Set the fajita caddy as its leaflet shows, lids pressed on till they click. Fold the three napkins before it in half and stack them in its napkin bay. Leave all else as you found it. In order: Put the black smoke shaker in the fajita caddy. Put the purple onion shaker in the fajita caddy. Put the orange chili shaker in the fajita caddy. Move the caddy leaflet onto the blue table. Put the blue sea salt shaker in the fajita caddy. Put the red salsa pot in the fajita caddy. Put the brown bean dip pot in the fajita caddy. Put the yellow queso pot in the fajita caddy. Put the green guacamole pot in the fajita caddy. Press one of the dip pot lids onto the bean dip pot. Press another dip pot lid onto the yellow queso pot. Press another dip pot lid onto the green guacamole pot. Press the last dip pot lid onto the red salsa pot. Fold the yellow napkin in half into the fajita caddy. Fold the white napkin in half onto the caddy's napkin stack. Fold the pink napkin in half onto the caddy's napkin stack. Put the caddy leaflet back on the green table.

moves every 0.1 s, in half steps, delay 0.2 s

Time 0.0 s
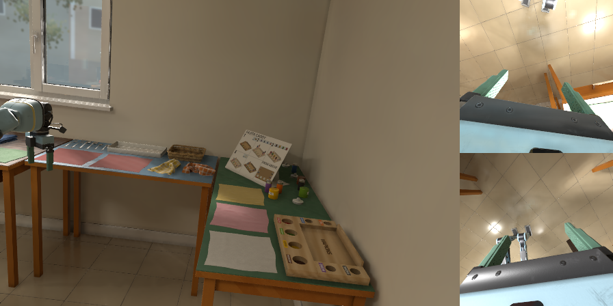C514 R325612561500600500587500450110e323563484 L228619618499600500413499550110e154578632

hold
E490501
E466504
E432509
E400513
E379516
E374516
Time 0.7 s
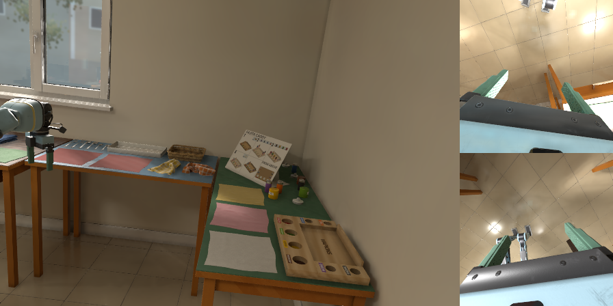C514 R325612561500600500587500450110e323563484 L228619618499600500413499550110e154578632

E386514
E413511
hold
hold
hold
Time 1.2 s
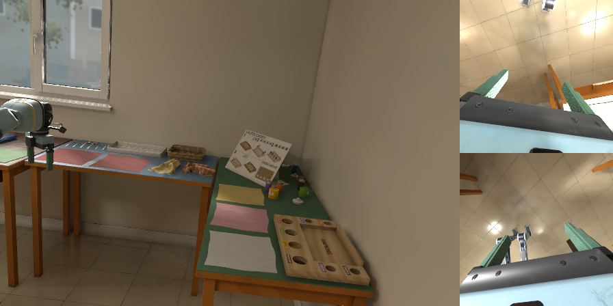C514 R325612561500600500587500450110e323563484 L228619618499600500413499550110e154578632

hold
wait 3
B501500499
B506500496
B514500490
B523500484
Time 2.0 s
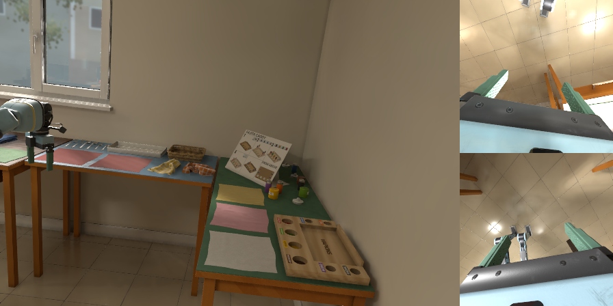C514 R325612561500600500587500450110e323563484 L229618618499600500413499550110e155578632

B531499477
B539499472
B546499467
B552498462
B557498458
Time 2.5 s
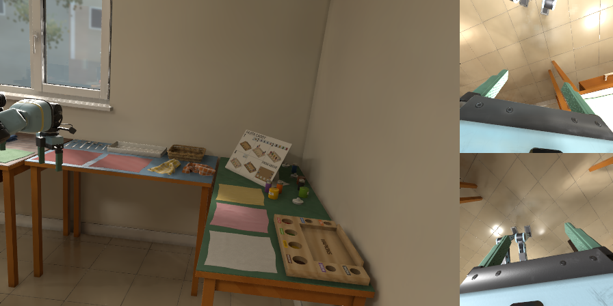C514 R335612563500600500583500445110e329563487 L243618626499600500417499556110e170578646

B562497455
B566497452
B568497450
B569497449
B570496449
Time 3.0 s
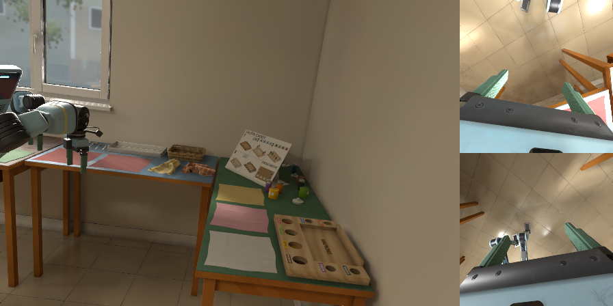C514 R361612566500600500573500432110e342563491 L280618643499600500427499569110e212578674

B569496449
B567497451
B564498453
B560498456
B555498460
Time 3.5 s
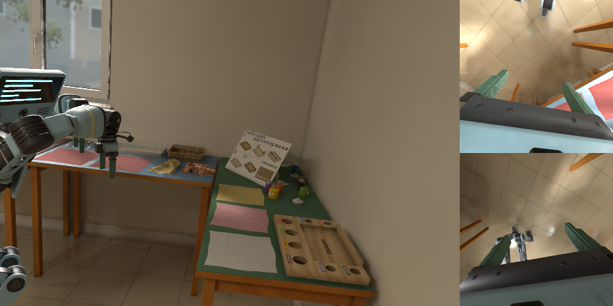C514 R392612563500600500559500419110e359563493 L328619654499600500442499581110e266578697

B549498464
B543498469
B535499474
B527500480
B519500486
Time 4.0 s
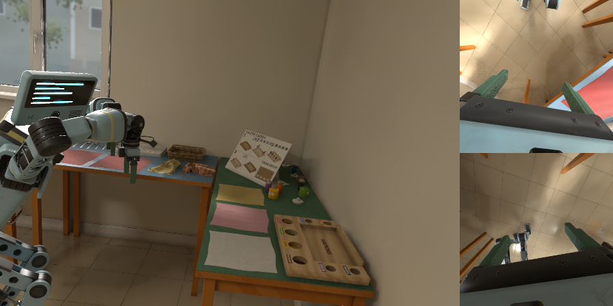C514 R415612557500600500546500411110e371563493 L364619657499600500454499589110e309578708

B511500492
hold
hold
hold
hold
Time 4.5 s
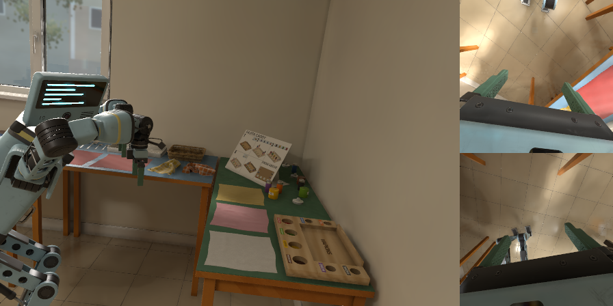C514 R421612555500600500542500409110e375563492 L376619656499600500458499591110e323578711

hold
hold
hold
hold
B504500498
B511501494
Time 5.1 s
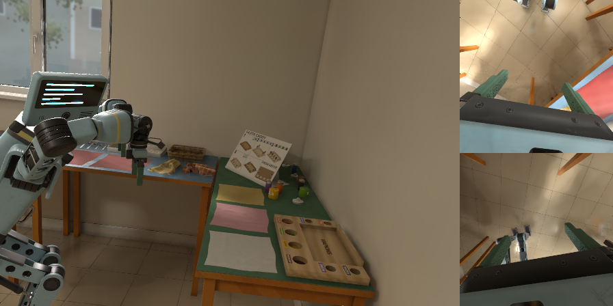C514 R421612555500600500542500409110e375563493 L376619656499600500458499591110e323578711

B521503488
B530504483
B538504479
B545504476
B551505472
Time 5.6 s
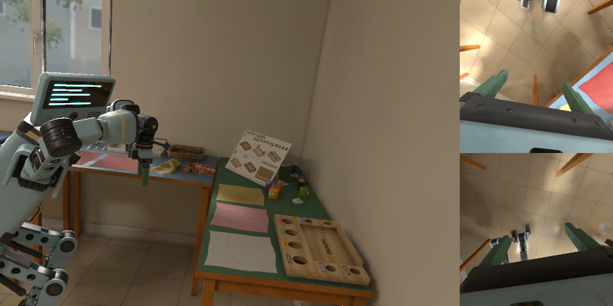C514 R430612554500600500538500407110e381563494 L390618658499600500463500593110e340578715

B557506468
B562506465
B566506464
B568506463
B569506462
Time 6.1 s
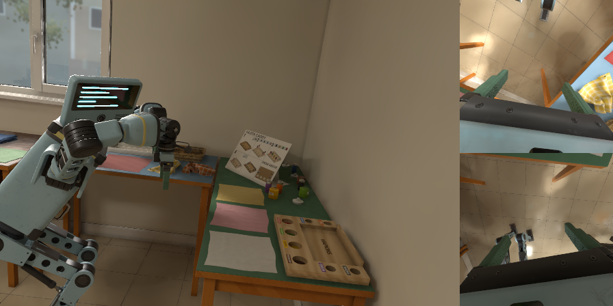C514 R453612551500600500526500403110e398563498 L426618659499600500475499597110e384578722

B569506461
B568506462
B566506463
B562506466
B557506468
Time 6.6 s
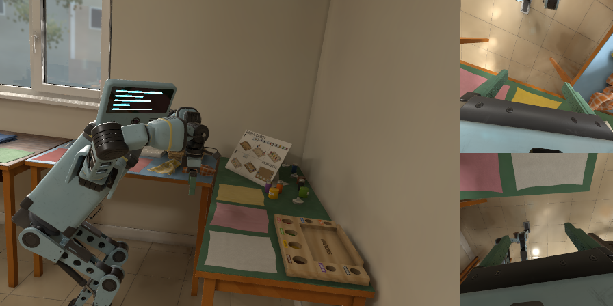C514 R480612544500600500512500401110e417563499 L468619655499600500489499599110e435578723

B552505471
B546505474
B539504478
B531503483
B522503488
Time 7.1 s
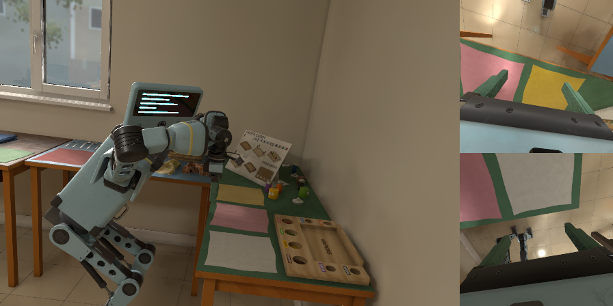C514 R497612537500600500502500400110e429563499 L497619648499600501499499600110e467578720

B513502493
hold
hold
B500500500
E508500
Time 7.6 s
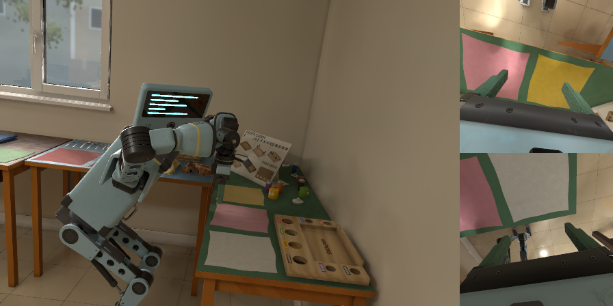C514 R503612534500600500499500400110e435563498 L506619646499600501502499600110e482578717

E530502
E562505
E595508
E622509
E639511
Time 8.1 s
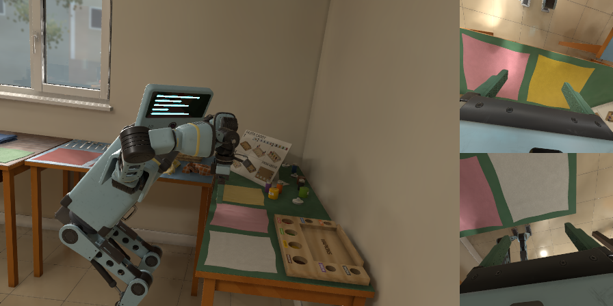C514 R503612534500600500499500400110e435563498 L506619646499600501502499600110e482578717

E644511
E637511
E618509
E588506
E553504
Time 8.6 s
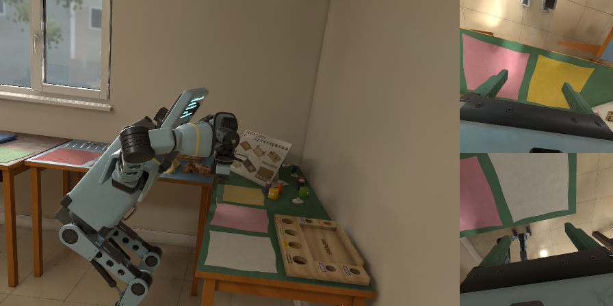C514 R503612534500600500499500400110e435563498 L506619646499600501502499600110e482578717

hold
hold
hold
hold
hold
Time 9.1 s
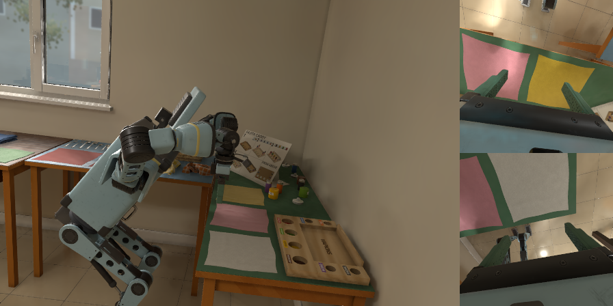C514 R503612534500600500499500400110e435563498 L506619646499600501502499600110e482578717

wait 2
R500494500 L500494500
R500484500e498484502 L500484500e508506497
R498474500e495470503 L498474500e512504498
R498466500e495460505 L498468500e508494497
R500460500e495458505 L500460502e505484495
R500452500e495454507 L500450500e503478494
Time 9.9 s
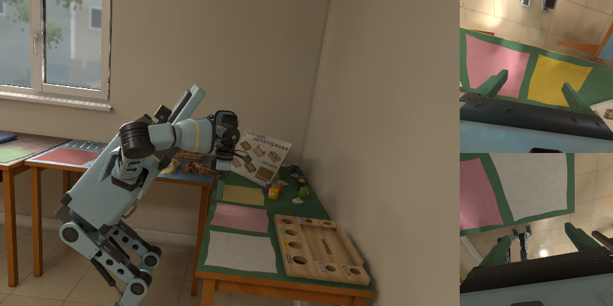C514 R503606534500600500499500400110e434557499 L505613646499600501502499600110e484578717

R500446500500500498500e495454507 L500446500500500498500e501474492
R500452500e495456505 L500454500e501472494
R500460500e497458504 L500460500e501472496
R500460500e497458504 L500460500e499470496
R500458500e497458506 L500458500e499468496
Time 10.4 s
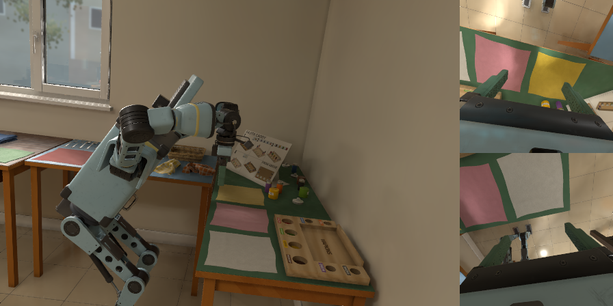C514 R502593534501600500499500400110e433545501 L505600646500600501502499600110e484570715

R500460500e497458506 L500460500e499470496
R500458500e497458506 L500458500e499468496
R500458500e497458504 L500460500e499468496
R500456500e497456504 L500456500e497466495
R500456500e495454505 L500454500e497464495
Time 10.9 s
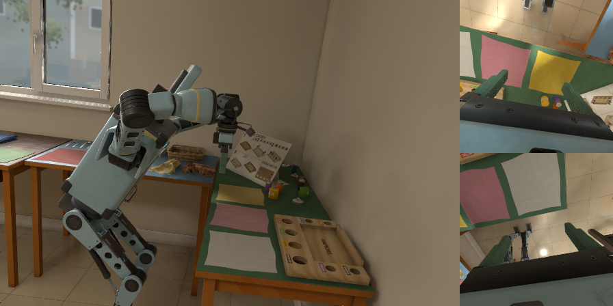C514 R502583534501600500499500400110e432536502 L505590646500600501502499600110e484563714

R498458500e495456503 L500458500e494464497
R498458500e495456503 L500458500e494464497
R500456500500500498500e495454505 L500456500500500498500e494462497
R500456500e495454505 L500456500e492464497
R500458500e497454506 L498458500e492464497
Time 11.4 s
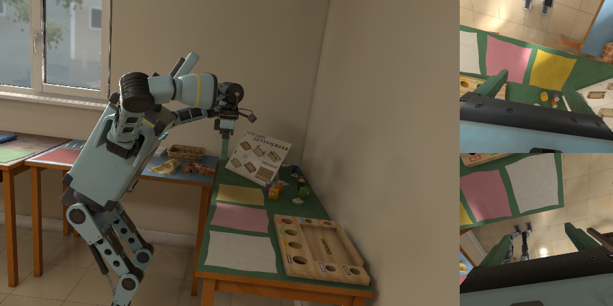C514 R502571534501600500499500400110e431524503 L505577646500600501502499600110e483554713

R500460500e497452506 L498460500e490462497
R498458500e495450507 L500458500e488460496
R498458500e495452507 L500458500e489462494
R500460500e497454510 L500460500e487466494
R502464500e499456510 L500464500e487468494
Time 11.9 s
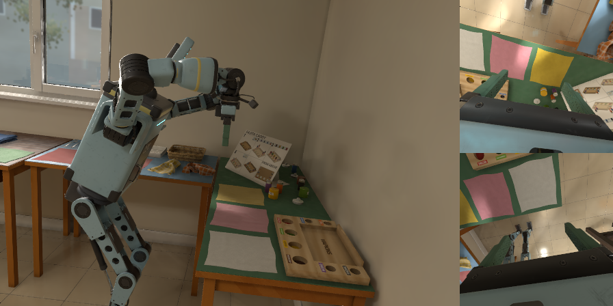C514 R502558534502600500499500400110e429508505 L505565646501600501502499600110e480541711

R502470500e499458510 L502470500e485472492
R502480500500500502500e501460510 L502480498500500502500e483476493
R502492498e503474508 L504492499e489492492
R504504499500500502500e506494503 L504504501500500502500e499508494
Le505514497
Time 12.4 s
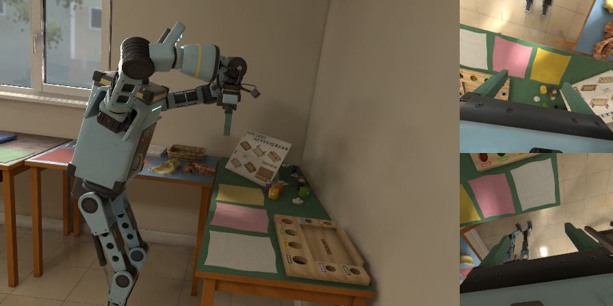C514 R502551535501600500499500400110e429497508 L505557646500600501502499600110e476534709

L502496500
hold
hold
E499501
E495516
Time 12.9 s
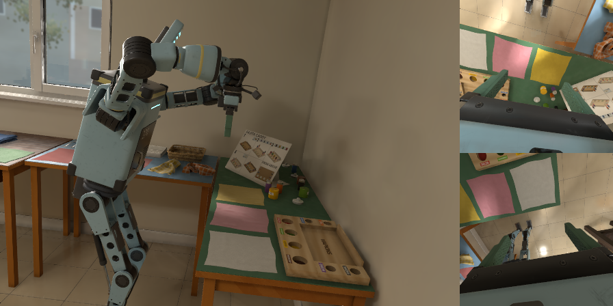C514 R503552534500600500499500400110e430498508 L506559646499600501502499600110e476536709

E488544
E480578
E473605
E471615
E473606
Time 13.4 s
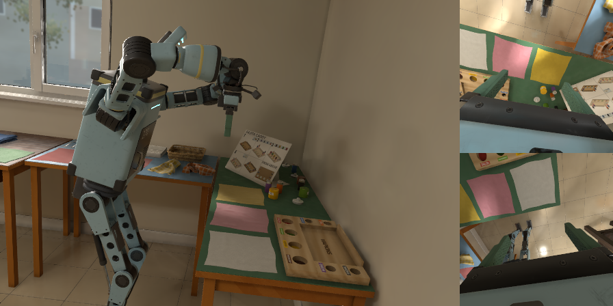C514 R503552534500600500499500400110e430498508 L506559646499600501502499600110e476536709

E480578
hold
hold
hold
hold
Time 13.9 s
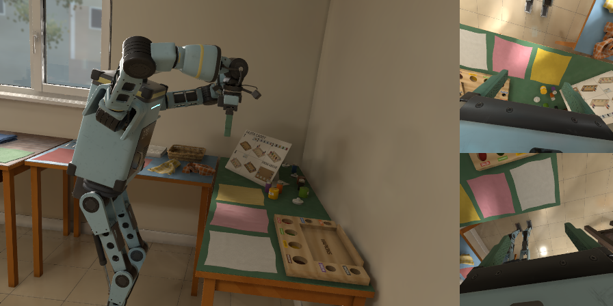C514 R503552534500600500499500400110e430498508 L506559646499600501502499600110e476536709

hold
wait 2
L498500502500510500500e496490506
L498502504500520500500e492480512
L500502508500530500500e488474516
L500504510500536500500e487470518
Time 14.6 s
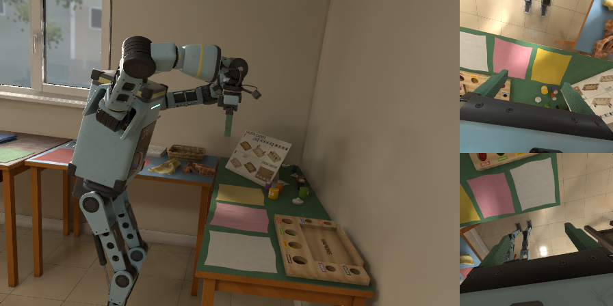C514 R503552534500600500499500400110e430498508 L506559646499600501507499600110e476535709

L500504510500538500500e485468518
L500506510500538500500e484468516
L500502510500538498500e482468517
L498504510500538500500e488482512
L500504510500538500500e494498510
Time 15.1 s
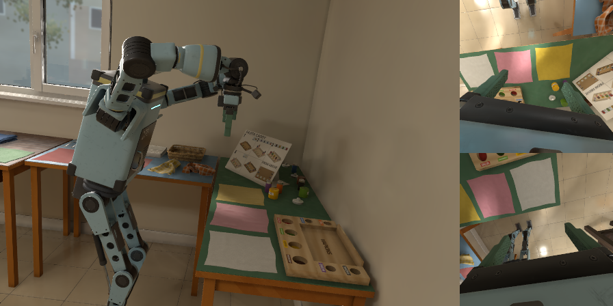C514 R503552534500600500499500400110e430498508 L506560649500600501543499590110e471526714

L500504510500538500500e496502510
L500504510500538500500e492494512
L500506510500538500500e492492512
L500504510500538498500e494498512
L500504510500538500500e498508510
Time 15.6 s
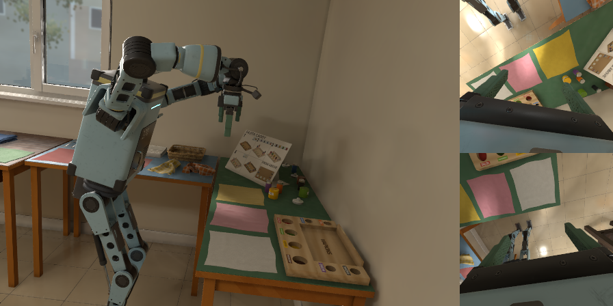C514 R503552534500600500499500400110e430498508 L506562652499600501573500569110e470524717

L500502510500538500500e498508510
L500506510500538500500e498508510
L500506510500538500500
L500502510500538500500
L500506510500538500500
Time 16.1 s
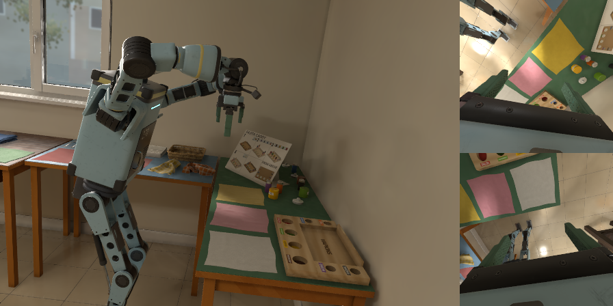C514 R503552534500600500499500400110e430498508 L506563655500600500593500538110e469526720

L500506510500538500500
L500504512500538500500
L500504512500538498500
L500504510500538498500
L498506510500538500500e496500508
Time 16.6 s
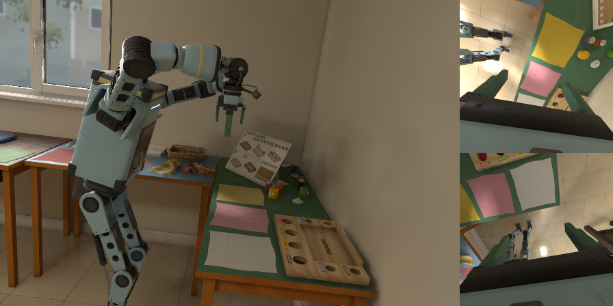C514 R503552534500600500499500400110e430498508 L506564657500600500600500506110e469529722

L500504510500538500500e490486510
L500504510500538500500e490486510
L500504512500536500500e494496508
L500504512500536500500
L500504512500538500500
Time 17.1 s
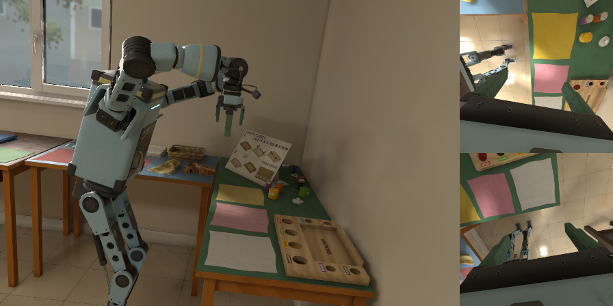C514 R503552534500600500499500400110e430498508 L506565660500600500595500470110e468528724

L500506510500540500500
L500504510500538498500
L500504510502538498500
L500504512502538500500
L500504512500538500500
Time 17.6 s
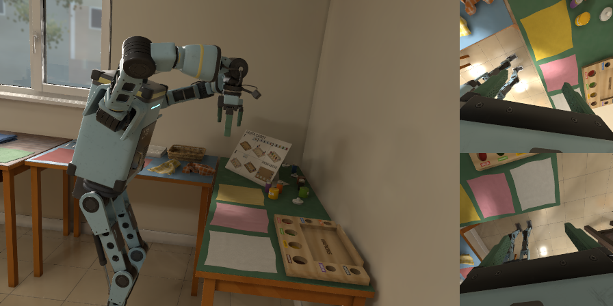C514 R503552534500600500499500400110e430498508 L506567663500600500578500438110e467531727

L500504510500538500500e494502510
L500504510500538500500
L500504510500538500500
L500504512500538500500
L500504512500538500500e494500508
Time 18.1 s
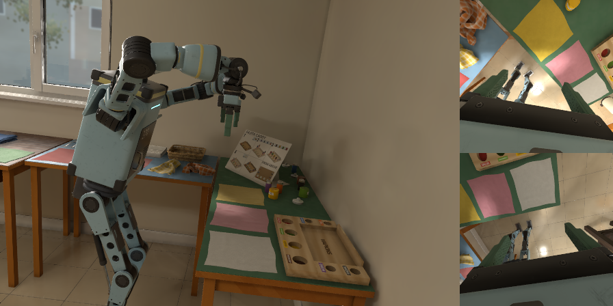C514 R503552534500600500499500400110e430498508 L506568666500600500551500414110e466532729

L500504510500538500500e490486508
R500500500 L500504510500538498500e490490510
L500506510500536500500e494500508
L500502508500528500500
L500500506500518500500
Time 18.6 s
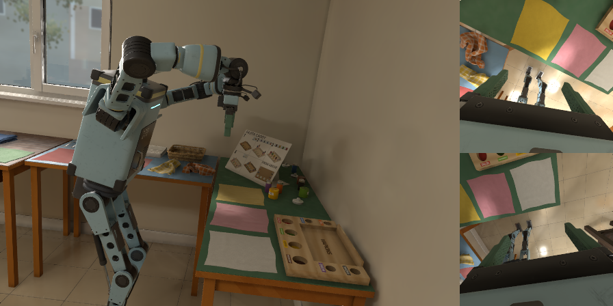C514 R503552534500600500499500400110e430498508 L506569669500600500514500401110e464532732

L500502502
L502500500500502500500
hold
L500500500
hold
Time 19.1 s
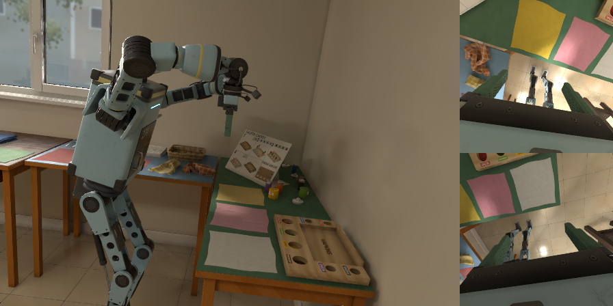C514 R503552534500600500499500400110e430498508 L506569670500600500505500400110e464533732

B506502495
B518506485
B531509474
B542512466
L510506501 B550515459
B556517453
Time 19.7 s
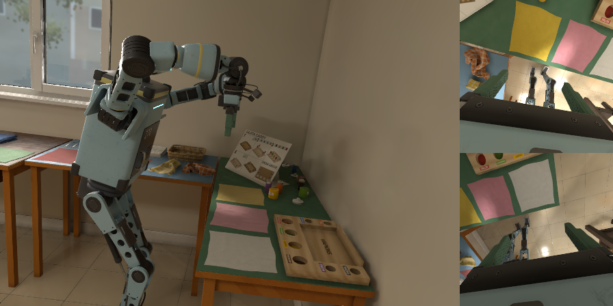C514 R506551531501600500493500400110e434498508 L517569666500600500500500400110e483533730

B559517450
B560517451
B557516453
B552514457
B544512463
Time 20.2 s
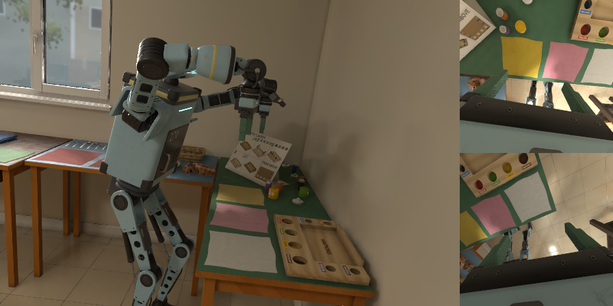C514 R521552519500600500476500403110e444498509 L555569650499600500482500402110e533533718

B533510472
B521507482
B509503492
hold
hold
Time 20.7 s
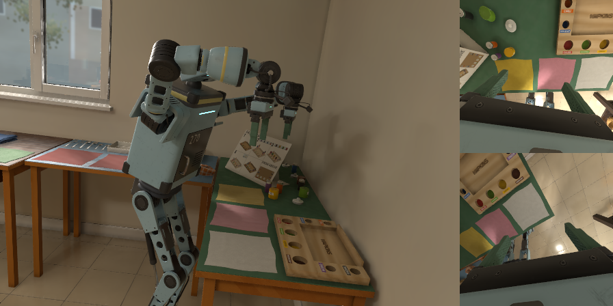C514 R528552509500600500465500406110e450498509 L577570636499600500471500404110e558533709

hold
hold
hold
hold
hold
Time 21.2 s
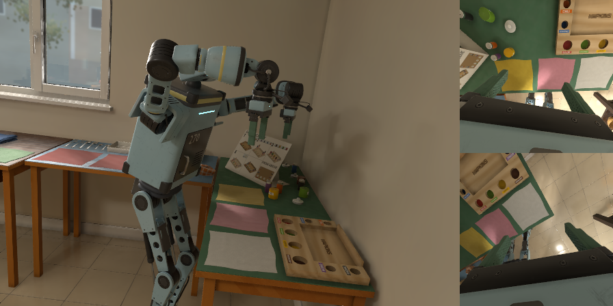C514 R527552509500600500465500406110e449498509 L575569636500600500471500404110e557533709

L512502519500496496500
L526506539500490489500
L538508558500484485500
L545508571499482481500
L547508576501480480500
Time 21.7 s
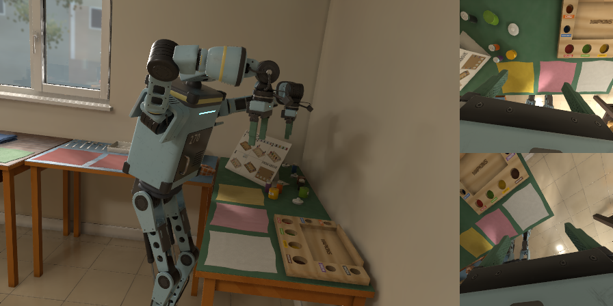C514 R527552509500600500465500406110e450498509 L578570640503600500475501403110e557533712

L547508576501480480500e475506557
L548508574501480480500
L548506574500480478500
L549508575501480480500
L549508575501480480500
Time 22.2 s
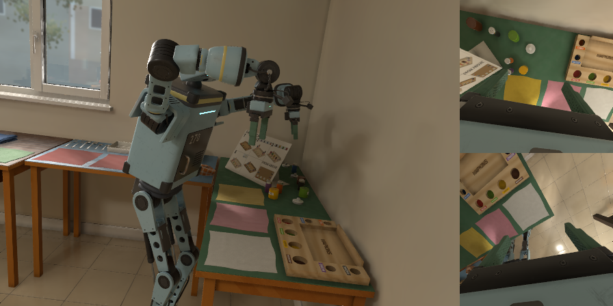C514 R527552509500600500465500406110e450498509 L592572662523597503495504400110e549537731

L547508576501480480500
L547506576501480480500
L547506576500482478500e471510537
L547506576500482478500e471506535
L547504576500480478500e474512532
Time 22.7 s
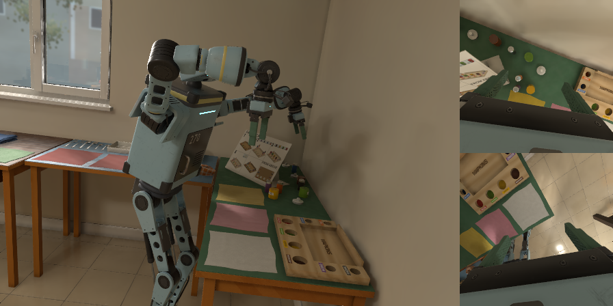C514 R527552509500600500465500406110e450498509 L605574683539591510515504401110e542542742

L547506576501480480500
L547506576501480480500
L547504576500480478500
L545508577501480480500
L544506573501482480500
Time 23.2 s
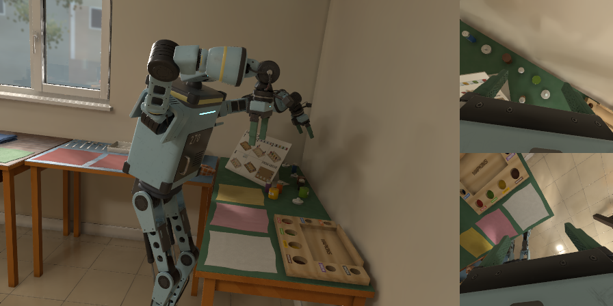C514 R527552509500600500465500406110e450498509 L618576704553582519533500406110e535545749

L535504557500486485500
L522502539500490489500
L509502518
hold
hold
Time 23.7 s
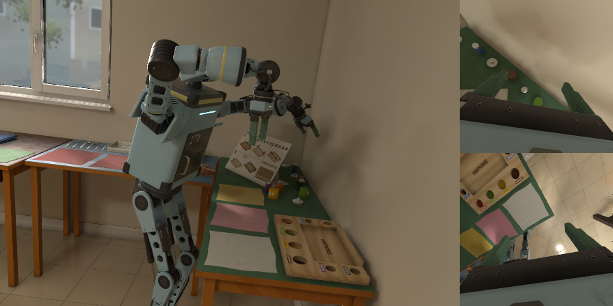C514 R527552509500600500465500406110e450498509 L626577720561574527545495411110e532548752

E502499
E518485
E548461
E580434
E603415
E608412
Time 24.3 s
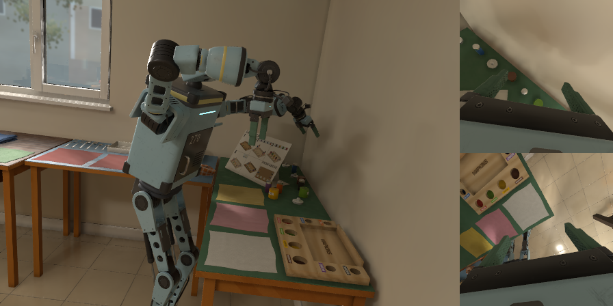C514 R527552509500600500465500406110e450498509 L626578720561574527545495411110e532548752

E592425
E560451
hold
hold
hold
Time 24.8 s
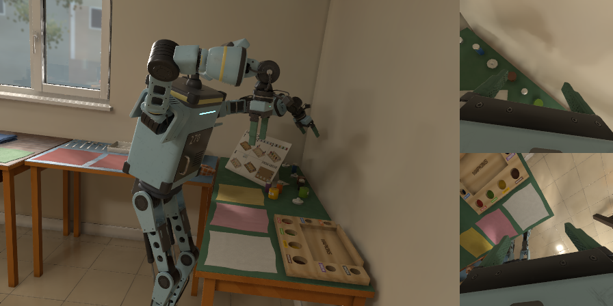C514 R527552509500600500465500406110e450498509 L626577720561574527545495411110e532548752

hold
hold
hold
L499522498500490502494
L497548495497482505483
L496574493496474509500e521504480
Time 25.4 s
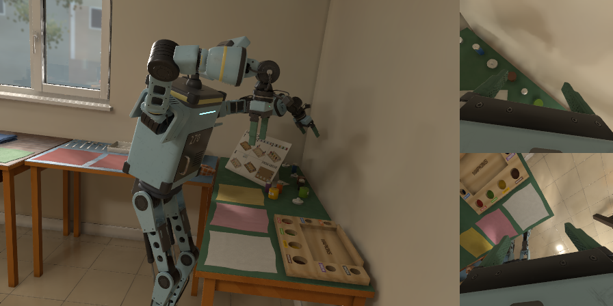C514 R527552509500600500465500406110e450498509 L626578720561574527545495411110e532548752

L494586492495470511488e527506474
L492590492495468513500e530512470
L492594492493468513490e533518467
L493592494493466511500e531520466
L494590499495468511494
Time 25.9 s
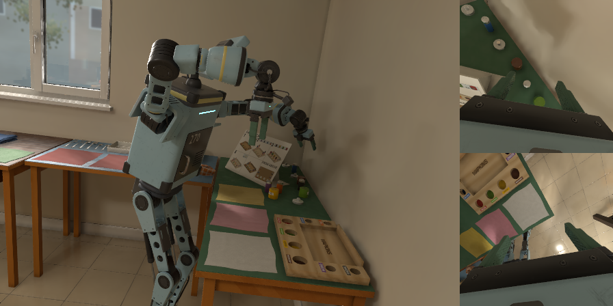C514 R527552509500600500465500406110e450498509 L625599718545581538568497426076e539550746

L499590504496480509500
L502590507497490503496
L505588512
L509582514500500500500
L509564514
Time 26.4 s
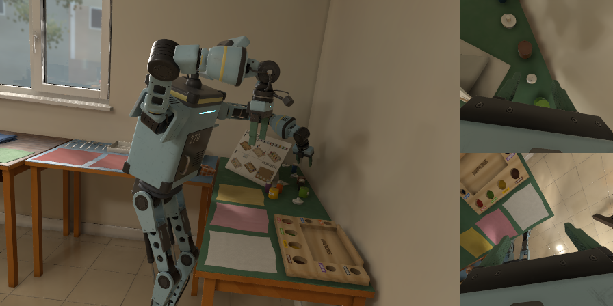C514 R527552509500600500465500406110e450498509 L624626719531585543581500442063e546559737

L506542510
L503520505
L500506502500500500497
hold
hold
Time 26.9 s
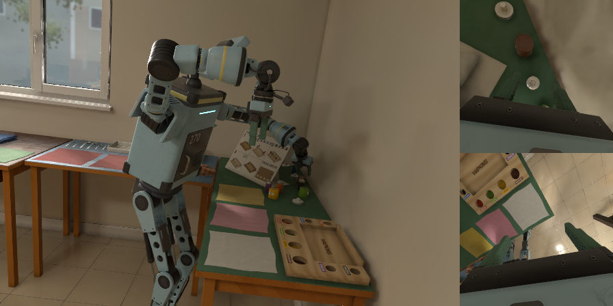C514 R527552509500600500465500406110e450498509 L626637721531585543581500441061e547563736

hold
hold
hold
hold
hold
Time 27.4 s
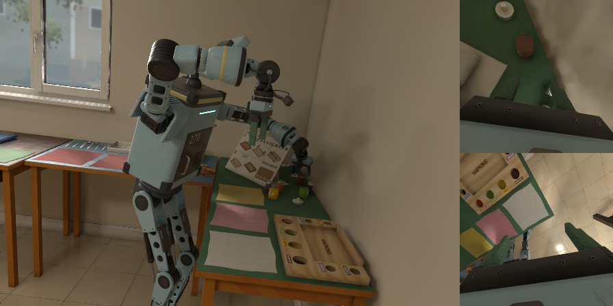C514 R527552509500600500465500406110e450498509 L625637721531585543581500441060e547563736

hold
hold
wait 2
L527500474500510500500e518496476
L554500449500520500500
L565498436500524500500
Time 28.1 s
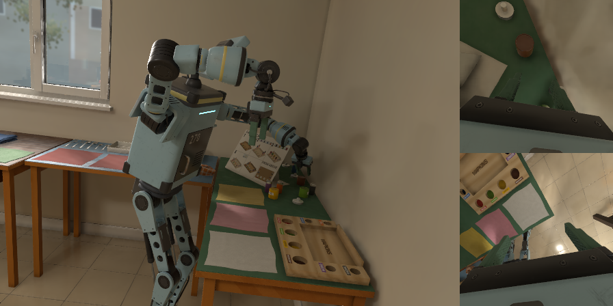C514 R527552509500600500465500406110e450498509 L626637721531585543581500441060e548562734

L559498442500522500500
L536500463500514500500
hold
hold
hold
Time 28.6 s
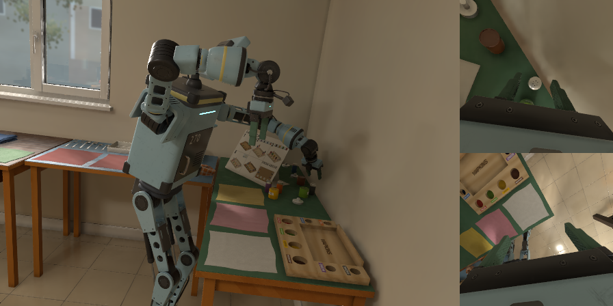C514 R527552509500600500465500406110e450498509 L640636708538585537569500428060e554564722

L504528501
L506556499500500500497
L506568499
L506560499
L502536500
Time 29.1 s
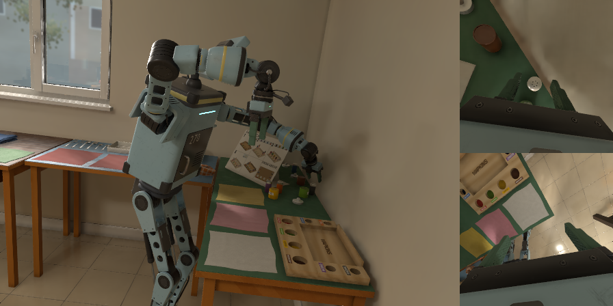C514 R527552509500600500465500406110e450498509 L640644708538585537569500428060e555569718

hold
L500500500
hold
hold
hold
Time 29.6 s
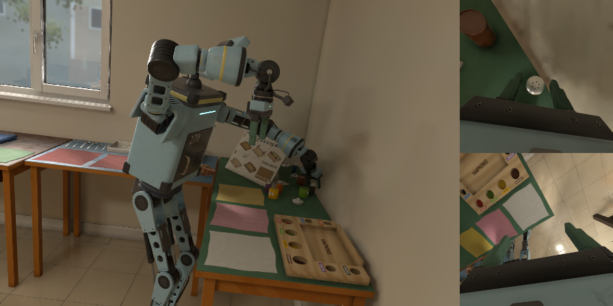C514 R527552509500600500465500406110e450498509 L641650709538585537569500428057e555572716

hold
L500498500500500500495
hold
hold
L500500500500500500495
hold
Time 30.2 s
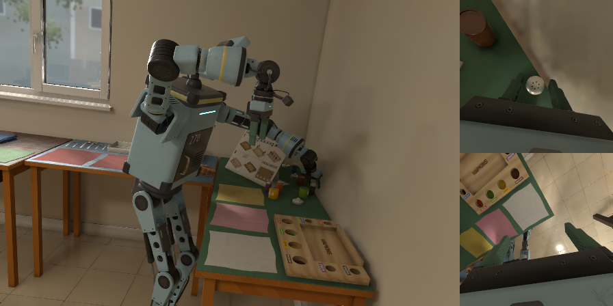C514 R527552509500600500465500406110e450498509 L641651708538585537569500428052e555572716

L500500502500500500495
hold
L500502500500500500495
hold
L500500498500500500495
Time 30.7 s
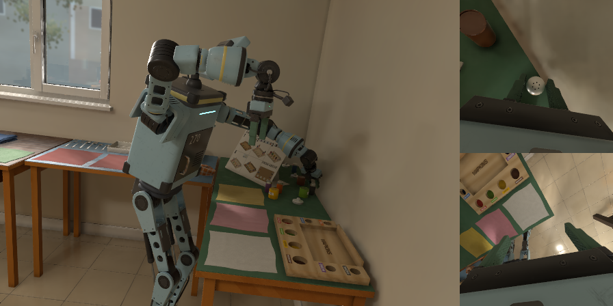C514 R527552509500600500465500406110e450498509 L641651709538585537569500428037e555572716

hold
L500500500500500500495
hold
L500500500500500500495
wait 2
L498478500
L498454501
L498430501e497458528
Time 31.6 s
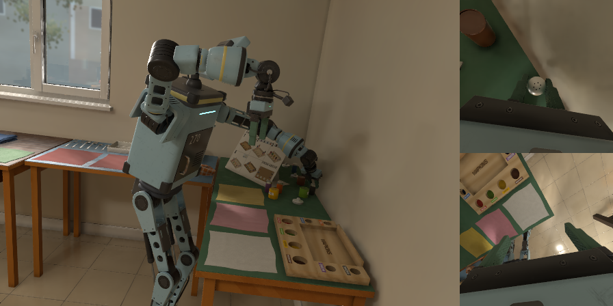C514 R527552509500600500465500406110e450498509 L641650708538585537569500428033e555571717

L494420499500500500500e495454528
L494422492e494460523
L492430484500502500500
L489448470502508500500
L488458458500514500500
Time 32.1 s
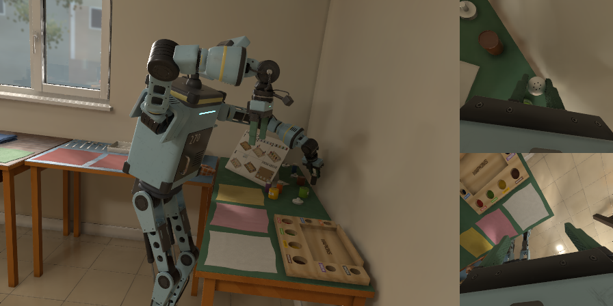C514 R527552509500600500465500406110e450498509 L639631707539585536569500428033e554561724

R500500500 L484474440500522500500
L481484427500526500500
L479492419500526500500
L480498415500526500500
L478502414500528500500e509494480
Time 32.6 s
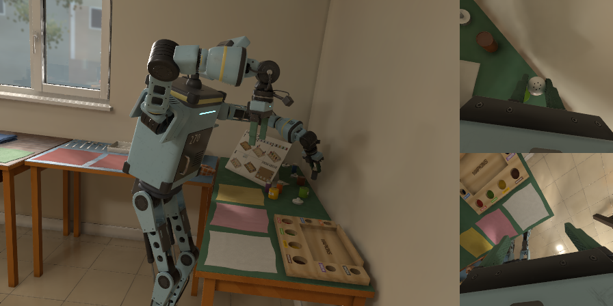C514 R527552509500600500465500406110e450498509 L635623692544585529555500417033e554558724

L478502414500528500500
L478498414500528500500
L476502414500528500500
L476500414500526500500
L476500414500526500500
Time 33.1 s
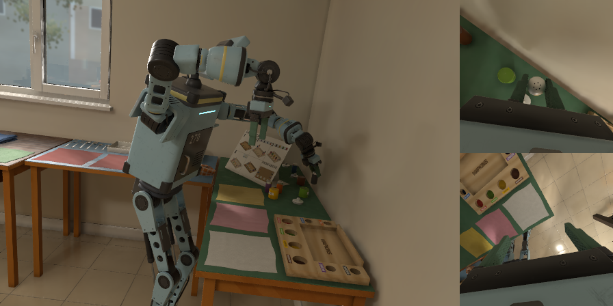C514 R527552509500600500465500406110e450498509 L629623669550585517532500405033e557558718

L476500414500528500500
L476500414500528500500e511496464
L476500414500526500500e512494460
L476498414500528500500
L475500416500528500500
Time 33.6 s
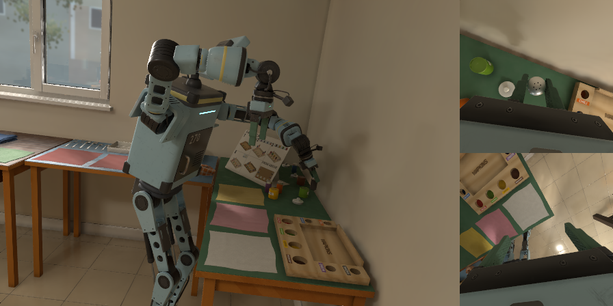C514 R527552509500600500465500406110e450498509 L624623647553585505509500400033e559558711

L476498414498526500500
L476500414498526500500
L477500418500526500500
L481500436500522500500
L486500457500514500500
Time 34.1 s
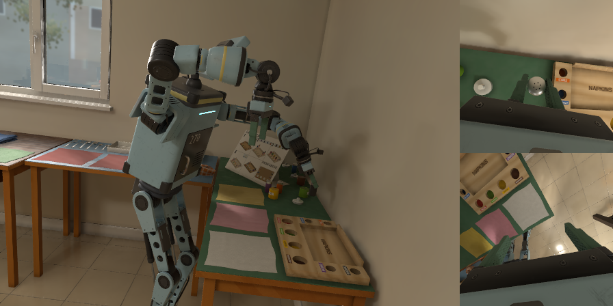C514 R527552509500600500465500406110e450498509 L617623624553585491484500401033e562559699

L495500480
L499500496500502500500
L500500500
hold
hold
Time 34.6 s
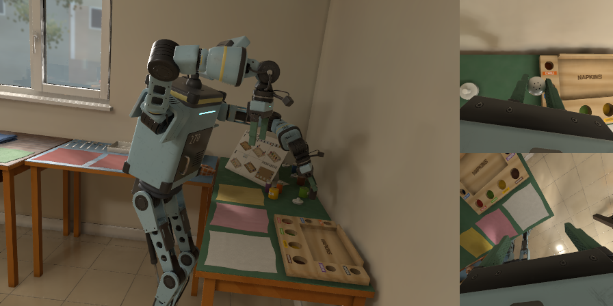C514 R527552509500600500465500406110e450498509 L615623614551585486473500404033e562559693

B501497500
B503491500
B506484500
B509478500
L499500496 B511474500
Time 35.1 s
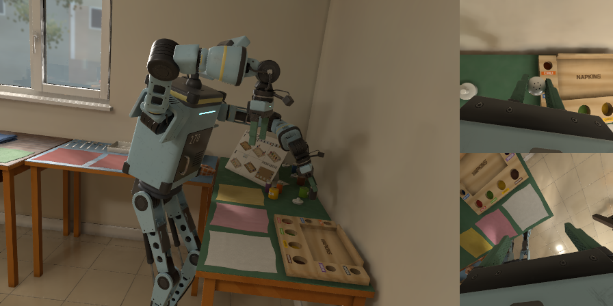C514 R527552506500600500465500406110e450498505 L614623610551585485473500404033e562559689

B512470500
B513467500
B514466500
B514466500
B514466500
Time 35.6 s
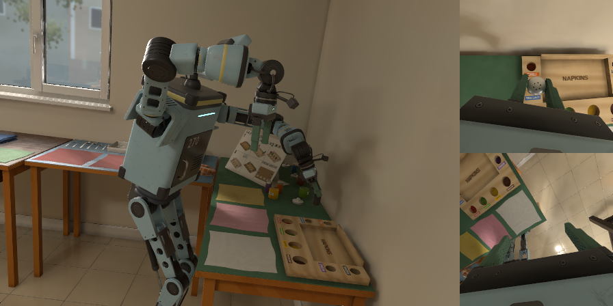C514 R527552490500600500465500406110e450498491 L615623594551585486473500404033e562559675

B513468500
B512472500
B510476500
B507481500
B505487500
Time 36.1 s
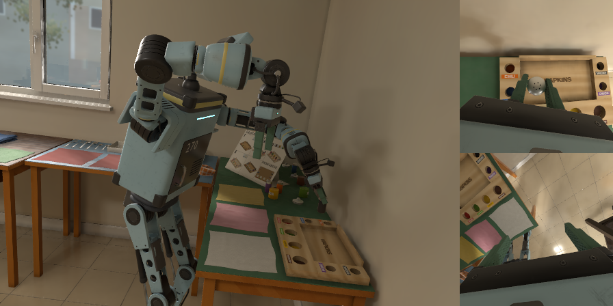C514 R528552470500600500465500406110e451498469 L615623574551585486473500404033e563559653

B503493500
hold
B500499500
hold
B501498500
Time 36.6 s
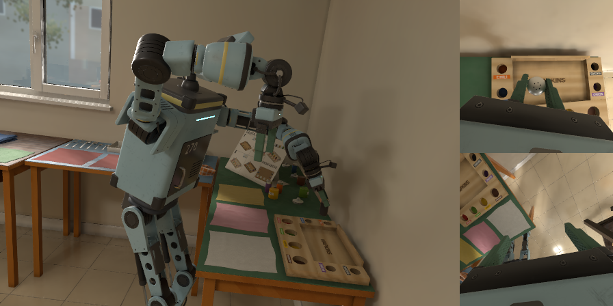C514 R528552466500600500465500406110e450498465 L615623570551585486473500404033e563559649

B502496499
B502495499
B502495500
B502494501
B503493500
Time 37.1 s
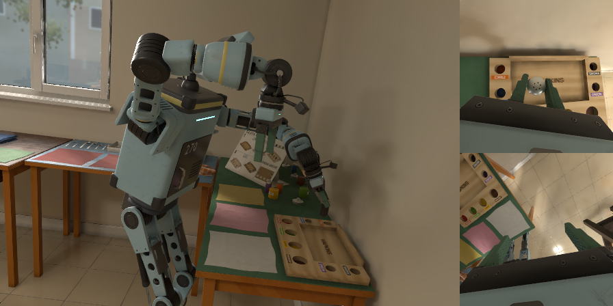C514 R528552464500600500465500406110e450498463 L615623568551585486472500404033e563559647

B503493500
B503492500
B503492500
B504492500
B504491500
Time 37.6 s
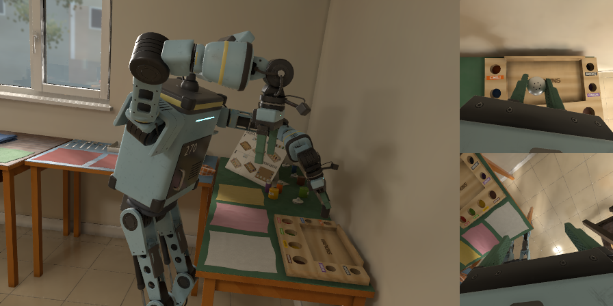C514 R528552460500600500465500406110e450498460 L615623564551585486472500404033e563559644

B504490500
B504490500
B504490500
B504490500
B504490500
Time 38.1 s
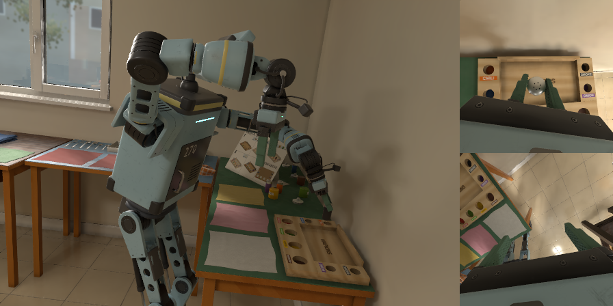C514 R528552454500600500465500406110e451498453 L615623558551585486472500404033e563559637

B504490500
B504491500
B504491500
B504491500
B503491500
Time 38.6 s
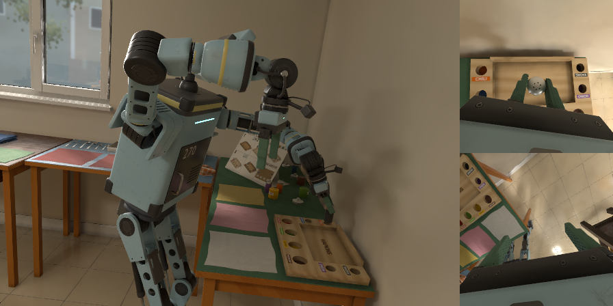C514 R528552448500600500465500406110e451498448 L616623552551585486472500404033e564559632

B503491500
B503492500
B503492500
B503493500
B503494500
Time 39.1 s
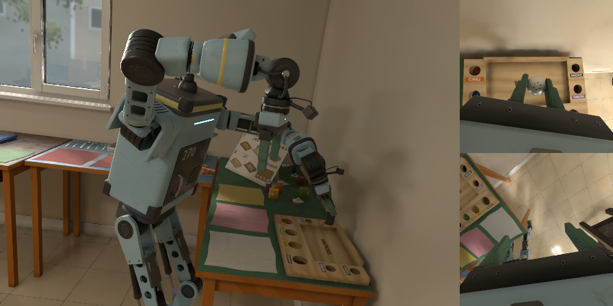C514 R528552443500600500465500406110e451498443 L616623547551585486472500404033e563559627

B502495500
B502495500
B502496500
B501497500
B501498500
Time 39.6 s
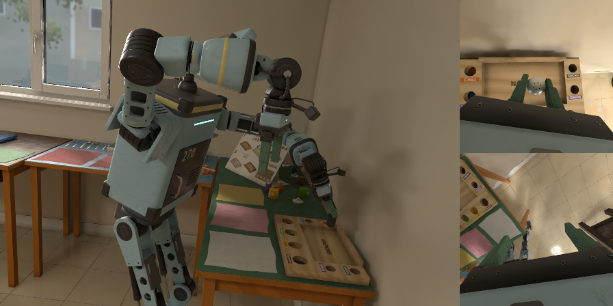C514 R528552440500600500465500406110e451498440 L616623544551585486472500404033e564559624

B501498500
hold
hold
hold
hold
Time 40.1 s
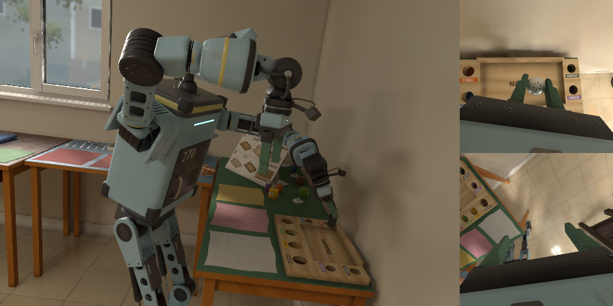C514 R529552439500600500465500406110e451498439 L616623543551585486472500404033e564559623

hold
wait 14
L500500502
L501500504 B500500498
L502500509500498500500 B500500496
L503500513 B499500494
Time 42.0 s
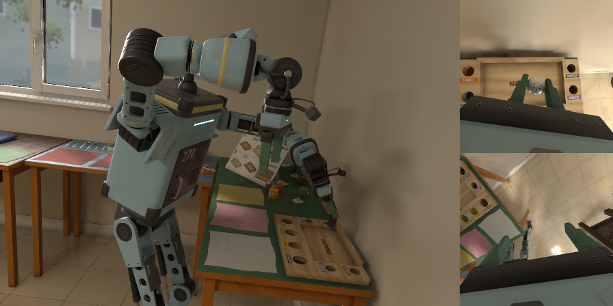C514 R529552439500600500465500406110e451498439 L616623544551585486472500404033e564559623

L504500517500496500500 B499500493
L503498521500496500500 B499499491
L504498526500496500500 B499499489
L506500530500494500500 B499499487
L507500534500494500500 B498500485
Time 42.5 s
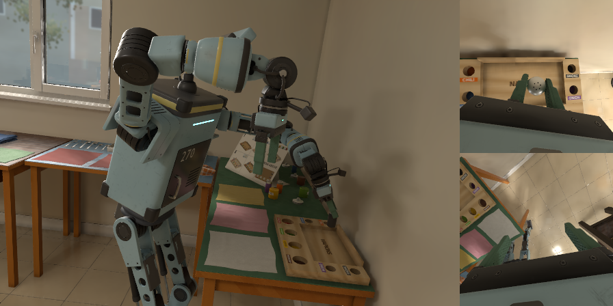C514 R525552437500600500462500407110e446498439 L616623544551585486473500404033e565559623

L509500536500494500500 B498500484
L507500540500494500500 B498499483
L507500544500492500500 B498499481
L509500546500492500500 B498499480
L509498548500492500500 B498499479
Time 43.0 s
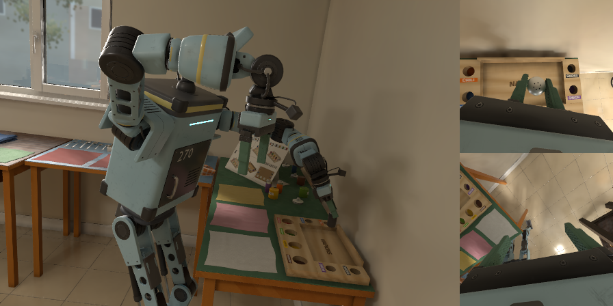C514 R517552434500600500458500409110e440498439 L616623544551585485472500404033e567559624

L512500552500490500500 B498499478
L510500551500490500500 B497499477
L511500551502490500500 B497499477
L510500553502492500500e495490538 B498499477
L511500555500492500500 B498499476
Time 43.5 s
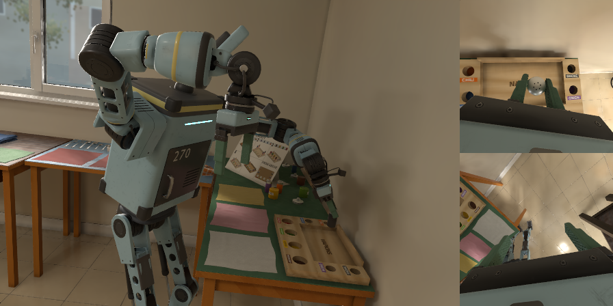C514 R504552428500600500450500414110e426498441 L616623544551585486473500404033e570559624

L512500555500490500500 B497499476
L511498554500490500500 B497499476
L508498554500490500500 B498499476
L509500554500490500500 B498499476
L512502552500492500500 B497499477
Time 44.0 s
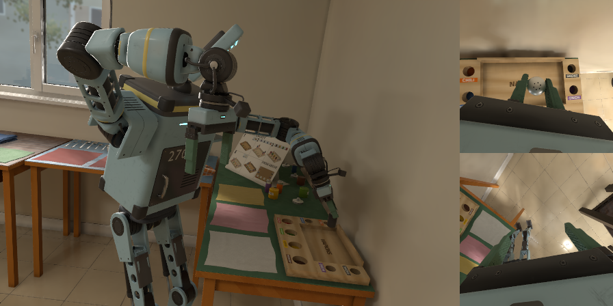C514 R492552424500600500443500418110e416498443 L616623543551585486472500404033e572558625

L511502550500492500500 B497499478
L507500548500492500500 B498499479
L508498545500492500500 B498499480
L510500543500492500500 B498499481
L509500539500492500500 B498499482
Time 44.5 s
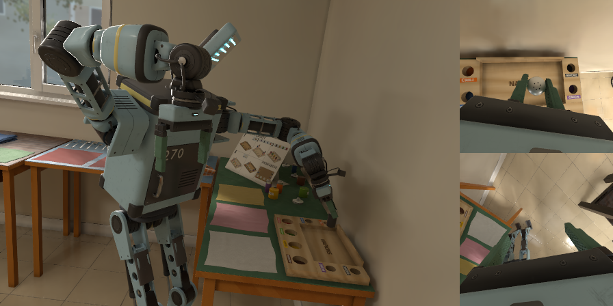C514 R477552421501600500435500424110e403498448 L615623543551585485472500404033e574558625

L509500537500492500500 B498499484
L507500533500494500500 B499499485
L505500530500496500500 B499500487
L506500525500496500500 B499500489
L506500521500496500500 B499500490
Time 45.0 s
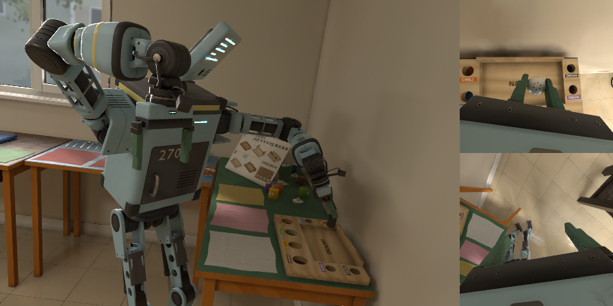C514 R468552420500600500431500428110e396498450 L615623543551585485472500404033e575558625

L503498518500496500500 B499499492
L502498512 B499499494
L502500508 B499500496
hold
hold
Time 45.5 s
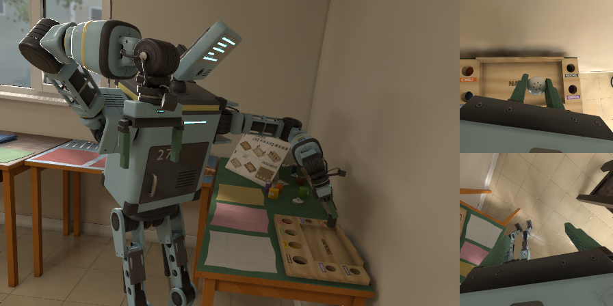C514 R462552419500600500428500430110e392498452 L615623543551585485472500404033e575557625

hold
L500500500
hold
hold
L502500498
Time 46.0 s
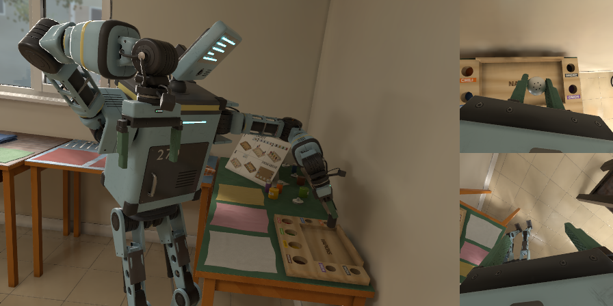C514 R462552420500600500428500430110e392498452 L615623543551585485472500404033e575557625

L502504479500504500500
L503510456500508500500
L505514434500512500500
L506518421500514500500
L506524419500516500500
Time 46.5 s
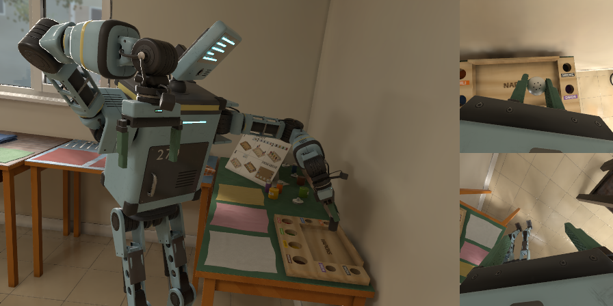C514 R462552420500600500428500430110e392498453 L616625537550585483468500405033e576558621

L504528422500516500500
L503532426498510500500
L502534430498506500500
L502532449
L500524469
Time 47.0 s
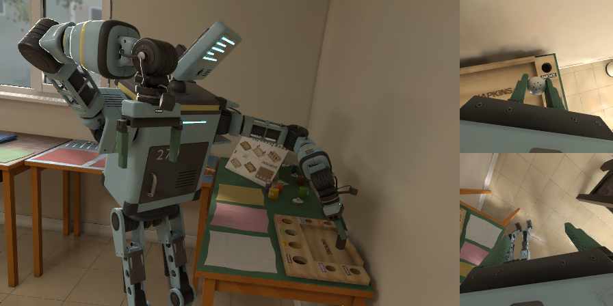C514 R462552420500600500428500430110e392498453 L618633515547585477457500410033e578562602

L500514488
hold
hold
hold
L509502494
L521506485
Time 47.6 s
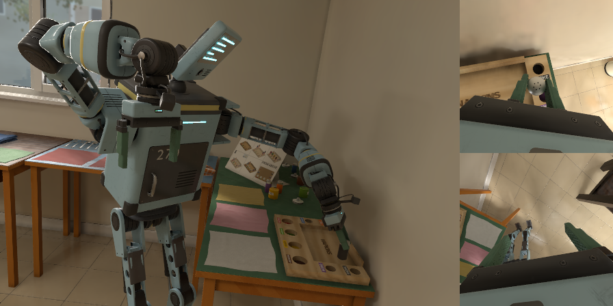C514 R462552420500600500428500430110e392498453 L618637509547585476456500410033e577566594

L530508477
L535510472
L535514472e491504455
L532516477e489506459
L519516486
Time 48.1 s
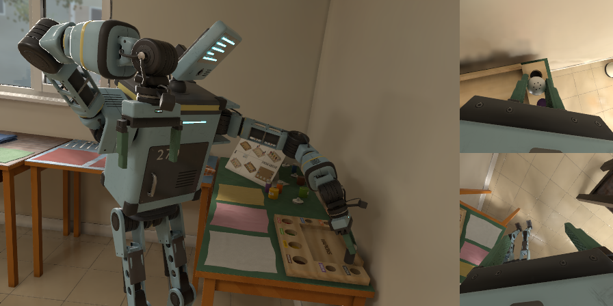C514 R462552420500600500428500430110e392498452 L624639505547585477456500410033e576567588

L507518496
L502508500
hold
hold
L500502500502500500500
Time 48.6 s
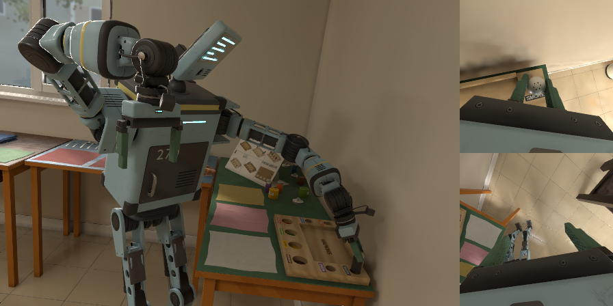C514 R462552420500600500428500430110e392498453 L629643502547585476456500410033e574569582

hold
hold
L500504500
L500508500
L498512500
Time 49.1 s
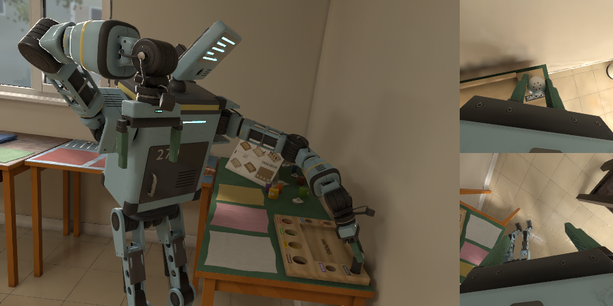C514 R462552420500600500428500430110e392498453 L629643502548585477456501410033e574569581

L498510500
L500508502
hold
hold
hold
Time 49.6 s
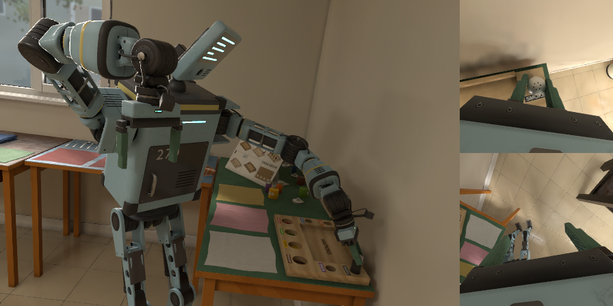C514 R462552420500600500428500430110e392498452 L628646502547585477456500410033e574571581

L502502502
L502506502
L502510502
L502512502
L502510502
L501510504
L501510504
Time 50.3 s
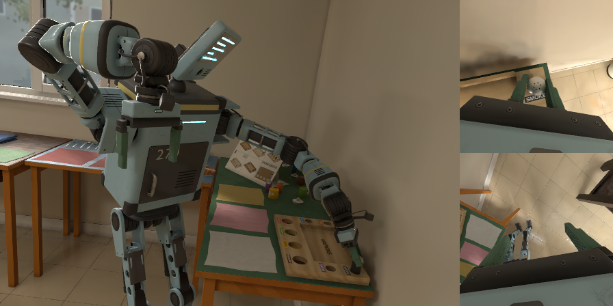C514 R462552420500600500428500430110e392498453 L629647502547585477456500410033e573572580

L503512504
hold
hold
L501508504
L501502504502500500523
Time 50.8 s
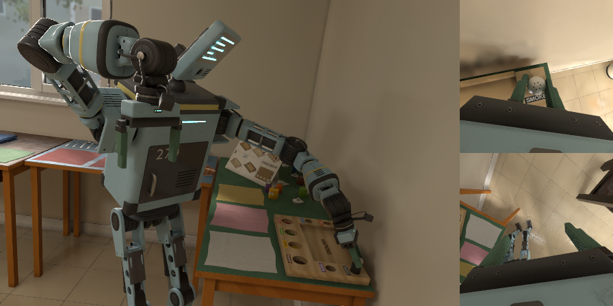C514 R462552420500600500428500430110e392498452 L629648502548585476456500410033e573572580

hold
L500500500
hold
hold
hold
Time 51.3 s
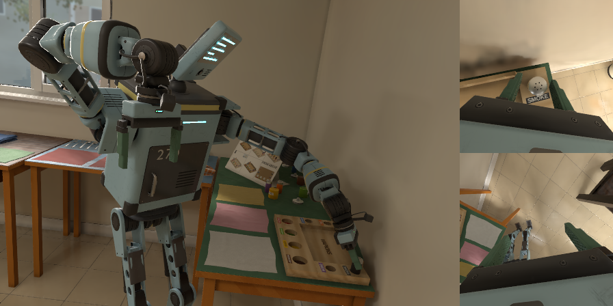C514 R462552420500600500428500430110e392498452 L629648502548585477456500410056e573572580

hold
L498474500
L496444503
L495420507
L493414514
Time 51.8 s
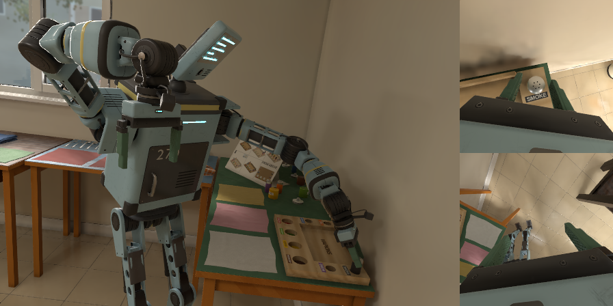C514 R462552420500600500428500430110e392498453 L629642502548585477456500410056e575569582

L490424533500496502500
L489446555500490502500e514462558
L486468579500486502500
L483484595501484504500
L483492604501482504500
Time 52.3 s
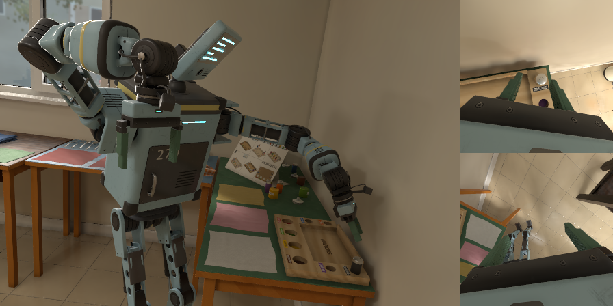C514 R462552420500600500428500430110e392498452 L625625514549585480462500408056e578559597

L483494606501482504500
L483494606501482504500
L482494608501482504500
L482494608501482504500
L483496606501482504500
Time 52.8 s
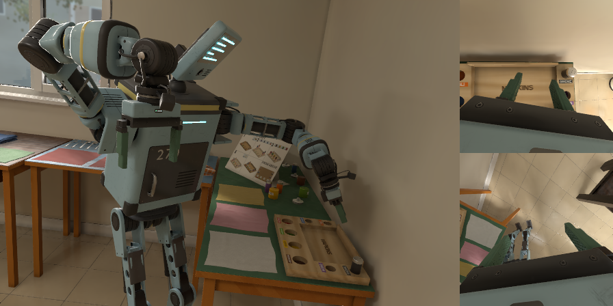C514 R462552420500600500428500430110e392498452 L620623542549587488478499403056e576557622

L483496606503482504500
L481494606503480504500
L481494606501482504500
L481494606501482504500
L481494606501482504500
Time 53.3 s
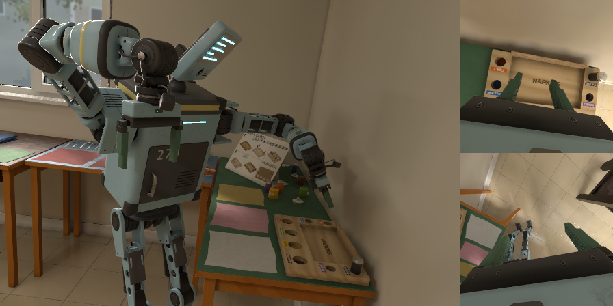C514 R462552420500600500428500430110e392498452 L615621568548588496493499400056e569556640

L481494604501482504500
L481494604501482504500
L479496605501482504500e434498567
L477498605501482504500e429502562
L475500603501480504500e428498556
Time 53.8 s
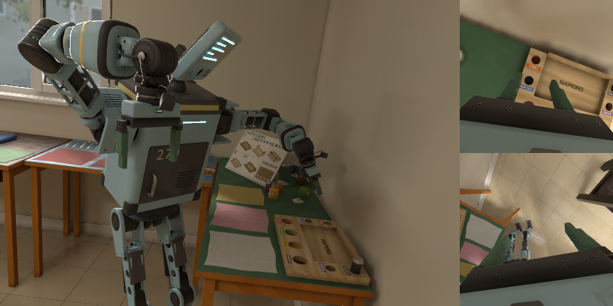C514 R462552420500600500428500430110e392498452 L610619597545589504510500401056e554553661

L469506605501480504500e425496550
L468504601498478502500e422494547
L466508601498478502500e423492541
L466508601499480504500e421492535
L466508601499480504500e422492528
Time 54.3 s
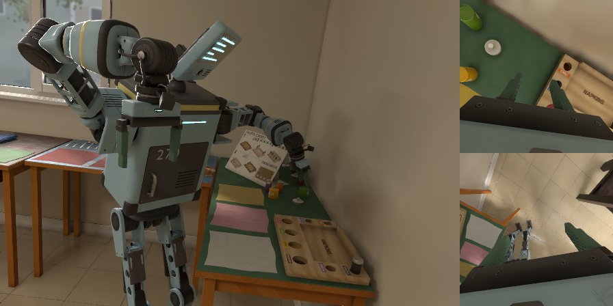C514 R462552420500600500428500430110e391498453 L601620625540591512529499404056e533553676

L466508601499478504500e425492524
L466506601498478502500e426492519
L466506601498478502500e430492515
L466508601499480504500e435494510
L466506599499480504497e440494506
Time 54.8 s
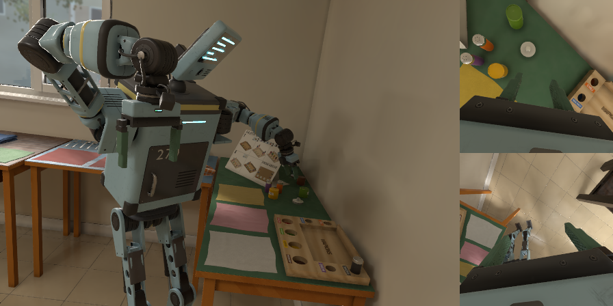C514 R462552420500600500428500430110e391498453 L591622653535592518547499412056e512551683

L466506601499478504497e446494505
L466508601498478502500e451496502
L465516595498480502500e459500500
L465528587499482504500e475488499
L468546574500488502500e498466498
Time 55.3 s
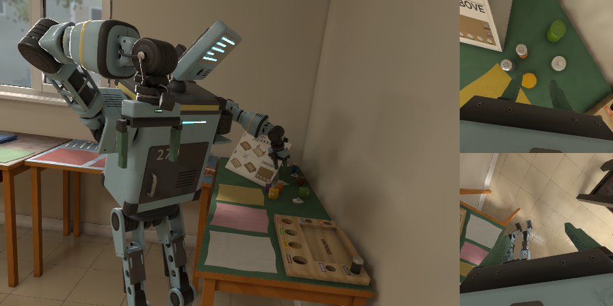C514 R462552420500600500428500430110e392498452 L580624682527594522565499424053e494549685

L472560561e514458497
L478554543e522466496
L485538526500500500500e522478496
L492520512e512490498
Le504498501
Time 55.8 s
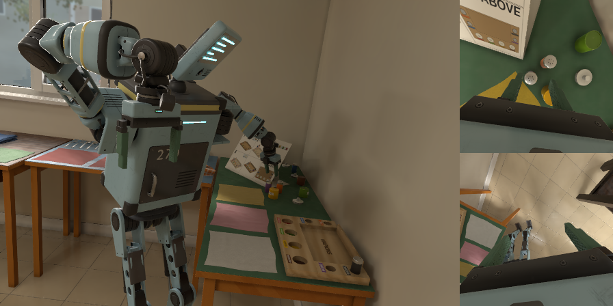C514 R462552420500600500428500430110e392498452 L574636697525594524569500428053e496542684

hold
hold
L500528502e526496497
L500556502e538506498
L499566504e533526501
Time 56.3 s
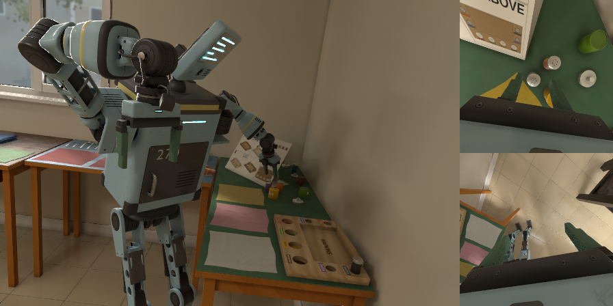C514 R462552420500600500428500430110e392498452 L573640698525594524569500428053e499540684

L499560504e521534502
L498536502e513524501
L500512498e504508499
Le500502500
L500500500500500500495
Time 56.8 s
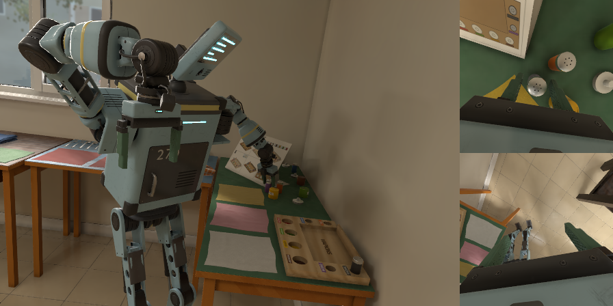C514 R462552420500600500428500430110e392498452 L573652699525594524569500428053e505546684

hold
L500500502500500500495
L500500500500500502495
L500500500500500500495
L500500500500500500495
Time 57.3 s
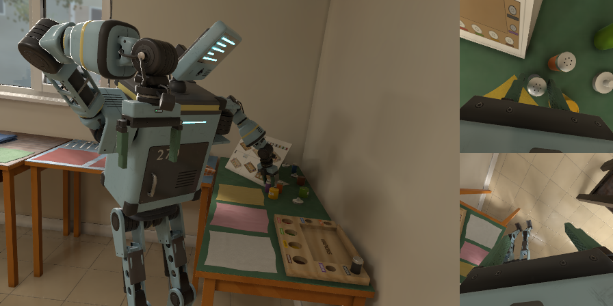C514 R462552420500600500428500430110e392498452 L573652699525594524569500428043e504546684

L500500500500500500495
L500498500500500500495
L500500500500500500495
L500500500500500500495
hold
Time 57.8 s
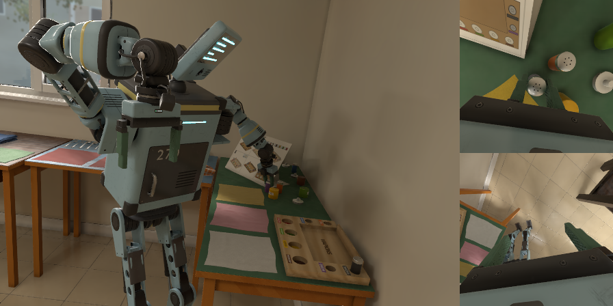C514 R462552420500600500428500430110e392498452 L573652698524594524569500428034e505546684

L500500500500500500495
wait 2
L500474500
L500446500e479466498
L498422498e482440493
L499410494e489424486
L506418480500502500500e491434486
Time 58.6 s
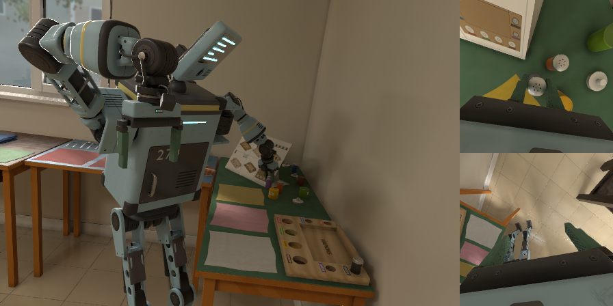C514 R462552420500600500428500430110e392498452 L573642698525594524569500428033e502538683

L513436463500506500500e492458489
L520460441498512500500
L523478424498516500500
L528488410500518500500e524498497
L531492404500518500500e530506498
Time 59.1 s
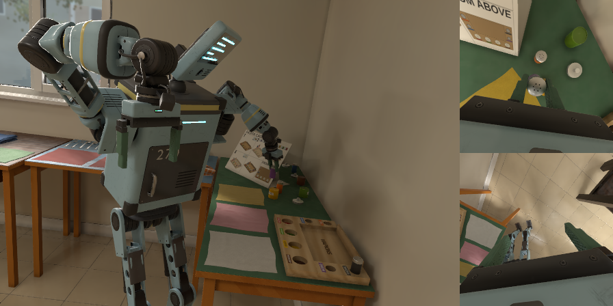C514 R462552420500600500428500430110e392498453 L576627688526594522565500424033e501528681

L531496402500518500500e538508496
L529496402500518500500e542510495
L531496402500520500500e546514495
L531496404500520500500e550516494
L529496404500518500500e553520491
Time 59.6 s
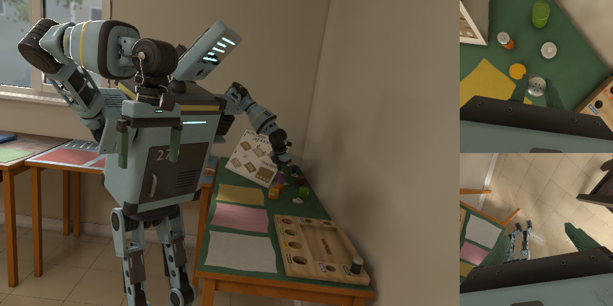C514 R462552420500600500428500430110e392498452 L585625662529594518551500414033e510529680

L529494402500518498500e557522488
L531494402498518500500e560524485
L531494402498518500500e563528481
L529496402500518500500e565532476
L529496402500520498500e564534472
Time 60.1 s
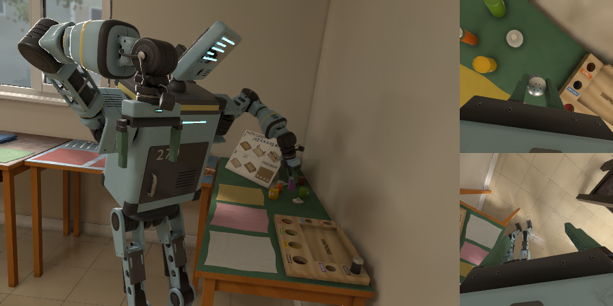C514 R462552420500600500428500430110e392498453 L593624636532594512535500406033e525534677

L529494402500520498500
L527494403500518500500
L518500402500518500500
L510504400500520500500
L502506400500520500500
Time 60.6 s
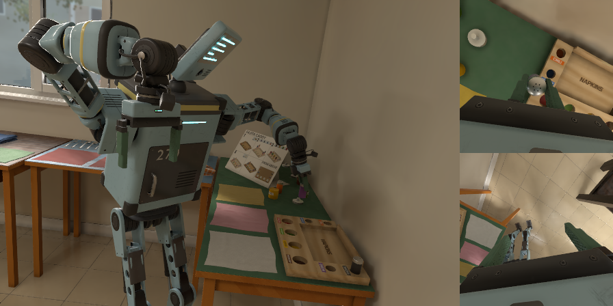C514 R462552420500600500428500430110e392498452 L601623609534594506517500402033e543543669

L497508398500520500500
L493508399500522498500
L493510399500522498500
L493510399500520500500
L493510397498520500500
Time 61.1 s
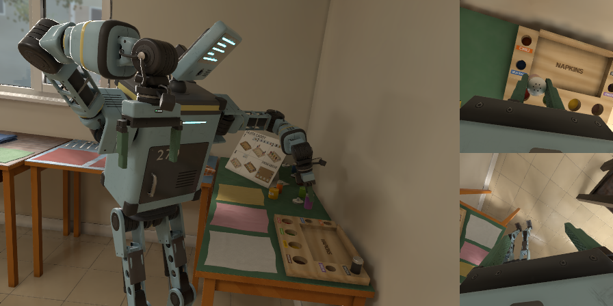C514 R462552420500600500428500430110e392498452 L601625578535594499496500400033e562556652

L493508397498522500500e539532424
L493510399500522500500e535528421
L493508399500520500500e530528418
L491510398500520500500
L491512400500520498500
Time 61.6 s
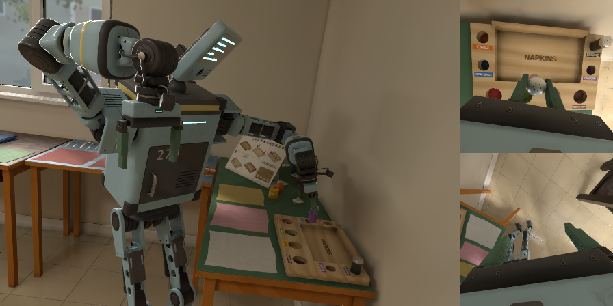C514 R462552420500600500428500430110e392498453 L600628550533594492476500403033e572565631

L493508399498522498500
L493512399498522500500
L494520401500520500500
L495532407
L495538415
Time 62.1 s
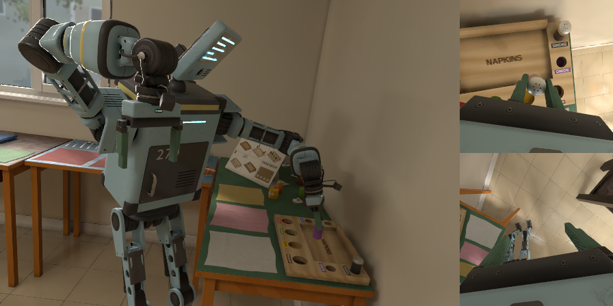C514 R462552420500600500428500430110e392498453 L598632523531594486458500409033e576573607

L497534437
L498526460
L500514482
hold
hold
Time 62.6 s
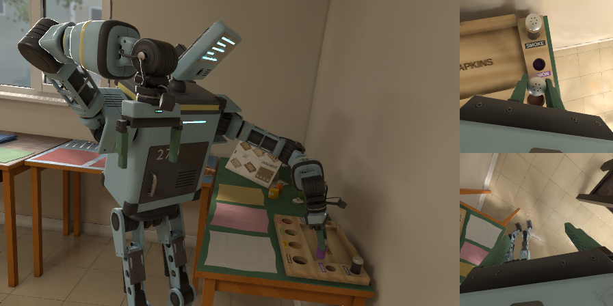C514 R462552420500600500428500430110e392498453 L597640508531594485457500410033e574577593

hold
L507502494500502500500
L516504488
L525506483
L530508479
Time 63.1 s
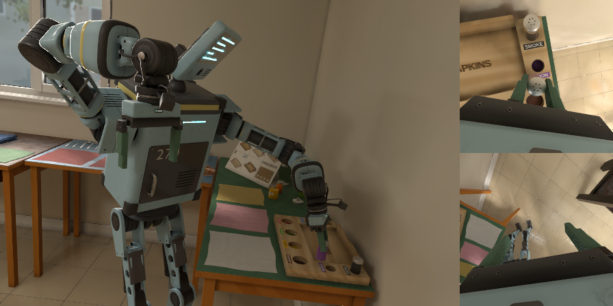C514 R462552420500600500428500430110e392498453 L598640507531594485456500410033e574578592

L530510477
L527512480
L516512488
L505512495
L502508500
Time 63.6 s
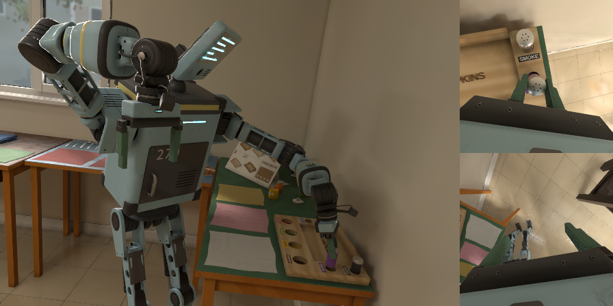C514 R462552420500600500428500430110e392498453 L606644502531594485456500410033e573579584

hold
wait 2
L500502502
L500504502
L500506500
L500508500
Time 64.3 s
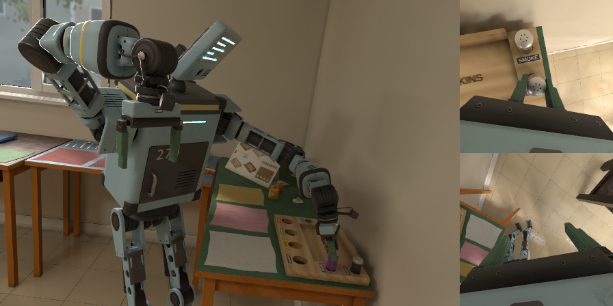C514 R462552420500600500428500430110e392498453 L606645502531594485456500410033e572579584

L500508500
L500508500
L500508498
hold
hold
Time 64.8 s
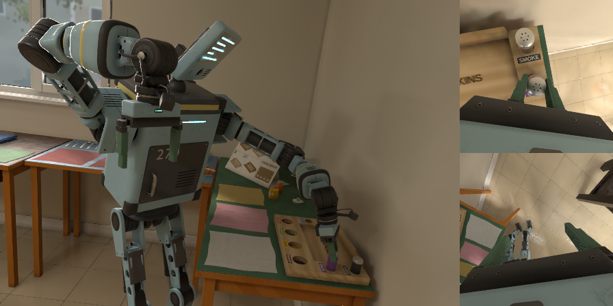C514 R462552420500600500428500430110e392498452 L606647502531594485456500410033e572581584

hold
L500502498
L500506498
L500510498
L500510498
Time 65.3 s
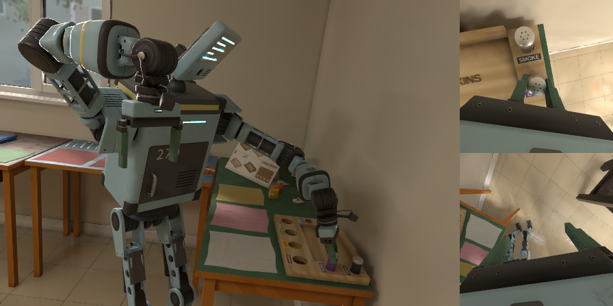C514 R462552420500600500428500430110e392498453 L606648502531594485456501410033e572580584

L498510498
L498510498
L500506498498500502500
hold
hold
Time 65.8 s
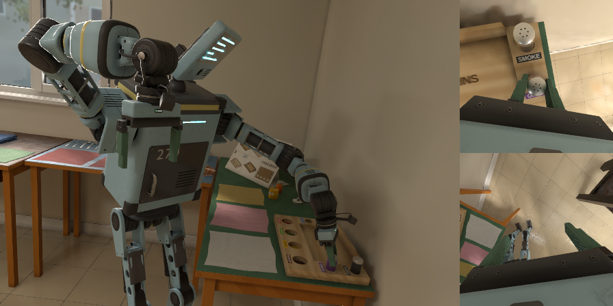C514 R462552420500600500428500430110e392498453 L606650502531594485456501410033e571582584

hold
hold
L500502498500500500523
hold
hold
hold
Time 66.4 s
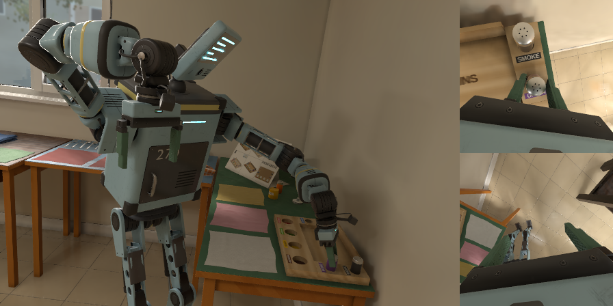C514 R462552420500600500428500430110e392498452 L606650502530594485456500410055e571582583

hold
hold
hold
L498474500e509482506
L498446502
L497422507
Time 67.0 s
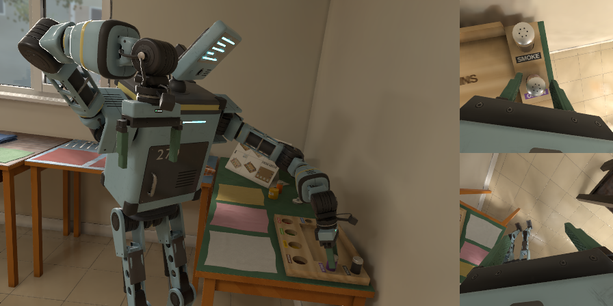C514 R462552420500600500428500430110e392498453 L606650502530594485456500410056e571582583

L497414513
L496424531500496500500
L498444551500492500500
L499466576500488500500
L499482592500484502500
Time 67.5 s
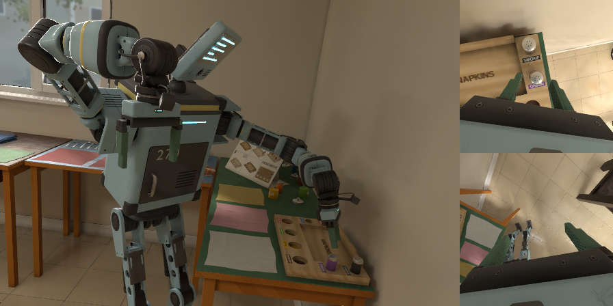C514 R462552420500600500428500430110e392498452 L605631505531594485457500410056e575573589

L499492602500482502500
L499492604500482500500
L499494604500482500500
L499492602500482502500
L499492602502482502500
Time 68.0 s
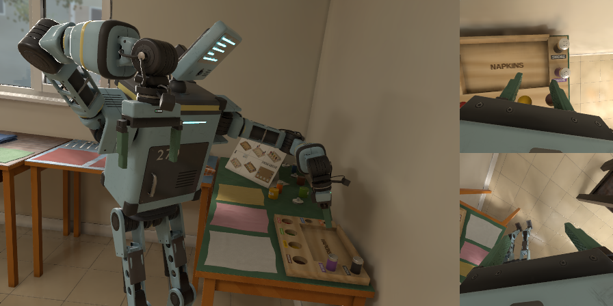C514 R462552420500600500428500430110e392498452 L605625530533594489470500404056e576569612

L499492602502482500500
L499494604500484500500
L499494604500484502500
L499492602500482502500
L499492602500482500500
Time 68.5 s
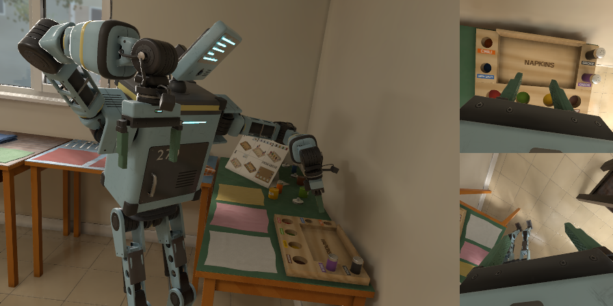C514 R462552420500600500428500430110e392498452 L604623561534594495488500401056e568561641

L499492602500482500500
L497492603502482500500
L497492603502482500500
L499494604500482502500e441464559
L497496605500482502500
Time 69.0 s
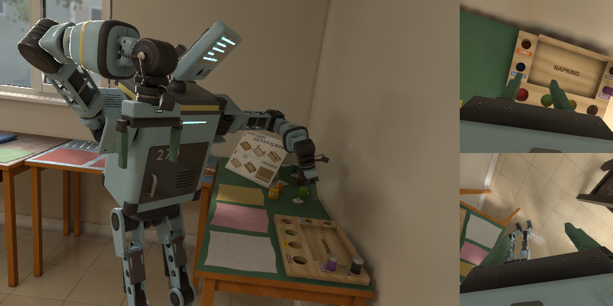C514 R462552420500600500428500430110e392498452 L603621589535594502505500400056e555550660

L495500603500482500500
L491506604500482500500
L493506602500482500500
L491508602500480500500
L491510602500480500500e446478526
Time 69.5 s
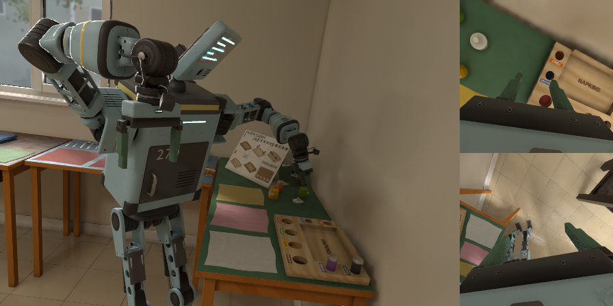C514 R462552420500600500428500430110e392498452 L602620618533594507522499403056e538540672

L491512604500480502500e448484523
L491510602500480500500e453484518
L491510602502480500500e456482513
L489510602500480500500e460486512
L489510602500482500500e463490510
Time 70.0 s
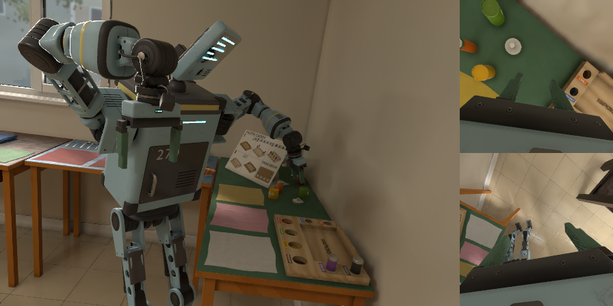C514 R462552420500600500428500430110e392498452 L599623643531594513538500408056e526536677

L491508602500480500500e469492508
L489512602500480502500e477496507
L491510602500480500500e479500506
L488516601500480500500e485506505
L487526595500482500500e491512504
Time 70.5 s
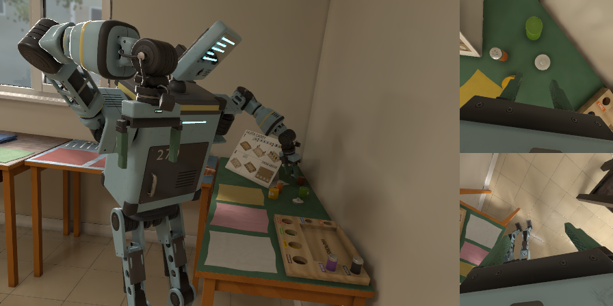C514 R462552420500600500428500430110e392498453 L595625671528594518555500416056e517533679

L485538585502488500500e495520505
L483550575
L487546554
L491532535
L493516518
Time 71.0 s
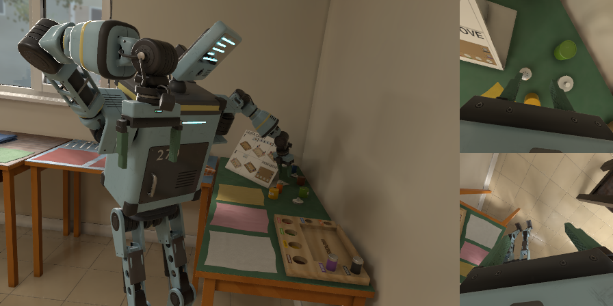C514 R462552420500600500428500430110e392498452 L591635697525594522565500424056e515538681

hold
hold
hold
L498526500
L496554503
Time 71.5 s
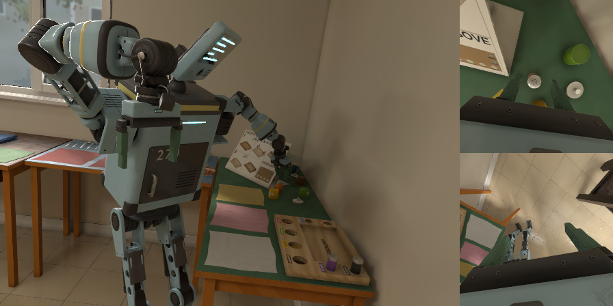C514 R462552420500600500428500430110e392498452 L590638700526594522565500424056e515539681

L498564502498500498500
L497556505
L496534503e510520500
Le502510502
hold
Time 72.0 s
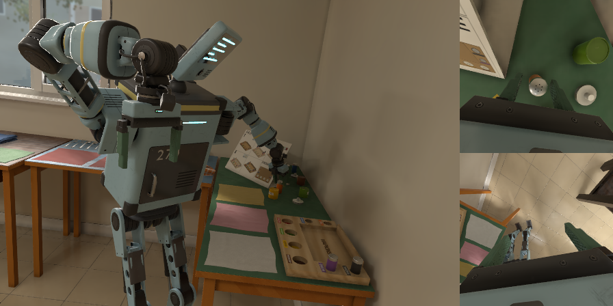C514 R462552420500600500428500430110e392498452 L589652701526594521565499424056e520546681

L500500500502500500495
hold
L500500500500500500495
hold
L500500500500500500495
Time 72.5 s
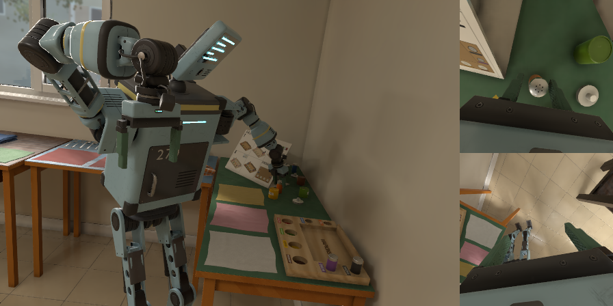C514 R462552420500600500428500430110e392498452 L589652701526594522565500424046e520546681

L500500500
L500500500500500500495
hold
L500500500500500500495
hold
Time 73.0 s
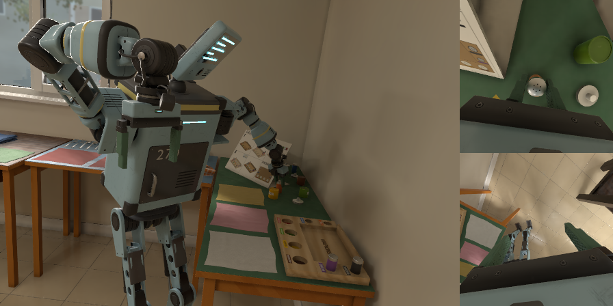C514 R462552420500600500428500430110e392498452 L589652701526594522565500424036e520546681

L500500500500500500495
hold
L500500500500500500495
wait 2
L500474500
L500446498
L499422496500498502500
L502412489500500502500e466460503
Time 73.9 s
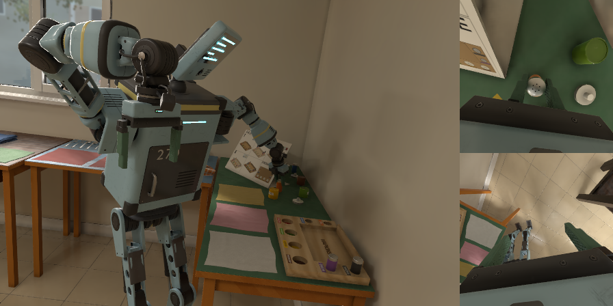C514 R462552420500600500428500430110e392498453 L589646701526594522565500424034e518543681

L509422474500506500500e472468502
L516442458500510500500e487474497
L525468434500516500500e507484494
L531488416500522500500e521494494
L535498405500524500500e531502493
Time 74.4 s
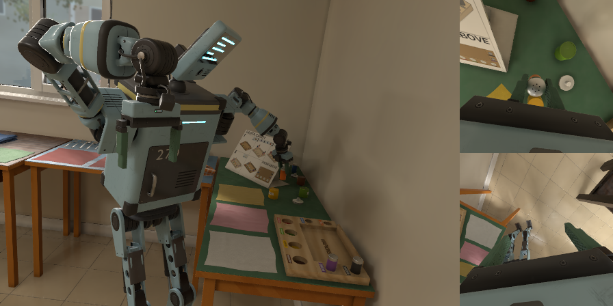C514 R462552420500600500428500430110e392498452 L592629692527594521560500420034e513534681

L535502403500524500500e537506490
L534502401500524500500e539510490
L534502401498524500500e539514490
L534502401498526500500
L534502401500526500500
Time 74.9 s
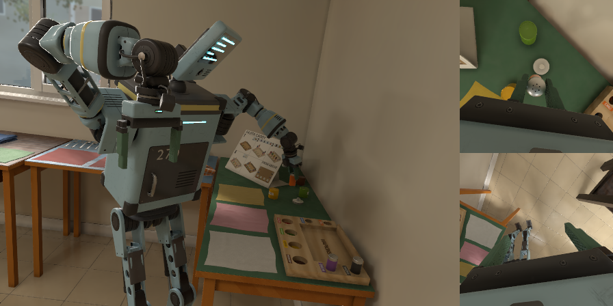C514 R462552420500600500428500430110e392498453 L602629665531594514540500408034e523536678

L534502401500524500500
L535502401500524498500e549526480
L535502403500524498500e550530477
L535500403500524500500e554528473
L533502403500524500500e556528466
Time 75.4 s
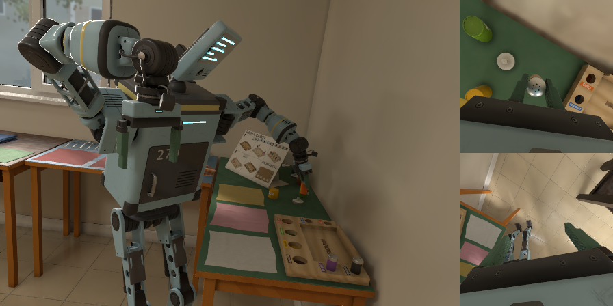C514 R462552420500600500428500430110e392498452 L612630638534594506518500402034e537542673

L531506402500524500500e554530464
L525514403500518498500
L517522405498512498500
L505536407
L502538412500502500500
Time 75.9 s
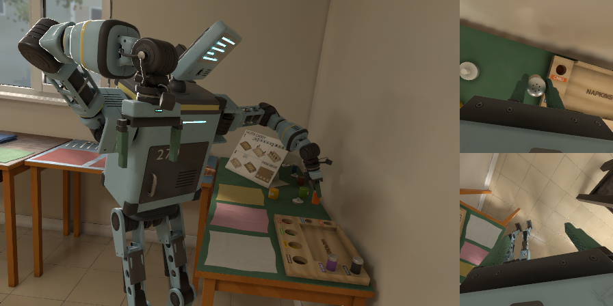C514 R462552420500600500428500430110e392498453 L620633612534594500499500400034e552550663

L500530433
L499520455
L497510478
hold
hold
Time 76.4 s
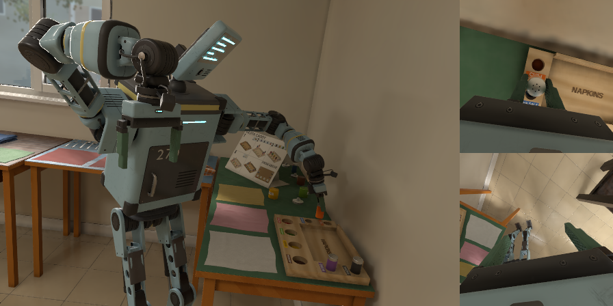C514 R462552420500600500428500430110e392498453 L620640596534594499498500400034e560556653

hold
L508502500
L520506498
L530508496
L533508493
L533510493
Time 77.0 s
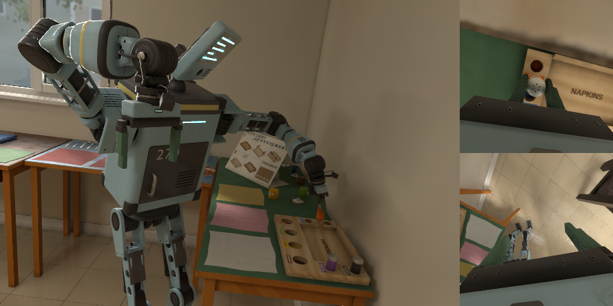C514 R462552420500600500428500430110e392498453 L622641596534594499498500400034e561557652

L529512494
L520512498
L508512498
hold
L500502500
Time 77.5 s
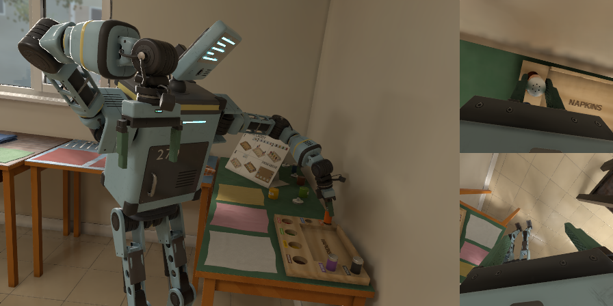C514 R462552420500600500428500430110e392498453 L630644595534594499498500400034e565560647

hold
hold
L500502500
L500504500
L500506500
L500508500
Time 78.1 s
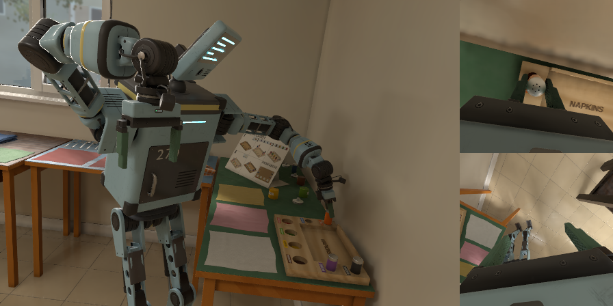C514 R462552420500600500428500430110e392498453 L630645595534594499498500400034e565560647

L500510500
L500514500
hold
L498514500502500502504
hold
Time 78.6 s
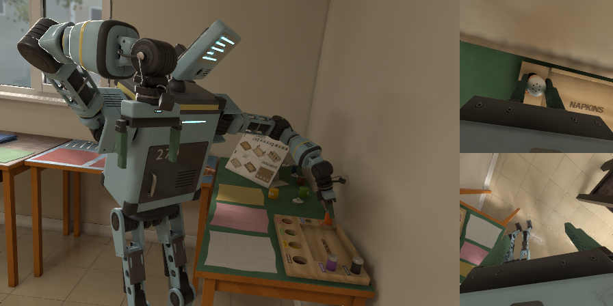C514 R462552420500600500428500430110e392498452 L630646595535594499498499400033e565561647

hold
L498514500500500502500
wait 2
L498506500
L498498502
L499496506
L502496510
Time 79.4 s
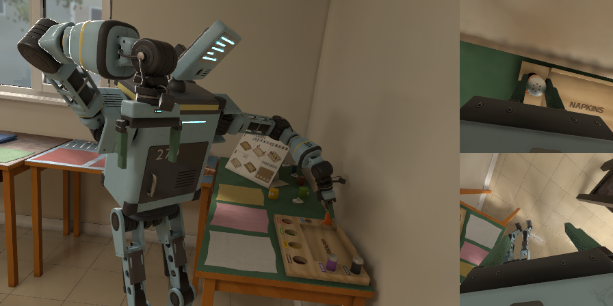C514 R462552420500600500428500430110e392498452 L630646595535594499498500400033e565561647

hold
hold
hold
L502502500
L504502501
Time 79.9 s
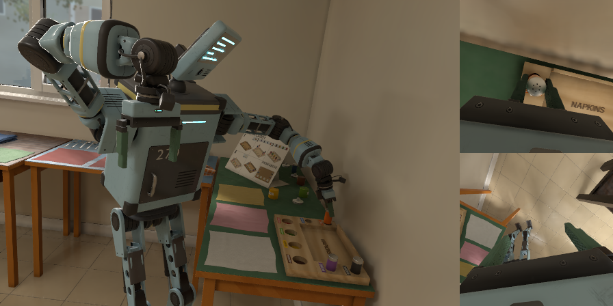C514 R462552420500600500428500430110e392498453 L630645596534594500498500400033e564560647

L502504502
L500508500
L500510500
L500510500
hold
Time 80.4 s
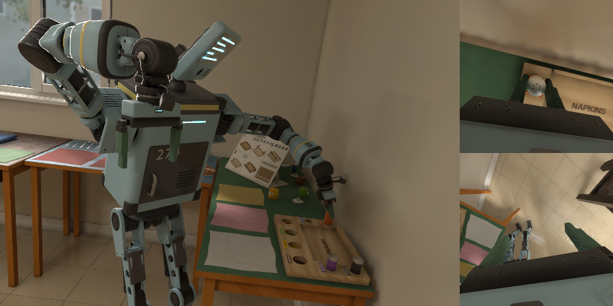C514 R462552420500600500428500430110e392498453 L631647596534594500498500400033e565561647

hold
hold
L500504500
L500508500
L500512500
L500512500
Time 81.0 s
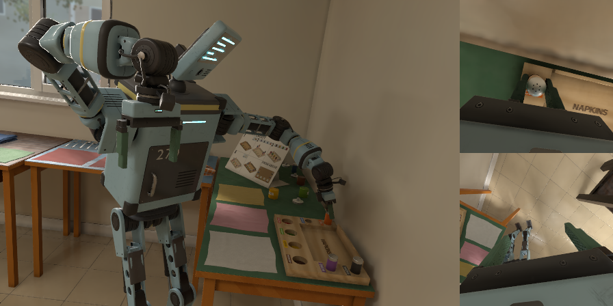C514 R462552420500600500428500430110e392498453 L631648596534594500498500400033e565561646

L500510500
L500508500
L500508500
hold
hold
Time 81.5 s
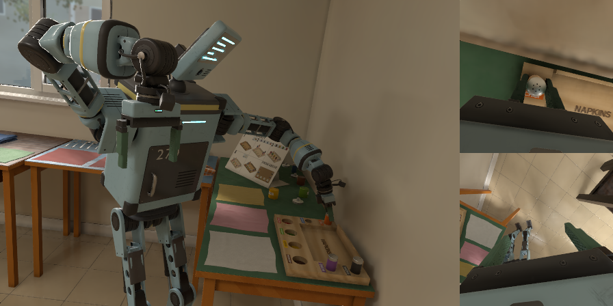C514 R462552420500600500428500430110e392498453 L631650596534594500498500400033e565562646

L498506500
L500504500500500500523
hold
L500502500
hold
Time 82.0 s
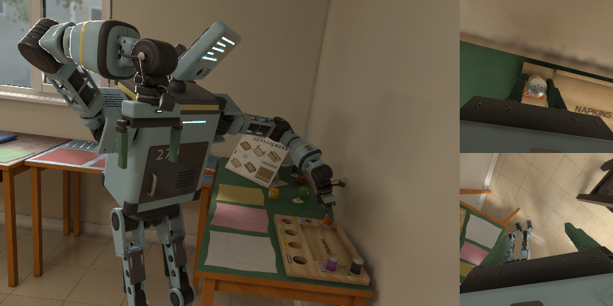C514 R462552420500600500428500430110e392498452 L631650596534594500498501400053e565562645

hold
hold
hold
L498474502
L498446500
L496422501
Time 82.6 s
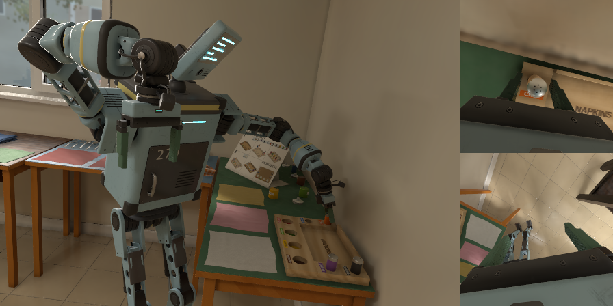C514 R462552420500600500428500430110e392498452 L631650596534594500498501400056e565561646

L494412501
L490416502498492502500
L484426503497482507500
L480434504495472507500
L478442504493468508500
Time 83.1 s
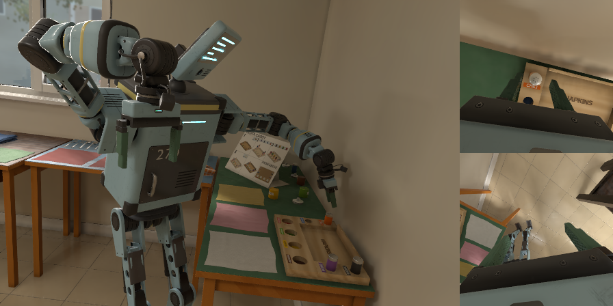C514 R462552420500600500428500430110e392498453 L629631596534594500501500400056e562556651

L477446507494466509500
L477448507494466509497
L477448505494466509500
L477448505496466509500
L475446505496468509500
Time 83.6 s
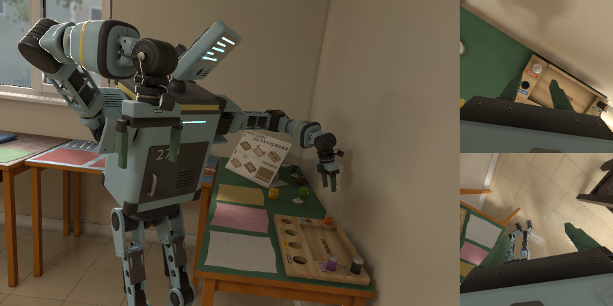C514 R462552420500600500428500430110e392498453 L623614597527596504530495405055e560553654

L475448505494468509500
L477448505494466509500
L477448505496466509500
L476446503496468509500
L474448503493468508500
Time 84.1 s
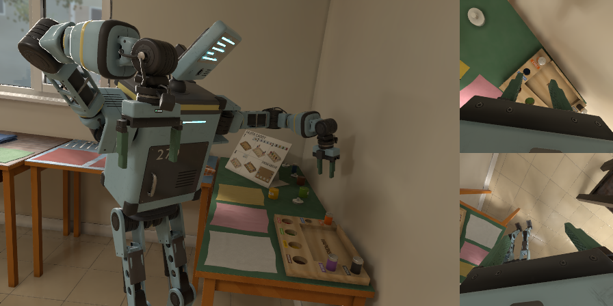C514 R462552420500600500428500430110e392498453 L617599599517598505559494419053e559551655

L475448505493466508500
L477446505494466509497
L476446503494466509500
L478452503496468509500
L486470503497482505500
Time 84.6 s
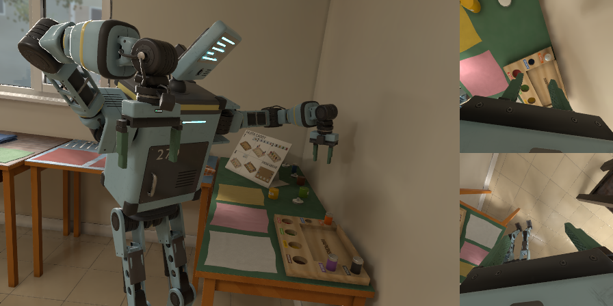C514 R462552420500600500428500430110e392498453 L610583600508600504583496445050e559550655

L494490501498494502500
hold
hold
hold
hold
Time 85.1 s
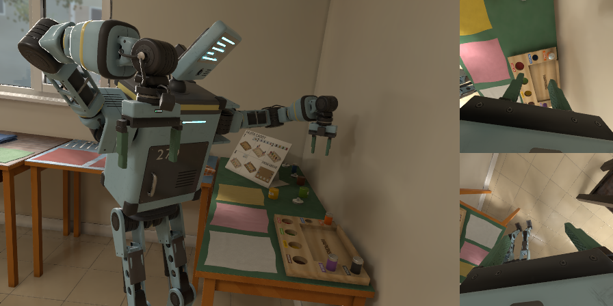C514 R462552420500600500428500430110e392498453 L607578600504600502590497456050e559550655

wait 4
Le502500498
Le502500498
Le502500498
Le500498500
Le500498500
Le502500500
Le502500498
Le502500498
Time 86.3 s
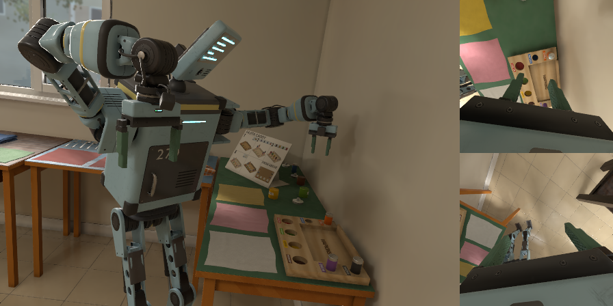C514 R462552420500600500428500430110e392498452 L607578600504600503589498455050e559550655

Le500498500
L500500500e502500498
L500500498e502498498
Le502500498
Le502500498
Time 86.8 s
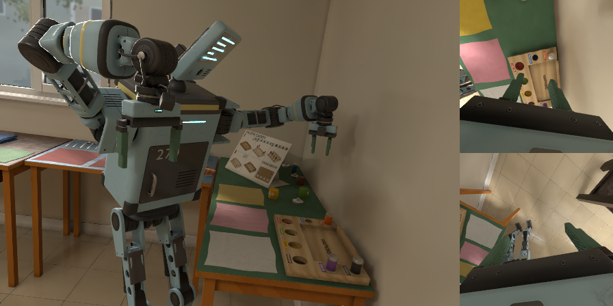C514 R462552420500600500428500430110e392498453 L607578600504600503589498455050e559550655

Le502500498
L498494498500498500500e502498498
L488474500499486504500e505498495
L482458502495474507500
L484462501495476505500
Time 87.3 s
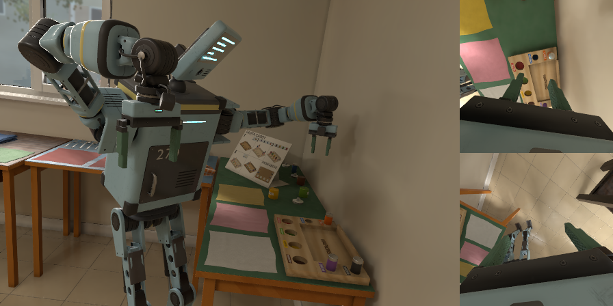C514 R462552420500600500428500430110e392498453 L606576600503600502591499459050e560550654

L488474500497484505500
L494488501
hold
L500500500
hold
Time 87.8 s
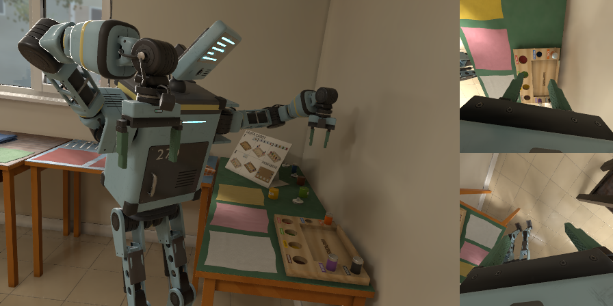C514 R462552420500600500428500430110e392498453 L603570600500600499596500471050e560549654

L500500500502500500500
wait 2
L500500500500500500500
B499503502
B497507506
B494511510
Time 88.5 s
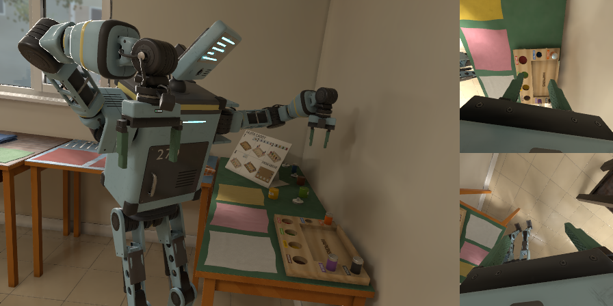C514 R462552420500600500428500430110e392498453 L603570600500600500596500471050e560549654

B492515514
B490520517
B488523520
B486526523
B485529526
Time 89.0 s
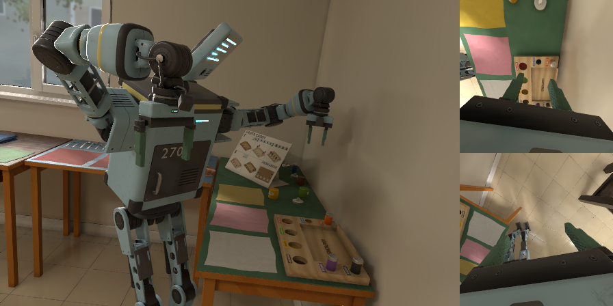C514 R472552429500600500432500427110e401498460 L604570616500600500597500476050e558549670

B484532529
B482534531
B481536532
B481537532
B481537533
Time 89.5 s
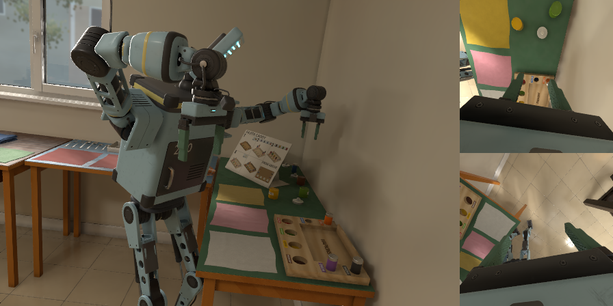C514 R492552451500600500440500420110e419498474 L603570651500600500599500487050e551549701

B480537533
B480536532
B481535531
B483534530
B484532529
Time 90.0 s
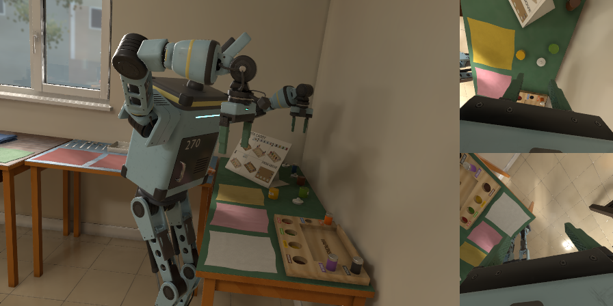C514 R510552477500600500449500414110e433498490 L598570688500600500600500498050e542549728

B485529526
B486526523
B488523520
B490519517
B492515514
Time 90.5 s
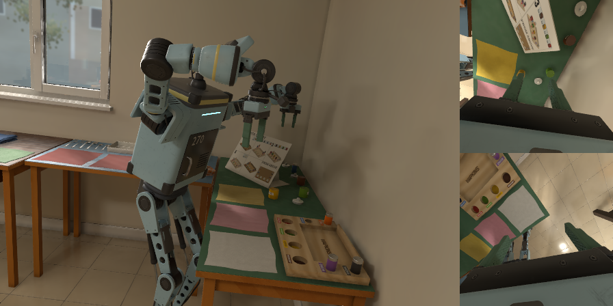C514 R524552502500600500459500409110e446498507 L590570722500600500600500508050e530549756

B495511510
B497507506
hold
hold
hold
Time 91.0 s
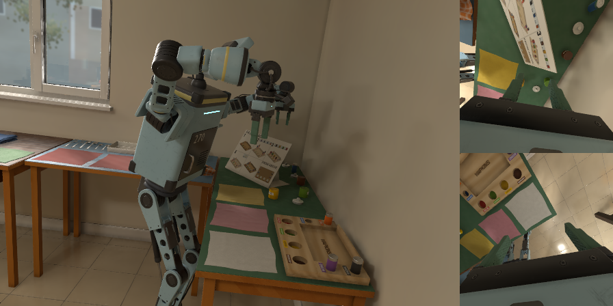C514 R529552514500600500463500407110e452498515 L585570736500600500599500513050e523549768

L499504506498498502500
L499506516495494503500
L498504520493492505500
L498504518493494505500
Re500502500 L496508528490490506500e479488510
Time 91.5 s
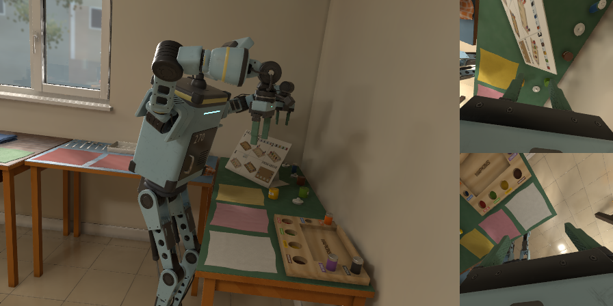C514 R529552514500600500463500407110e452498515 L585570737499600498599501515050e522549768

L494514546483482511497
L490516563476474515500
L492514566475474513500
L493516562477476513500
L493518560479474514500
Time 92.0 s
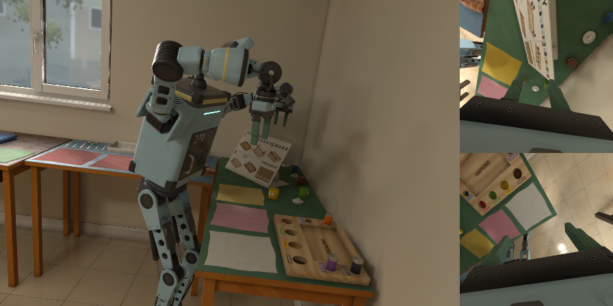C514 R529552514500600500463500407110e452498515 L583573748492598485595512528047e517546770

L495518560479474514500
L495516562479476514497
L495514550481480512500
L497510532488488508500
L497506522492492507500
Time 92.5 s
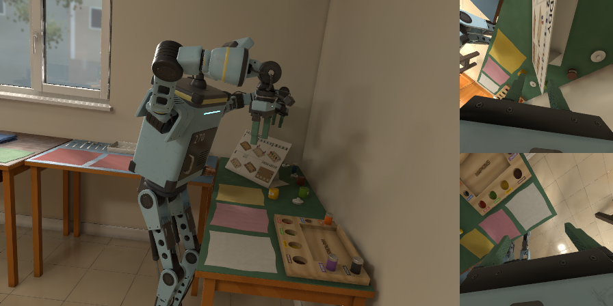C514 R529552514500600500463500407110e452498515 L581578766486590459582534546044e516546771

L498504518495492505500e509492496
L498506518495492505500e503484497
L498504520493492505500e507484495
L499504522491492504500e510484492
L497520522492490507500e512494492
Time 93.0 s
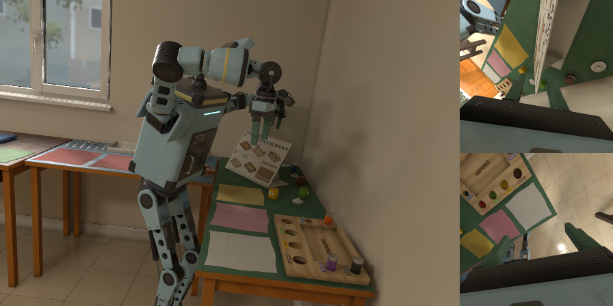C514 R529551514500600500463500407110e451497515 L580579772485586451576542550044e518544770

L495518523490488506500e510498494
L492522519490490506497e510496494
L490532506e498490500
L488536497e485480505
L487532493
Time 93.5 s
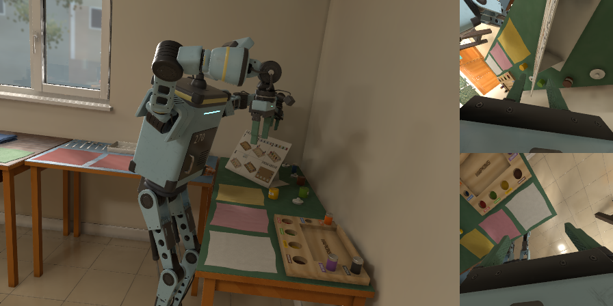C514 R529552514500600500463500407110e452498515 L579585777486581443569550552041e521543768

L487532493
L493520494
L497512497
hold
hold
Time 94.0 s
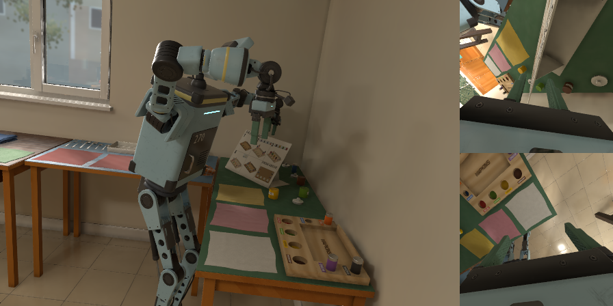C514 R529552514500600500463500407110e452498515 L576592776486581443569550552041e517539769

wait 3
L500500502
hold
hold
L495512497500500500497
L490522492500500500494
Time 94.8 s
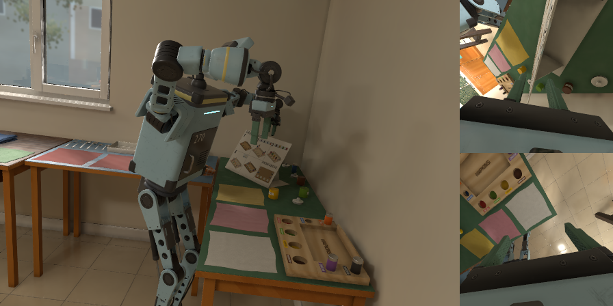C514 R529552514500600500463500407110e452498515 L576592776486581443569550552041e517539769

L486530489
L483536486498500500496
L481540486
L480538488500498502500
L486530491
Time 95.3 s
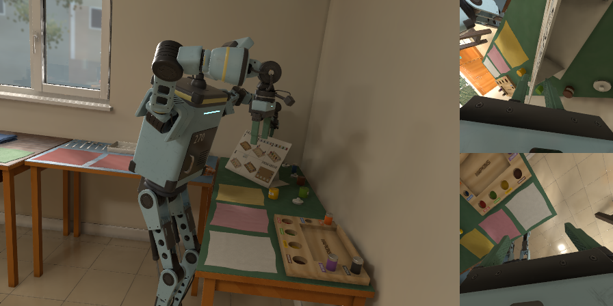C514 R529552514500600500463500407110e452498515 L573598774486580442569550552031e514537770

L491520494500500500500
hold
L498502498
hold
L500500500500500500491
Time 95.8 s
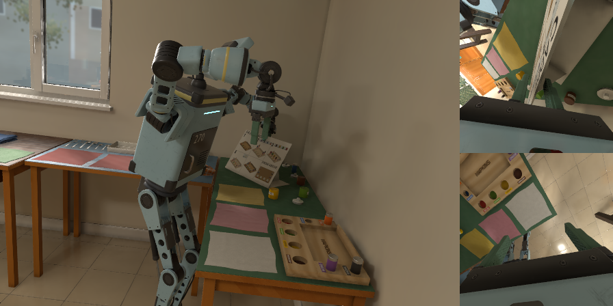C514 R529552514500600500463500407110e452498515 L569605772486580442569550552031e512536771

hold
hold
L500500500500500500491
hold
hold
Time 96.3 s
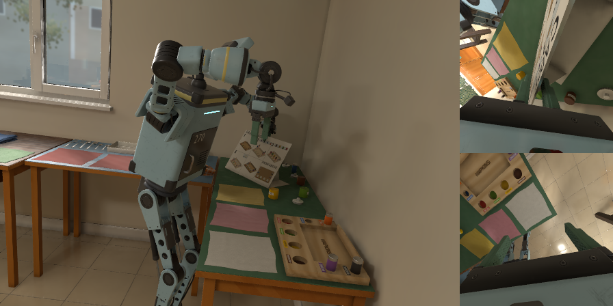C514 R529552514500600500463500407110e452498515 L569605771486580442569550552015e512536771

L500500500500500500494
hold
L500500500500500500497
hold
hold
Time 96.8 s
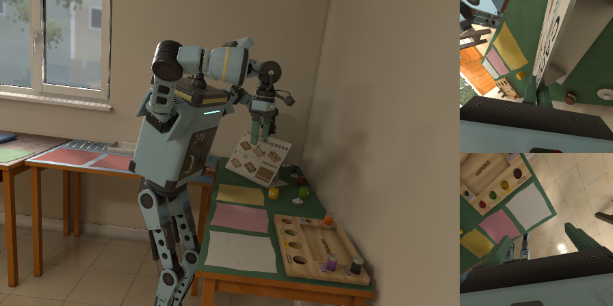C514 R529552514500600500463500407110e452498515 L569605771486580442569550553003e512536770

hold
L502498500
L502494500
L500492500
L500492500
L498494500
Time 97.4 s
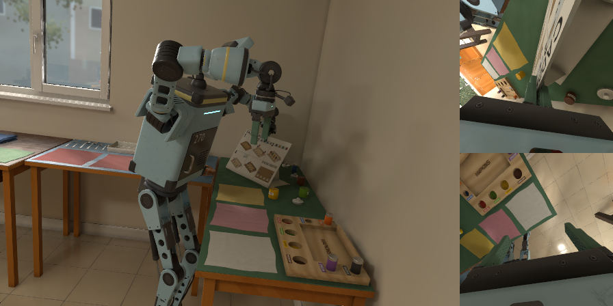C514 R529552514500600500463500407110e452498515 L569605771486580442569550552003e512536770

hold
hold
hold
L500480500
L500460500
L500440502
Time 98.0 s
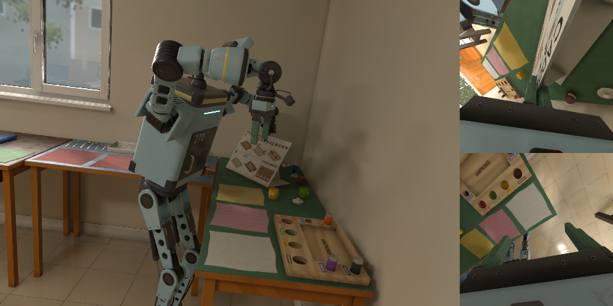C514 R529552514500600500463500407110e452498515 L569604771486580442569550552003e511535770

L498430500
L498426500e491470494
L500428500e495472493
L500428500e495476493
L500432500e497480493
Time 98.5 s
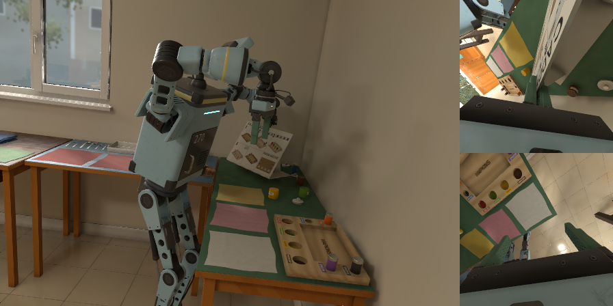C514 R529552514500600500463500407110e452498515 L569589772486580442569550553003e509529770

L500446500
L500464500
L498482500
hold
hold
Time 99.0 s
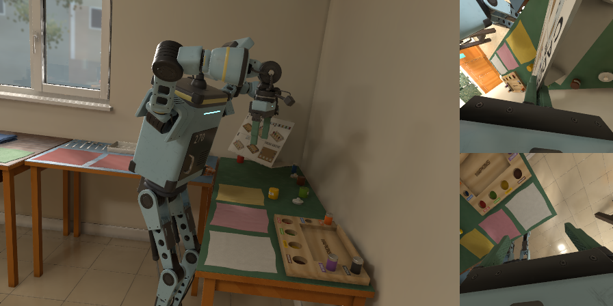C514 R529552514500600500463500407110e452498515 L569573772486580442569550553003e508524768

hold
B498500503
B493498510
L498498500 B486494519
B478490530
B471487540
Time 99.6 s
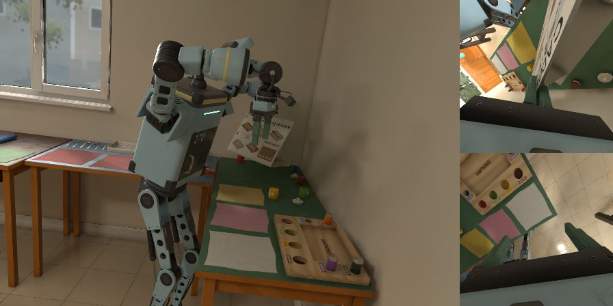C514 R531552515500600500465500406110e452498515 L565573774487580442568550554003e501524770

B465485549
B460482556
B455479563
B451477570
B447475574
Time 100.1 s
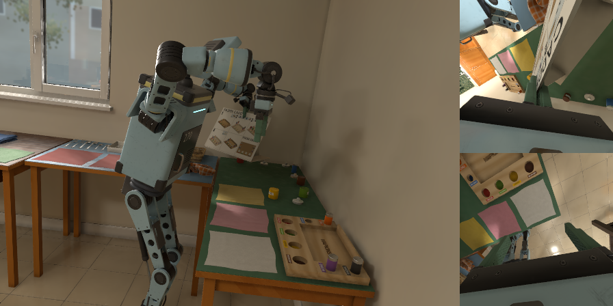C514 R531552527500600500479500402110e454498515 L526573788496580440559550564003e466524774

B445474577
B444473579
B444473580
B445473579
B447474577
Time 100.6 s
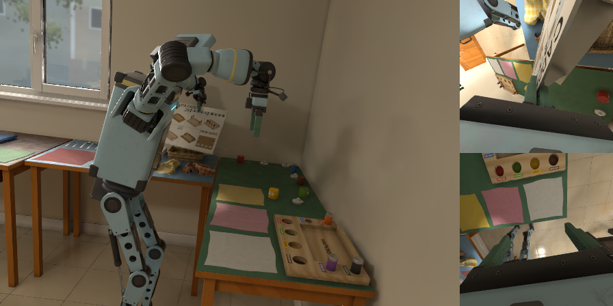C514 R526552548500600500508500400110e456498515 L449573797513580442539550577003e396524767

B449475573
B452477568
B456480562
B461483555
B467485547
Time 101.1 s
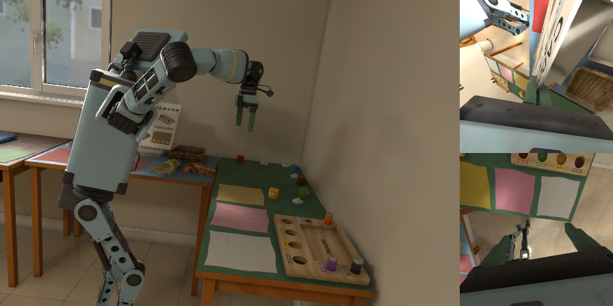C514 R517552567500600500535500406110e459498516 L372573784529580448515550585003e330524741

L504500502 B473488538
B480492528
B487495518
hold
hold
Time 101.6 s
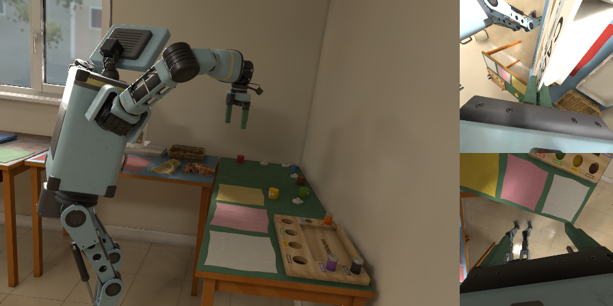C514 R509552577500600500550500414110e461498517 L331572767537580454501550587003e296524717

hold
hold
hold
hold
hold
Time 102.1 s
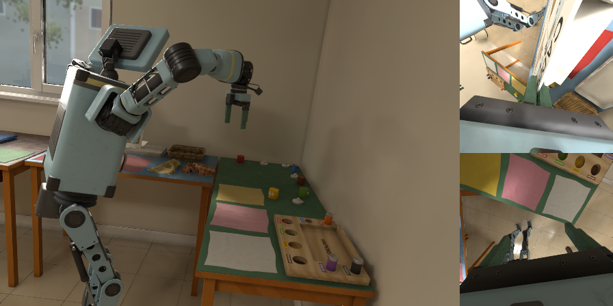C514 R509552578500600500551500414110e461498517 L329573766538580454500550587003e294524715

hold
L500516500
L500536500
L500554500
L500562500
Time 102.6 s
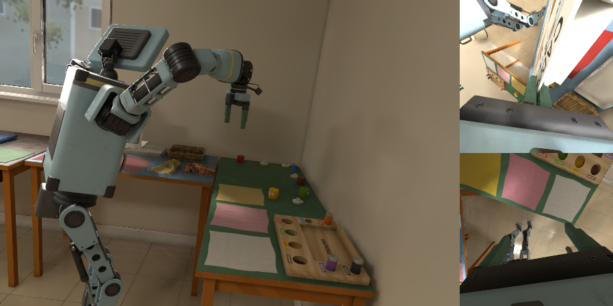C514 R509552578500600500551500414110e461498517 L328575766538580454500550587003e293526716

L500566500
L500568500
L500568500
L500564500
L500550500
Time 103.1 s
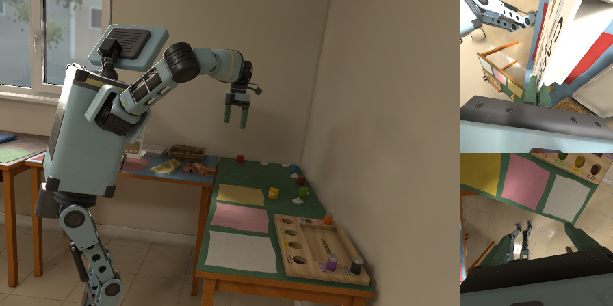C514 R509552578500600500551500414110e461498517 L328593766538580454500550587003e293532718

L500532500
L502518499
L499510498
L499508498
L500508500
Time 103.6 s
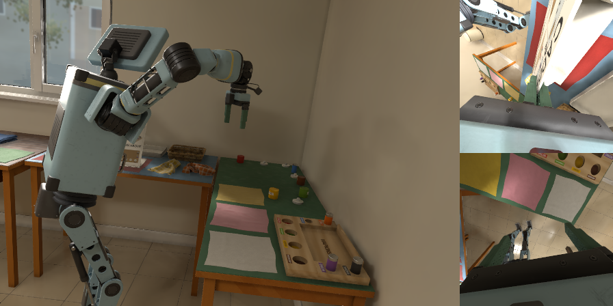C514 R509552578500600500551500414110e461498517 L328604766537580454500550587003e294536719

L500506500
hold
L502502499
hold
hold
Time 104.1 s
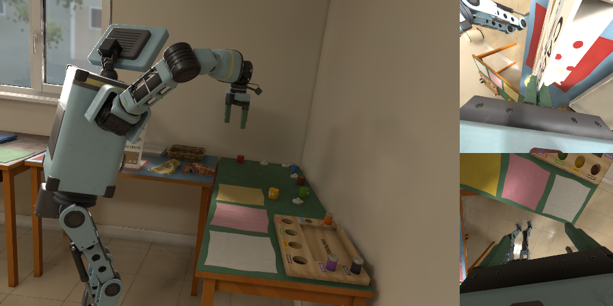C514 R509552578500600500551500414110e461498517 L328605766537580453500550586003e294537720

L503502501501498497537
L502498504
L499478512
L499458522
L501440535e520510515
L502430541500502500500
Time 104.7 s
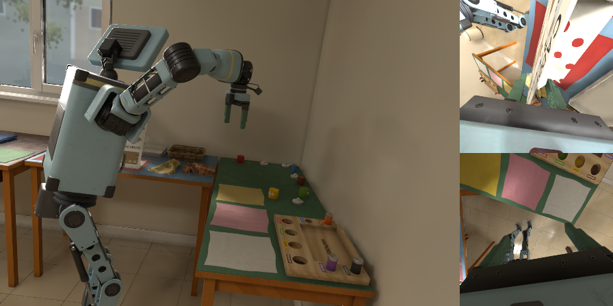C514 R509552578500600500551500414110e461498517 L328602768538580454500550587040e294537720

L505440535503506501500
L508456527507510501500
L511472519510516502503e521538517
L515486513515524504500
L518494511520528504500e510516507
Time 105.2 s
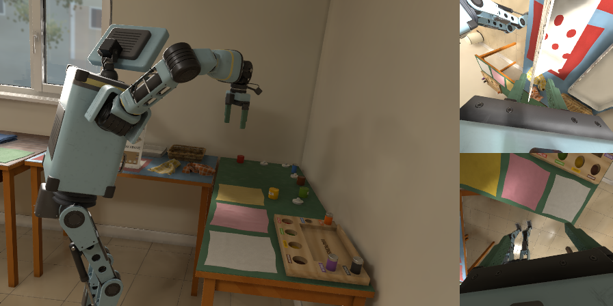C514 R509552578500600500551500414110e461498517 L330587777535582455504547588040e300543725

L522496510520530504500e509500505
L522494510519532502500e509484505
L522492510519532502500e509464500
L525496511520532504503e510456498
L526498512520530504500e510464498
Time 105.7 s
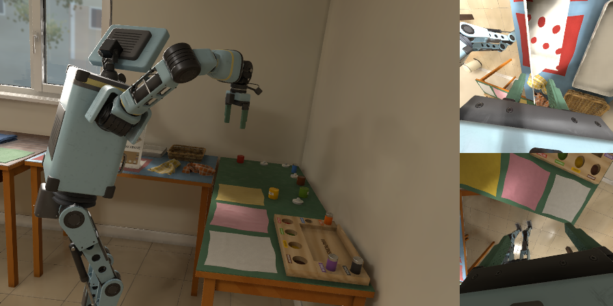C514 R509551578501600501551500414110e461498517 L335585780519591463531531590043e304543726

L526492512521530501500e505470497
L523492511519530502500
L521496512520530504500
L524494513520530504500
L524492513519530502503
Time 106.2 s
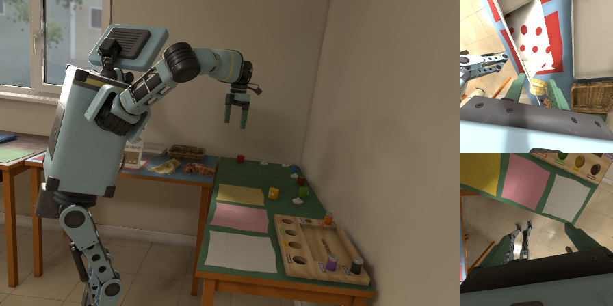C514 R509552578500600500551500414110e461498517 L342584783506597476555517582046e306535726

L523492511519530502500
L523492511521530503500
L526494512521530503500
L526494512519530502500
L526492512519530502500
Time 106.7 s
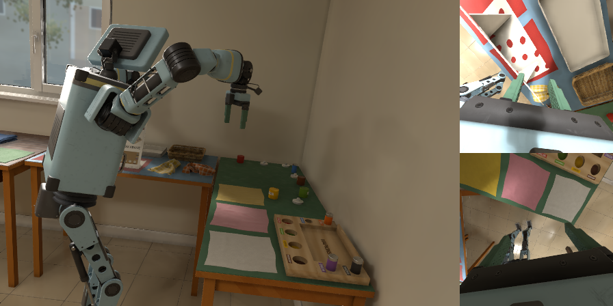C514 R509552578500600500551500414110e461498517 L348582786499600492575506566049e307533726

L524492513520530504503
L526492512520530504500
L526492512519532502500
L526492514519532502500
L526492514520530504500e501490497
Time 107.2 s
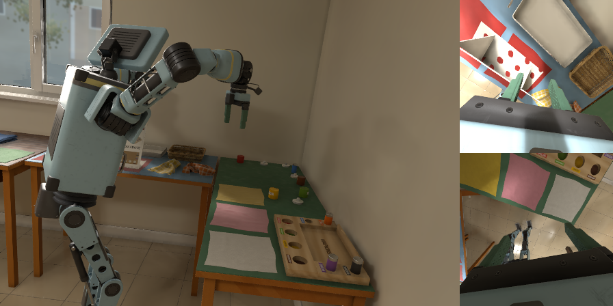C514 R509552578500600500551500414110e461498517 L354581790495599510591500542052e307531725

L526492512520530504503e498490496
L527492511519530502500
L527492511519530502500
L528492513521530501500
L528490513521530501500
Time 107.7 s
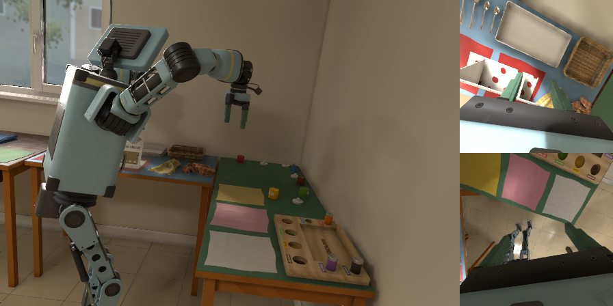C514 R509552578500600500551500414110e461498517 L362578793498596528599498514055e307529725

L522492510517526503500
L516494506512518501500
L511498504507510501500
hold
L501498502500500500500
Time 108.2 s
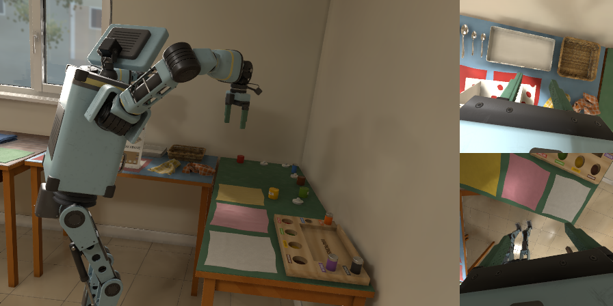C514 R509552578500600500551500414110e461498517 L368576796504591542600500491055e305530724

hold
hold
B502501498
B508502492
B517504484
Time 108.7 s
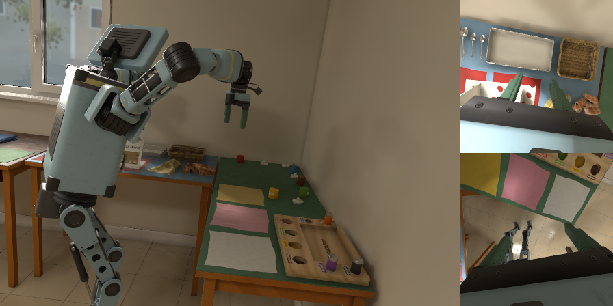C514 R509552578500600500551500414110e461498517 L368576796504591542599500490055e306530725

B526507477
L506504504 B534509470
B542511462
B548512456
B553513451
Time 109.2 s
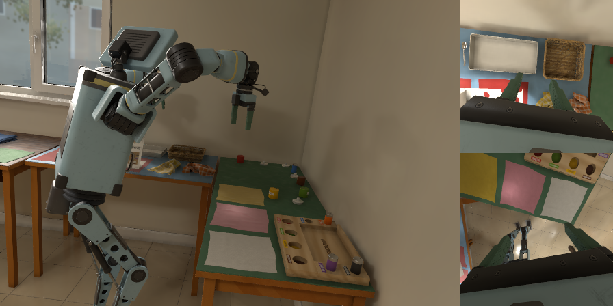C514 R518552575500600500543500410110e464498519 L399576806508591542598500480055e330530741

B558513447
B563514443
B566515440
B567515439
B568515438
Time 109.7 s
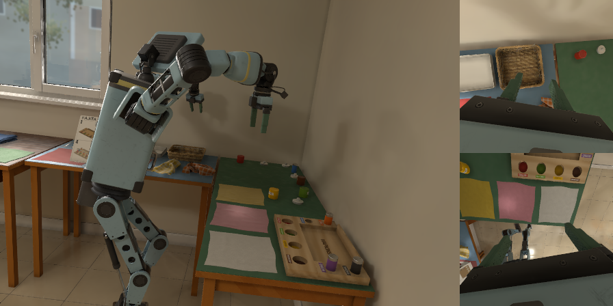C514 R536552566500600500523500403110e472498522 L467576816517591539592500461055e386530767

B567515438
B566515439
B564515442
B560514446
B555513450
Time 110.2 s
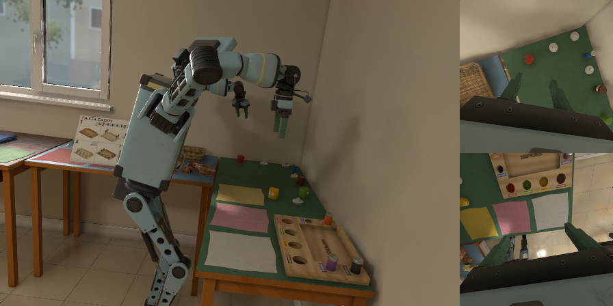C514 R552552553500600500502500400110e479498523 L537576812524591535582500442055e441530780

B549512454
B543511460
B536509467
B529507474
B520506481
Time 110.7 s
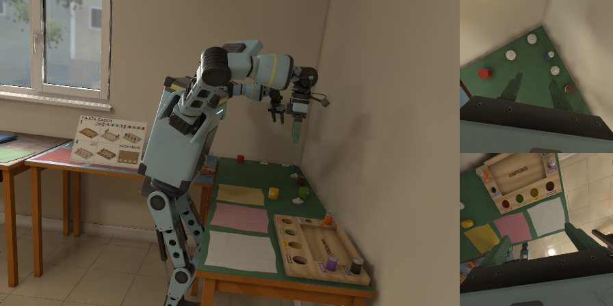C514 R565552539500600500484500401110e488498523 L598576797530591530570500428055e503530782

B512504489
hold
hold
hold
hold
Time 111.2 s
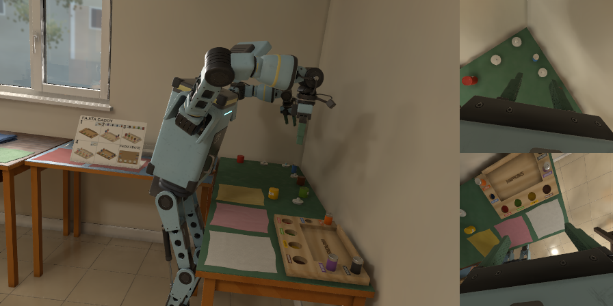C514 R567552536500600500480500402110e490498523 L609576792531591528567500426055e515530781

hold
hold
hold
hold
R500504500 L500502500
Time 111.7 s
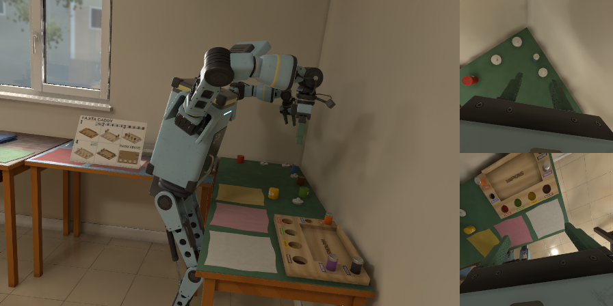C514 R566552536500600500480500402110e490498523 L609576792531591528567500426055e515530781

R504518500501500503500e507514494 L502516501501500503500e506520502
R505534498e512534488 L502534501e509546504
R505548498501500503500e511552483 L503550499e508568506
R500552500e506558481 L503552499499500502500e507576505
R497550501e503556482 L500550500500500500500e503564503
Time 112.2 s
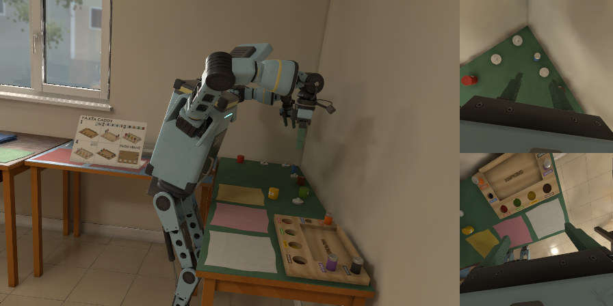C514 R567558536498600501480500402110e491501522 L609582792530591529567502426055e516535782

R497548501e502552486 L497548501e497546501
R499540502e502548490 L498540499e496532498
R500532500e500544494 L500532500e497526497
R498534499e500546494 L500536500e497528497
R497536501e500546494 L497536501e495530496
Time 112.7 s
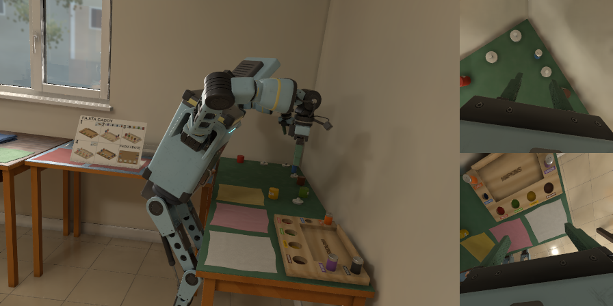C514 R567571536499600501480501402110e492516518 L609595792530591529567502426055e516550782

R497536501e500544496 L499536502e495530496
R497536501e498544495 L500536500499500497500e495530496
R498538499499500497500e498544495 L500538500e494534498
R500532500e497540497 L500532500e496532498
R499520502e498534499 L500522500e497528497
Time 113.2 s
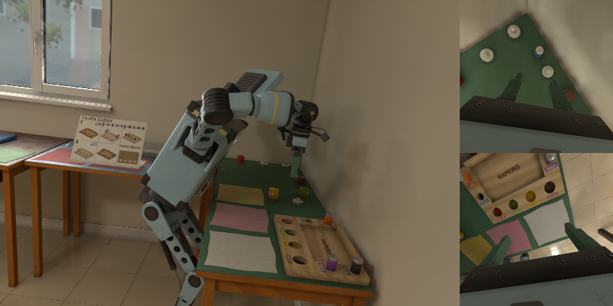C514 R566581536499600501480500402110e492529516 L609605792531591528567501426055e515558781

R499508502e499518502 L498510499501500498500e496516498
hold
L499498502500500500500
hold
hold
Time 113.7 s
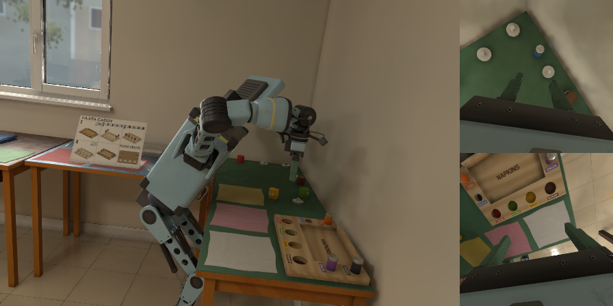C514 R566584536500600500480500402110e492535516 L609609792532590529567500426055e515564781

L511518509
L525532519
L536546528
L543552533
L537548531500502500500
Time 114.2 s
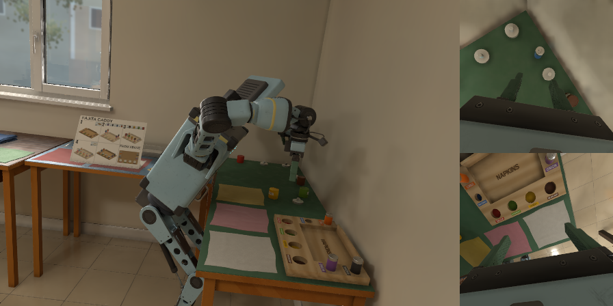C514 R566585536500600500480500402110e492535516 L613615796531591528567500426055e519569782

L530538526
R498500499 L527532524e533600499
L529542529501500498500
L537554537
L546550530
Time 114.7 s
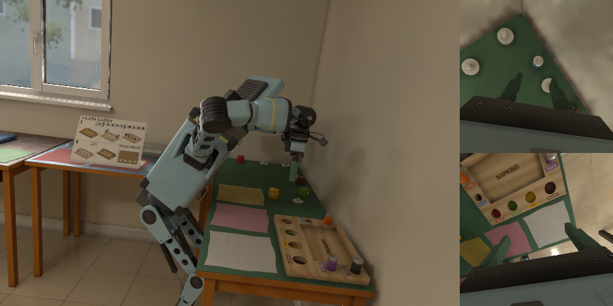C514 R566585536500600500480500402110e492536516 L621625803532591528566500425055e527586782

L538544522
L526530520
L517522516
L511514511
L507508505
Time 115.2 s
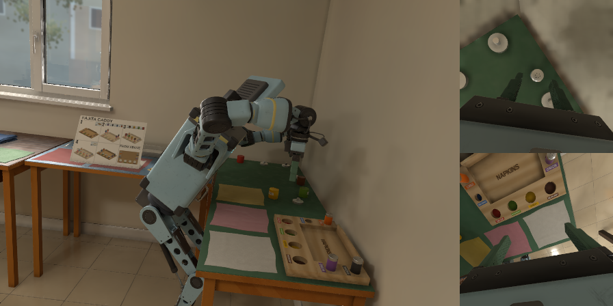C514 R566585536500600500480500402110e492536516 L630636810532591528566500425055e539604776

L504502502
hold
hold
L506528502
L512556503500502500500
L516568502
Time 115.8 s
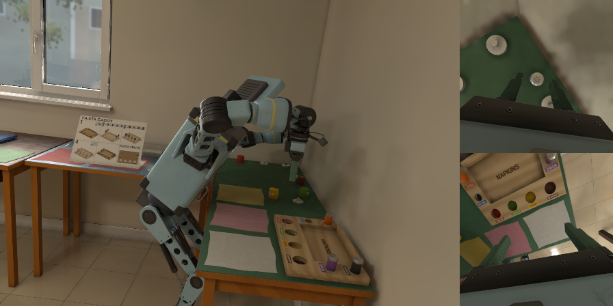C514 R566585536500600500480500402110e492536516 L631638811532590528566500425055e541606774

L514558502
L509536499
L502512501500500500500
hold
L500500500500500500495
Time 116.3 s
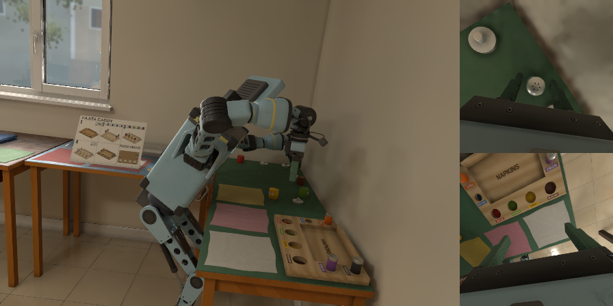C514 R566585536500600500480500402110e492536516 L634652811532591528565500424055e544610771

L500500500
L500500500500500500495
hold
L500500500500500500495
hold
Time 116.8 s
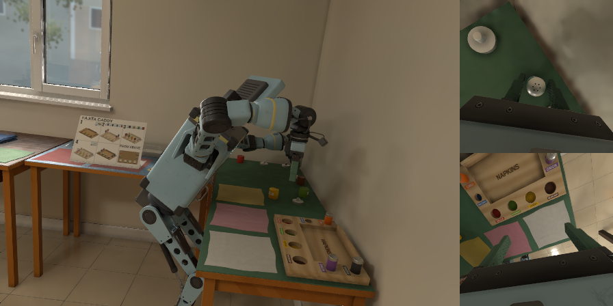C514 R566585536500600500480500402110e492536516 L634652811532591528565500424046e544610771

L500500500500500500495
hold
L500500500500500500495
hold
L500500500500500500495
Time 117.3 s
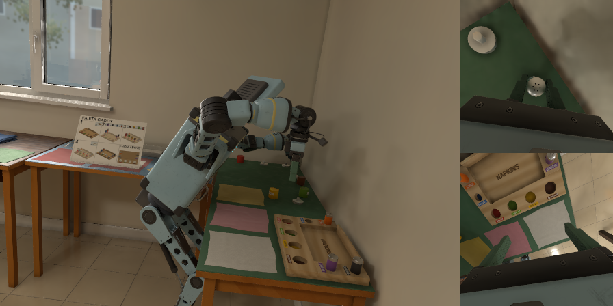C514 R566585536500600500480500402110e492536516 L634652811532591528565500424036e544610771

hold
L500500500500500500495
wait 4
L501500498
hold
hold
hold
L498474499
L497446497
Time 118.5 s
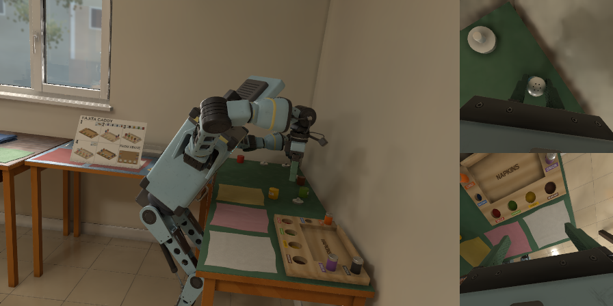C514 R566585536500600500480500402110e492536516 L634652811532591528565500424033e544610771

L495420496
L495412491
L491416479
L488434460500504500500
L485458437500510500500
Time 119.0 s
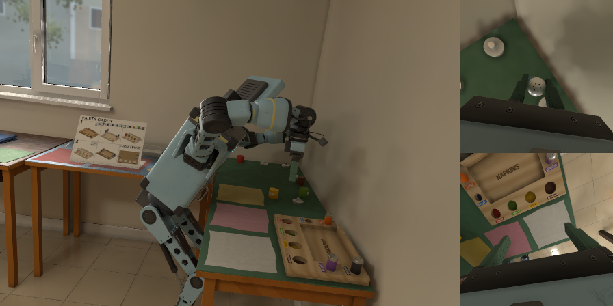C514 R566585536500600500480500402110e492536516 L633634809532591528565500424033e544605773

L482476419500514500500
L480490407500514500500
L481494401497514501500
L480496398497516501500
L479496400499516502500
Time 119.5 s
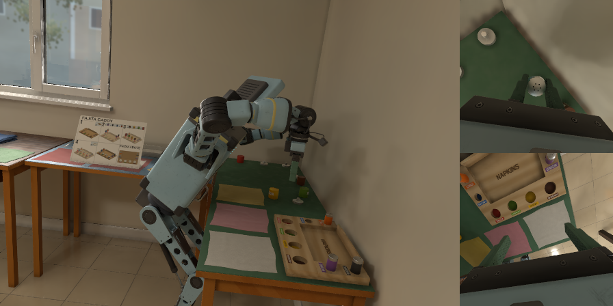C514 R566585536500600500480500402110e492536516 L629626790535590525557500418033e537602777

L477496399499516502500e498508499
L478498398498514499500
L480498398498514499500
L480496398499516502500
L480496398499516502500
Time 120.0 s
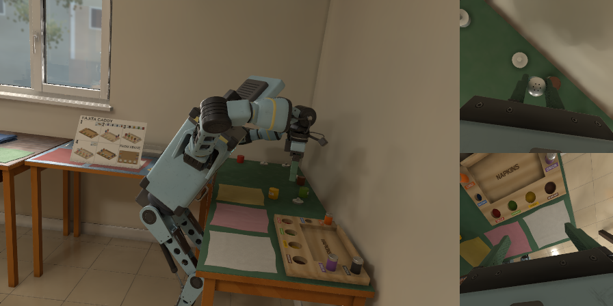C514 R566585536500600500480500402110e492536516 L623624759538590519544500410033e536603777

L480496398498514499500e530520480
L480496398498514499500e532510481
L480496398500516500500e536498480
L479496400499516502500e539490479
L479496400499514502500e542486476
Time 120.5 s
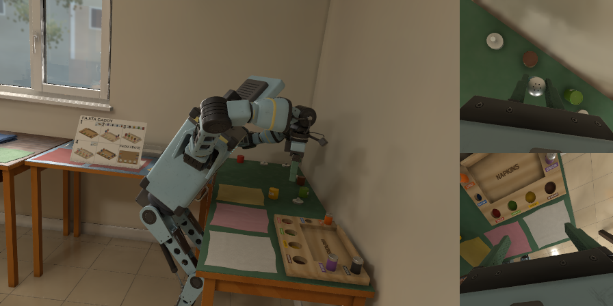C514 R566585536500600500480500402110e492536516 L618623734540590514532500405033e542607773

L479496400500514500500e544486473
L480496398498516499500e545482469
L480496398497516501500e550478462
L481496399499516502500e555474456
L481498399500518500500e552474452
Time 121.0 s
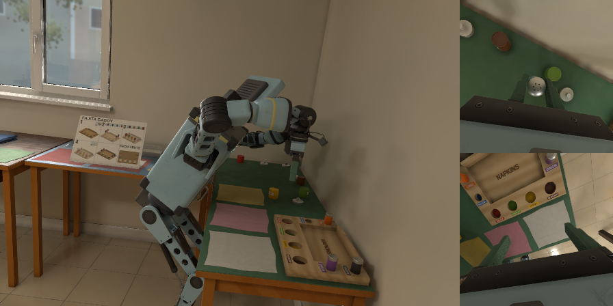C514 R566585536500600500480500402110e492536516 L612622704542591507517500402033e557602764

L484502398498520499500e549476449
L486506399498520499500e548482442
L488510400500522500500e548492436
L488510398500522500500e546486432
L488510398499522502500e543488429
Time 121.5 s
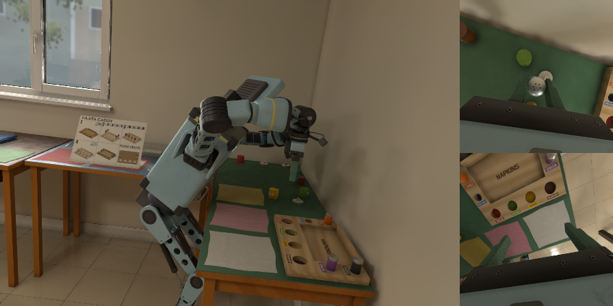C514 R566585536500600500480500402110e492536516 L608622679543590501501500400033e569597752

L488506398498522499500e538496429
L487510397498524499500
L487510397500524500500
L486510399500522500500
L488510400500522500500
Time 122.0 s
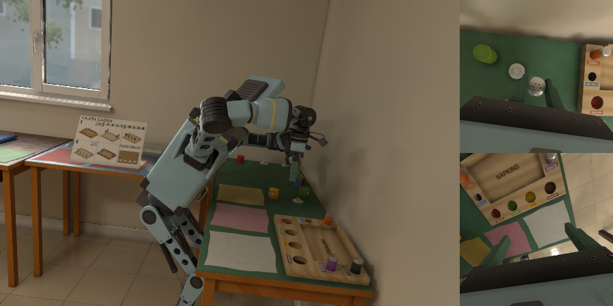C514 R566585536500600500480500402110e492536516 L605625651541591491480500402033e580596733

L488508398500522500500
L488512400498522499500
L489518402498522499500
L492528406500514500500
L494536411
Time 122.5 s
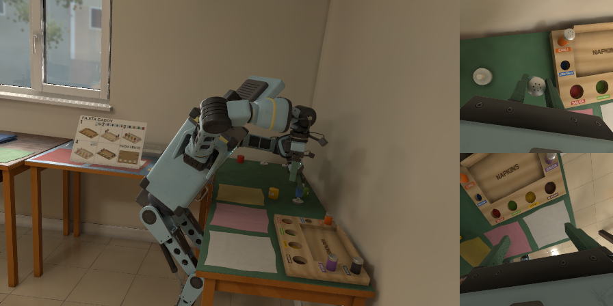C514 R566585536500600500480500402110e492536516 L602629621538591483458500409033e586597705

L496538427498502499500
L497534445
L499526461
L501518472
L501510483
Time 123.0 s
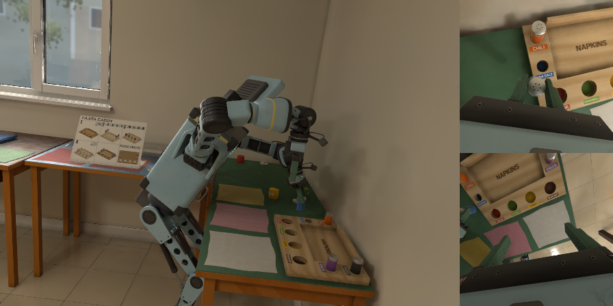C514 R566585536500600500480500402110e492536516 L601638603538591481456500410033e585600691

L498506490
hold
hold
L502500501
hold
hold
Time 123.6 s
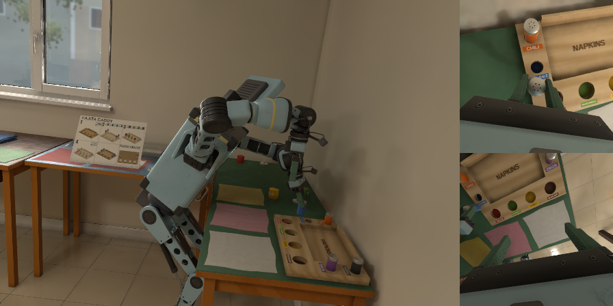C514 R566585536500600500480500402110e492536516 L601640600538590481456500410033e584602687

hold
L509500495
L517502490
L526504485
L531506483500500500500
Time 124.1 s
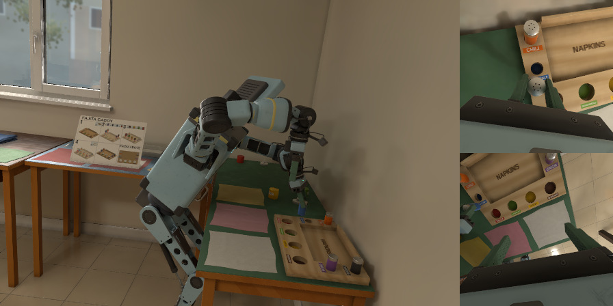C514 R566585536500600500480500402110e492536516 L603640599538591481456500410033e584602686

L533508483
L530508486
L517510490500500500500
L506512496
hold
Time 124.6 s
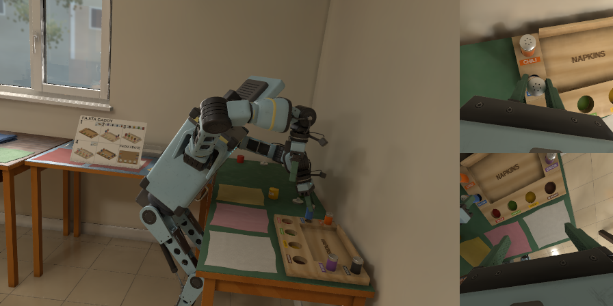C514 R566585536500600500480500402110e492536516 L610642595538591482456500410033e583602682

L500502500
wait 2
L500502500
L500504500
L500506500
L500508500
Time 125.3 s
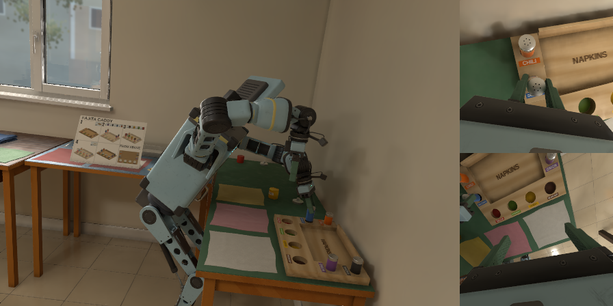C514 R566585536500600500480500402110e492536516 L610644595538591482456500410033e583602681

L500508500
L502508501
hold
hold
hold
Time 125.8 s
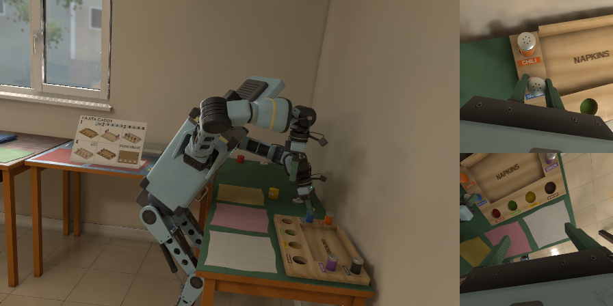C514 R566585536500600500480500402110e492536516 L610646595538591481456500410033e582603682

L502504501
L502508501
L499510502
L499510502
L501510503
L502508501
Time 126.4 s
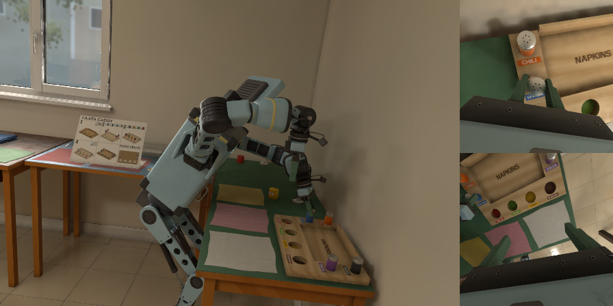C514 R566585536500600500480500402110e492536516 L610648595538591481456500410033e582605682

L502506501
hold
hold
hold
L499500502500500500523
hold
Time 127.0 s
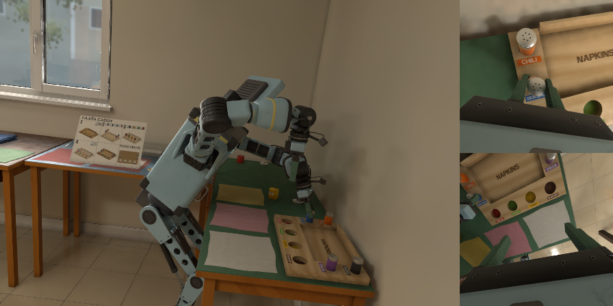C514 R566585536500600500480500402110e492536516 L610649595538591481456500410033e582605682

L500500500
hold
hold
hold
hold
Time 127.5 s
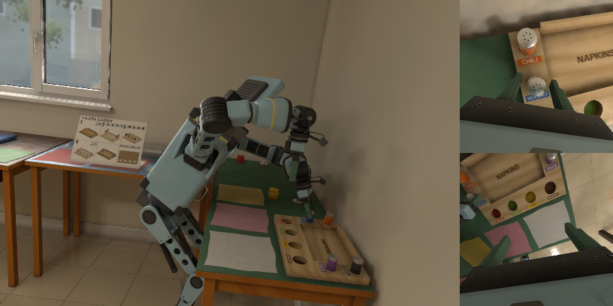C514 R566585536500600500480500402110e492536516 L610649595538591481456500410056e582605682

L498474499
L497444501
L495422507
L495418517502498501500e508452512
L497430538501490503500
L497452559500480504503
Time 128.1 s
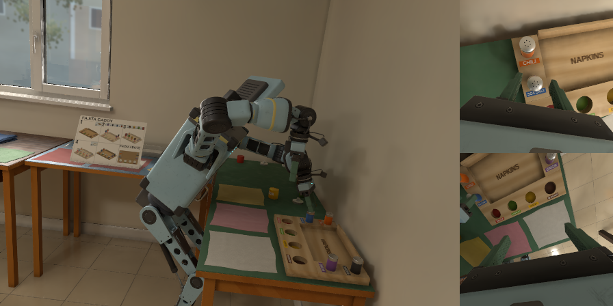C514 R566585536500600500480500402110e492536516 L610639595538591481456500410056e583600682

L496476583500472506500
L496488598499468508500
L497496607499466508500
L496498609499466508500e503492586
L494500608501466509500e500468589
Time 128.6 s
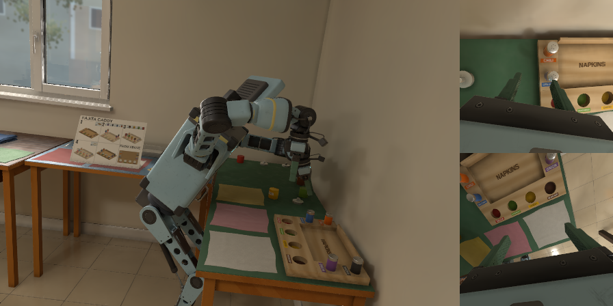C514 R566585536500600500480500402110e492536516 L609627613537592488474498403059e586595695

L494498608501466509504e494468593
L495498606501466509500e488468592
L495498606499466508503e481476592
L494498608499466508500
L494498608501468509500
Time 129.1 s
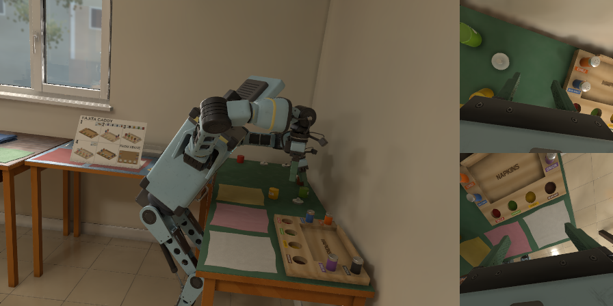C514 R566585536500600500480500402110e492536516 L607626643533595498506496400063e584589719

L493498605501468509500e467486579
L493498605501466509503e460474581
L495496606499466508500
L495496606499466508500
L493500605499466508500
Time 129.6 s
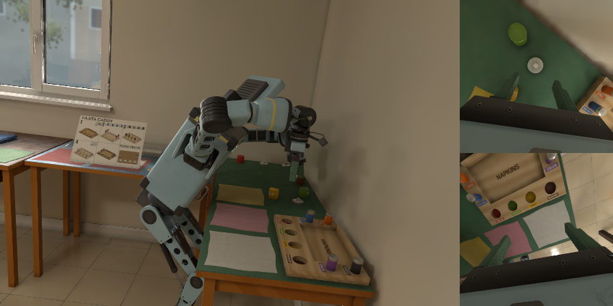C514 R566585536500600500480500402110e492535516 L605625675524597507540497408068e573585747

L493498605499468508500
L489498604499468508500
L484498602499466508503
L476500600498466506500
L468502597497468501500
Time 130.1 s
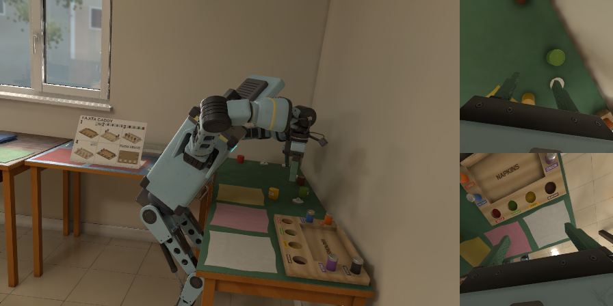C514 R566585536500600500480500402110e492535516 L602625703514598511567499425068e557587765

L462504597497468501500
L460504596497466501500
L460504596496466500500
L461504594496468500500
L460504596496468500500e409502531
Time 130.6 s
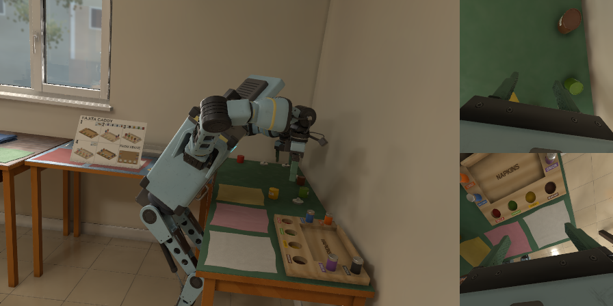C514 R566585536500600500480500402110e492535516 L593625727509599511585498447071e538587777

L460504596497466501500e412506524
L460504596495466502500e415508517
L461504594496468500500e418498509
L460506596497468501500e422500506
L460504596497466501503
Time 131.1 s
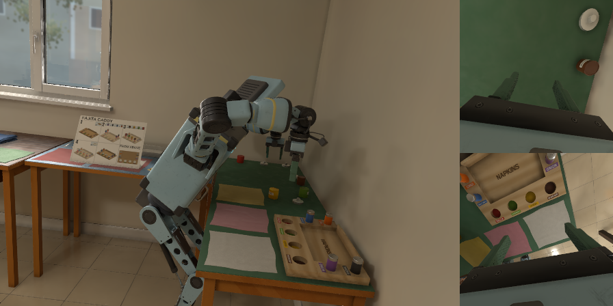C514 R566585536500600500480500402110e492536516 L581626756505600509598497480071e508587785

L461502594496466500500
L461504594496468500500
L460504596496468500500e452502495
L460504596496466500500e463506495
L463504595497466501500e467502495
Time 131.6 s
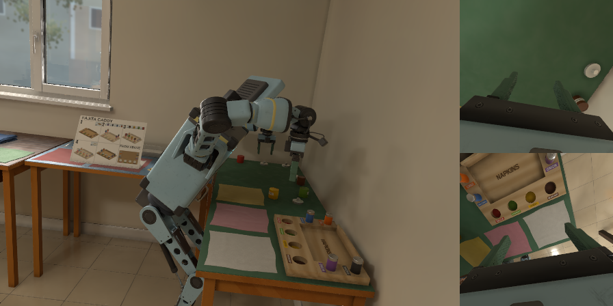C514 R566585536500600500480500402110e492536516 L571627779503600506600497508074e494586785

L463504595497468501500e476500496
L461504594496468500500e482500497
L461506594496466500500e490498498
L457512593497466501500e494500498
Re497500501 L455516587497468501500e494500500
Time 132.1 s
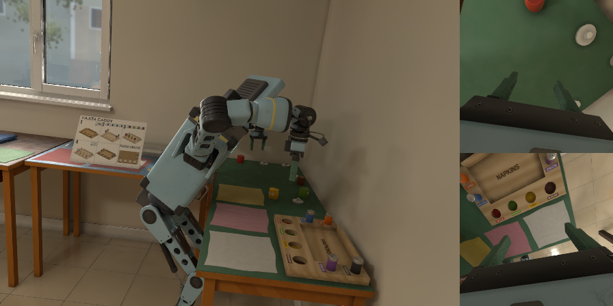C514 R566585536500600500480500402110e492535516 L560628805501600502592498538074e486587784

L450526579497474501500e492502499
L447536571500478500500e487502499
L449538559502482501500e484506496
L459530546503486499500e490508498
L472522532502490501500
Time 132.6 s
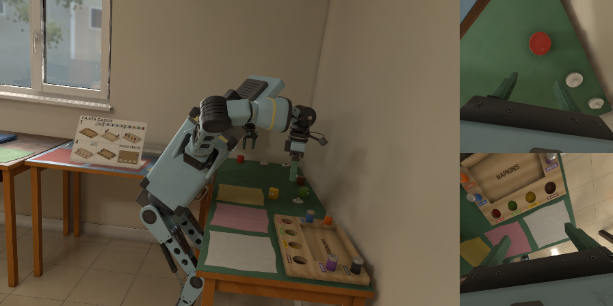C514 R566585536500600500480500402110e492535516 L545635829500600499577501564074e483588783

L480516522500492500500
L488510514
L492506508500498500500
hold
hold
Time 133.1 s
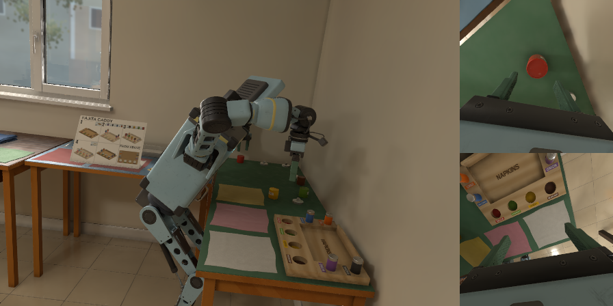C514 R566585536500600500480500402110e492536516 L538640836500600500572500569074e483589783

hold
L498528504
L494556508500500500496
L494566510
L494560508503500499500
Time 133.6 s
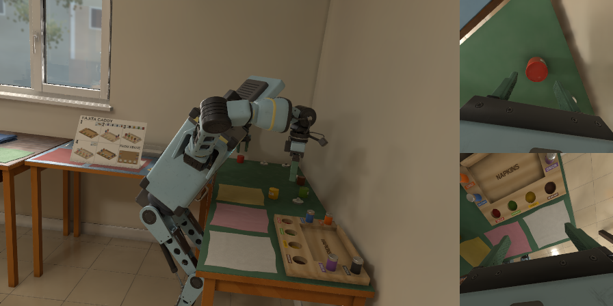C514 R566585536500600500480500402110e492536516 L537646837500600500572501569070e483590783

L496536505
hold
hold
L501500498
hold
hold
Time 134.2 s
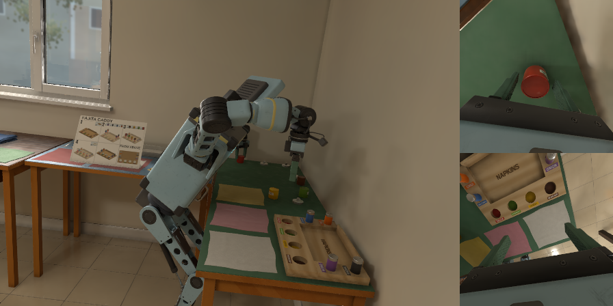C514 R566585536500600500480500402110e492536516 L536655838500600501572499569070e483592783

L502500496498500499494
L504500495
L504500495
hold
hold
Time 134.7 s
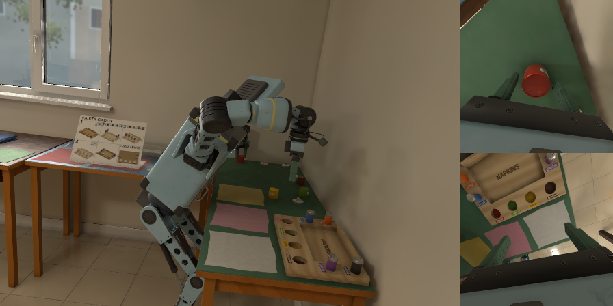C514 R566585536500600500480500402110e492536516 L537655838500600500572500569070e483592783

L499500502500500500495
hold
L500500500500500500495
hold
L500500500500500500495
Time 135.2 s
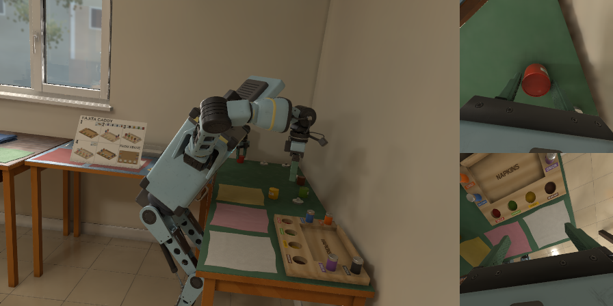C514 R566585536500600500480500402110e492536516 L537655838500600500572500569054e483592783

hold
L500500500500500500495
hold
L500500500500500500495
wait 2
L501476498
L502448496
L503428493e499486502
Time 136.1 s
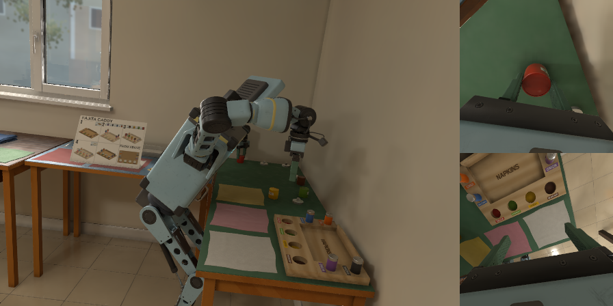C514 R566585536500600500480500402110e492536516 L537654837500600500572500569051e482592783

L509422484499498502500e500486500
L518436468499492502500
L526454452500488500500
L533474436500484500500
L541488422498480499500
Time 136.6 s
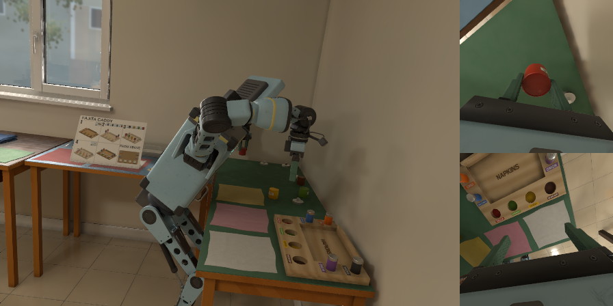C514 R566585536500600500480500402110e492535516 L540638834500600500570500571051e482588783

L546496415498480499500
L546498415497480501500e508506501
Re498500499 L547498413497480501500e514508504
L545496413498480499500
L546496415498478499500
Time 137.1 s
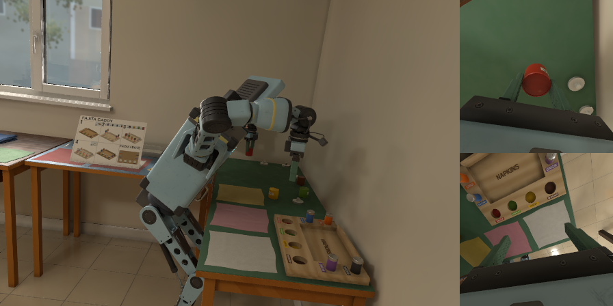C514 R566585536500600500480500402110e492536516 L552634811499600500555500583051e481588783

L544500414499478502500
L547498413500480500500
L547498413498480499500e538506507
L544498414498480499500e547506507
L544496414498480499500e554502505
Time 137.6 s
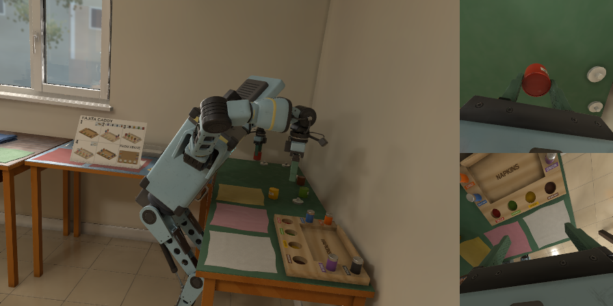C514 R566585536500600500480500402110e492535516 L564634790500600501539500592051e487587784

L544496414498478499500
L546496415500478500500
L546498415500480500500
L546498415498480499500
L544498414497478501500
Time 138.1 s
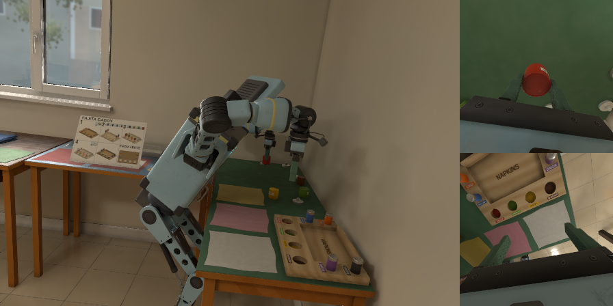C514 R566585536500600500480500402110e492536516 L577633764500600501519499598051e506587785

L544496414497478501500
L547496413500480500500
L547498413500480500500
L542498414498480499500
L538498414498480499500
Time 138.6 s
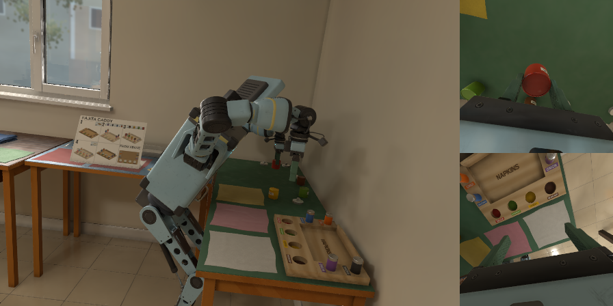C514 R566585536500600500480500402110e492536516 L590632741499600500499500600051e529587781

L528498412500478500500e575498466
L518498410500478500500e567494465
L504498406498478499500e561494463
L494502406498478499500e557498461
L489502407500476500500e556500460
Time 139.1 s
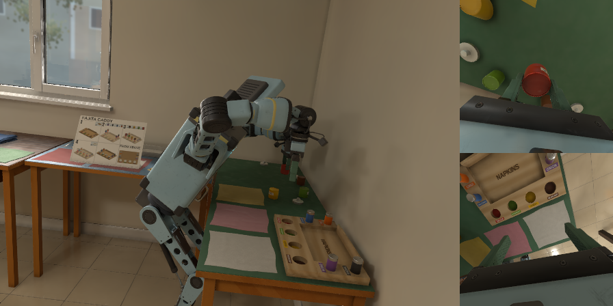C514 R566585536500600500480500402110e492535516 L598632717500600500479500598051e548587772

L486502403500476500500e559498453
L486502403497478501500
L486502403497478501500
L485500405500476500500
L485502405500476500500
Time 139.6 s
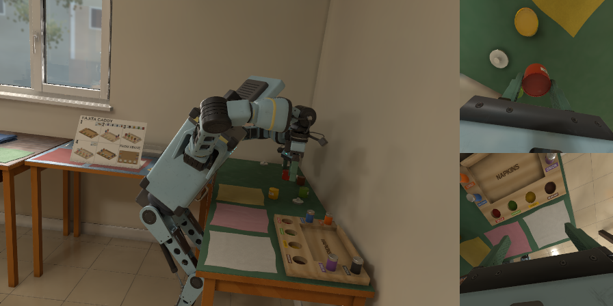C514 R566585536500600500480500402110e492536516 L595633691500600500458500591051e564587758

L488502404499478502500e551492424
L488502404497478501500
L485502405498476499500
L485504405500476500500
L486500403500478500500
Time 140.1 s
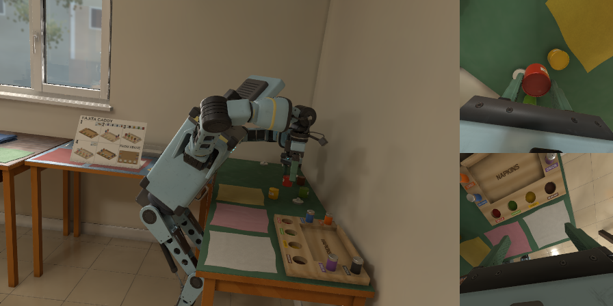C514 R566585536500600500480500402110e492535516 L592633664500600500439500580051e578586737

L486500403498478499500
L485502405498478499500e521492413
L487502406500476500500
L488502404500476500500
L488502404498478499500
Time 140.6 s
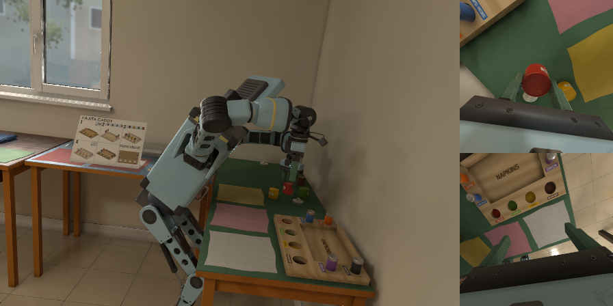C514 R566585536500600500480500402110e492535516 L589634641500600500425500566051e585586718

L487510406498482499500
L491516407499486502500
L493524408499492502500e488506410
L495530413
L497526434
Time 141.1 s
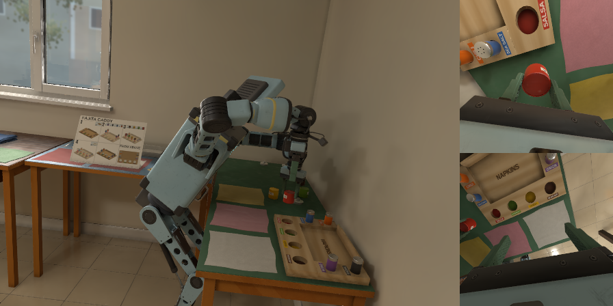C514 R566585536500600500480500402110e492535516 L586636615499600500414499551051e586586692

L499518456
L500508478
hold
hold
hold
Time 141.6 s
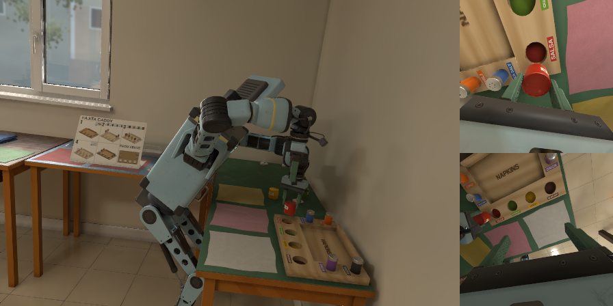C514 R566585536500600500480500402110e492535516 L585642599499600500413499550051e582589676

hold
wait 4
L497502492
L494504482
L492508473
L489510465
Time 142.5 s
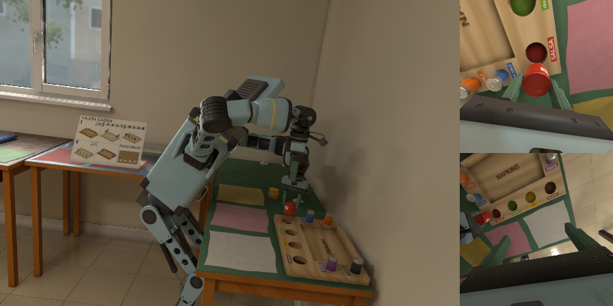C514 R566585536500600500480500402110e492535516 L585642599499600500413500550051e582589676

L489512465501500498500
L491512470
L494512482
L499512493
hold
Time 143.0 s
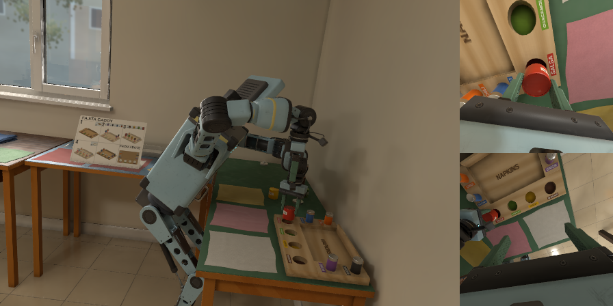C514 R566585536500600500480500402110e492535516 L583646590500600500413500550051e578591667

L500502500
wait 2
L500500500
L498502499
L498506499
L500508500
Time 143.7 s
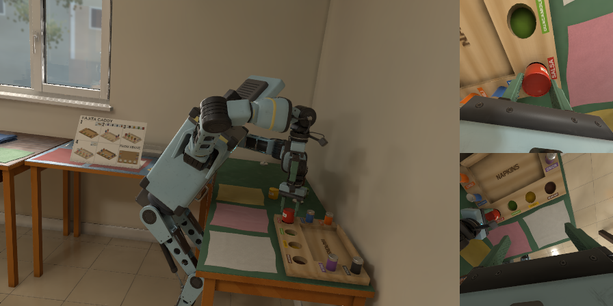C514 R566585536500600500480500402110e492535516 L583647589500600500413500550051e578592666

L500508500
L500508500
hold
hold
hold
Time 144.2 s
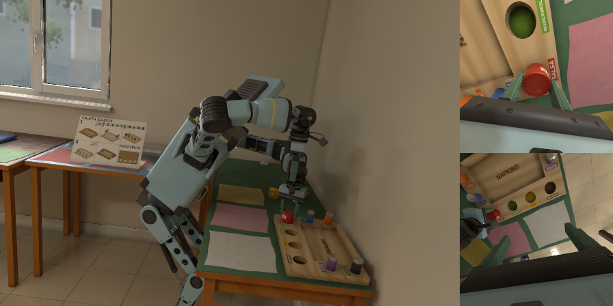C514 R566585536500600500480500402110e492535516 L582649589500600500413500550051e578593666

L500504500
L500508500
L500510500e500500500
L500510500e501498498
L500508500
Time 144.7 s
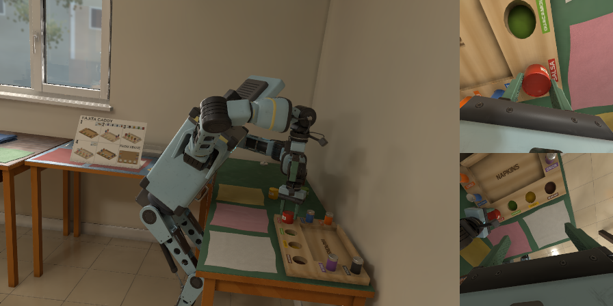C514 R566585536500600500480500402110e492535516 L582651589500600500413500550051e578593666

L500508500
hold
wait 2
L500502500
L500502500500500500521
hold
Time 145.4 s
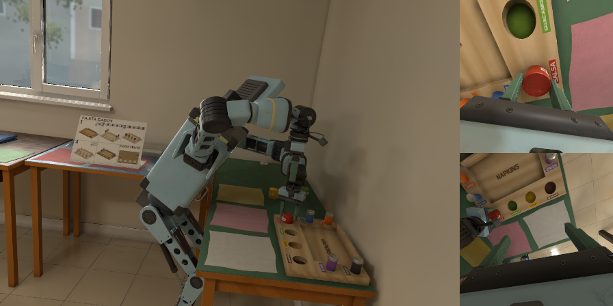C514 R566585536500600500480500402110e492536516 L582652589500600500413500550051e578593666

hold
L500500500
hold
hold
L500472500
L499446502
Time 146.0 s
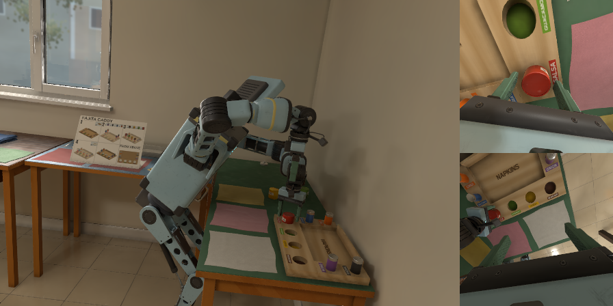C514 R566585536500600500480500402110e492536516 L582652589500600500413500550072e578594666

L502428510
L507426520500504500500
L514446545500512500500e517468542
L522472568500520500500e524478566
L527488585500524500500
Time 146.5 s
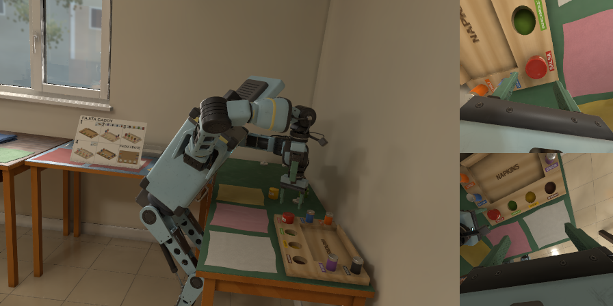C514 R566585536500600500480500402110e492536516 L584636594501600500415500553072e580585671

L530496595500524500500
L529500597502524501500
L530500595502524501500
L530498595500524500500
L532498596500526500500e501496591
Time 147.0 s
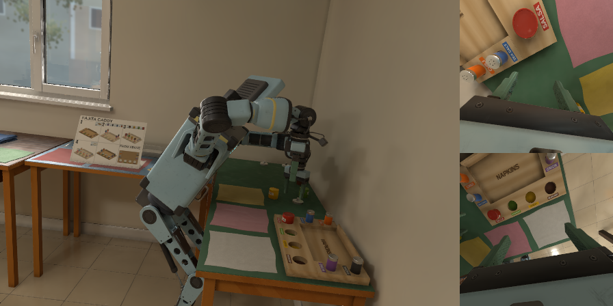C514 R566585536500600500480500402110e492535516 L591634619500600500430500571072e586585696

L532500596502526501500
L531500597503524499500
L529500597503524499500
L530500595500524500500
L530500595500524500500
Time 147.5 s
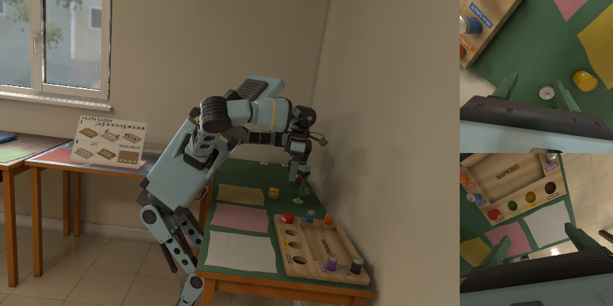C514 R566585536500600500480500402110e492535516 L599634646501600500449500586072e584586721

L532498596502524501500e472494577
L532498596502524501500
L530498595500524500500
L529500597501524498500
L532498596501524498500
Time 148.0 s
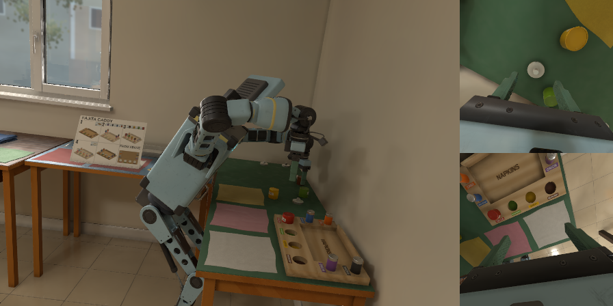C514 R566585536500600500480500402110e492535516 L607634669500600500467500595072e578586738

L530500595502524501500
L530500595502526501500
L532500596501526498500
L531500597501524498500e465494542
L529498597503524499500
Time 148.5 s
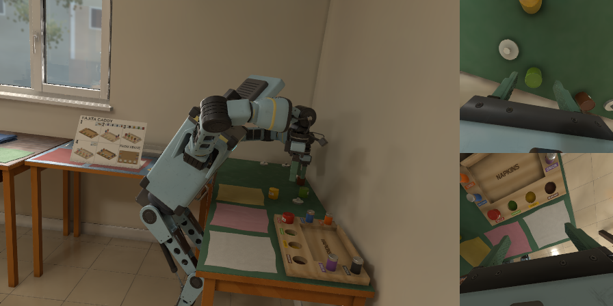C514 R566585536500600500480500402110e492535516 L615633695500600500491500600072e568588754

L530496595502524501500
L532496596500524500500
L532502596501524498500
L530506595501526498500
L530510590500524500500e486498512
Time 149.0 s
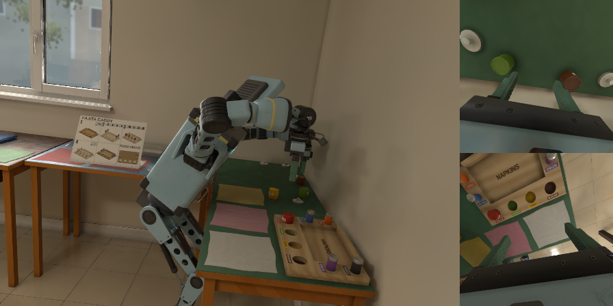C514 R566585536500600500480500402110e492536516 L623633722500600500513500599072e559587763

L528526583502516501500e491500507
L524542573
L518544555501502498500
L511532535
L504516517
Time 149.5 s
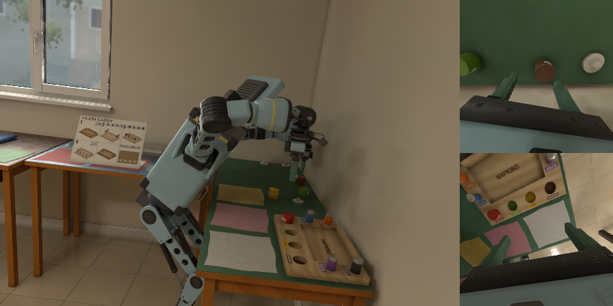C514 R566585536500600500480500402110e492536516 L629640744499600500528500596072e556588766

hold
hold
L501500498
hold
hold
hold
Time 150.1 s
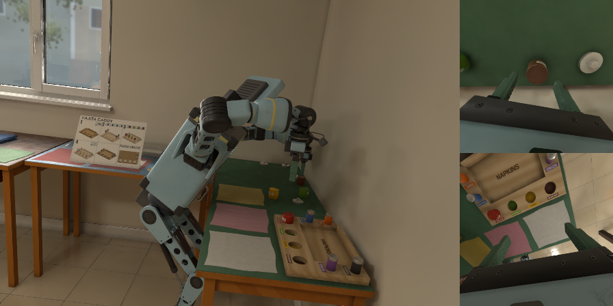C514 R566585536500600500480500402110e492536516 L630643748500600500528500596072e555590767

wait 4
L502522501500500500497
L501546503500500500496
L500556504
L502550505
L501530503
L500510500
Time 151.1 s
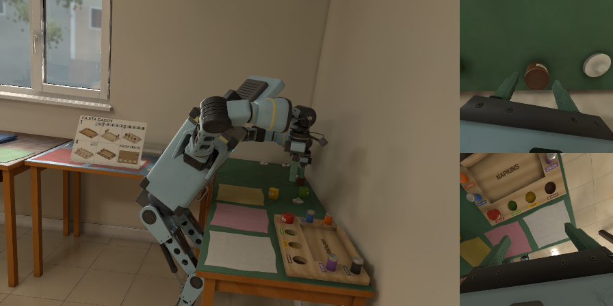C514 R566585536500600500480500402110e492536516 L630651748500600500528500596068e555592767

L500500500502500501500
L500500500502500501495
hold
L500500500500500500495
hold
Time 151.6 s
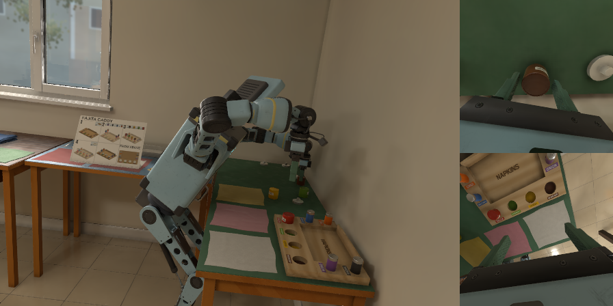C514 R566585536500600500480500402110e492536516 L631655748500600501528499596063e556594766

L500500500500500500495
hold
L500500500500500500495
hold
L500500500500500500495
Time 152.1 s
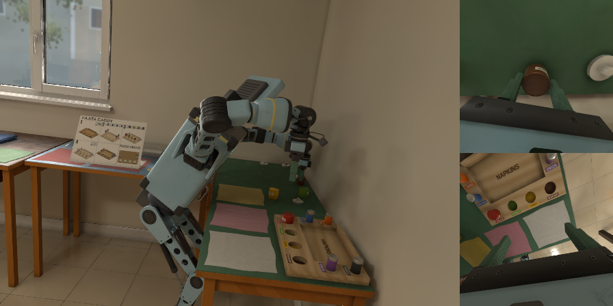C514 R566585536500600500480500402110e492536516 L631655748500600501528499596053e556594766

hold
L500500500500500500495
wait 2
L498476499
L497448501
L497424501e498470504
L495412496497498501500
L494416482497496501500
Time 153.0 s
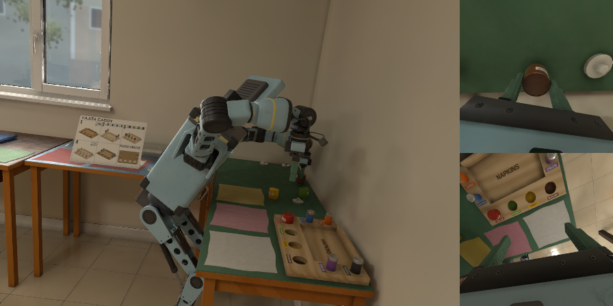C514 R566585536500600500480500402110e492536516 L630648748500600501528499596051e555590767

L494434467500494500500
L493458445500484500500
L491476427499474502500
L490488414499470502500
L489494407500470500500
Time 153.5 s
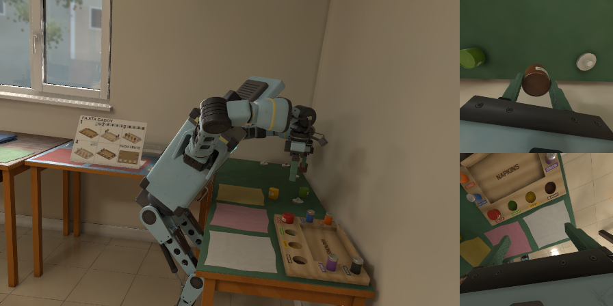C514 R566585536500600500480500402110e492536516 L629630739500600500518500598051e558586765

L489498402500470500500
L489498402497470501500e528494470
L491498403497470501500e532492464
L490498405500470500500e534494460
L488500404500470500500e536500456
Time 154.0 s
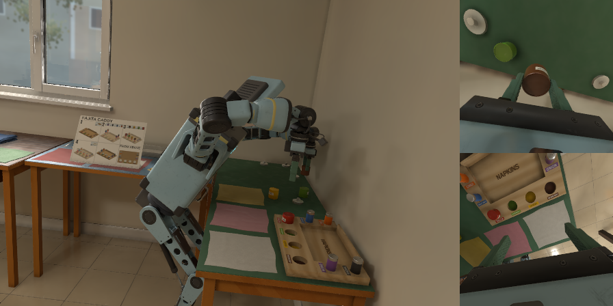C514 R566584536500600500480500402110e492535516 L626629714500600500490500600051e565585757

L490494405497470501500e534498454
L490496405499470502500e535496447
L490496405500470500500e535494443
L490500405500470500500e534498438
L490500405499470502500e530498439
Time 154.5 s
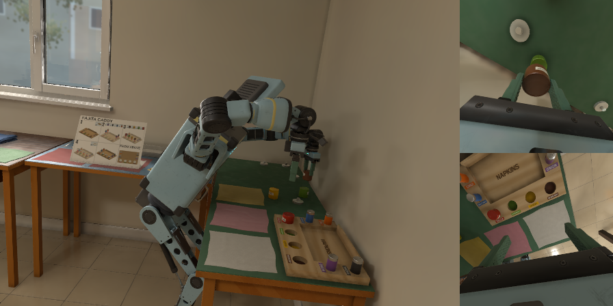C514 R566585536500600500480500402110e492535516 L624628687500600500462500593051e575584743

L489496402497470501500e527492435
L491494403498470499500
L490498405500470500500
L488500404500470500500
L490496405500470500500
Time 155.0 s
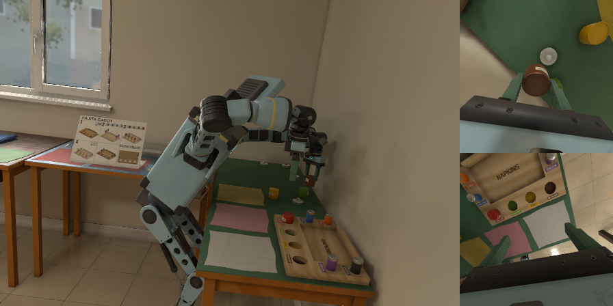C514 R566584536500600500480500402110e492535516 L622628663500600500440500580051e582583729

L490496405500470500500e512494420
L490498405498470499500e508490419
L489498407500472500500e502494418
L491494427500478500500e498492432
L494500452500486500500
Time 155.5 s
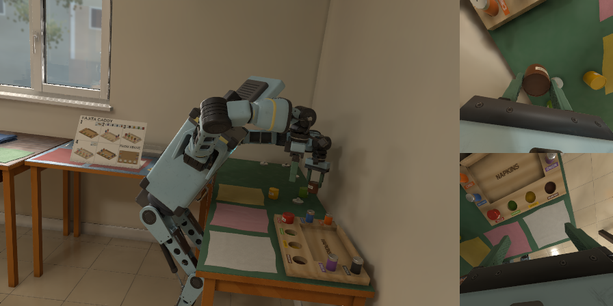C514 R566585536500600500480500402110e492536516 L619628637500600500420500560051e586582706

L500498478498494499500
L500502496
hold
hold
hold
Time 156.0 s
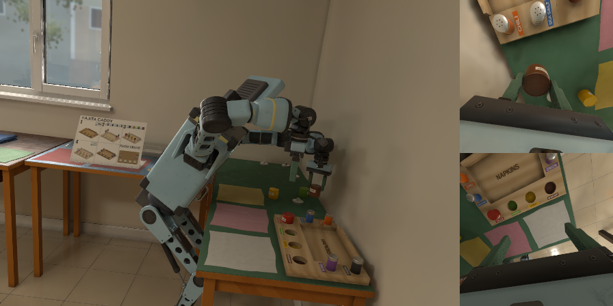C514 R566585536500600500480500402110e492535516 L618627626500600500413500550051e586581695

B500497496
B501491488
B502485480
B503479472
B504475466
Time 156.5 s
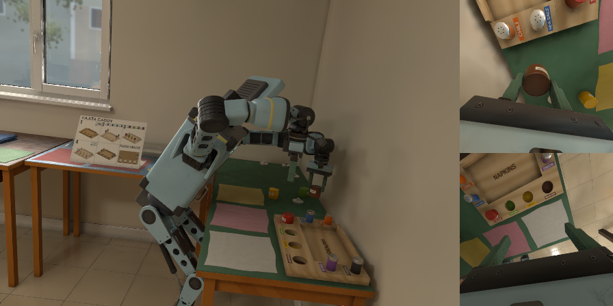C514 R562585530500600500477500403110e487535512 L617627618500600499415500553051e587581689

B505471460
B505468456
B504465453
B504464452
B504465452
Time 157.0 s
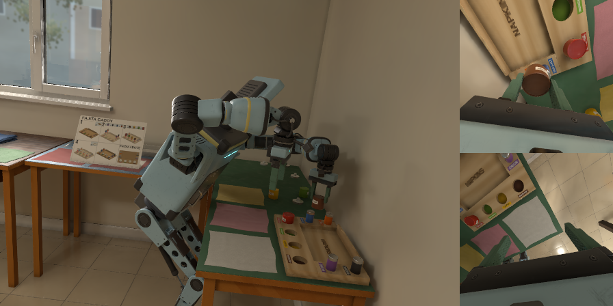C514 R545585504500600500464500407110e471535499 L611627584500600500423500564051e590581662

B504466454
B504469458
B504472462
B504477468
B503482475
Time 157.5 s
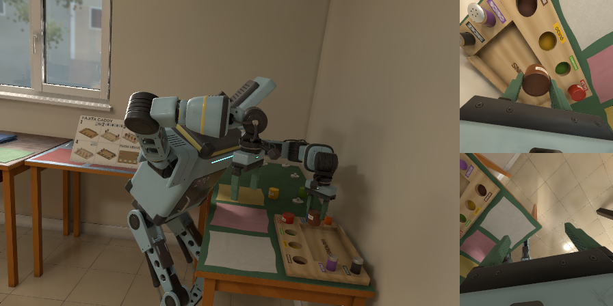C514 R515585473500600500447500415110e438536480 L594627539500600500436500577051e588581616

B502487482
B501493490
hold
hold
hold
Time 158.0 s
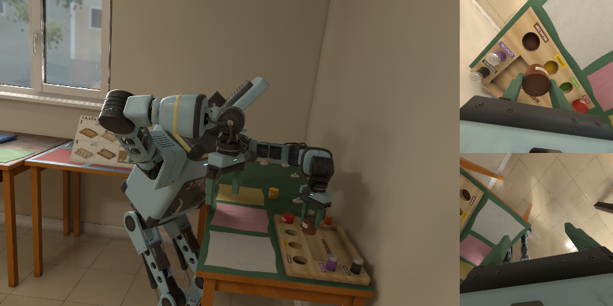C514 R504585464500600500443500418110e428536476 L588627526500600500441500581051e586581603

hold
hold
hold
hold
L496528486
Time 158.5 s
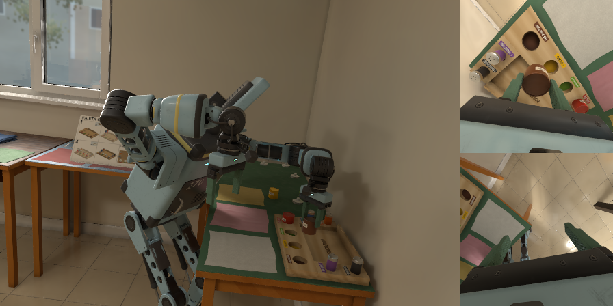C514 R504585465500600500443500418110e428535476 L588627527500600500441500581051e586581603

L493558470
L491572464500502500500
L493566468
L496540482
L498512494
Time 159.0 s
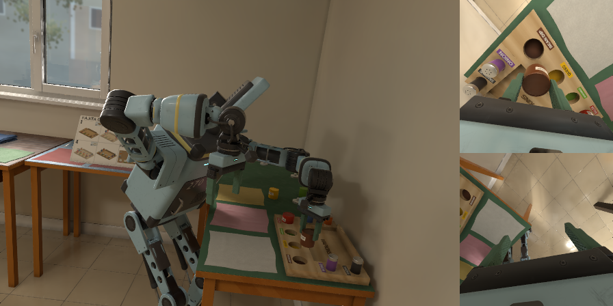C514 R504585465500600500443500418110e428535476 L587639521499600500441500581051e584587599

hold
hold
hold
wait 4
L486504482502500500500
L473512464
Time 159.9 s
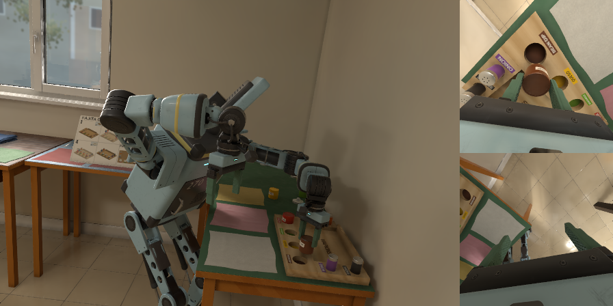C514 R504585465500600500443500418110e428535476 L586643519500600500441500581051e583590597

L469520461
L477522470
L488514484
L496506496
hold
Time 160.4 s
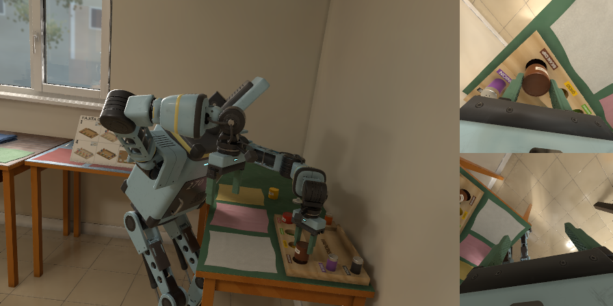C514 R504585465500600500443500418110e428535476 L580647512500600501441499581051e576592588

hold
L500500500
L500502500
L500506500e500496500
L500508500
L500508500
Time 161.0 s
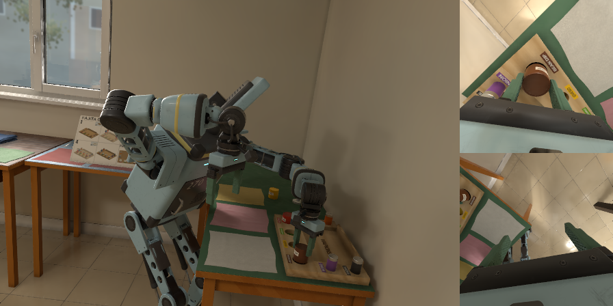C514 R504585465500600500443500418110e428535476 L580648511500600500441500581051e576592588

L500510500
hold
hold
hold
L500502500
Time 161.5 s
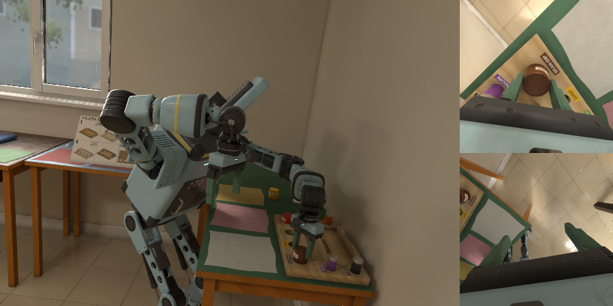C514 R504585465500600500443500418110e428535476 L580650511500600500441500581051e576593588

L500508500
L500510500
L500510500
L500508500
L500508500
hold
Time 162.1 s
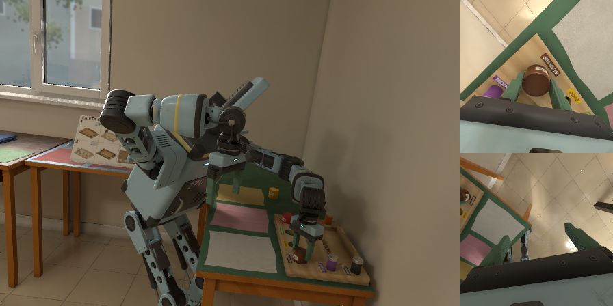C514 R504585465500600500443500418110e428535476 L580652511500600500441500581051e576594588

L502508500500500500500
hold
hold
L502504500
L500502500500500500521
hold
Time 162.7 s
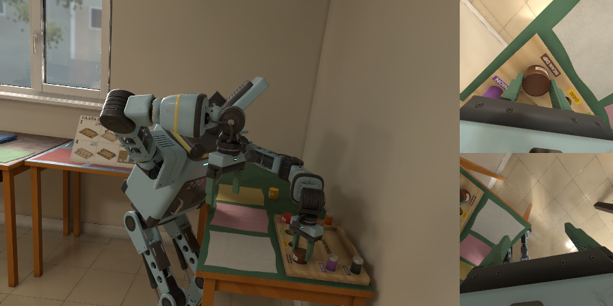C514 R504585465500600500443500418110e428535476 L580652511500600501441500581051e576594588

hold
hold
hold
hold
L500474500
L500446502
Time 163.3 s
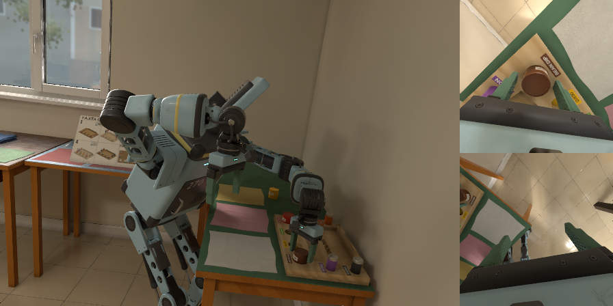C514 R504585465500600500443500418110e428535476 L580652511500600501441500581072e576594588

L502426508
L502426520e516458522
L505444546
L509468574500498500500
L512484590
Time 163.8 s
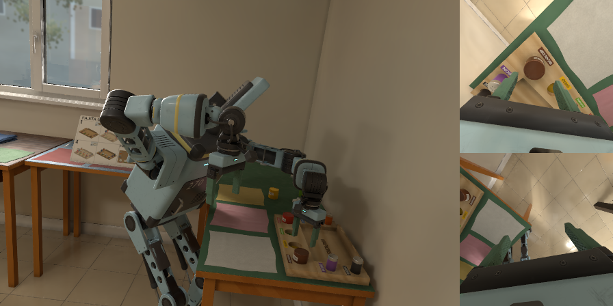C514 R504585465500600500443500418110e428536476 L581636516501600501441500581072e580585593

L512492598500498500500
L512496602e544498597
L512496602502498502500
L512496602502496502500
L512500602
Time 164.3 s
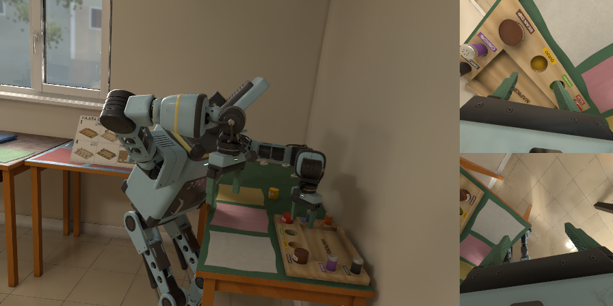C514 R504585465500600500443500418110e428536476 L583633540501600500440501580072e591585613

L514498602500498500500
L512496602e510498602
L512496602502498500500e502494598
L512496602502496500500
L514496600
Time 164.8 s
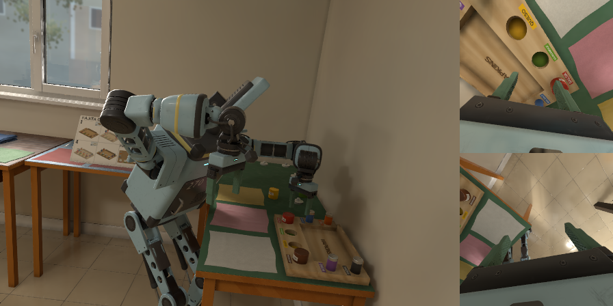C514 R504585465500600500443500418110e428535476 L586631570501600500438500579072e596585646

L512500602502498502500
L510498600
L506498600500498500500
L498500600500496500500
L490502600502496500500
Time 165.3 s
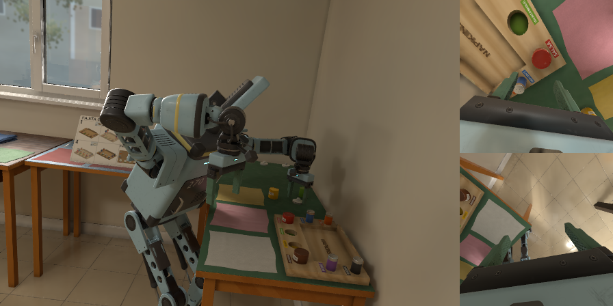C514 R504585465500600500443500418110e428535476 L589631597501600500436500577072e590586674

L486504600502496500500
L486504600502496500500
L486504600502496500500
L484504600500496500500
L484504598500496500500e409504582
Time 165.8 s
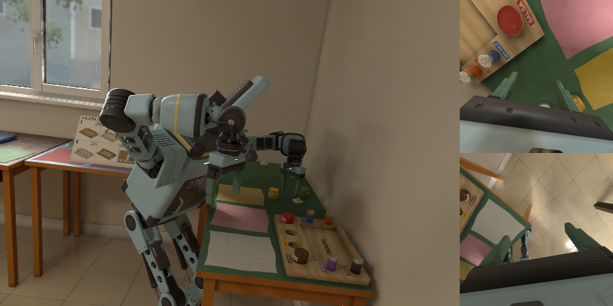C514 R504585465500600500443500418110e428535476 L586631622501600500434500575072e577587695

L484504598502496502500e403510574
L484504600502496502500e397508564
L486504600500496500500e387504558
L486508598500496500500e389508546
L486514596502496500500
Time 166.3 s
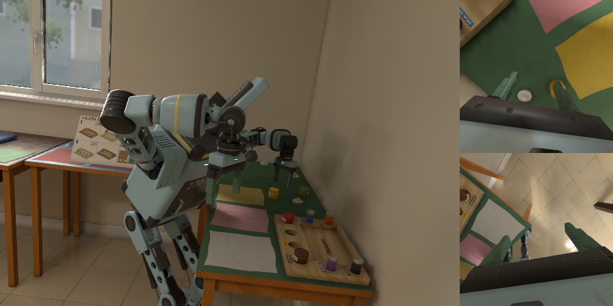C514 R505585465500600500443500418110e428535476 L580632652500600500431500572072e545588720

L492530588
L495544578
L499540558
L501530536e468506503
L500516518
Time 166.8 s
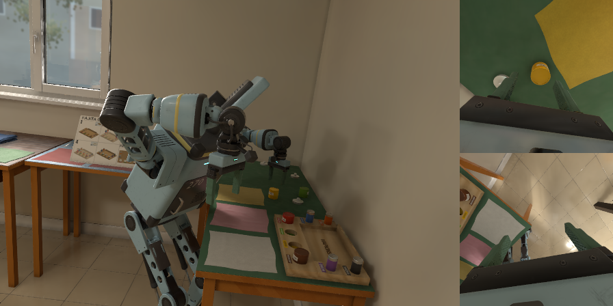C514 R504585465500600500443500418110e428535476 L578640674500600500430500571072e521588726

hold
L500500500
hold
hold
hold
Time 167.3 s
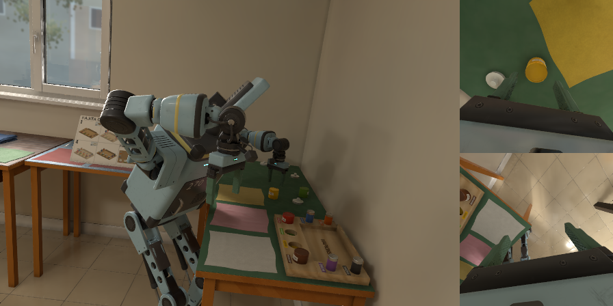C514 R504585465500600500443500418110e428536477 L578643676500600501430500571072e518589726

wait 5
L500522498500500500497
L498546498500500500496
L498556498
L498552498498500500500e502504500
L498530500e502508498
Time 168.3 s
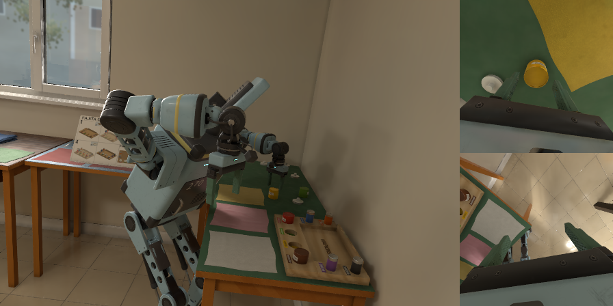C514 R504585465500600500443500418110e428536477 L577649676500600501430500571068e519589726

L500510500
hold
L500498500500500500495
hold
L500500500500500500495
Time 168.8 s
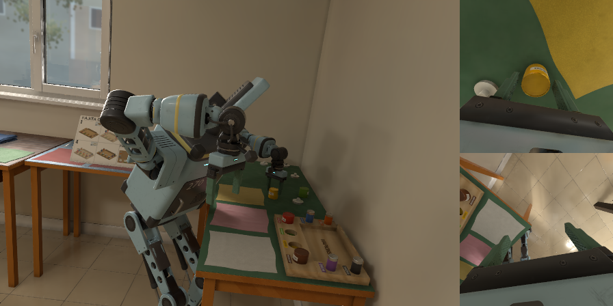C514 R504585465500600500443500418110e428536476 L577655676500600500430500571064e519590726

hold
L500500500500500500495
hold
L500500500500500500495
hold
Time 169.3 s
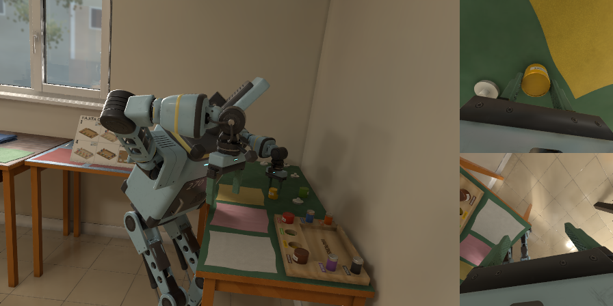C514 R504585465500600500443500418110e428536476 L577655676500600500430500571054e519589726

L500500500500500500495
hold
L500500500500500500495
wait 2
L500476500
L500450500
L498426500e496500500
L498414498e502504500
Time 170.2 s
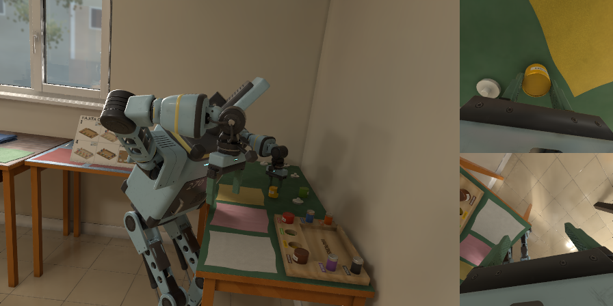C514 R505585465500600500443500418110e428536476 L577651676500600500430500571051e519589726

L502422484e520502500
L503438468500502500500
L507460442500506500500
L509480422500510500500
L510492412500512500500
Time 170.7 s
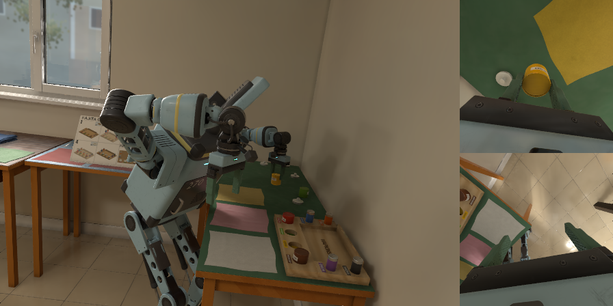C514 R504585465500600500443500418110e428535476 L578632671501600500430501572051e522589726

L512494408500512500500
L510494406500510500500
L510496406498510500500
L510496406498512500500
L510496406500512502500
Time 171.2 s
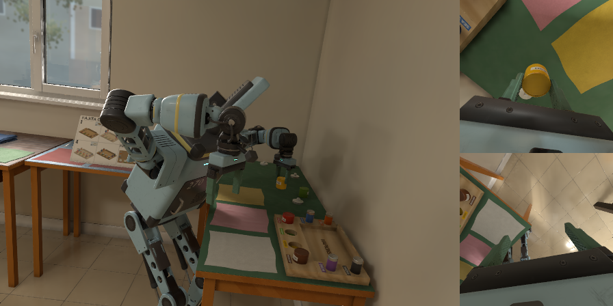C514 R505585465500600500443500418110e428535476 L581629646501600501438500579051e549586718

L510494406500510500500
L512494406498510500500
L510496406498512500500e575498417
L510496406500512500500e568494409
L510494406500510498500
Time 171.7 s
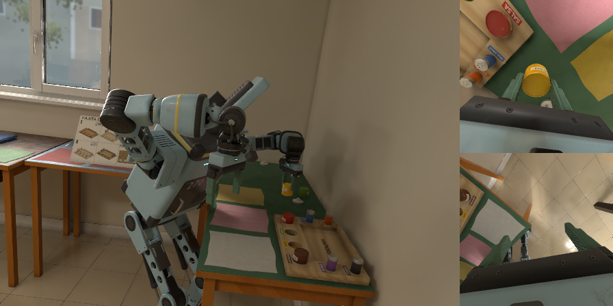C514 R505585465500600500443500418110e428535476 L584628621500600500447500585051e575587699

L510494406498510500500
L508498406498512500500
L506502408500510500500
L506504406500510500500
L504504406498510500500
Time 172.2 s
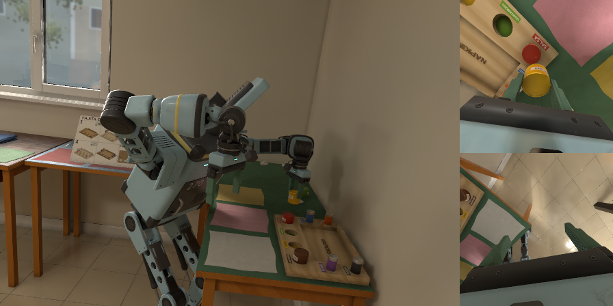C514 R505585465500600500443500418110e428536477 L587628595500600500456500590051e591586673

L504506406498510500500
L504506406498510500500e508494408
L504506406500510498500
L504506406500510498500
L502512410500510500500
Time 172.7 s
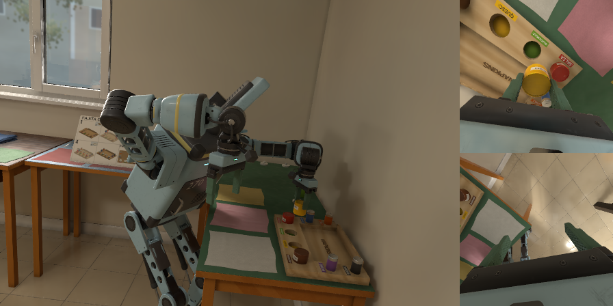C514 R505585465500600500443500418110e428536477 L589629569500600500464500593051e596586647

L504516414498510500500
L503534426498508500500
L503548440
L501548460
L502538478
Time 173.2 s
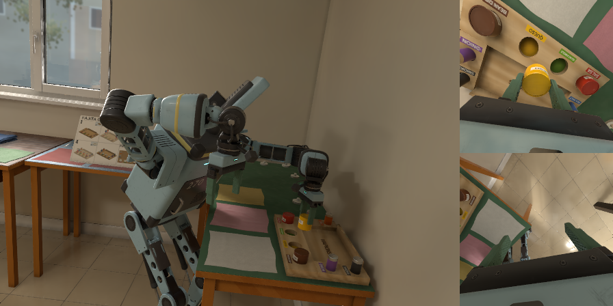C514 R504585465500600500443500418110e428535476 L590636546500600501472499596051e594588624

L500520492
L500506500
hold
hold
hold
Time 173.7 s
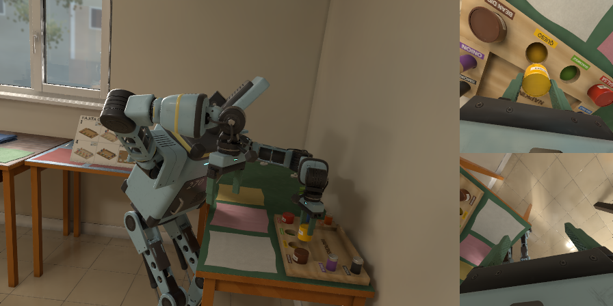C514 R504585465500600500443500418110e428535476 L590643542500600500472500596051e593592619

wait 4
L492502496
L482504490e498494490
L474506484500502500500
L470506483
L470510485
L472512486
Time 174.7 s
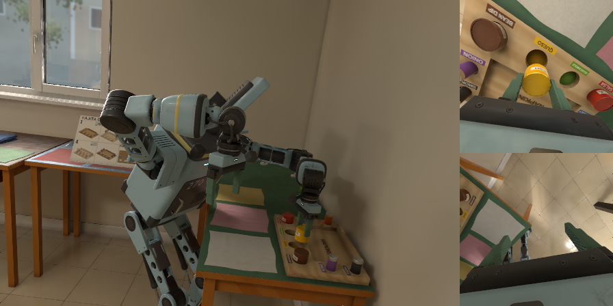C514 R504585465500600500443500418110e428536476 L586644540500600500473500596051e592591617

L482512490
L492512496
hold
hold
hold
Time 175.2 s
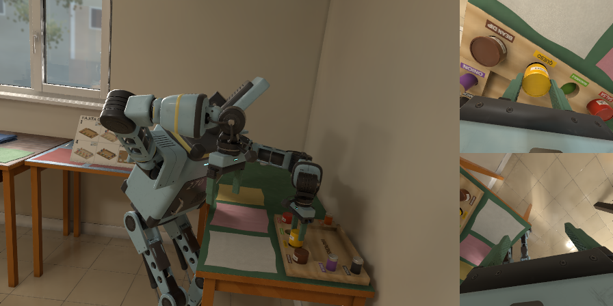C514 R505585465500600500443500418110e428536476 L581647537500600500473500596051e591594614

L500502500
L500504500
L500506500
L500508500
L500508500
L500508500
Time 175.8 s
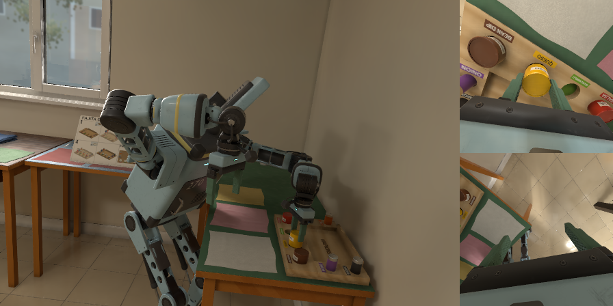C514 R504585465500600500443500418110e428536476 L581648537500600500473500596051e591594614

hold
hold
hold
L500504500
L500508500
L500508500
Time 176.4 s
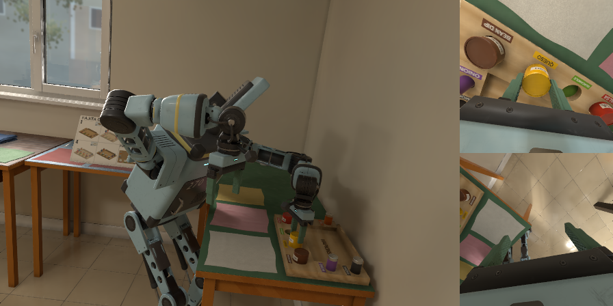C514 R504585465500600500443500418110e428536476 L581649537500600500473500596051e591595614

L500508500
L500508500
L500508500
hold
L500502500
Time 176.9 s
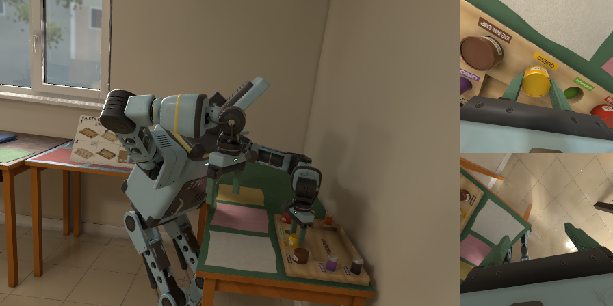C514 R504585465500600500443500418110e428536476 L581652537500600500473500596051e591596614

hold
hold
hold
L500502500500500500521
hold
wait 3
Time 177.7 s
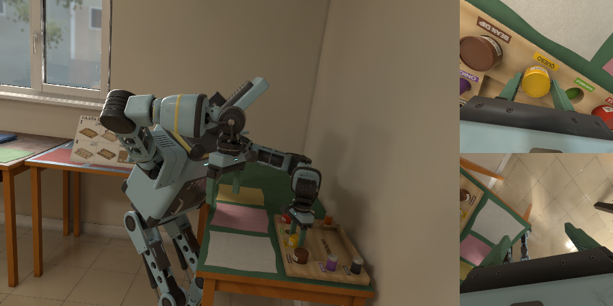C514 R504585465500600500443500418110e428536476 L581652537500600500473500596072e591597614

hold
L500472500
L500444502
L502426508e504460504
L504426518500504500500e506456512
L509442536500516500500
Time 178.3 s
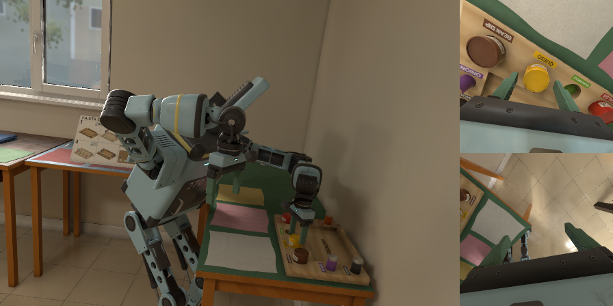C514 R505585465500600500443500418110e428536476 L581647537500600500473500596072e591594614

L513468556500530500500
L517486570500536500500
L519492578500536500500
L517494580500536500500
L517494578502536498500
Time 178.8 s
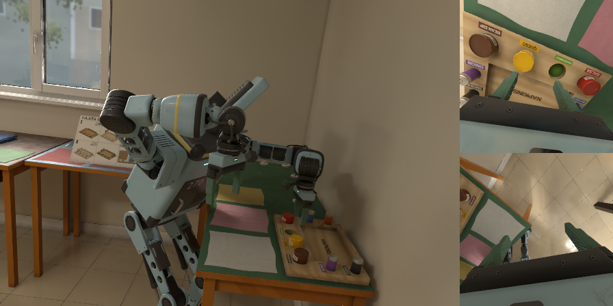C514 R504585465500600500443500418110e428535476 L584634551500600500495500600072e595588629

L519496578502534498500e505496576
L519496578502534500500e501496582
L519494578502536500500e495494578
L519494578500536500500
L519496578500536500500
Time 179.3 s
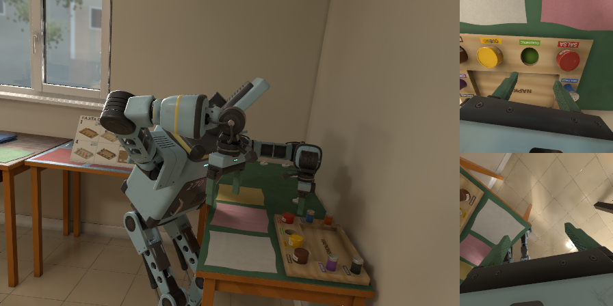C514 R504585465500600500443500418110e428535476 L589632573500600500528500596072e596587651

L517498578502536500500
L519494578502536500500
L519494578502534500500
L517494578500534500500
L517496578500536500500
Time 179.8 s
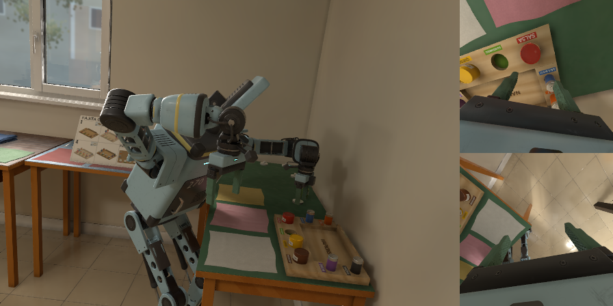C514 R504585465500600500443500418110e428535476 L593631592500600500556500583072e592588668

L519498576502536498500
L521498576502536498500
L523500574502536500500
L523502572502536500500
L523504572500536500500
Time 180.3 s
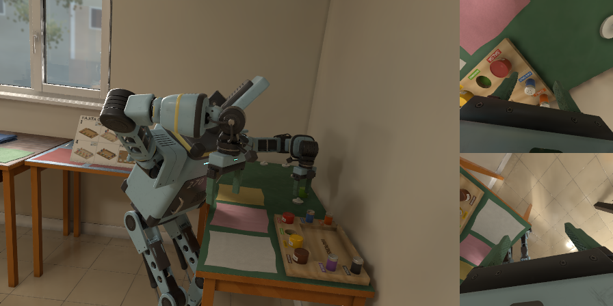C514 R504585465500600500443500418110e428535476 L598630613501600500581500559072e583588688

L523504572500536500500
L523504572502536498500
L523504572502536498500
L523504572500536500500
L523502572500536500500e461500535
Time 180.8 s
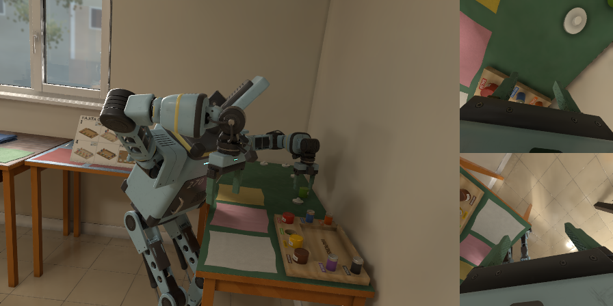C514 R504585465500600500443500418110e428535476 L605631635500600500597500526072e569587704

L523504572502536498500e463502531
L523504572502536498500e464502529
L523502572500536500500e468500525
L523504572500536500500e470500521
L523504572502536500500
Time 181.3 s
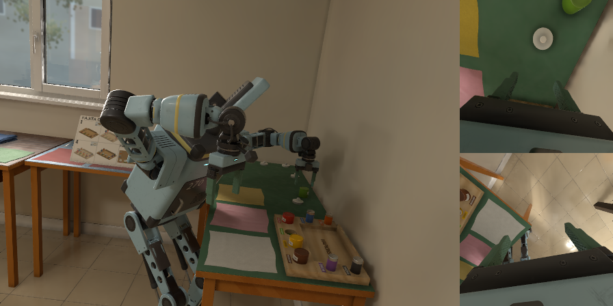C514 R504585465500600500443500418110e428536476 L611632654500600500600500492072e559587712

L523504572502536500500
L523504572502536498500
L523504572502536498500
L523506572500536498500
L523514570500532500500
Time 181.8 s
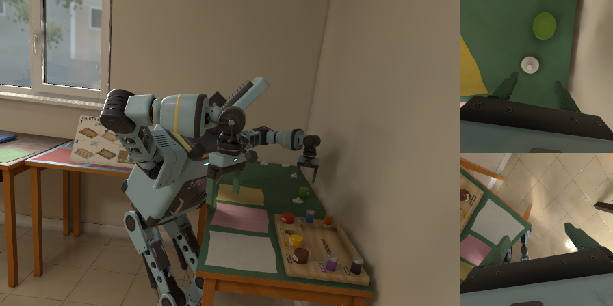C514 R504585465500600500443500418110e428535476 L617633674500600500591500459072e552586716

L521532570502522500500
L521544568502512500500e492504504
L517542552e492510504
L511532534500500498500e496504502
L504516516
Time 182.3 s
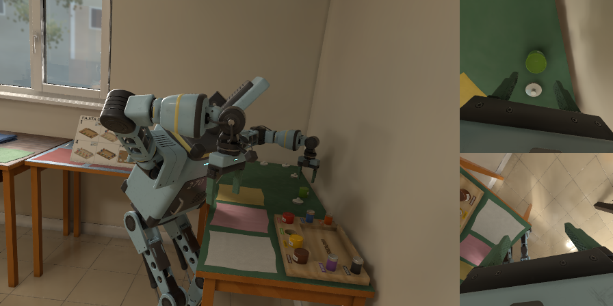C514 R504585465500600500443500418110e428535476 L622639692499600500581500441072e550586717

hold
hold
hold
hold
hold
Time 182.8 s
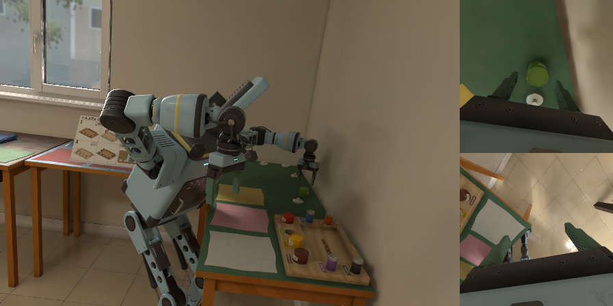C514 R504585465500600500443500418110e428535476 L623643696500600500581500441072e549586718

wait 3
L502522496500500500497
L502546492500500500496
L500554492
L500548492
L500530494
hold
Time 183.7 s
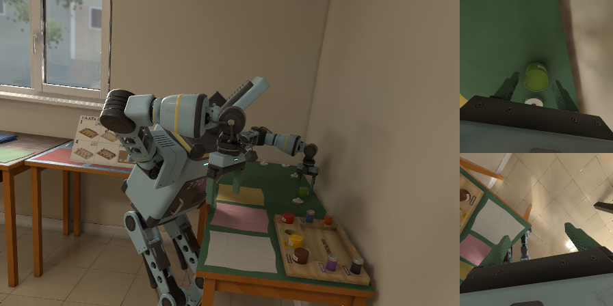C514 R505585465500600500443500418110e428535476 L623651695500600500581500441068e550586717

hold
L500498500500500500495
hold
L500500500500500500495
hold
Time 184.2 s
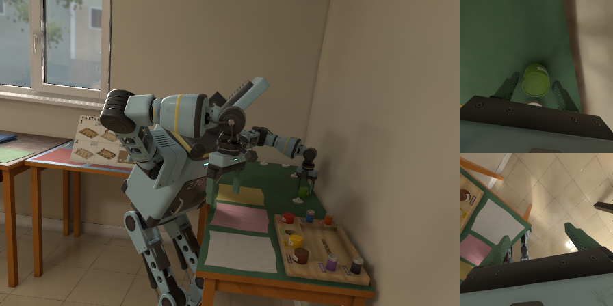C514 R504585465500600500443500418110e428535476 L623655694500600500581500441064e551587717

L500500500500500500495
hold
L500500500500500500495
hold
L500500500500500500495
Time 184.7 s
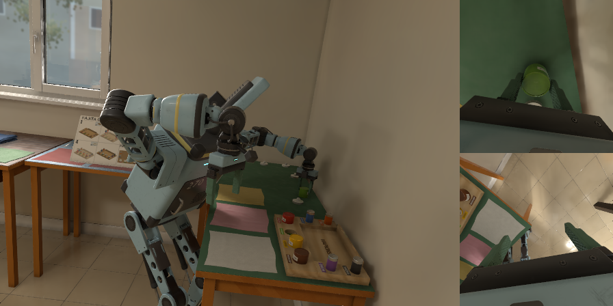C514 R504585465500600500443500418110e428535476 L623655694500600500581500441054e551587717

hold
L500500500500500500495
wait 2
L500476500
L498446500
L496420502
L494410500500498502500e496502502
L490418490500494502500e500504500
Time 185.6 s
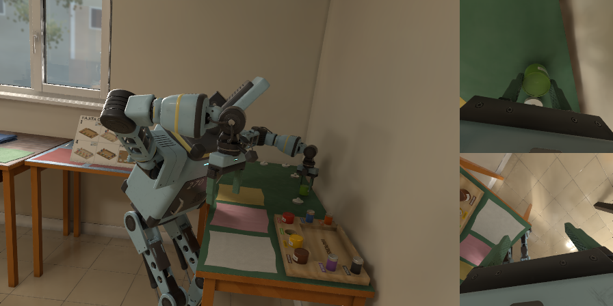C514 R505585465500600500443500418110e428535476 L623647694500600500581500441051e549586718

L488438478500486502500e504502498
L483464466500476500500
L477484454500468500500
L473494448498464502500
L473496446498464502500
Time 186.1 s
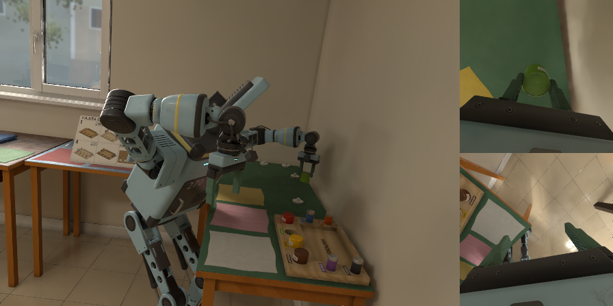C514 R505585465500600500443500418110e428535476 L620631689500600500588500453051e549586718

L475496448500464500500
L475496448500464500500
L475496448498464502500
L475496448498462502500
L475496448500462500500
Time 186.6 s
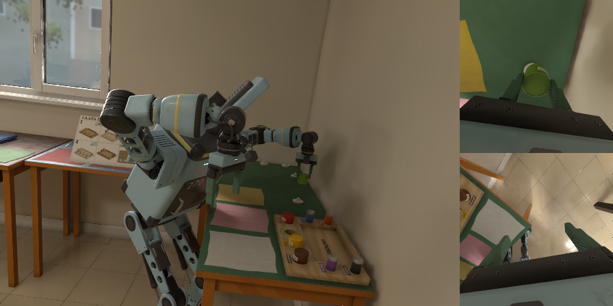C514 R504585465500600500443500418110e428535476 L614630676500600500598500482051e550586717

L473496448500464500500
L473496448498464502500
L475494448498464502500e520506490
L475494448500464500500e524506486
L475496446500464500500e524504486
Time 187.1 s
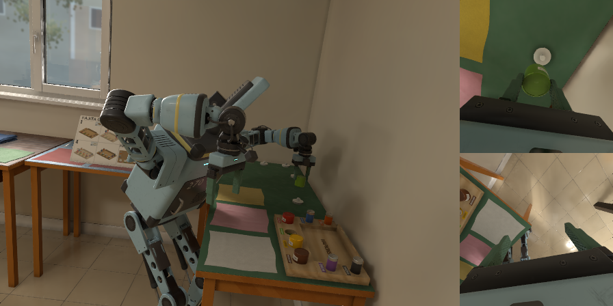C514 R504585465500600500443500418110e428535476 L607629661500600500599500517051e553585716

L473496448500462500500
L473496448500462502500
L475494448498464502500
L475496448498464500500
L475496448500464500500
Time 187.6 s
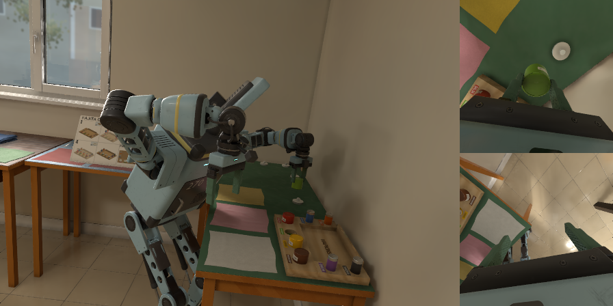C514 R504585465500600500443500418110e428536476 L600627647500600500587500550051e560586711

L475496448500464502500
L475494446498462502500
L475494446498462500500
L479498448500464500500
L483500448500464500500e537498461
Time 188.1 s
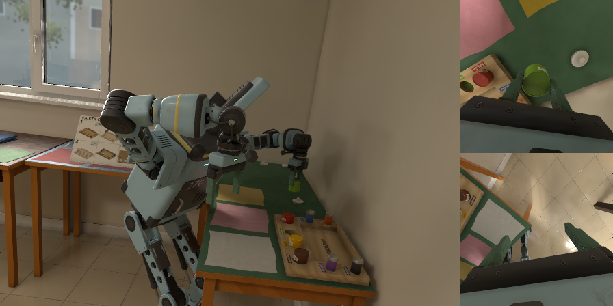C514 R505585465500600500443500418110e428536476 L593626631500600500562500578051e571587702

L489500448500464500500e537494459
L495500448498464500500
L497502448498462502500
L497502446498462502500
L497502446500464500500
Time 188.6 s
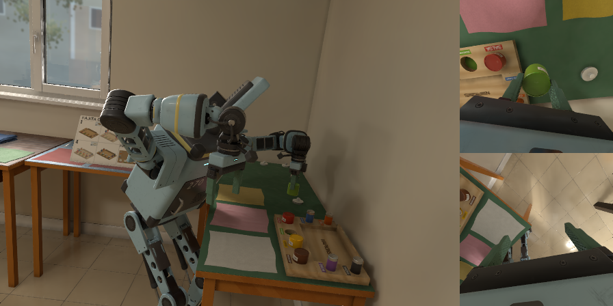C514 R504585465500600500443500418110e428535476 L590626617500600500532500595051e581587691

L497502446500464500500
L497502448500464500500
L497502448500464500500
L497502448498464500500
L497502446498464500500
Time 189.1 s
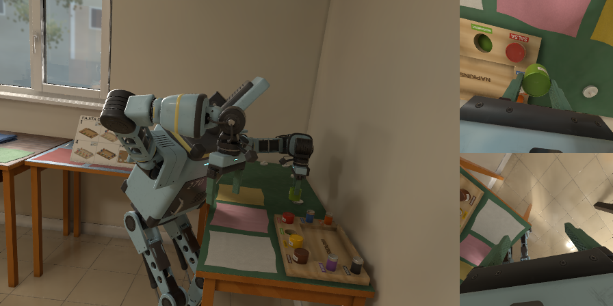C514 R504585465500600500443500418110e428535476 L589627604500600500501500600051e588587679

L497502446500464500500
L497502448500464500500e515492450
L497502448498464500500
L497500448498462500500
L497502448500462502500
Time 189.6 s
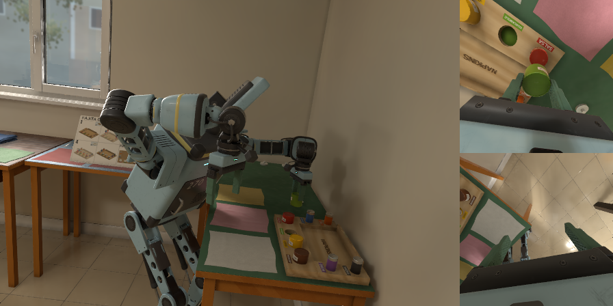C514 R504585465500600500443500418110e428535476 L588628589500600500467499594051e593587665

L497502446500464500500
L497506448500464500500
L497512454500466500500
L497538468498478500500
L498562482498490500500
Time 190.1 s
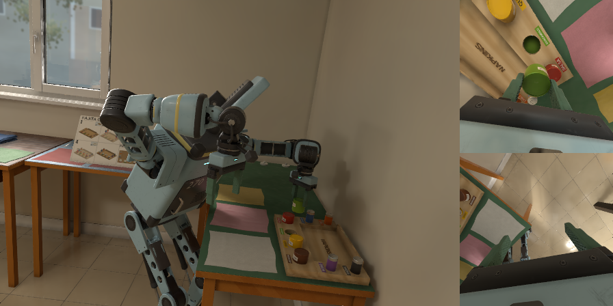C514 R504585465500600500443500418110e428535476 L588629574500600500434499575051e596587648

L500560492e500522496
L500544498
L500522500500500500500
hold
hold
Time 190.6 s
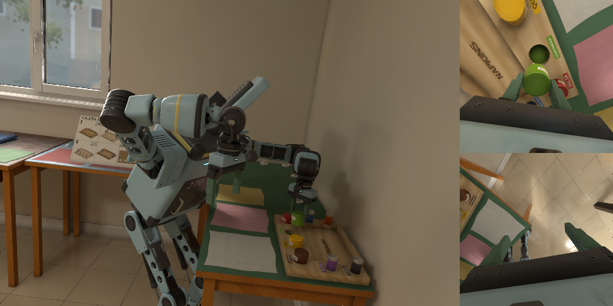C514 R504585465500600500443500418110e428535476 L587642570500600500428500570051e596592647

hold
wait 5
L486506484
L471512468
L469520467
L476522472500500498500
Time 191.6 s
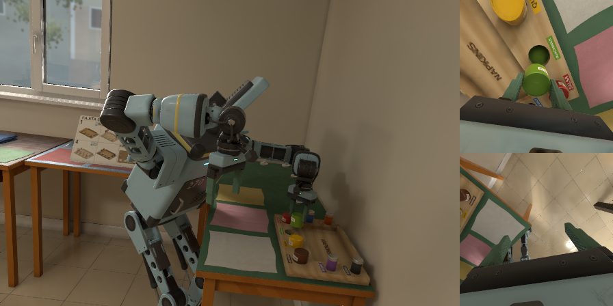C514 R505585465500600500443500418110e428535476 L586643569499600500428500570051e596593645

L486514484
L496504496
hold
hold
L500502500
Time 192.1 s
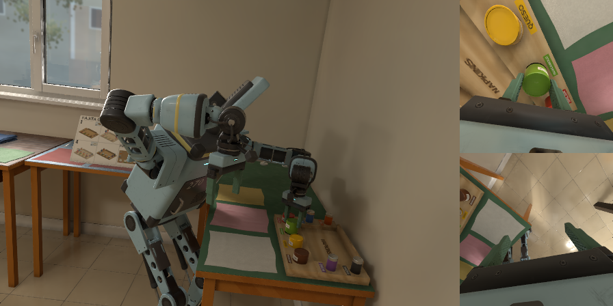C514 R504585465500600500443500418110e428535476 L581647563500600500428500570051e596595639

L500504500
L500506500
L500508500
L500508500
L500508500
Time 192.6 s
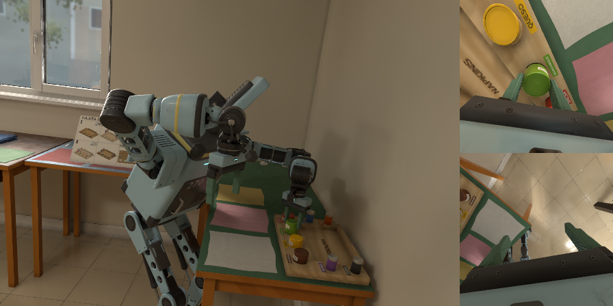C514 R504585465500600500443500418110e428535476 L581648563500600500428500570051e596596639

hold
hold
hold
L500502500
L500508500
L500510500
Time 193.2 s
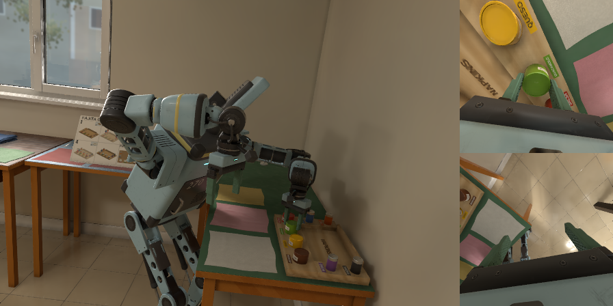C514 R504585465500600500443500418110e428535476 L581650563500600500428500570051e596596639

L500508500
L500508500
L500510500
hold
hold
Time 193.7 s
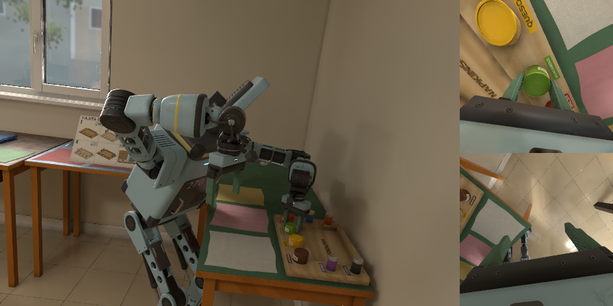C514 R504585465500600500443500418110e428535476 L581652563500600500428500570051e596598639

hold
L500504500
L500502500500500500521
hold
hold
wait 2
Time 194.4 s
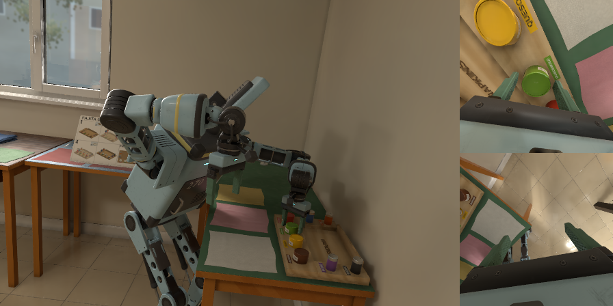C514 R504585465500600500443500418110e428535476 L581652563500600500428500570072e596598639

hold
L500472500e502482500
L500444502e504466502
L500424506
L502422518500500500497
L511438542500506500500
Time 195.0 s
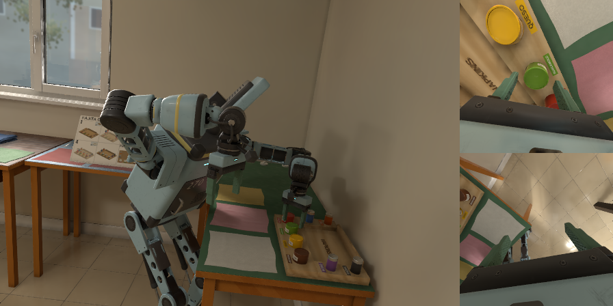C514 R504585465500600500443500418110e428535476 L581644564500600500428500570072e596594639

L517464568500510500496
L522482588500512500500
L522490598500512500496
L524494600502512500500e480492602
L524494600502512500496
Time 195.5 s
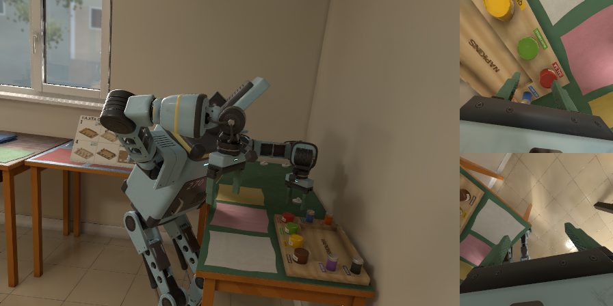C514 R505585465500600500443500418110e428536476 L586632583500600499434501575061e595589659

L524494600502512500500
L524496600502512500495
L526494600500512500500
L524496600500514500497
L526502598502514500500
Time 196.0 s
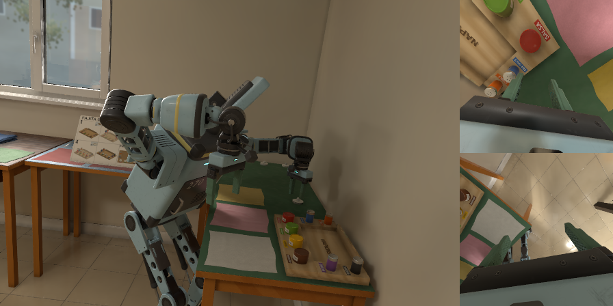C514 R504585465500600500443500418110e428535476 L591630607500600500443500582052e587588681

L526508598502512500500
L530514595500512500500
L532520595500514500495
L532524595502514500500
L532524595502514498500e443500547
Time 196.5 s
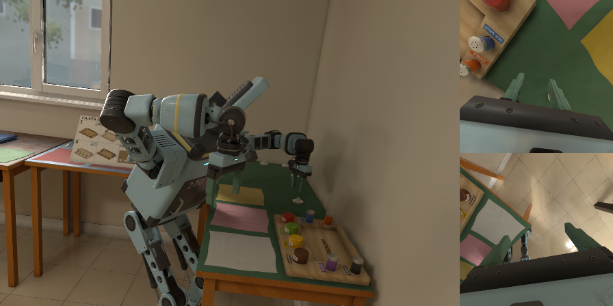C514 R504585465500600500443500418110e428535476 L598632634500600499453501588044e570587703

L532524593500514498500
L530528591500514500496
L524540586502510500500
L519548574502508498500
L511546550
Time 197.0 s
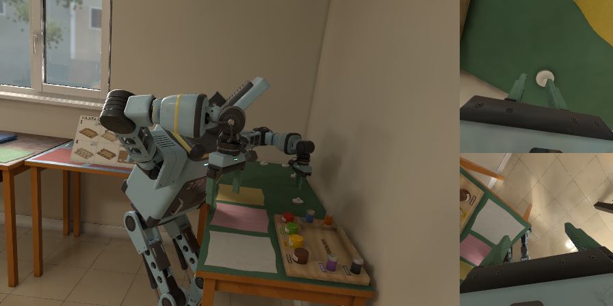C514 R504585465500600500443500418110e428536476 L606640660500600499465500594040e554586715

L504536528
L500520512500500500500
hold
L500500500
hold
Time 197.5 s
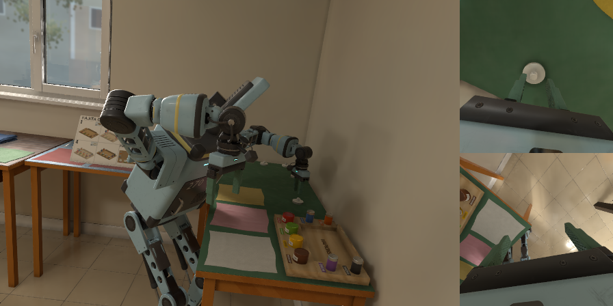C514 R504585465500600500443500418110e428536476 L608649670500600500468500595040e548585718

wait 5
L506520498500500500497
L512540498500500500490
L512548498
L508546498e514510494
L504528500500500500500
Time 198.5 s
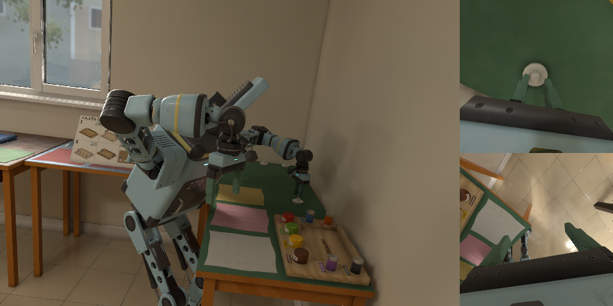C514 R505585465500600500443500418110e428536476 L610656669500600500468500595030e551585717

hold
hold
L500500500500500500470
hold
hold
hold
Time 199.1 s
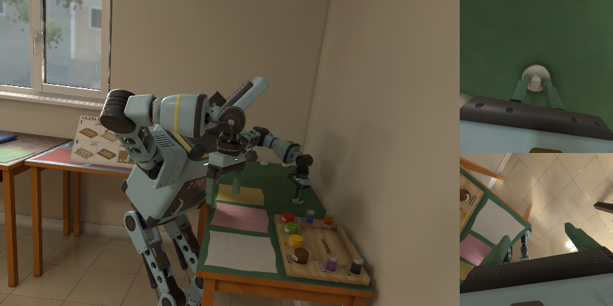C514 R504585465500600500443500418110e428535476 L610659669500600500468500595021e552587716

hold
hold
L498472498
L498444498
L496420496
L492408494
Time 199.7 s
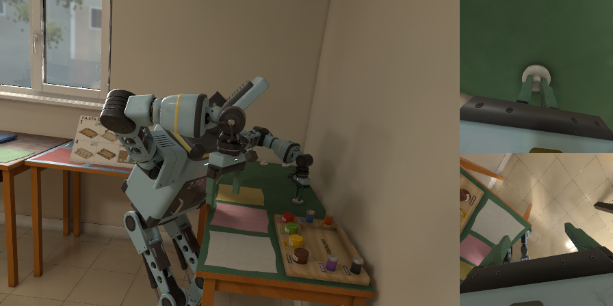C514 R505585465500600500443500418110e428535476 L610655669500600500468500595016e551586717

L490412482
L485428464
L479456438
L473478416
L470492405
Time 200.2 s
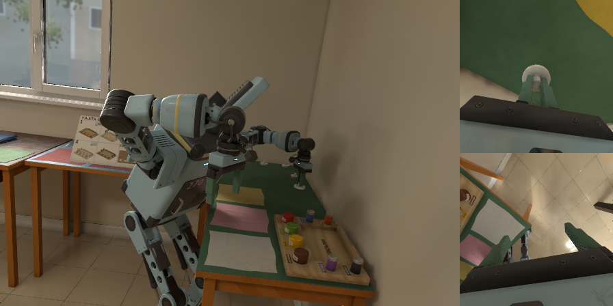C514 R504585465500600500443500418110e428535476 L607634663500600500468500595016e553585716

L468496403
L468496403
L466494401
L466494401
L468496401e567504431
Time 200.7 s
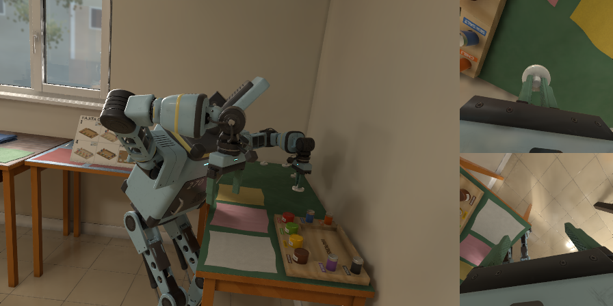C514 R504585465500600500443500418110e428535476 L599632637500600500468500595016e569587704

L468496401e565498421
L470496401e561498415
L476498400e556502407
L482498400e550502403
L488500398e542498403
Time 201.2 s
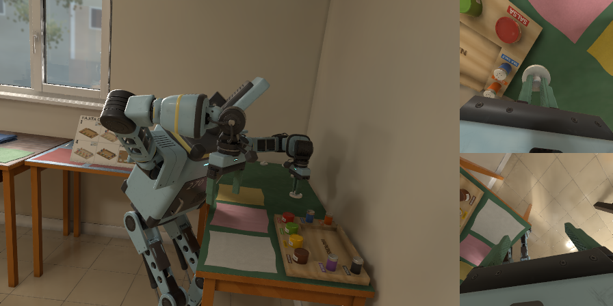C514 R504585465500600500443500418110e428536476 L592631612500600501468499595016e583588688

L494500396
L498502396
L498504398
L498500396498500500500
L498500396
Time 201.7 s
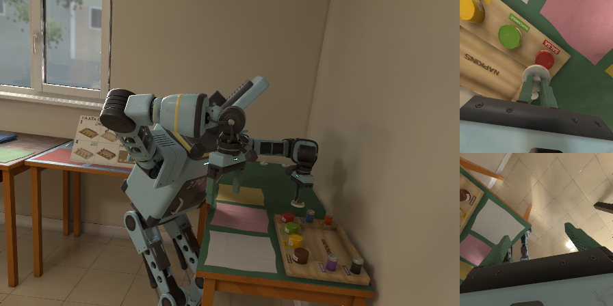C514 R504585465500600500443500418110e428535476 L589631584500600501468499595016e595588660

L498502396e498494398
L498502396500500500500e492490400
L498502396
L498502396
L500502396
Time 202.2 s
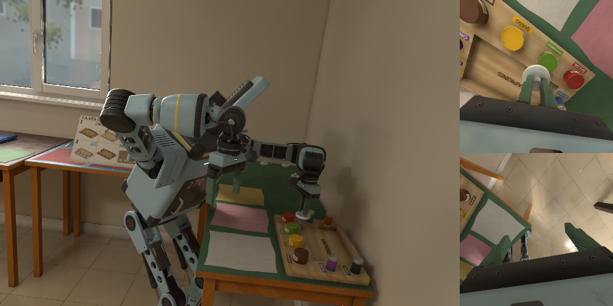C514 R505585465500600500443500418110e428535476 L589631556500600501467499595016e596587631

L498510398498500500500
L498520400
L498530406
L501528428
L501520454
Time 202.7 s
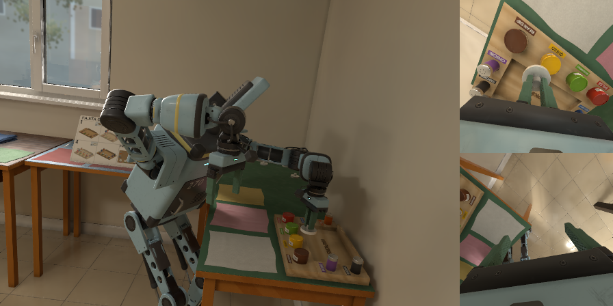C514 R504585465500600500443500418110e428535476 L588634525499600501467499595016e584588599

L502510478
hold
hold
hold
hold
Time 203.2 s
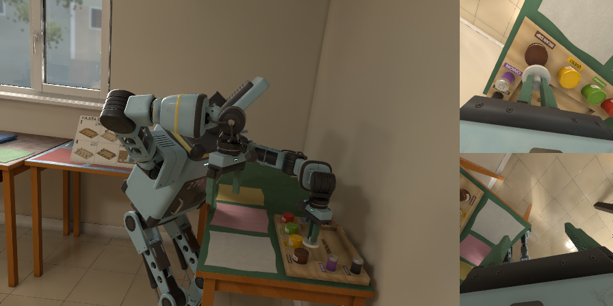C514 R504585465500600500443500418110e428535476 L588638517500600500467500595016e580589593

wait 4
L482506488e492498488
L464512477e484500480
L460520475e482508476
L468524481e486512484
L482516488
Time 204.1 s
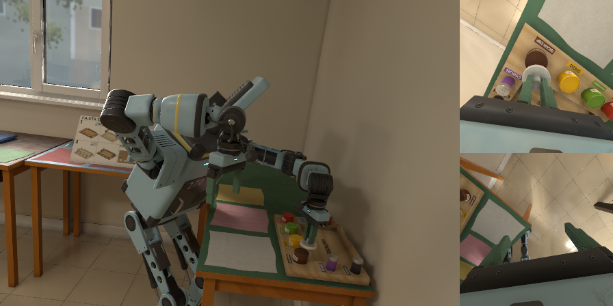C514 R504585465500600500443500418110e428535476 L583640513500600500468500595016e577590589

hold
L500502500
hold
L500500500
hold
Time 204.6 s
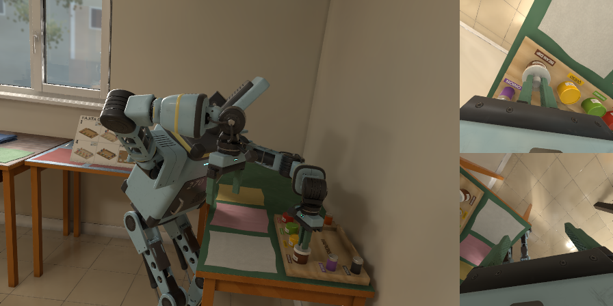C514 R504585465500600500443500418110e428535476 L580643511500600500467500595016e576591588

L500500500
L500502500
L500506500
L500508500
L500508502
L498510502
L500508500
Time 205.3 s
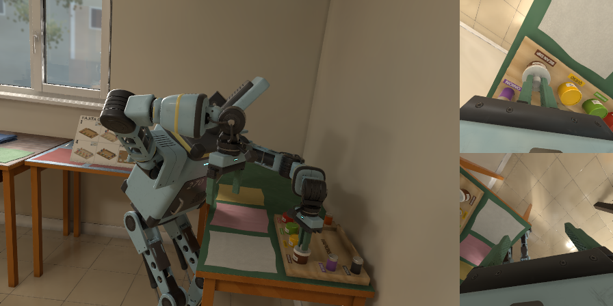C514 R504585465500600500443500418110e428535476 L580644511500600500468500595016e576591588

hold
L500502500
hold
hold
L500504500
L500506500
L500508500
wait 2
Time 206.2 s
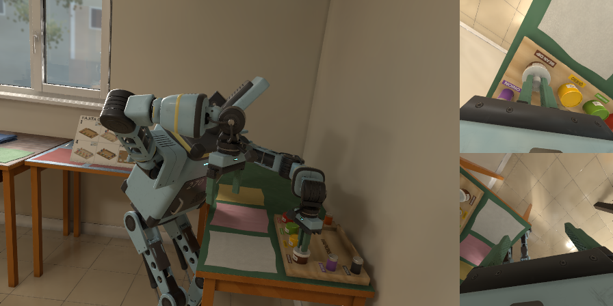C514 R504585465500600500443500418110e428535476 L580645511501600500468500595016e576592588

L500510500
L500512500
L500514500
L500516500
hold
hold
L502516500
L502518500
L502520500
L502522500
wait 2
L502524500
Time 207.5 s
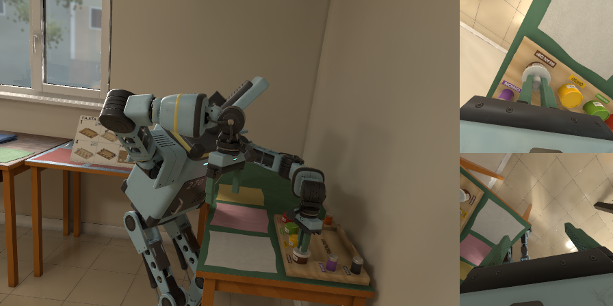C514 R504585465500600500443500418110e428535476 L580645511501600500468500595016e576592588

L502526500
L502528500
L502530500
hold
hold
L502516500
L502502500
L500494500
L500490500
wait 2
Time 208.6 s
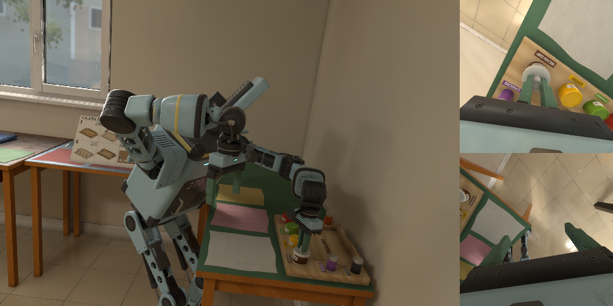C514 R505585465500600500443500418110e428535476 L580645511500600500468500595016e576592588

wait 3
L500502500
L500506500
L500508500
L500506500
hold
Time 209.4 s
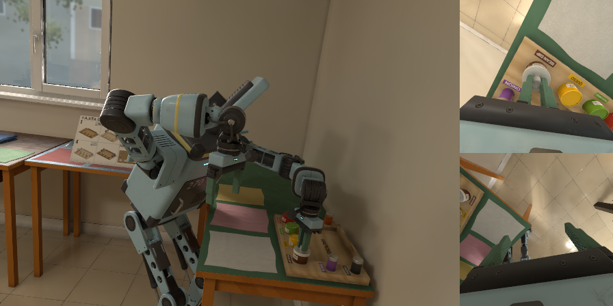C514 R504585465500600500443500418110e428535476 L580645511500600500468500595016e576592588

L500502500500502500524
hold
hold
hold
hold
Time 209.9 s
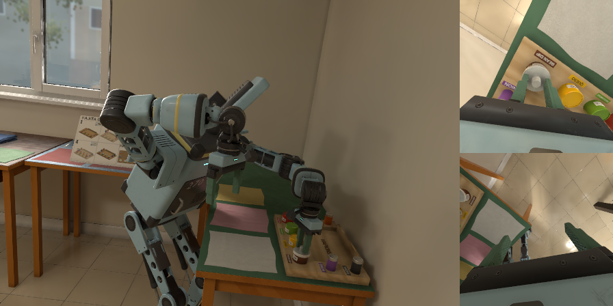C514 R504585465500600500443500418110e428535476 L580646511500600500468500595040e576593588

hold
L500474502
L500448504
L502436516500506500500e512462514
L505442536500512500500e527468532
L511458560500522500500e543480561
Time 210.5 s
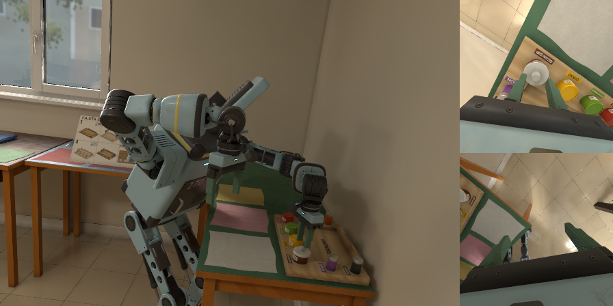C514 R504585465500600500443500418110e428535476 L580637513500600500470500595040e577588590

L513480580500532500500
L516490590500536500500
L516494592500538500500
L516494592502538500500
L514494592502536500500
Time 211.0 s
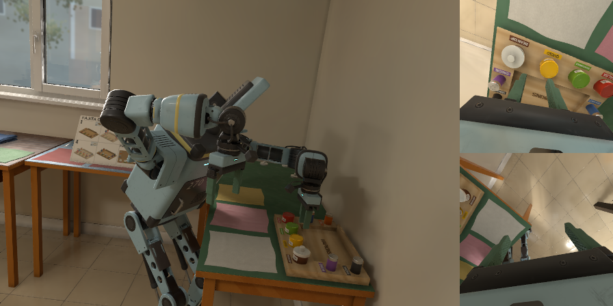C514 R505585465500600500443500418110e428536476 L583630531501600499494501600040e587586605

L514494592502536502500e526498590
L516496594502536502500
L516494592500536500500
L514494592500538500500
L514494592502538500500
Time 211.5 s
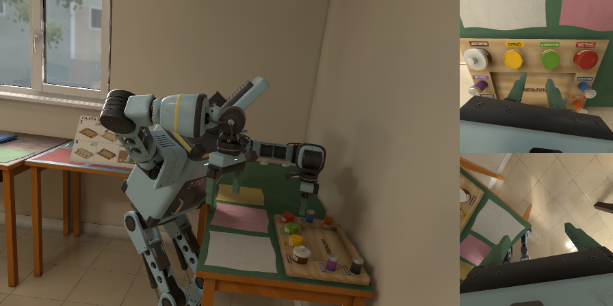C514 R504585465500600500443500418110e428535476 L587628556500600500528500596040e595586629

L516494592502536500500
L516494592502536500500e494496590
L516494592502536500500e488494590
L516494590502536500500
L514496590502536500500
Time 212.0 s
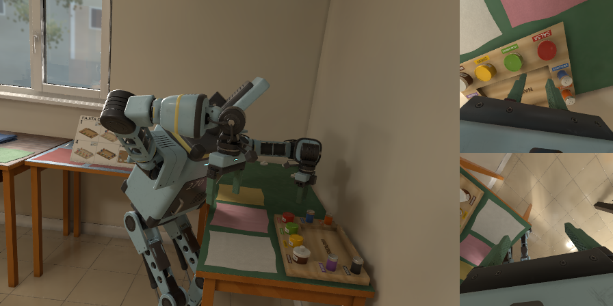C514 R504585465500600500443500418110e428536476 L590627581500600500560500580040e596587654

L516502592506536500500
L518502592510534500500
L518502590510534500500
L518504590510534502500
L518504592510536502500
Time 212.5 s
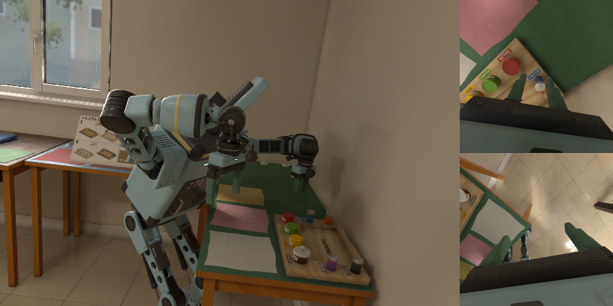C514 R504585465500600500443500418110e428536476 L594626606500600504583498556040e589587677

L518504592510536500500
L518504592510534500500
L518504590512534500500
L520502590512536500500
L520502590510536500500
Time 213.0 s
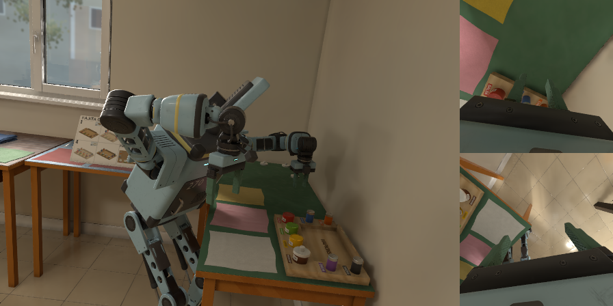C514 R504585465500600500443500418110e428536476 L599627634502599513597495522040e575588698

L518504592510536500500
L518504592510536500500
L520502590510534500500
L520502590510534500500e445500539
L520502590510536500500e443500535
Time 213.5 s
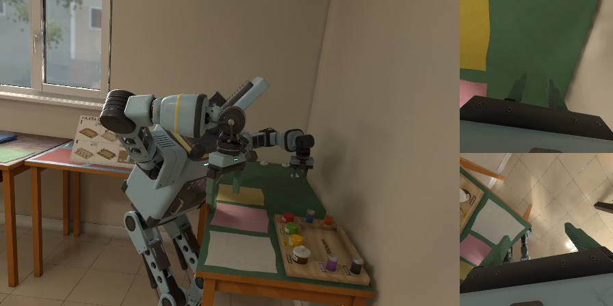C514 R504585465500600500443500418110e428536476 L604628658507598520599495489040e560586712

L520502590510536500500e445500531
L518504590510536502500
L520504590510534500500
L518504594512528498500
L518504598512522496500e444498521
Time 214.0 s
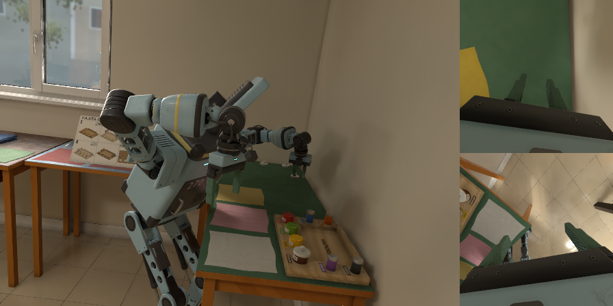C514 R504585465500600500443500418110e428535476 L609629683514596525590499456040e544585720

L516506600512516496500e448498517
L516508602510510494500e454498513
L516508604512506492500e452498513
L516508606512506490500e460496509
L514510606512506490500e464498507
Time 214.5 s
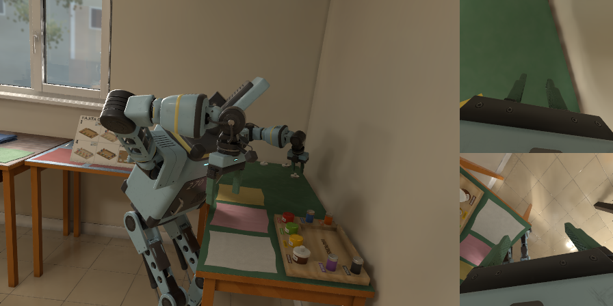C514 R504585465500600500443500418110e428536476 L613630708521593531583500445040e533585723

L514508604510506490500e472498504
L516508602510504492500e474504504
L516508604512504492500e486502502
L516508604512506490500e488504502
L516508604512506490500e492510502
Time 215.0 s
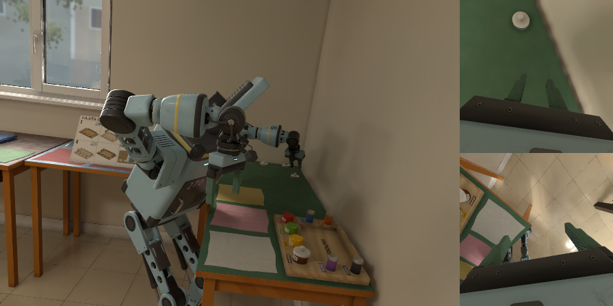C514 R504585465500600500443500418110e428536476 L617633737530587539580499440040e524584725

L516508604510506492500
L518510602510506492500
L518514600512506490500
L520520594512506490500e522520498
L523540578
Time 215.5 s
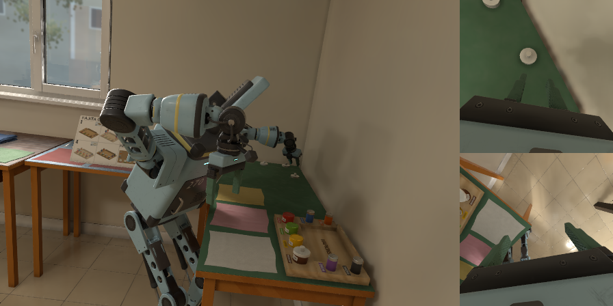C514 R504585465500600500443500418110e428535476 L620636765538580546577500436040e523586725

L529556558
L527554536502500498500
L520542518
L512522506
hold
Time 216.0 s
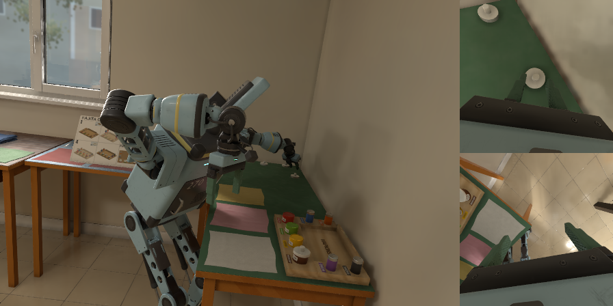C514 R505585465500600500443500418110e428535476 L626647782542577548575501434040e533591724

hold
L500500498
hold
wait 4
L508516510498500500497
L516534518
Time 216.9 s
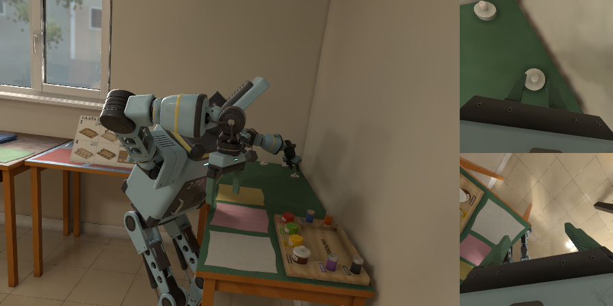C514 R504585465500600500443500418110e428535476 L627649783542577549575501434040e535592723

L516542518500500498493
L512538512
L504522506
hold
hold
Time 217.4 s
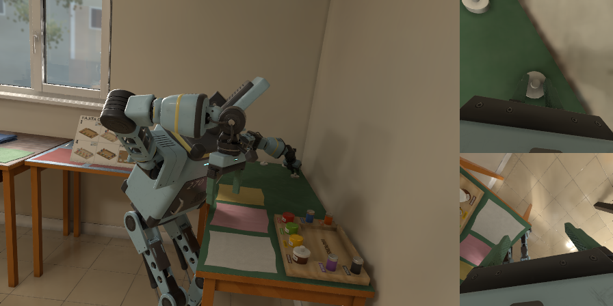C514 R505585465500600500443500418110e428535476 L630657786543576548575499434030e543595720

L500500500500498500470
hold
hold
hold
hold
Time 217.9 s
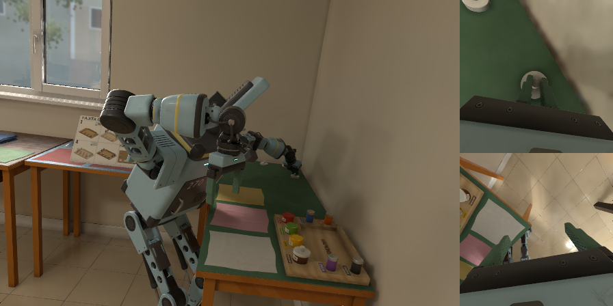C514 R504585465500600500443500418110e428535476 L630657786543576548576499434016e543595720

hold
L496476496
L492446492500502502500e466488511
L486420488
L484406484
L487414470502504500500
L493432452502506500500
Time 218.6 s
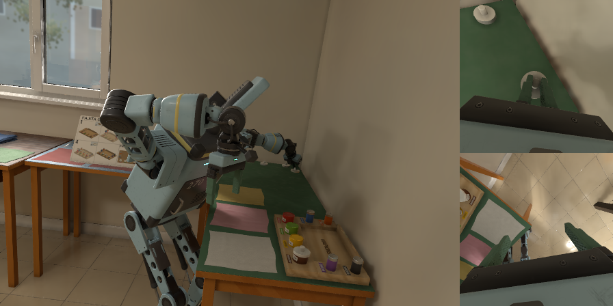C514 R504585465500600500443500418110e428535476 L627642784542577548575500434016e535590723

L499456428500512500500e460490509
L504478408500518500500e462494507
L508490396500518500500e468494505
L508494392498518500500e478498504
L508494392498520500500e484496502
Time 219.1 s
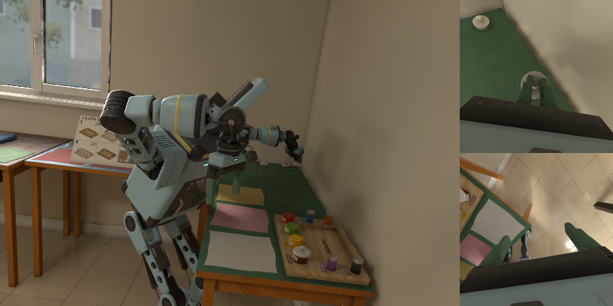C514 R504585465500600500443500418110e428536476 L627631766547576544568501426016e527587725

L508496390498520502500e492494500
L506496390500520502500e498500500
L506492392500520500500e504500500
L506494392498520500500e506502500
L508494392498520500500
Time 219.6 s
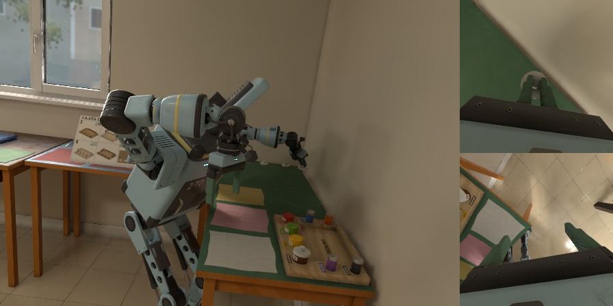C514 R504585465500600500443500418110e428536477 L629629737554576535554501416015e523586725

L508494392500518500500
L506494392500518502500e528502496
L506494392498520500500
L506492394498520500500
L504492394500518500500
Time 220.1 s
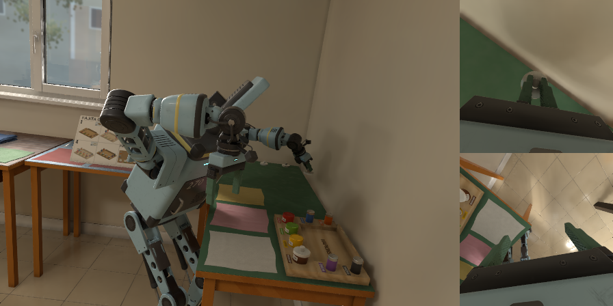C514 R504585465500600500443500418110e428535476 L632627704560577523536500407016e529586724

L506492392500518500500e548502487
L506492392500520500500e554508483
L504494394500520500500e558506479
L498494394500520500500e552502481
L492496392500522500500e554504477
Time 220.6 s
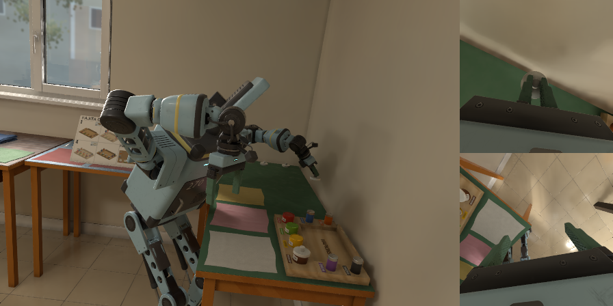C514 R504585465500600500443500418110e428536476 L633625678563577514521500402016e539586722

L486496392500524500500
L482496394500524500500
L480500394500524502500
L480498394500524500500
L480496394498524500500
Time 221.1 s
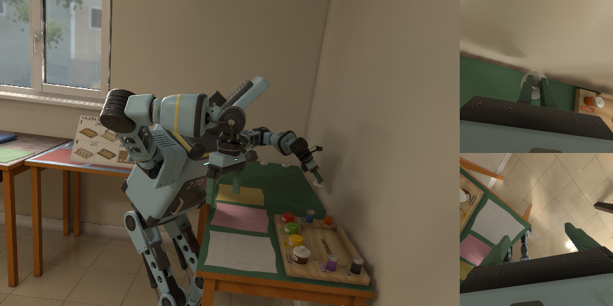C514 R504585465500600500443500418110e428535476 L630624646564577499497501400016e557587714

L478496392498526500500
L478496394500526500500
L478498394500524500500
L478498392500524500500
L478496392500524500500
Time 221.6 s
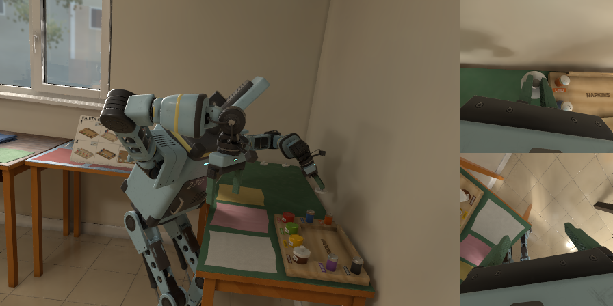C514 R504585465500600500443500418110e428535476 L625623620562577485476500403016e570587704

L478496394500526500500e551500433
L478496396498526500500e545494429
L470498401498524500500e541502427
L460500407500524500500e535502433
L443506421500524500500
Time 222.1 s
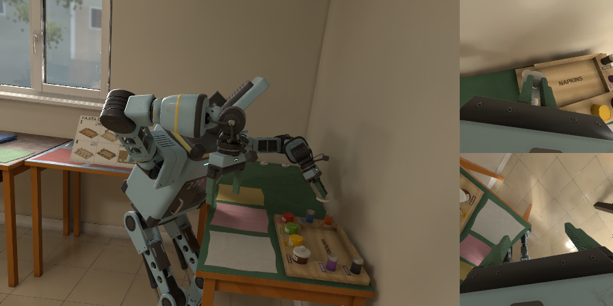C514 R504585465500600500443500418110e428535476 L619622591557577471455500411016e585588685

L425508435500524500500
L411514448500526500500
L405514450498526500500
L403516452500524500500
L405516452500524500500
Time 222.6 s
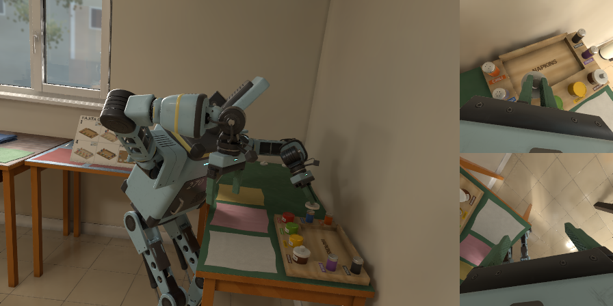C514 R504585465500600500443500418110e428535476 L597625570548577457433500425016e593590667

L411518448500524502500e513504432
L419522443500522502500
L443532435500516500500
L467542431
L485538442
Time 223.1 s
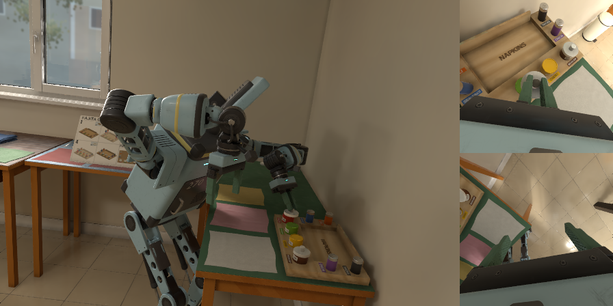C514 R504585465500600500443500418110e428535476 L576630557539577449421500439016e596592652

L495526460
L500514480
hold
hold
hold
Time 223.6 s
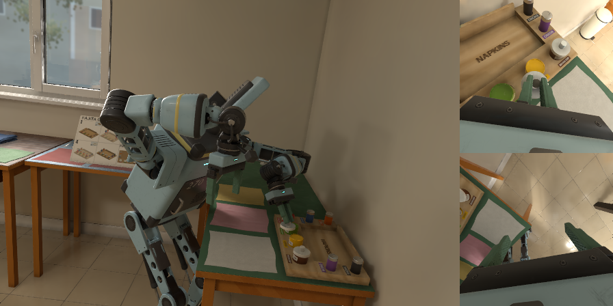C514 R504585465500600500443500418110e428535476 L574637545538577449420500440015e596597637

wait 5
L508502492
L516504482
L522506474
L525508470
L525510470
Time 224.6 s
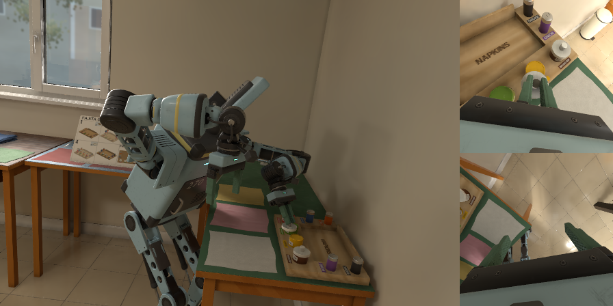C514 R504585465500600500443500418110e428535476 L575637543538577449420500440016e596597637

L524512472
L516514482
L508512492
L502506498
hold
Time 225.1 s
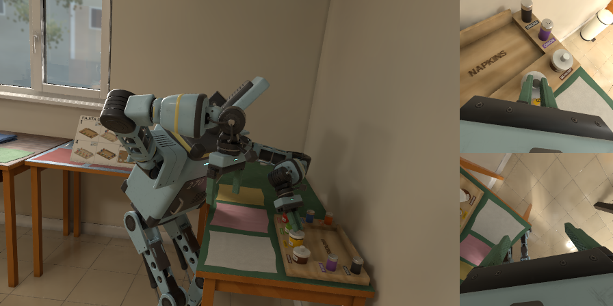C514 R504585465500600500443500418110e428535476 L582641536538577449420500440016e595599633

hold
hold
L500502498
L500504498
L500506500
L500508500
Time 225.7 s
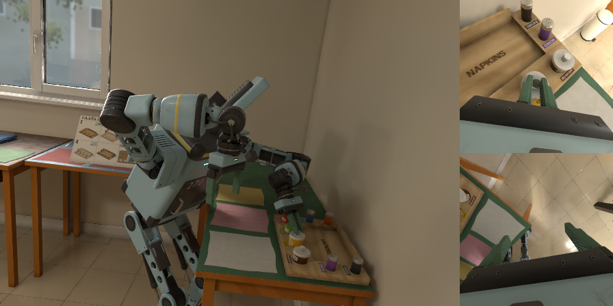C514 R504585465500600500443500418110e428535476 L582642536538577449420500440016e595599633

L500510500
L500510500
hold
hold
L500506500
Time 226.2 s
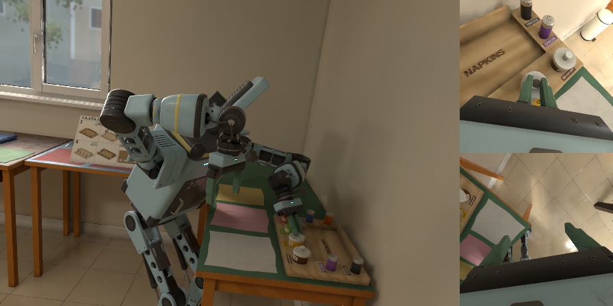C514 R504585465500600500443500418110e428535476 L582644536538577448420500441016e595601633

L500508500
L500510500
L500514500
L500516500
L500518500
L502520500
L502524500
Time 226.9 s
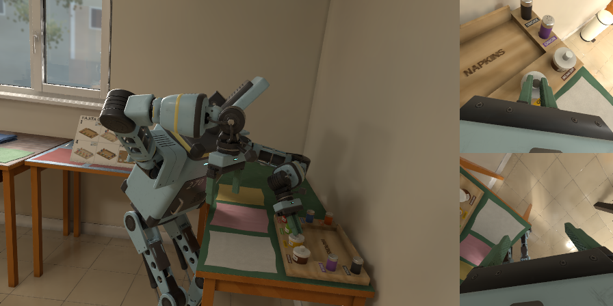C514 R504585465500600500443500418110e428535476 L582644536539576448420500440016e595601634

hold
L502526500504498502500
L502528500
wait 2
L502514500
L500502500
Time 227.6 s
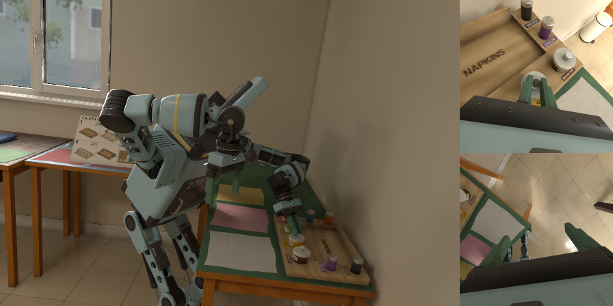C514 R504585465500600500443500418110e428535476 L582644536539575447420500440016e595602634

L500496500
L500492500
hold
hold
L500498500
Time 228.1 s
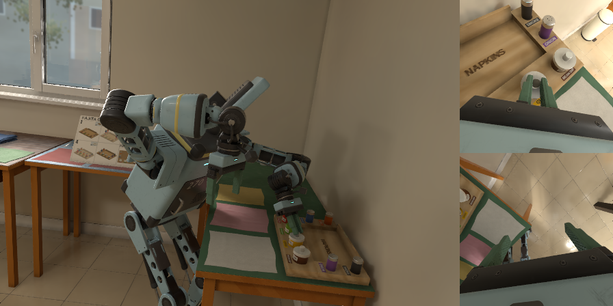C514 R504585465500600500443500418110e428535476 L582643536539577449420500440016e595600633

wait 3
L500504500
L500506500
L500508500
hold
hold
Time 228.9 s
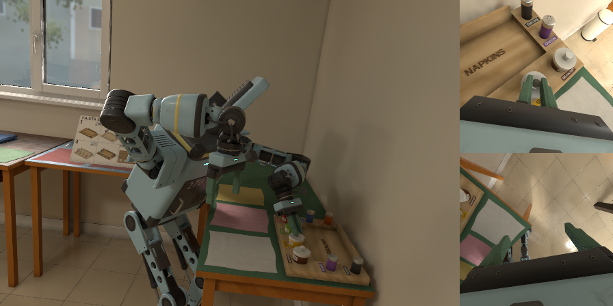C514 R504585465500600500443500418110e428535476 L582644536539577449420500440016e595601633

L500504500500500500524
hold
hold
hold
hold
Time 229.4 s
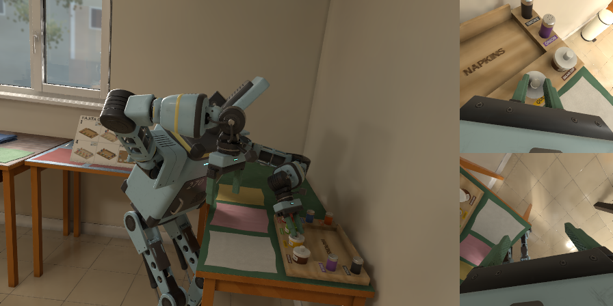C514 R504585465500600500443500418110e428535476 L582644536539577449420500440040e595601633

hold
L502472500
L506446502
L516432512500498500500e506456512
L526434528500494500500e506456528
L545450547500488500500
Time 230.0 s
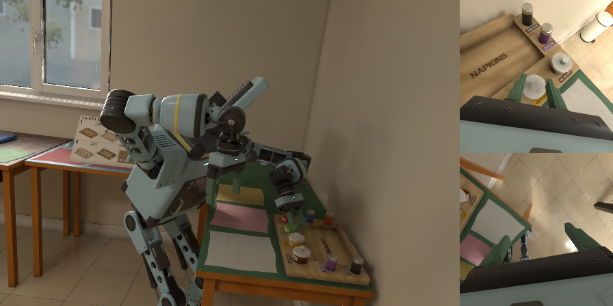C514 R504585465500600500443500418110e428535476 L583635537539577449420500439040e596596634

L559470565500482500500
L567482577500478500500
L569484581500478500500
L569486581500478500500
L569486579500478500500
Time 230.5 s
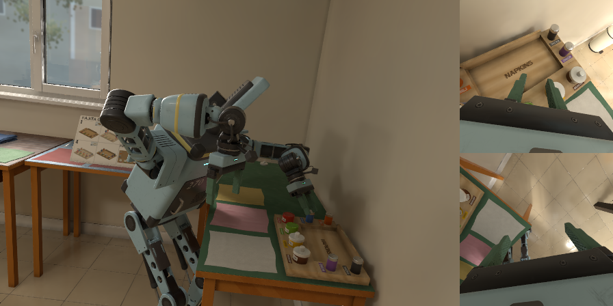C514 R505585465500600500443500418110e428535476 L597626552546576455430500429040e596591648

L569488579502478500500
L569488581502478500500
L564488585500478500500e477486568
L554492589500478500500
L538496595500476500500
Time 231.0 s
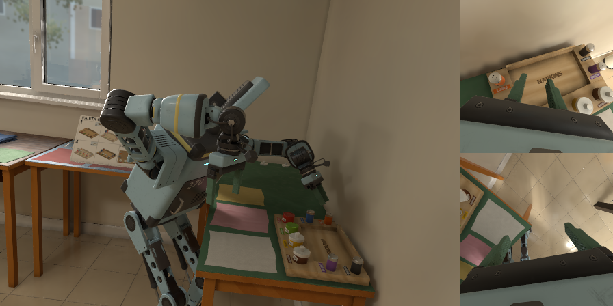C514 R504585465500600500443500418110e428535476 L616623574554577466446500416040e592590668

L524502602500474500500
L518502604500472498500
L516504606500472498500
L514506606502474498500
L514506608502474498500
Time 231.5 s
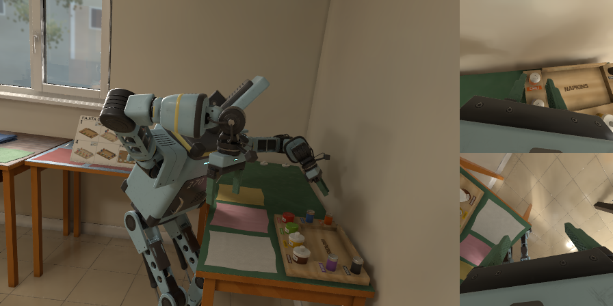C514 R504585465500600500443500418110e428535476 L624622604562576480470500405040e581588691

L514504608500474500500
L514504608500474500500
L514506606500474498500e441500551
L514504606500472498500e443502547
L512502606500472500500e441498545
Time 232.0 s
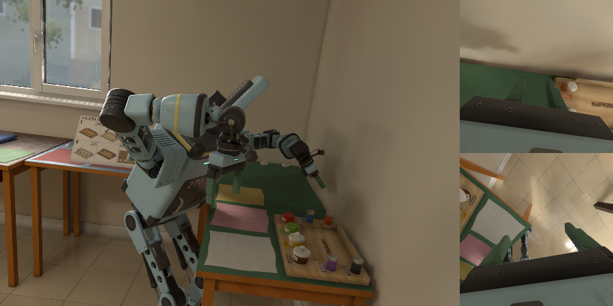C514 R504585465500600500443500418110e428535476 L627624634566575496494500400040e565587708

L512502606500474500500e441494539
L514506608500474498500e443496533
L514506604500474498500e448498527
L509502580500480500500e462498519
L505502552502488500500e478502510
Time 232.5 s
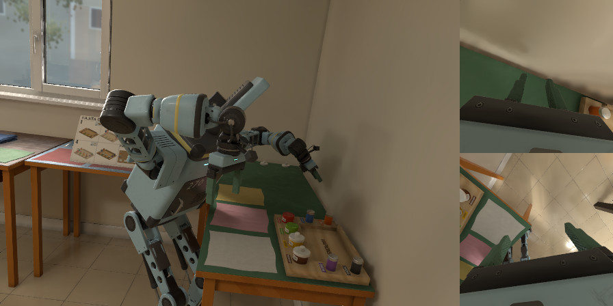C514 R504585465500600500443500418110e428536476 L631625663565575513519500402040e549586718

L502502524502494500500e490500504
Le498502502
L500500500
hold
L500504500500500500500
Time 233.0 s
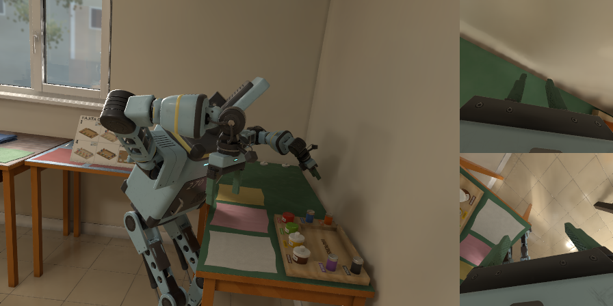C514 R504584465500600500443500418110e428536476 L631625670565575517525500403040e546587719

L500500500 B499503504
B499509511
B498515520
B496521527
B495525533
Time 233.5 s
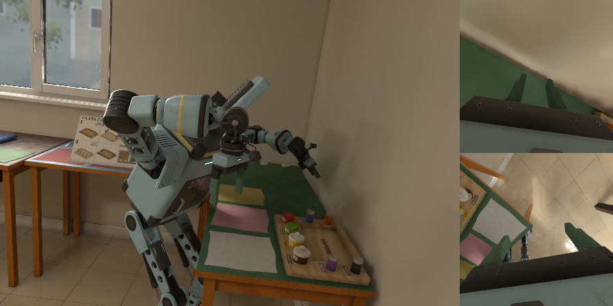C514 R510585469500600500445500416110e434535478 L630625678564574519528501404040e543587725

B494529538
B494532542
B493534545
B493535546
B493535546
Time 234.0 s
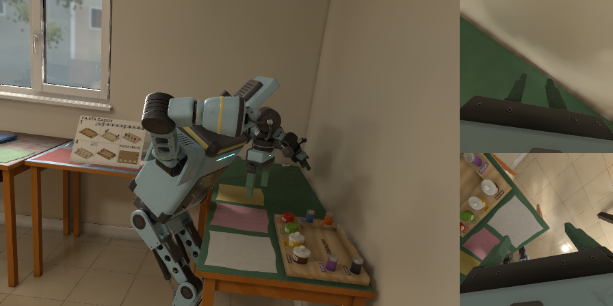C514 R533585490500600500457500410110e453535488 L625625713561574527540500408040e534587745

B493533544
B494531540
B495527536
B496523530
B497518524
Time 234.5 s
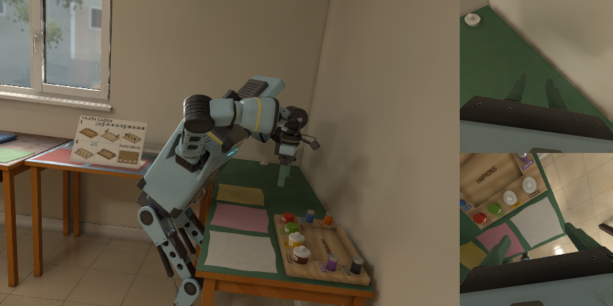C514 R559585523500600500473500404110e483535508 L610625759555574537556500417040e513587777

B498512516
B499506508
hold
hold
hold
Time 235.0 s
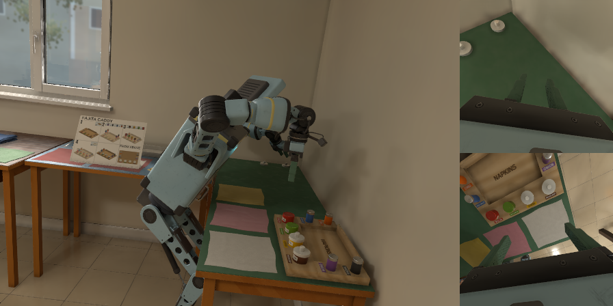C514 R565585534500600500478500402110e490535515 L604625772553574540560500420040e506587784

hold
L500502504
L504506523500498500500
L508510546500494500500
L512514569501492498500
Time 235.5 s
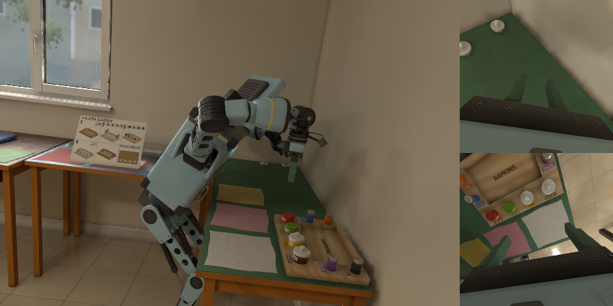C514 R565585533500600500478500402110e490535515 L604625773553574541560500420040e506586784

L514518585501492498500
L516518590501490498500e496502500
L516518590501490498500e504506500
L516520590501490498500e506504500
L515520592503490499500e511500500
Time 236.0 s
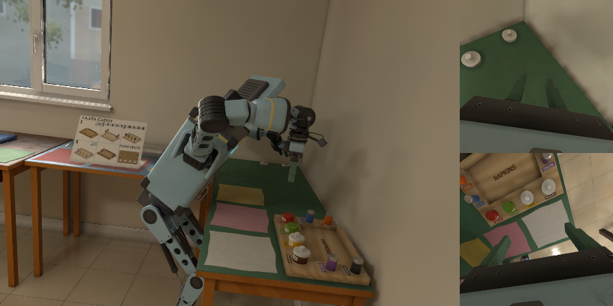C514 R565585533500600500478500402110e490535515 L608630793551574545566500425040e504586784

L516518590503490499500e522502500
L516520590501490498500e526504499
L516518590501490498500e529502498
L517520588501490498500e533504498
L520524585501490498500e543506495
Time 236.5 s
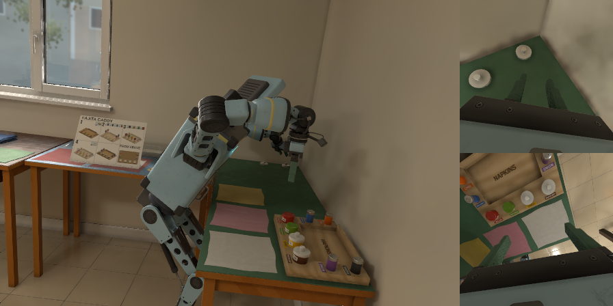C514 R565585533500600500478500402110e490535515 L612636821546573551574500432040e510587784

L524530580501492498500
L532542571
L537548560
L533542543
L524528527
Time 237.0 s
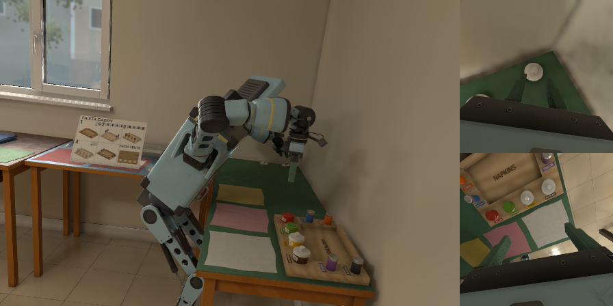C514 R565585533500600500478500402110e490535515 L618644840544572553577500437040e521588783

L513512511
hold
hold
hold
hold
hold
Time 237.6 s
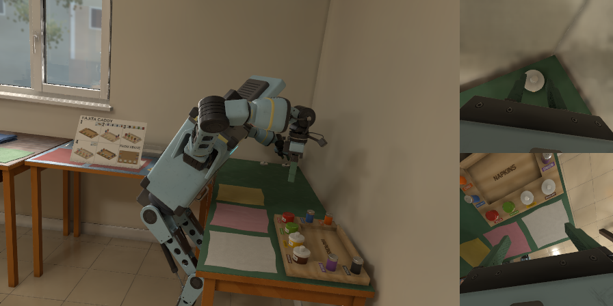C514 R565585533500600500478500402110e490535515 L622649845544572553577500436040e532590780

L501502498
hold
L501502498
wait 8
L508516512500498500497
L515530523500498500490
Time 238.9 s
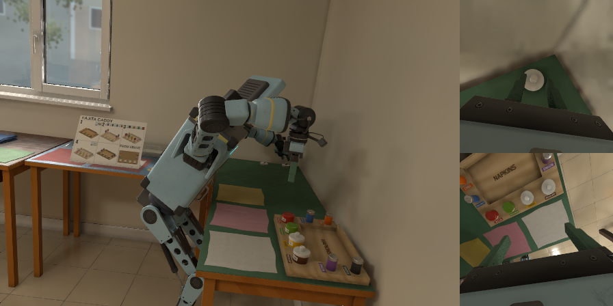C514 R565585533500600500478500402110e490535515 L622649845544572553577500436040e532590780

L514538518
L508538514502500501500
L503524508
hold
hold
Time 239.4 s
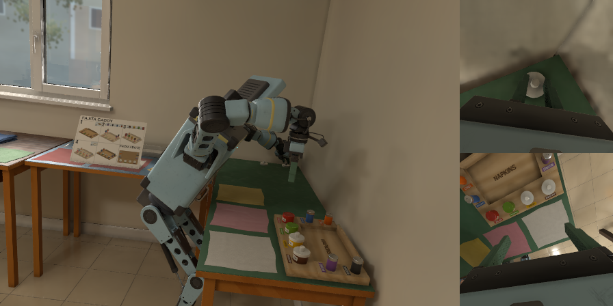C514 R565585533500600500478500402110e490535515 L624656849544572554578500437030e540594776

L500498500500500500470
hold
L500500500
hold
hold
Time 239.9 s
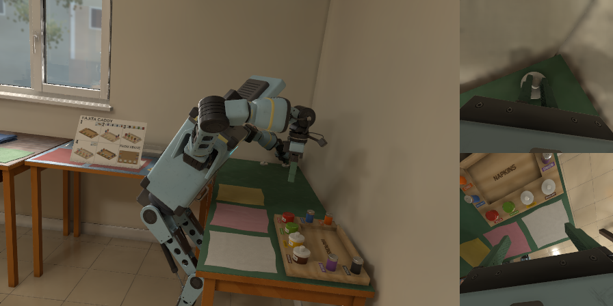C514 R565585533500600500478500402110e490535515 L624657849544572554578501437016e541595776

hold
L493476491
L486450480
L481426471
L480418462498502499500
L484428447498504499500
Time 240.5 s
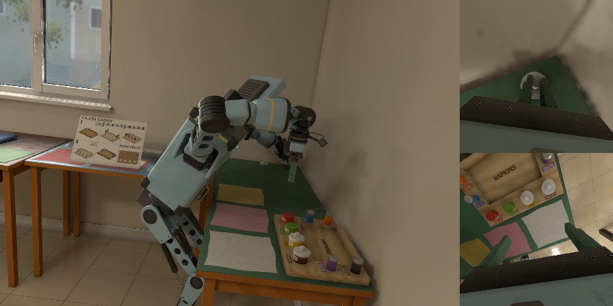C514 R565585533500600500478500402110e490535515 L622648845544572554578501437016e532590780

L493446431500508500500
L502466413500512500500
L509480400500516500500e471502508
L511488395500516500500e479504505
L512488393500516500500e488502504
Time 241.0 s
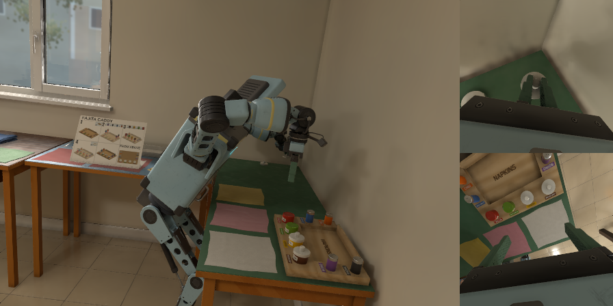C514 R565585533500600500478500402110e490535515 L621635825548571550572500431016e519588783

L512488393499516502500e496500500
L511488395499516502500
L511488395499516502500
L509488394498516499500
L509490394500516500500
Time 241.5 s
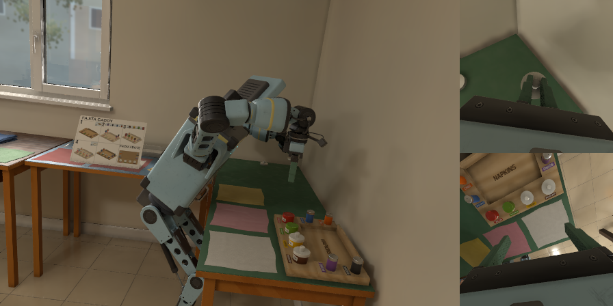C514 R565585533500600500478500402110e490535515 L624631799554572544563500422016e517588783

L511488395500514500500
L511488395499514502500
L509488396499516502500
L507492395500518500500
L507494395500520500500
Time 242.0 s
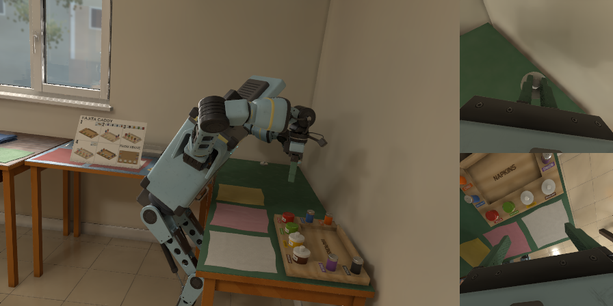C514 R565585533500600500478500402110e490535515 L627628771560572535551500414016e522587782

L507494393500522500500
L506494393500524500500
L505496394500522500500
L505494394500522500500e550496481
L506494393500522500500e554492478
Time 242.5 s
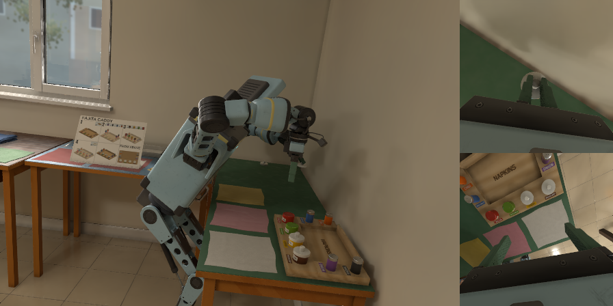C514 R565585533500600500478500402110e490535515 L629626742566572523533500406016e533588780

L506494393500522500500e555494474
L504498392499522502500
L504494392498522499500
L503494394500522500500
L503494394500524500500
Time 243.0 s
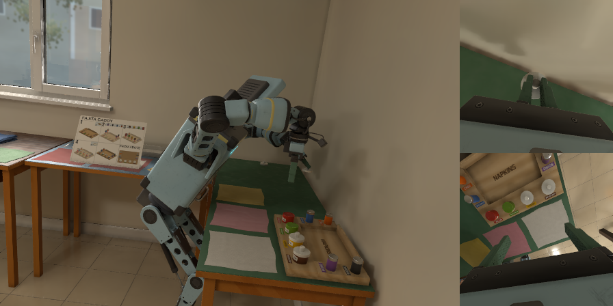C514 R565585533500600500478500402110e490535515 L630625712569572509513500401016e548587772

L499494394500524500500e554492455
L492496396500522500500
L480496398500522500500
L469498398500524500500
L465496398498524499500
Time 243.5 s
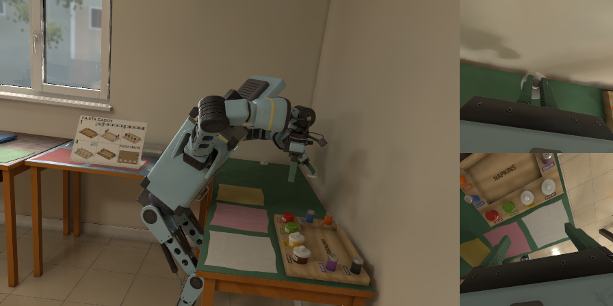C514 R565585533500600500478500402110e490535515 L630623683569572494492500400016e564586760

L464496400498524499500e539494449
L464496400500524500500e539490444
L462496399500524500500e538492435
L462496399500524500500
L462500399500524500500
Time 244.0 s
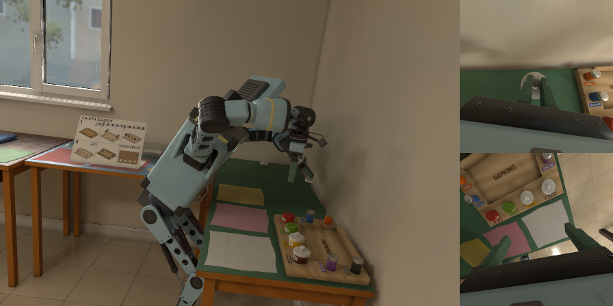C514 R565584533500600500478500402110e490535515 L620622653566571477467500405016e577585742

L464496400500524500500
L464496400500524500500
L462496399500524500500
L460496400500524500500
L456500405499524502500
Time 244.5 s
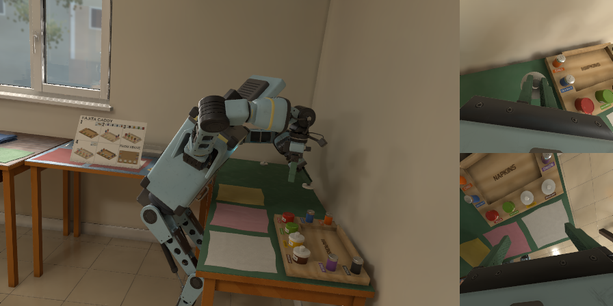C514 R565585533500600500478500402110e490535515 L610622625559572464447501415016e586585722

L450504409497522501500e510496426
L438508418498520499500
L429512423500520500500
L425516428500520500500
L425518428500520500500
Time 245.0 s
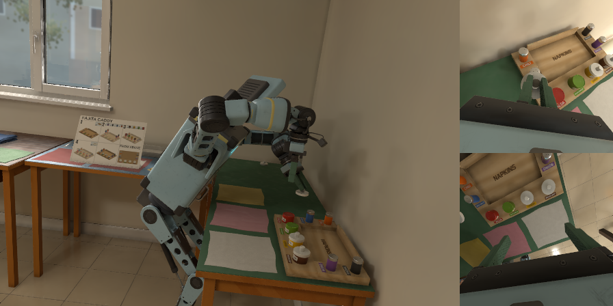C514 R565585533500600500478500402110e490535515 L597623603551572453432500426016e588584705

L427522428500520500500
L435526425500518500500
L455534422500512500500
L476542424
L489538440
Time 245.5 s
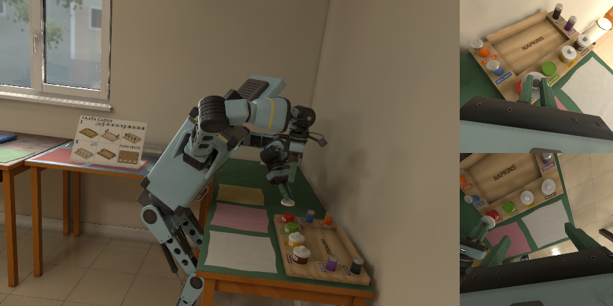C514 R565585533500600500478500402110e490535515 L577630580542572445420501440016e586589681

L496528460
L499514480
hold
hold
hold
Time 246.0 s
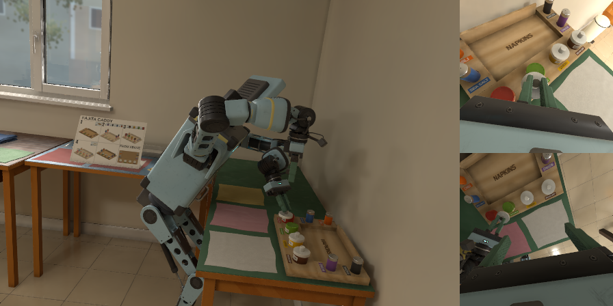C514 R565585533500600500478500402110e490535515 L576636571542572445420500440016e583592672

hold
hold
hold
L499498502
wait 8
L507504492
L513506484
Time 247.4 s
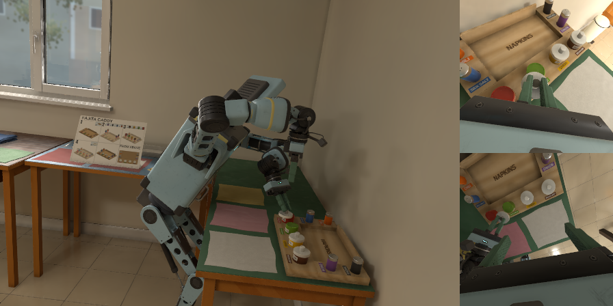C514 R565585533500600500478500402110e490535515 L576636571542572445420500440016e583592672

L518510475
L522510470
L522512470
L519514473
L513514484499500502500
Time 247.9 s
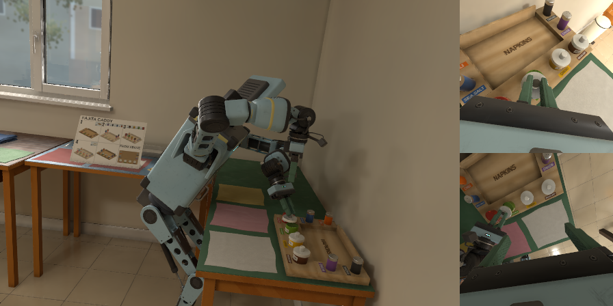C514 R565585533500600500478500402110e490535515 L580638565542572445420501440016e582593669

L505514493
hold
hold
hold
L500502500
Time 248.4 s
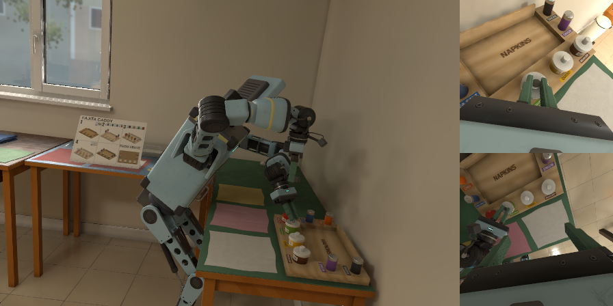C514 R565585533500600500478500402110e490535515 L583641562541572444420500440016e581595667

L500504500
L500508500
L500508500
L500508500
L500506500
hold
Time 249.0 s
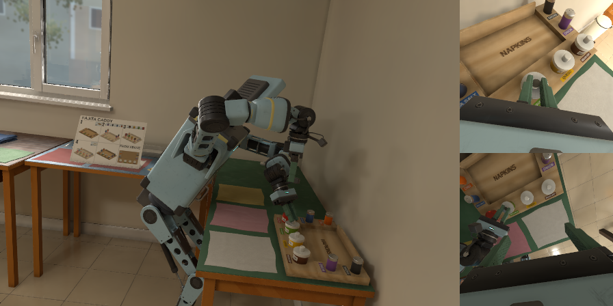C514 R565585533500600500478500402110e490535515 L583643562541572445420500440016e581596667

hold
L500504500
L500508500
L500510500500500500500
L500514500
L500516500
L500518500
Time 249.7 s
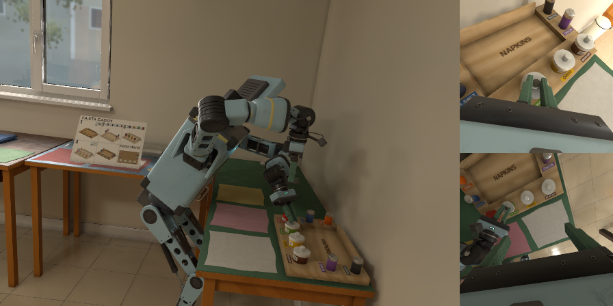C514 R565585534500600500478500402110e490535515 L583643562542571444420500440016e581597667

L500520500
L500524500
L500526500
L500528500
hold
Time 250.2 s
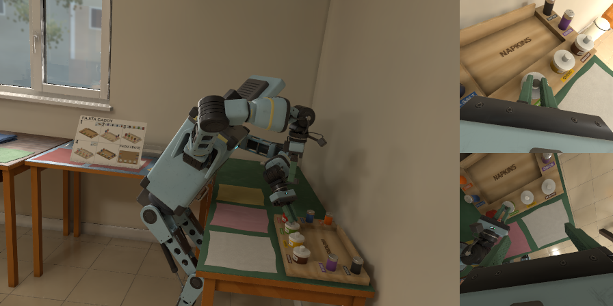C514 R565585534500600500478500402110e490535515 L583643562543570443420500440016e581597667

hold
hold
L500516500
L500504500
L500498500
L500492500
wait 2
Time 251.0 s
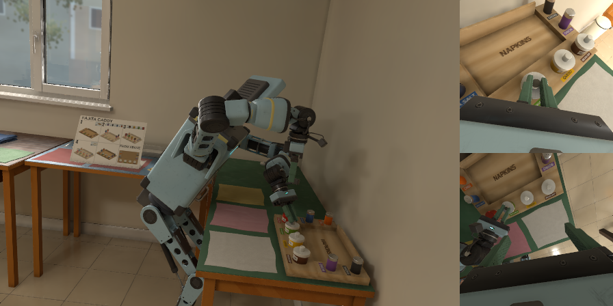C514 R565585533500600500478500402110e490535515 L583643562542572444420500440016e581597667

hold
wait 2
L499492502
L499488502
L500492500
hold
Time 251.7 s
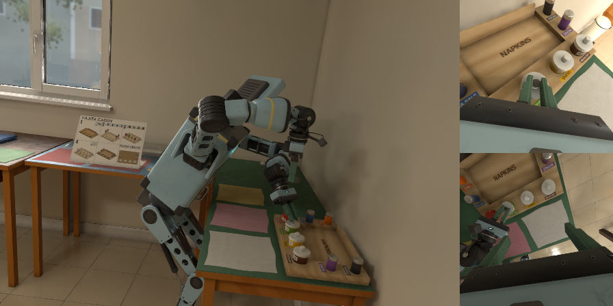C514 R565585533500600500478500402110e490535515 L583641562542572444420500440016e581596667

hold
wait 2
L500504500
L500510500
L500514500
L500514500
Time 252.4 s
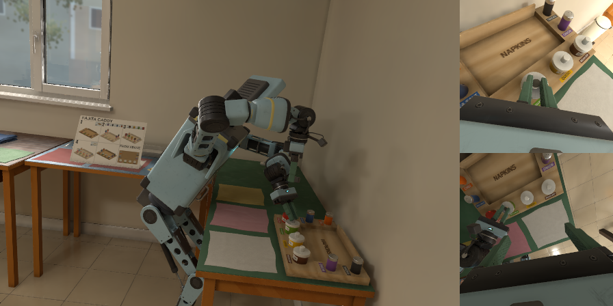C514 R565585533500600500478500402110e490535515 L583642562542572444420500440016e581596667

hold
L499504502500500500525
hold
hold
hold
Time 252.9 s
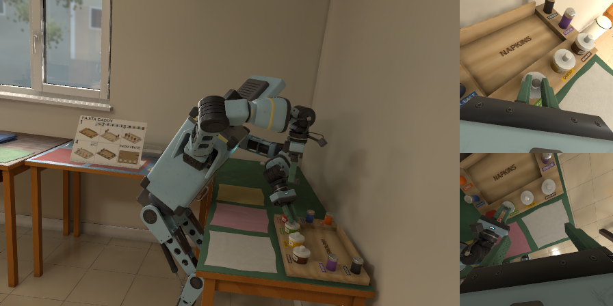C514 R565585533500600500478500402110e490535515 L583644562542572444420500440034e581597667

hold
hold
L500474500
L501448503
L506436517502498501500
L515438538501494503500
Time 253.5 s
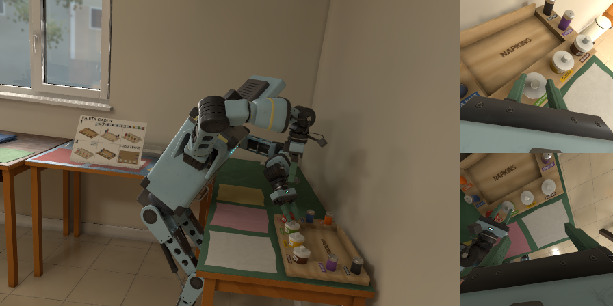C514 R565585533500600500478500402110e490535515 L583638562542572444420500440041e581594667

L526454564503488503500
L537474586503482503500
L540484595503482503500
L541488598505482504500
L540488600505482504500e513482576
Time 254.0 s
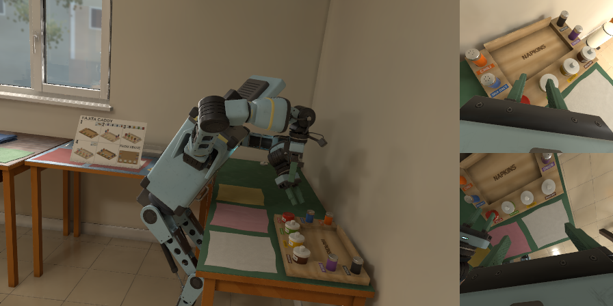C514 R565585533500600500478500402110e490535515 L590627581546574451428499431041e586588682

L542488600505480504500e510482583
L542488600505480504500
L540488600505480504500
L536492600505480504500
L533494601504480506500
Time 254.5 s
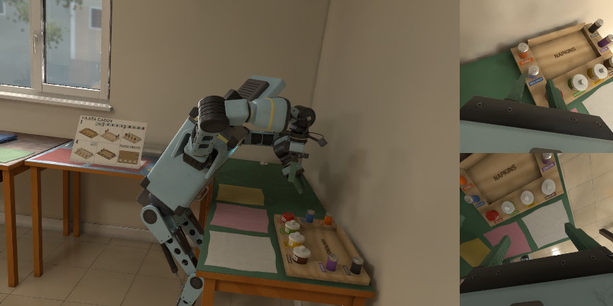C514 R565585533500600500478500402110e490535515 L601624608551577463441500419041e588584704

L528500603502480505500
L524504604501478503500
L523504606501478503500
L524504604503478503500e473496586
L521504605502478505500e467496577
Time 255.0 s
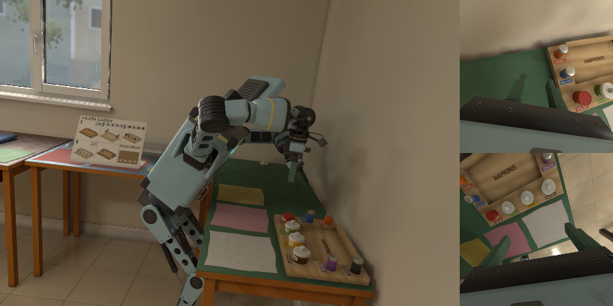C514 R565585533500600500478500402110e490535515 L608624636554580474458499409041e584585728

L521504605502478505500e463500578
L521504605501478503500e458504580
L521504605501478503500e454502574
L521504605502478505500
L521502605503478503500
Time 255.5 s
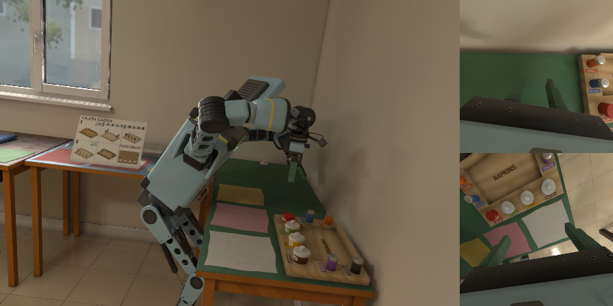C514 R565585533500600500478500402110e490535515 L613625665555582486478499403041e573585749

L521506605501478503500
L521504605501478503500
L520504607500478504500
L517504605500478504500
L508504604501478503500
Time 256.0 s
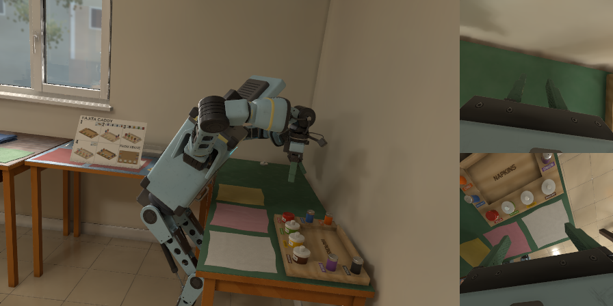C514 R565585533500600500478500402110e490535515 L618626691554584497496499400041e561586763

L498504604501478503500
L487506604501476503500
L481506604501476503500
L479506603499478502500
L476506605499478502500
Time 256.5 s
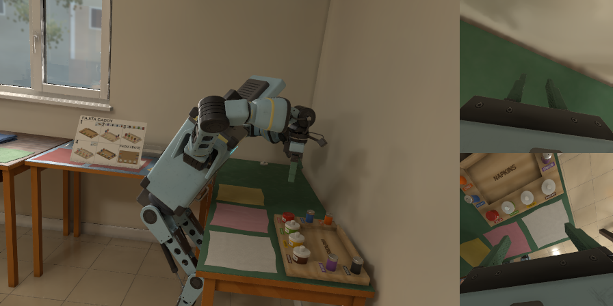C514 R565585533500600500478500402110e490535515 L617627723551586510520500402041e540587777

L476506605499476502500
L479508603499476504500
L479508603499478504500e440504517
L476506605499478502500e444506512
L476506605499476502500e447506509
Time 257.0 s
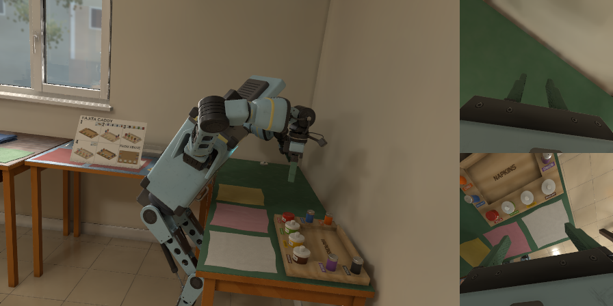C514 R565585533500600500478500402110e490535515 L611629748546587518538499408041e524587782

L478506605499476502500
L476508605501478503500
L477506603501478503500
L473506601499478502500
L469508602499478502500e470508501
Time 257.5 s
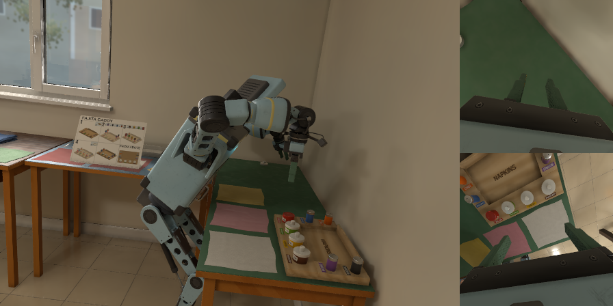C514 R565585533500600500478500402110e490535515 L604631780539588528559500419041e508587784

L461510599499478502500
L455512594499480502500
L449512592499482502500
L449512592497482501500
L449512592497480501500e471504497
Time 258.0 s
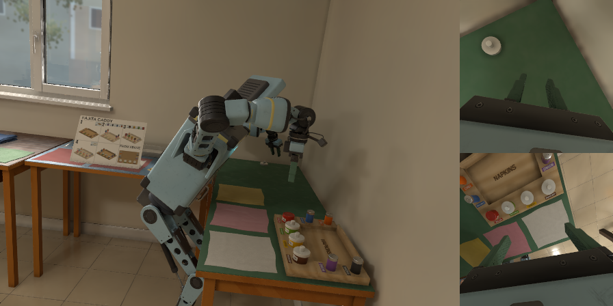C514 R565585533500600500478500402110e490535515 L594633804532589533572500431041e500588784

L449514592499480502500e477508498
L452516589499480502500e484504498
L460524585499482502500e498502499
L478542573500488500500e510504502
Re500504500 L499558558e525508503
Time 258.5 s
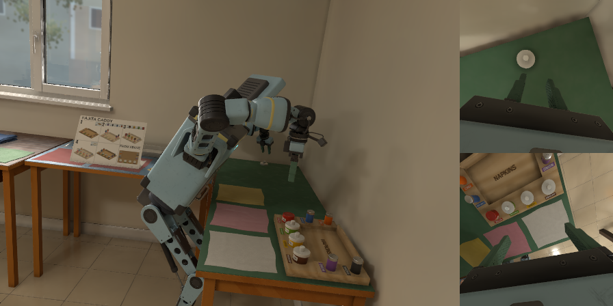C514 R565585533500600500478500402110e490534515 L580637828524590536583500445041e493589784

L511554539e529504503
Re502504501 L510542523e525508501
L509518510500500500500
L504506501
hold
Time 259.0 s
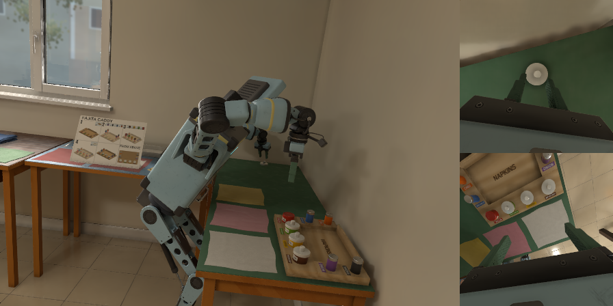C514 R565584533500600500478500402110e490535515 L580649841523590537585500448041e499590784

hold
hold
hold
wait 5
L508514512500500500497
L517530522502498501490
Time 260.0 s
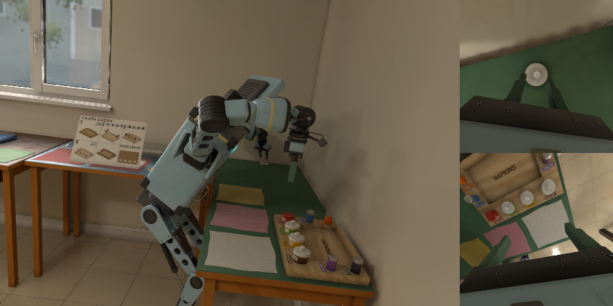C514 R565585533500600500478500402110e490535515 L580650840523590537585500448041e499590784

L518538520
L512538513501500498500
L506522507
L501506503
hold
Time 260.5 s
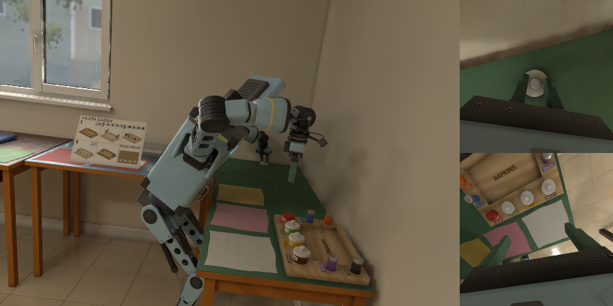C514 R565585533500600500478500402110e490535515 L583658845523590538586500448031e506591784

L498500499500500500470
L500500500
hold
hold
hold
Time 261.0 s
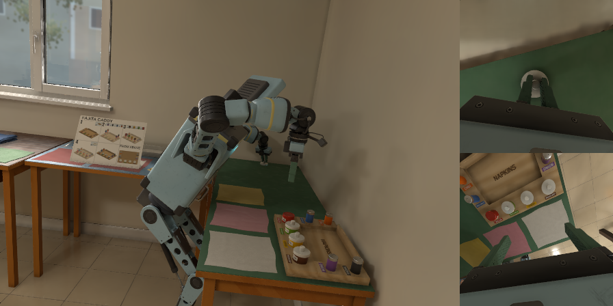C514 R565585533500600500478500402110e490535515 L583658845523590538586500448016e506591784

hold
L495476491
L490450481
L485428473e461498500
L487420463499502502500
L496430449499506502500
L508450435499510502500
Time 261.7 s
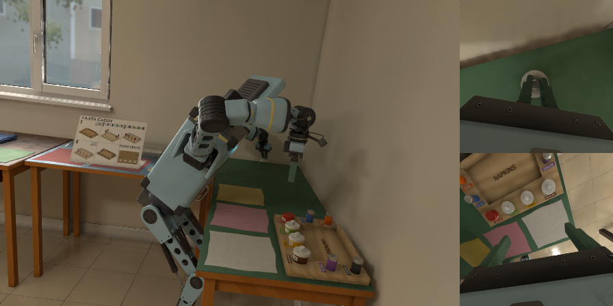C514 R565585533500600500478500402110e490535515 L581646840523590538586500448016e499590784

L525468420500514500500
L534482408500516500500e500502500
L537488405499516502500e506504500
L537488405498518499500e514502501
L537488405498518499500e521500502
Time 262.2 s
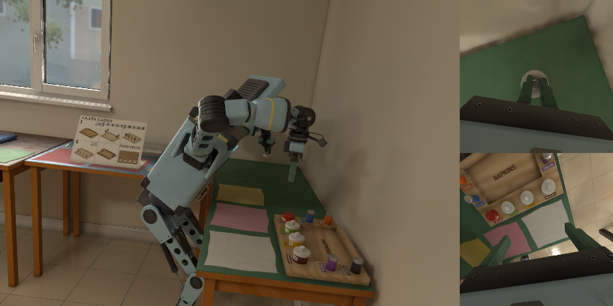C514 R565585533500600500478500402110e490535515 L585636822526590536580501440016e496589784

L538490403500518500500
L538490403500518500500
L537490405499518502500
L534490404499520502500
L528490401500520500500e537504499
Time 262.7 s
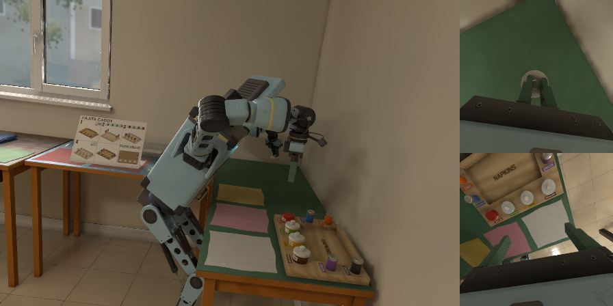C514 R565585533500600500478500402110e490535515 L595633796532590531569500428016e501588784

L522492399498520499500
L518492400498522499500
L516492399500524500500
L514494398500524500500
L514494398499522502500
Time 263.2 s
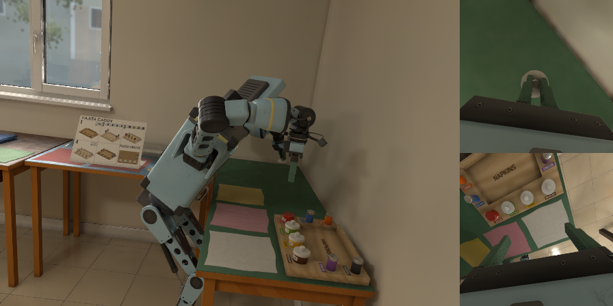C514 R565585533500600500478500402110e490535515 L603630769537590524554500416016e511588784

L515492396500522500500
L515494396500524500500
L514494398500524500500
L514494398500522500500
L514494398498522499500
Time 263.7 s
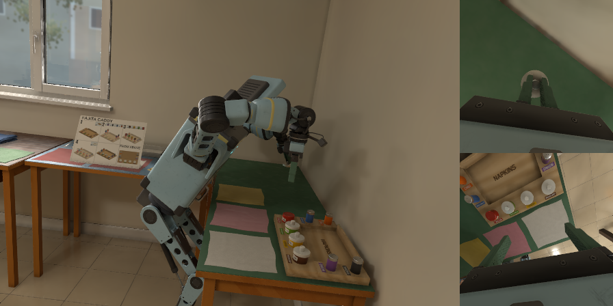C514 R565585533500600500478500402110e490535515 L607629741541590516534501406016e526587782

L516492399497524501500e573492468
L515492396499524502500e575488463
L515492396500522500500e574490458
L512494397500522500500e572492453
L505492399500524500500
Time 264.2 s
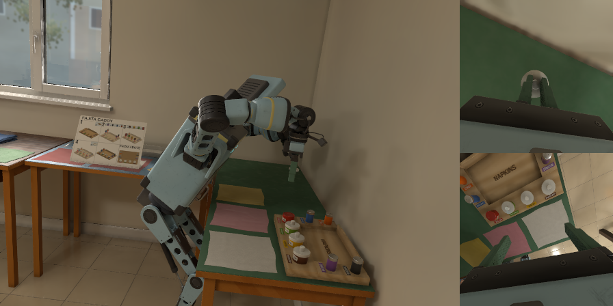C514 R565585533500600500478500402110e490535515 L612626710543590505511500401016e550585771

L496494400500524500500
L486498400498526499500
L477500401498526499500
L470500400500526500500e550494444
L470500400500528500500e548490437
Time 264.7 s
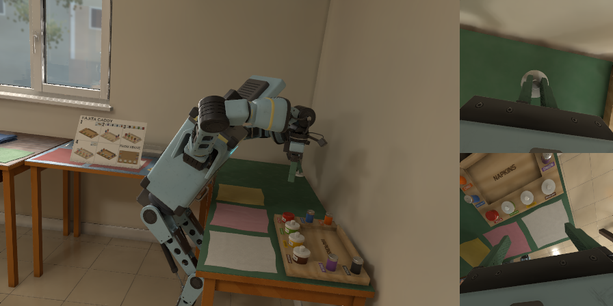C514 R565585533500600500478500402110e490535515 L612625682543590495488500401016e567584757

L470500400500528500500e546490432
L470500400500526500500
L470500400498526499500
L469500400497526501500
L468500401500526500500
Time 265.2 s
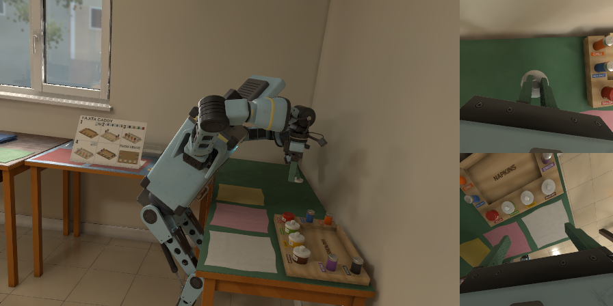C514 R565585533500600500478500402110e490535515 L605625658541590486466501406016e577582742

L468500401500526500500e528494417
L462502406498526499500e522494423
L453504411498526499500e517494425
L442508419500522500500e514500426
L432510426500520500500
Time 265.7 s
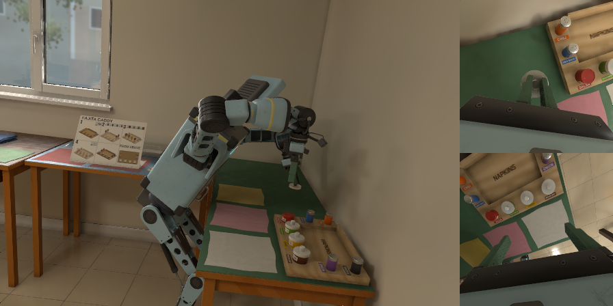C514 R565585533500600500478500402110e490535515 L596626631536590476444500417016e586582720

L433514429499520502500
L440522427499520502500
L456532425
L474540425
L489538440
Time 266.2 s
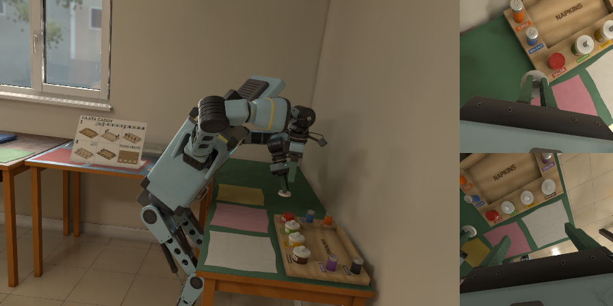C514 R565585533500600500478500402110e490535515 L578630608530590469428500430016e588584695

L496526460
L499514480
hold
hold
hold
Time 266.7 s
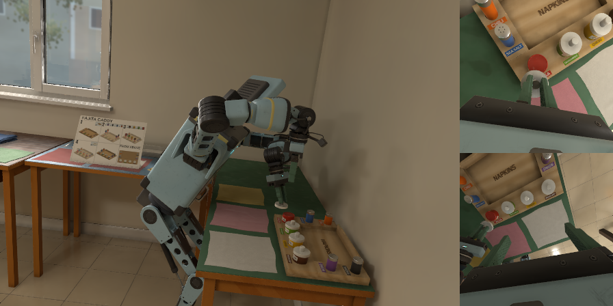C514 R565585533500600500478500402110e490535515 L576637596530590469428500430016e587588685

hold
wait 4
L507502492
L517504485500502500500
L521508478
L525510473
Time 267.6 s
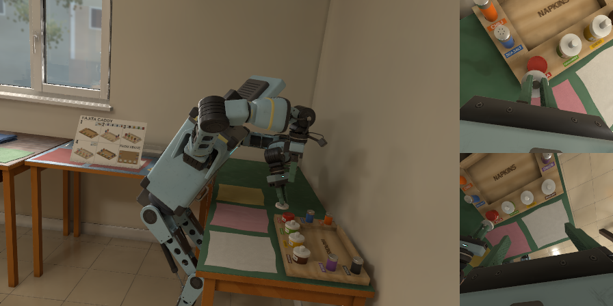C514 R565585533500600500478500402110e490535515 L578638594530590469428500431016e587588684

L526512472499500497500
L523512475
L515512484
L507512494
L501508498
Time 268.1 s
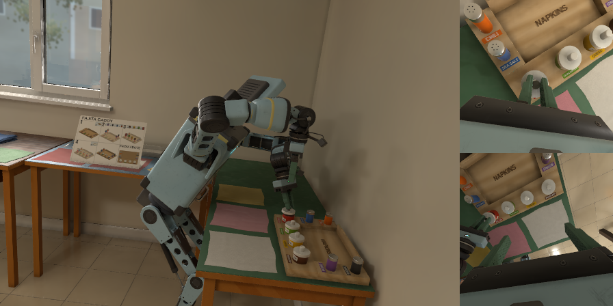C514 R565585533500600500478500402110e490535515 L584641588531590468428500431016e586590680

hold
L500500500
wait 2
L500502500
L500504500
L500506500
L500508500
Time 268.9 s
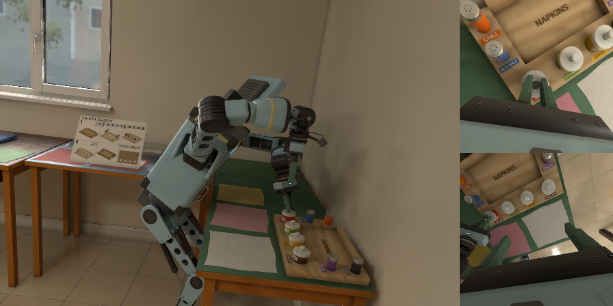C514 R565585533500600500478500402110e490535515 L584642588531590468427500431016e586591680

L500508500
L500506500
L500504500
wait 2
L500506500
L500508500
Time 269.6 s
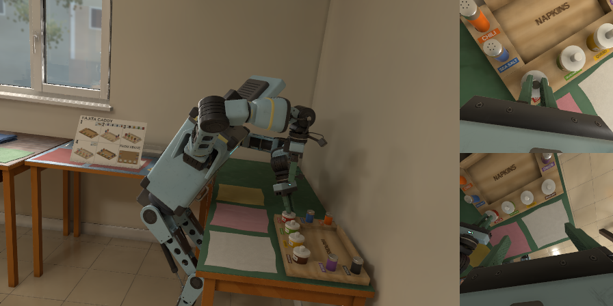C514 R565585533500600500478500402110e490535515 L584644588531590468427500431016e586592680

L500512500
L500514500
L500516500
L500518500
L500522500
L500524500
L500526500
L500528500
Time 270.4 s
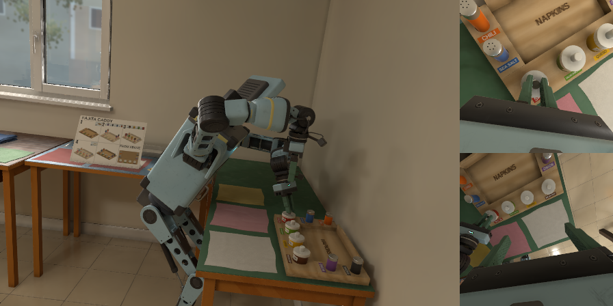C514 R565585534500600500478500402110e490535515 L584644588531589467428500431016e586592680

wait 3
L500514500
L500502500
L500496500
L500492500
L500492500
hold
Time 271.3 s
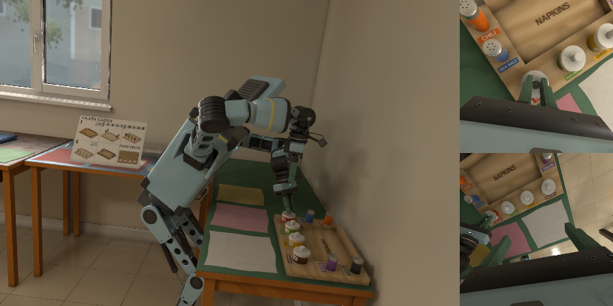C514 R565585533500600500478500402110e490535515 L584644588531590468427500431016e586592680

L500498500
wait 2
L500502500
L500506500
L500508500
L500506500
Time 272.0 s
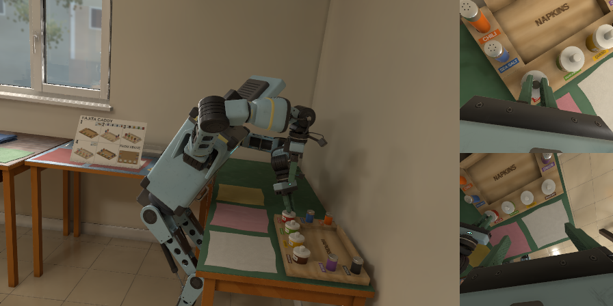C514 R565585533500600500478500402110e490535515 L584643588531590468428500431016e586591680

hold
L499504502502500501524
hold
L500502500
hold
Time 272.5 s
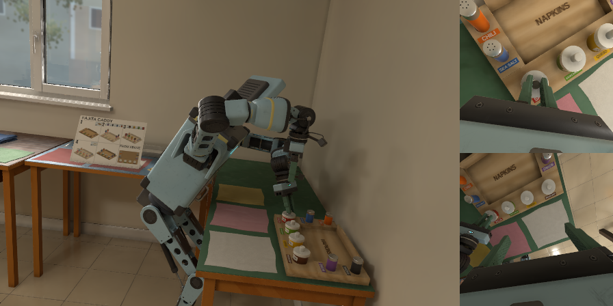C514 R565585533500600500478500402110e490535515 L584644588531590468428501431020e586592680

hold
hold
R500496500 L500496500
R500486500e497484503 L500484500498500499500e499490502
R498470499e496468505 L500470500e495480502
R497456501499500497500e493456506 L502456501e493470502
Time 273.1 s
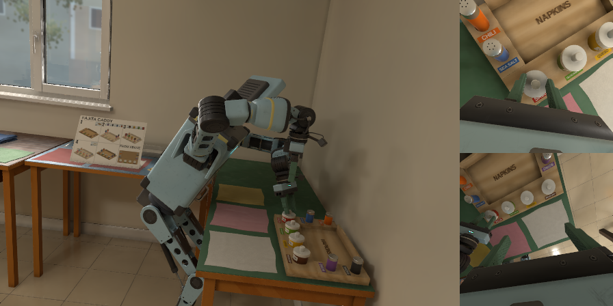C514 R565584533500600500478500402110e490534515 L584644588531590469428501431040e586591680

R497448501e495452507 L502448501501500498500e491464501
R498444499e497450507 L502444501e491460501
R500450500e497450507 L501450498e490458503
R500458500e497452507 L500458500e488458502
R500458500e495452507 L500458500e488458504
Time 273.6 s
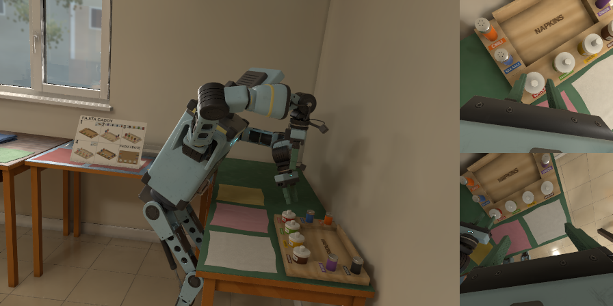C514 R564572533501600500478500402110e488524517 L584631588532589468428501431040e584583681

R498456499501500498500e494450509 L500454500498500499500e486456503
R498456499e493450508 L498456499e484456502
R497458501e496452509 L500458500e481456503
R500460500e498452510 L500462500e480456503
R502462501e499452513 L500462500e478458502
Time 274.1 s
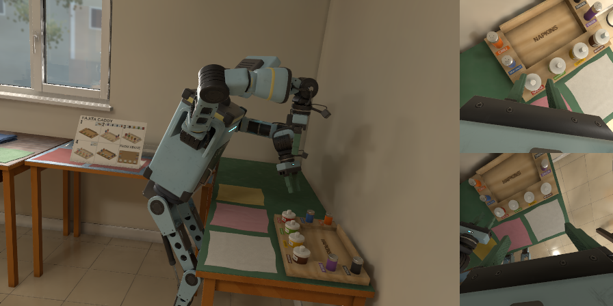C514 R564558533502600500478501402110e487508519 L584618588532589468427501431040e579569682

R502466501e501456513 L498468499e475464503
R503480499499500502500e505462510 L497480501501500503500e471472502
R505496498499500504500e510476508 L499496502e474486501
R505508498 L500508500501500503500e487502501
hold
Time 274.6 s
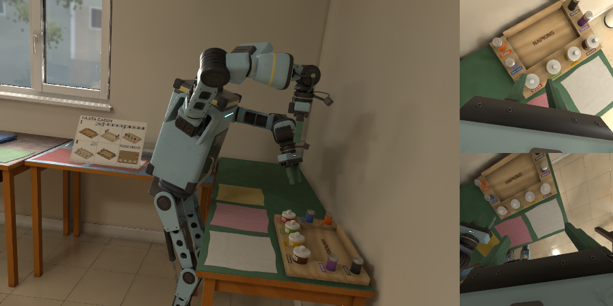C514 R564550534501600500478500402110e487498522 L584610588531589468427501431040e574561682

hold
R497490501501500498500
R497494501
B498500503
B490501515
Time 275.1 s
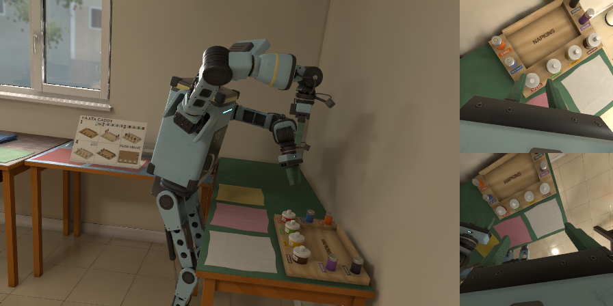C514 R565551533500600500478500402110e488497522 L584611588530590469427500431040e572561682

B478503531
B467505547
B459506559
B454506566
B454505566
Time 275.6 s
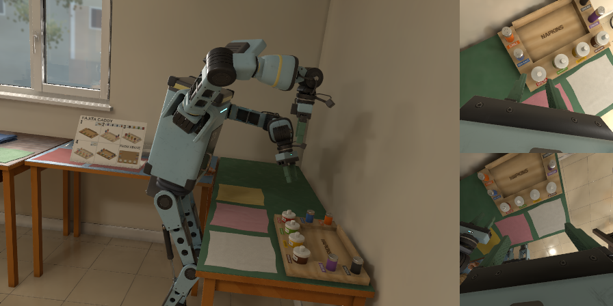C514 R567551547500600500489500401110e492497530 L580611604533590472435500424040e554561699

B458505561
B464504552
B473503539
B485502523
hold
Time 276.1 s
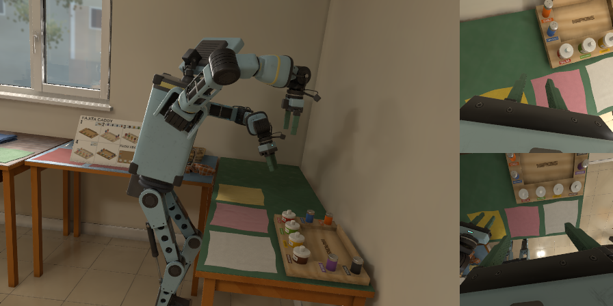C514 R564551576500600500510500400110e495497541 L564611633539590479453500412040e524561719

hold
hold
hold
hold
hold
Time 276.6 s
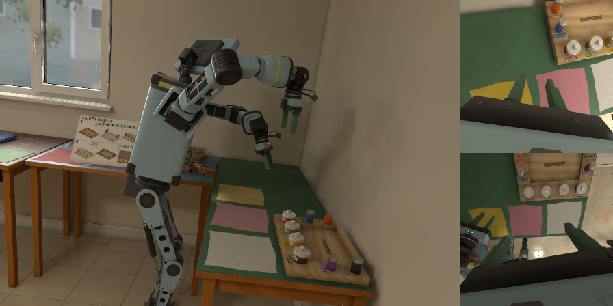C514 R564551580500600500514500401110e496497543 L562611638539590481456500410040e518561722

hold
hold
E493502
E471507
E439515
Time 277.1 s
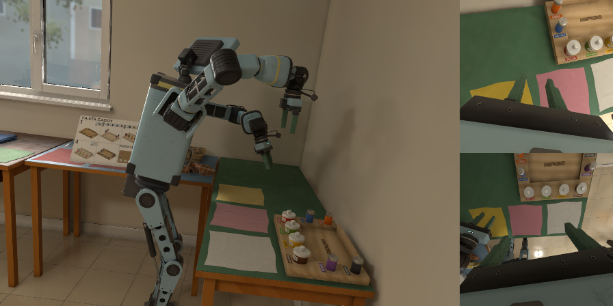C514 R563551580500600500514500401110e495497543 L562611638540590481456500410040e518561722

E408523
E388528
E385529
E401525
E433517
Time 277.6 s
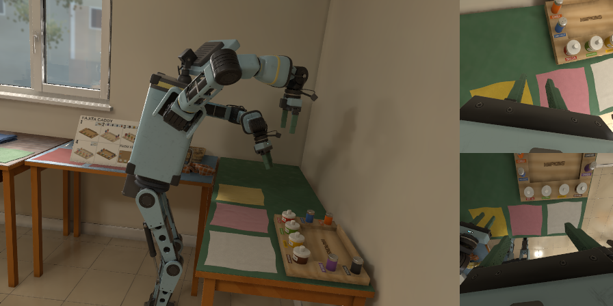C514 R563551581500600500514500401110e495497543 L562611638540590481456500410040e518561722

hold
hold
hold
hold
hold
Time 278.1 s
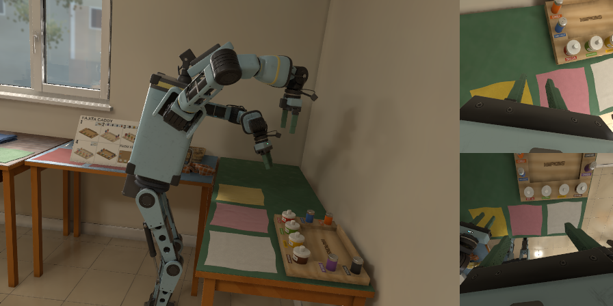C514 R563551581500600500514500401110e495497543 L562611638540590481456500410040e518561722

hold
L500500514500492502500
L497502530500482506500
L494504544500474508500
L494504552500468508500
L494504556500464510500
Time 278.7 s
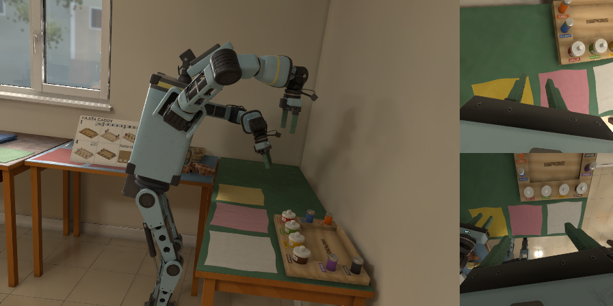C514 R563551580500600500514500401110e495497543 L561611644538591486467499406040e517561725

L492504554500466510500
L492506554500466510500
L494506554500466510500
L494504554500466510500
L492504556500466510500
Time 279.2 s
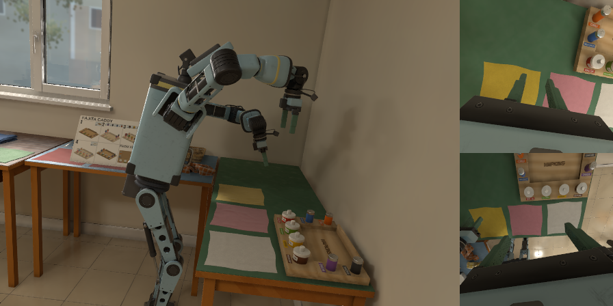C514 R563551581500600500514500401110e495497543 L559612659533594497500497400040e516562733

L492504556500464510500
L492504554500464512500
L492504554500466512500
L492506554500466510500
L490506552500466510500
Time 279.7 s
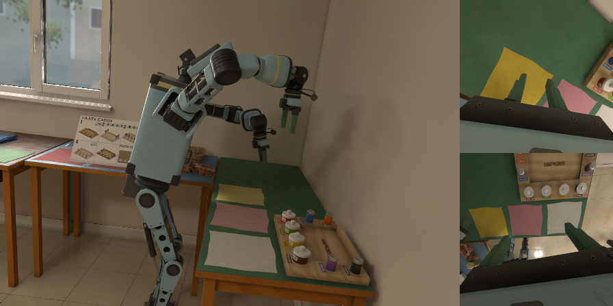C514 R563551580500600500514500401110e495497543 L557613674523597506533498406040e513564741

L488506548500466510500
L485508541498466508500
L483512535496466506500
L479516529494464506500e487508526
L475518523494464504500
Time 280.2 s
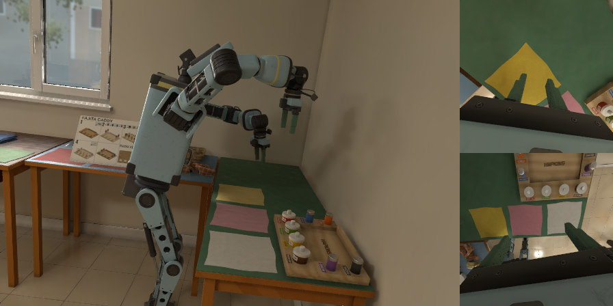C514 R563551580500600500514500401110e495497543 L553616686513599509561499421040e510566749

L473520521496466504500
L473520519494466504500
L473520519494464504500
L473518521494464504500
L473520519494466504500
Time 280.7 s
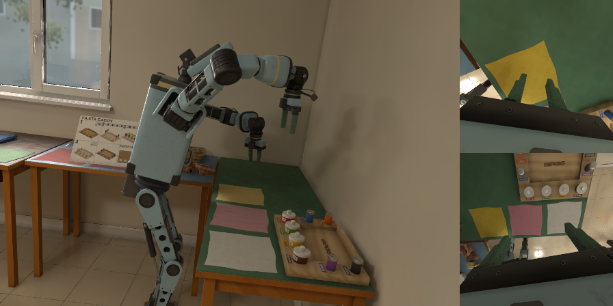C514 R563551580500600500514500401110e495497543 L546620691508599507582498443040e506570754

L473520519494466504500
L473520519494464504500
L473518521494464504500
L473518521494466504500
L475520517494468504500
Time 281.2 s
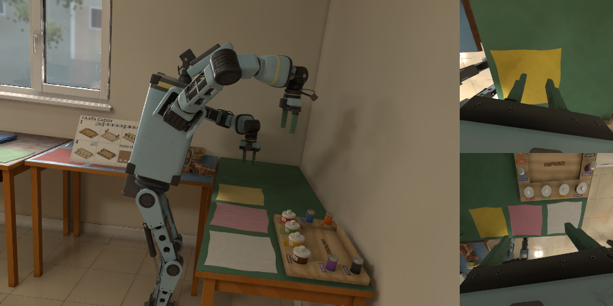C514 R563551581500600500514500401110e495497543 L539626696503600504597498474040e500575761

L482516513496474504500
L488510510498482502500
hold
L498502500500498500500
L500500500
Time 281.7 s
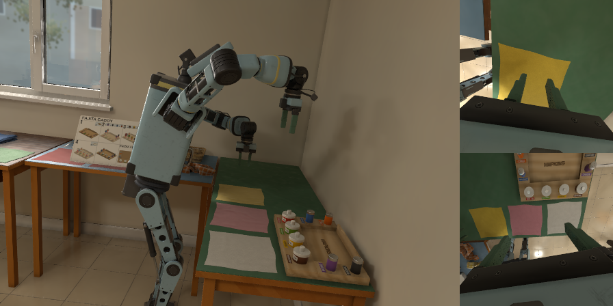C514 R563551581500600500514500401110e495497543 L534629700500600500600500498040e495579766

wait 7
R500500498
R498500492
R495498484
R491498476502500498500
R487500468504500498500
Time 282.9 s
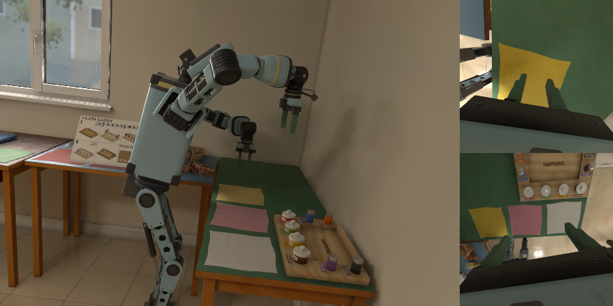C514 R563551579500600500514500401110e495497543 L534629700500600500600500498040e495579766

R483502459504500498500e473506471
R480504453504498498500e467508469
R476506451506498498500e463514463
R472512447506498500500e463524457
R468512447508496498500e458528453
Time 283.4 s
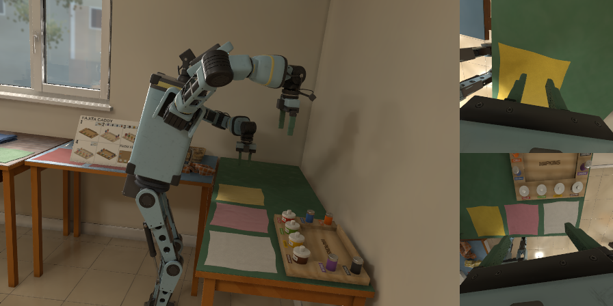C514 R558552568502600505515504401110e487501533 L534630700500600500600500498040e495579766

R466524449510494498500e458536453
R464530455512492498500e458544453
R461536463512490498500e458552453
R461540473514486498500e460562453
R463548483518482499500e466572455
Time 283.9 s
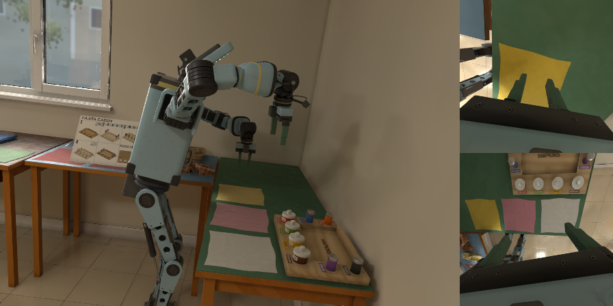C514 R549558554503599515521514403110e475512520 L534629700500600500600500498040e495579766

R466554495518480497500e469576461
R470560507518480497500e477582467 L500500500
R476574509518484501500e485594471
R484584511518486503500e497598480
R489590524518484505500e510598488
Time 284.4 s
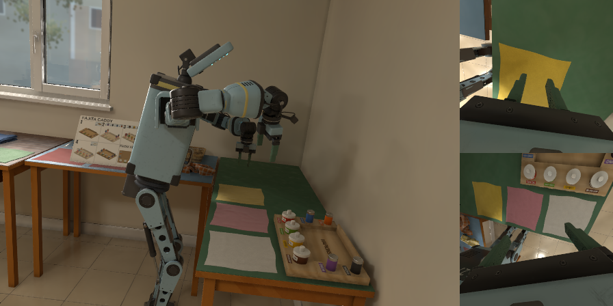C514 R540572553502595530536528411110e468529511 L534630700500600500600500498040e494579766

R492590544516480505500e516598497
R496588562514478504500e530598507 Le502498502
R502580572512480504500e543596517
R507576588508476502500e555596528
R507578598506474504500e567588538
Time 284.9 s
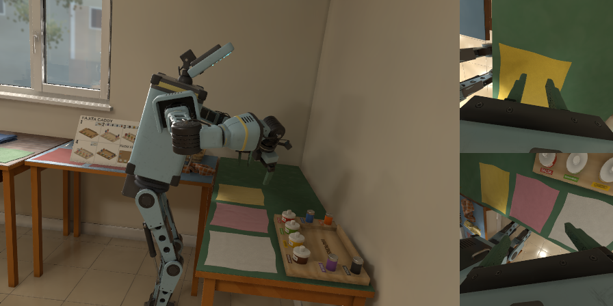C514 R538596565492589544550542424110e473560509 L534628700501600500600499498040e495578767

R507556600502472502500e567568542
R504546608500470500500e572558550
R502536612498468496500e576548559
R500526610496466492500e576536563
R498520608492466490500e576524567
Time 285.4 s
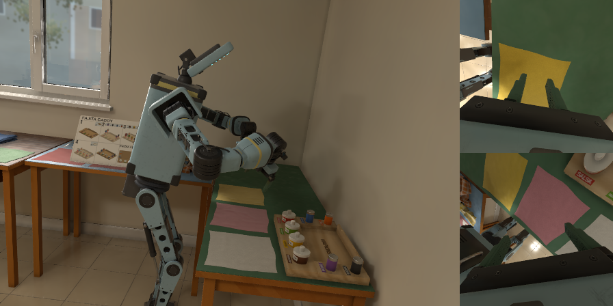C514 R540612593478588542568544442110e493579523 L534629700500600500600500498040e495578767

R496512604490466490500e576512571
R495506596488466488500e570502570
R493504588488468486500e564496568
R491502582489468484500e560490568
R490500572487470482500e554484566
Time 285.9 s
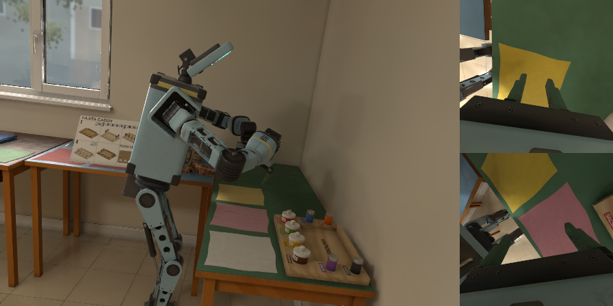C514 R538616620477594526588531464110e513582542 L534629700500600500600500498040e495578766

R490496564487472482500e546478562
R490496556489476484500e540476557
R492496546489478484500e534476553
R495496538489480484500e528478549
R495496534490482486500e523478543
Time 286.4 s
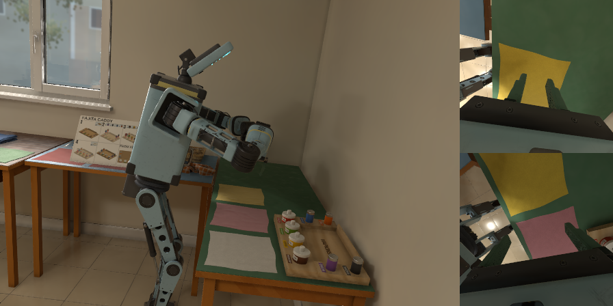C514 R536615637489599509598513485110e525576559 L534630700500600500600500498040e495578767

R495498528492486488500e519480537
R497498520492490490500e515484529
R498498514494492492500e509488520
R498496510496494496500
R498498504498496498500
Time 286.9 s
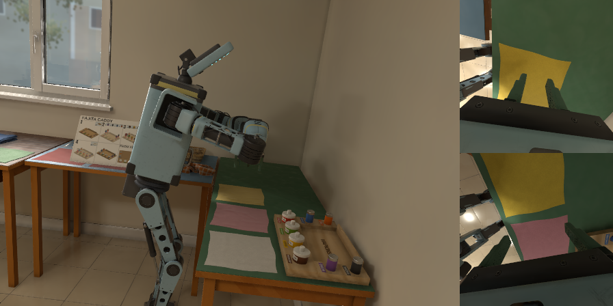C514 R535615644499600501600502496110e529572567 L534630700500600500600500498040e495578767

hold
hold
hold
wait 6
R500520506500500500485 L500514500
R498542512500500500460 L500528500
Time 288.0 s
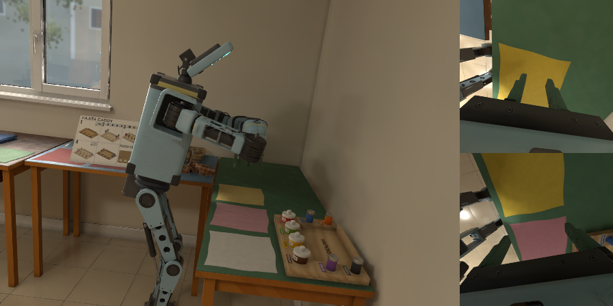C514 R534614644500600500600500498110e530571569 L534629700500600500600500498040e495578767

R493560518500500500462 L498542502
R493570520500500500460 L500546502
R493576518502500500465 L500552502
R495576516502502500476 L500554500
R496576512 L498554500
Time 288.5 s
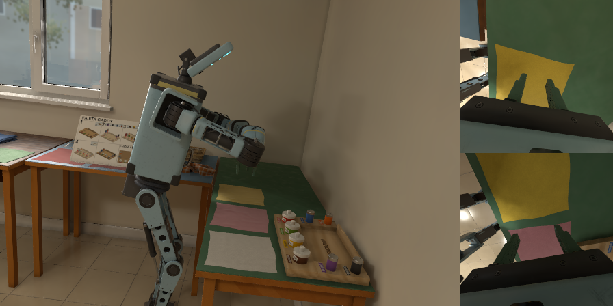C514 R533629648500600500600500498057e528580572 L533639701500600500600500498040e493583766

R498576510 L498552500
R498578506e490528508 L498552502
R498576502 L500548502
R500558500 L500536500
R500536500 L500524500
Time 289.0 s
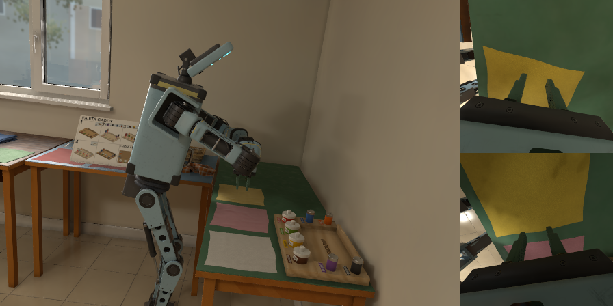C514 R532650651499600500600501497040e524589575 L533654701500600500600500498040e491589764

R500518500
hold
L500500500
hold
hold
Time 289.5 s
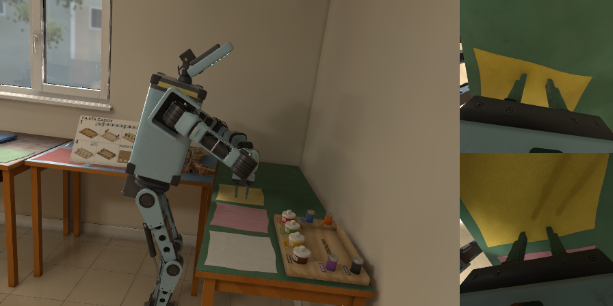C514 R532657651500600501600500497040e523591575 L533658701500600500600500498040e490590764

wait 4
R500510498 L500510500
R500522498 L500518500
R500522498 L498520500
R500514500 L500514500
R500512500 L500512500
R500510500 L500510500
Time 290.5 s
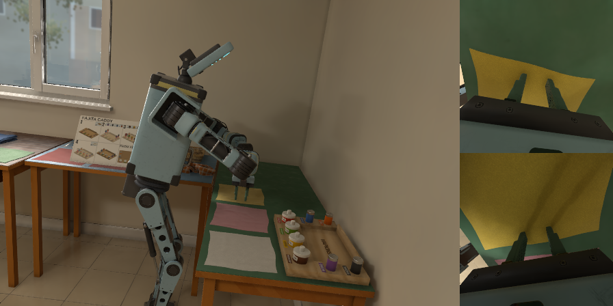C514 R532660651500600500600500497040e522593575 L533661701500600500600500498040e490592763

L500506500
R500508500
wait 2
R500506500 L502504500
L502506500
hold
R500506500500498500500
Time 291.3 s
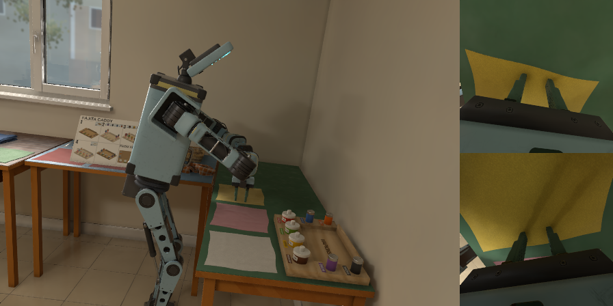C514 R532661651500600500600500497040e522593576 L533663701500600500600500498040e490592763

hold
R500506500500500500500
hold
hold
R500506500500500500494 L502506500498498500494
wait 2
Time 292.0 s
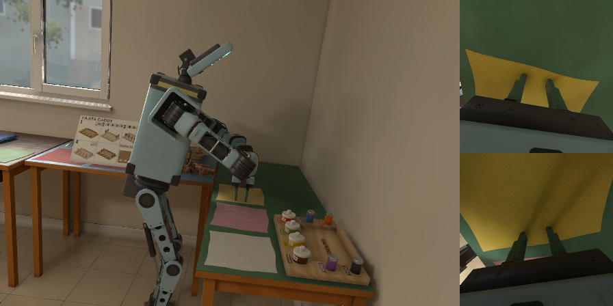C514 R532661651500600500600500497036e522593576 L533663701499600500600501498040e490592763

hold
R500506500500500500494 L500506500500500498495
hold
hold
hold
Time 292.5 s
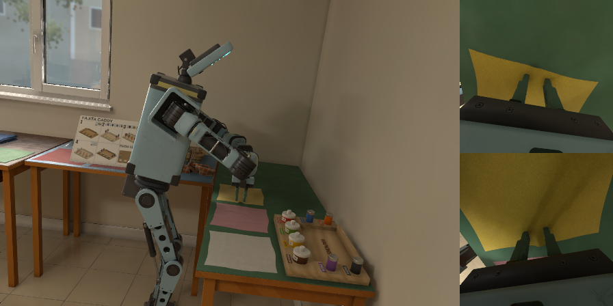C514 R532661651500600500600500498029e522593576 L533663701500600500600500498030e489593763

R502506498500500500495 L502506500500500500494
hold
hold
hold
R502506498500500500494 L502506500498500498495
hold
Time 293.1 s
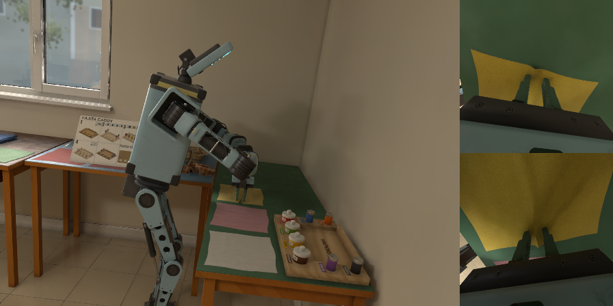C514 R532661651500600500600500498024e522593576 L532663701499600500600501498024e490593763

L502506502500500500500
hold
R502506498500500500495 L504506500500500500495
hold
L502506502
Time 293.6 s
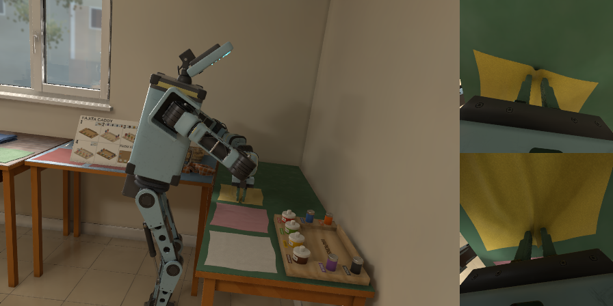C514 R532661651500600500600500498014e522593576 L532663701499600500600501498015e490593763

hold
R500506498500500500495 L502506502500500498495
hold
hold
hold
R500506498498500500497 L502506502500500500496
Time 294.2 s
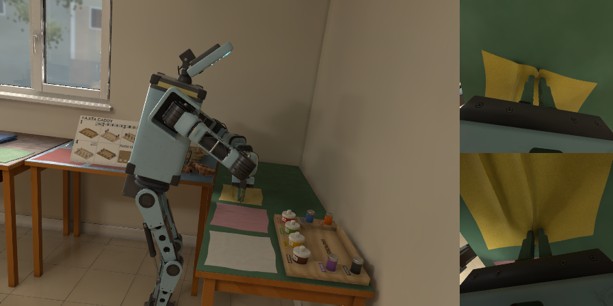C514 R532661651500600501600500498009e522593575 L533663701500600500600500498011e489593763

hold
R502506498500500500504 L502506502500500500503
hold
R500506498500500500495 L502506502500500500495
hold
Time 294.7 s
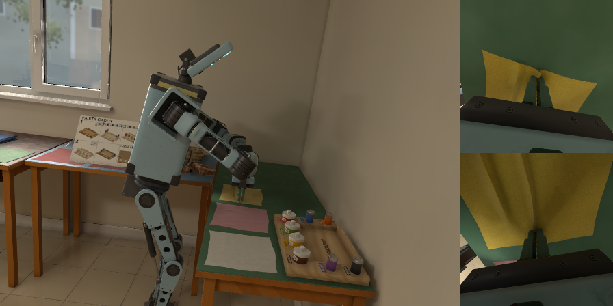C514 R532661651500600501600500498005e522593576 L532663701500600500600500498005e489593763

hold
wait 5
L502500502
L502496502
L502496502
L502496502500500500513
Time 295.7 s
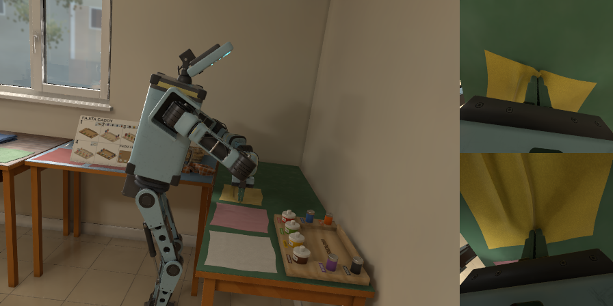C514 R532661651500600501600500498002e522593576 L533663701500600500600500498002e489592763

L504498502
L508500500500500500519
L512502498
L512500498
L508500500
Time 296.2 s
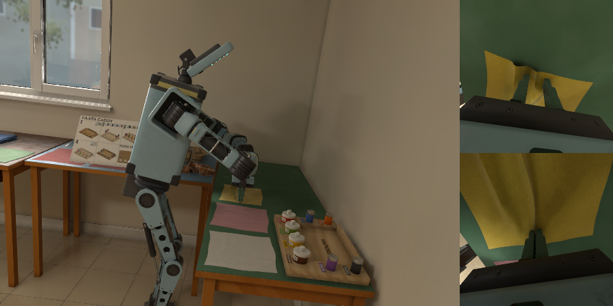C514 R532661651500600500600500498002e522593576 L534662701500600500600500498030e490592762

hold
hold
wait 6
L498502500500500500510
L496502500500500502500
L496504500
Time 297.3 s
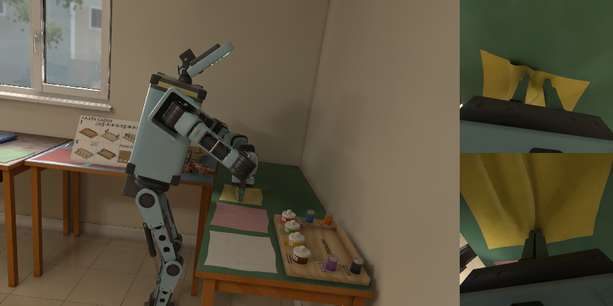C514 R532661651500600500600500498002e522593576 L535662701500600500600500498030e490592762

L500508498
L500510500
L500506500
L500506500
hold
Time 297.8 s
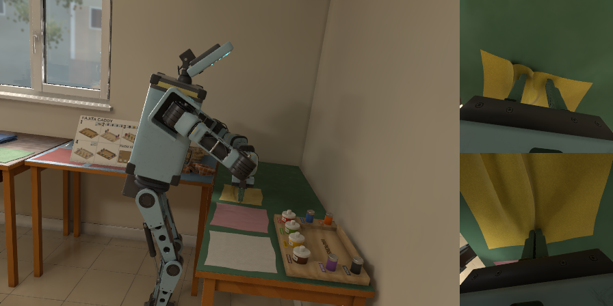C514 R532661651500600501600500498002e522593576 L535663701499600500600501498040e490592762

hold
L500506500500500500496
hold
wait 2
L500506500500500502495
hold
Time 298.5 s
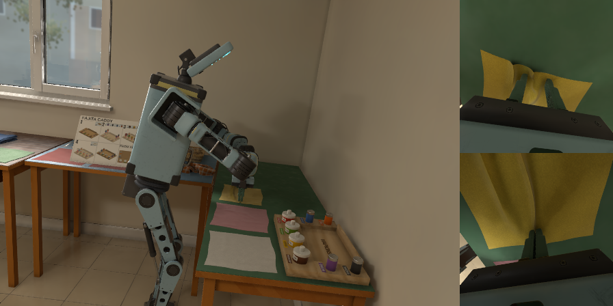C514 R532661651500600501600500498002e522593576 L535663701499600500600501498036e490592762

L500506500500500500500
hold
L500506500500500500496
hold
hold
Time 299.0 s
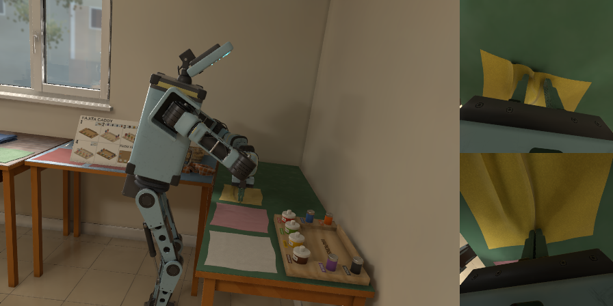C514 R532661651500600501600500498002e522593576 L535663701499600500600501498028e490592762

hold
L500506500500500502495
hold
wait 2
L498506500500500500497
hold
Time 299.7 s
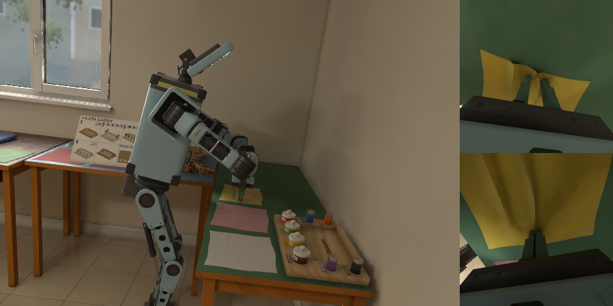C514 R532661651500600501600500498002e522593576 L535663701499600500600501498023e491592761

hold
hold
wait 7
L498506502498500502495
hold
hold
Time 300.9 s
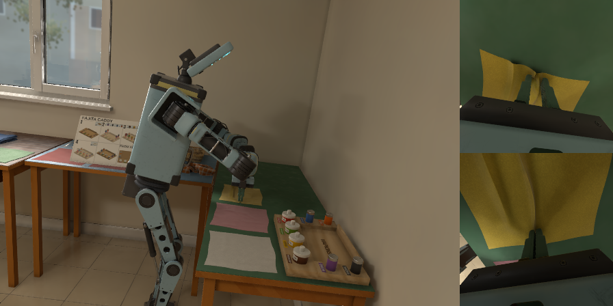C514 R532661651500600501600500498002e522593576 L535663701499600500600501498016e490592762

hold
L498506502500500500496
hold
hold
hold
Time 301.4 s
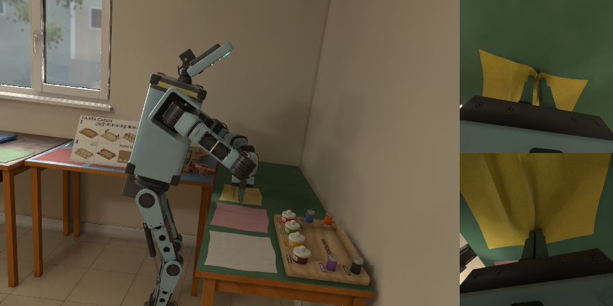C514 R532661651500600501600500498002e522593576 L535663701500600500600500498012e490592762

L498506500502500502497
hold
hold
hold
L500506500498500500497
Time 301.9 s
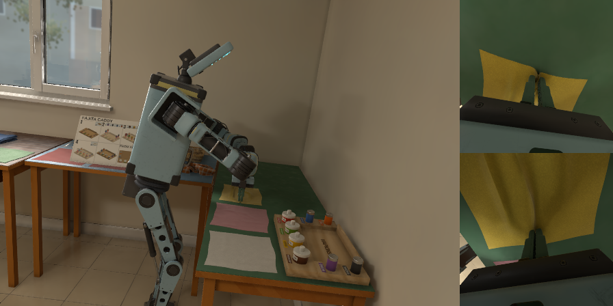C514 R532661651500600500600500498002e522593576 L535663701499600500600501498008e491592761

hold
L498506502500500502504
hold
L500506502500500500495
hold
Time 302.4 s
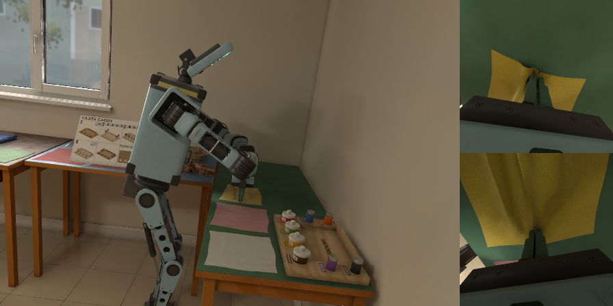C514 R532661651500600501600500498002e522593576 L535663701499600500600501498004e490593762

hold
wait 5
R502502498 L498502502
R502496498 L500496502
R502486500 L500488500500500498500
R500478500 L500480500
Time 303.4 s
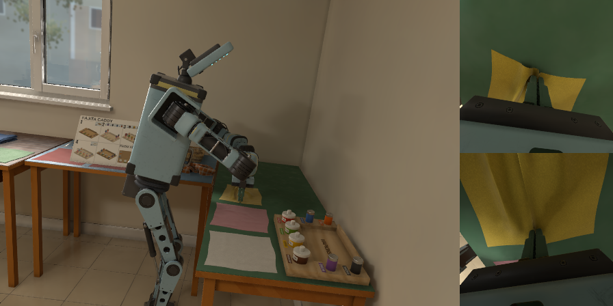C514 R532661651500600500600500498002e522593576 L535663701499600500600501498002e490593762

R498472500 L498474500e506484504
R500468502 L500470498e508482504
R502462502 L500466498
R500460500 L498466498
R500458500 L498460500
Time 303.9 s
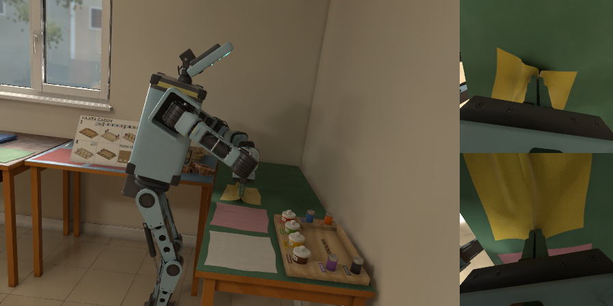C514 R532654651500600501600500498002e524590575 L535656700501600500600499498002e491589763

R500456500 L498458500
R500454500 L496458500
R502454500 L498458500
R502456500 L500458500
R504454498 L500458500
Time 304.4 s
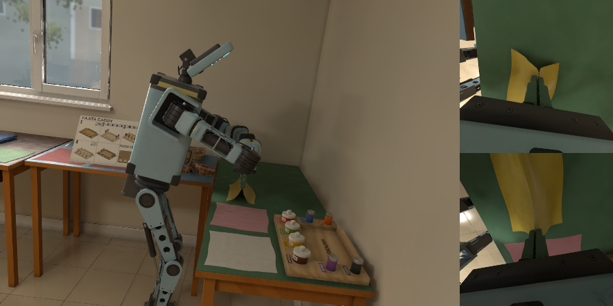C514 R533640651500600501600500498002e526585574 L534644700501600500600499498002e492584765

R510454498 L504456500
R516454499e512468500 L508456498500498500500
R522454497498498498500 L516454497500496498500
R528452495498496496500 L522454497
R534454495500496496500 L526454497500496496500
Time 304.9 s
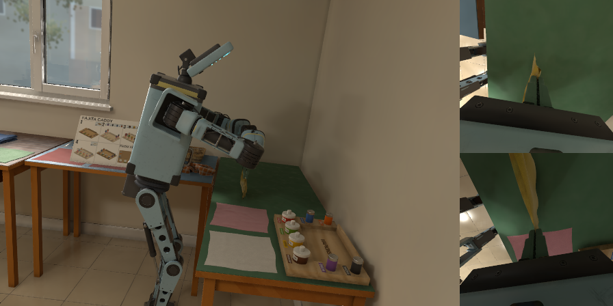C514 R536627651501600500600499499002e529577574 L536631700501600500600499499002e495579766

R540454495500496496500 L528454495500496496500
R544458496500496496500 L532456495500496496500
R546460494500494496500 L536460493500494496500
R550466492500492496500 L538468491500492496500
R554474490500492496500 L540474489500492496500
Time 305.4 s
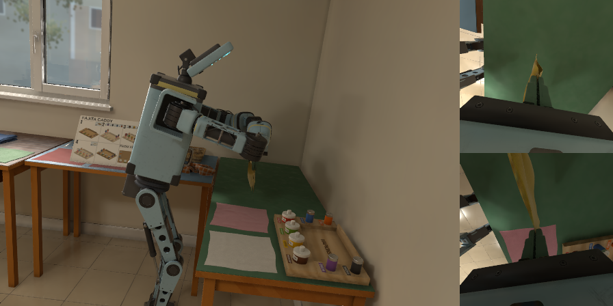C514 R546616649504600500600496502002e531571574 L544620699504600500600496503002e498575763

R560480488500492496500 L544480488500490494500
R565484486500490496500 L547484486502490494500
R567486486500490494500 L547486484502490496500e523482469
R567488486500490494500 L547486484500490496500
R565488486500488496500 L547486484500488496500
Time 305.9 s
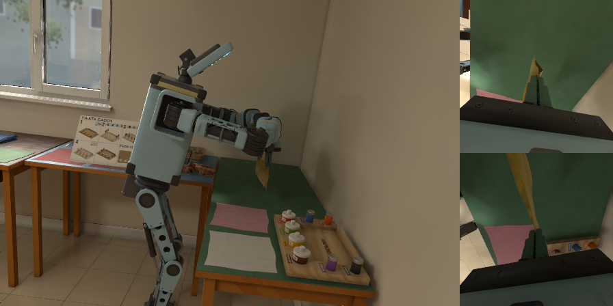C514 R563609646508600501599492512002e532565574 L557614695508600501599492512002e506570755

R565486486500488496500 L549486484500488496500
R567486486500490494500 L549486484500490496500
R565488486500490494500 L547486484500490494500
R554488490500492496500 L539490485500490496500
R542490491500494496500 L530492489500492496500
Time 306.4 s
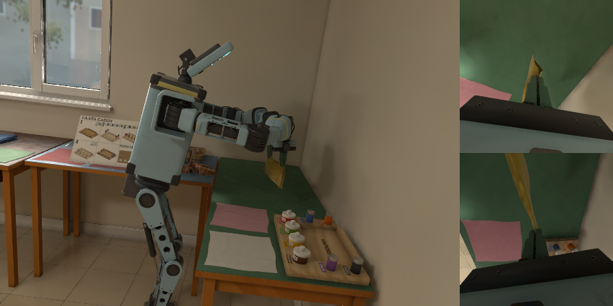C514 R580606643511599503597488521002e533562576 L569610691511599503597489521002e510567747

R530494495500494498500 L522494493
R522496497500496498500 L516494497500496498500
R512498498
L502500498
R500500500
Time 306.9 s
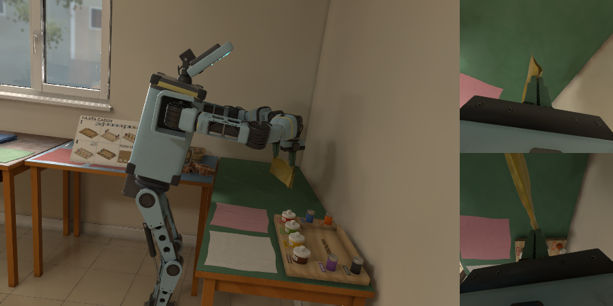C514 R589604641513599503596486526002e534560580 L575608689513599503595486526002e513565740

hold
hold
hold
hold
hold
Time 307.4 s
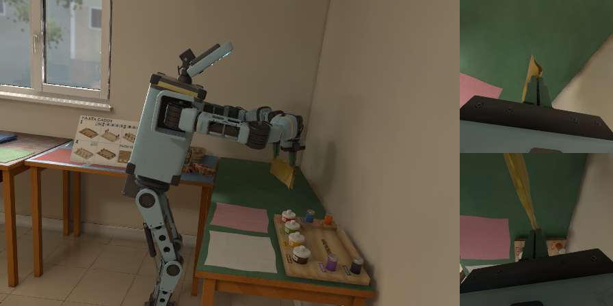C514 R589604641514599503596486526002e534560580 L575608689513599503595486526002e513565740

hold
hold
hold
hold
hold
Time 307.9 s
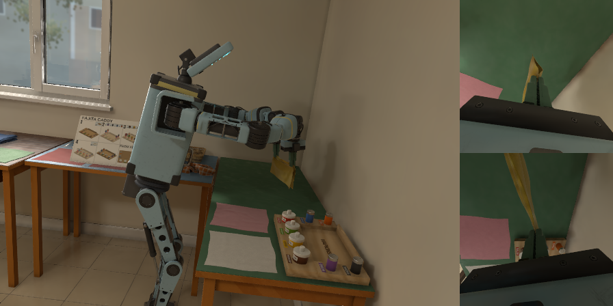C514 R589604641514599503596486526002e534560580 L575608689513599503595486526002e513565740

hold
B501499499
B502496498
L502500500 B503491495
B505487493
B506483491
B508479489
B509476486
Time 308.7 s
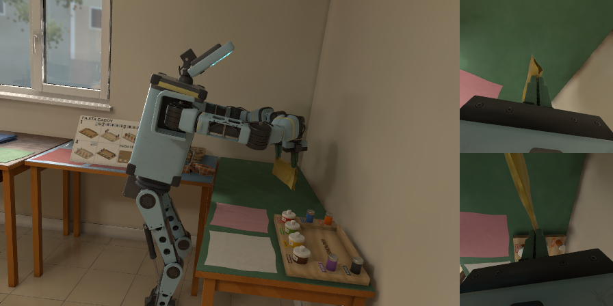C514 R592604633514599503596486524002e535560573 L579608681514599503596486524002e518565734

B510473485
B511470484
B512467482
B513465481
B513464480
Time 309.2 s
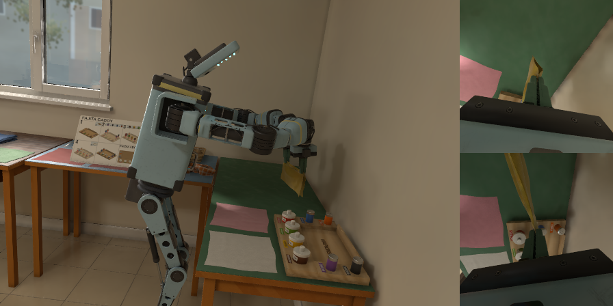C514 R598604610514599502597486518002e538560553 L588608658514599502597486519002e530565714

B513463479
B514462479
B514462479
B514462480
B513463480
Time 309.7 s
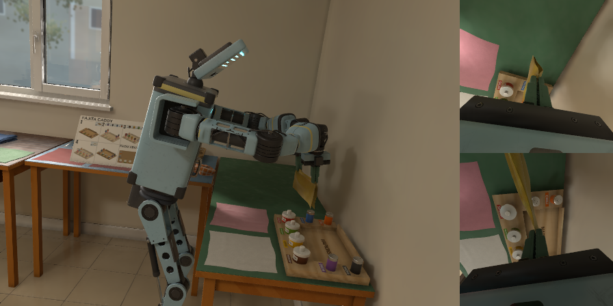C514 R603604578514599501598486510002e539560526 L598608627514599501598486511002e544565687

B513464480
B512466481
B512469483
B511472485
R500500502500500500500 B509474486
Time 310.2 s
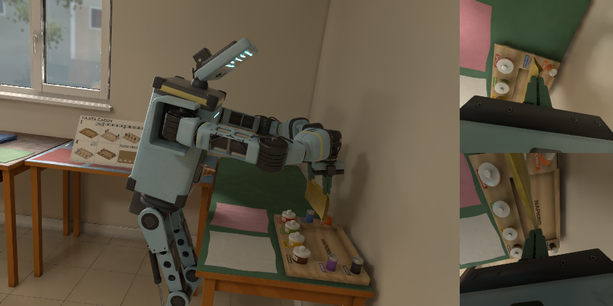C514 R606604550514599501599486504002e539560505 L604608600514599500599486505002e554565666

B508477488
B507481490
B506486492
B504490494
B502494496
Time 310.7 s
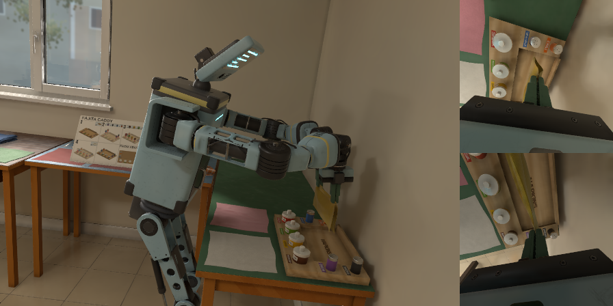C514 R608604529514599500599486499002e538560485 L607608579514599500599486500002e561565645

hold
R498498500
hold
hold
hold
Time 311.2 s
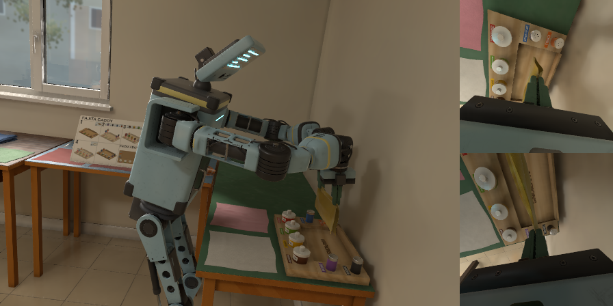C514 R607604527514599500599486498002e537560483 L608608577514599499599486499002e562565643

hold
hold
hold
hold
hold
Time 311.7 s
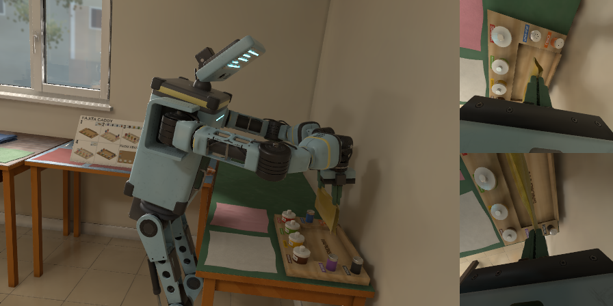C514 R607604527514599500599486498002e537560483 L608608577514599500599486499002e562565643

hold
hold
hold
hold
hold
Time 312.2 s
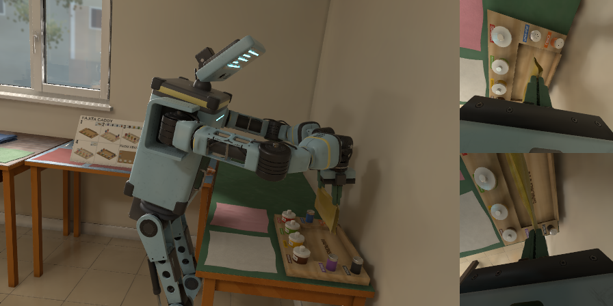C514 R608604527514599500599486498002e537560483 L608608577514599500599486499002e562565643

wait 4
R506502499 L506502499
R512504497500500498500 L512506497501500498500
R520508497499500496500 L520508497501502496500
R526512496501500496500 L528510495500502494500
R532514494500500494500 L533514494500500494500
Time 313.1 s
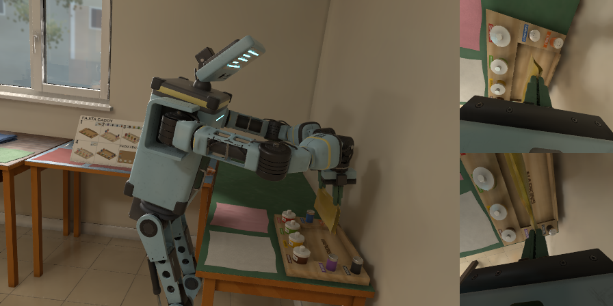C514 R609605526515599500599485498002e538560485 L609609576515599500599485499002e562565642

R537516493500500492500 L539518490500500494500
R539518492498500492500 L541518492500500492500
R540518494498500492500 L539520492500500492500
R536520495500502492500 L536524495498502492500
R530526497500502494500 L532526496499502494500
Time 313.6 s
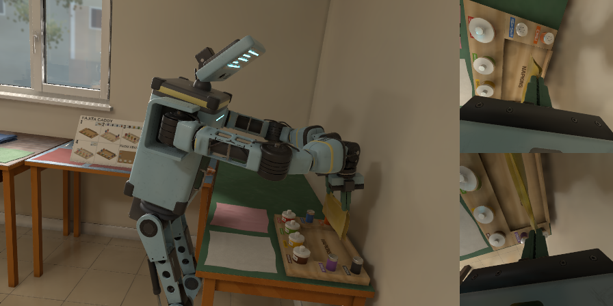C514 R619609525520598500598480499002e540561491 L619613575520598500598480498002e562565635

R526530498500500494500 L526530498500500494500
R525530500 L524532498500500494500
R522532499499500496500 L522534499499500494500
R523532500499500494500 L522532499499500496500
R520532499 L520532499
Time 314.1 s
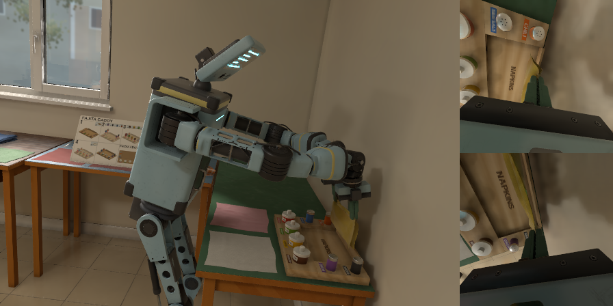C514 R626616524525597500597475498002e541563496 L627621574525597500597475498002e561567631

R516528498 L516530500501500496500
R515526500500500498500 L512528499
R511524501 L511524501
R508524500 L508522500
R506522499 L506522499
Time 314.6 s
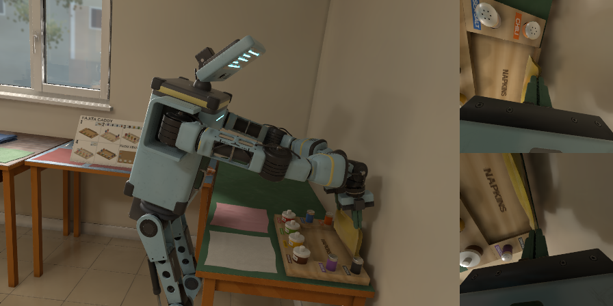C514 R631625524527596499596473498002e542567505 L632630574528596500596472498002e560571625

R498520500 L498520500
R490516501 L490516501
R485516500 L485516500
R484516500 L484516500
R482516501 L482516502499500502500
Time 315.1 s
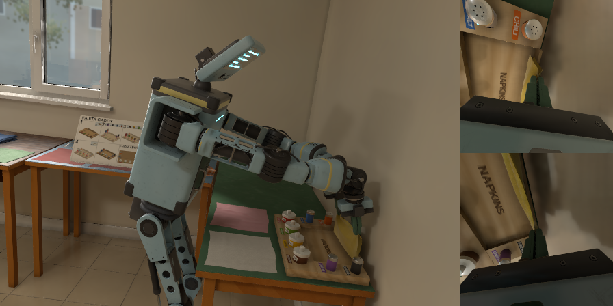C514 R631630524528596499596472498002e542569506 L632634574528596500596472498002e559573625

R480516501502500501500 L482514502
R479518499 L482516501500500502500
R480518501500500502500 L481518499500500502500
R480518501e494504483 L481518499e501506512
R480518501499500502500e494504483 L482518502500500502500e499504513
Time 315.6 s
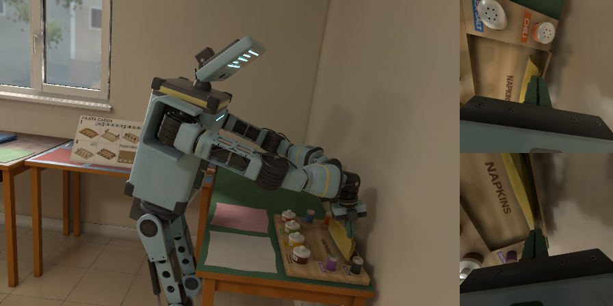C514 R626635524527596500596473498002e539574497 L626639574527596499596473498002e558577630

R482516501501500504500 L480516503
R480520501 L480518501501500504500
R484514500 L484514500
R487510499 L487512499
R490510501500500502500 L492508500
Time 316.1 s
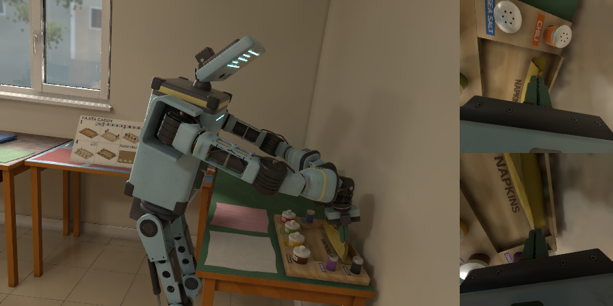C514 R620640524525597500597475498002e537576493 L621644574525597500597475498002e558579632

R494508500 L494506501
hold
hold
hold
hold
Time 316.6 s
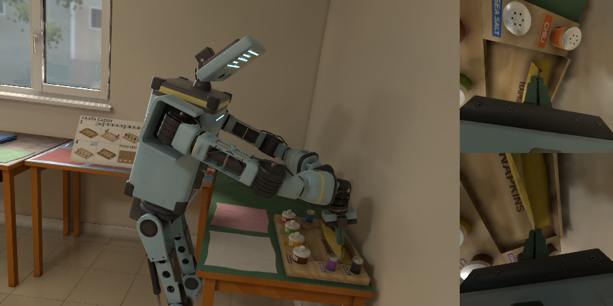C514 R618641524524597500597476498002e537577492 L619646574524597500597476498002e558580633

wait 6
R498500500
R496502501 L498502500
R494506500 L496504499
R492510500 L492508500
R489512499 L490510501500500502500
R485516500 L486514501
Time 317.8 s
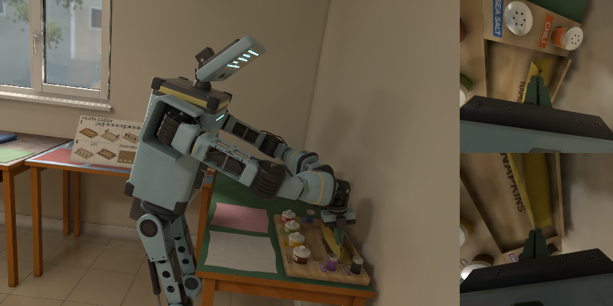C514 R617642524524597500597476498002e536577491 L619646574525597500597475498002e558580633

R482518501 L484516500
R482520501499500502500 L484516500
R482518501 L484516500
R482518501 L484516500499500502500
R482520501 L484518500
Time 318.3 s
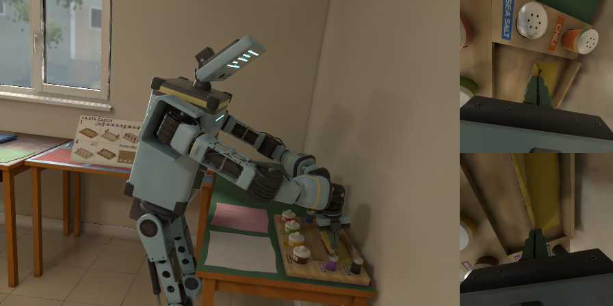C514 R613647524523597499597477498002e534580488 L614650574524597500597476498002e557583635

R482518501500500502500 L484514500
R482518501 L484514500
R482518501500500502500 L484514502500500502500
R482518501 L484514500
R485516500500500502500 L487510499500500502500
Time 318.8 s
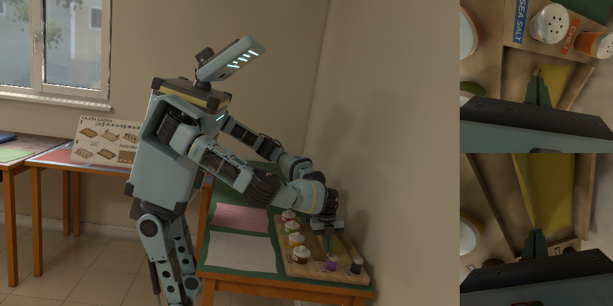C514 R608652525522598499597478498002e532582486 L610654574523597499597477498002e556586637

R487512499 L490508501
R492508500 L492506500
R494506500 L494504501
L498502500
hold
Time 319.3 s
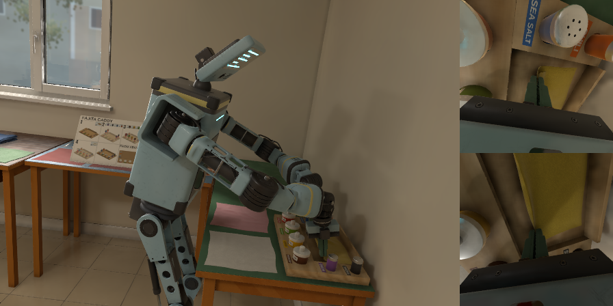C514 R605655524521598500598479498002e530585484 L607657574521598500598479498002e555587638

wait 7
R500500500500500500522 L500500500500500502522
hold
L500500500500500500500
hold
hold
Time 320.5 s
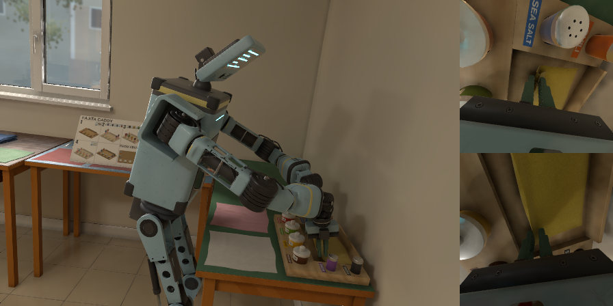C514 R604655524521598500598479498023e530585484 L607657574520598500598480498024e555588638

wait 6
R498500500 L496500499
R496500501 L494500500
R492502500 L490502501
R490502501 L486502501
R490498501 L482498501
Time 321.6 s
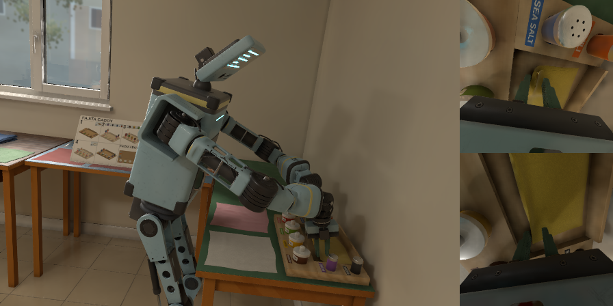C514 R604655525521598500598479498024e530585483 L606657574521598500598479498024e555588638

R490492501500500502500 L484494500
R493484498501500504500 L490484501500500502500
R496476499501500504500e507482494 L494474501501500504500
R498468500499500504500 L498466499500500506500
R498460499500500506503 L498462499500500506503
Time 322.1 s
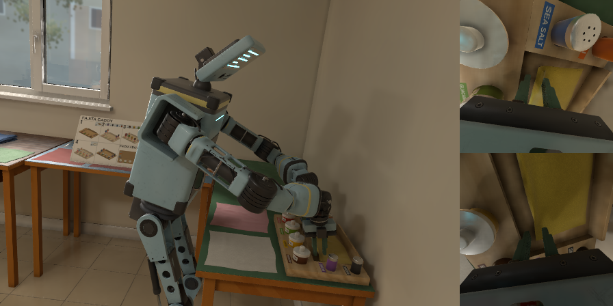C514 R601654524520598500598480498024e529585481 L602656574520598500598480498024e555588641

R495452497500500506500 L495450497500500506500
R494442493500500506500 L492440494500500506500e515468502
R492438492500500506500 L490438492501500506500
R488438493501500506504 L488438493501500506504
R477446491501500506500 L477446491500500506500
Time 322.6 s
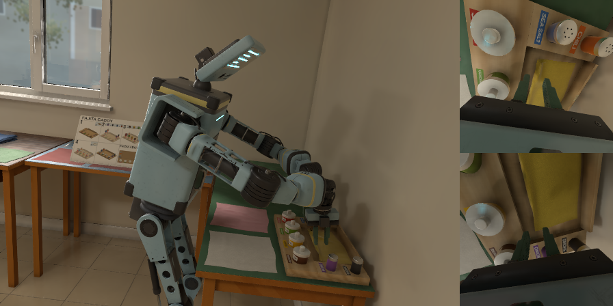C514 R600640523514599499599486498027e531577478 L601642573514599500599485498027e558581642

R466456486500502506503 L464456488500500506500
R444472483500502506500 L444474481501500506500
R429486479500500506500 L428486477501500506505
R418496475501500506500e459496444 L418494475501500506500
R416496476501500506505 L418494475500500506500
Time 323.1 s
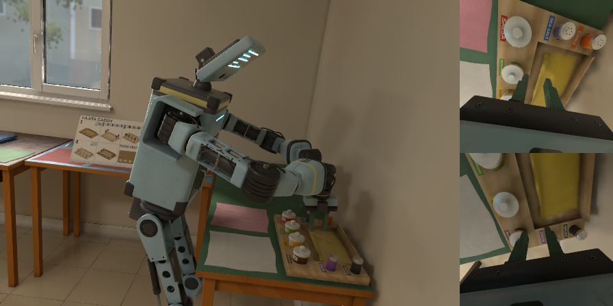C514 R590628520510600500600490498034e526573468 L590630569509600500600491498036e559579642

R418496475500500506500 L418496475
R418498477500500506500 L417498475501500506504
R418502479501500506500 L420502477501500506500
R421508481501500506500 L423508480
R426516486 L426518486499500504500e493518487
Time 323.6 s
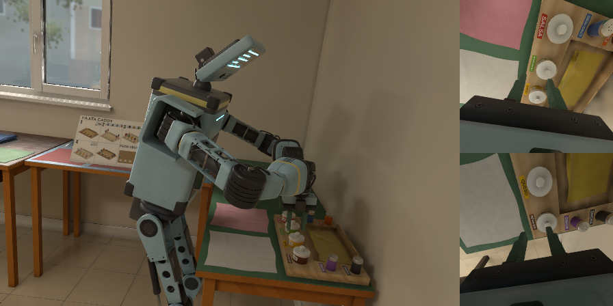C514 R570627514506600499600494498039e516572457 L570629563505600500600495498040e557582639

R429522489 L429522487
R429528489501500504500 L429526489501502504500
R431526487 L429526489
R431526488501500504500 L431526488500500502500
R432526490 L433526488
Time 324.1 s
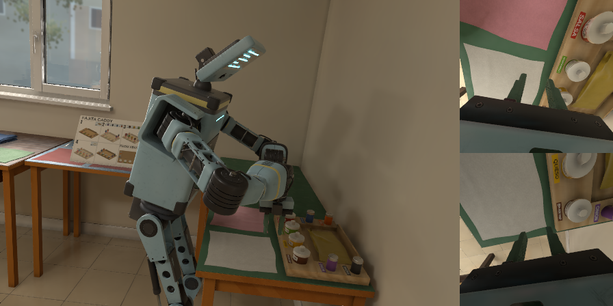C514 R547633509502600500600498498039e501574446 L548634559502600500600498498040e554589634

R442522490499500502500e465496482 L442522492500500502500
R452516491 L455518493
R467512494500500502500 L467514494499500502500
R477510498 L476510496
R489504499 L487504497
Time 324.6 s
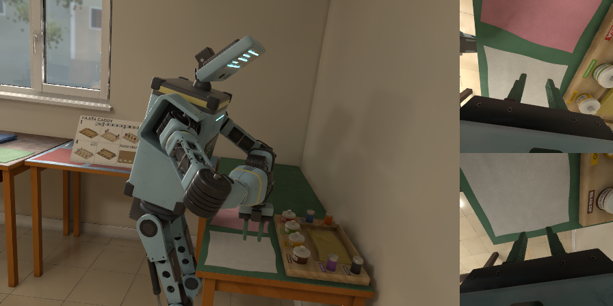C514 R533638507501600500600499498039e492574442 L534639556501600500600499498040e551594630

hold
R500500500
hold
hold
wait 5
R498516499 L498516500500500502500
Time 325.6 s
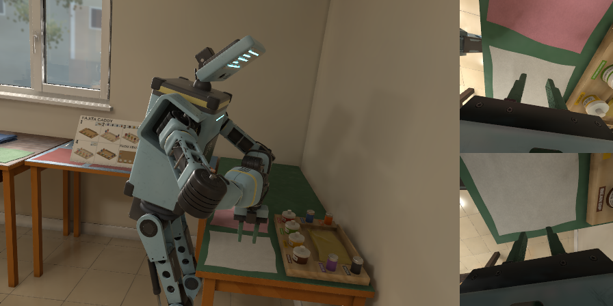C514 R530639506500600500600500498039e490574441 L530641555500600500600500498040e549596629

R495534495 L498534499
R492548492 L495546497
R494552491 L493552496
R494556493 L493556498
R495556495 L496554499
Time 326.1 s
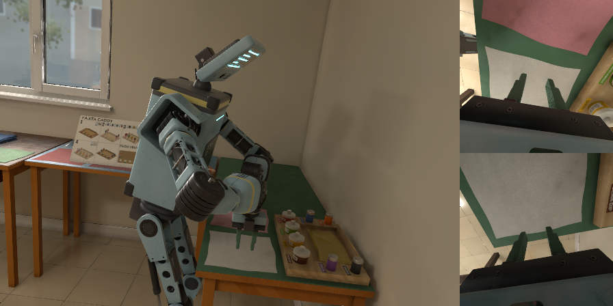C514 R528648505500600500600500498039e488577441 L529650555499600500600501498040e547600630

R497546497 L498546499
R500534498 L500534500
R500524498 L500524500
R498518500 L502518500
R500514500 L500514500
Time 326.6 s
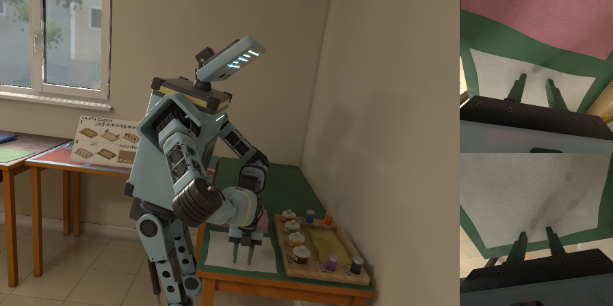C514 R528659504500600500600500498039e488581443 L528661555499600500600501498040e544603630

R500512500 L500510500
L500508500
hold
hold
R500506500500500500497 L500508500500500502495
hold
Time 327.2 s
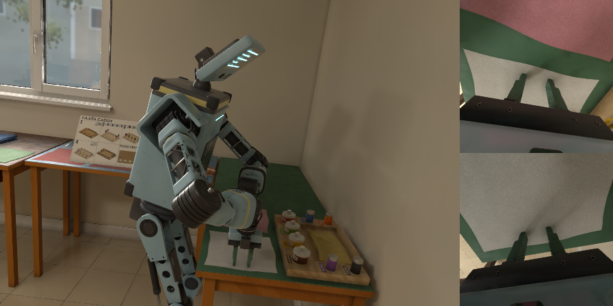C514 R528661504500600500600500498039e488582443 L529663555500600500600500498041e543604630

hold
hold
R500506500500500500495 L498508500500500502495
hold
hold
hold
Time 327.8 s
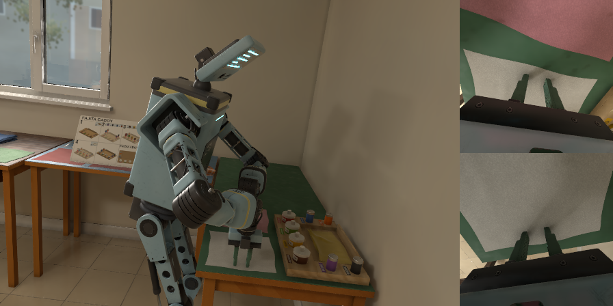C514 R528661504500600500600500497032e488583443 L529663555500600500600500498032e543604630

R500506500500498500495 L498508500499500502496
hold
hold
hold
R500506500502500500496 L498508500500498502495
hold
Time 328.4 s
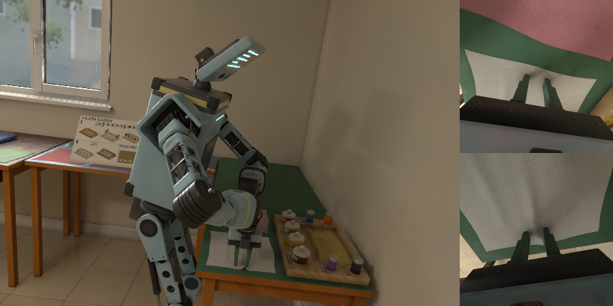C514 R528661504500600500600500498028e488583443 L529663554500600500600500498028e544604630

L496508501500500502500
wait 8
R500506500500500500495 L496508501500500502495
hold
hold
hold
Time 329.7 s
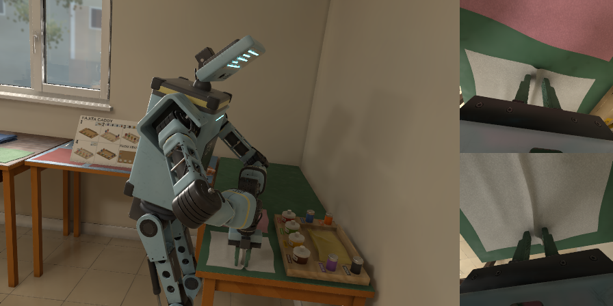C514 R528661504500600500600500498020e488583443 L529663554500600500600500498020e543604630

R500506498500500500495 L499508502500500502496
hold
hold
hold
R500506498500502500496 L499508502500500502495
hold
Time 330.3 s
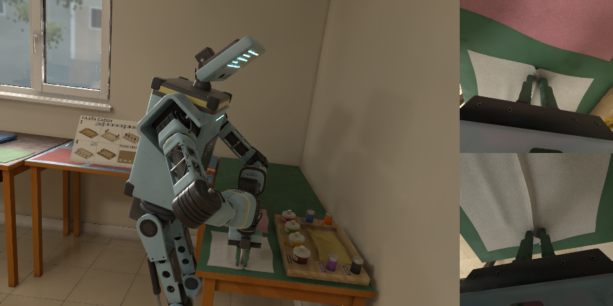C514 R528661504500600500600500498015e488583443 L529663554500600500600500498016e543604630

hold
hold
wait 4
R502506500500500500497 L497508503500498500497
R502506500500500500497
L499508502500500502500
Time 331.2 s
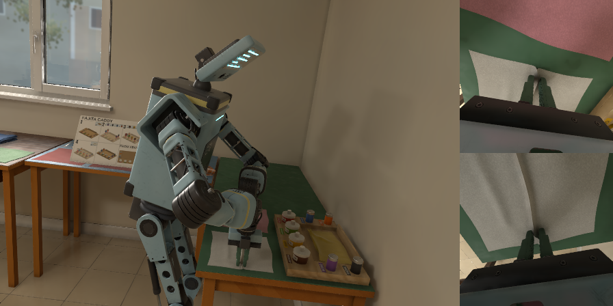C514 R528661504500600500600500498010e488583443 L529663554500600500600500498008e543604630

R500506498500500500497
hold
R500506498500500502506
hold
R498506499500500500500
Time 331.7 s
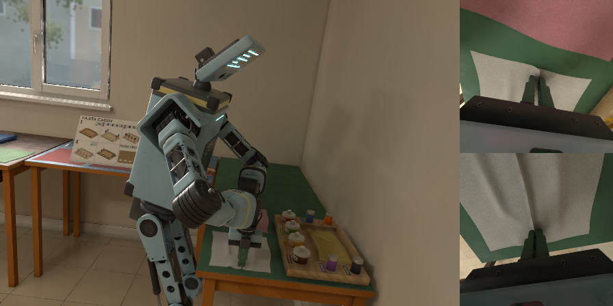C514 R528661504500600500600500498008e488583443 L529663554500600500600500498008e543604630

hold
hold
R500500500 L500500500500500500500
hold
R502500500500500500497
R500500500
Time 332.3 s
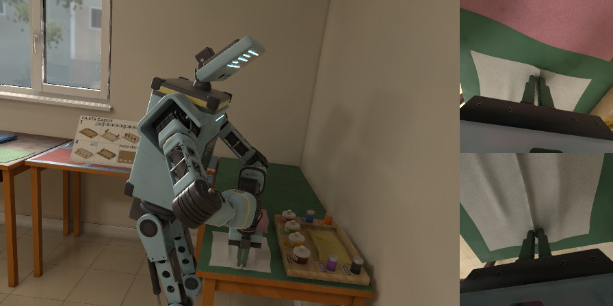C514 R528661504500600500600500498009e488583443 L529663554500600500600500498008e543604630

R500502500500500500506
hold
hold
R498500500500500500497
hold
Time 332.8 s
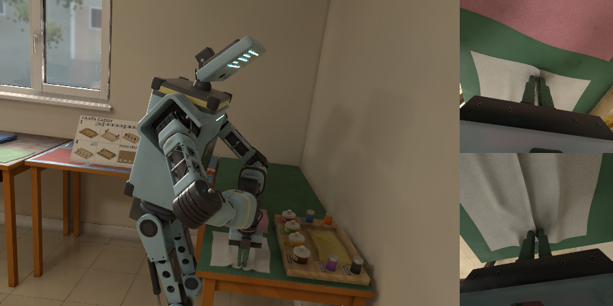C514 R528661504500600500600500498009e488583443 L529663554500600500600500498008e544604630

R500502500500500500495 L500502500500500500495
R500504500 L500504500
hold
hold
hold
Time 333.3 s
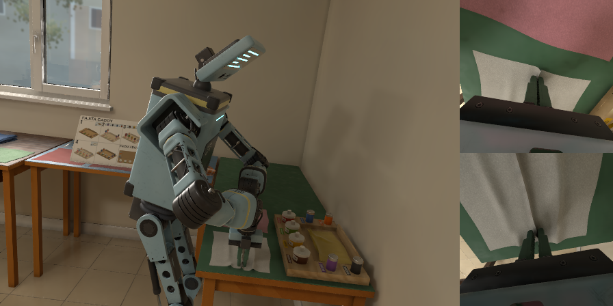C514 R528661504501600500600499498009e488583443 L529663554500600500600500498002e543604630

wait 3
R500498500 L500500500
R500492498 L500494500
R500484498 L500484498
R500476500 L500476498
R500470502 L500470498
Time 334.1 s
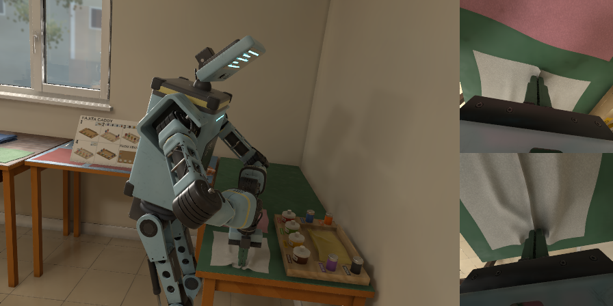C514 R528660504500600500600500498002e487582443 L529662554500600500600500498002e544604630

R500464502 L500464500
R502460500 L500460500
R502458500 L500456500
R502454500 L502454500
R502452501 L502452500
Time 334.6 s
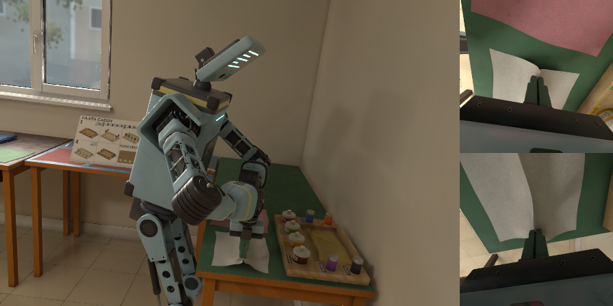C514 R528650504501600500600499498002e487578441 L529652554500600500600500498002e546600629

R502452501 L502452500
R502452500 L502452500e520466491
R506452500 L504452501502500500500e529450493
R513452501 L511452501501500498500e532442494
R519452503500500498500 L516454504e529444499
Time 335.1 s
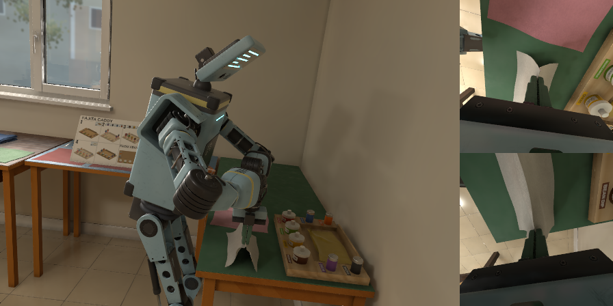C514 R529637504501600500600499498002e488573440 L530639554500600500600500498002e551592627

R525452508501500496500 L522452507499500496500e524452504
R532454511500500494500 L531452509499500494500e521454509
R535454510499500494500 L536452512500500494500e523442511
R539452509499500494500 L540452511500500494500e521442511
R540452511500500492500 L539452509500500494500
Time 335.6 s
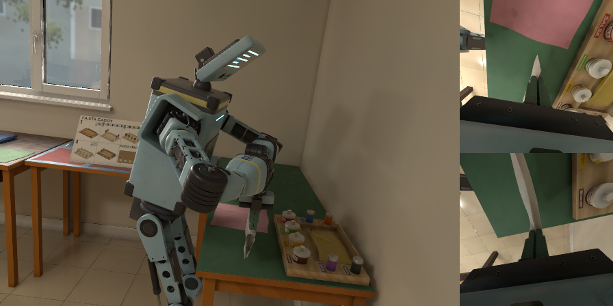C514 R535624506504600500600496498002e493569441 L536626556504600500600496498002e558578629

R540454511500500492500 L540454511500500492500e514456513
R540454511500500492500 L540454511500500492500e514440515
R542458510500500494500 L540458511500500494500e513444517
R544462512499500494500 L544462512500500494500
R549472513499500496500 L549472513500500494500
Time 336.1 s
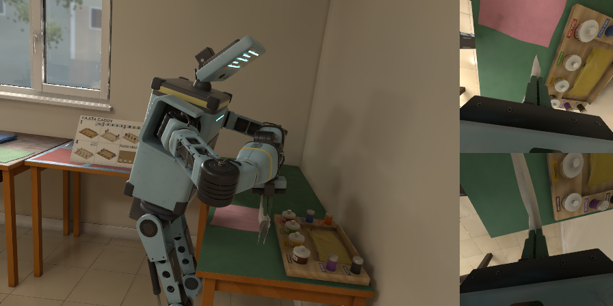C514 R545612509511599500599489498002e500566443 L546614558510599500599490498002e561566632

R553480515501500496500 L553478513
R555490515501500496500e534492522 L555490515499500496500
R558494516499500496500 L558494516
R560498516 L560496518499500496500
R560498518500500498500 L562498515
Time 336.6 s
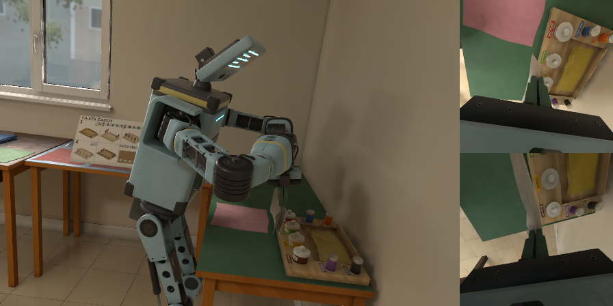C514 R560605513515599500599485498002e511564450 L561607562515599500599485498002e563559639

R560498516499500496500 L562498515
R560498516 L560498516501500498500
R560500518501500496500 L560498516501500496500
R560500518 L560500516
R560498516 L560498516499500496500
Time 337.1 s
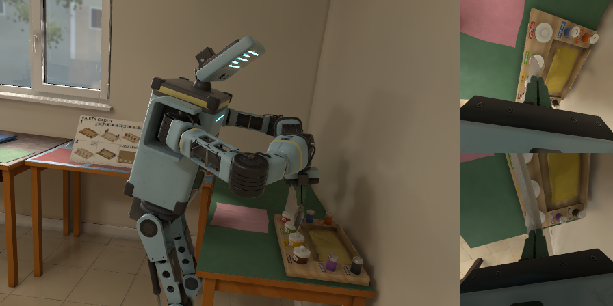C514 R576605518516599500599484498002e521564459 L577606567517599500599483498002e563558644

R560498516499500496500 L560498516
R559500514 L559500514e501490504
R558502510 L558502510500500498500
R558504508501500496500 L557504506499500496500
R557504506 L557504504499500496500
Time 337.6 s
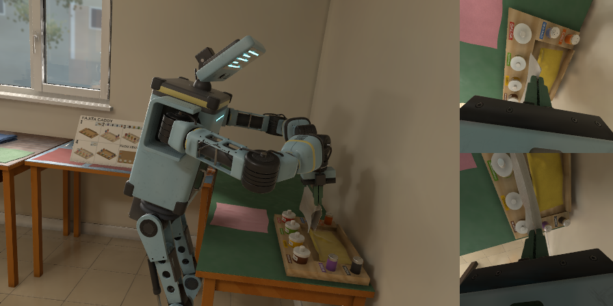C514 R593605522519598500598481498002e530563470 L594606571518598500598482498002e563557645

R555506505499500496500 L557506504501500496500
R554506503499500496500 L554506503
R546506503499500496500 L546506501499500496500
R535504501e512490524 L535504501
R525502502 L525502502
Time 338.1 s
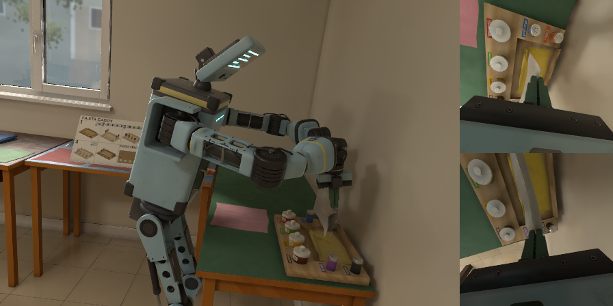C514 R606606523521598500598479498002e534563478 L607608573521598500598479498002e563557642

R517500502 L517502502500500498500
R508502500500500498500 L508504500
L504500499
hold
R500500500
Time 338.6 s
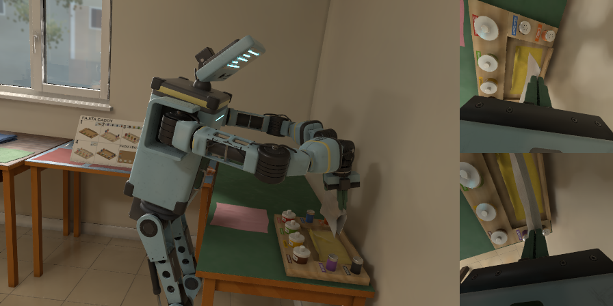C514 R613607524522597500597478498002e537561482 L614609573522597500597478498002e563557640

hold
hold
hold
hold
hold
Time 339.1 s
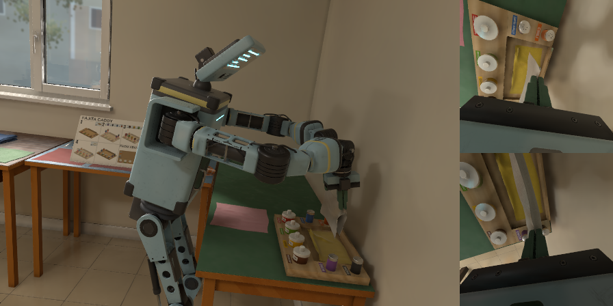C514 R613607524523597499597477498002e537561482 L614608573522597500597478498002e563557640

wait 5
R506502500 L504504501
R511506501 L511508501
R519512501 L519512501
R525516500500500498500 L525514500500500498500
R531518500 L531518500
R535522501501500498500 L535522501501500498500
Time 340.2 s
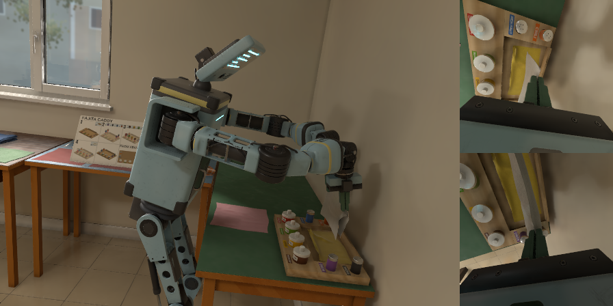C514 R616608524523597500597477498002e538562485 L617610573522597500597478498002e563558639

R535524501 L535526501
R533526500499500496500 L533528500499500496500
R527530501 L529530501499500494500
R523532502499500496500 L523532500
R521532501500500494500 L520534499501500496500
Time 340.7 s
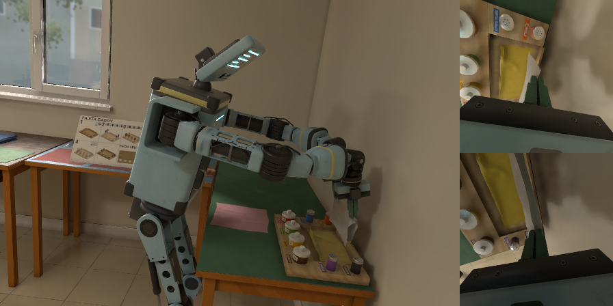C514 R625615524525597500597475498002e540563494 L626617574525597500597475498002e562560633

R518530498 L518532498
R514530499 L514530499499500496500
R510528499500500498500 L511526501500500498500
R507526502 L509526502
R506524499 L506524499
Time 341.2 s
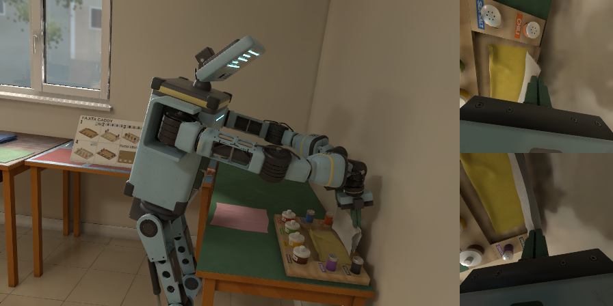C514 R630624524527596500596473498002e541566501 L631626574527596500596473498002e561565628

R500522500 L500522498
R494520501 L494520500
R487516499 L488516501
R484514500 L484514500
R484514500 L482514501
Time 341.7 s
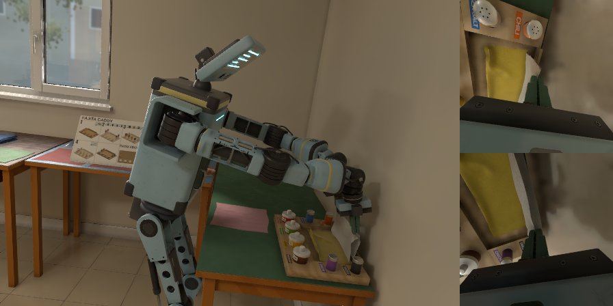C514 R629630524528596500596472498002e541570502 L630632574527596500596473498002e560568627

R482516501 L482516502
R482518501500500502500 L482518502500500502500
R480518501 L480518501
R480518501500500502500 L479518499499500502500
R479518499e495504481 L482518501
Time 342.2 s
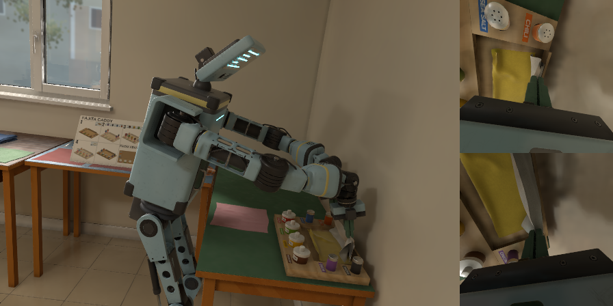C514 R624634525527596500596473498002e539574496 L625636574527596500596473498002e560571631

R482518501500500502500e494504485 L482518501500500502500
R482518501500500502500e495508487 L482518501500500502500
R480520501501500504500e493512487 L480518501500500502500
R480518501 L480518501500500502500
R480518501500500502500 L480518501500500502500
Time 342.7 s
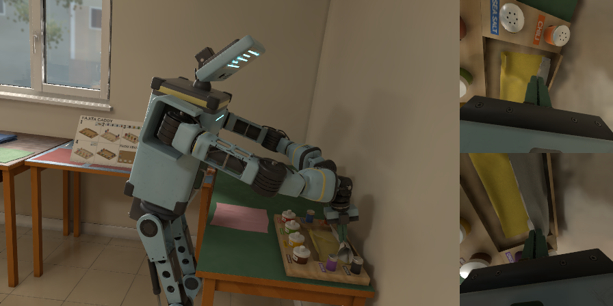C514 R619639525525597500597475498002e537575492 L620641574525597500597475498002e560574634

R480518501 L482518501
R481518499 L482518501500500502500
R482518501499500502500 L482518501
R480520501 L480518501
R480518501500500502500 L480518501499500502500
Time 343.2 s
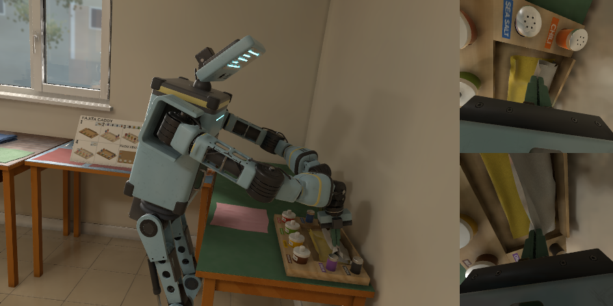C514 R614644525524597500597476498002e534579488 L614646574524597500597477498002e559577636

R479518499 L480518501
R482518501 L481518499e500502506
R480518503500500502500 L482518501
R482516501 L482516501500500502500
R482516501 L480516501
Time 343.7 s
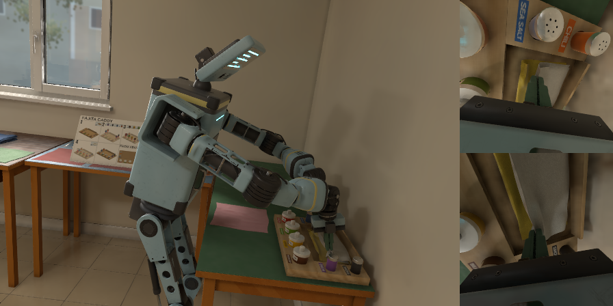C514 R608649525522597500597478498002e532582485 L609651574523597499597477498002e558579639

R482516501500500502500 L482516501500500502500
R484514500 L486514501
R487510499 L488510501
R492508500 L490508501
R494506500 L494506500500500502500
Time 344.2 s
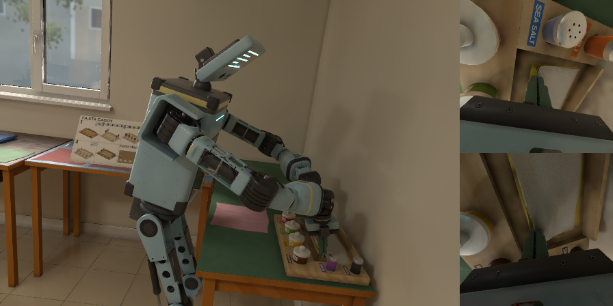C514 R604653525521598500598479498002e530584482 L604655574521598500598479498002e558581640

R496504501499500502500
R500500500
hold
hold
hold
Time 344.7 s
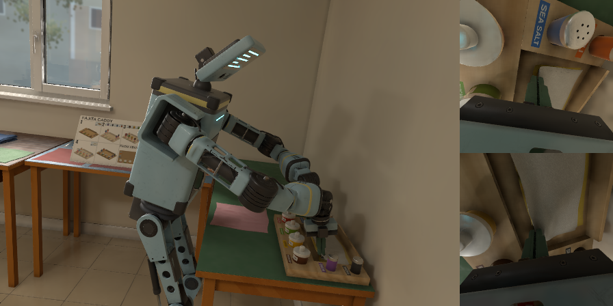C514 R603654525520598499598480498002e530584482 L604656574520598500598480498002e557582640

hold
hold
hold
hold
hold
R500500500500500500522 L500500500500500500522
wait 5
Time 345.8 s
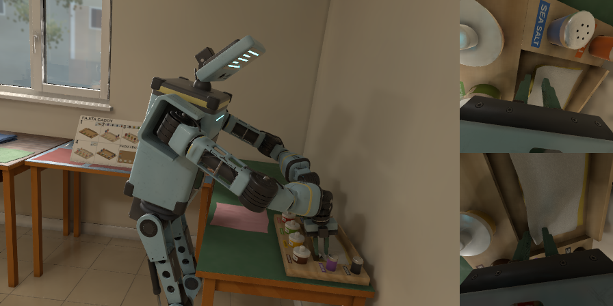C514 R603654525520598499598480498024e530584482 L604656574520598500598480498024e557582640

hold
R498500500 L498500500
R494500501 L496500501
R492500500 L492500500
R492498500 L490498501
R492494500 L492492500
R494486500500500502500 L494486501500500502500
R498478500501500504500 L498478500499500504500
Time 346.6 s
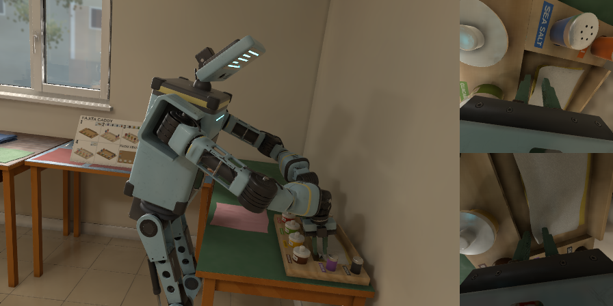C514 R601653525520598499598479498024e529585481 L602655574520598500598480498024e557582641

R498470500501500504500 L500470500499500504500
R498462500501500504500 L498462500501500504500
R496454501500500506503 L494454501501500506503
R495446503500500508500 L493446504500500508500
R493440504500500508500e511466493 L493440506500500506500
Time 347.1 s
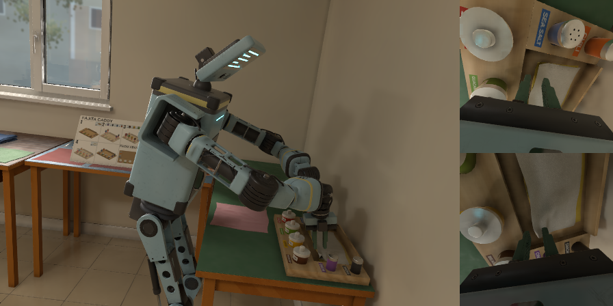C514 R600646525517598500598483498026e530581479 L601647574517599500598483498025e559578643

R491440504500500506500e508466492 L489438507500500506500
R478448510500502506505 L480446509500502508505
R459462518501504506500 L468462518501506506500
R439480528501508506503 L452480531501508506504e499488544
R424490534500510506500 L441490536501508506500
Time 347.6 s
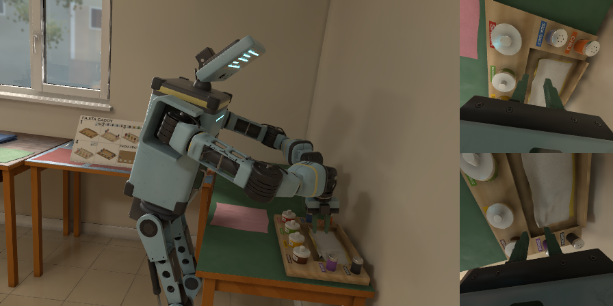C514 R596631527511599500599489497032e531574477 L597632576511599500599489497032e560572648

R417494537499510504503 L436494539501510504500
R415498538501510504500 L434498539501510504500
R417500537501510506500 L434500539501510506504
R420504535501508506500e493510496 L435506535500508506500
R425512529501504506500 L433512529500504506500
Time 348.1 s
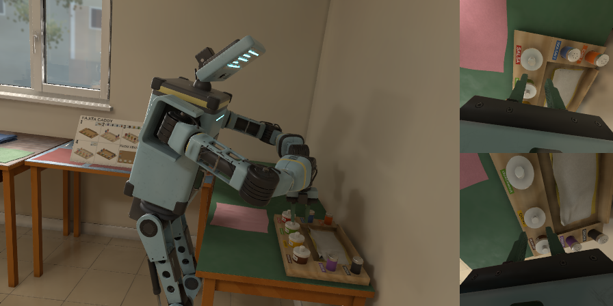C514 R577628535508600499599492489038e528576473 L582630585507600500599493489036e558571660

R430520526501502506500 L432520525501502506500
R437522520500500508503 L439522519501500506500
R449518517 L451518517501500506500
R460514514501500504500 L462514514e495502512
R471512509 L471512509501500504500
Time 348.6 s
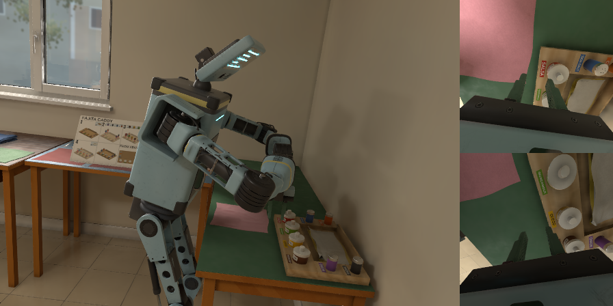C514 R556632543502600500599498485041e525582472 L563634593502600500599498485040e554575670

R483506504500500502500 L483506504
L492502502
hold
hold
hold
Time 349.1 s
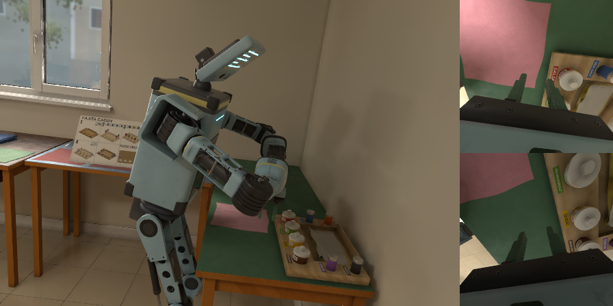C514 R550634545500600500599500485041e525583472 L558636595500600500599500485040e553575672

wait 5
B496503503
B487510509
R497500503 L497500503 B476518516
B468525522
B463529526
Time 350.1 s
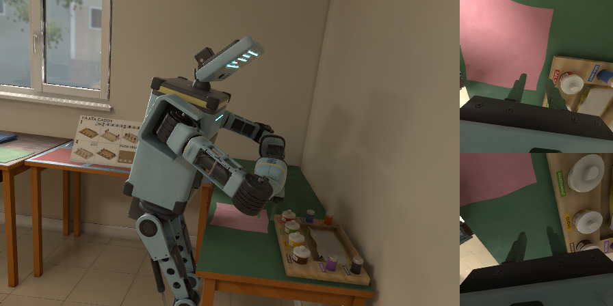C514 R547634551500600501599500487041e523583479 L553636601499600501599501488040e546575678

B462529526
B465526524
B472521519
B481514513
B492506506
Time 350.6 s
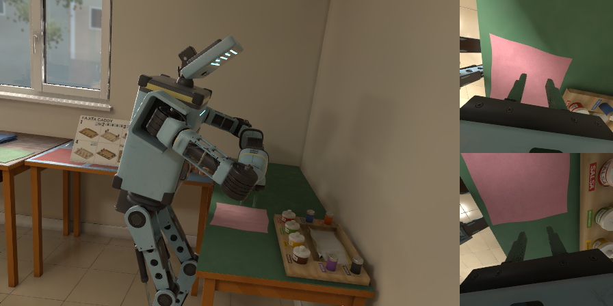C514 R533634575500600500600500496041e516583498 L534636625500600500600500496040e524576699

hold
hold
hold
hold
hold
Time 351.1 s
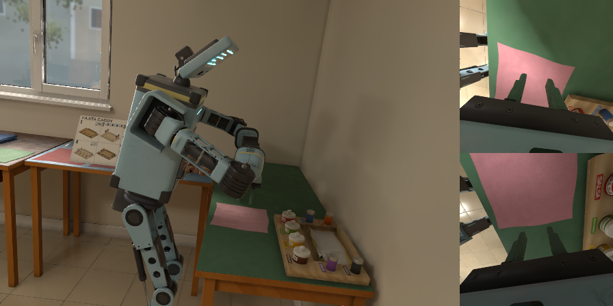C514 R531634578500600500600500498041e514583503 L532636628500600500600500498040e517576704

hold
hold
hold
hold
hold
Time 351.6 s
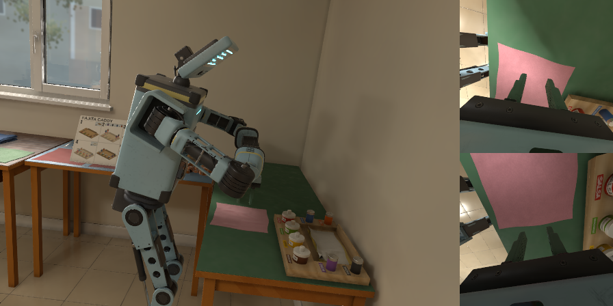C514 R530634578500600500600500498041e514583503 L531636629500600500600500498040e517575704

hold
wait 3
R498520500500506500500 L500520500500508500500
R494540499500512500500 L502540498500514500500
R492558497500510500500 L502556498
R494564499 L504562498
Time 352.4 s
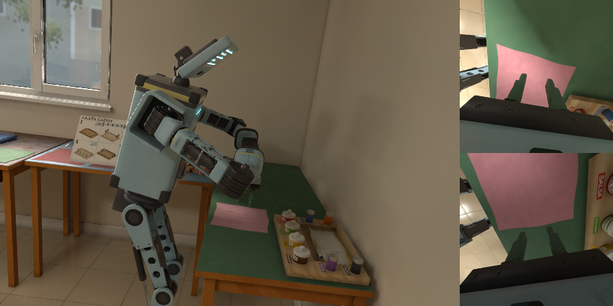C514 R529638578500600500600500493041e513586503 L531640629499600500600501492040e517577704

R492568499 L502570498
R492566499 L502568498
R496558498 L500558500
R500546500500500500500 L500546500500500500500
R500532500 L500532500
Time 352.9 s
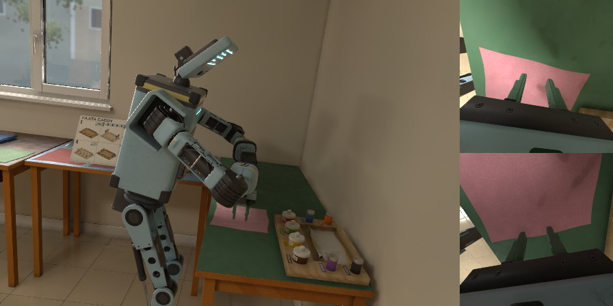C514 R528656578500600500600500491041e508594504 L532658628499600500600501491040e514586702

R500520500 L502520500
R498514500 L502514500
R500512500 L500512500
hold
R500506500500500500497
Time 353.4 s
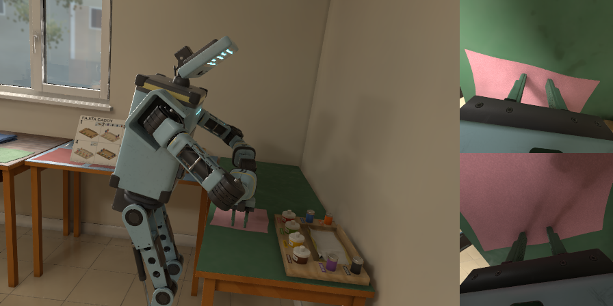C514 R528661578500600500600500491041e507596505 L532663628499600500600501491040e513588701

R500506500500500500496
R500506500500500500490
hold
R502506500500500500509
hold
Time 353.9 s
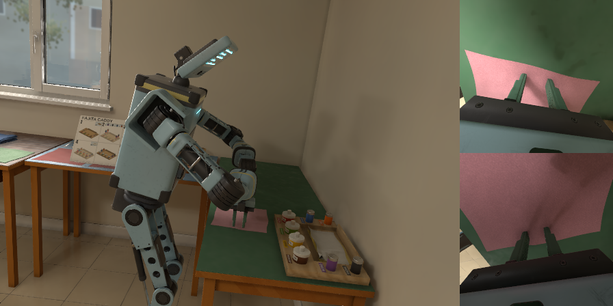C514 R528661578500600500600500491031e507596505 L532663628500600500600501491040e514588700

hold
hold
R500506500500500500496 L498506500500500500495
hold
hold
hold
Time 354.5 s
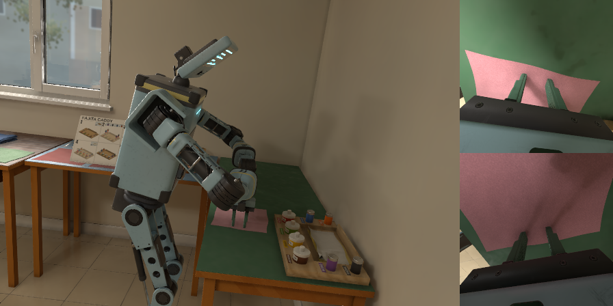C514 R528661578500600500600500491036e507596505 L532663628499600501600501491036e514588700

R500506498500500500495 L500506500498500500496
hold
hold
hold
R502506498500500500496 L502506500500500500495
hold
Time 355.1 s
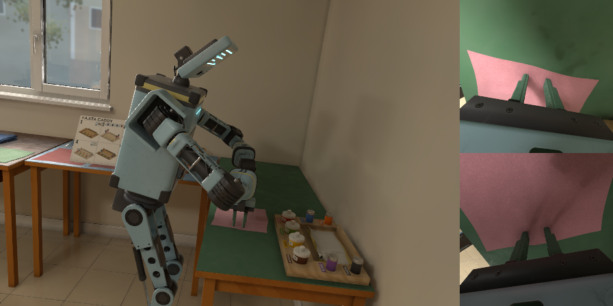C514 R528661578500600500600500491031e507596505 L531663628499600500600501491032e513588701

hold
hold
R500506498500500500495 L500506502500500500496
hold
hold
hold
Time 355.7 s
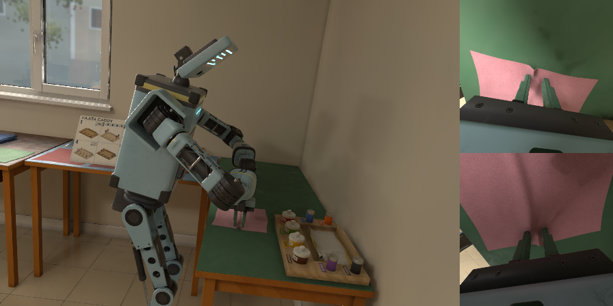C514 R528661578500600500600500492023e507596505 L532663628499600500600501491024e513588700

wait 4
R502506498500500500496 L500506502500498500495
hold
hold
hold
R502506500500500500495 L500506500500500500496
hold
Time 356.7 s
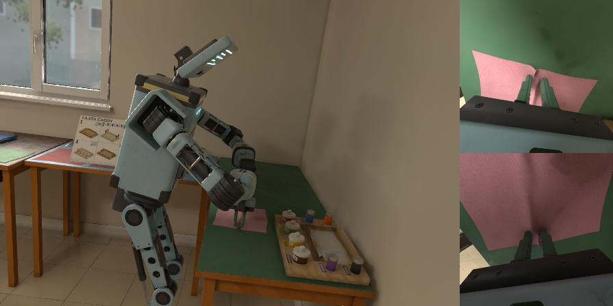C514 R528661578500600501600500492020e507596505 L532663628500600500600500492020e513588701

hold
hold
R500506498500500500496 L500508502500500502495
hold
hold
hold
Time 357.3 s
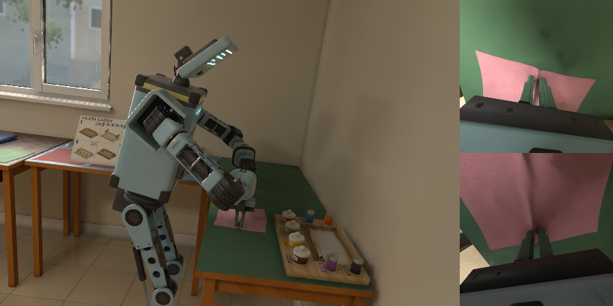C514 R528661578500600501600500492012e507596505 L532663628499600500600501492012e513588701

R500506498498500500497 L500506502502500500497
R500506498498500500497
R502506498
hold
R502506498500502500497 L498506502500500500497
hold
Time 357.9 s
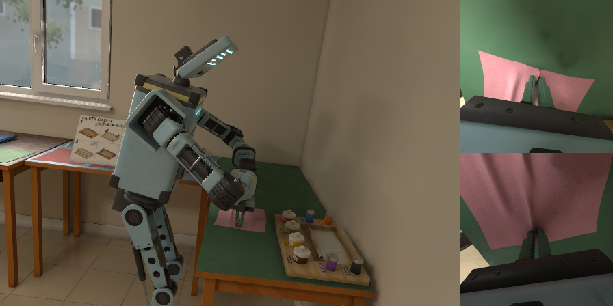C514 R528661578500600500600500492009e507596505 L532663628500600500600500492008e514588700

R500506498500500500504 L498508502500500502505
hold
R500506498500500500495 L498506502500500502495
hold
hold
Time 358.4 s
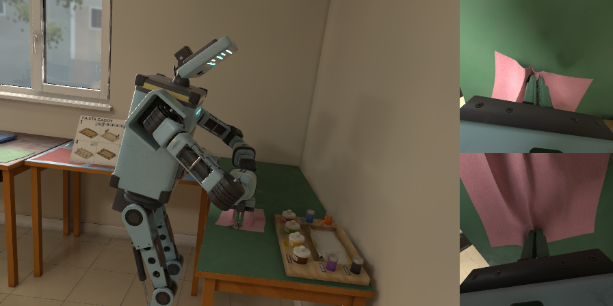C514 R528661578500600500600500491004e507596505 L532663628500600500600500492004e513588700

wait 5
R500502498 L498502502502500500500
R500496498 L500496502
R500486500 L500488502
R500478500 L500478502500500500500e507484505
R500472500 L498470500e507480505
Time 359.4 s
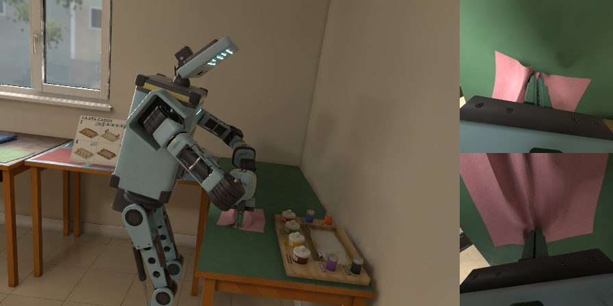C514 R528661578500600501600500492002e507596505 L532662628500600500600500492002e514588700

R500466500 L500466500
R502460500 L502462500
R500460500 L498462500
R502458500 L500456500
R502456500e514476498 L502454500
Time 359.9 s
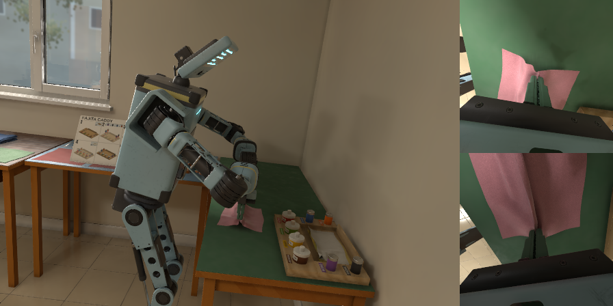C514 R528651578500600501600500491002e509593504 L532653628500600500600500492002e515584702

R502454500 L502454500
R502454500 L500454500
R504454500 L504454500
R508452499 L506454499500500498500
R512452499498498498500 L510452501
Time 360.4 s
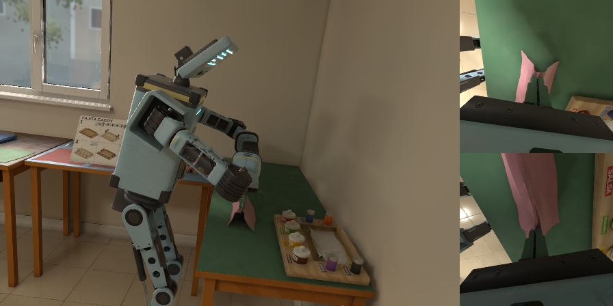C514 R529637578500600501600500491002e512586503 L533639628500600500600500492002e517577703

R520452500 L514452500500498498500
R528454499500498496500 L522452497502498498500
R534452496500496496500 L526452497502496496500
R536452496500496496500 L530452496499496494500e512468497
R538452497499496494500 L530452498499496494500e510468497
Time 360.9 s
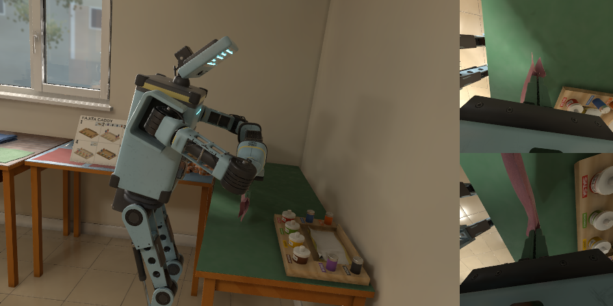C514 R535624578503600500600497494002e516579504 L538626627503600500600497494002e520571703

R540452497499496494500 L532452498499496494500e509472493
R540450495499496494500 L532452496499496494500
R541456493499496494500 L532456496501494494500
R543460493499494494500 L534460494502494496500
R547468490499494494500 L539466491500496496500
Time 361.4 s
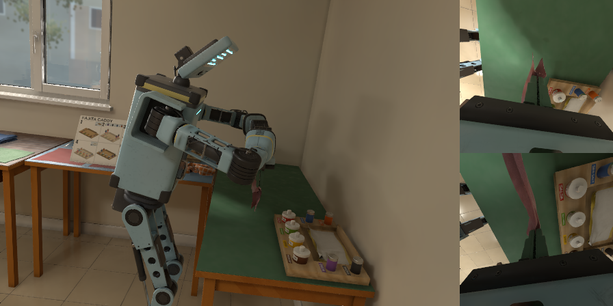C514 R544612577508600500600492497002e519572505 L545614627508600500600492497002e522564702

R553476488499496494500 L543476489499496494500
R557486485500496496500 L548486484501494494500
R560492483500494496500 L550492482502494496500
R562498480499494494500 L552496480500494496500
R562498478501494494500 L554498479499496494500
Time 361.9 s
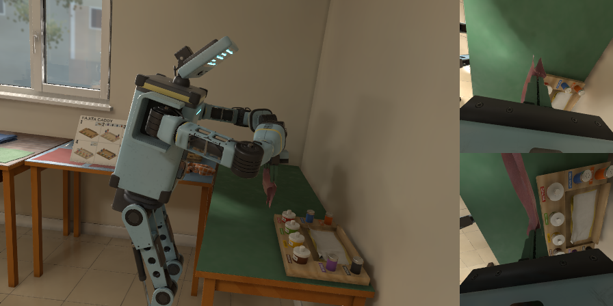C514 R558605574512599500599488502002e520567506 L557607623512599501599488502002e525560696

R562498480501496494500e502486502 L552498480499496494500
R562498480499496494500 L552498480500494496500
R560498481500494496500 L554498479500494496500
R558500481500494496500 L552500480501494494500
R552498484500496496500 L544498483
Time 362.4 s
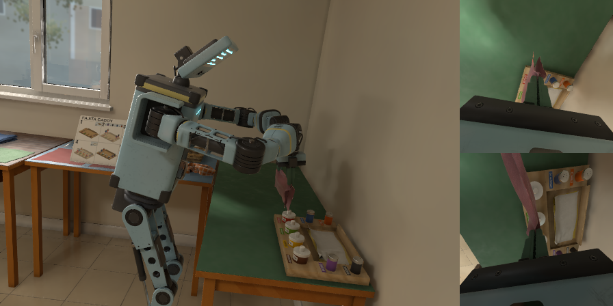C514 R577605568516599501598484508002e522563508 L573606617516599501598484507002e529559685

R541498487500498496500 L535498486500498496500
R529498490502498496500 L525500491500498498500
R519500494 L517500494500498498500
R510500497500498498500
R504500500
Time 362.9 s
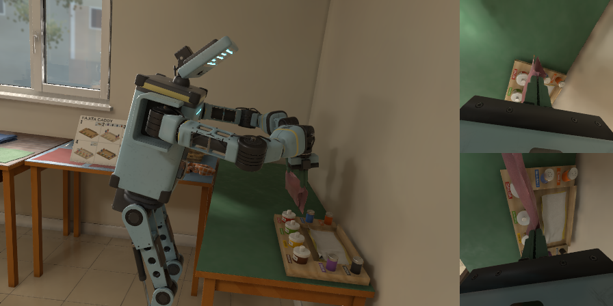C514 R587604565519598502598481510002e523562510 L581606614518598502598481510002e530558678

L500500500
L500500500
hold
hold
hold
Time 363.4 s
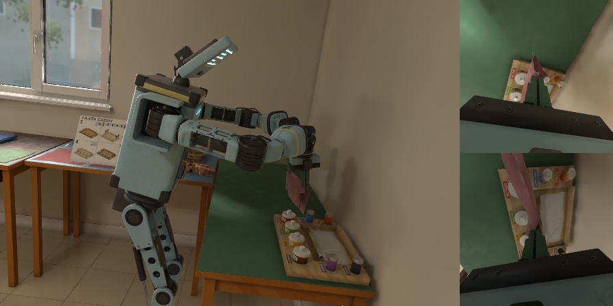C514 R588604565519598502598481511002e523562511 L582606614519598502598481510002e530558678

hold
hold
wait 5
B503497498
B512491491
B523483483
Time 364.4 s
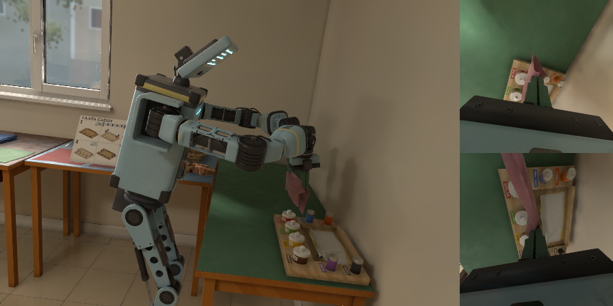C514 R588604565519598502598481511002e523562511 L582606614519598502598481510002e530558678

B532475477
B537470473
B537470472
B534473474
B527478480
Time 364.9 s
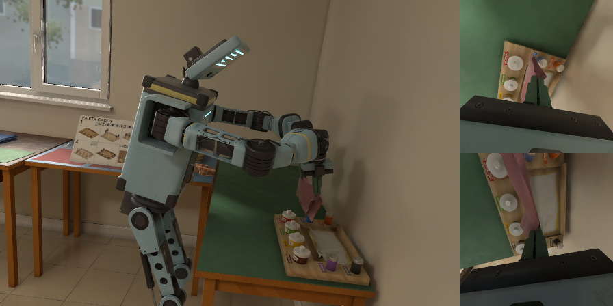C514 R599604541519598501598481503002e531562489 L597606590519598501598481502002e553558655

B517486487
hold
hold
hold
hold
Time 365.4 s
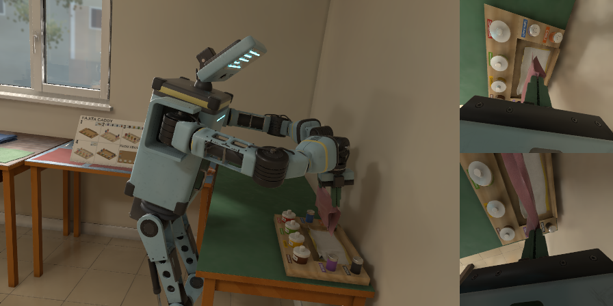C514 R606605523519598500598481498002e534562479 L607606573519598500598481497002e563558643

hold
hold
hold
hold
hold
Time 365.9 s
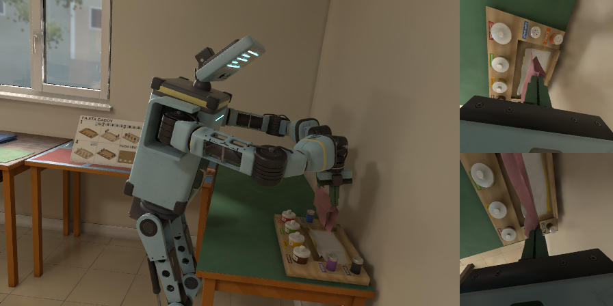C514 R605604525519598500598481498002e534562479 L606606574519598500598481497002e563558644

hold
hold
hold
hold
hold
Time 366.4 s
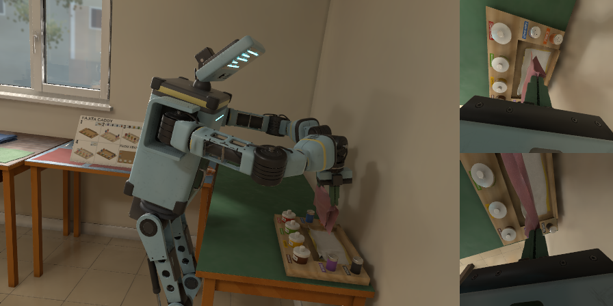C514 R605604525519598500598481498002e534562479 L606606574519598500598481497002e563558644

R506502499 L506502499
R512504499 L512504499
R518508499500500498500 L518508499500500498500
R525512500 L527512501
R533516500499500496500 L533516500501500496500
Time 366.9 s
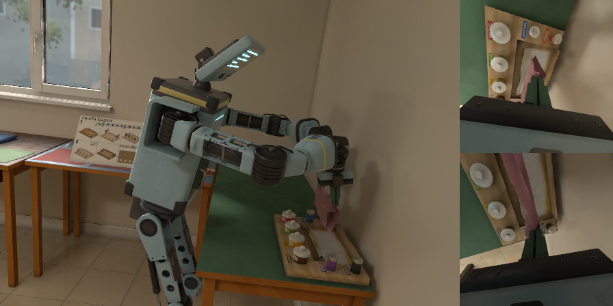C514 R607605525519598500598481498002e535562481 L608606574519598500598481497002e563558643

R539516498 L539518498
R541518498501500496500 L541518500499498496500
R541518498501500496500 L541516500499498496500
R539518500499500496500 L539516500501500496500
R539516500499500496500 L539518500501500496500
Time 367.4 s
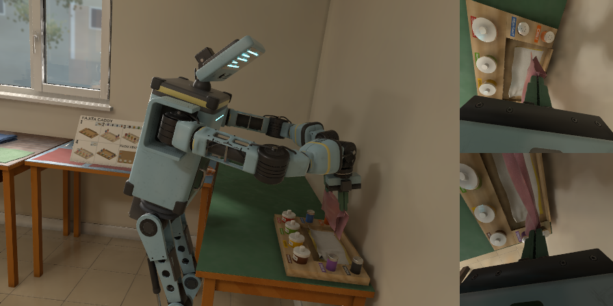C514 R616609524522598500598478498002e537563487 L616610574521598500598479498002e563560639

R537520499499500496500 L535524499499500496500
R531524498499500494500 L531526498499500496500
R524530498 L527530499499500494500
R522532498501500496500 L523532500500500494500
R520532499501500496500 L518532499
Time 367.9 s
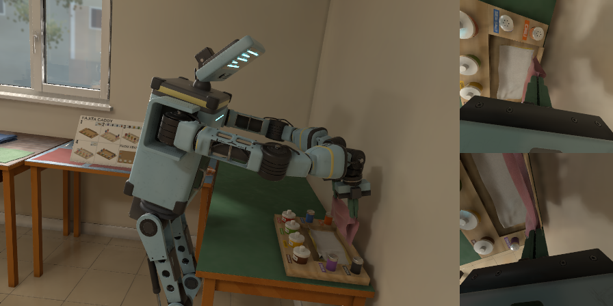C514 R626615524525597499597475498002e541564498 L627617574525597500597475498002e562562632

R516530500499500496500 L516530498
R512528499 L512528499500500498500
R508526498 L508526500
R506522500 L507524502
R504522501 L504524501
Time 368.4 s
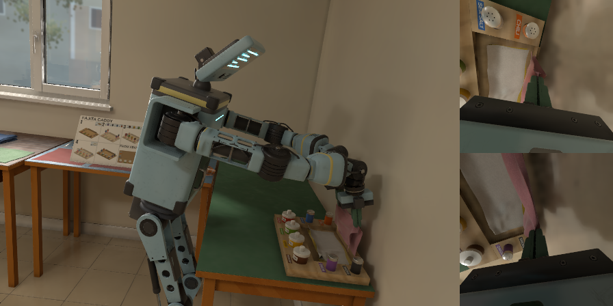C514 R630624524527596499596473498002e541567505 L631625574527596499596473498002e561566627

R498520500 L498520499
R490518501 L490518501
R485516500 L486514502
R484516500 L484514500
R484514500 L482514501
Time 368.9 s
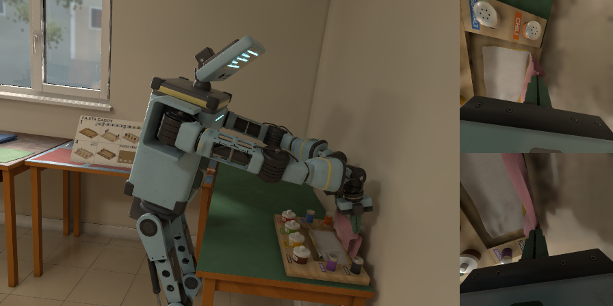C514 R630629524527596499596473498002e541569505 L631630574528596500596472498002e560568627

R482516501 L482516501e502504514
R482518501 L482518501500500502500e501502512
R481518499500500502500 L482516501
R480520501 L480518501
R480516501500500502500e493504481 L482516501500500502500
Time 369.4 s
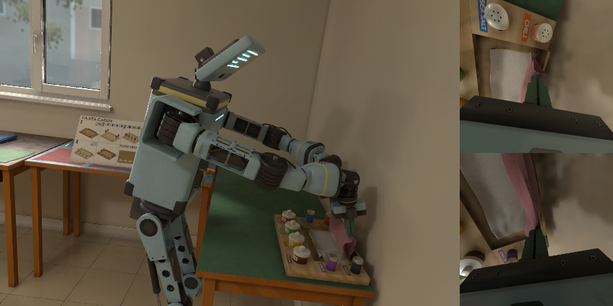C514 R625633524527596499596473498002e538574497 L626635574527596500596473498002e560571632

R480516501500500502500e494504483 L482518501501500504500
R481518499500500502500e494508485 L482520501
R481522499e492514485 L480520503500500502500
R482518501500500502500e492512485 L482516503499500502500
R480516501 L482516501
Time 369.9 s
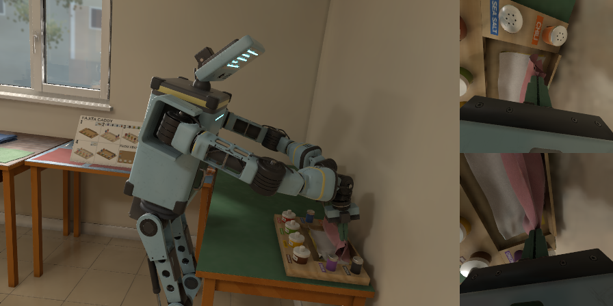C514 R620638524525597499597475498002e536576494 L621640574525597500597475498002e560573634

R480518501500500502500 L479520499
R480516501 L480518501
R479516499500500502500 L480516501500500502500
R480518501 L480516501
R482518501 L482518501
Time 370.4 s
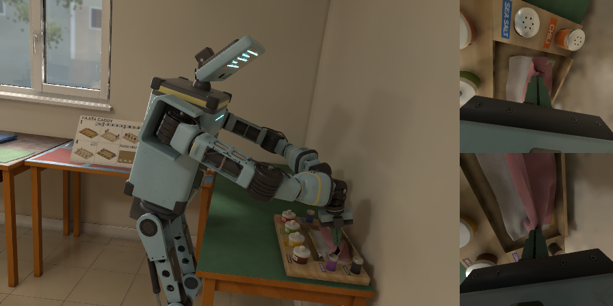C514 R614643525524597500597476498002e533579489 L615645574524597499597476498002e559577637

R481518499 L482518501500500502500
R480518501500500502500 L480516501
R480516501 L480516501
R482514501499500502500 L480516501
R480514501 L480514501500500502500
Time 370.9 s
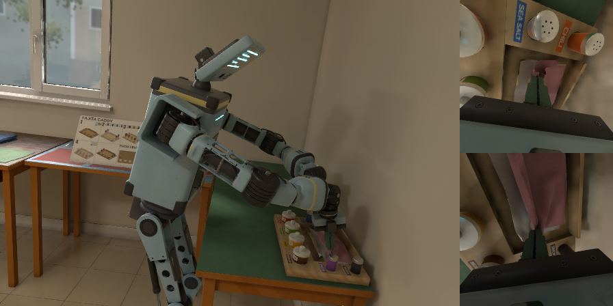C514 R609648525523597500597477498002e531582485 L609649574522597500597478498002e558579639

R480514501500500502500 L482514501
R484512500 L485512500500500502500
R487508499 L487510499
R492506500 L490506501
R494506500 L492504502
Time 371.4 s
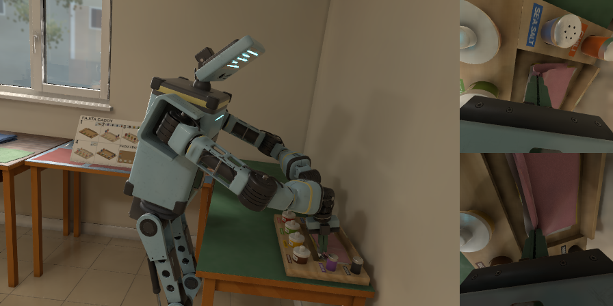C514 R604651525521598500598479498002e529584483 L605653574521598500598479498002e557581641

L496502501
hold
hold
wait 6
L490500501
L480498501
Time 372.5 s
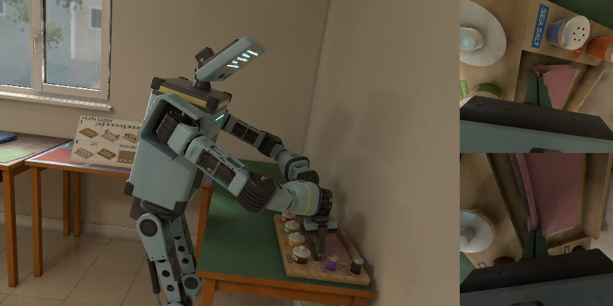C514 R603652525521598500598479498002e528585482 L603654575521598500598479498002e557582641

L484498502
hold
hold
hold
hold
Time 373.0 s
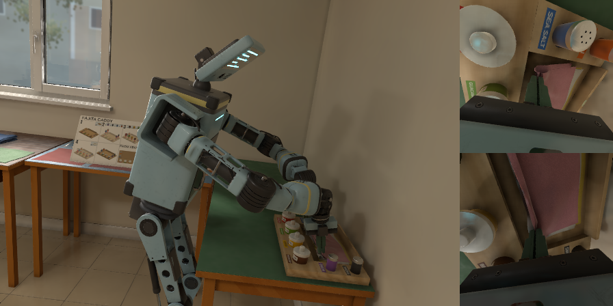C514 R603652525521598500598479498002e528585482 L600654575521598500598479498002e557582643

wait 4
L516498498
L529496499
L523496500
hold
hold
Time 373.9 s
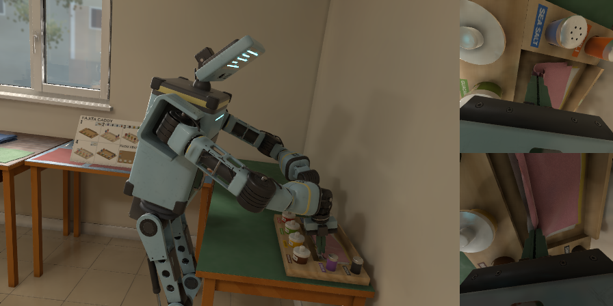C514 R603652525521598500598479498002e528585482 L604653574521598500598479498002e557582641

L500500500
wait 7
R502498500 L500498500
R502494500 L502494500
R506488499 L502490500
R508484498 L502486500
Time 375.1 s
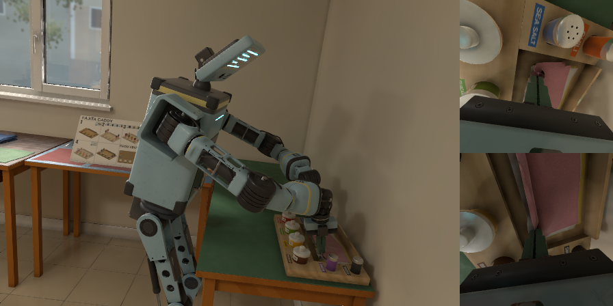C514 R603652525521598500598479498002e528585482 L604653574521598500598479498002e557581641

R510480499500500498500 L502482501500500498500
R512476499 L504480501
R514476498 L508480500500500498500
R518476497500500498500 L514478498
R520476499 L518478499e507482494
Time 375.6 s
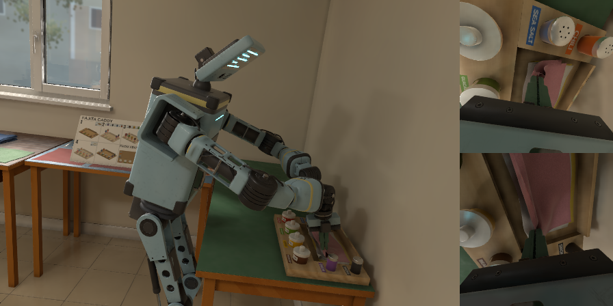C514 R605647525522598500598478498002e529583483 L605649574522598500598478498002e558580642

R522476498 L520478499501500498500e506480492
R522476498 L523478500
R523476500500500498500 L523478500
R524476498 L524478498500500498500
R524474498 L524478498
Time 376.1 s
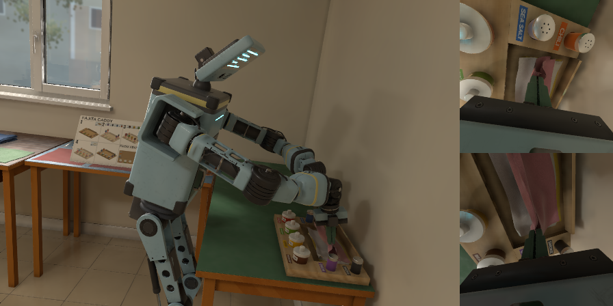C514 R610641524523597500597477498002e532579485 L610643574523597500597477498002e559576640

R523476500500500498500 L523478500
R523476500 L523478500
R524476498 L523478500500500498500
R524474498500500498500 L525478500
R522474498499502496500 L525480500501500498500
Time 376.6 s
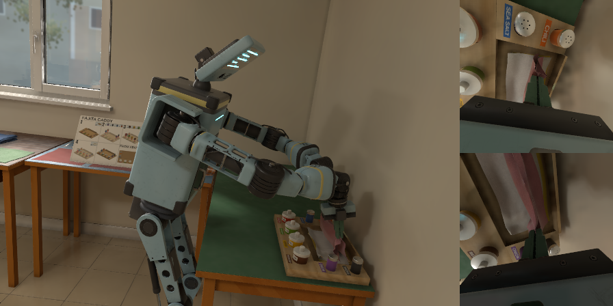C514 R617634524524597500597476498002e535575490 L617637574524597500597476498002e560573637

R523476500 L525480500501500496500
R522478498500500498500 L524478498
R522474498 L525478500
R524474498499500496500 L525478500500500498500
R522478498 L525482500
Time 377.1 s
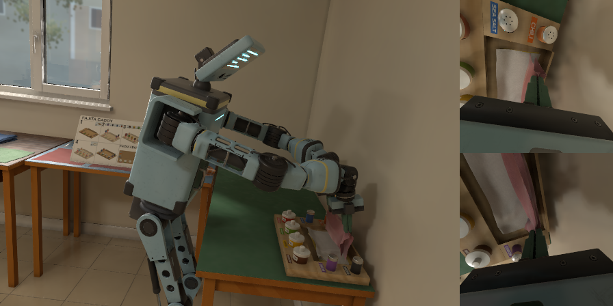C514 R623628524526597499597474498002e538571495 L623631574526597500596474498002e561569634

R522484498 L525488500
R522492498500500498500 L522496498501500498500
R523502500 L522506498
R520506499 L520512499
R515510500 L515516500
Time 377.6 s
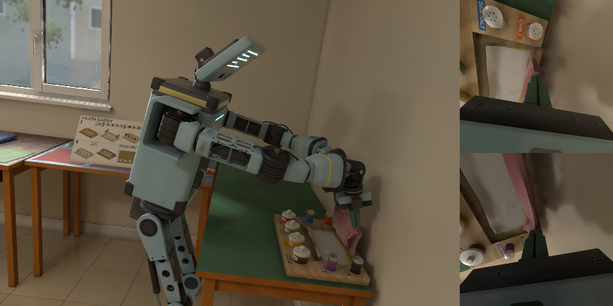C514 R629623524527596499596473498002e541567501 L630627574527596499596473498002e561567628

R510514499 L509518502
R504516499 L504518501
R500516500 L500518500
R496516499 L494518500
R490516501 L490516501
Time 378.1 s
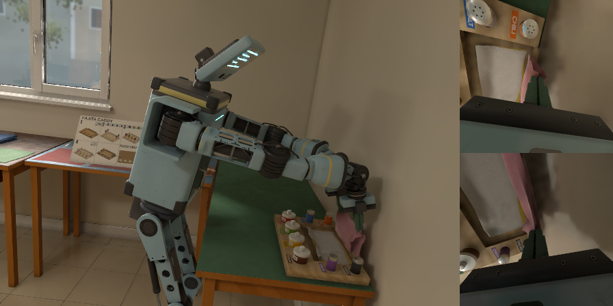C514 R633626524528596499596472498002e542567510 L633632574528596500596472497002e559568622

R485516500 L486516502
R484516500 L484516502
R483516498 L484514500
R482516501 L484514502
R480518501500500502500e493508473 L482518501500500502500
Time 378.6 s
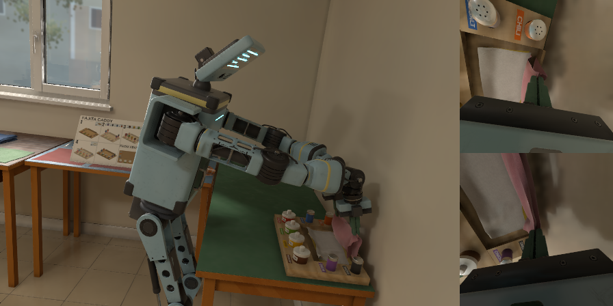C514 R629631524528596499596472498002e540571503 L630636574528596500596472497002e559571627

R479518499 L482518501
R479518499500500502500 L482516501499498502500e501504512
R480518501501500504500 L482518501e501502512
R482518501 L482518501500500502500e501506510
R482520501 L480520503
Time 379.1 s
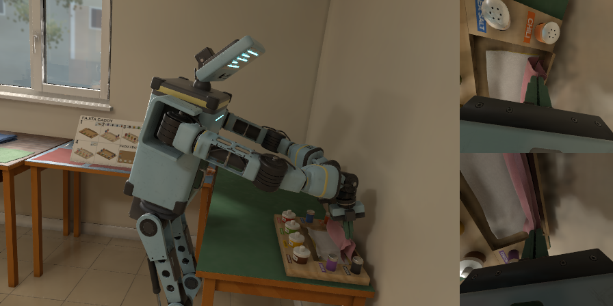C514 R624635524526596499596474498002e538574497 L625641574526596499596474498002e559573630

R482518501500500502500 L482518501500500502500
R482516501 L482514501500500502500
R480518501 L482516501
R480520501500500502500 L484516502500500502500
R479518499 L484514502
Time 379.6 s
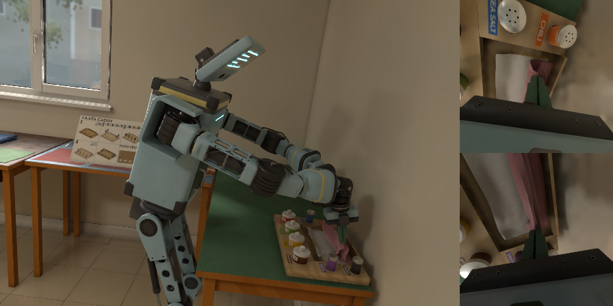C514 R619640524525597499597475498002e536577493 L620645574525597500597475498002e559576633

R479518499 L484514500499500502500
R479518499 L484516500
R480516501500500502500 L484514500500500502500
R480516501 L484514500
R480518501 L484514502
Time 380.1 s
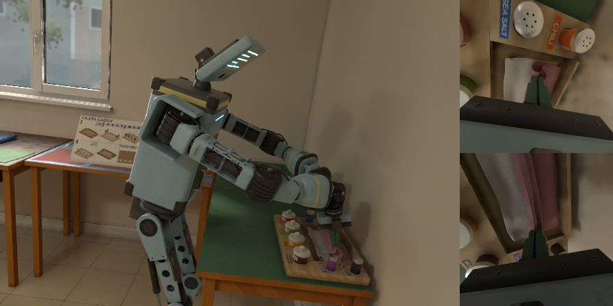C514 R614645524524597500597476498002e533580489 L616649574523597499597477498002e558578635

R480518501 L484512502500500502500
R480514501499500502500 L484508502
R479512499 L484506500
R479514499500500502500 L484508500500500502500
R484512500500500502500 L487506499
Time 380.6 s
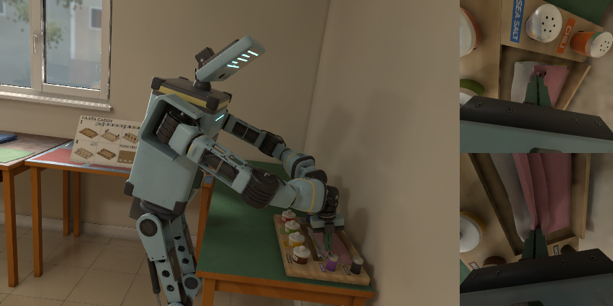C514 R608649524522597500597478498002e531583485 L611652574522598500598478498002e558580637

R488508501 L490504501
R492506500 L492502502
R494506500 L494502501
R496502499
hold
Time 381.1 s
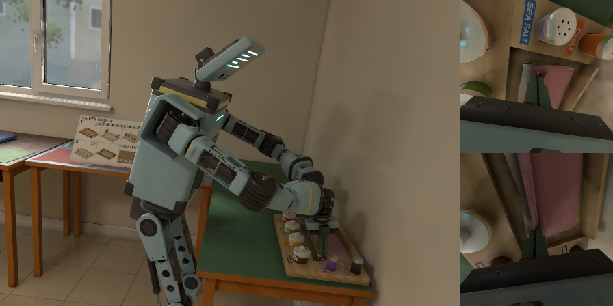C514 R604652525521598500598479498002e529585483 L608654574521598500598479498002e557581639

hold
hold
hold
hold
hold
L500500502
hold
hold
R500500500
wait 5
L490500501
L482498501
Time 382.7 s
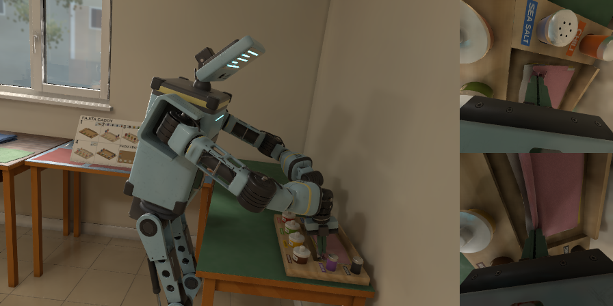C514 R603652525521598500598479498002e529585483 L607654574521598500598479498002e557581639

L486500502
R500500500500500500522 L494500501500500502522
hold
hold
hold
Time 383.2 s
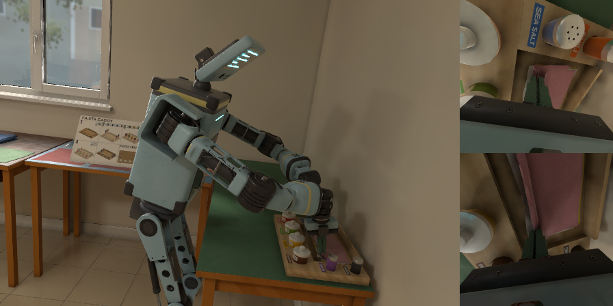C514 R603652525521598500598479498007e529585483 L605654575521598500598479498011e557582640

hold
hold
hold
hold
hold
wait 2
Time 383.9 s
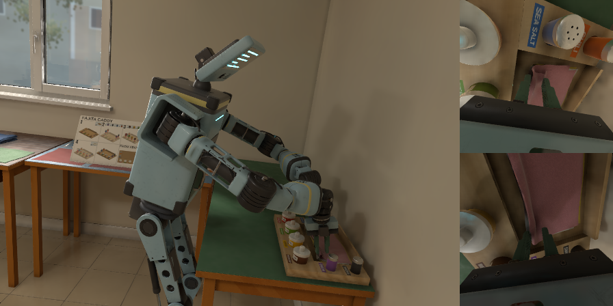C514 R603652525521598500598479498024e529585483 L605654575521598500598480498024e557582640

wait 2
R498500499 L498500499
R494500500 L494500500
R492500500 L490500501
R490500501 L488500501
R490500501 L486500502
R490496501500500502500 L486496502
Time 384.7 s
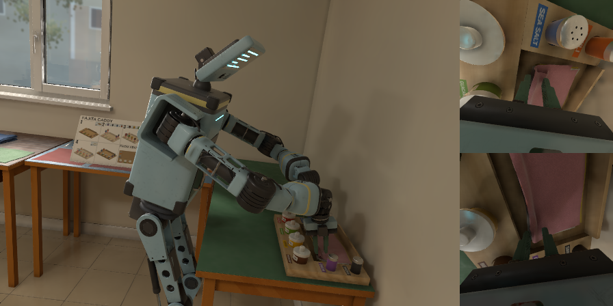C514 R602652525521598500598479498024e528585482 L603654574521598500598479498024e557582641

R492490500 L490492501
R498482499500500502500 L496482499499500502500
R500476500499500504500 L498476500499500504500
R500470502499500504500 L500470500501500504500
R500468502501500504500 L502468500501500504500
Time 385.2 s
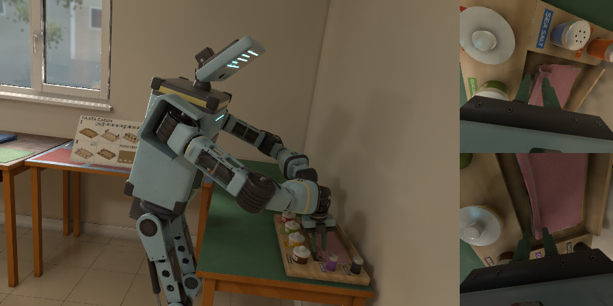C514 R600649524520598500598480498024e527584480 L601651575520598500598480498024e557581643

R501462498e507476494 L502462500e507476502
R504460499 L502460501e508474506
R504462499 L502464501
R500474500 L500474500
R502478500 L502478500
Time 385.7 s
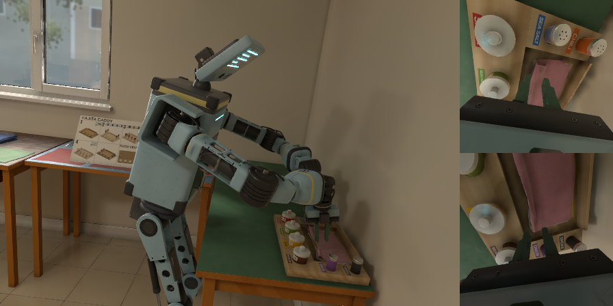C514 R600639524517598500598483498024e529579479 L601641575517598500598483498024e559575644

R502484500 L502484500
R500492500 L500492500
hold
hold
hold
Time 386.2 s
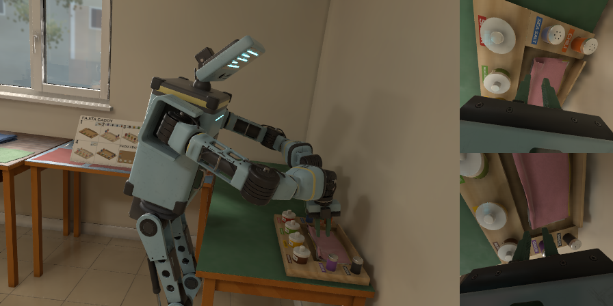C514 R601635524517598500598483498024e530577478 L601637575517598500598483498024e560574644

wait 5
L506506500500500502497
L515512502
L522518505499500504497
L526520504500500506492
L526520504500500506500
L523522502500500506497
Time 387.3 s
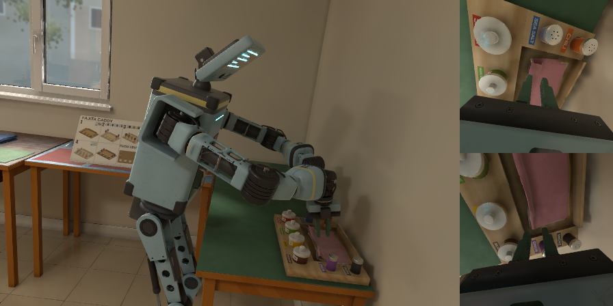C514 R601635524517598500598483498024e530577478 L605640575515599500599485498013e560575641

L524524504
L523524502499500504500
L524524504500500506500
L521524503501502506490
L519528501501500504500
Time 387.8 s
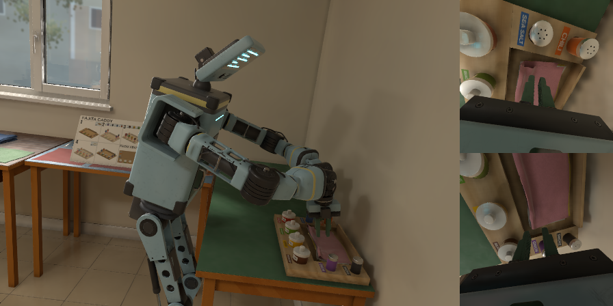C514 R601635524517598500598483498024e530577479 L611646576509600500600491498010e559577635

L516528500
L513522501500500502500
L508516500
L502518500
L498520499
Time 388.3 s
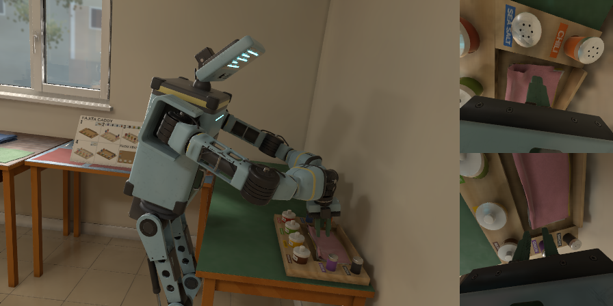C514 R601635524517598500598483498024e530577479 L616653577505600500600495498000e557579626

L496516501500500500500
L492510500
L490504501
L488502501
L486500502
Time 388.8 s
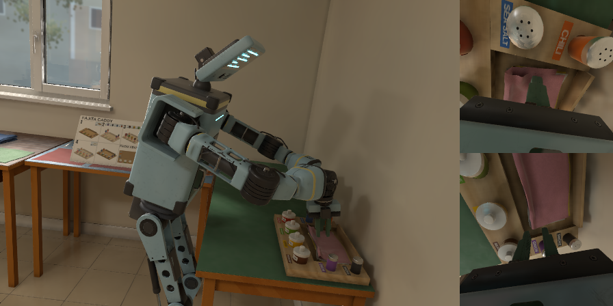C514 R601635524517598500598483498024e530577478 L615656577505600500600495498000e556581626

L485500500
L486498502
L486498502
L488498501
L490498501
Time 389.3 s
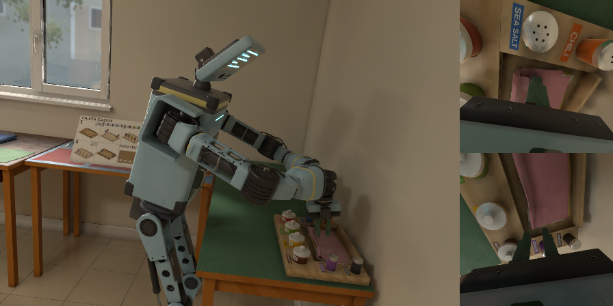C514 R601635524517598500598483498024e530577478 L611656577505600500600495498000e557582630

L494500500
hold
hold
hold
hold
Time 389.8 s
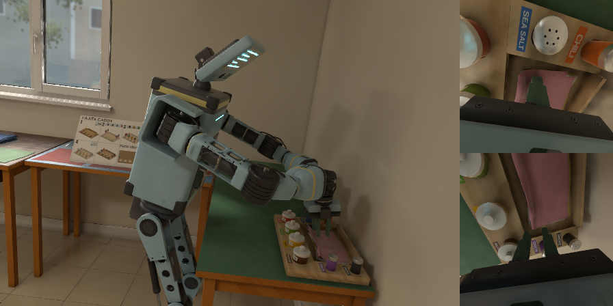C514 R601635524517598500598483498024e530577478 L609656577505600500600495498000e557582633

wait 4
L498502500
L498504499
L496506501
L496504501
L494502501
L492500500e502494508
L492500500
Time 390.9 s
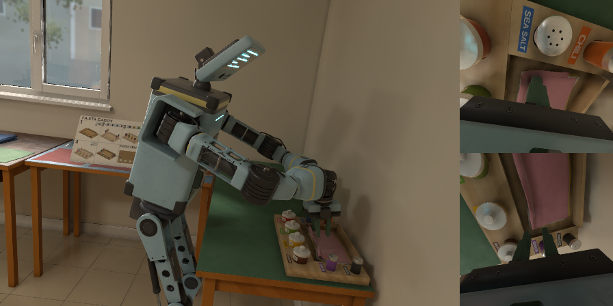C514 R601635524517598500598483498024e530577478 L608657577505600500600495498000e557583633

L492500500
L490502501
L492500500
hold
hold
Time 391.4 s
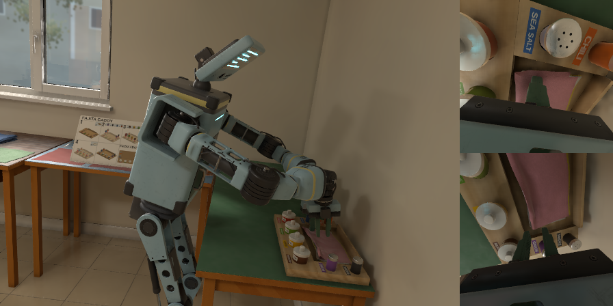C514 R601635524517598500598483498024e530577479 L606657577505600500600495498000e557582636

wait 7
L502500500
L504502501
L506502500
L508500500
L510500499
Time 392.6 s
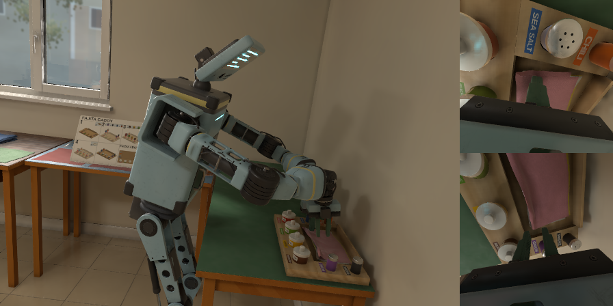C514 R601635524517598500598483498024e530577479 L606657577505600500600495498000e557582635

L510500499
L508500500
L508500500
hold
L502500500
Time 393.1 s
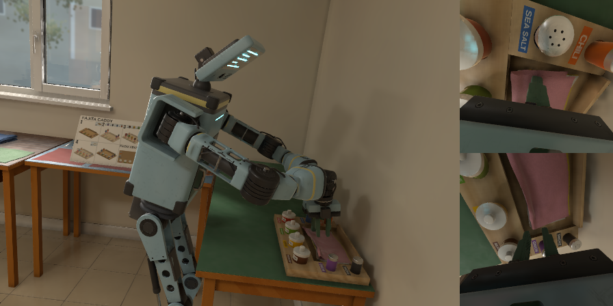C514 R601635524517598500598483498024e530577479 L609657577505600500600495498000e557582633

hold
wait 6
L500490500
L500480500500500500510
L498470500500500498507
L496466501500500498512
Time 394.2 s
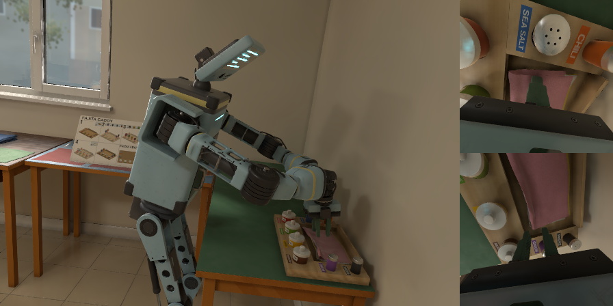C514 R601635524517598500598483498024e530577479 L609656577505600500600495498000e557581633

L496462501499500496500
L494462500500500494508
L494464501500500494500
L494464500501500496508
L496462501501500496500
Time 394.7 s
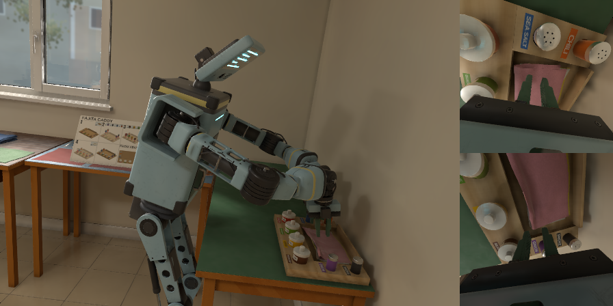C514 R601635524517598500598483498024e530577479 L608647577509600500600491498019e558578638

L496464499499500494503
L496472501499500496500e506482515
L496482501
L498492500
L500498500500500500500
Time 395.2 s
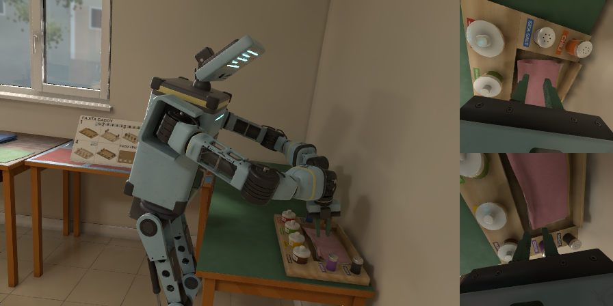C514 R601635525517598500598483498024e530577479 L607638577514599500599486498030e560573643

hold
hold
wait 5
R494484500500500500507 L491478506500498500503
R487466497500500500519 L482452517498498500509
R481450497 L477432533498498500500
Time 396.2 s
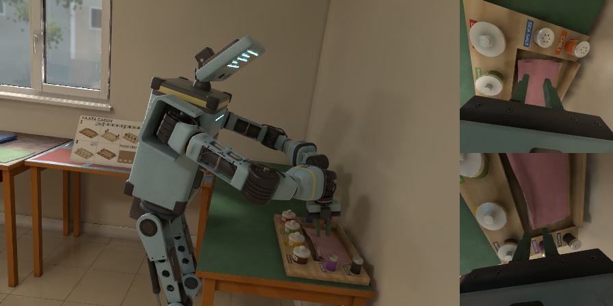C514 R600634524517598500598483498030e530577478 L606636577513599500599487498033e560573644

R474446496500500500510 L472430544497496503500
R467448494 L475434556495492505500
R459458492501502504509 L478446568493490506500
R450470490501504506500 L483460581493490506500e483480585
R443478488500504506509 L486468590494488508500
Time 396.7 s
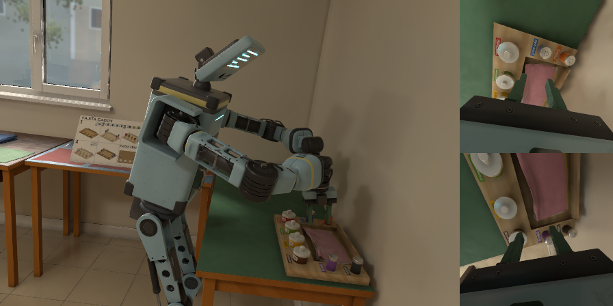C514 R592621523517599500599483497062e527572471 L599618590511599496599489504039e559566662

R436486485500504508500 L487472594492488508500
R434490484500506508509e470492464 L487472596492488508500
R432490484500506508500 L489472596491488506500
R432488484502506508509 L489472594491486506500
R432492484502506508500 L487474594492486508500
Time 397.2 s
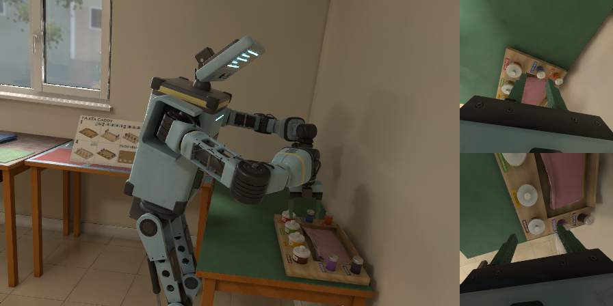C514 R577617519512599499599488493080e521571463 L596610613507599490599495515039e552563681

R434492484500504508509 L486472592491488506500
R434492484500504508500 L488472592493488506500
R434490484500506508509 L489472594493488506500
R432490484500506508500 L489472594491488506500
R436490485502504508503 L487472594492488508500e446478547
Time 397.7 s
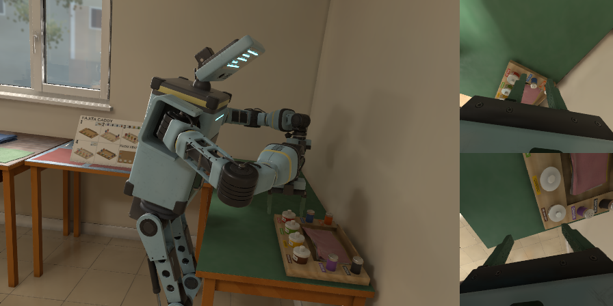C514 R557614514505600500599495487107e510570453 L592602641502598482596503528039e535559703

R449492488501504506500 L486474592492488508500
R467496492 L484474593491486506500
R484498496 L478478592491486506500
R496498499500500502500 L471480590489486507500
L465484588490484509500
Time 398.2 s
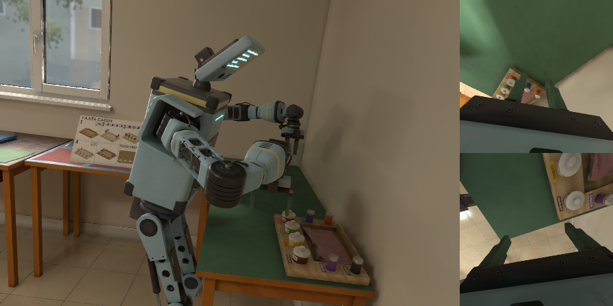C514 R545612511501600500599499485110e504569448 L588595664499597474592511538039e523555712

L460486587490484509500
L456488586490484509500
L454488586490484509500
L456488586488484509500
L456490586488484509500
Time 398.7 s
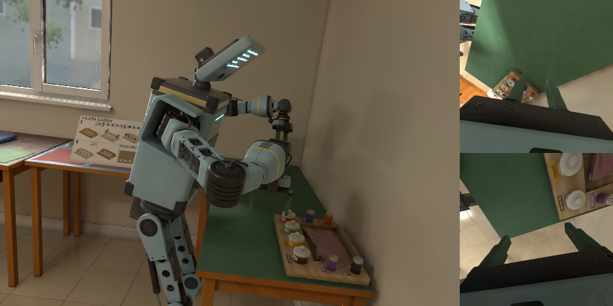C514 R545612511500600500599500485110e503569448 L577591687497593464584522550039e506551721

L456490586490482509500
L456488586490482509500
L456488586488484509500
L456488588488484509500
L456490588490484509500e484502502
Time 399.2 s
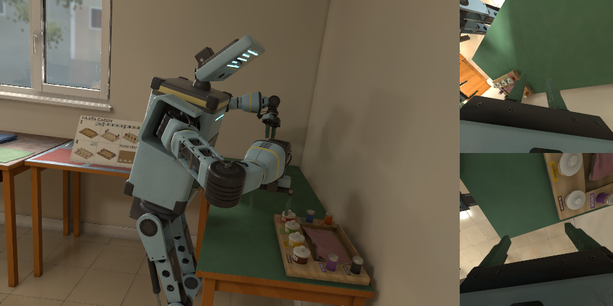C514 R545612511500600500599500485110e503569448 L565588711496588453572535560039e492547724

L456490586490484509500
L456488586490484509500
R500500500 L459490581490484509500
L471494557493488506500
L485498531497494503500
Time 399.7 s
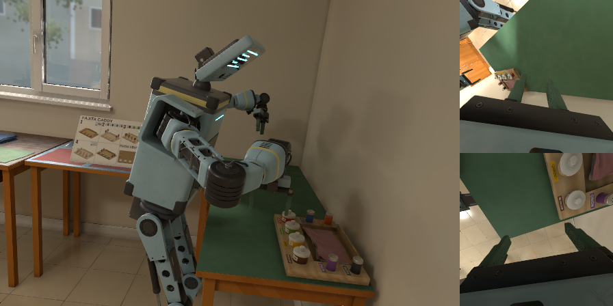C514 R545612511500600500599500485110e503569448 L551584736498582442558548566039e489547724

L492498517499498502500e510494498
L495498514499498502500e512484497
L498500509e508490498
Re502494500 L499500504
hold
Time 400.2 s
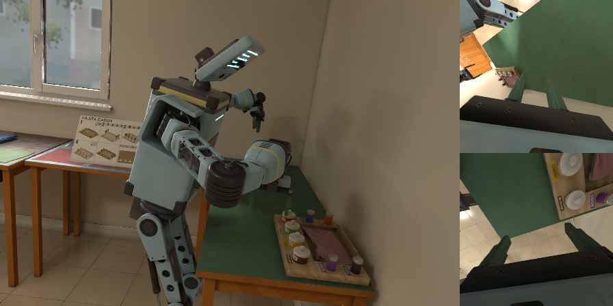C514 R545612511500600500599500485110e503569448 L548584742498580440554551567039e492546724

hold
hold
hold
E508497
E530491
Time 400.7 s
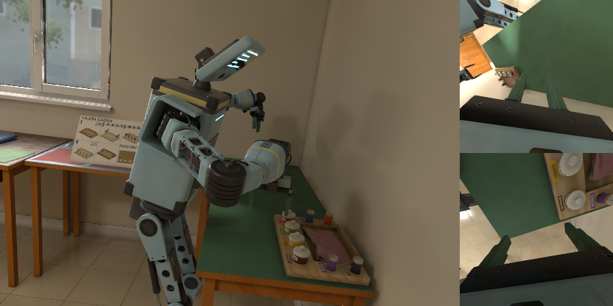C514 R545612511500600500599500485110e504568447 L548583742499580440555551567039e492545724

E561482
E595473
E622465
E641460
E649458
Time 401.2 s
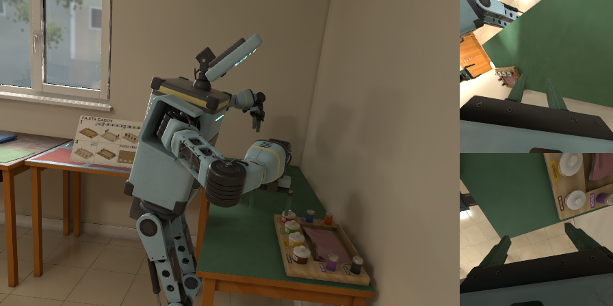C514 R545612511500600500599500485110e504568447 L548583742499580440555551567039e492545724

E645459
E630463
E604470
E570480
hold
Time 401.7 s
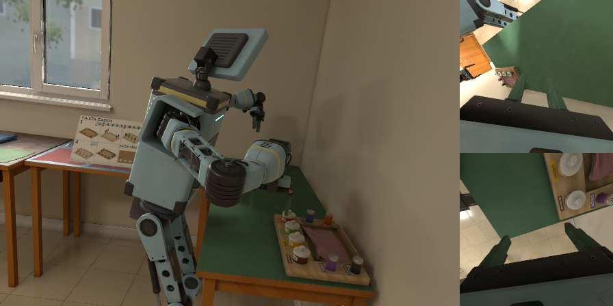C514 R545612511500600500599500485110e504568447 L548583742499580440555551567039e492545724

hold
hold
hold
hold
hold
hold
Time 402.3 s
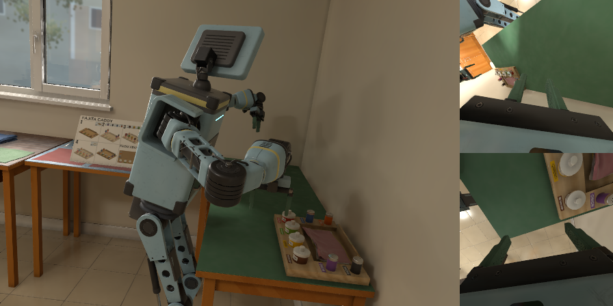C514 R545612511500600500599500485110e504568447 L548583742499580440555551567039e492545724

B498501502
B491503509
B482506518
B473509528
B464512536
B456514544
B449515551
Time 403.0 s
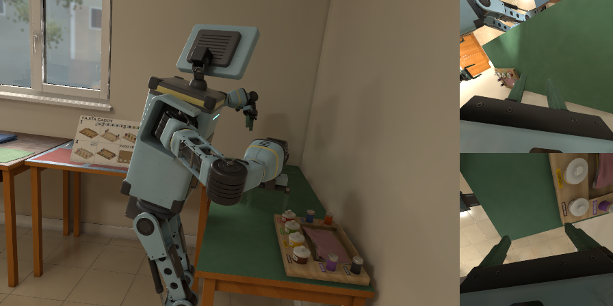C514 R542612519500600501599500489110e504568453 L534583749501580441551551570039e478545728

B443516557
B439518561
B437519563
B435519565
B435518566
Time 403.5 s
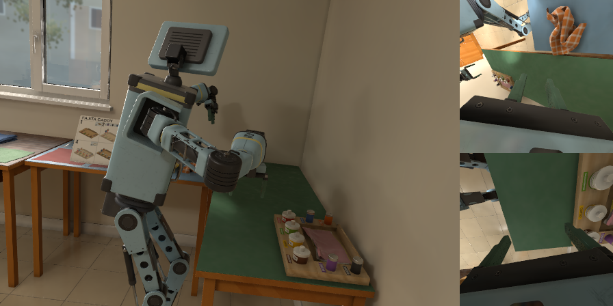C514 R525612547500600500600500509110e501568474 L472583771513580442536551578039e421545739

B436518564
R500500498500500500500 B439518561
B443517557
B449515552
B455514546
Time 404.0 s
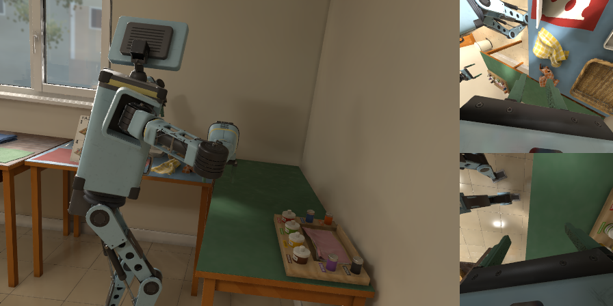C514 R494612578500600500594500535110e489568504 L383583780528580448515551585039e338545735

B463512538
B471509529
B480506520
B490504511
hold
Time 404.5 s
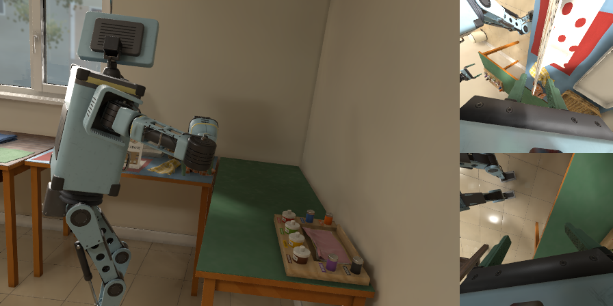C514 R475612590500600500588500548110e482568515 L337583775536580452503550586039e304545726

hold
hold
hold
hold
hold
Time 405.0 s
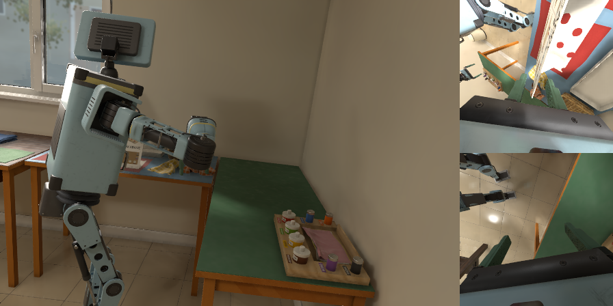C514 R473612592500600500587500550110e481568516 L332583775536580453501551586039e299545724

hold
hold
hold
hold
hold
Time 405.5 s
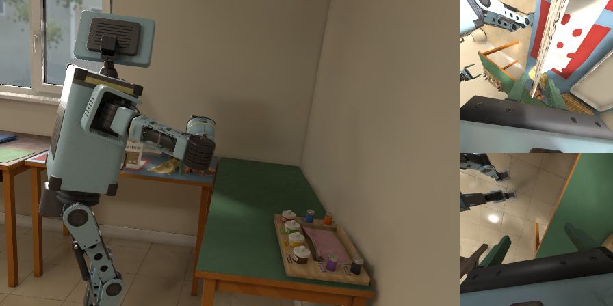C514 R473612592500600500587500550110e481568516 L331583774536580453501551586039e299545724

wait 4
L498508498
L494518498
L490528495
L490532495500498500500
L488534493
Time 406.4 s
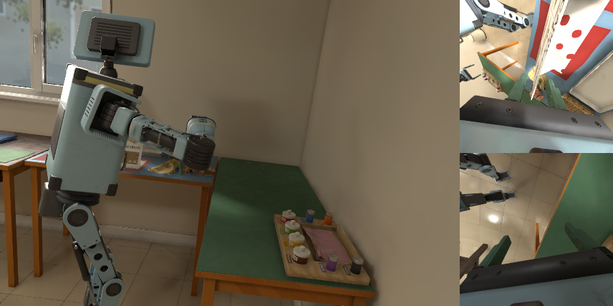C514 R473612592500600500587500550110e481568516 L331586774536580453501551586039e298545724

L490534493
L493534489
L495532488500498500496
L497532484
L499532482500500500495
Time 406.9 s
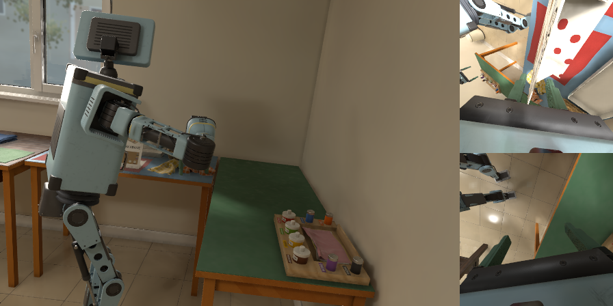C514 R473612592500600500587500550110e481568516 L328596771537580453500551586037e294543721

L499532482
L499530484
L499524488
L501514492
L500506496
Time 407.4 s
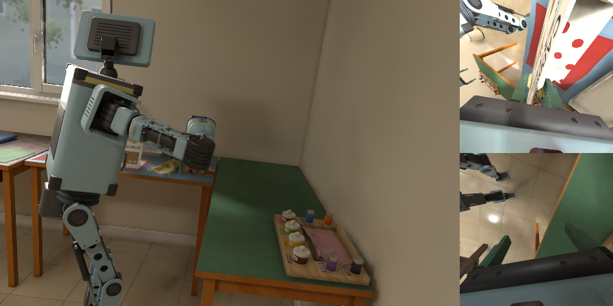C514 R473612592500600500587500550110e481568516 L328604767537580453500551586032e292542719

hold
hold
L500500500500500500481
hold
hold
hold
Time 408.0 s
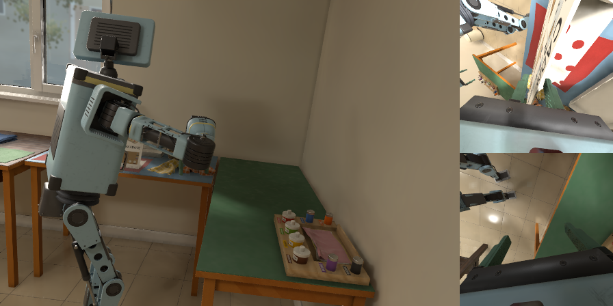C514 R473612592500600500587500550110e481568516 L328605766537580453500551586026e291541719

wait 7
L500500500500500500495
hold
L500500500500500500497
hold
hold
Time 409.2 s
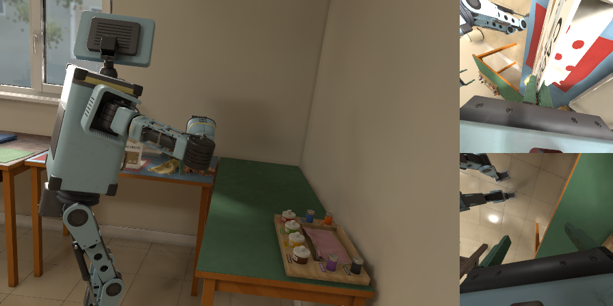C514 R473612592500600500587500550110e481568516 L328605766537580453500551586005e291541719

hold
L500498500500500500497
L500494500
L500490500
L500486500
L500484500
L500482500
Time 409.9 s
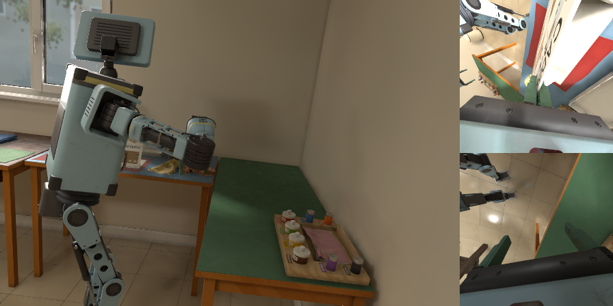C514 R473612592500600500587500550110e481568516 L328604766537581453500550587003e291541719

L500478500
L498476498
L498480498
L500486500
hold
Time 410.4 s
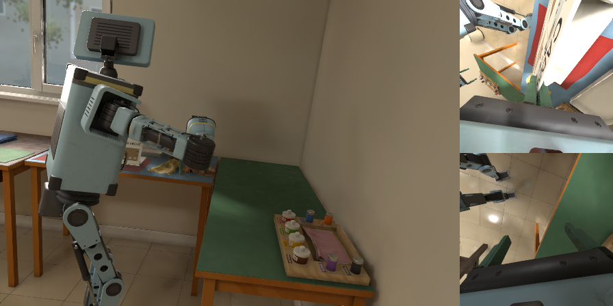C514 R473612592500600500587500550110e481568516 L328599766537581454499550587003e290540718

hold
hold
L500498498
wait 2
L500498500
hold
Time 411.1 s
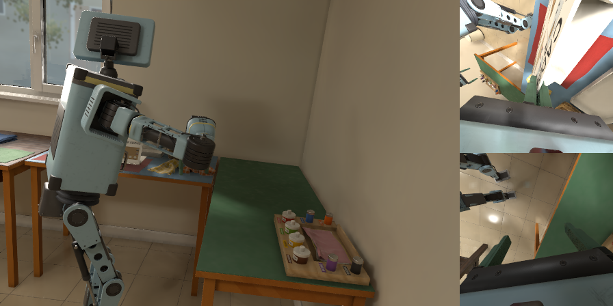C514 R473612592500600500587500550110e481568516 L328598766537581453500550587003e290540718

hold
L500488500
L500474500
L500464500
L498458498
L498456498
L500454498
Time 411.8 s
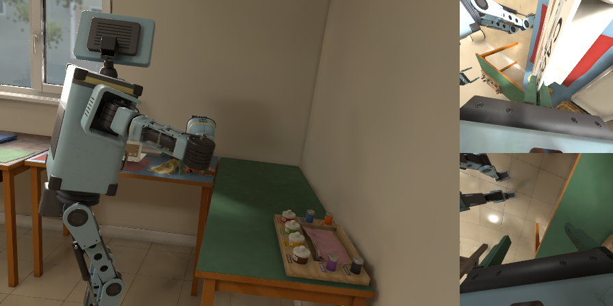C514 R473612592500600500587500550110e481568516 L328591766536581453500550586003e290538717

L500454500
L500456500
L500456500
L500458498
L500468498
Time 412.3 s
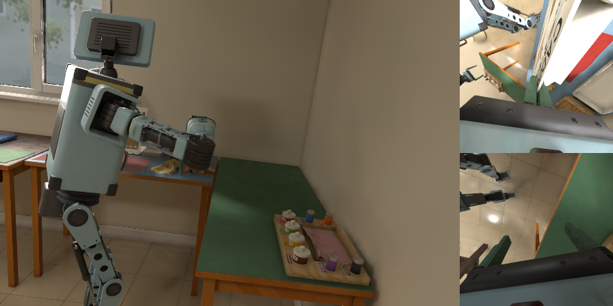C514 R473612592500600500587500550110e481568516 L328579766537581453499550586003e290537717

L500478500
L500488500
hold
hold
hold
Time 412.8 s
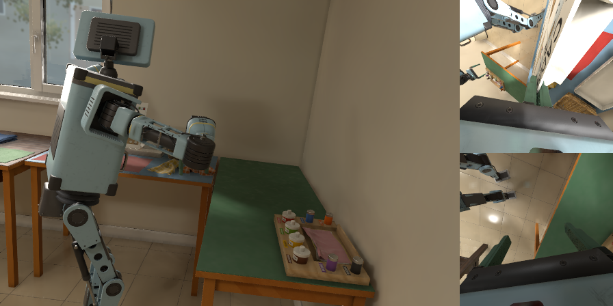C514 R473612592500600500587500550110e481568516 L328574766537580453500550586003e290536717

hold
L500498498
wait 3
B502501498
B507502491
B515505480
B524508469
B532510460
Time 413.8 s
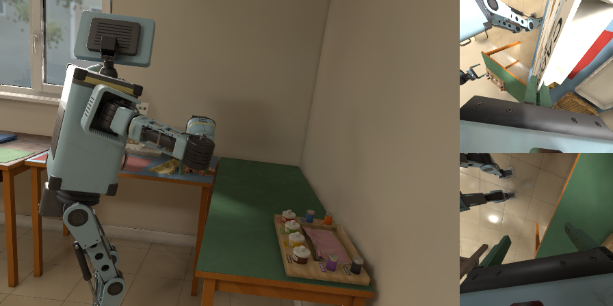C514 R473612592500600500587500549110e481568516 L330574767537580453500550587003e292536718

B539511451
B545513443
B550514436
B554515430
B558516426
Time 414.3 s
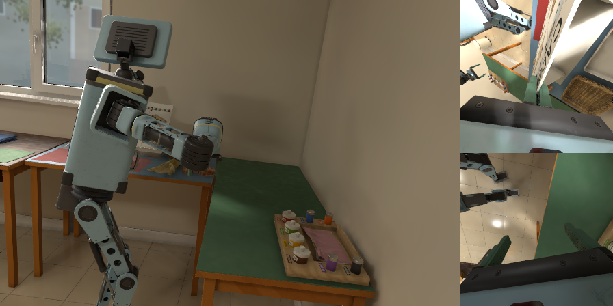C514 R485612588500600500594500534110e480568512 L372574784528580448515550585003e326536742

B560517423
B562517421
B562516420
B561516422
B559516424
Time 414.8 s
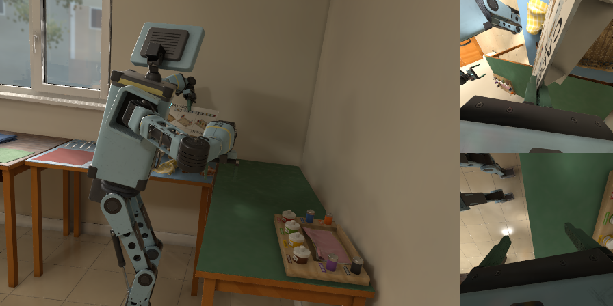C514 R505612576500600500600500503110e476568504 L458574798511580442540550577003e410536773

B556516428
B552515434
B546513441
B540512448
B534510456
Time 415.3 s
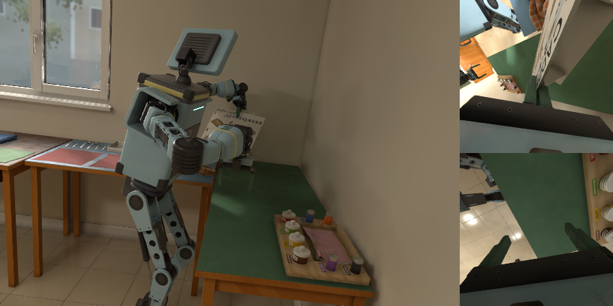C514 R519612561500600500597500476110e472568500 L534574787494580441559550563003e477536776

B527508466
B518506476
B510504486
hold
hold
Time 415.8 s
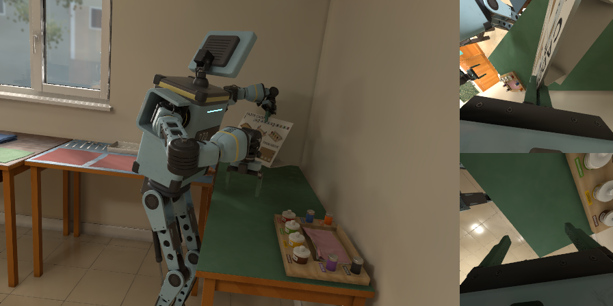C514 R524612551500600500593500463110e469568498 L570574773486580442567550554003e508536772

hold
hold
hold
hold
hold
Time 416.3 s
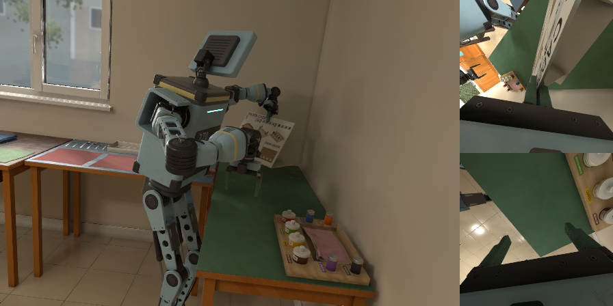C514 R524612551500600500593500463110e469568498 L570574773487580442567550554003e507536772

hold
hold
hold
hold
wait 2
L499512499
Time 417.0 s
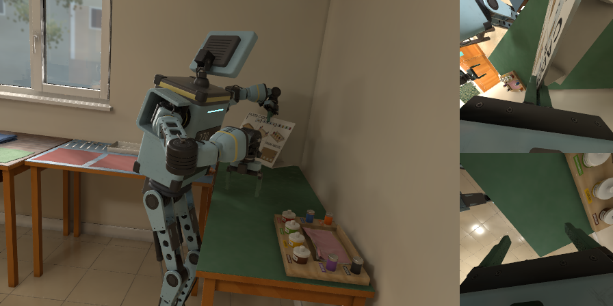C514 R524612551500600500593500463110e469568498 L570574773486580442567550554003e507536772

L500526497
L498538496499502501500
L498546496
L497550497
L497550497
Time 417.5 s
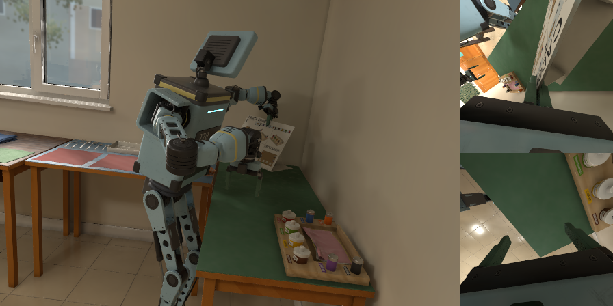C514 R524612551500600500593500463110e469568498 L570581772486580442568550553003e507537772

L498548496
L498550496501502501500
L499550499
L500548500
L500536500499500501500
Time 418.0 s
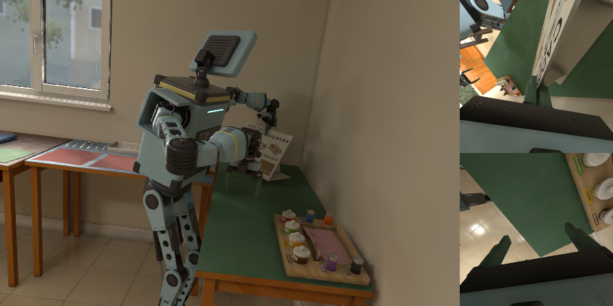C514 R524612551500600500593500463110e469568498 L569596771486581443569550553003e507539773

L500524500
L499516499
L499512499
L500510500
L500508500
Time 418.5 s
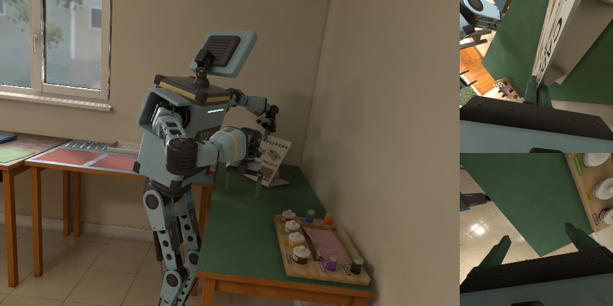C514 R524612551500600500593500463110e469568498 L569603771485580442568550553003e509540773

L500506500
L500504500
hold
L499504499
hold
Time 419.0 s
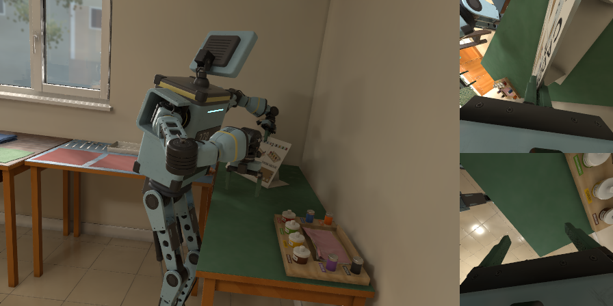C514 R524612551500600500593500463110e469568498 L569605772485580442568551553003e509541772

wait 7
L500502500
L500502500500500500537
L500500500
hold
hold
L500500500
hold
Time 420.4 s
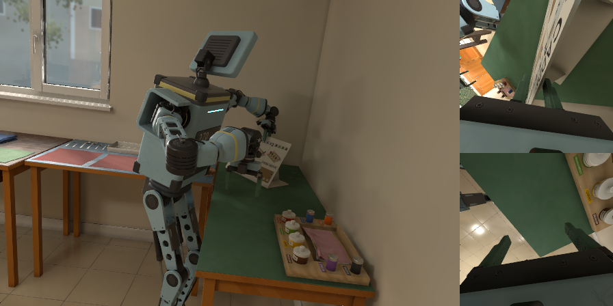C514 R524612551500600500593500463110e469568498 L569605771485580442568551553040e510541772

L501498501
L506486505
L513470509
L519456515
L522448515500500500504
L514446505501502499500
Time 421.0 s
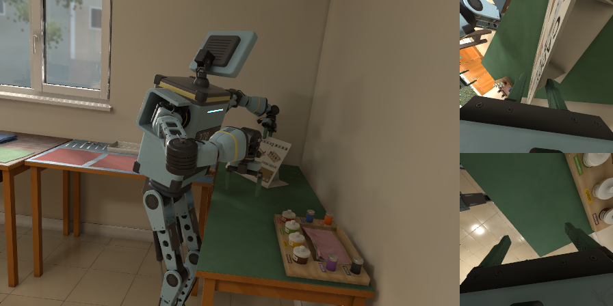C514 R524612551500600500593500463110e469568498 L571601773485580442568550553040e512542772

L504444490503504497505
L495444479503506497500
L490446469503508497506
L487460458504510496500
L485474451504512496506
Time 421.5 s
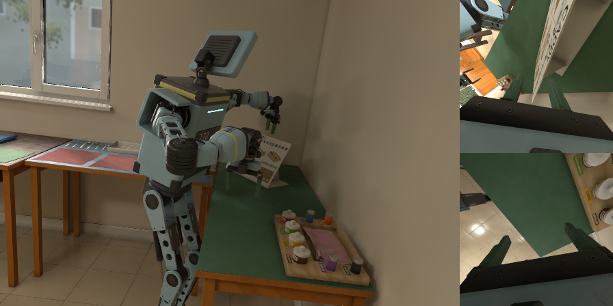C514 R524612551500600500593500463110e469568498 L573586771485582444571548551054e510539772

L484486444505514494500
L482492440505514494506
L482494440504514493500
L482496440504514493506
L482496440507516493500
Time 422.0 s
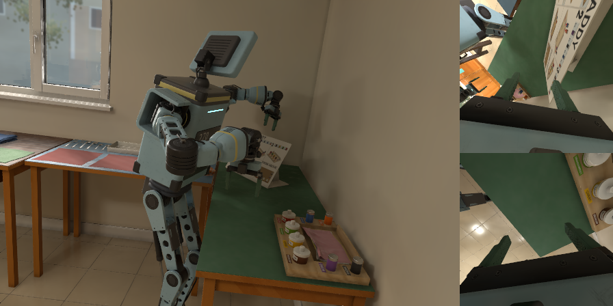C514 R524612551500600500593500463110e469568498 L569580757483585451579542545067e502535773

L483494438507516493506
L483494438505514494500
L483496438505514494506
L482496440505516494500
L482496440505516494506
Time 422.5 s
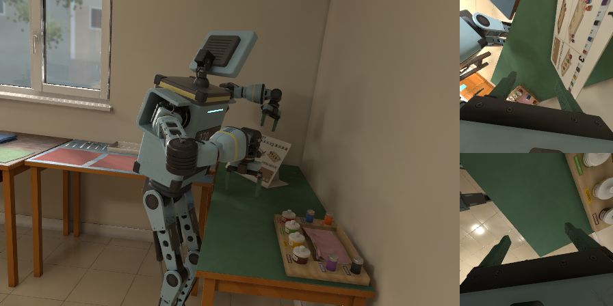C514 R524612551500600500593500463110e469568498 L565579742482589458587535536079e498533773

L485496440505514494500
L486500438505514491500
L491506440505518491500
L495512441508520491504
L499518439508520491500
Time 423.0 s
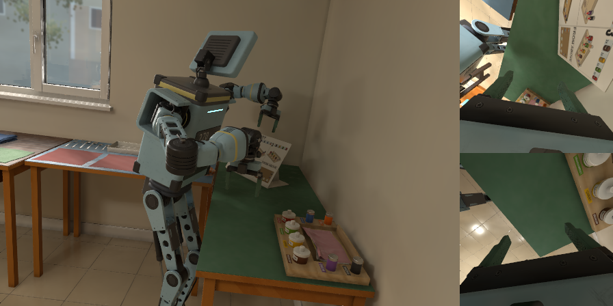C514 R524612551500600500593500463110e469568498 L561578723483593467594526523091e501534773

L501518441508520491503
L501518441508520491500
L499518439508520491500
L499518439508520491500
L501518441508520491505
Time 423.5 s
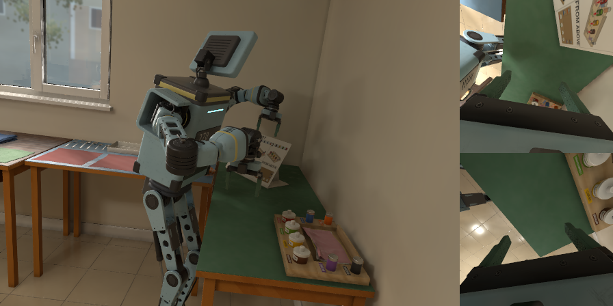C514 R524612551500600500593500463110e469568498 L560583707485596478598517506098e514541771

L501520441508520491500
L501518441508520491500
L499518439508520491500
L499518439508520491504e572546449
L502518439508520491500
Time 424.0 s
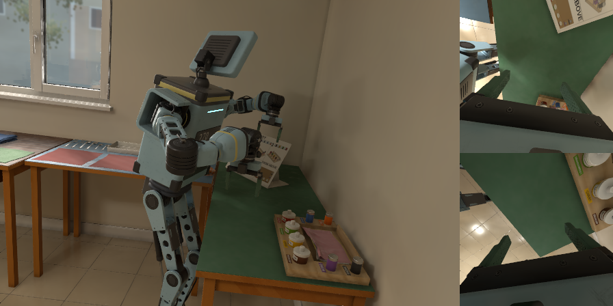C514 R524612551500600500593500463110e469568498 L561588690490599488599509488103e535555762

L502518439508520491500
L499520439508520491500e561526437
L501516441508520491504e554506441
L501512455507516493500e539498455
L500508470503510494500e523496469
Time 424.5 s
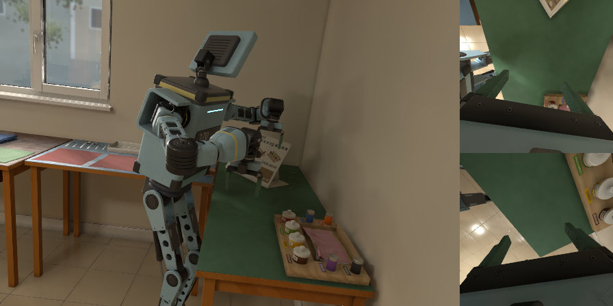C514 R524612551500600500593500463110e469568498 L561593673497600497595502470110e552563745

hold
L500500497500502500500
hold
hold
E498500
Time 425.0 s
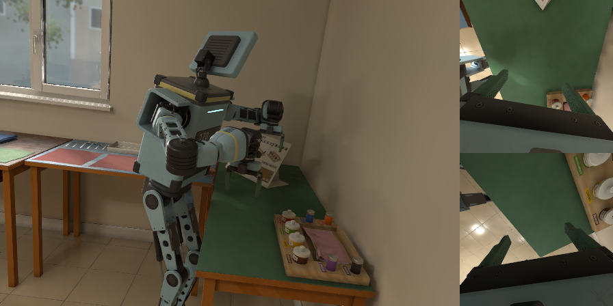C514 R524612551500600500593500463110e469568498 L561595668500600500593500463110e555563741

E482505
E452513
E418523
E391530
E379534
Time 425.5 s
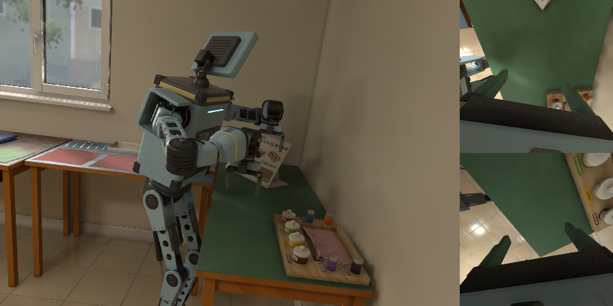C514 R524612551500600500593500463110e469568498 L561594668500600500593500463110e555563741

E385532
E408526
E443516
hold
hold
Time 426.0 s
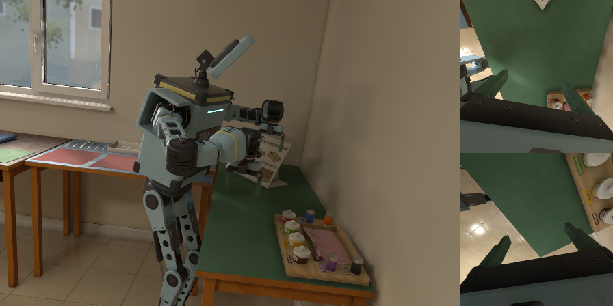C514 R524612551500600500593500463110e469568498 L561594668500600500593500463110e555563741

hold
hold
hold
hold
hold
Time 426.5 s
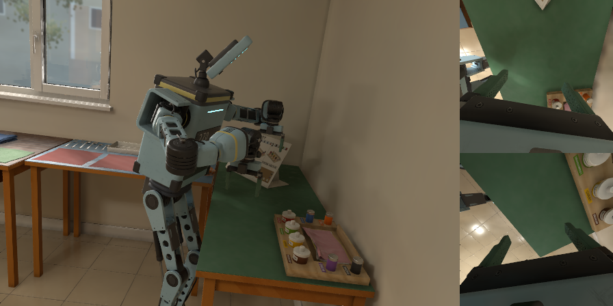C514 R524612551500600500593500463110e469568498 L561594668500600500593500463110e555563741

hold
hold
hold
hold
hold
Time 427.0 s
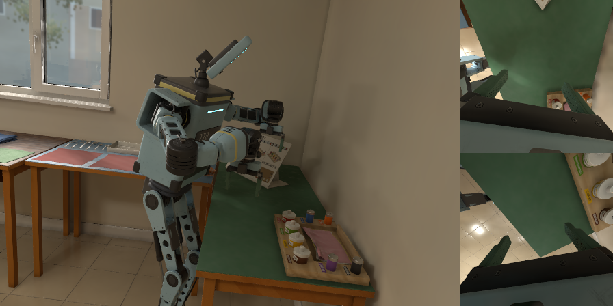C514 R524612551500600500593500463110e469568498 L561594668500600500593500463110e555563741

done
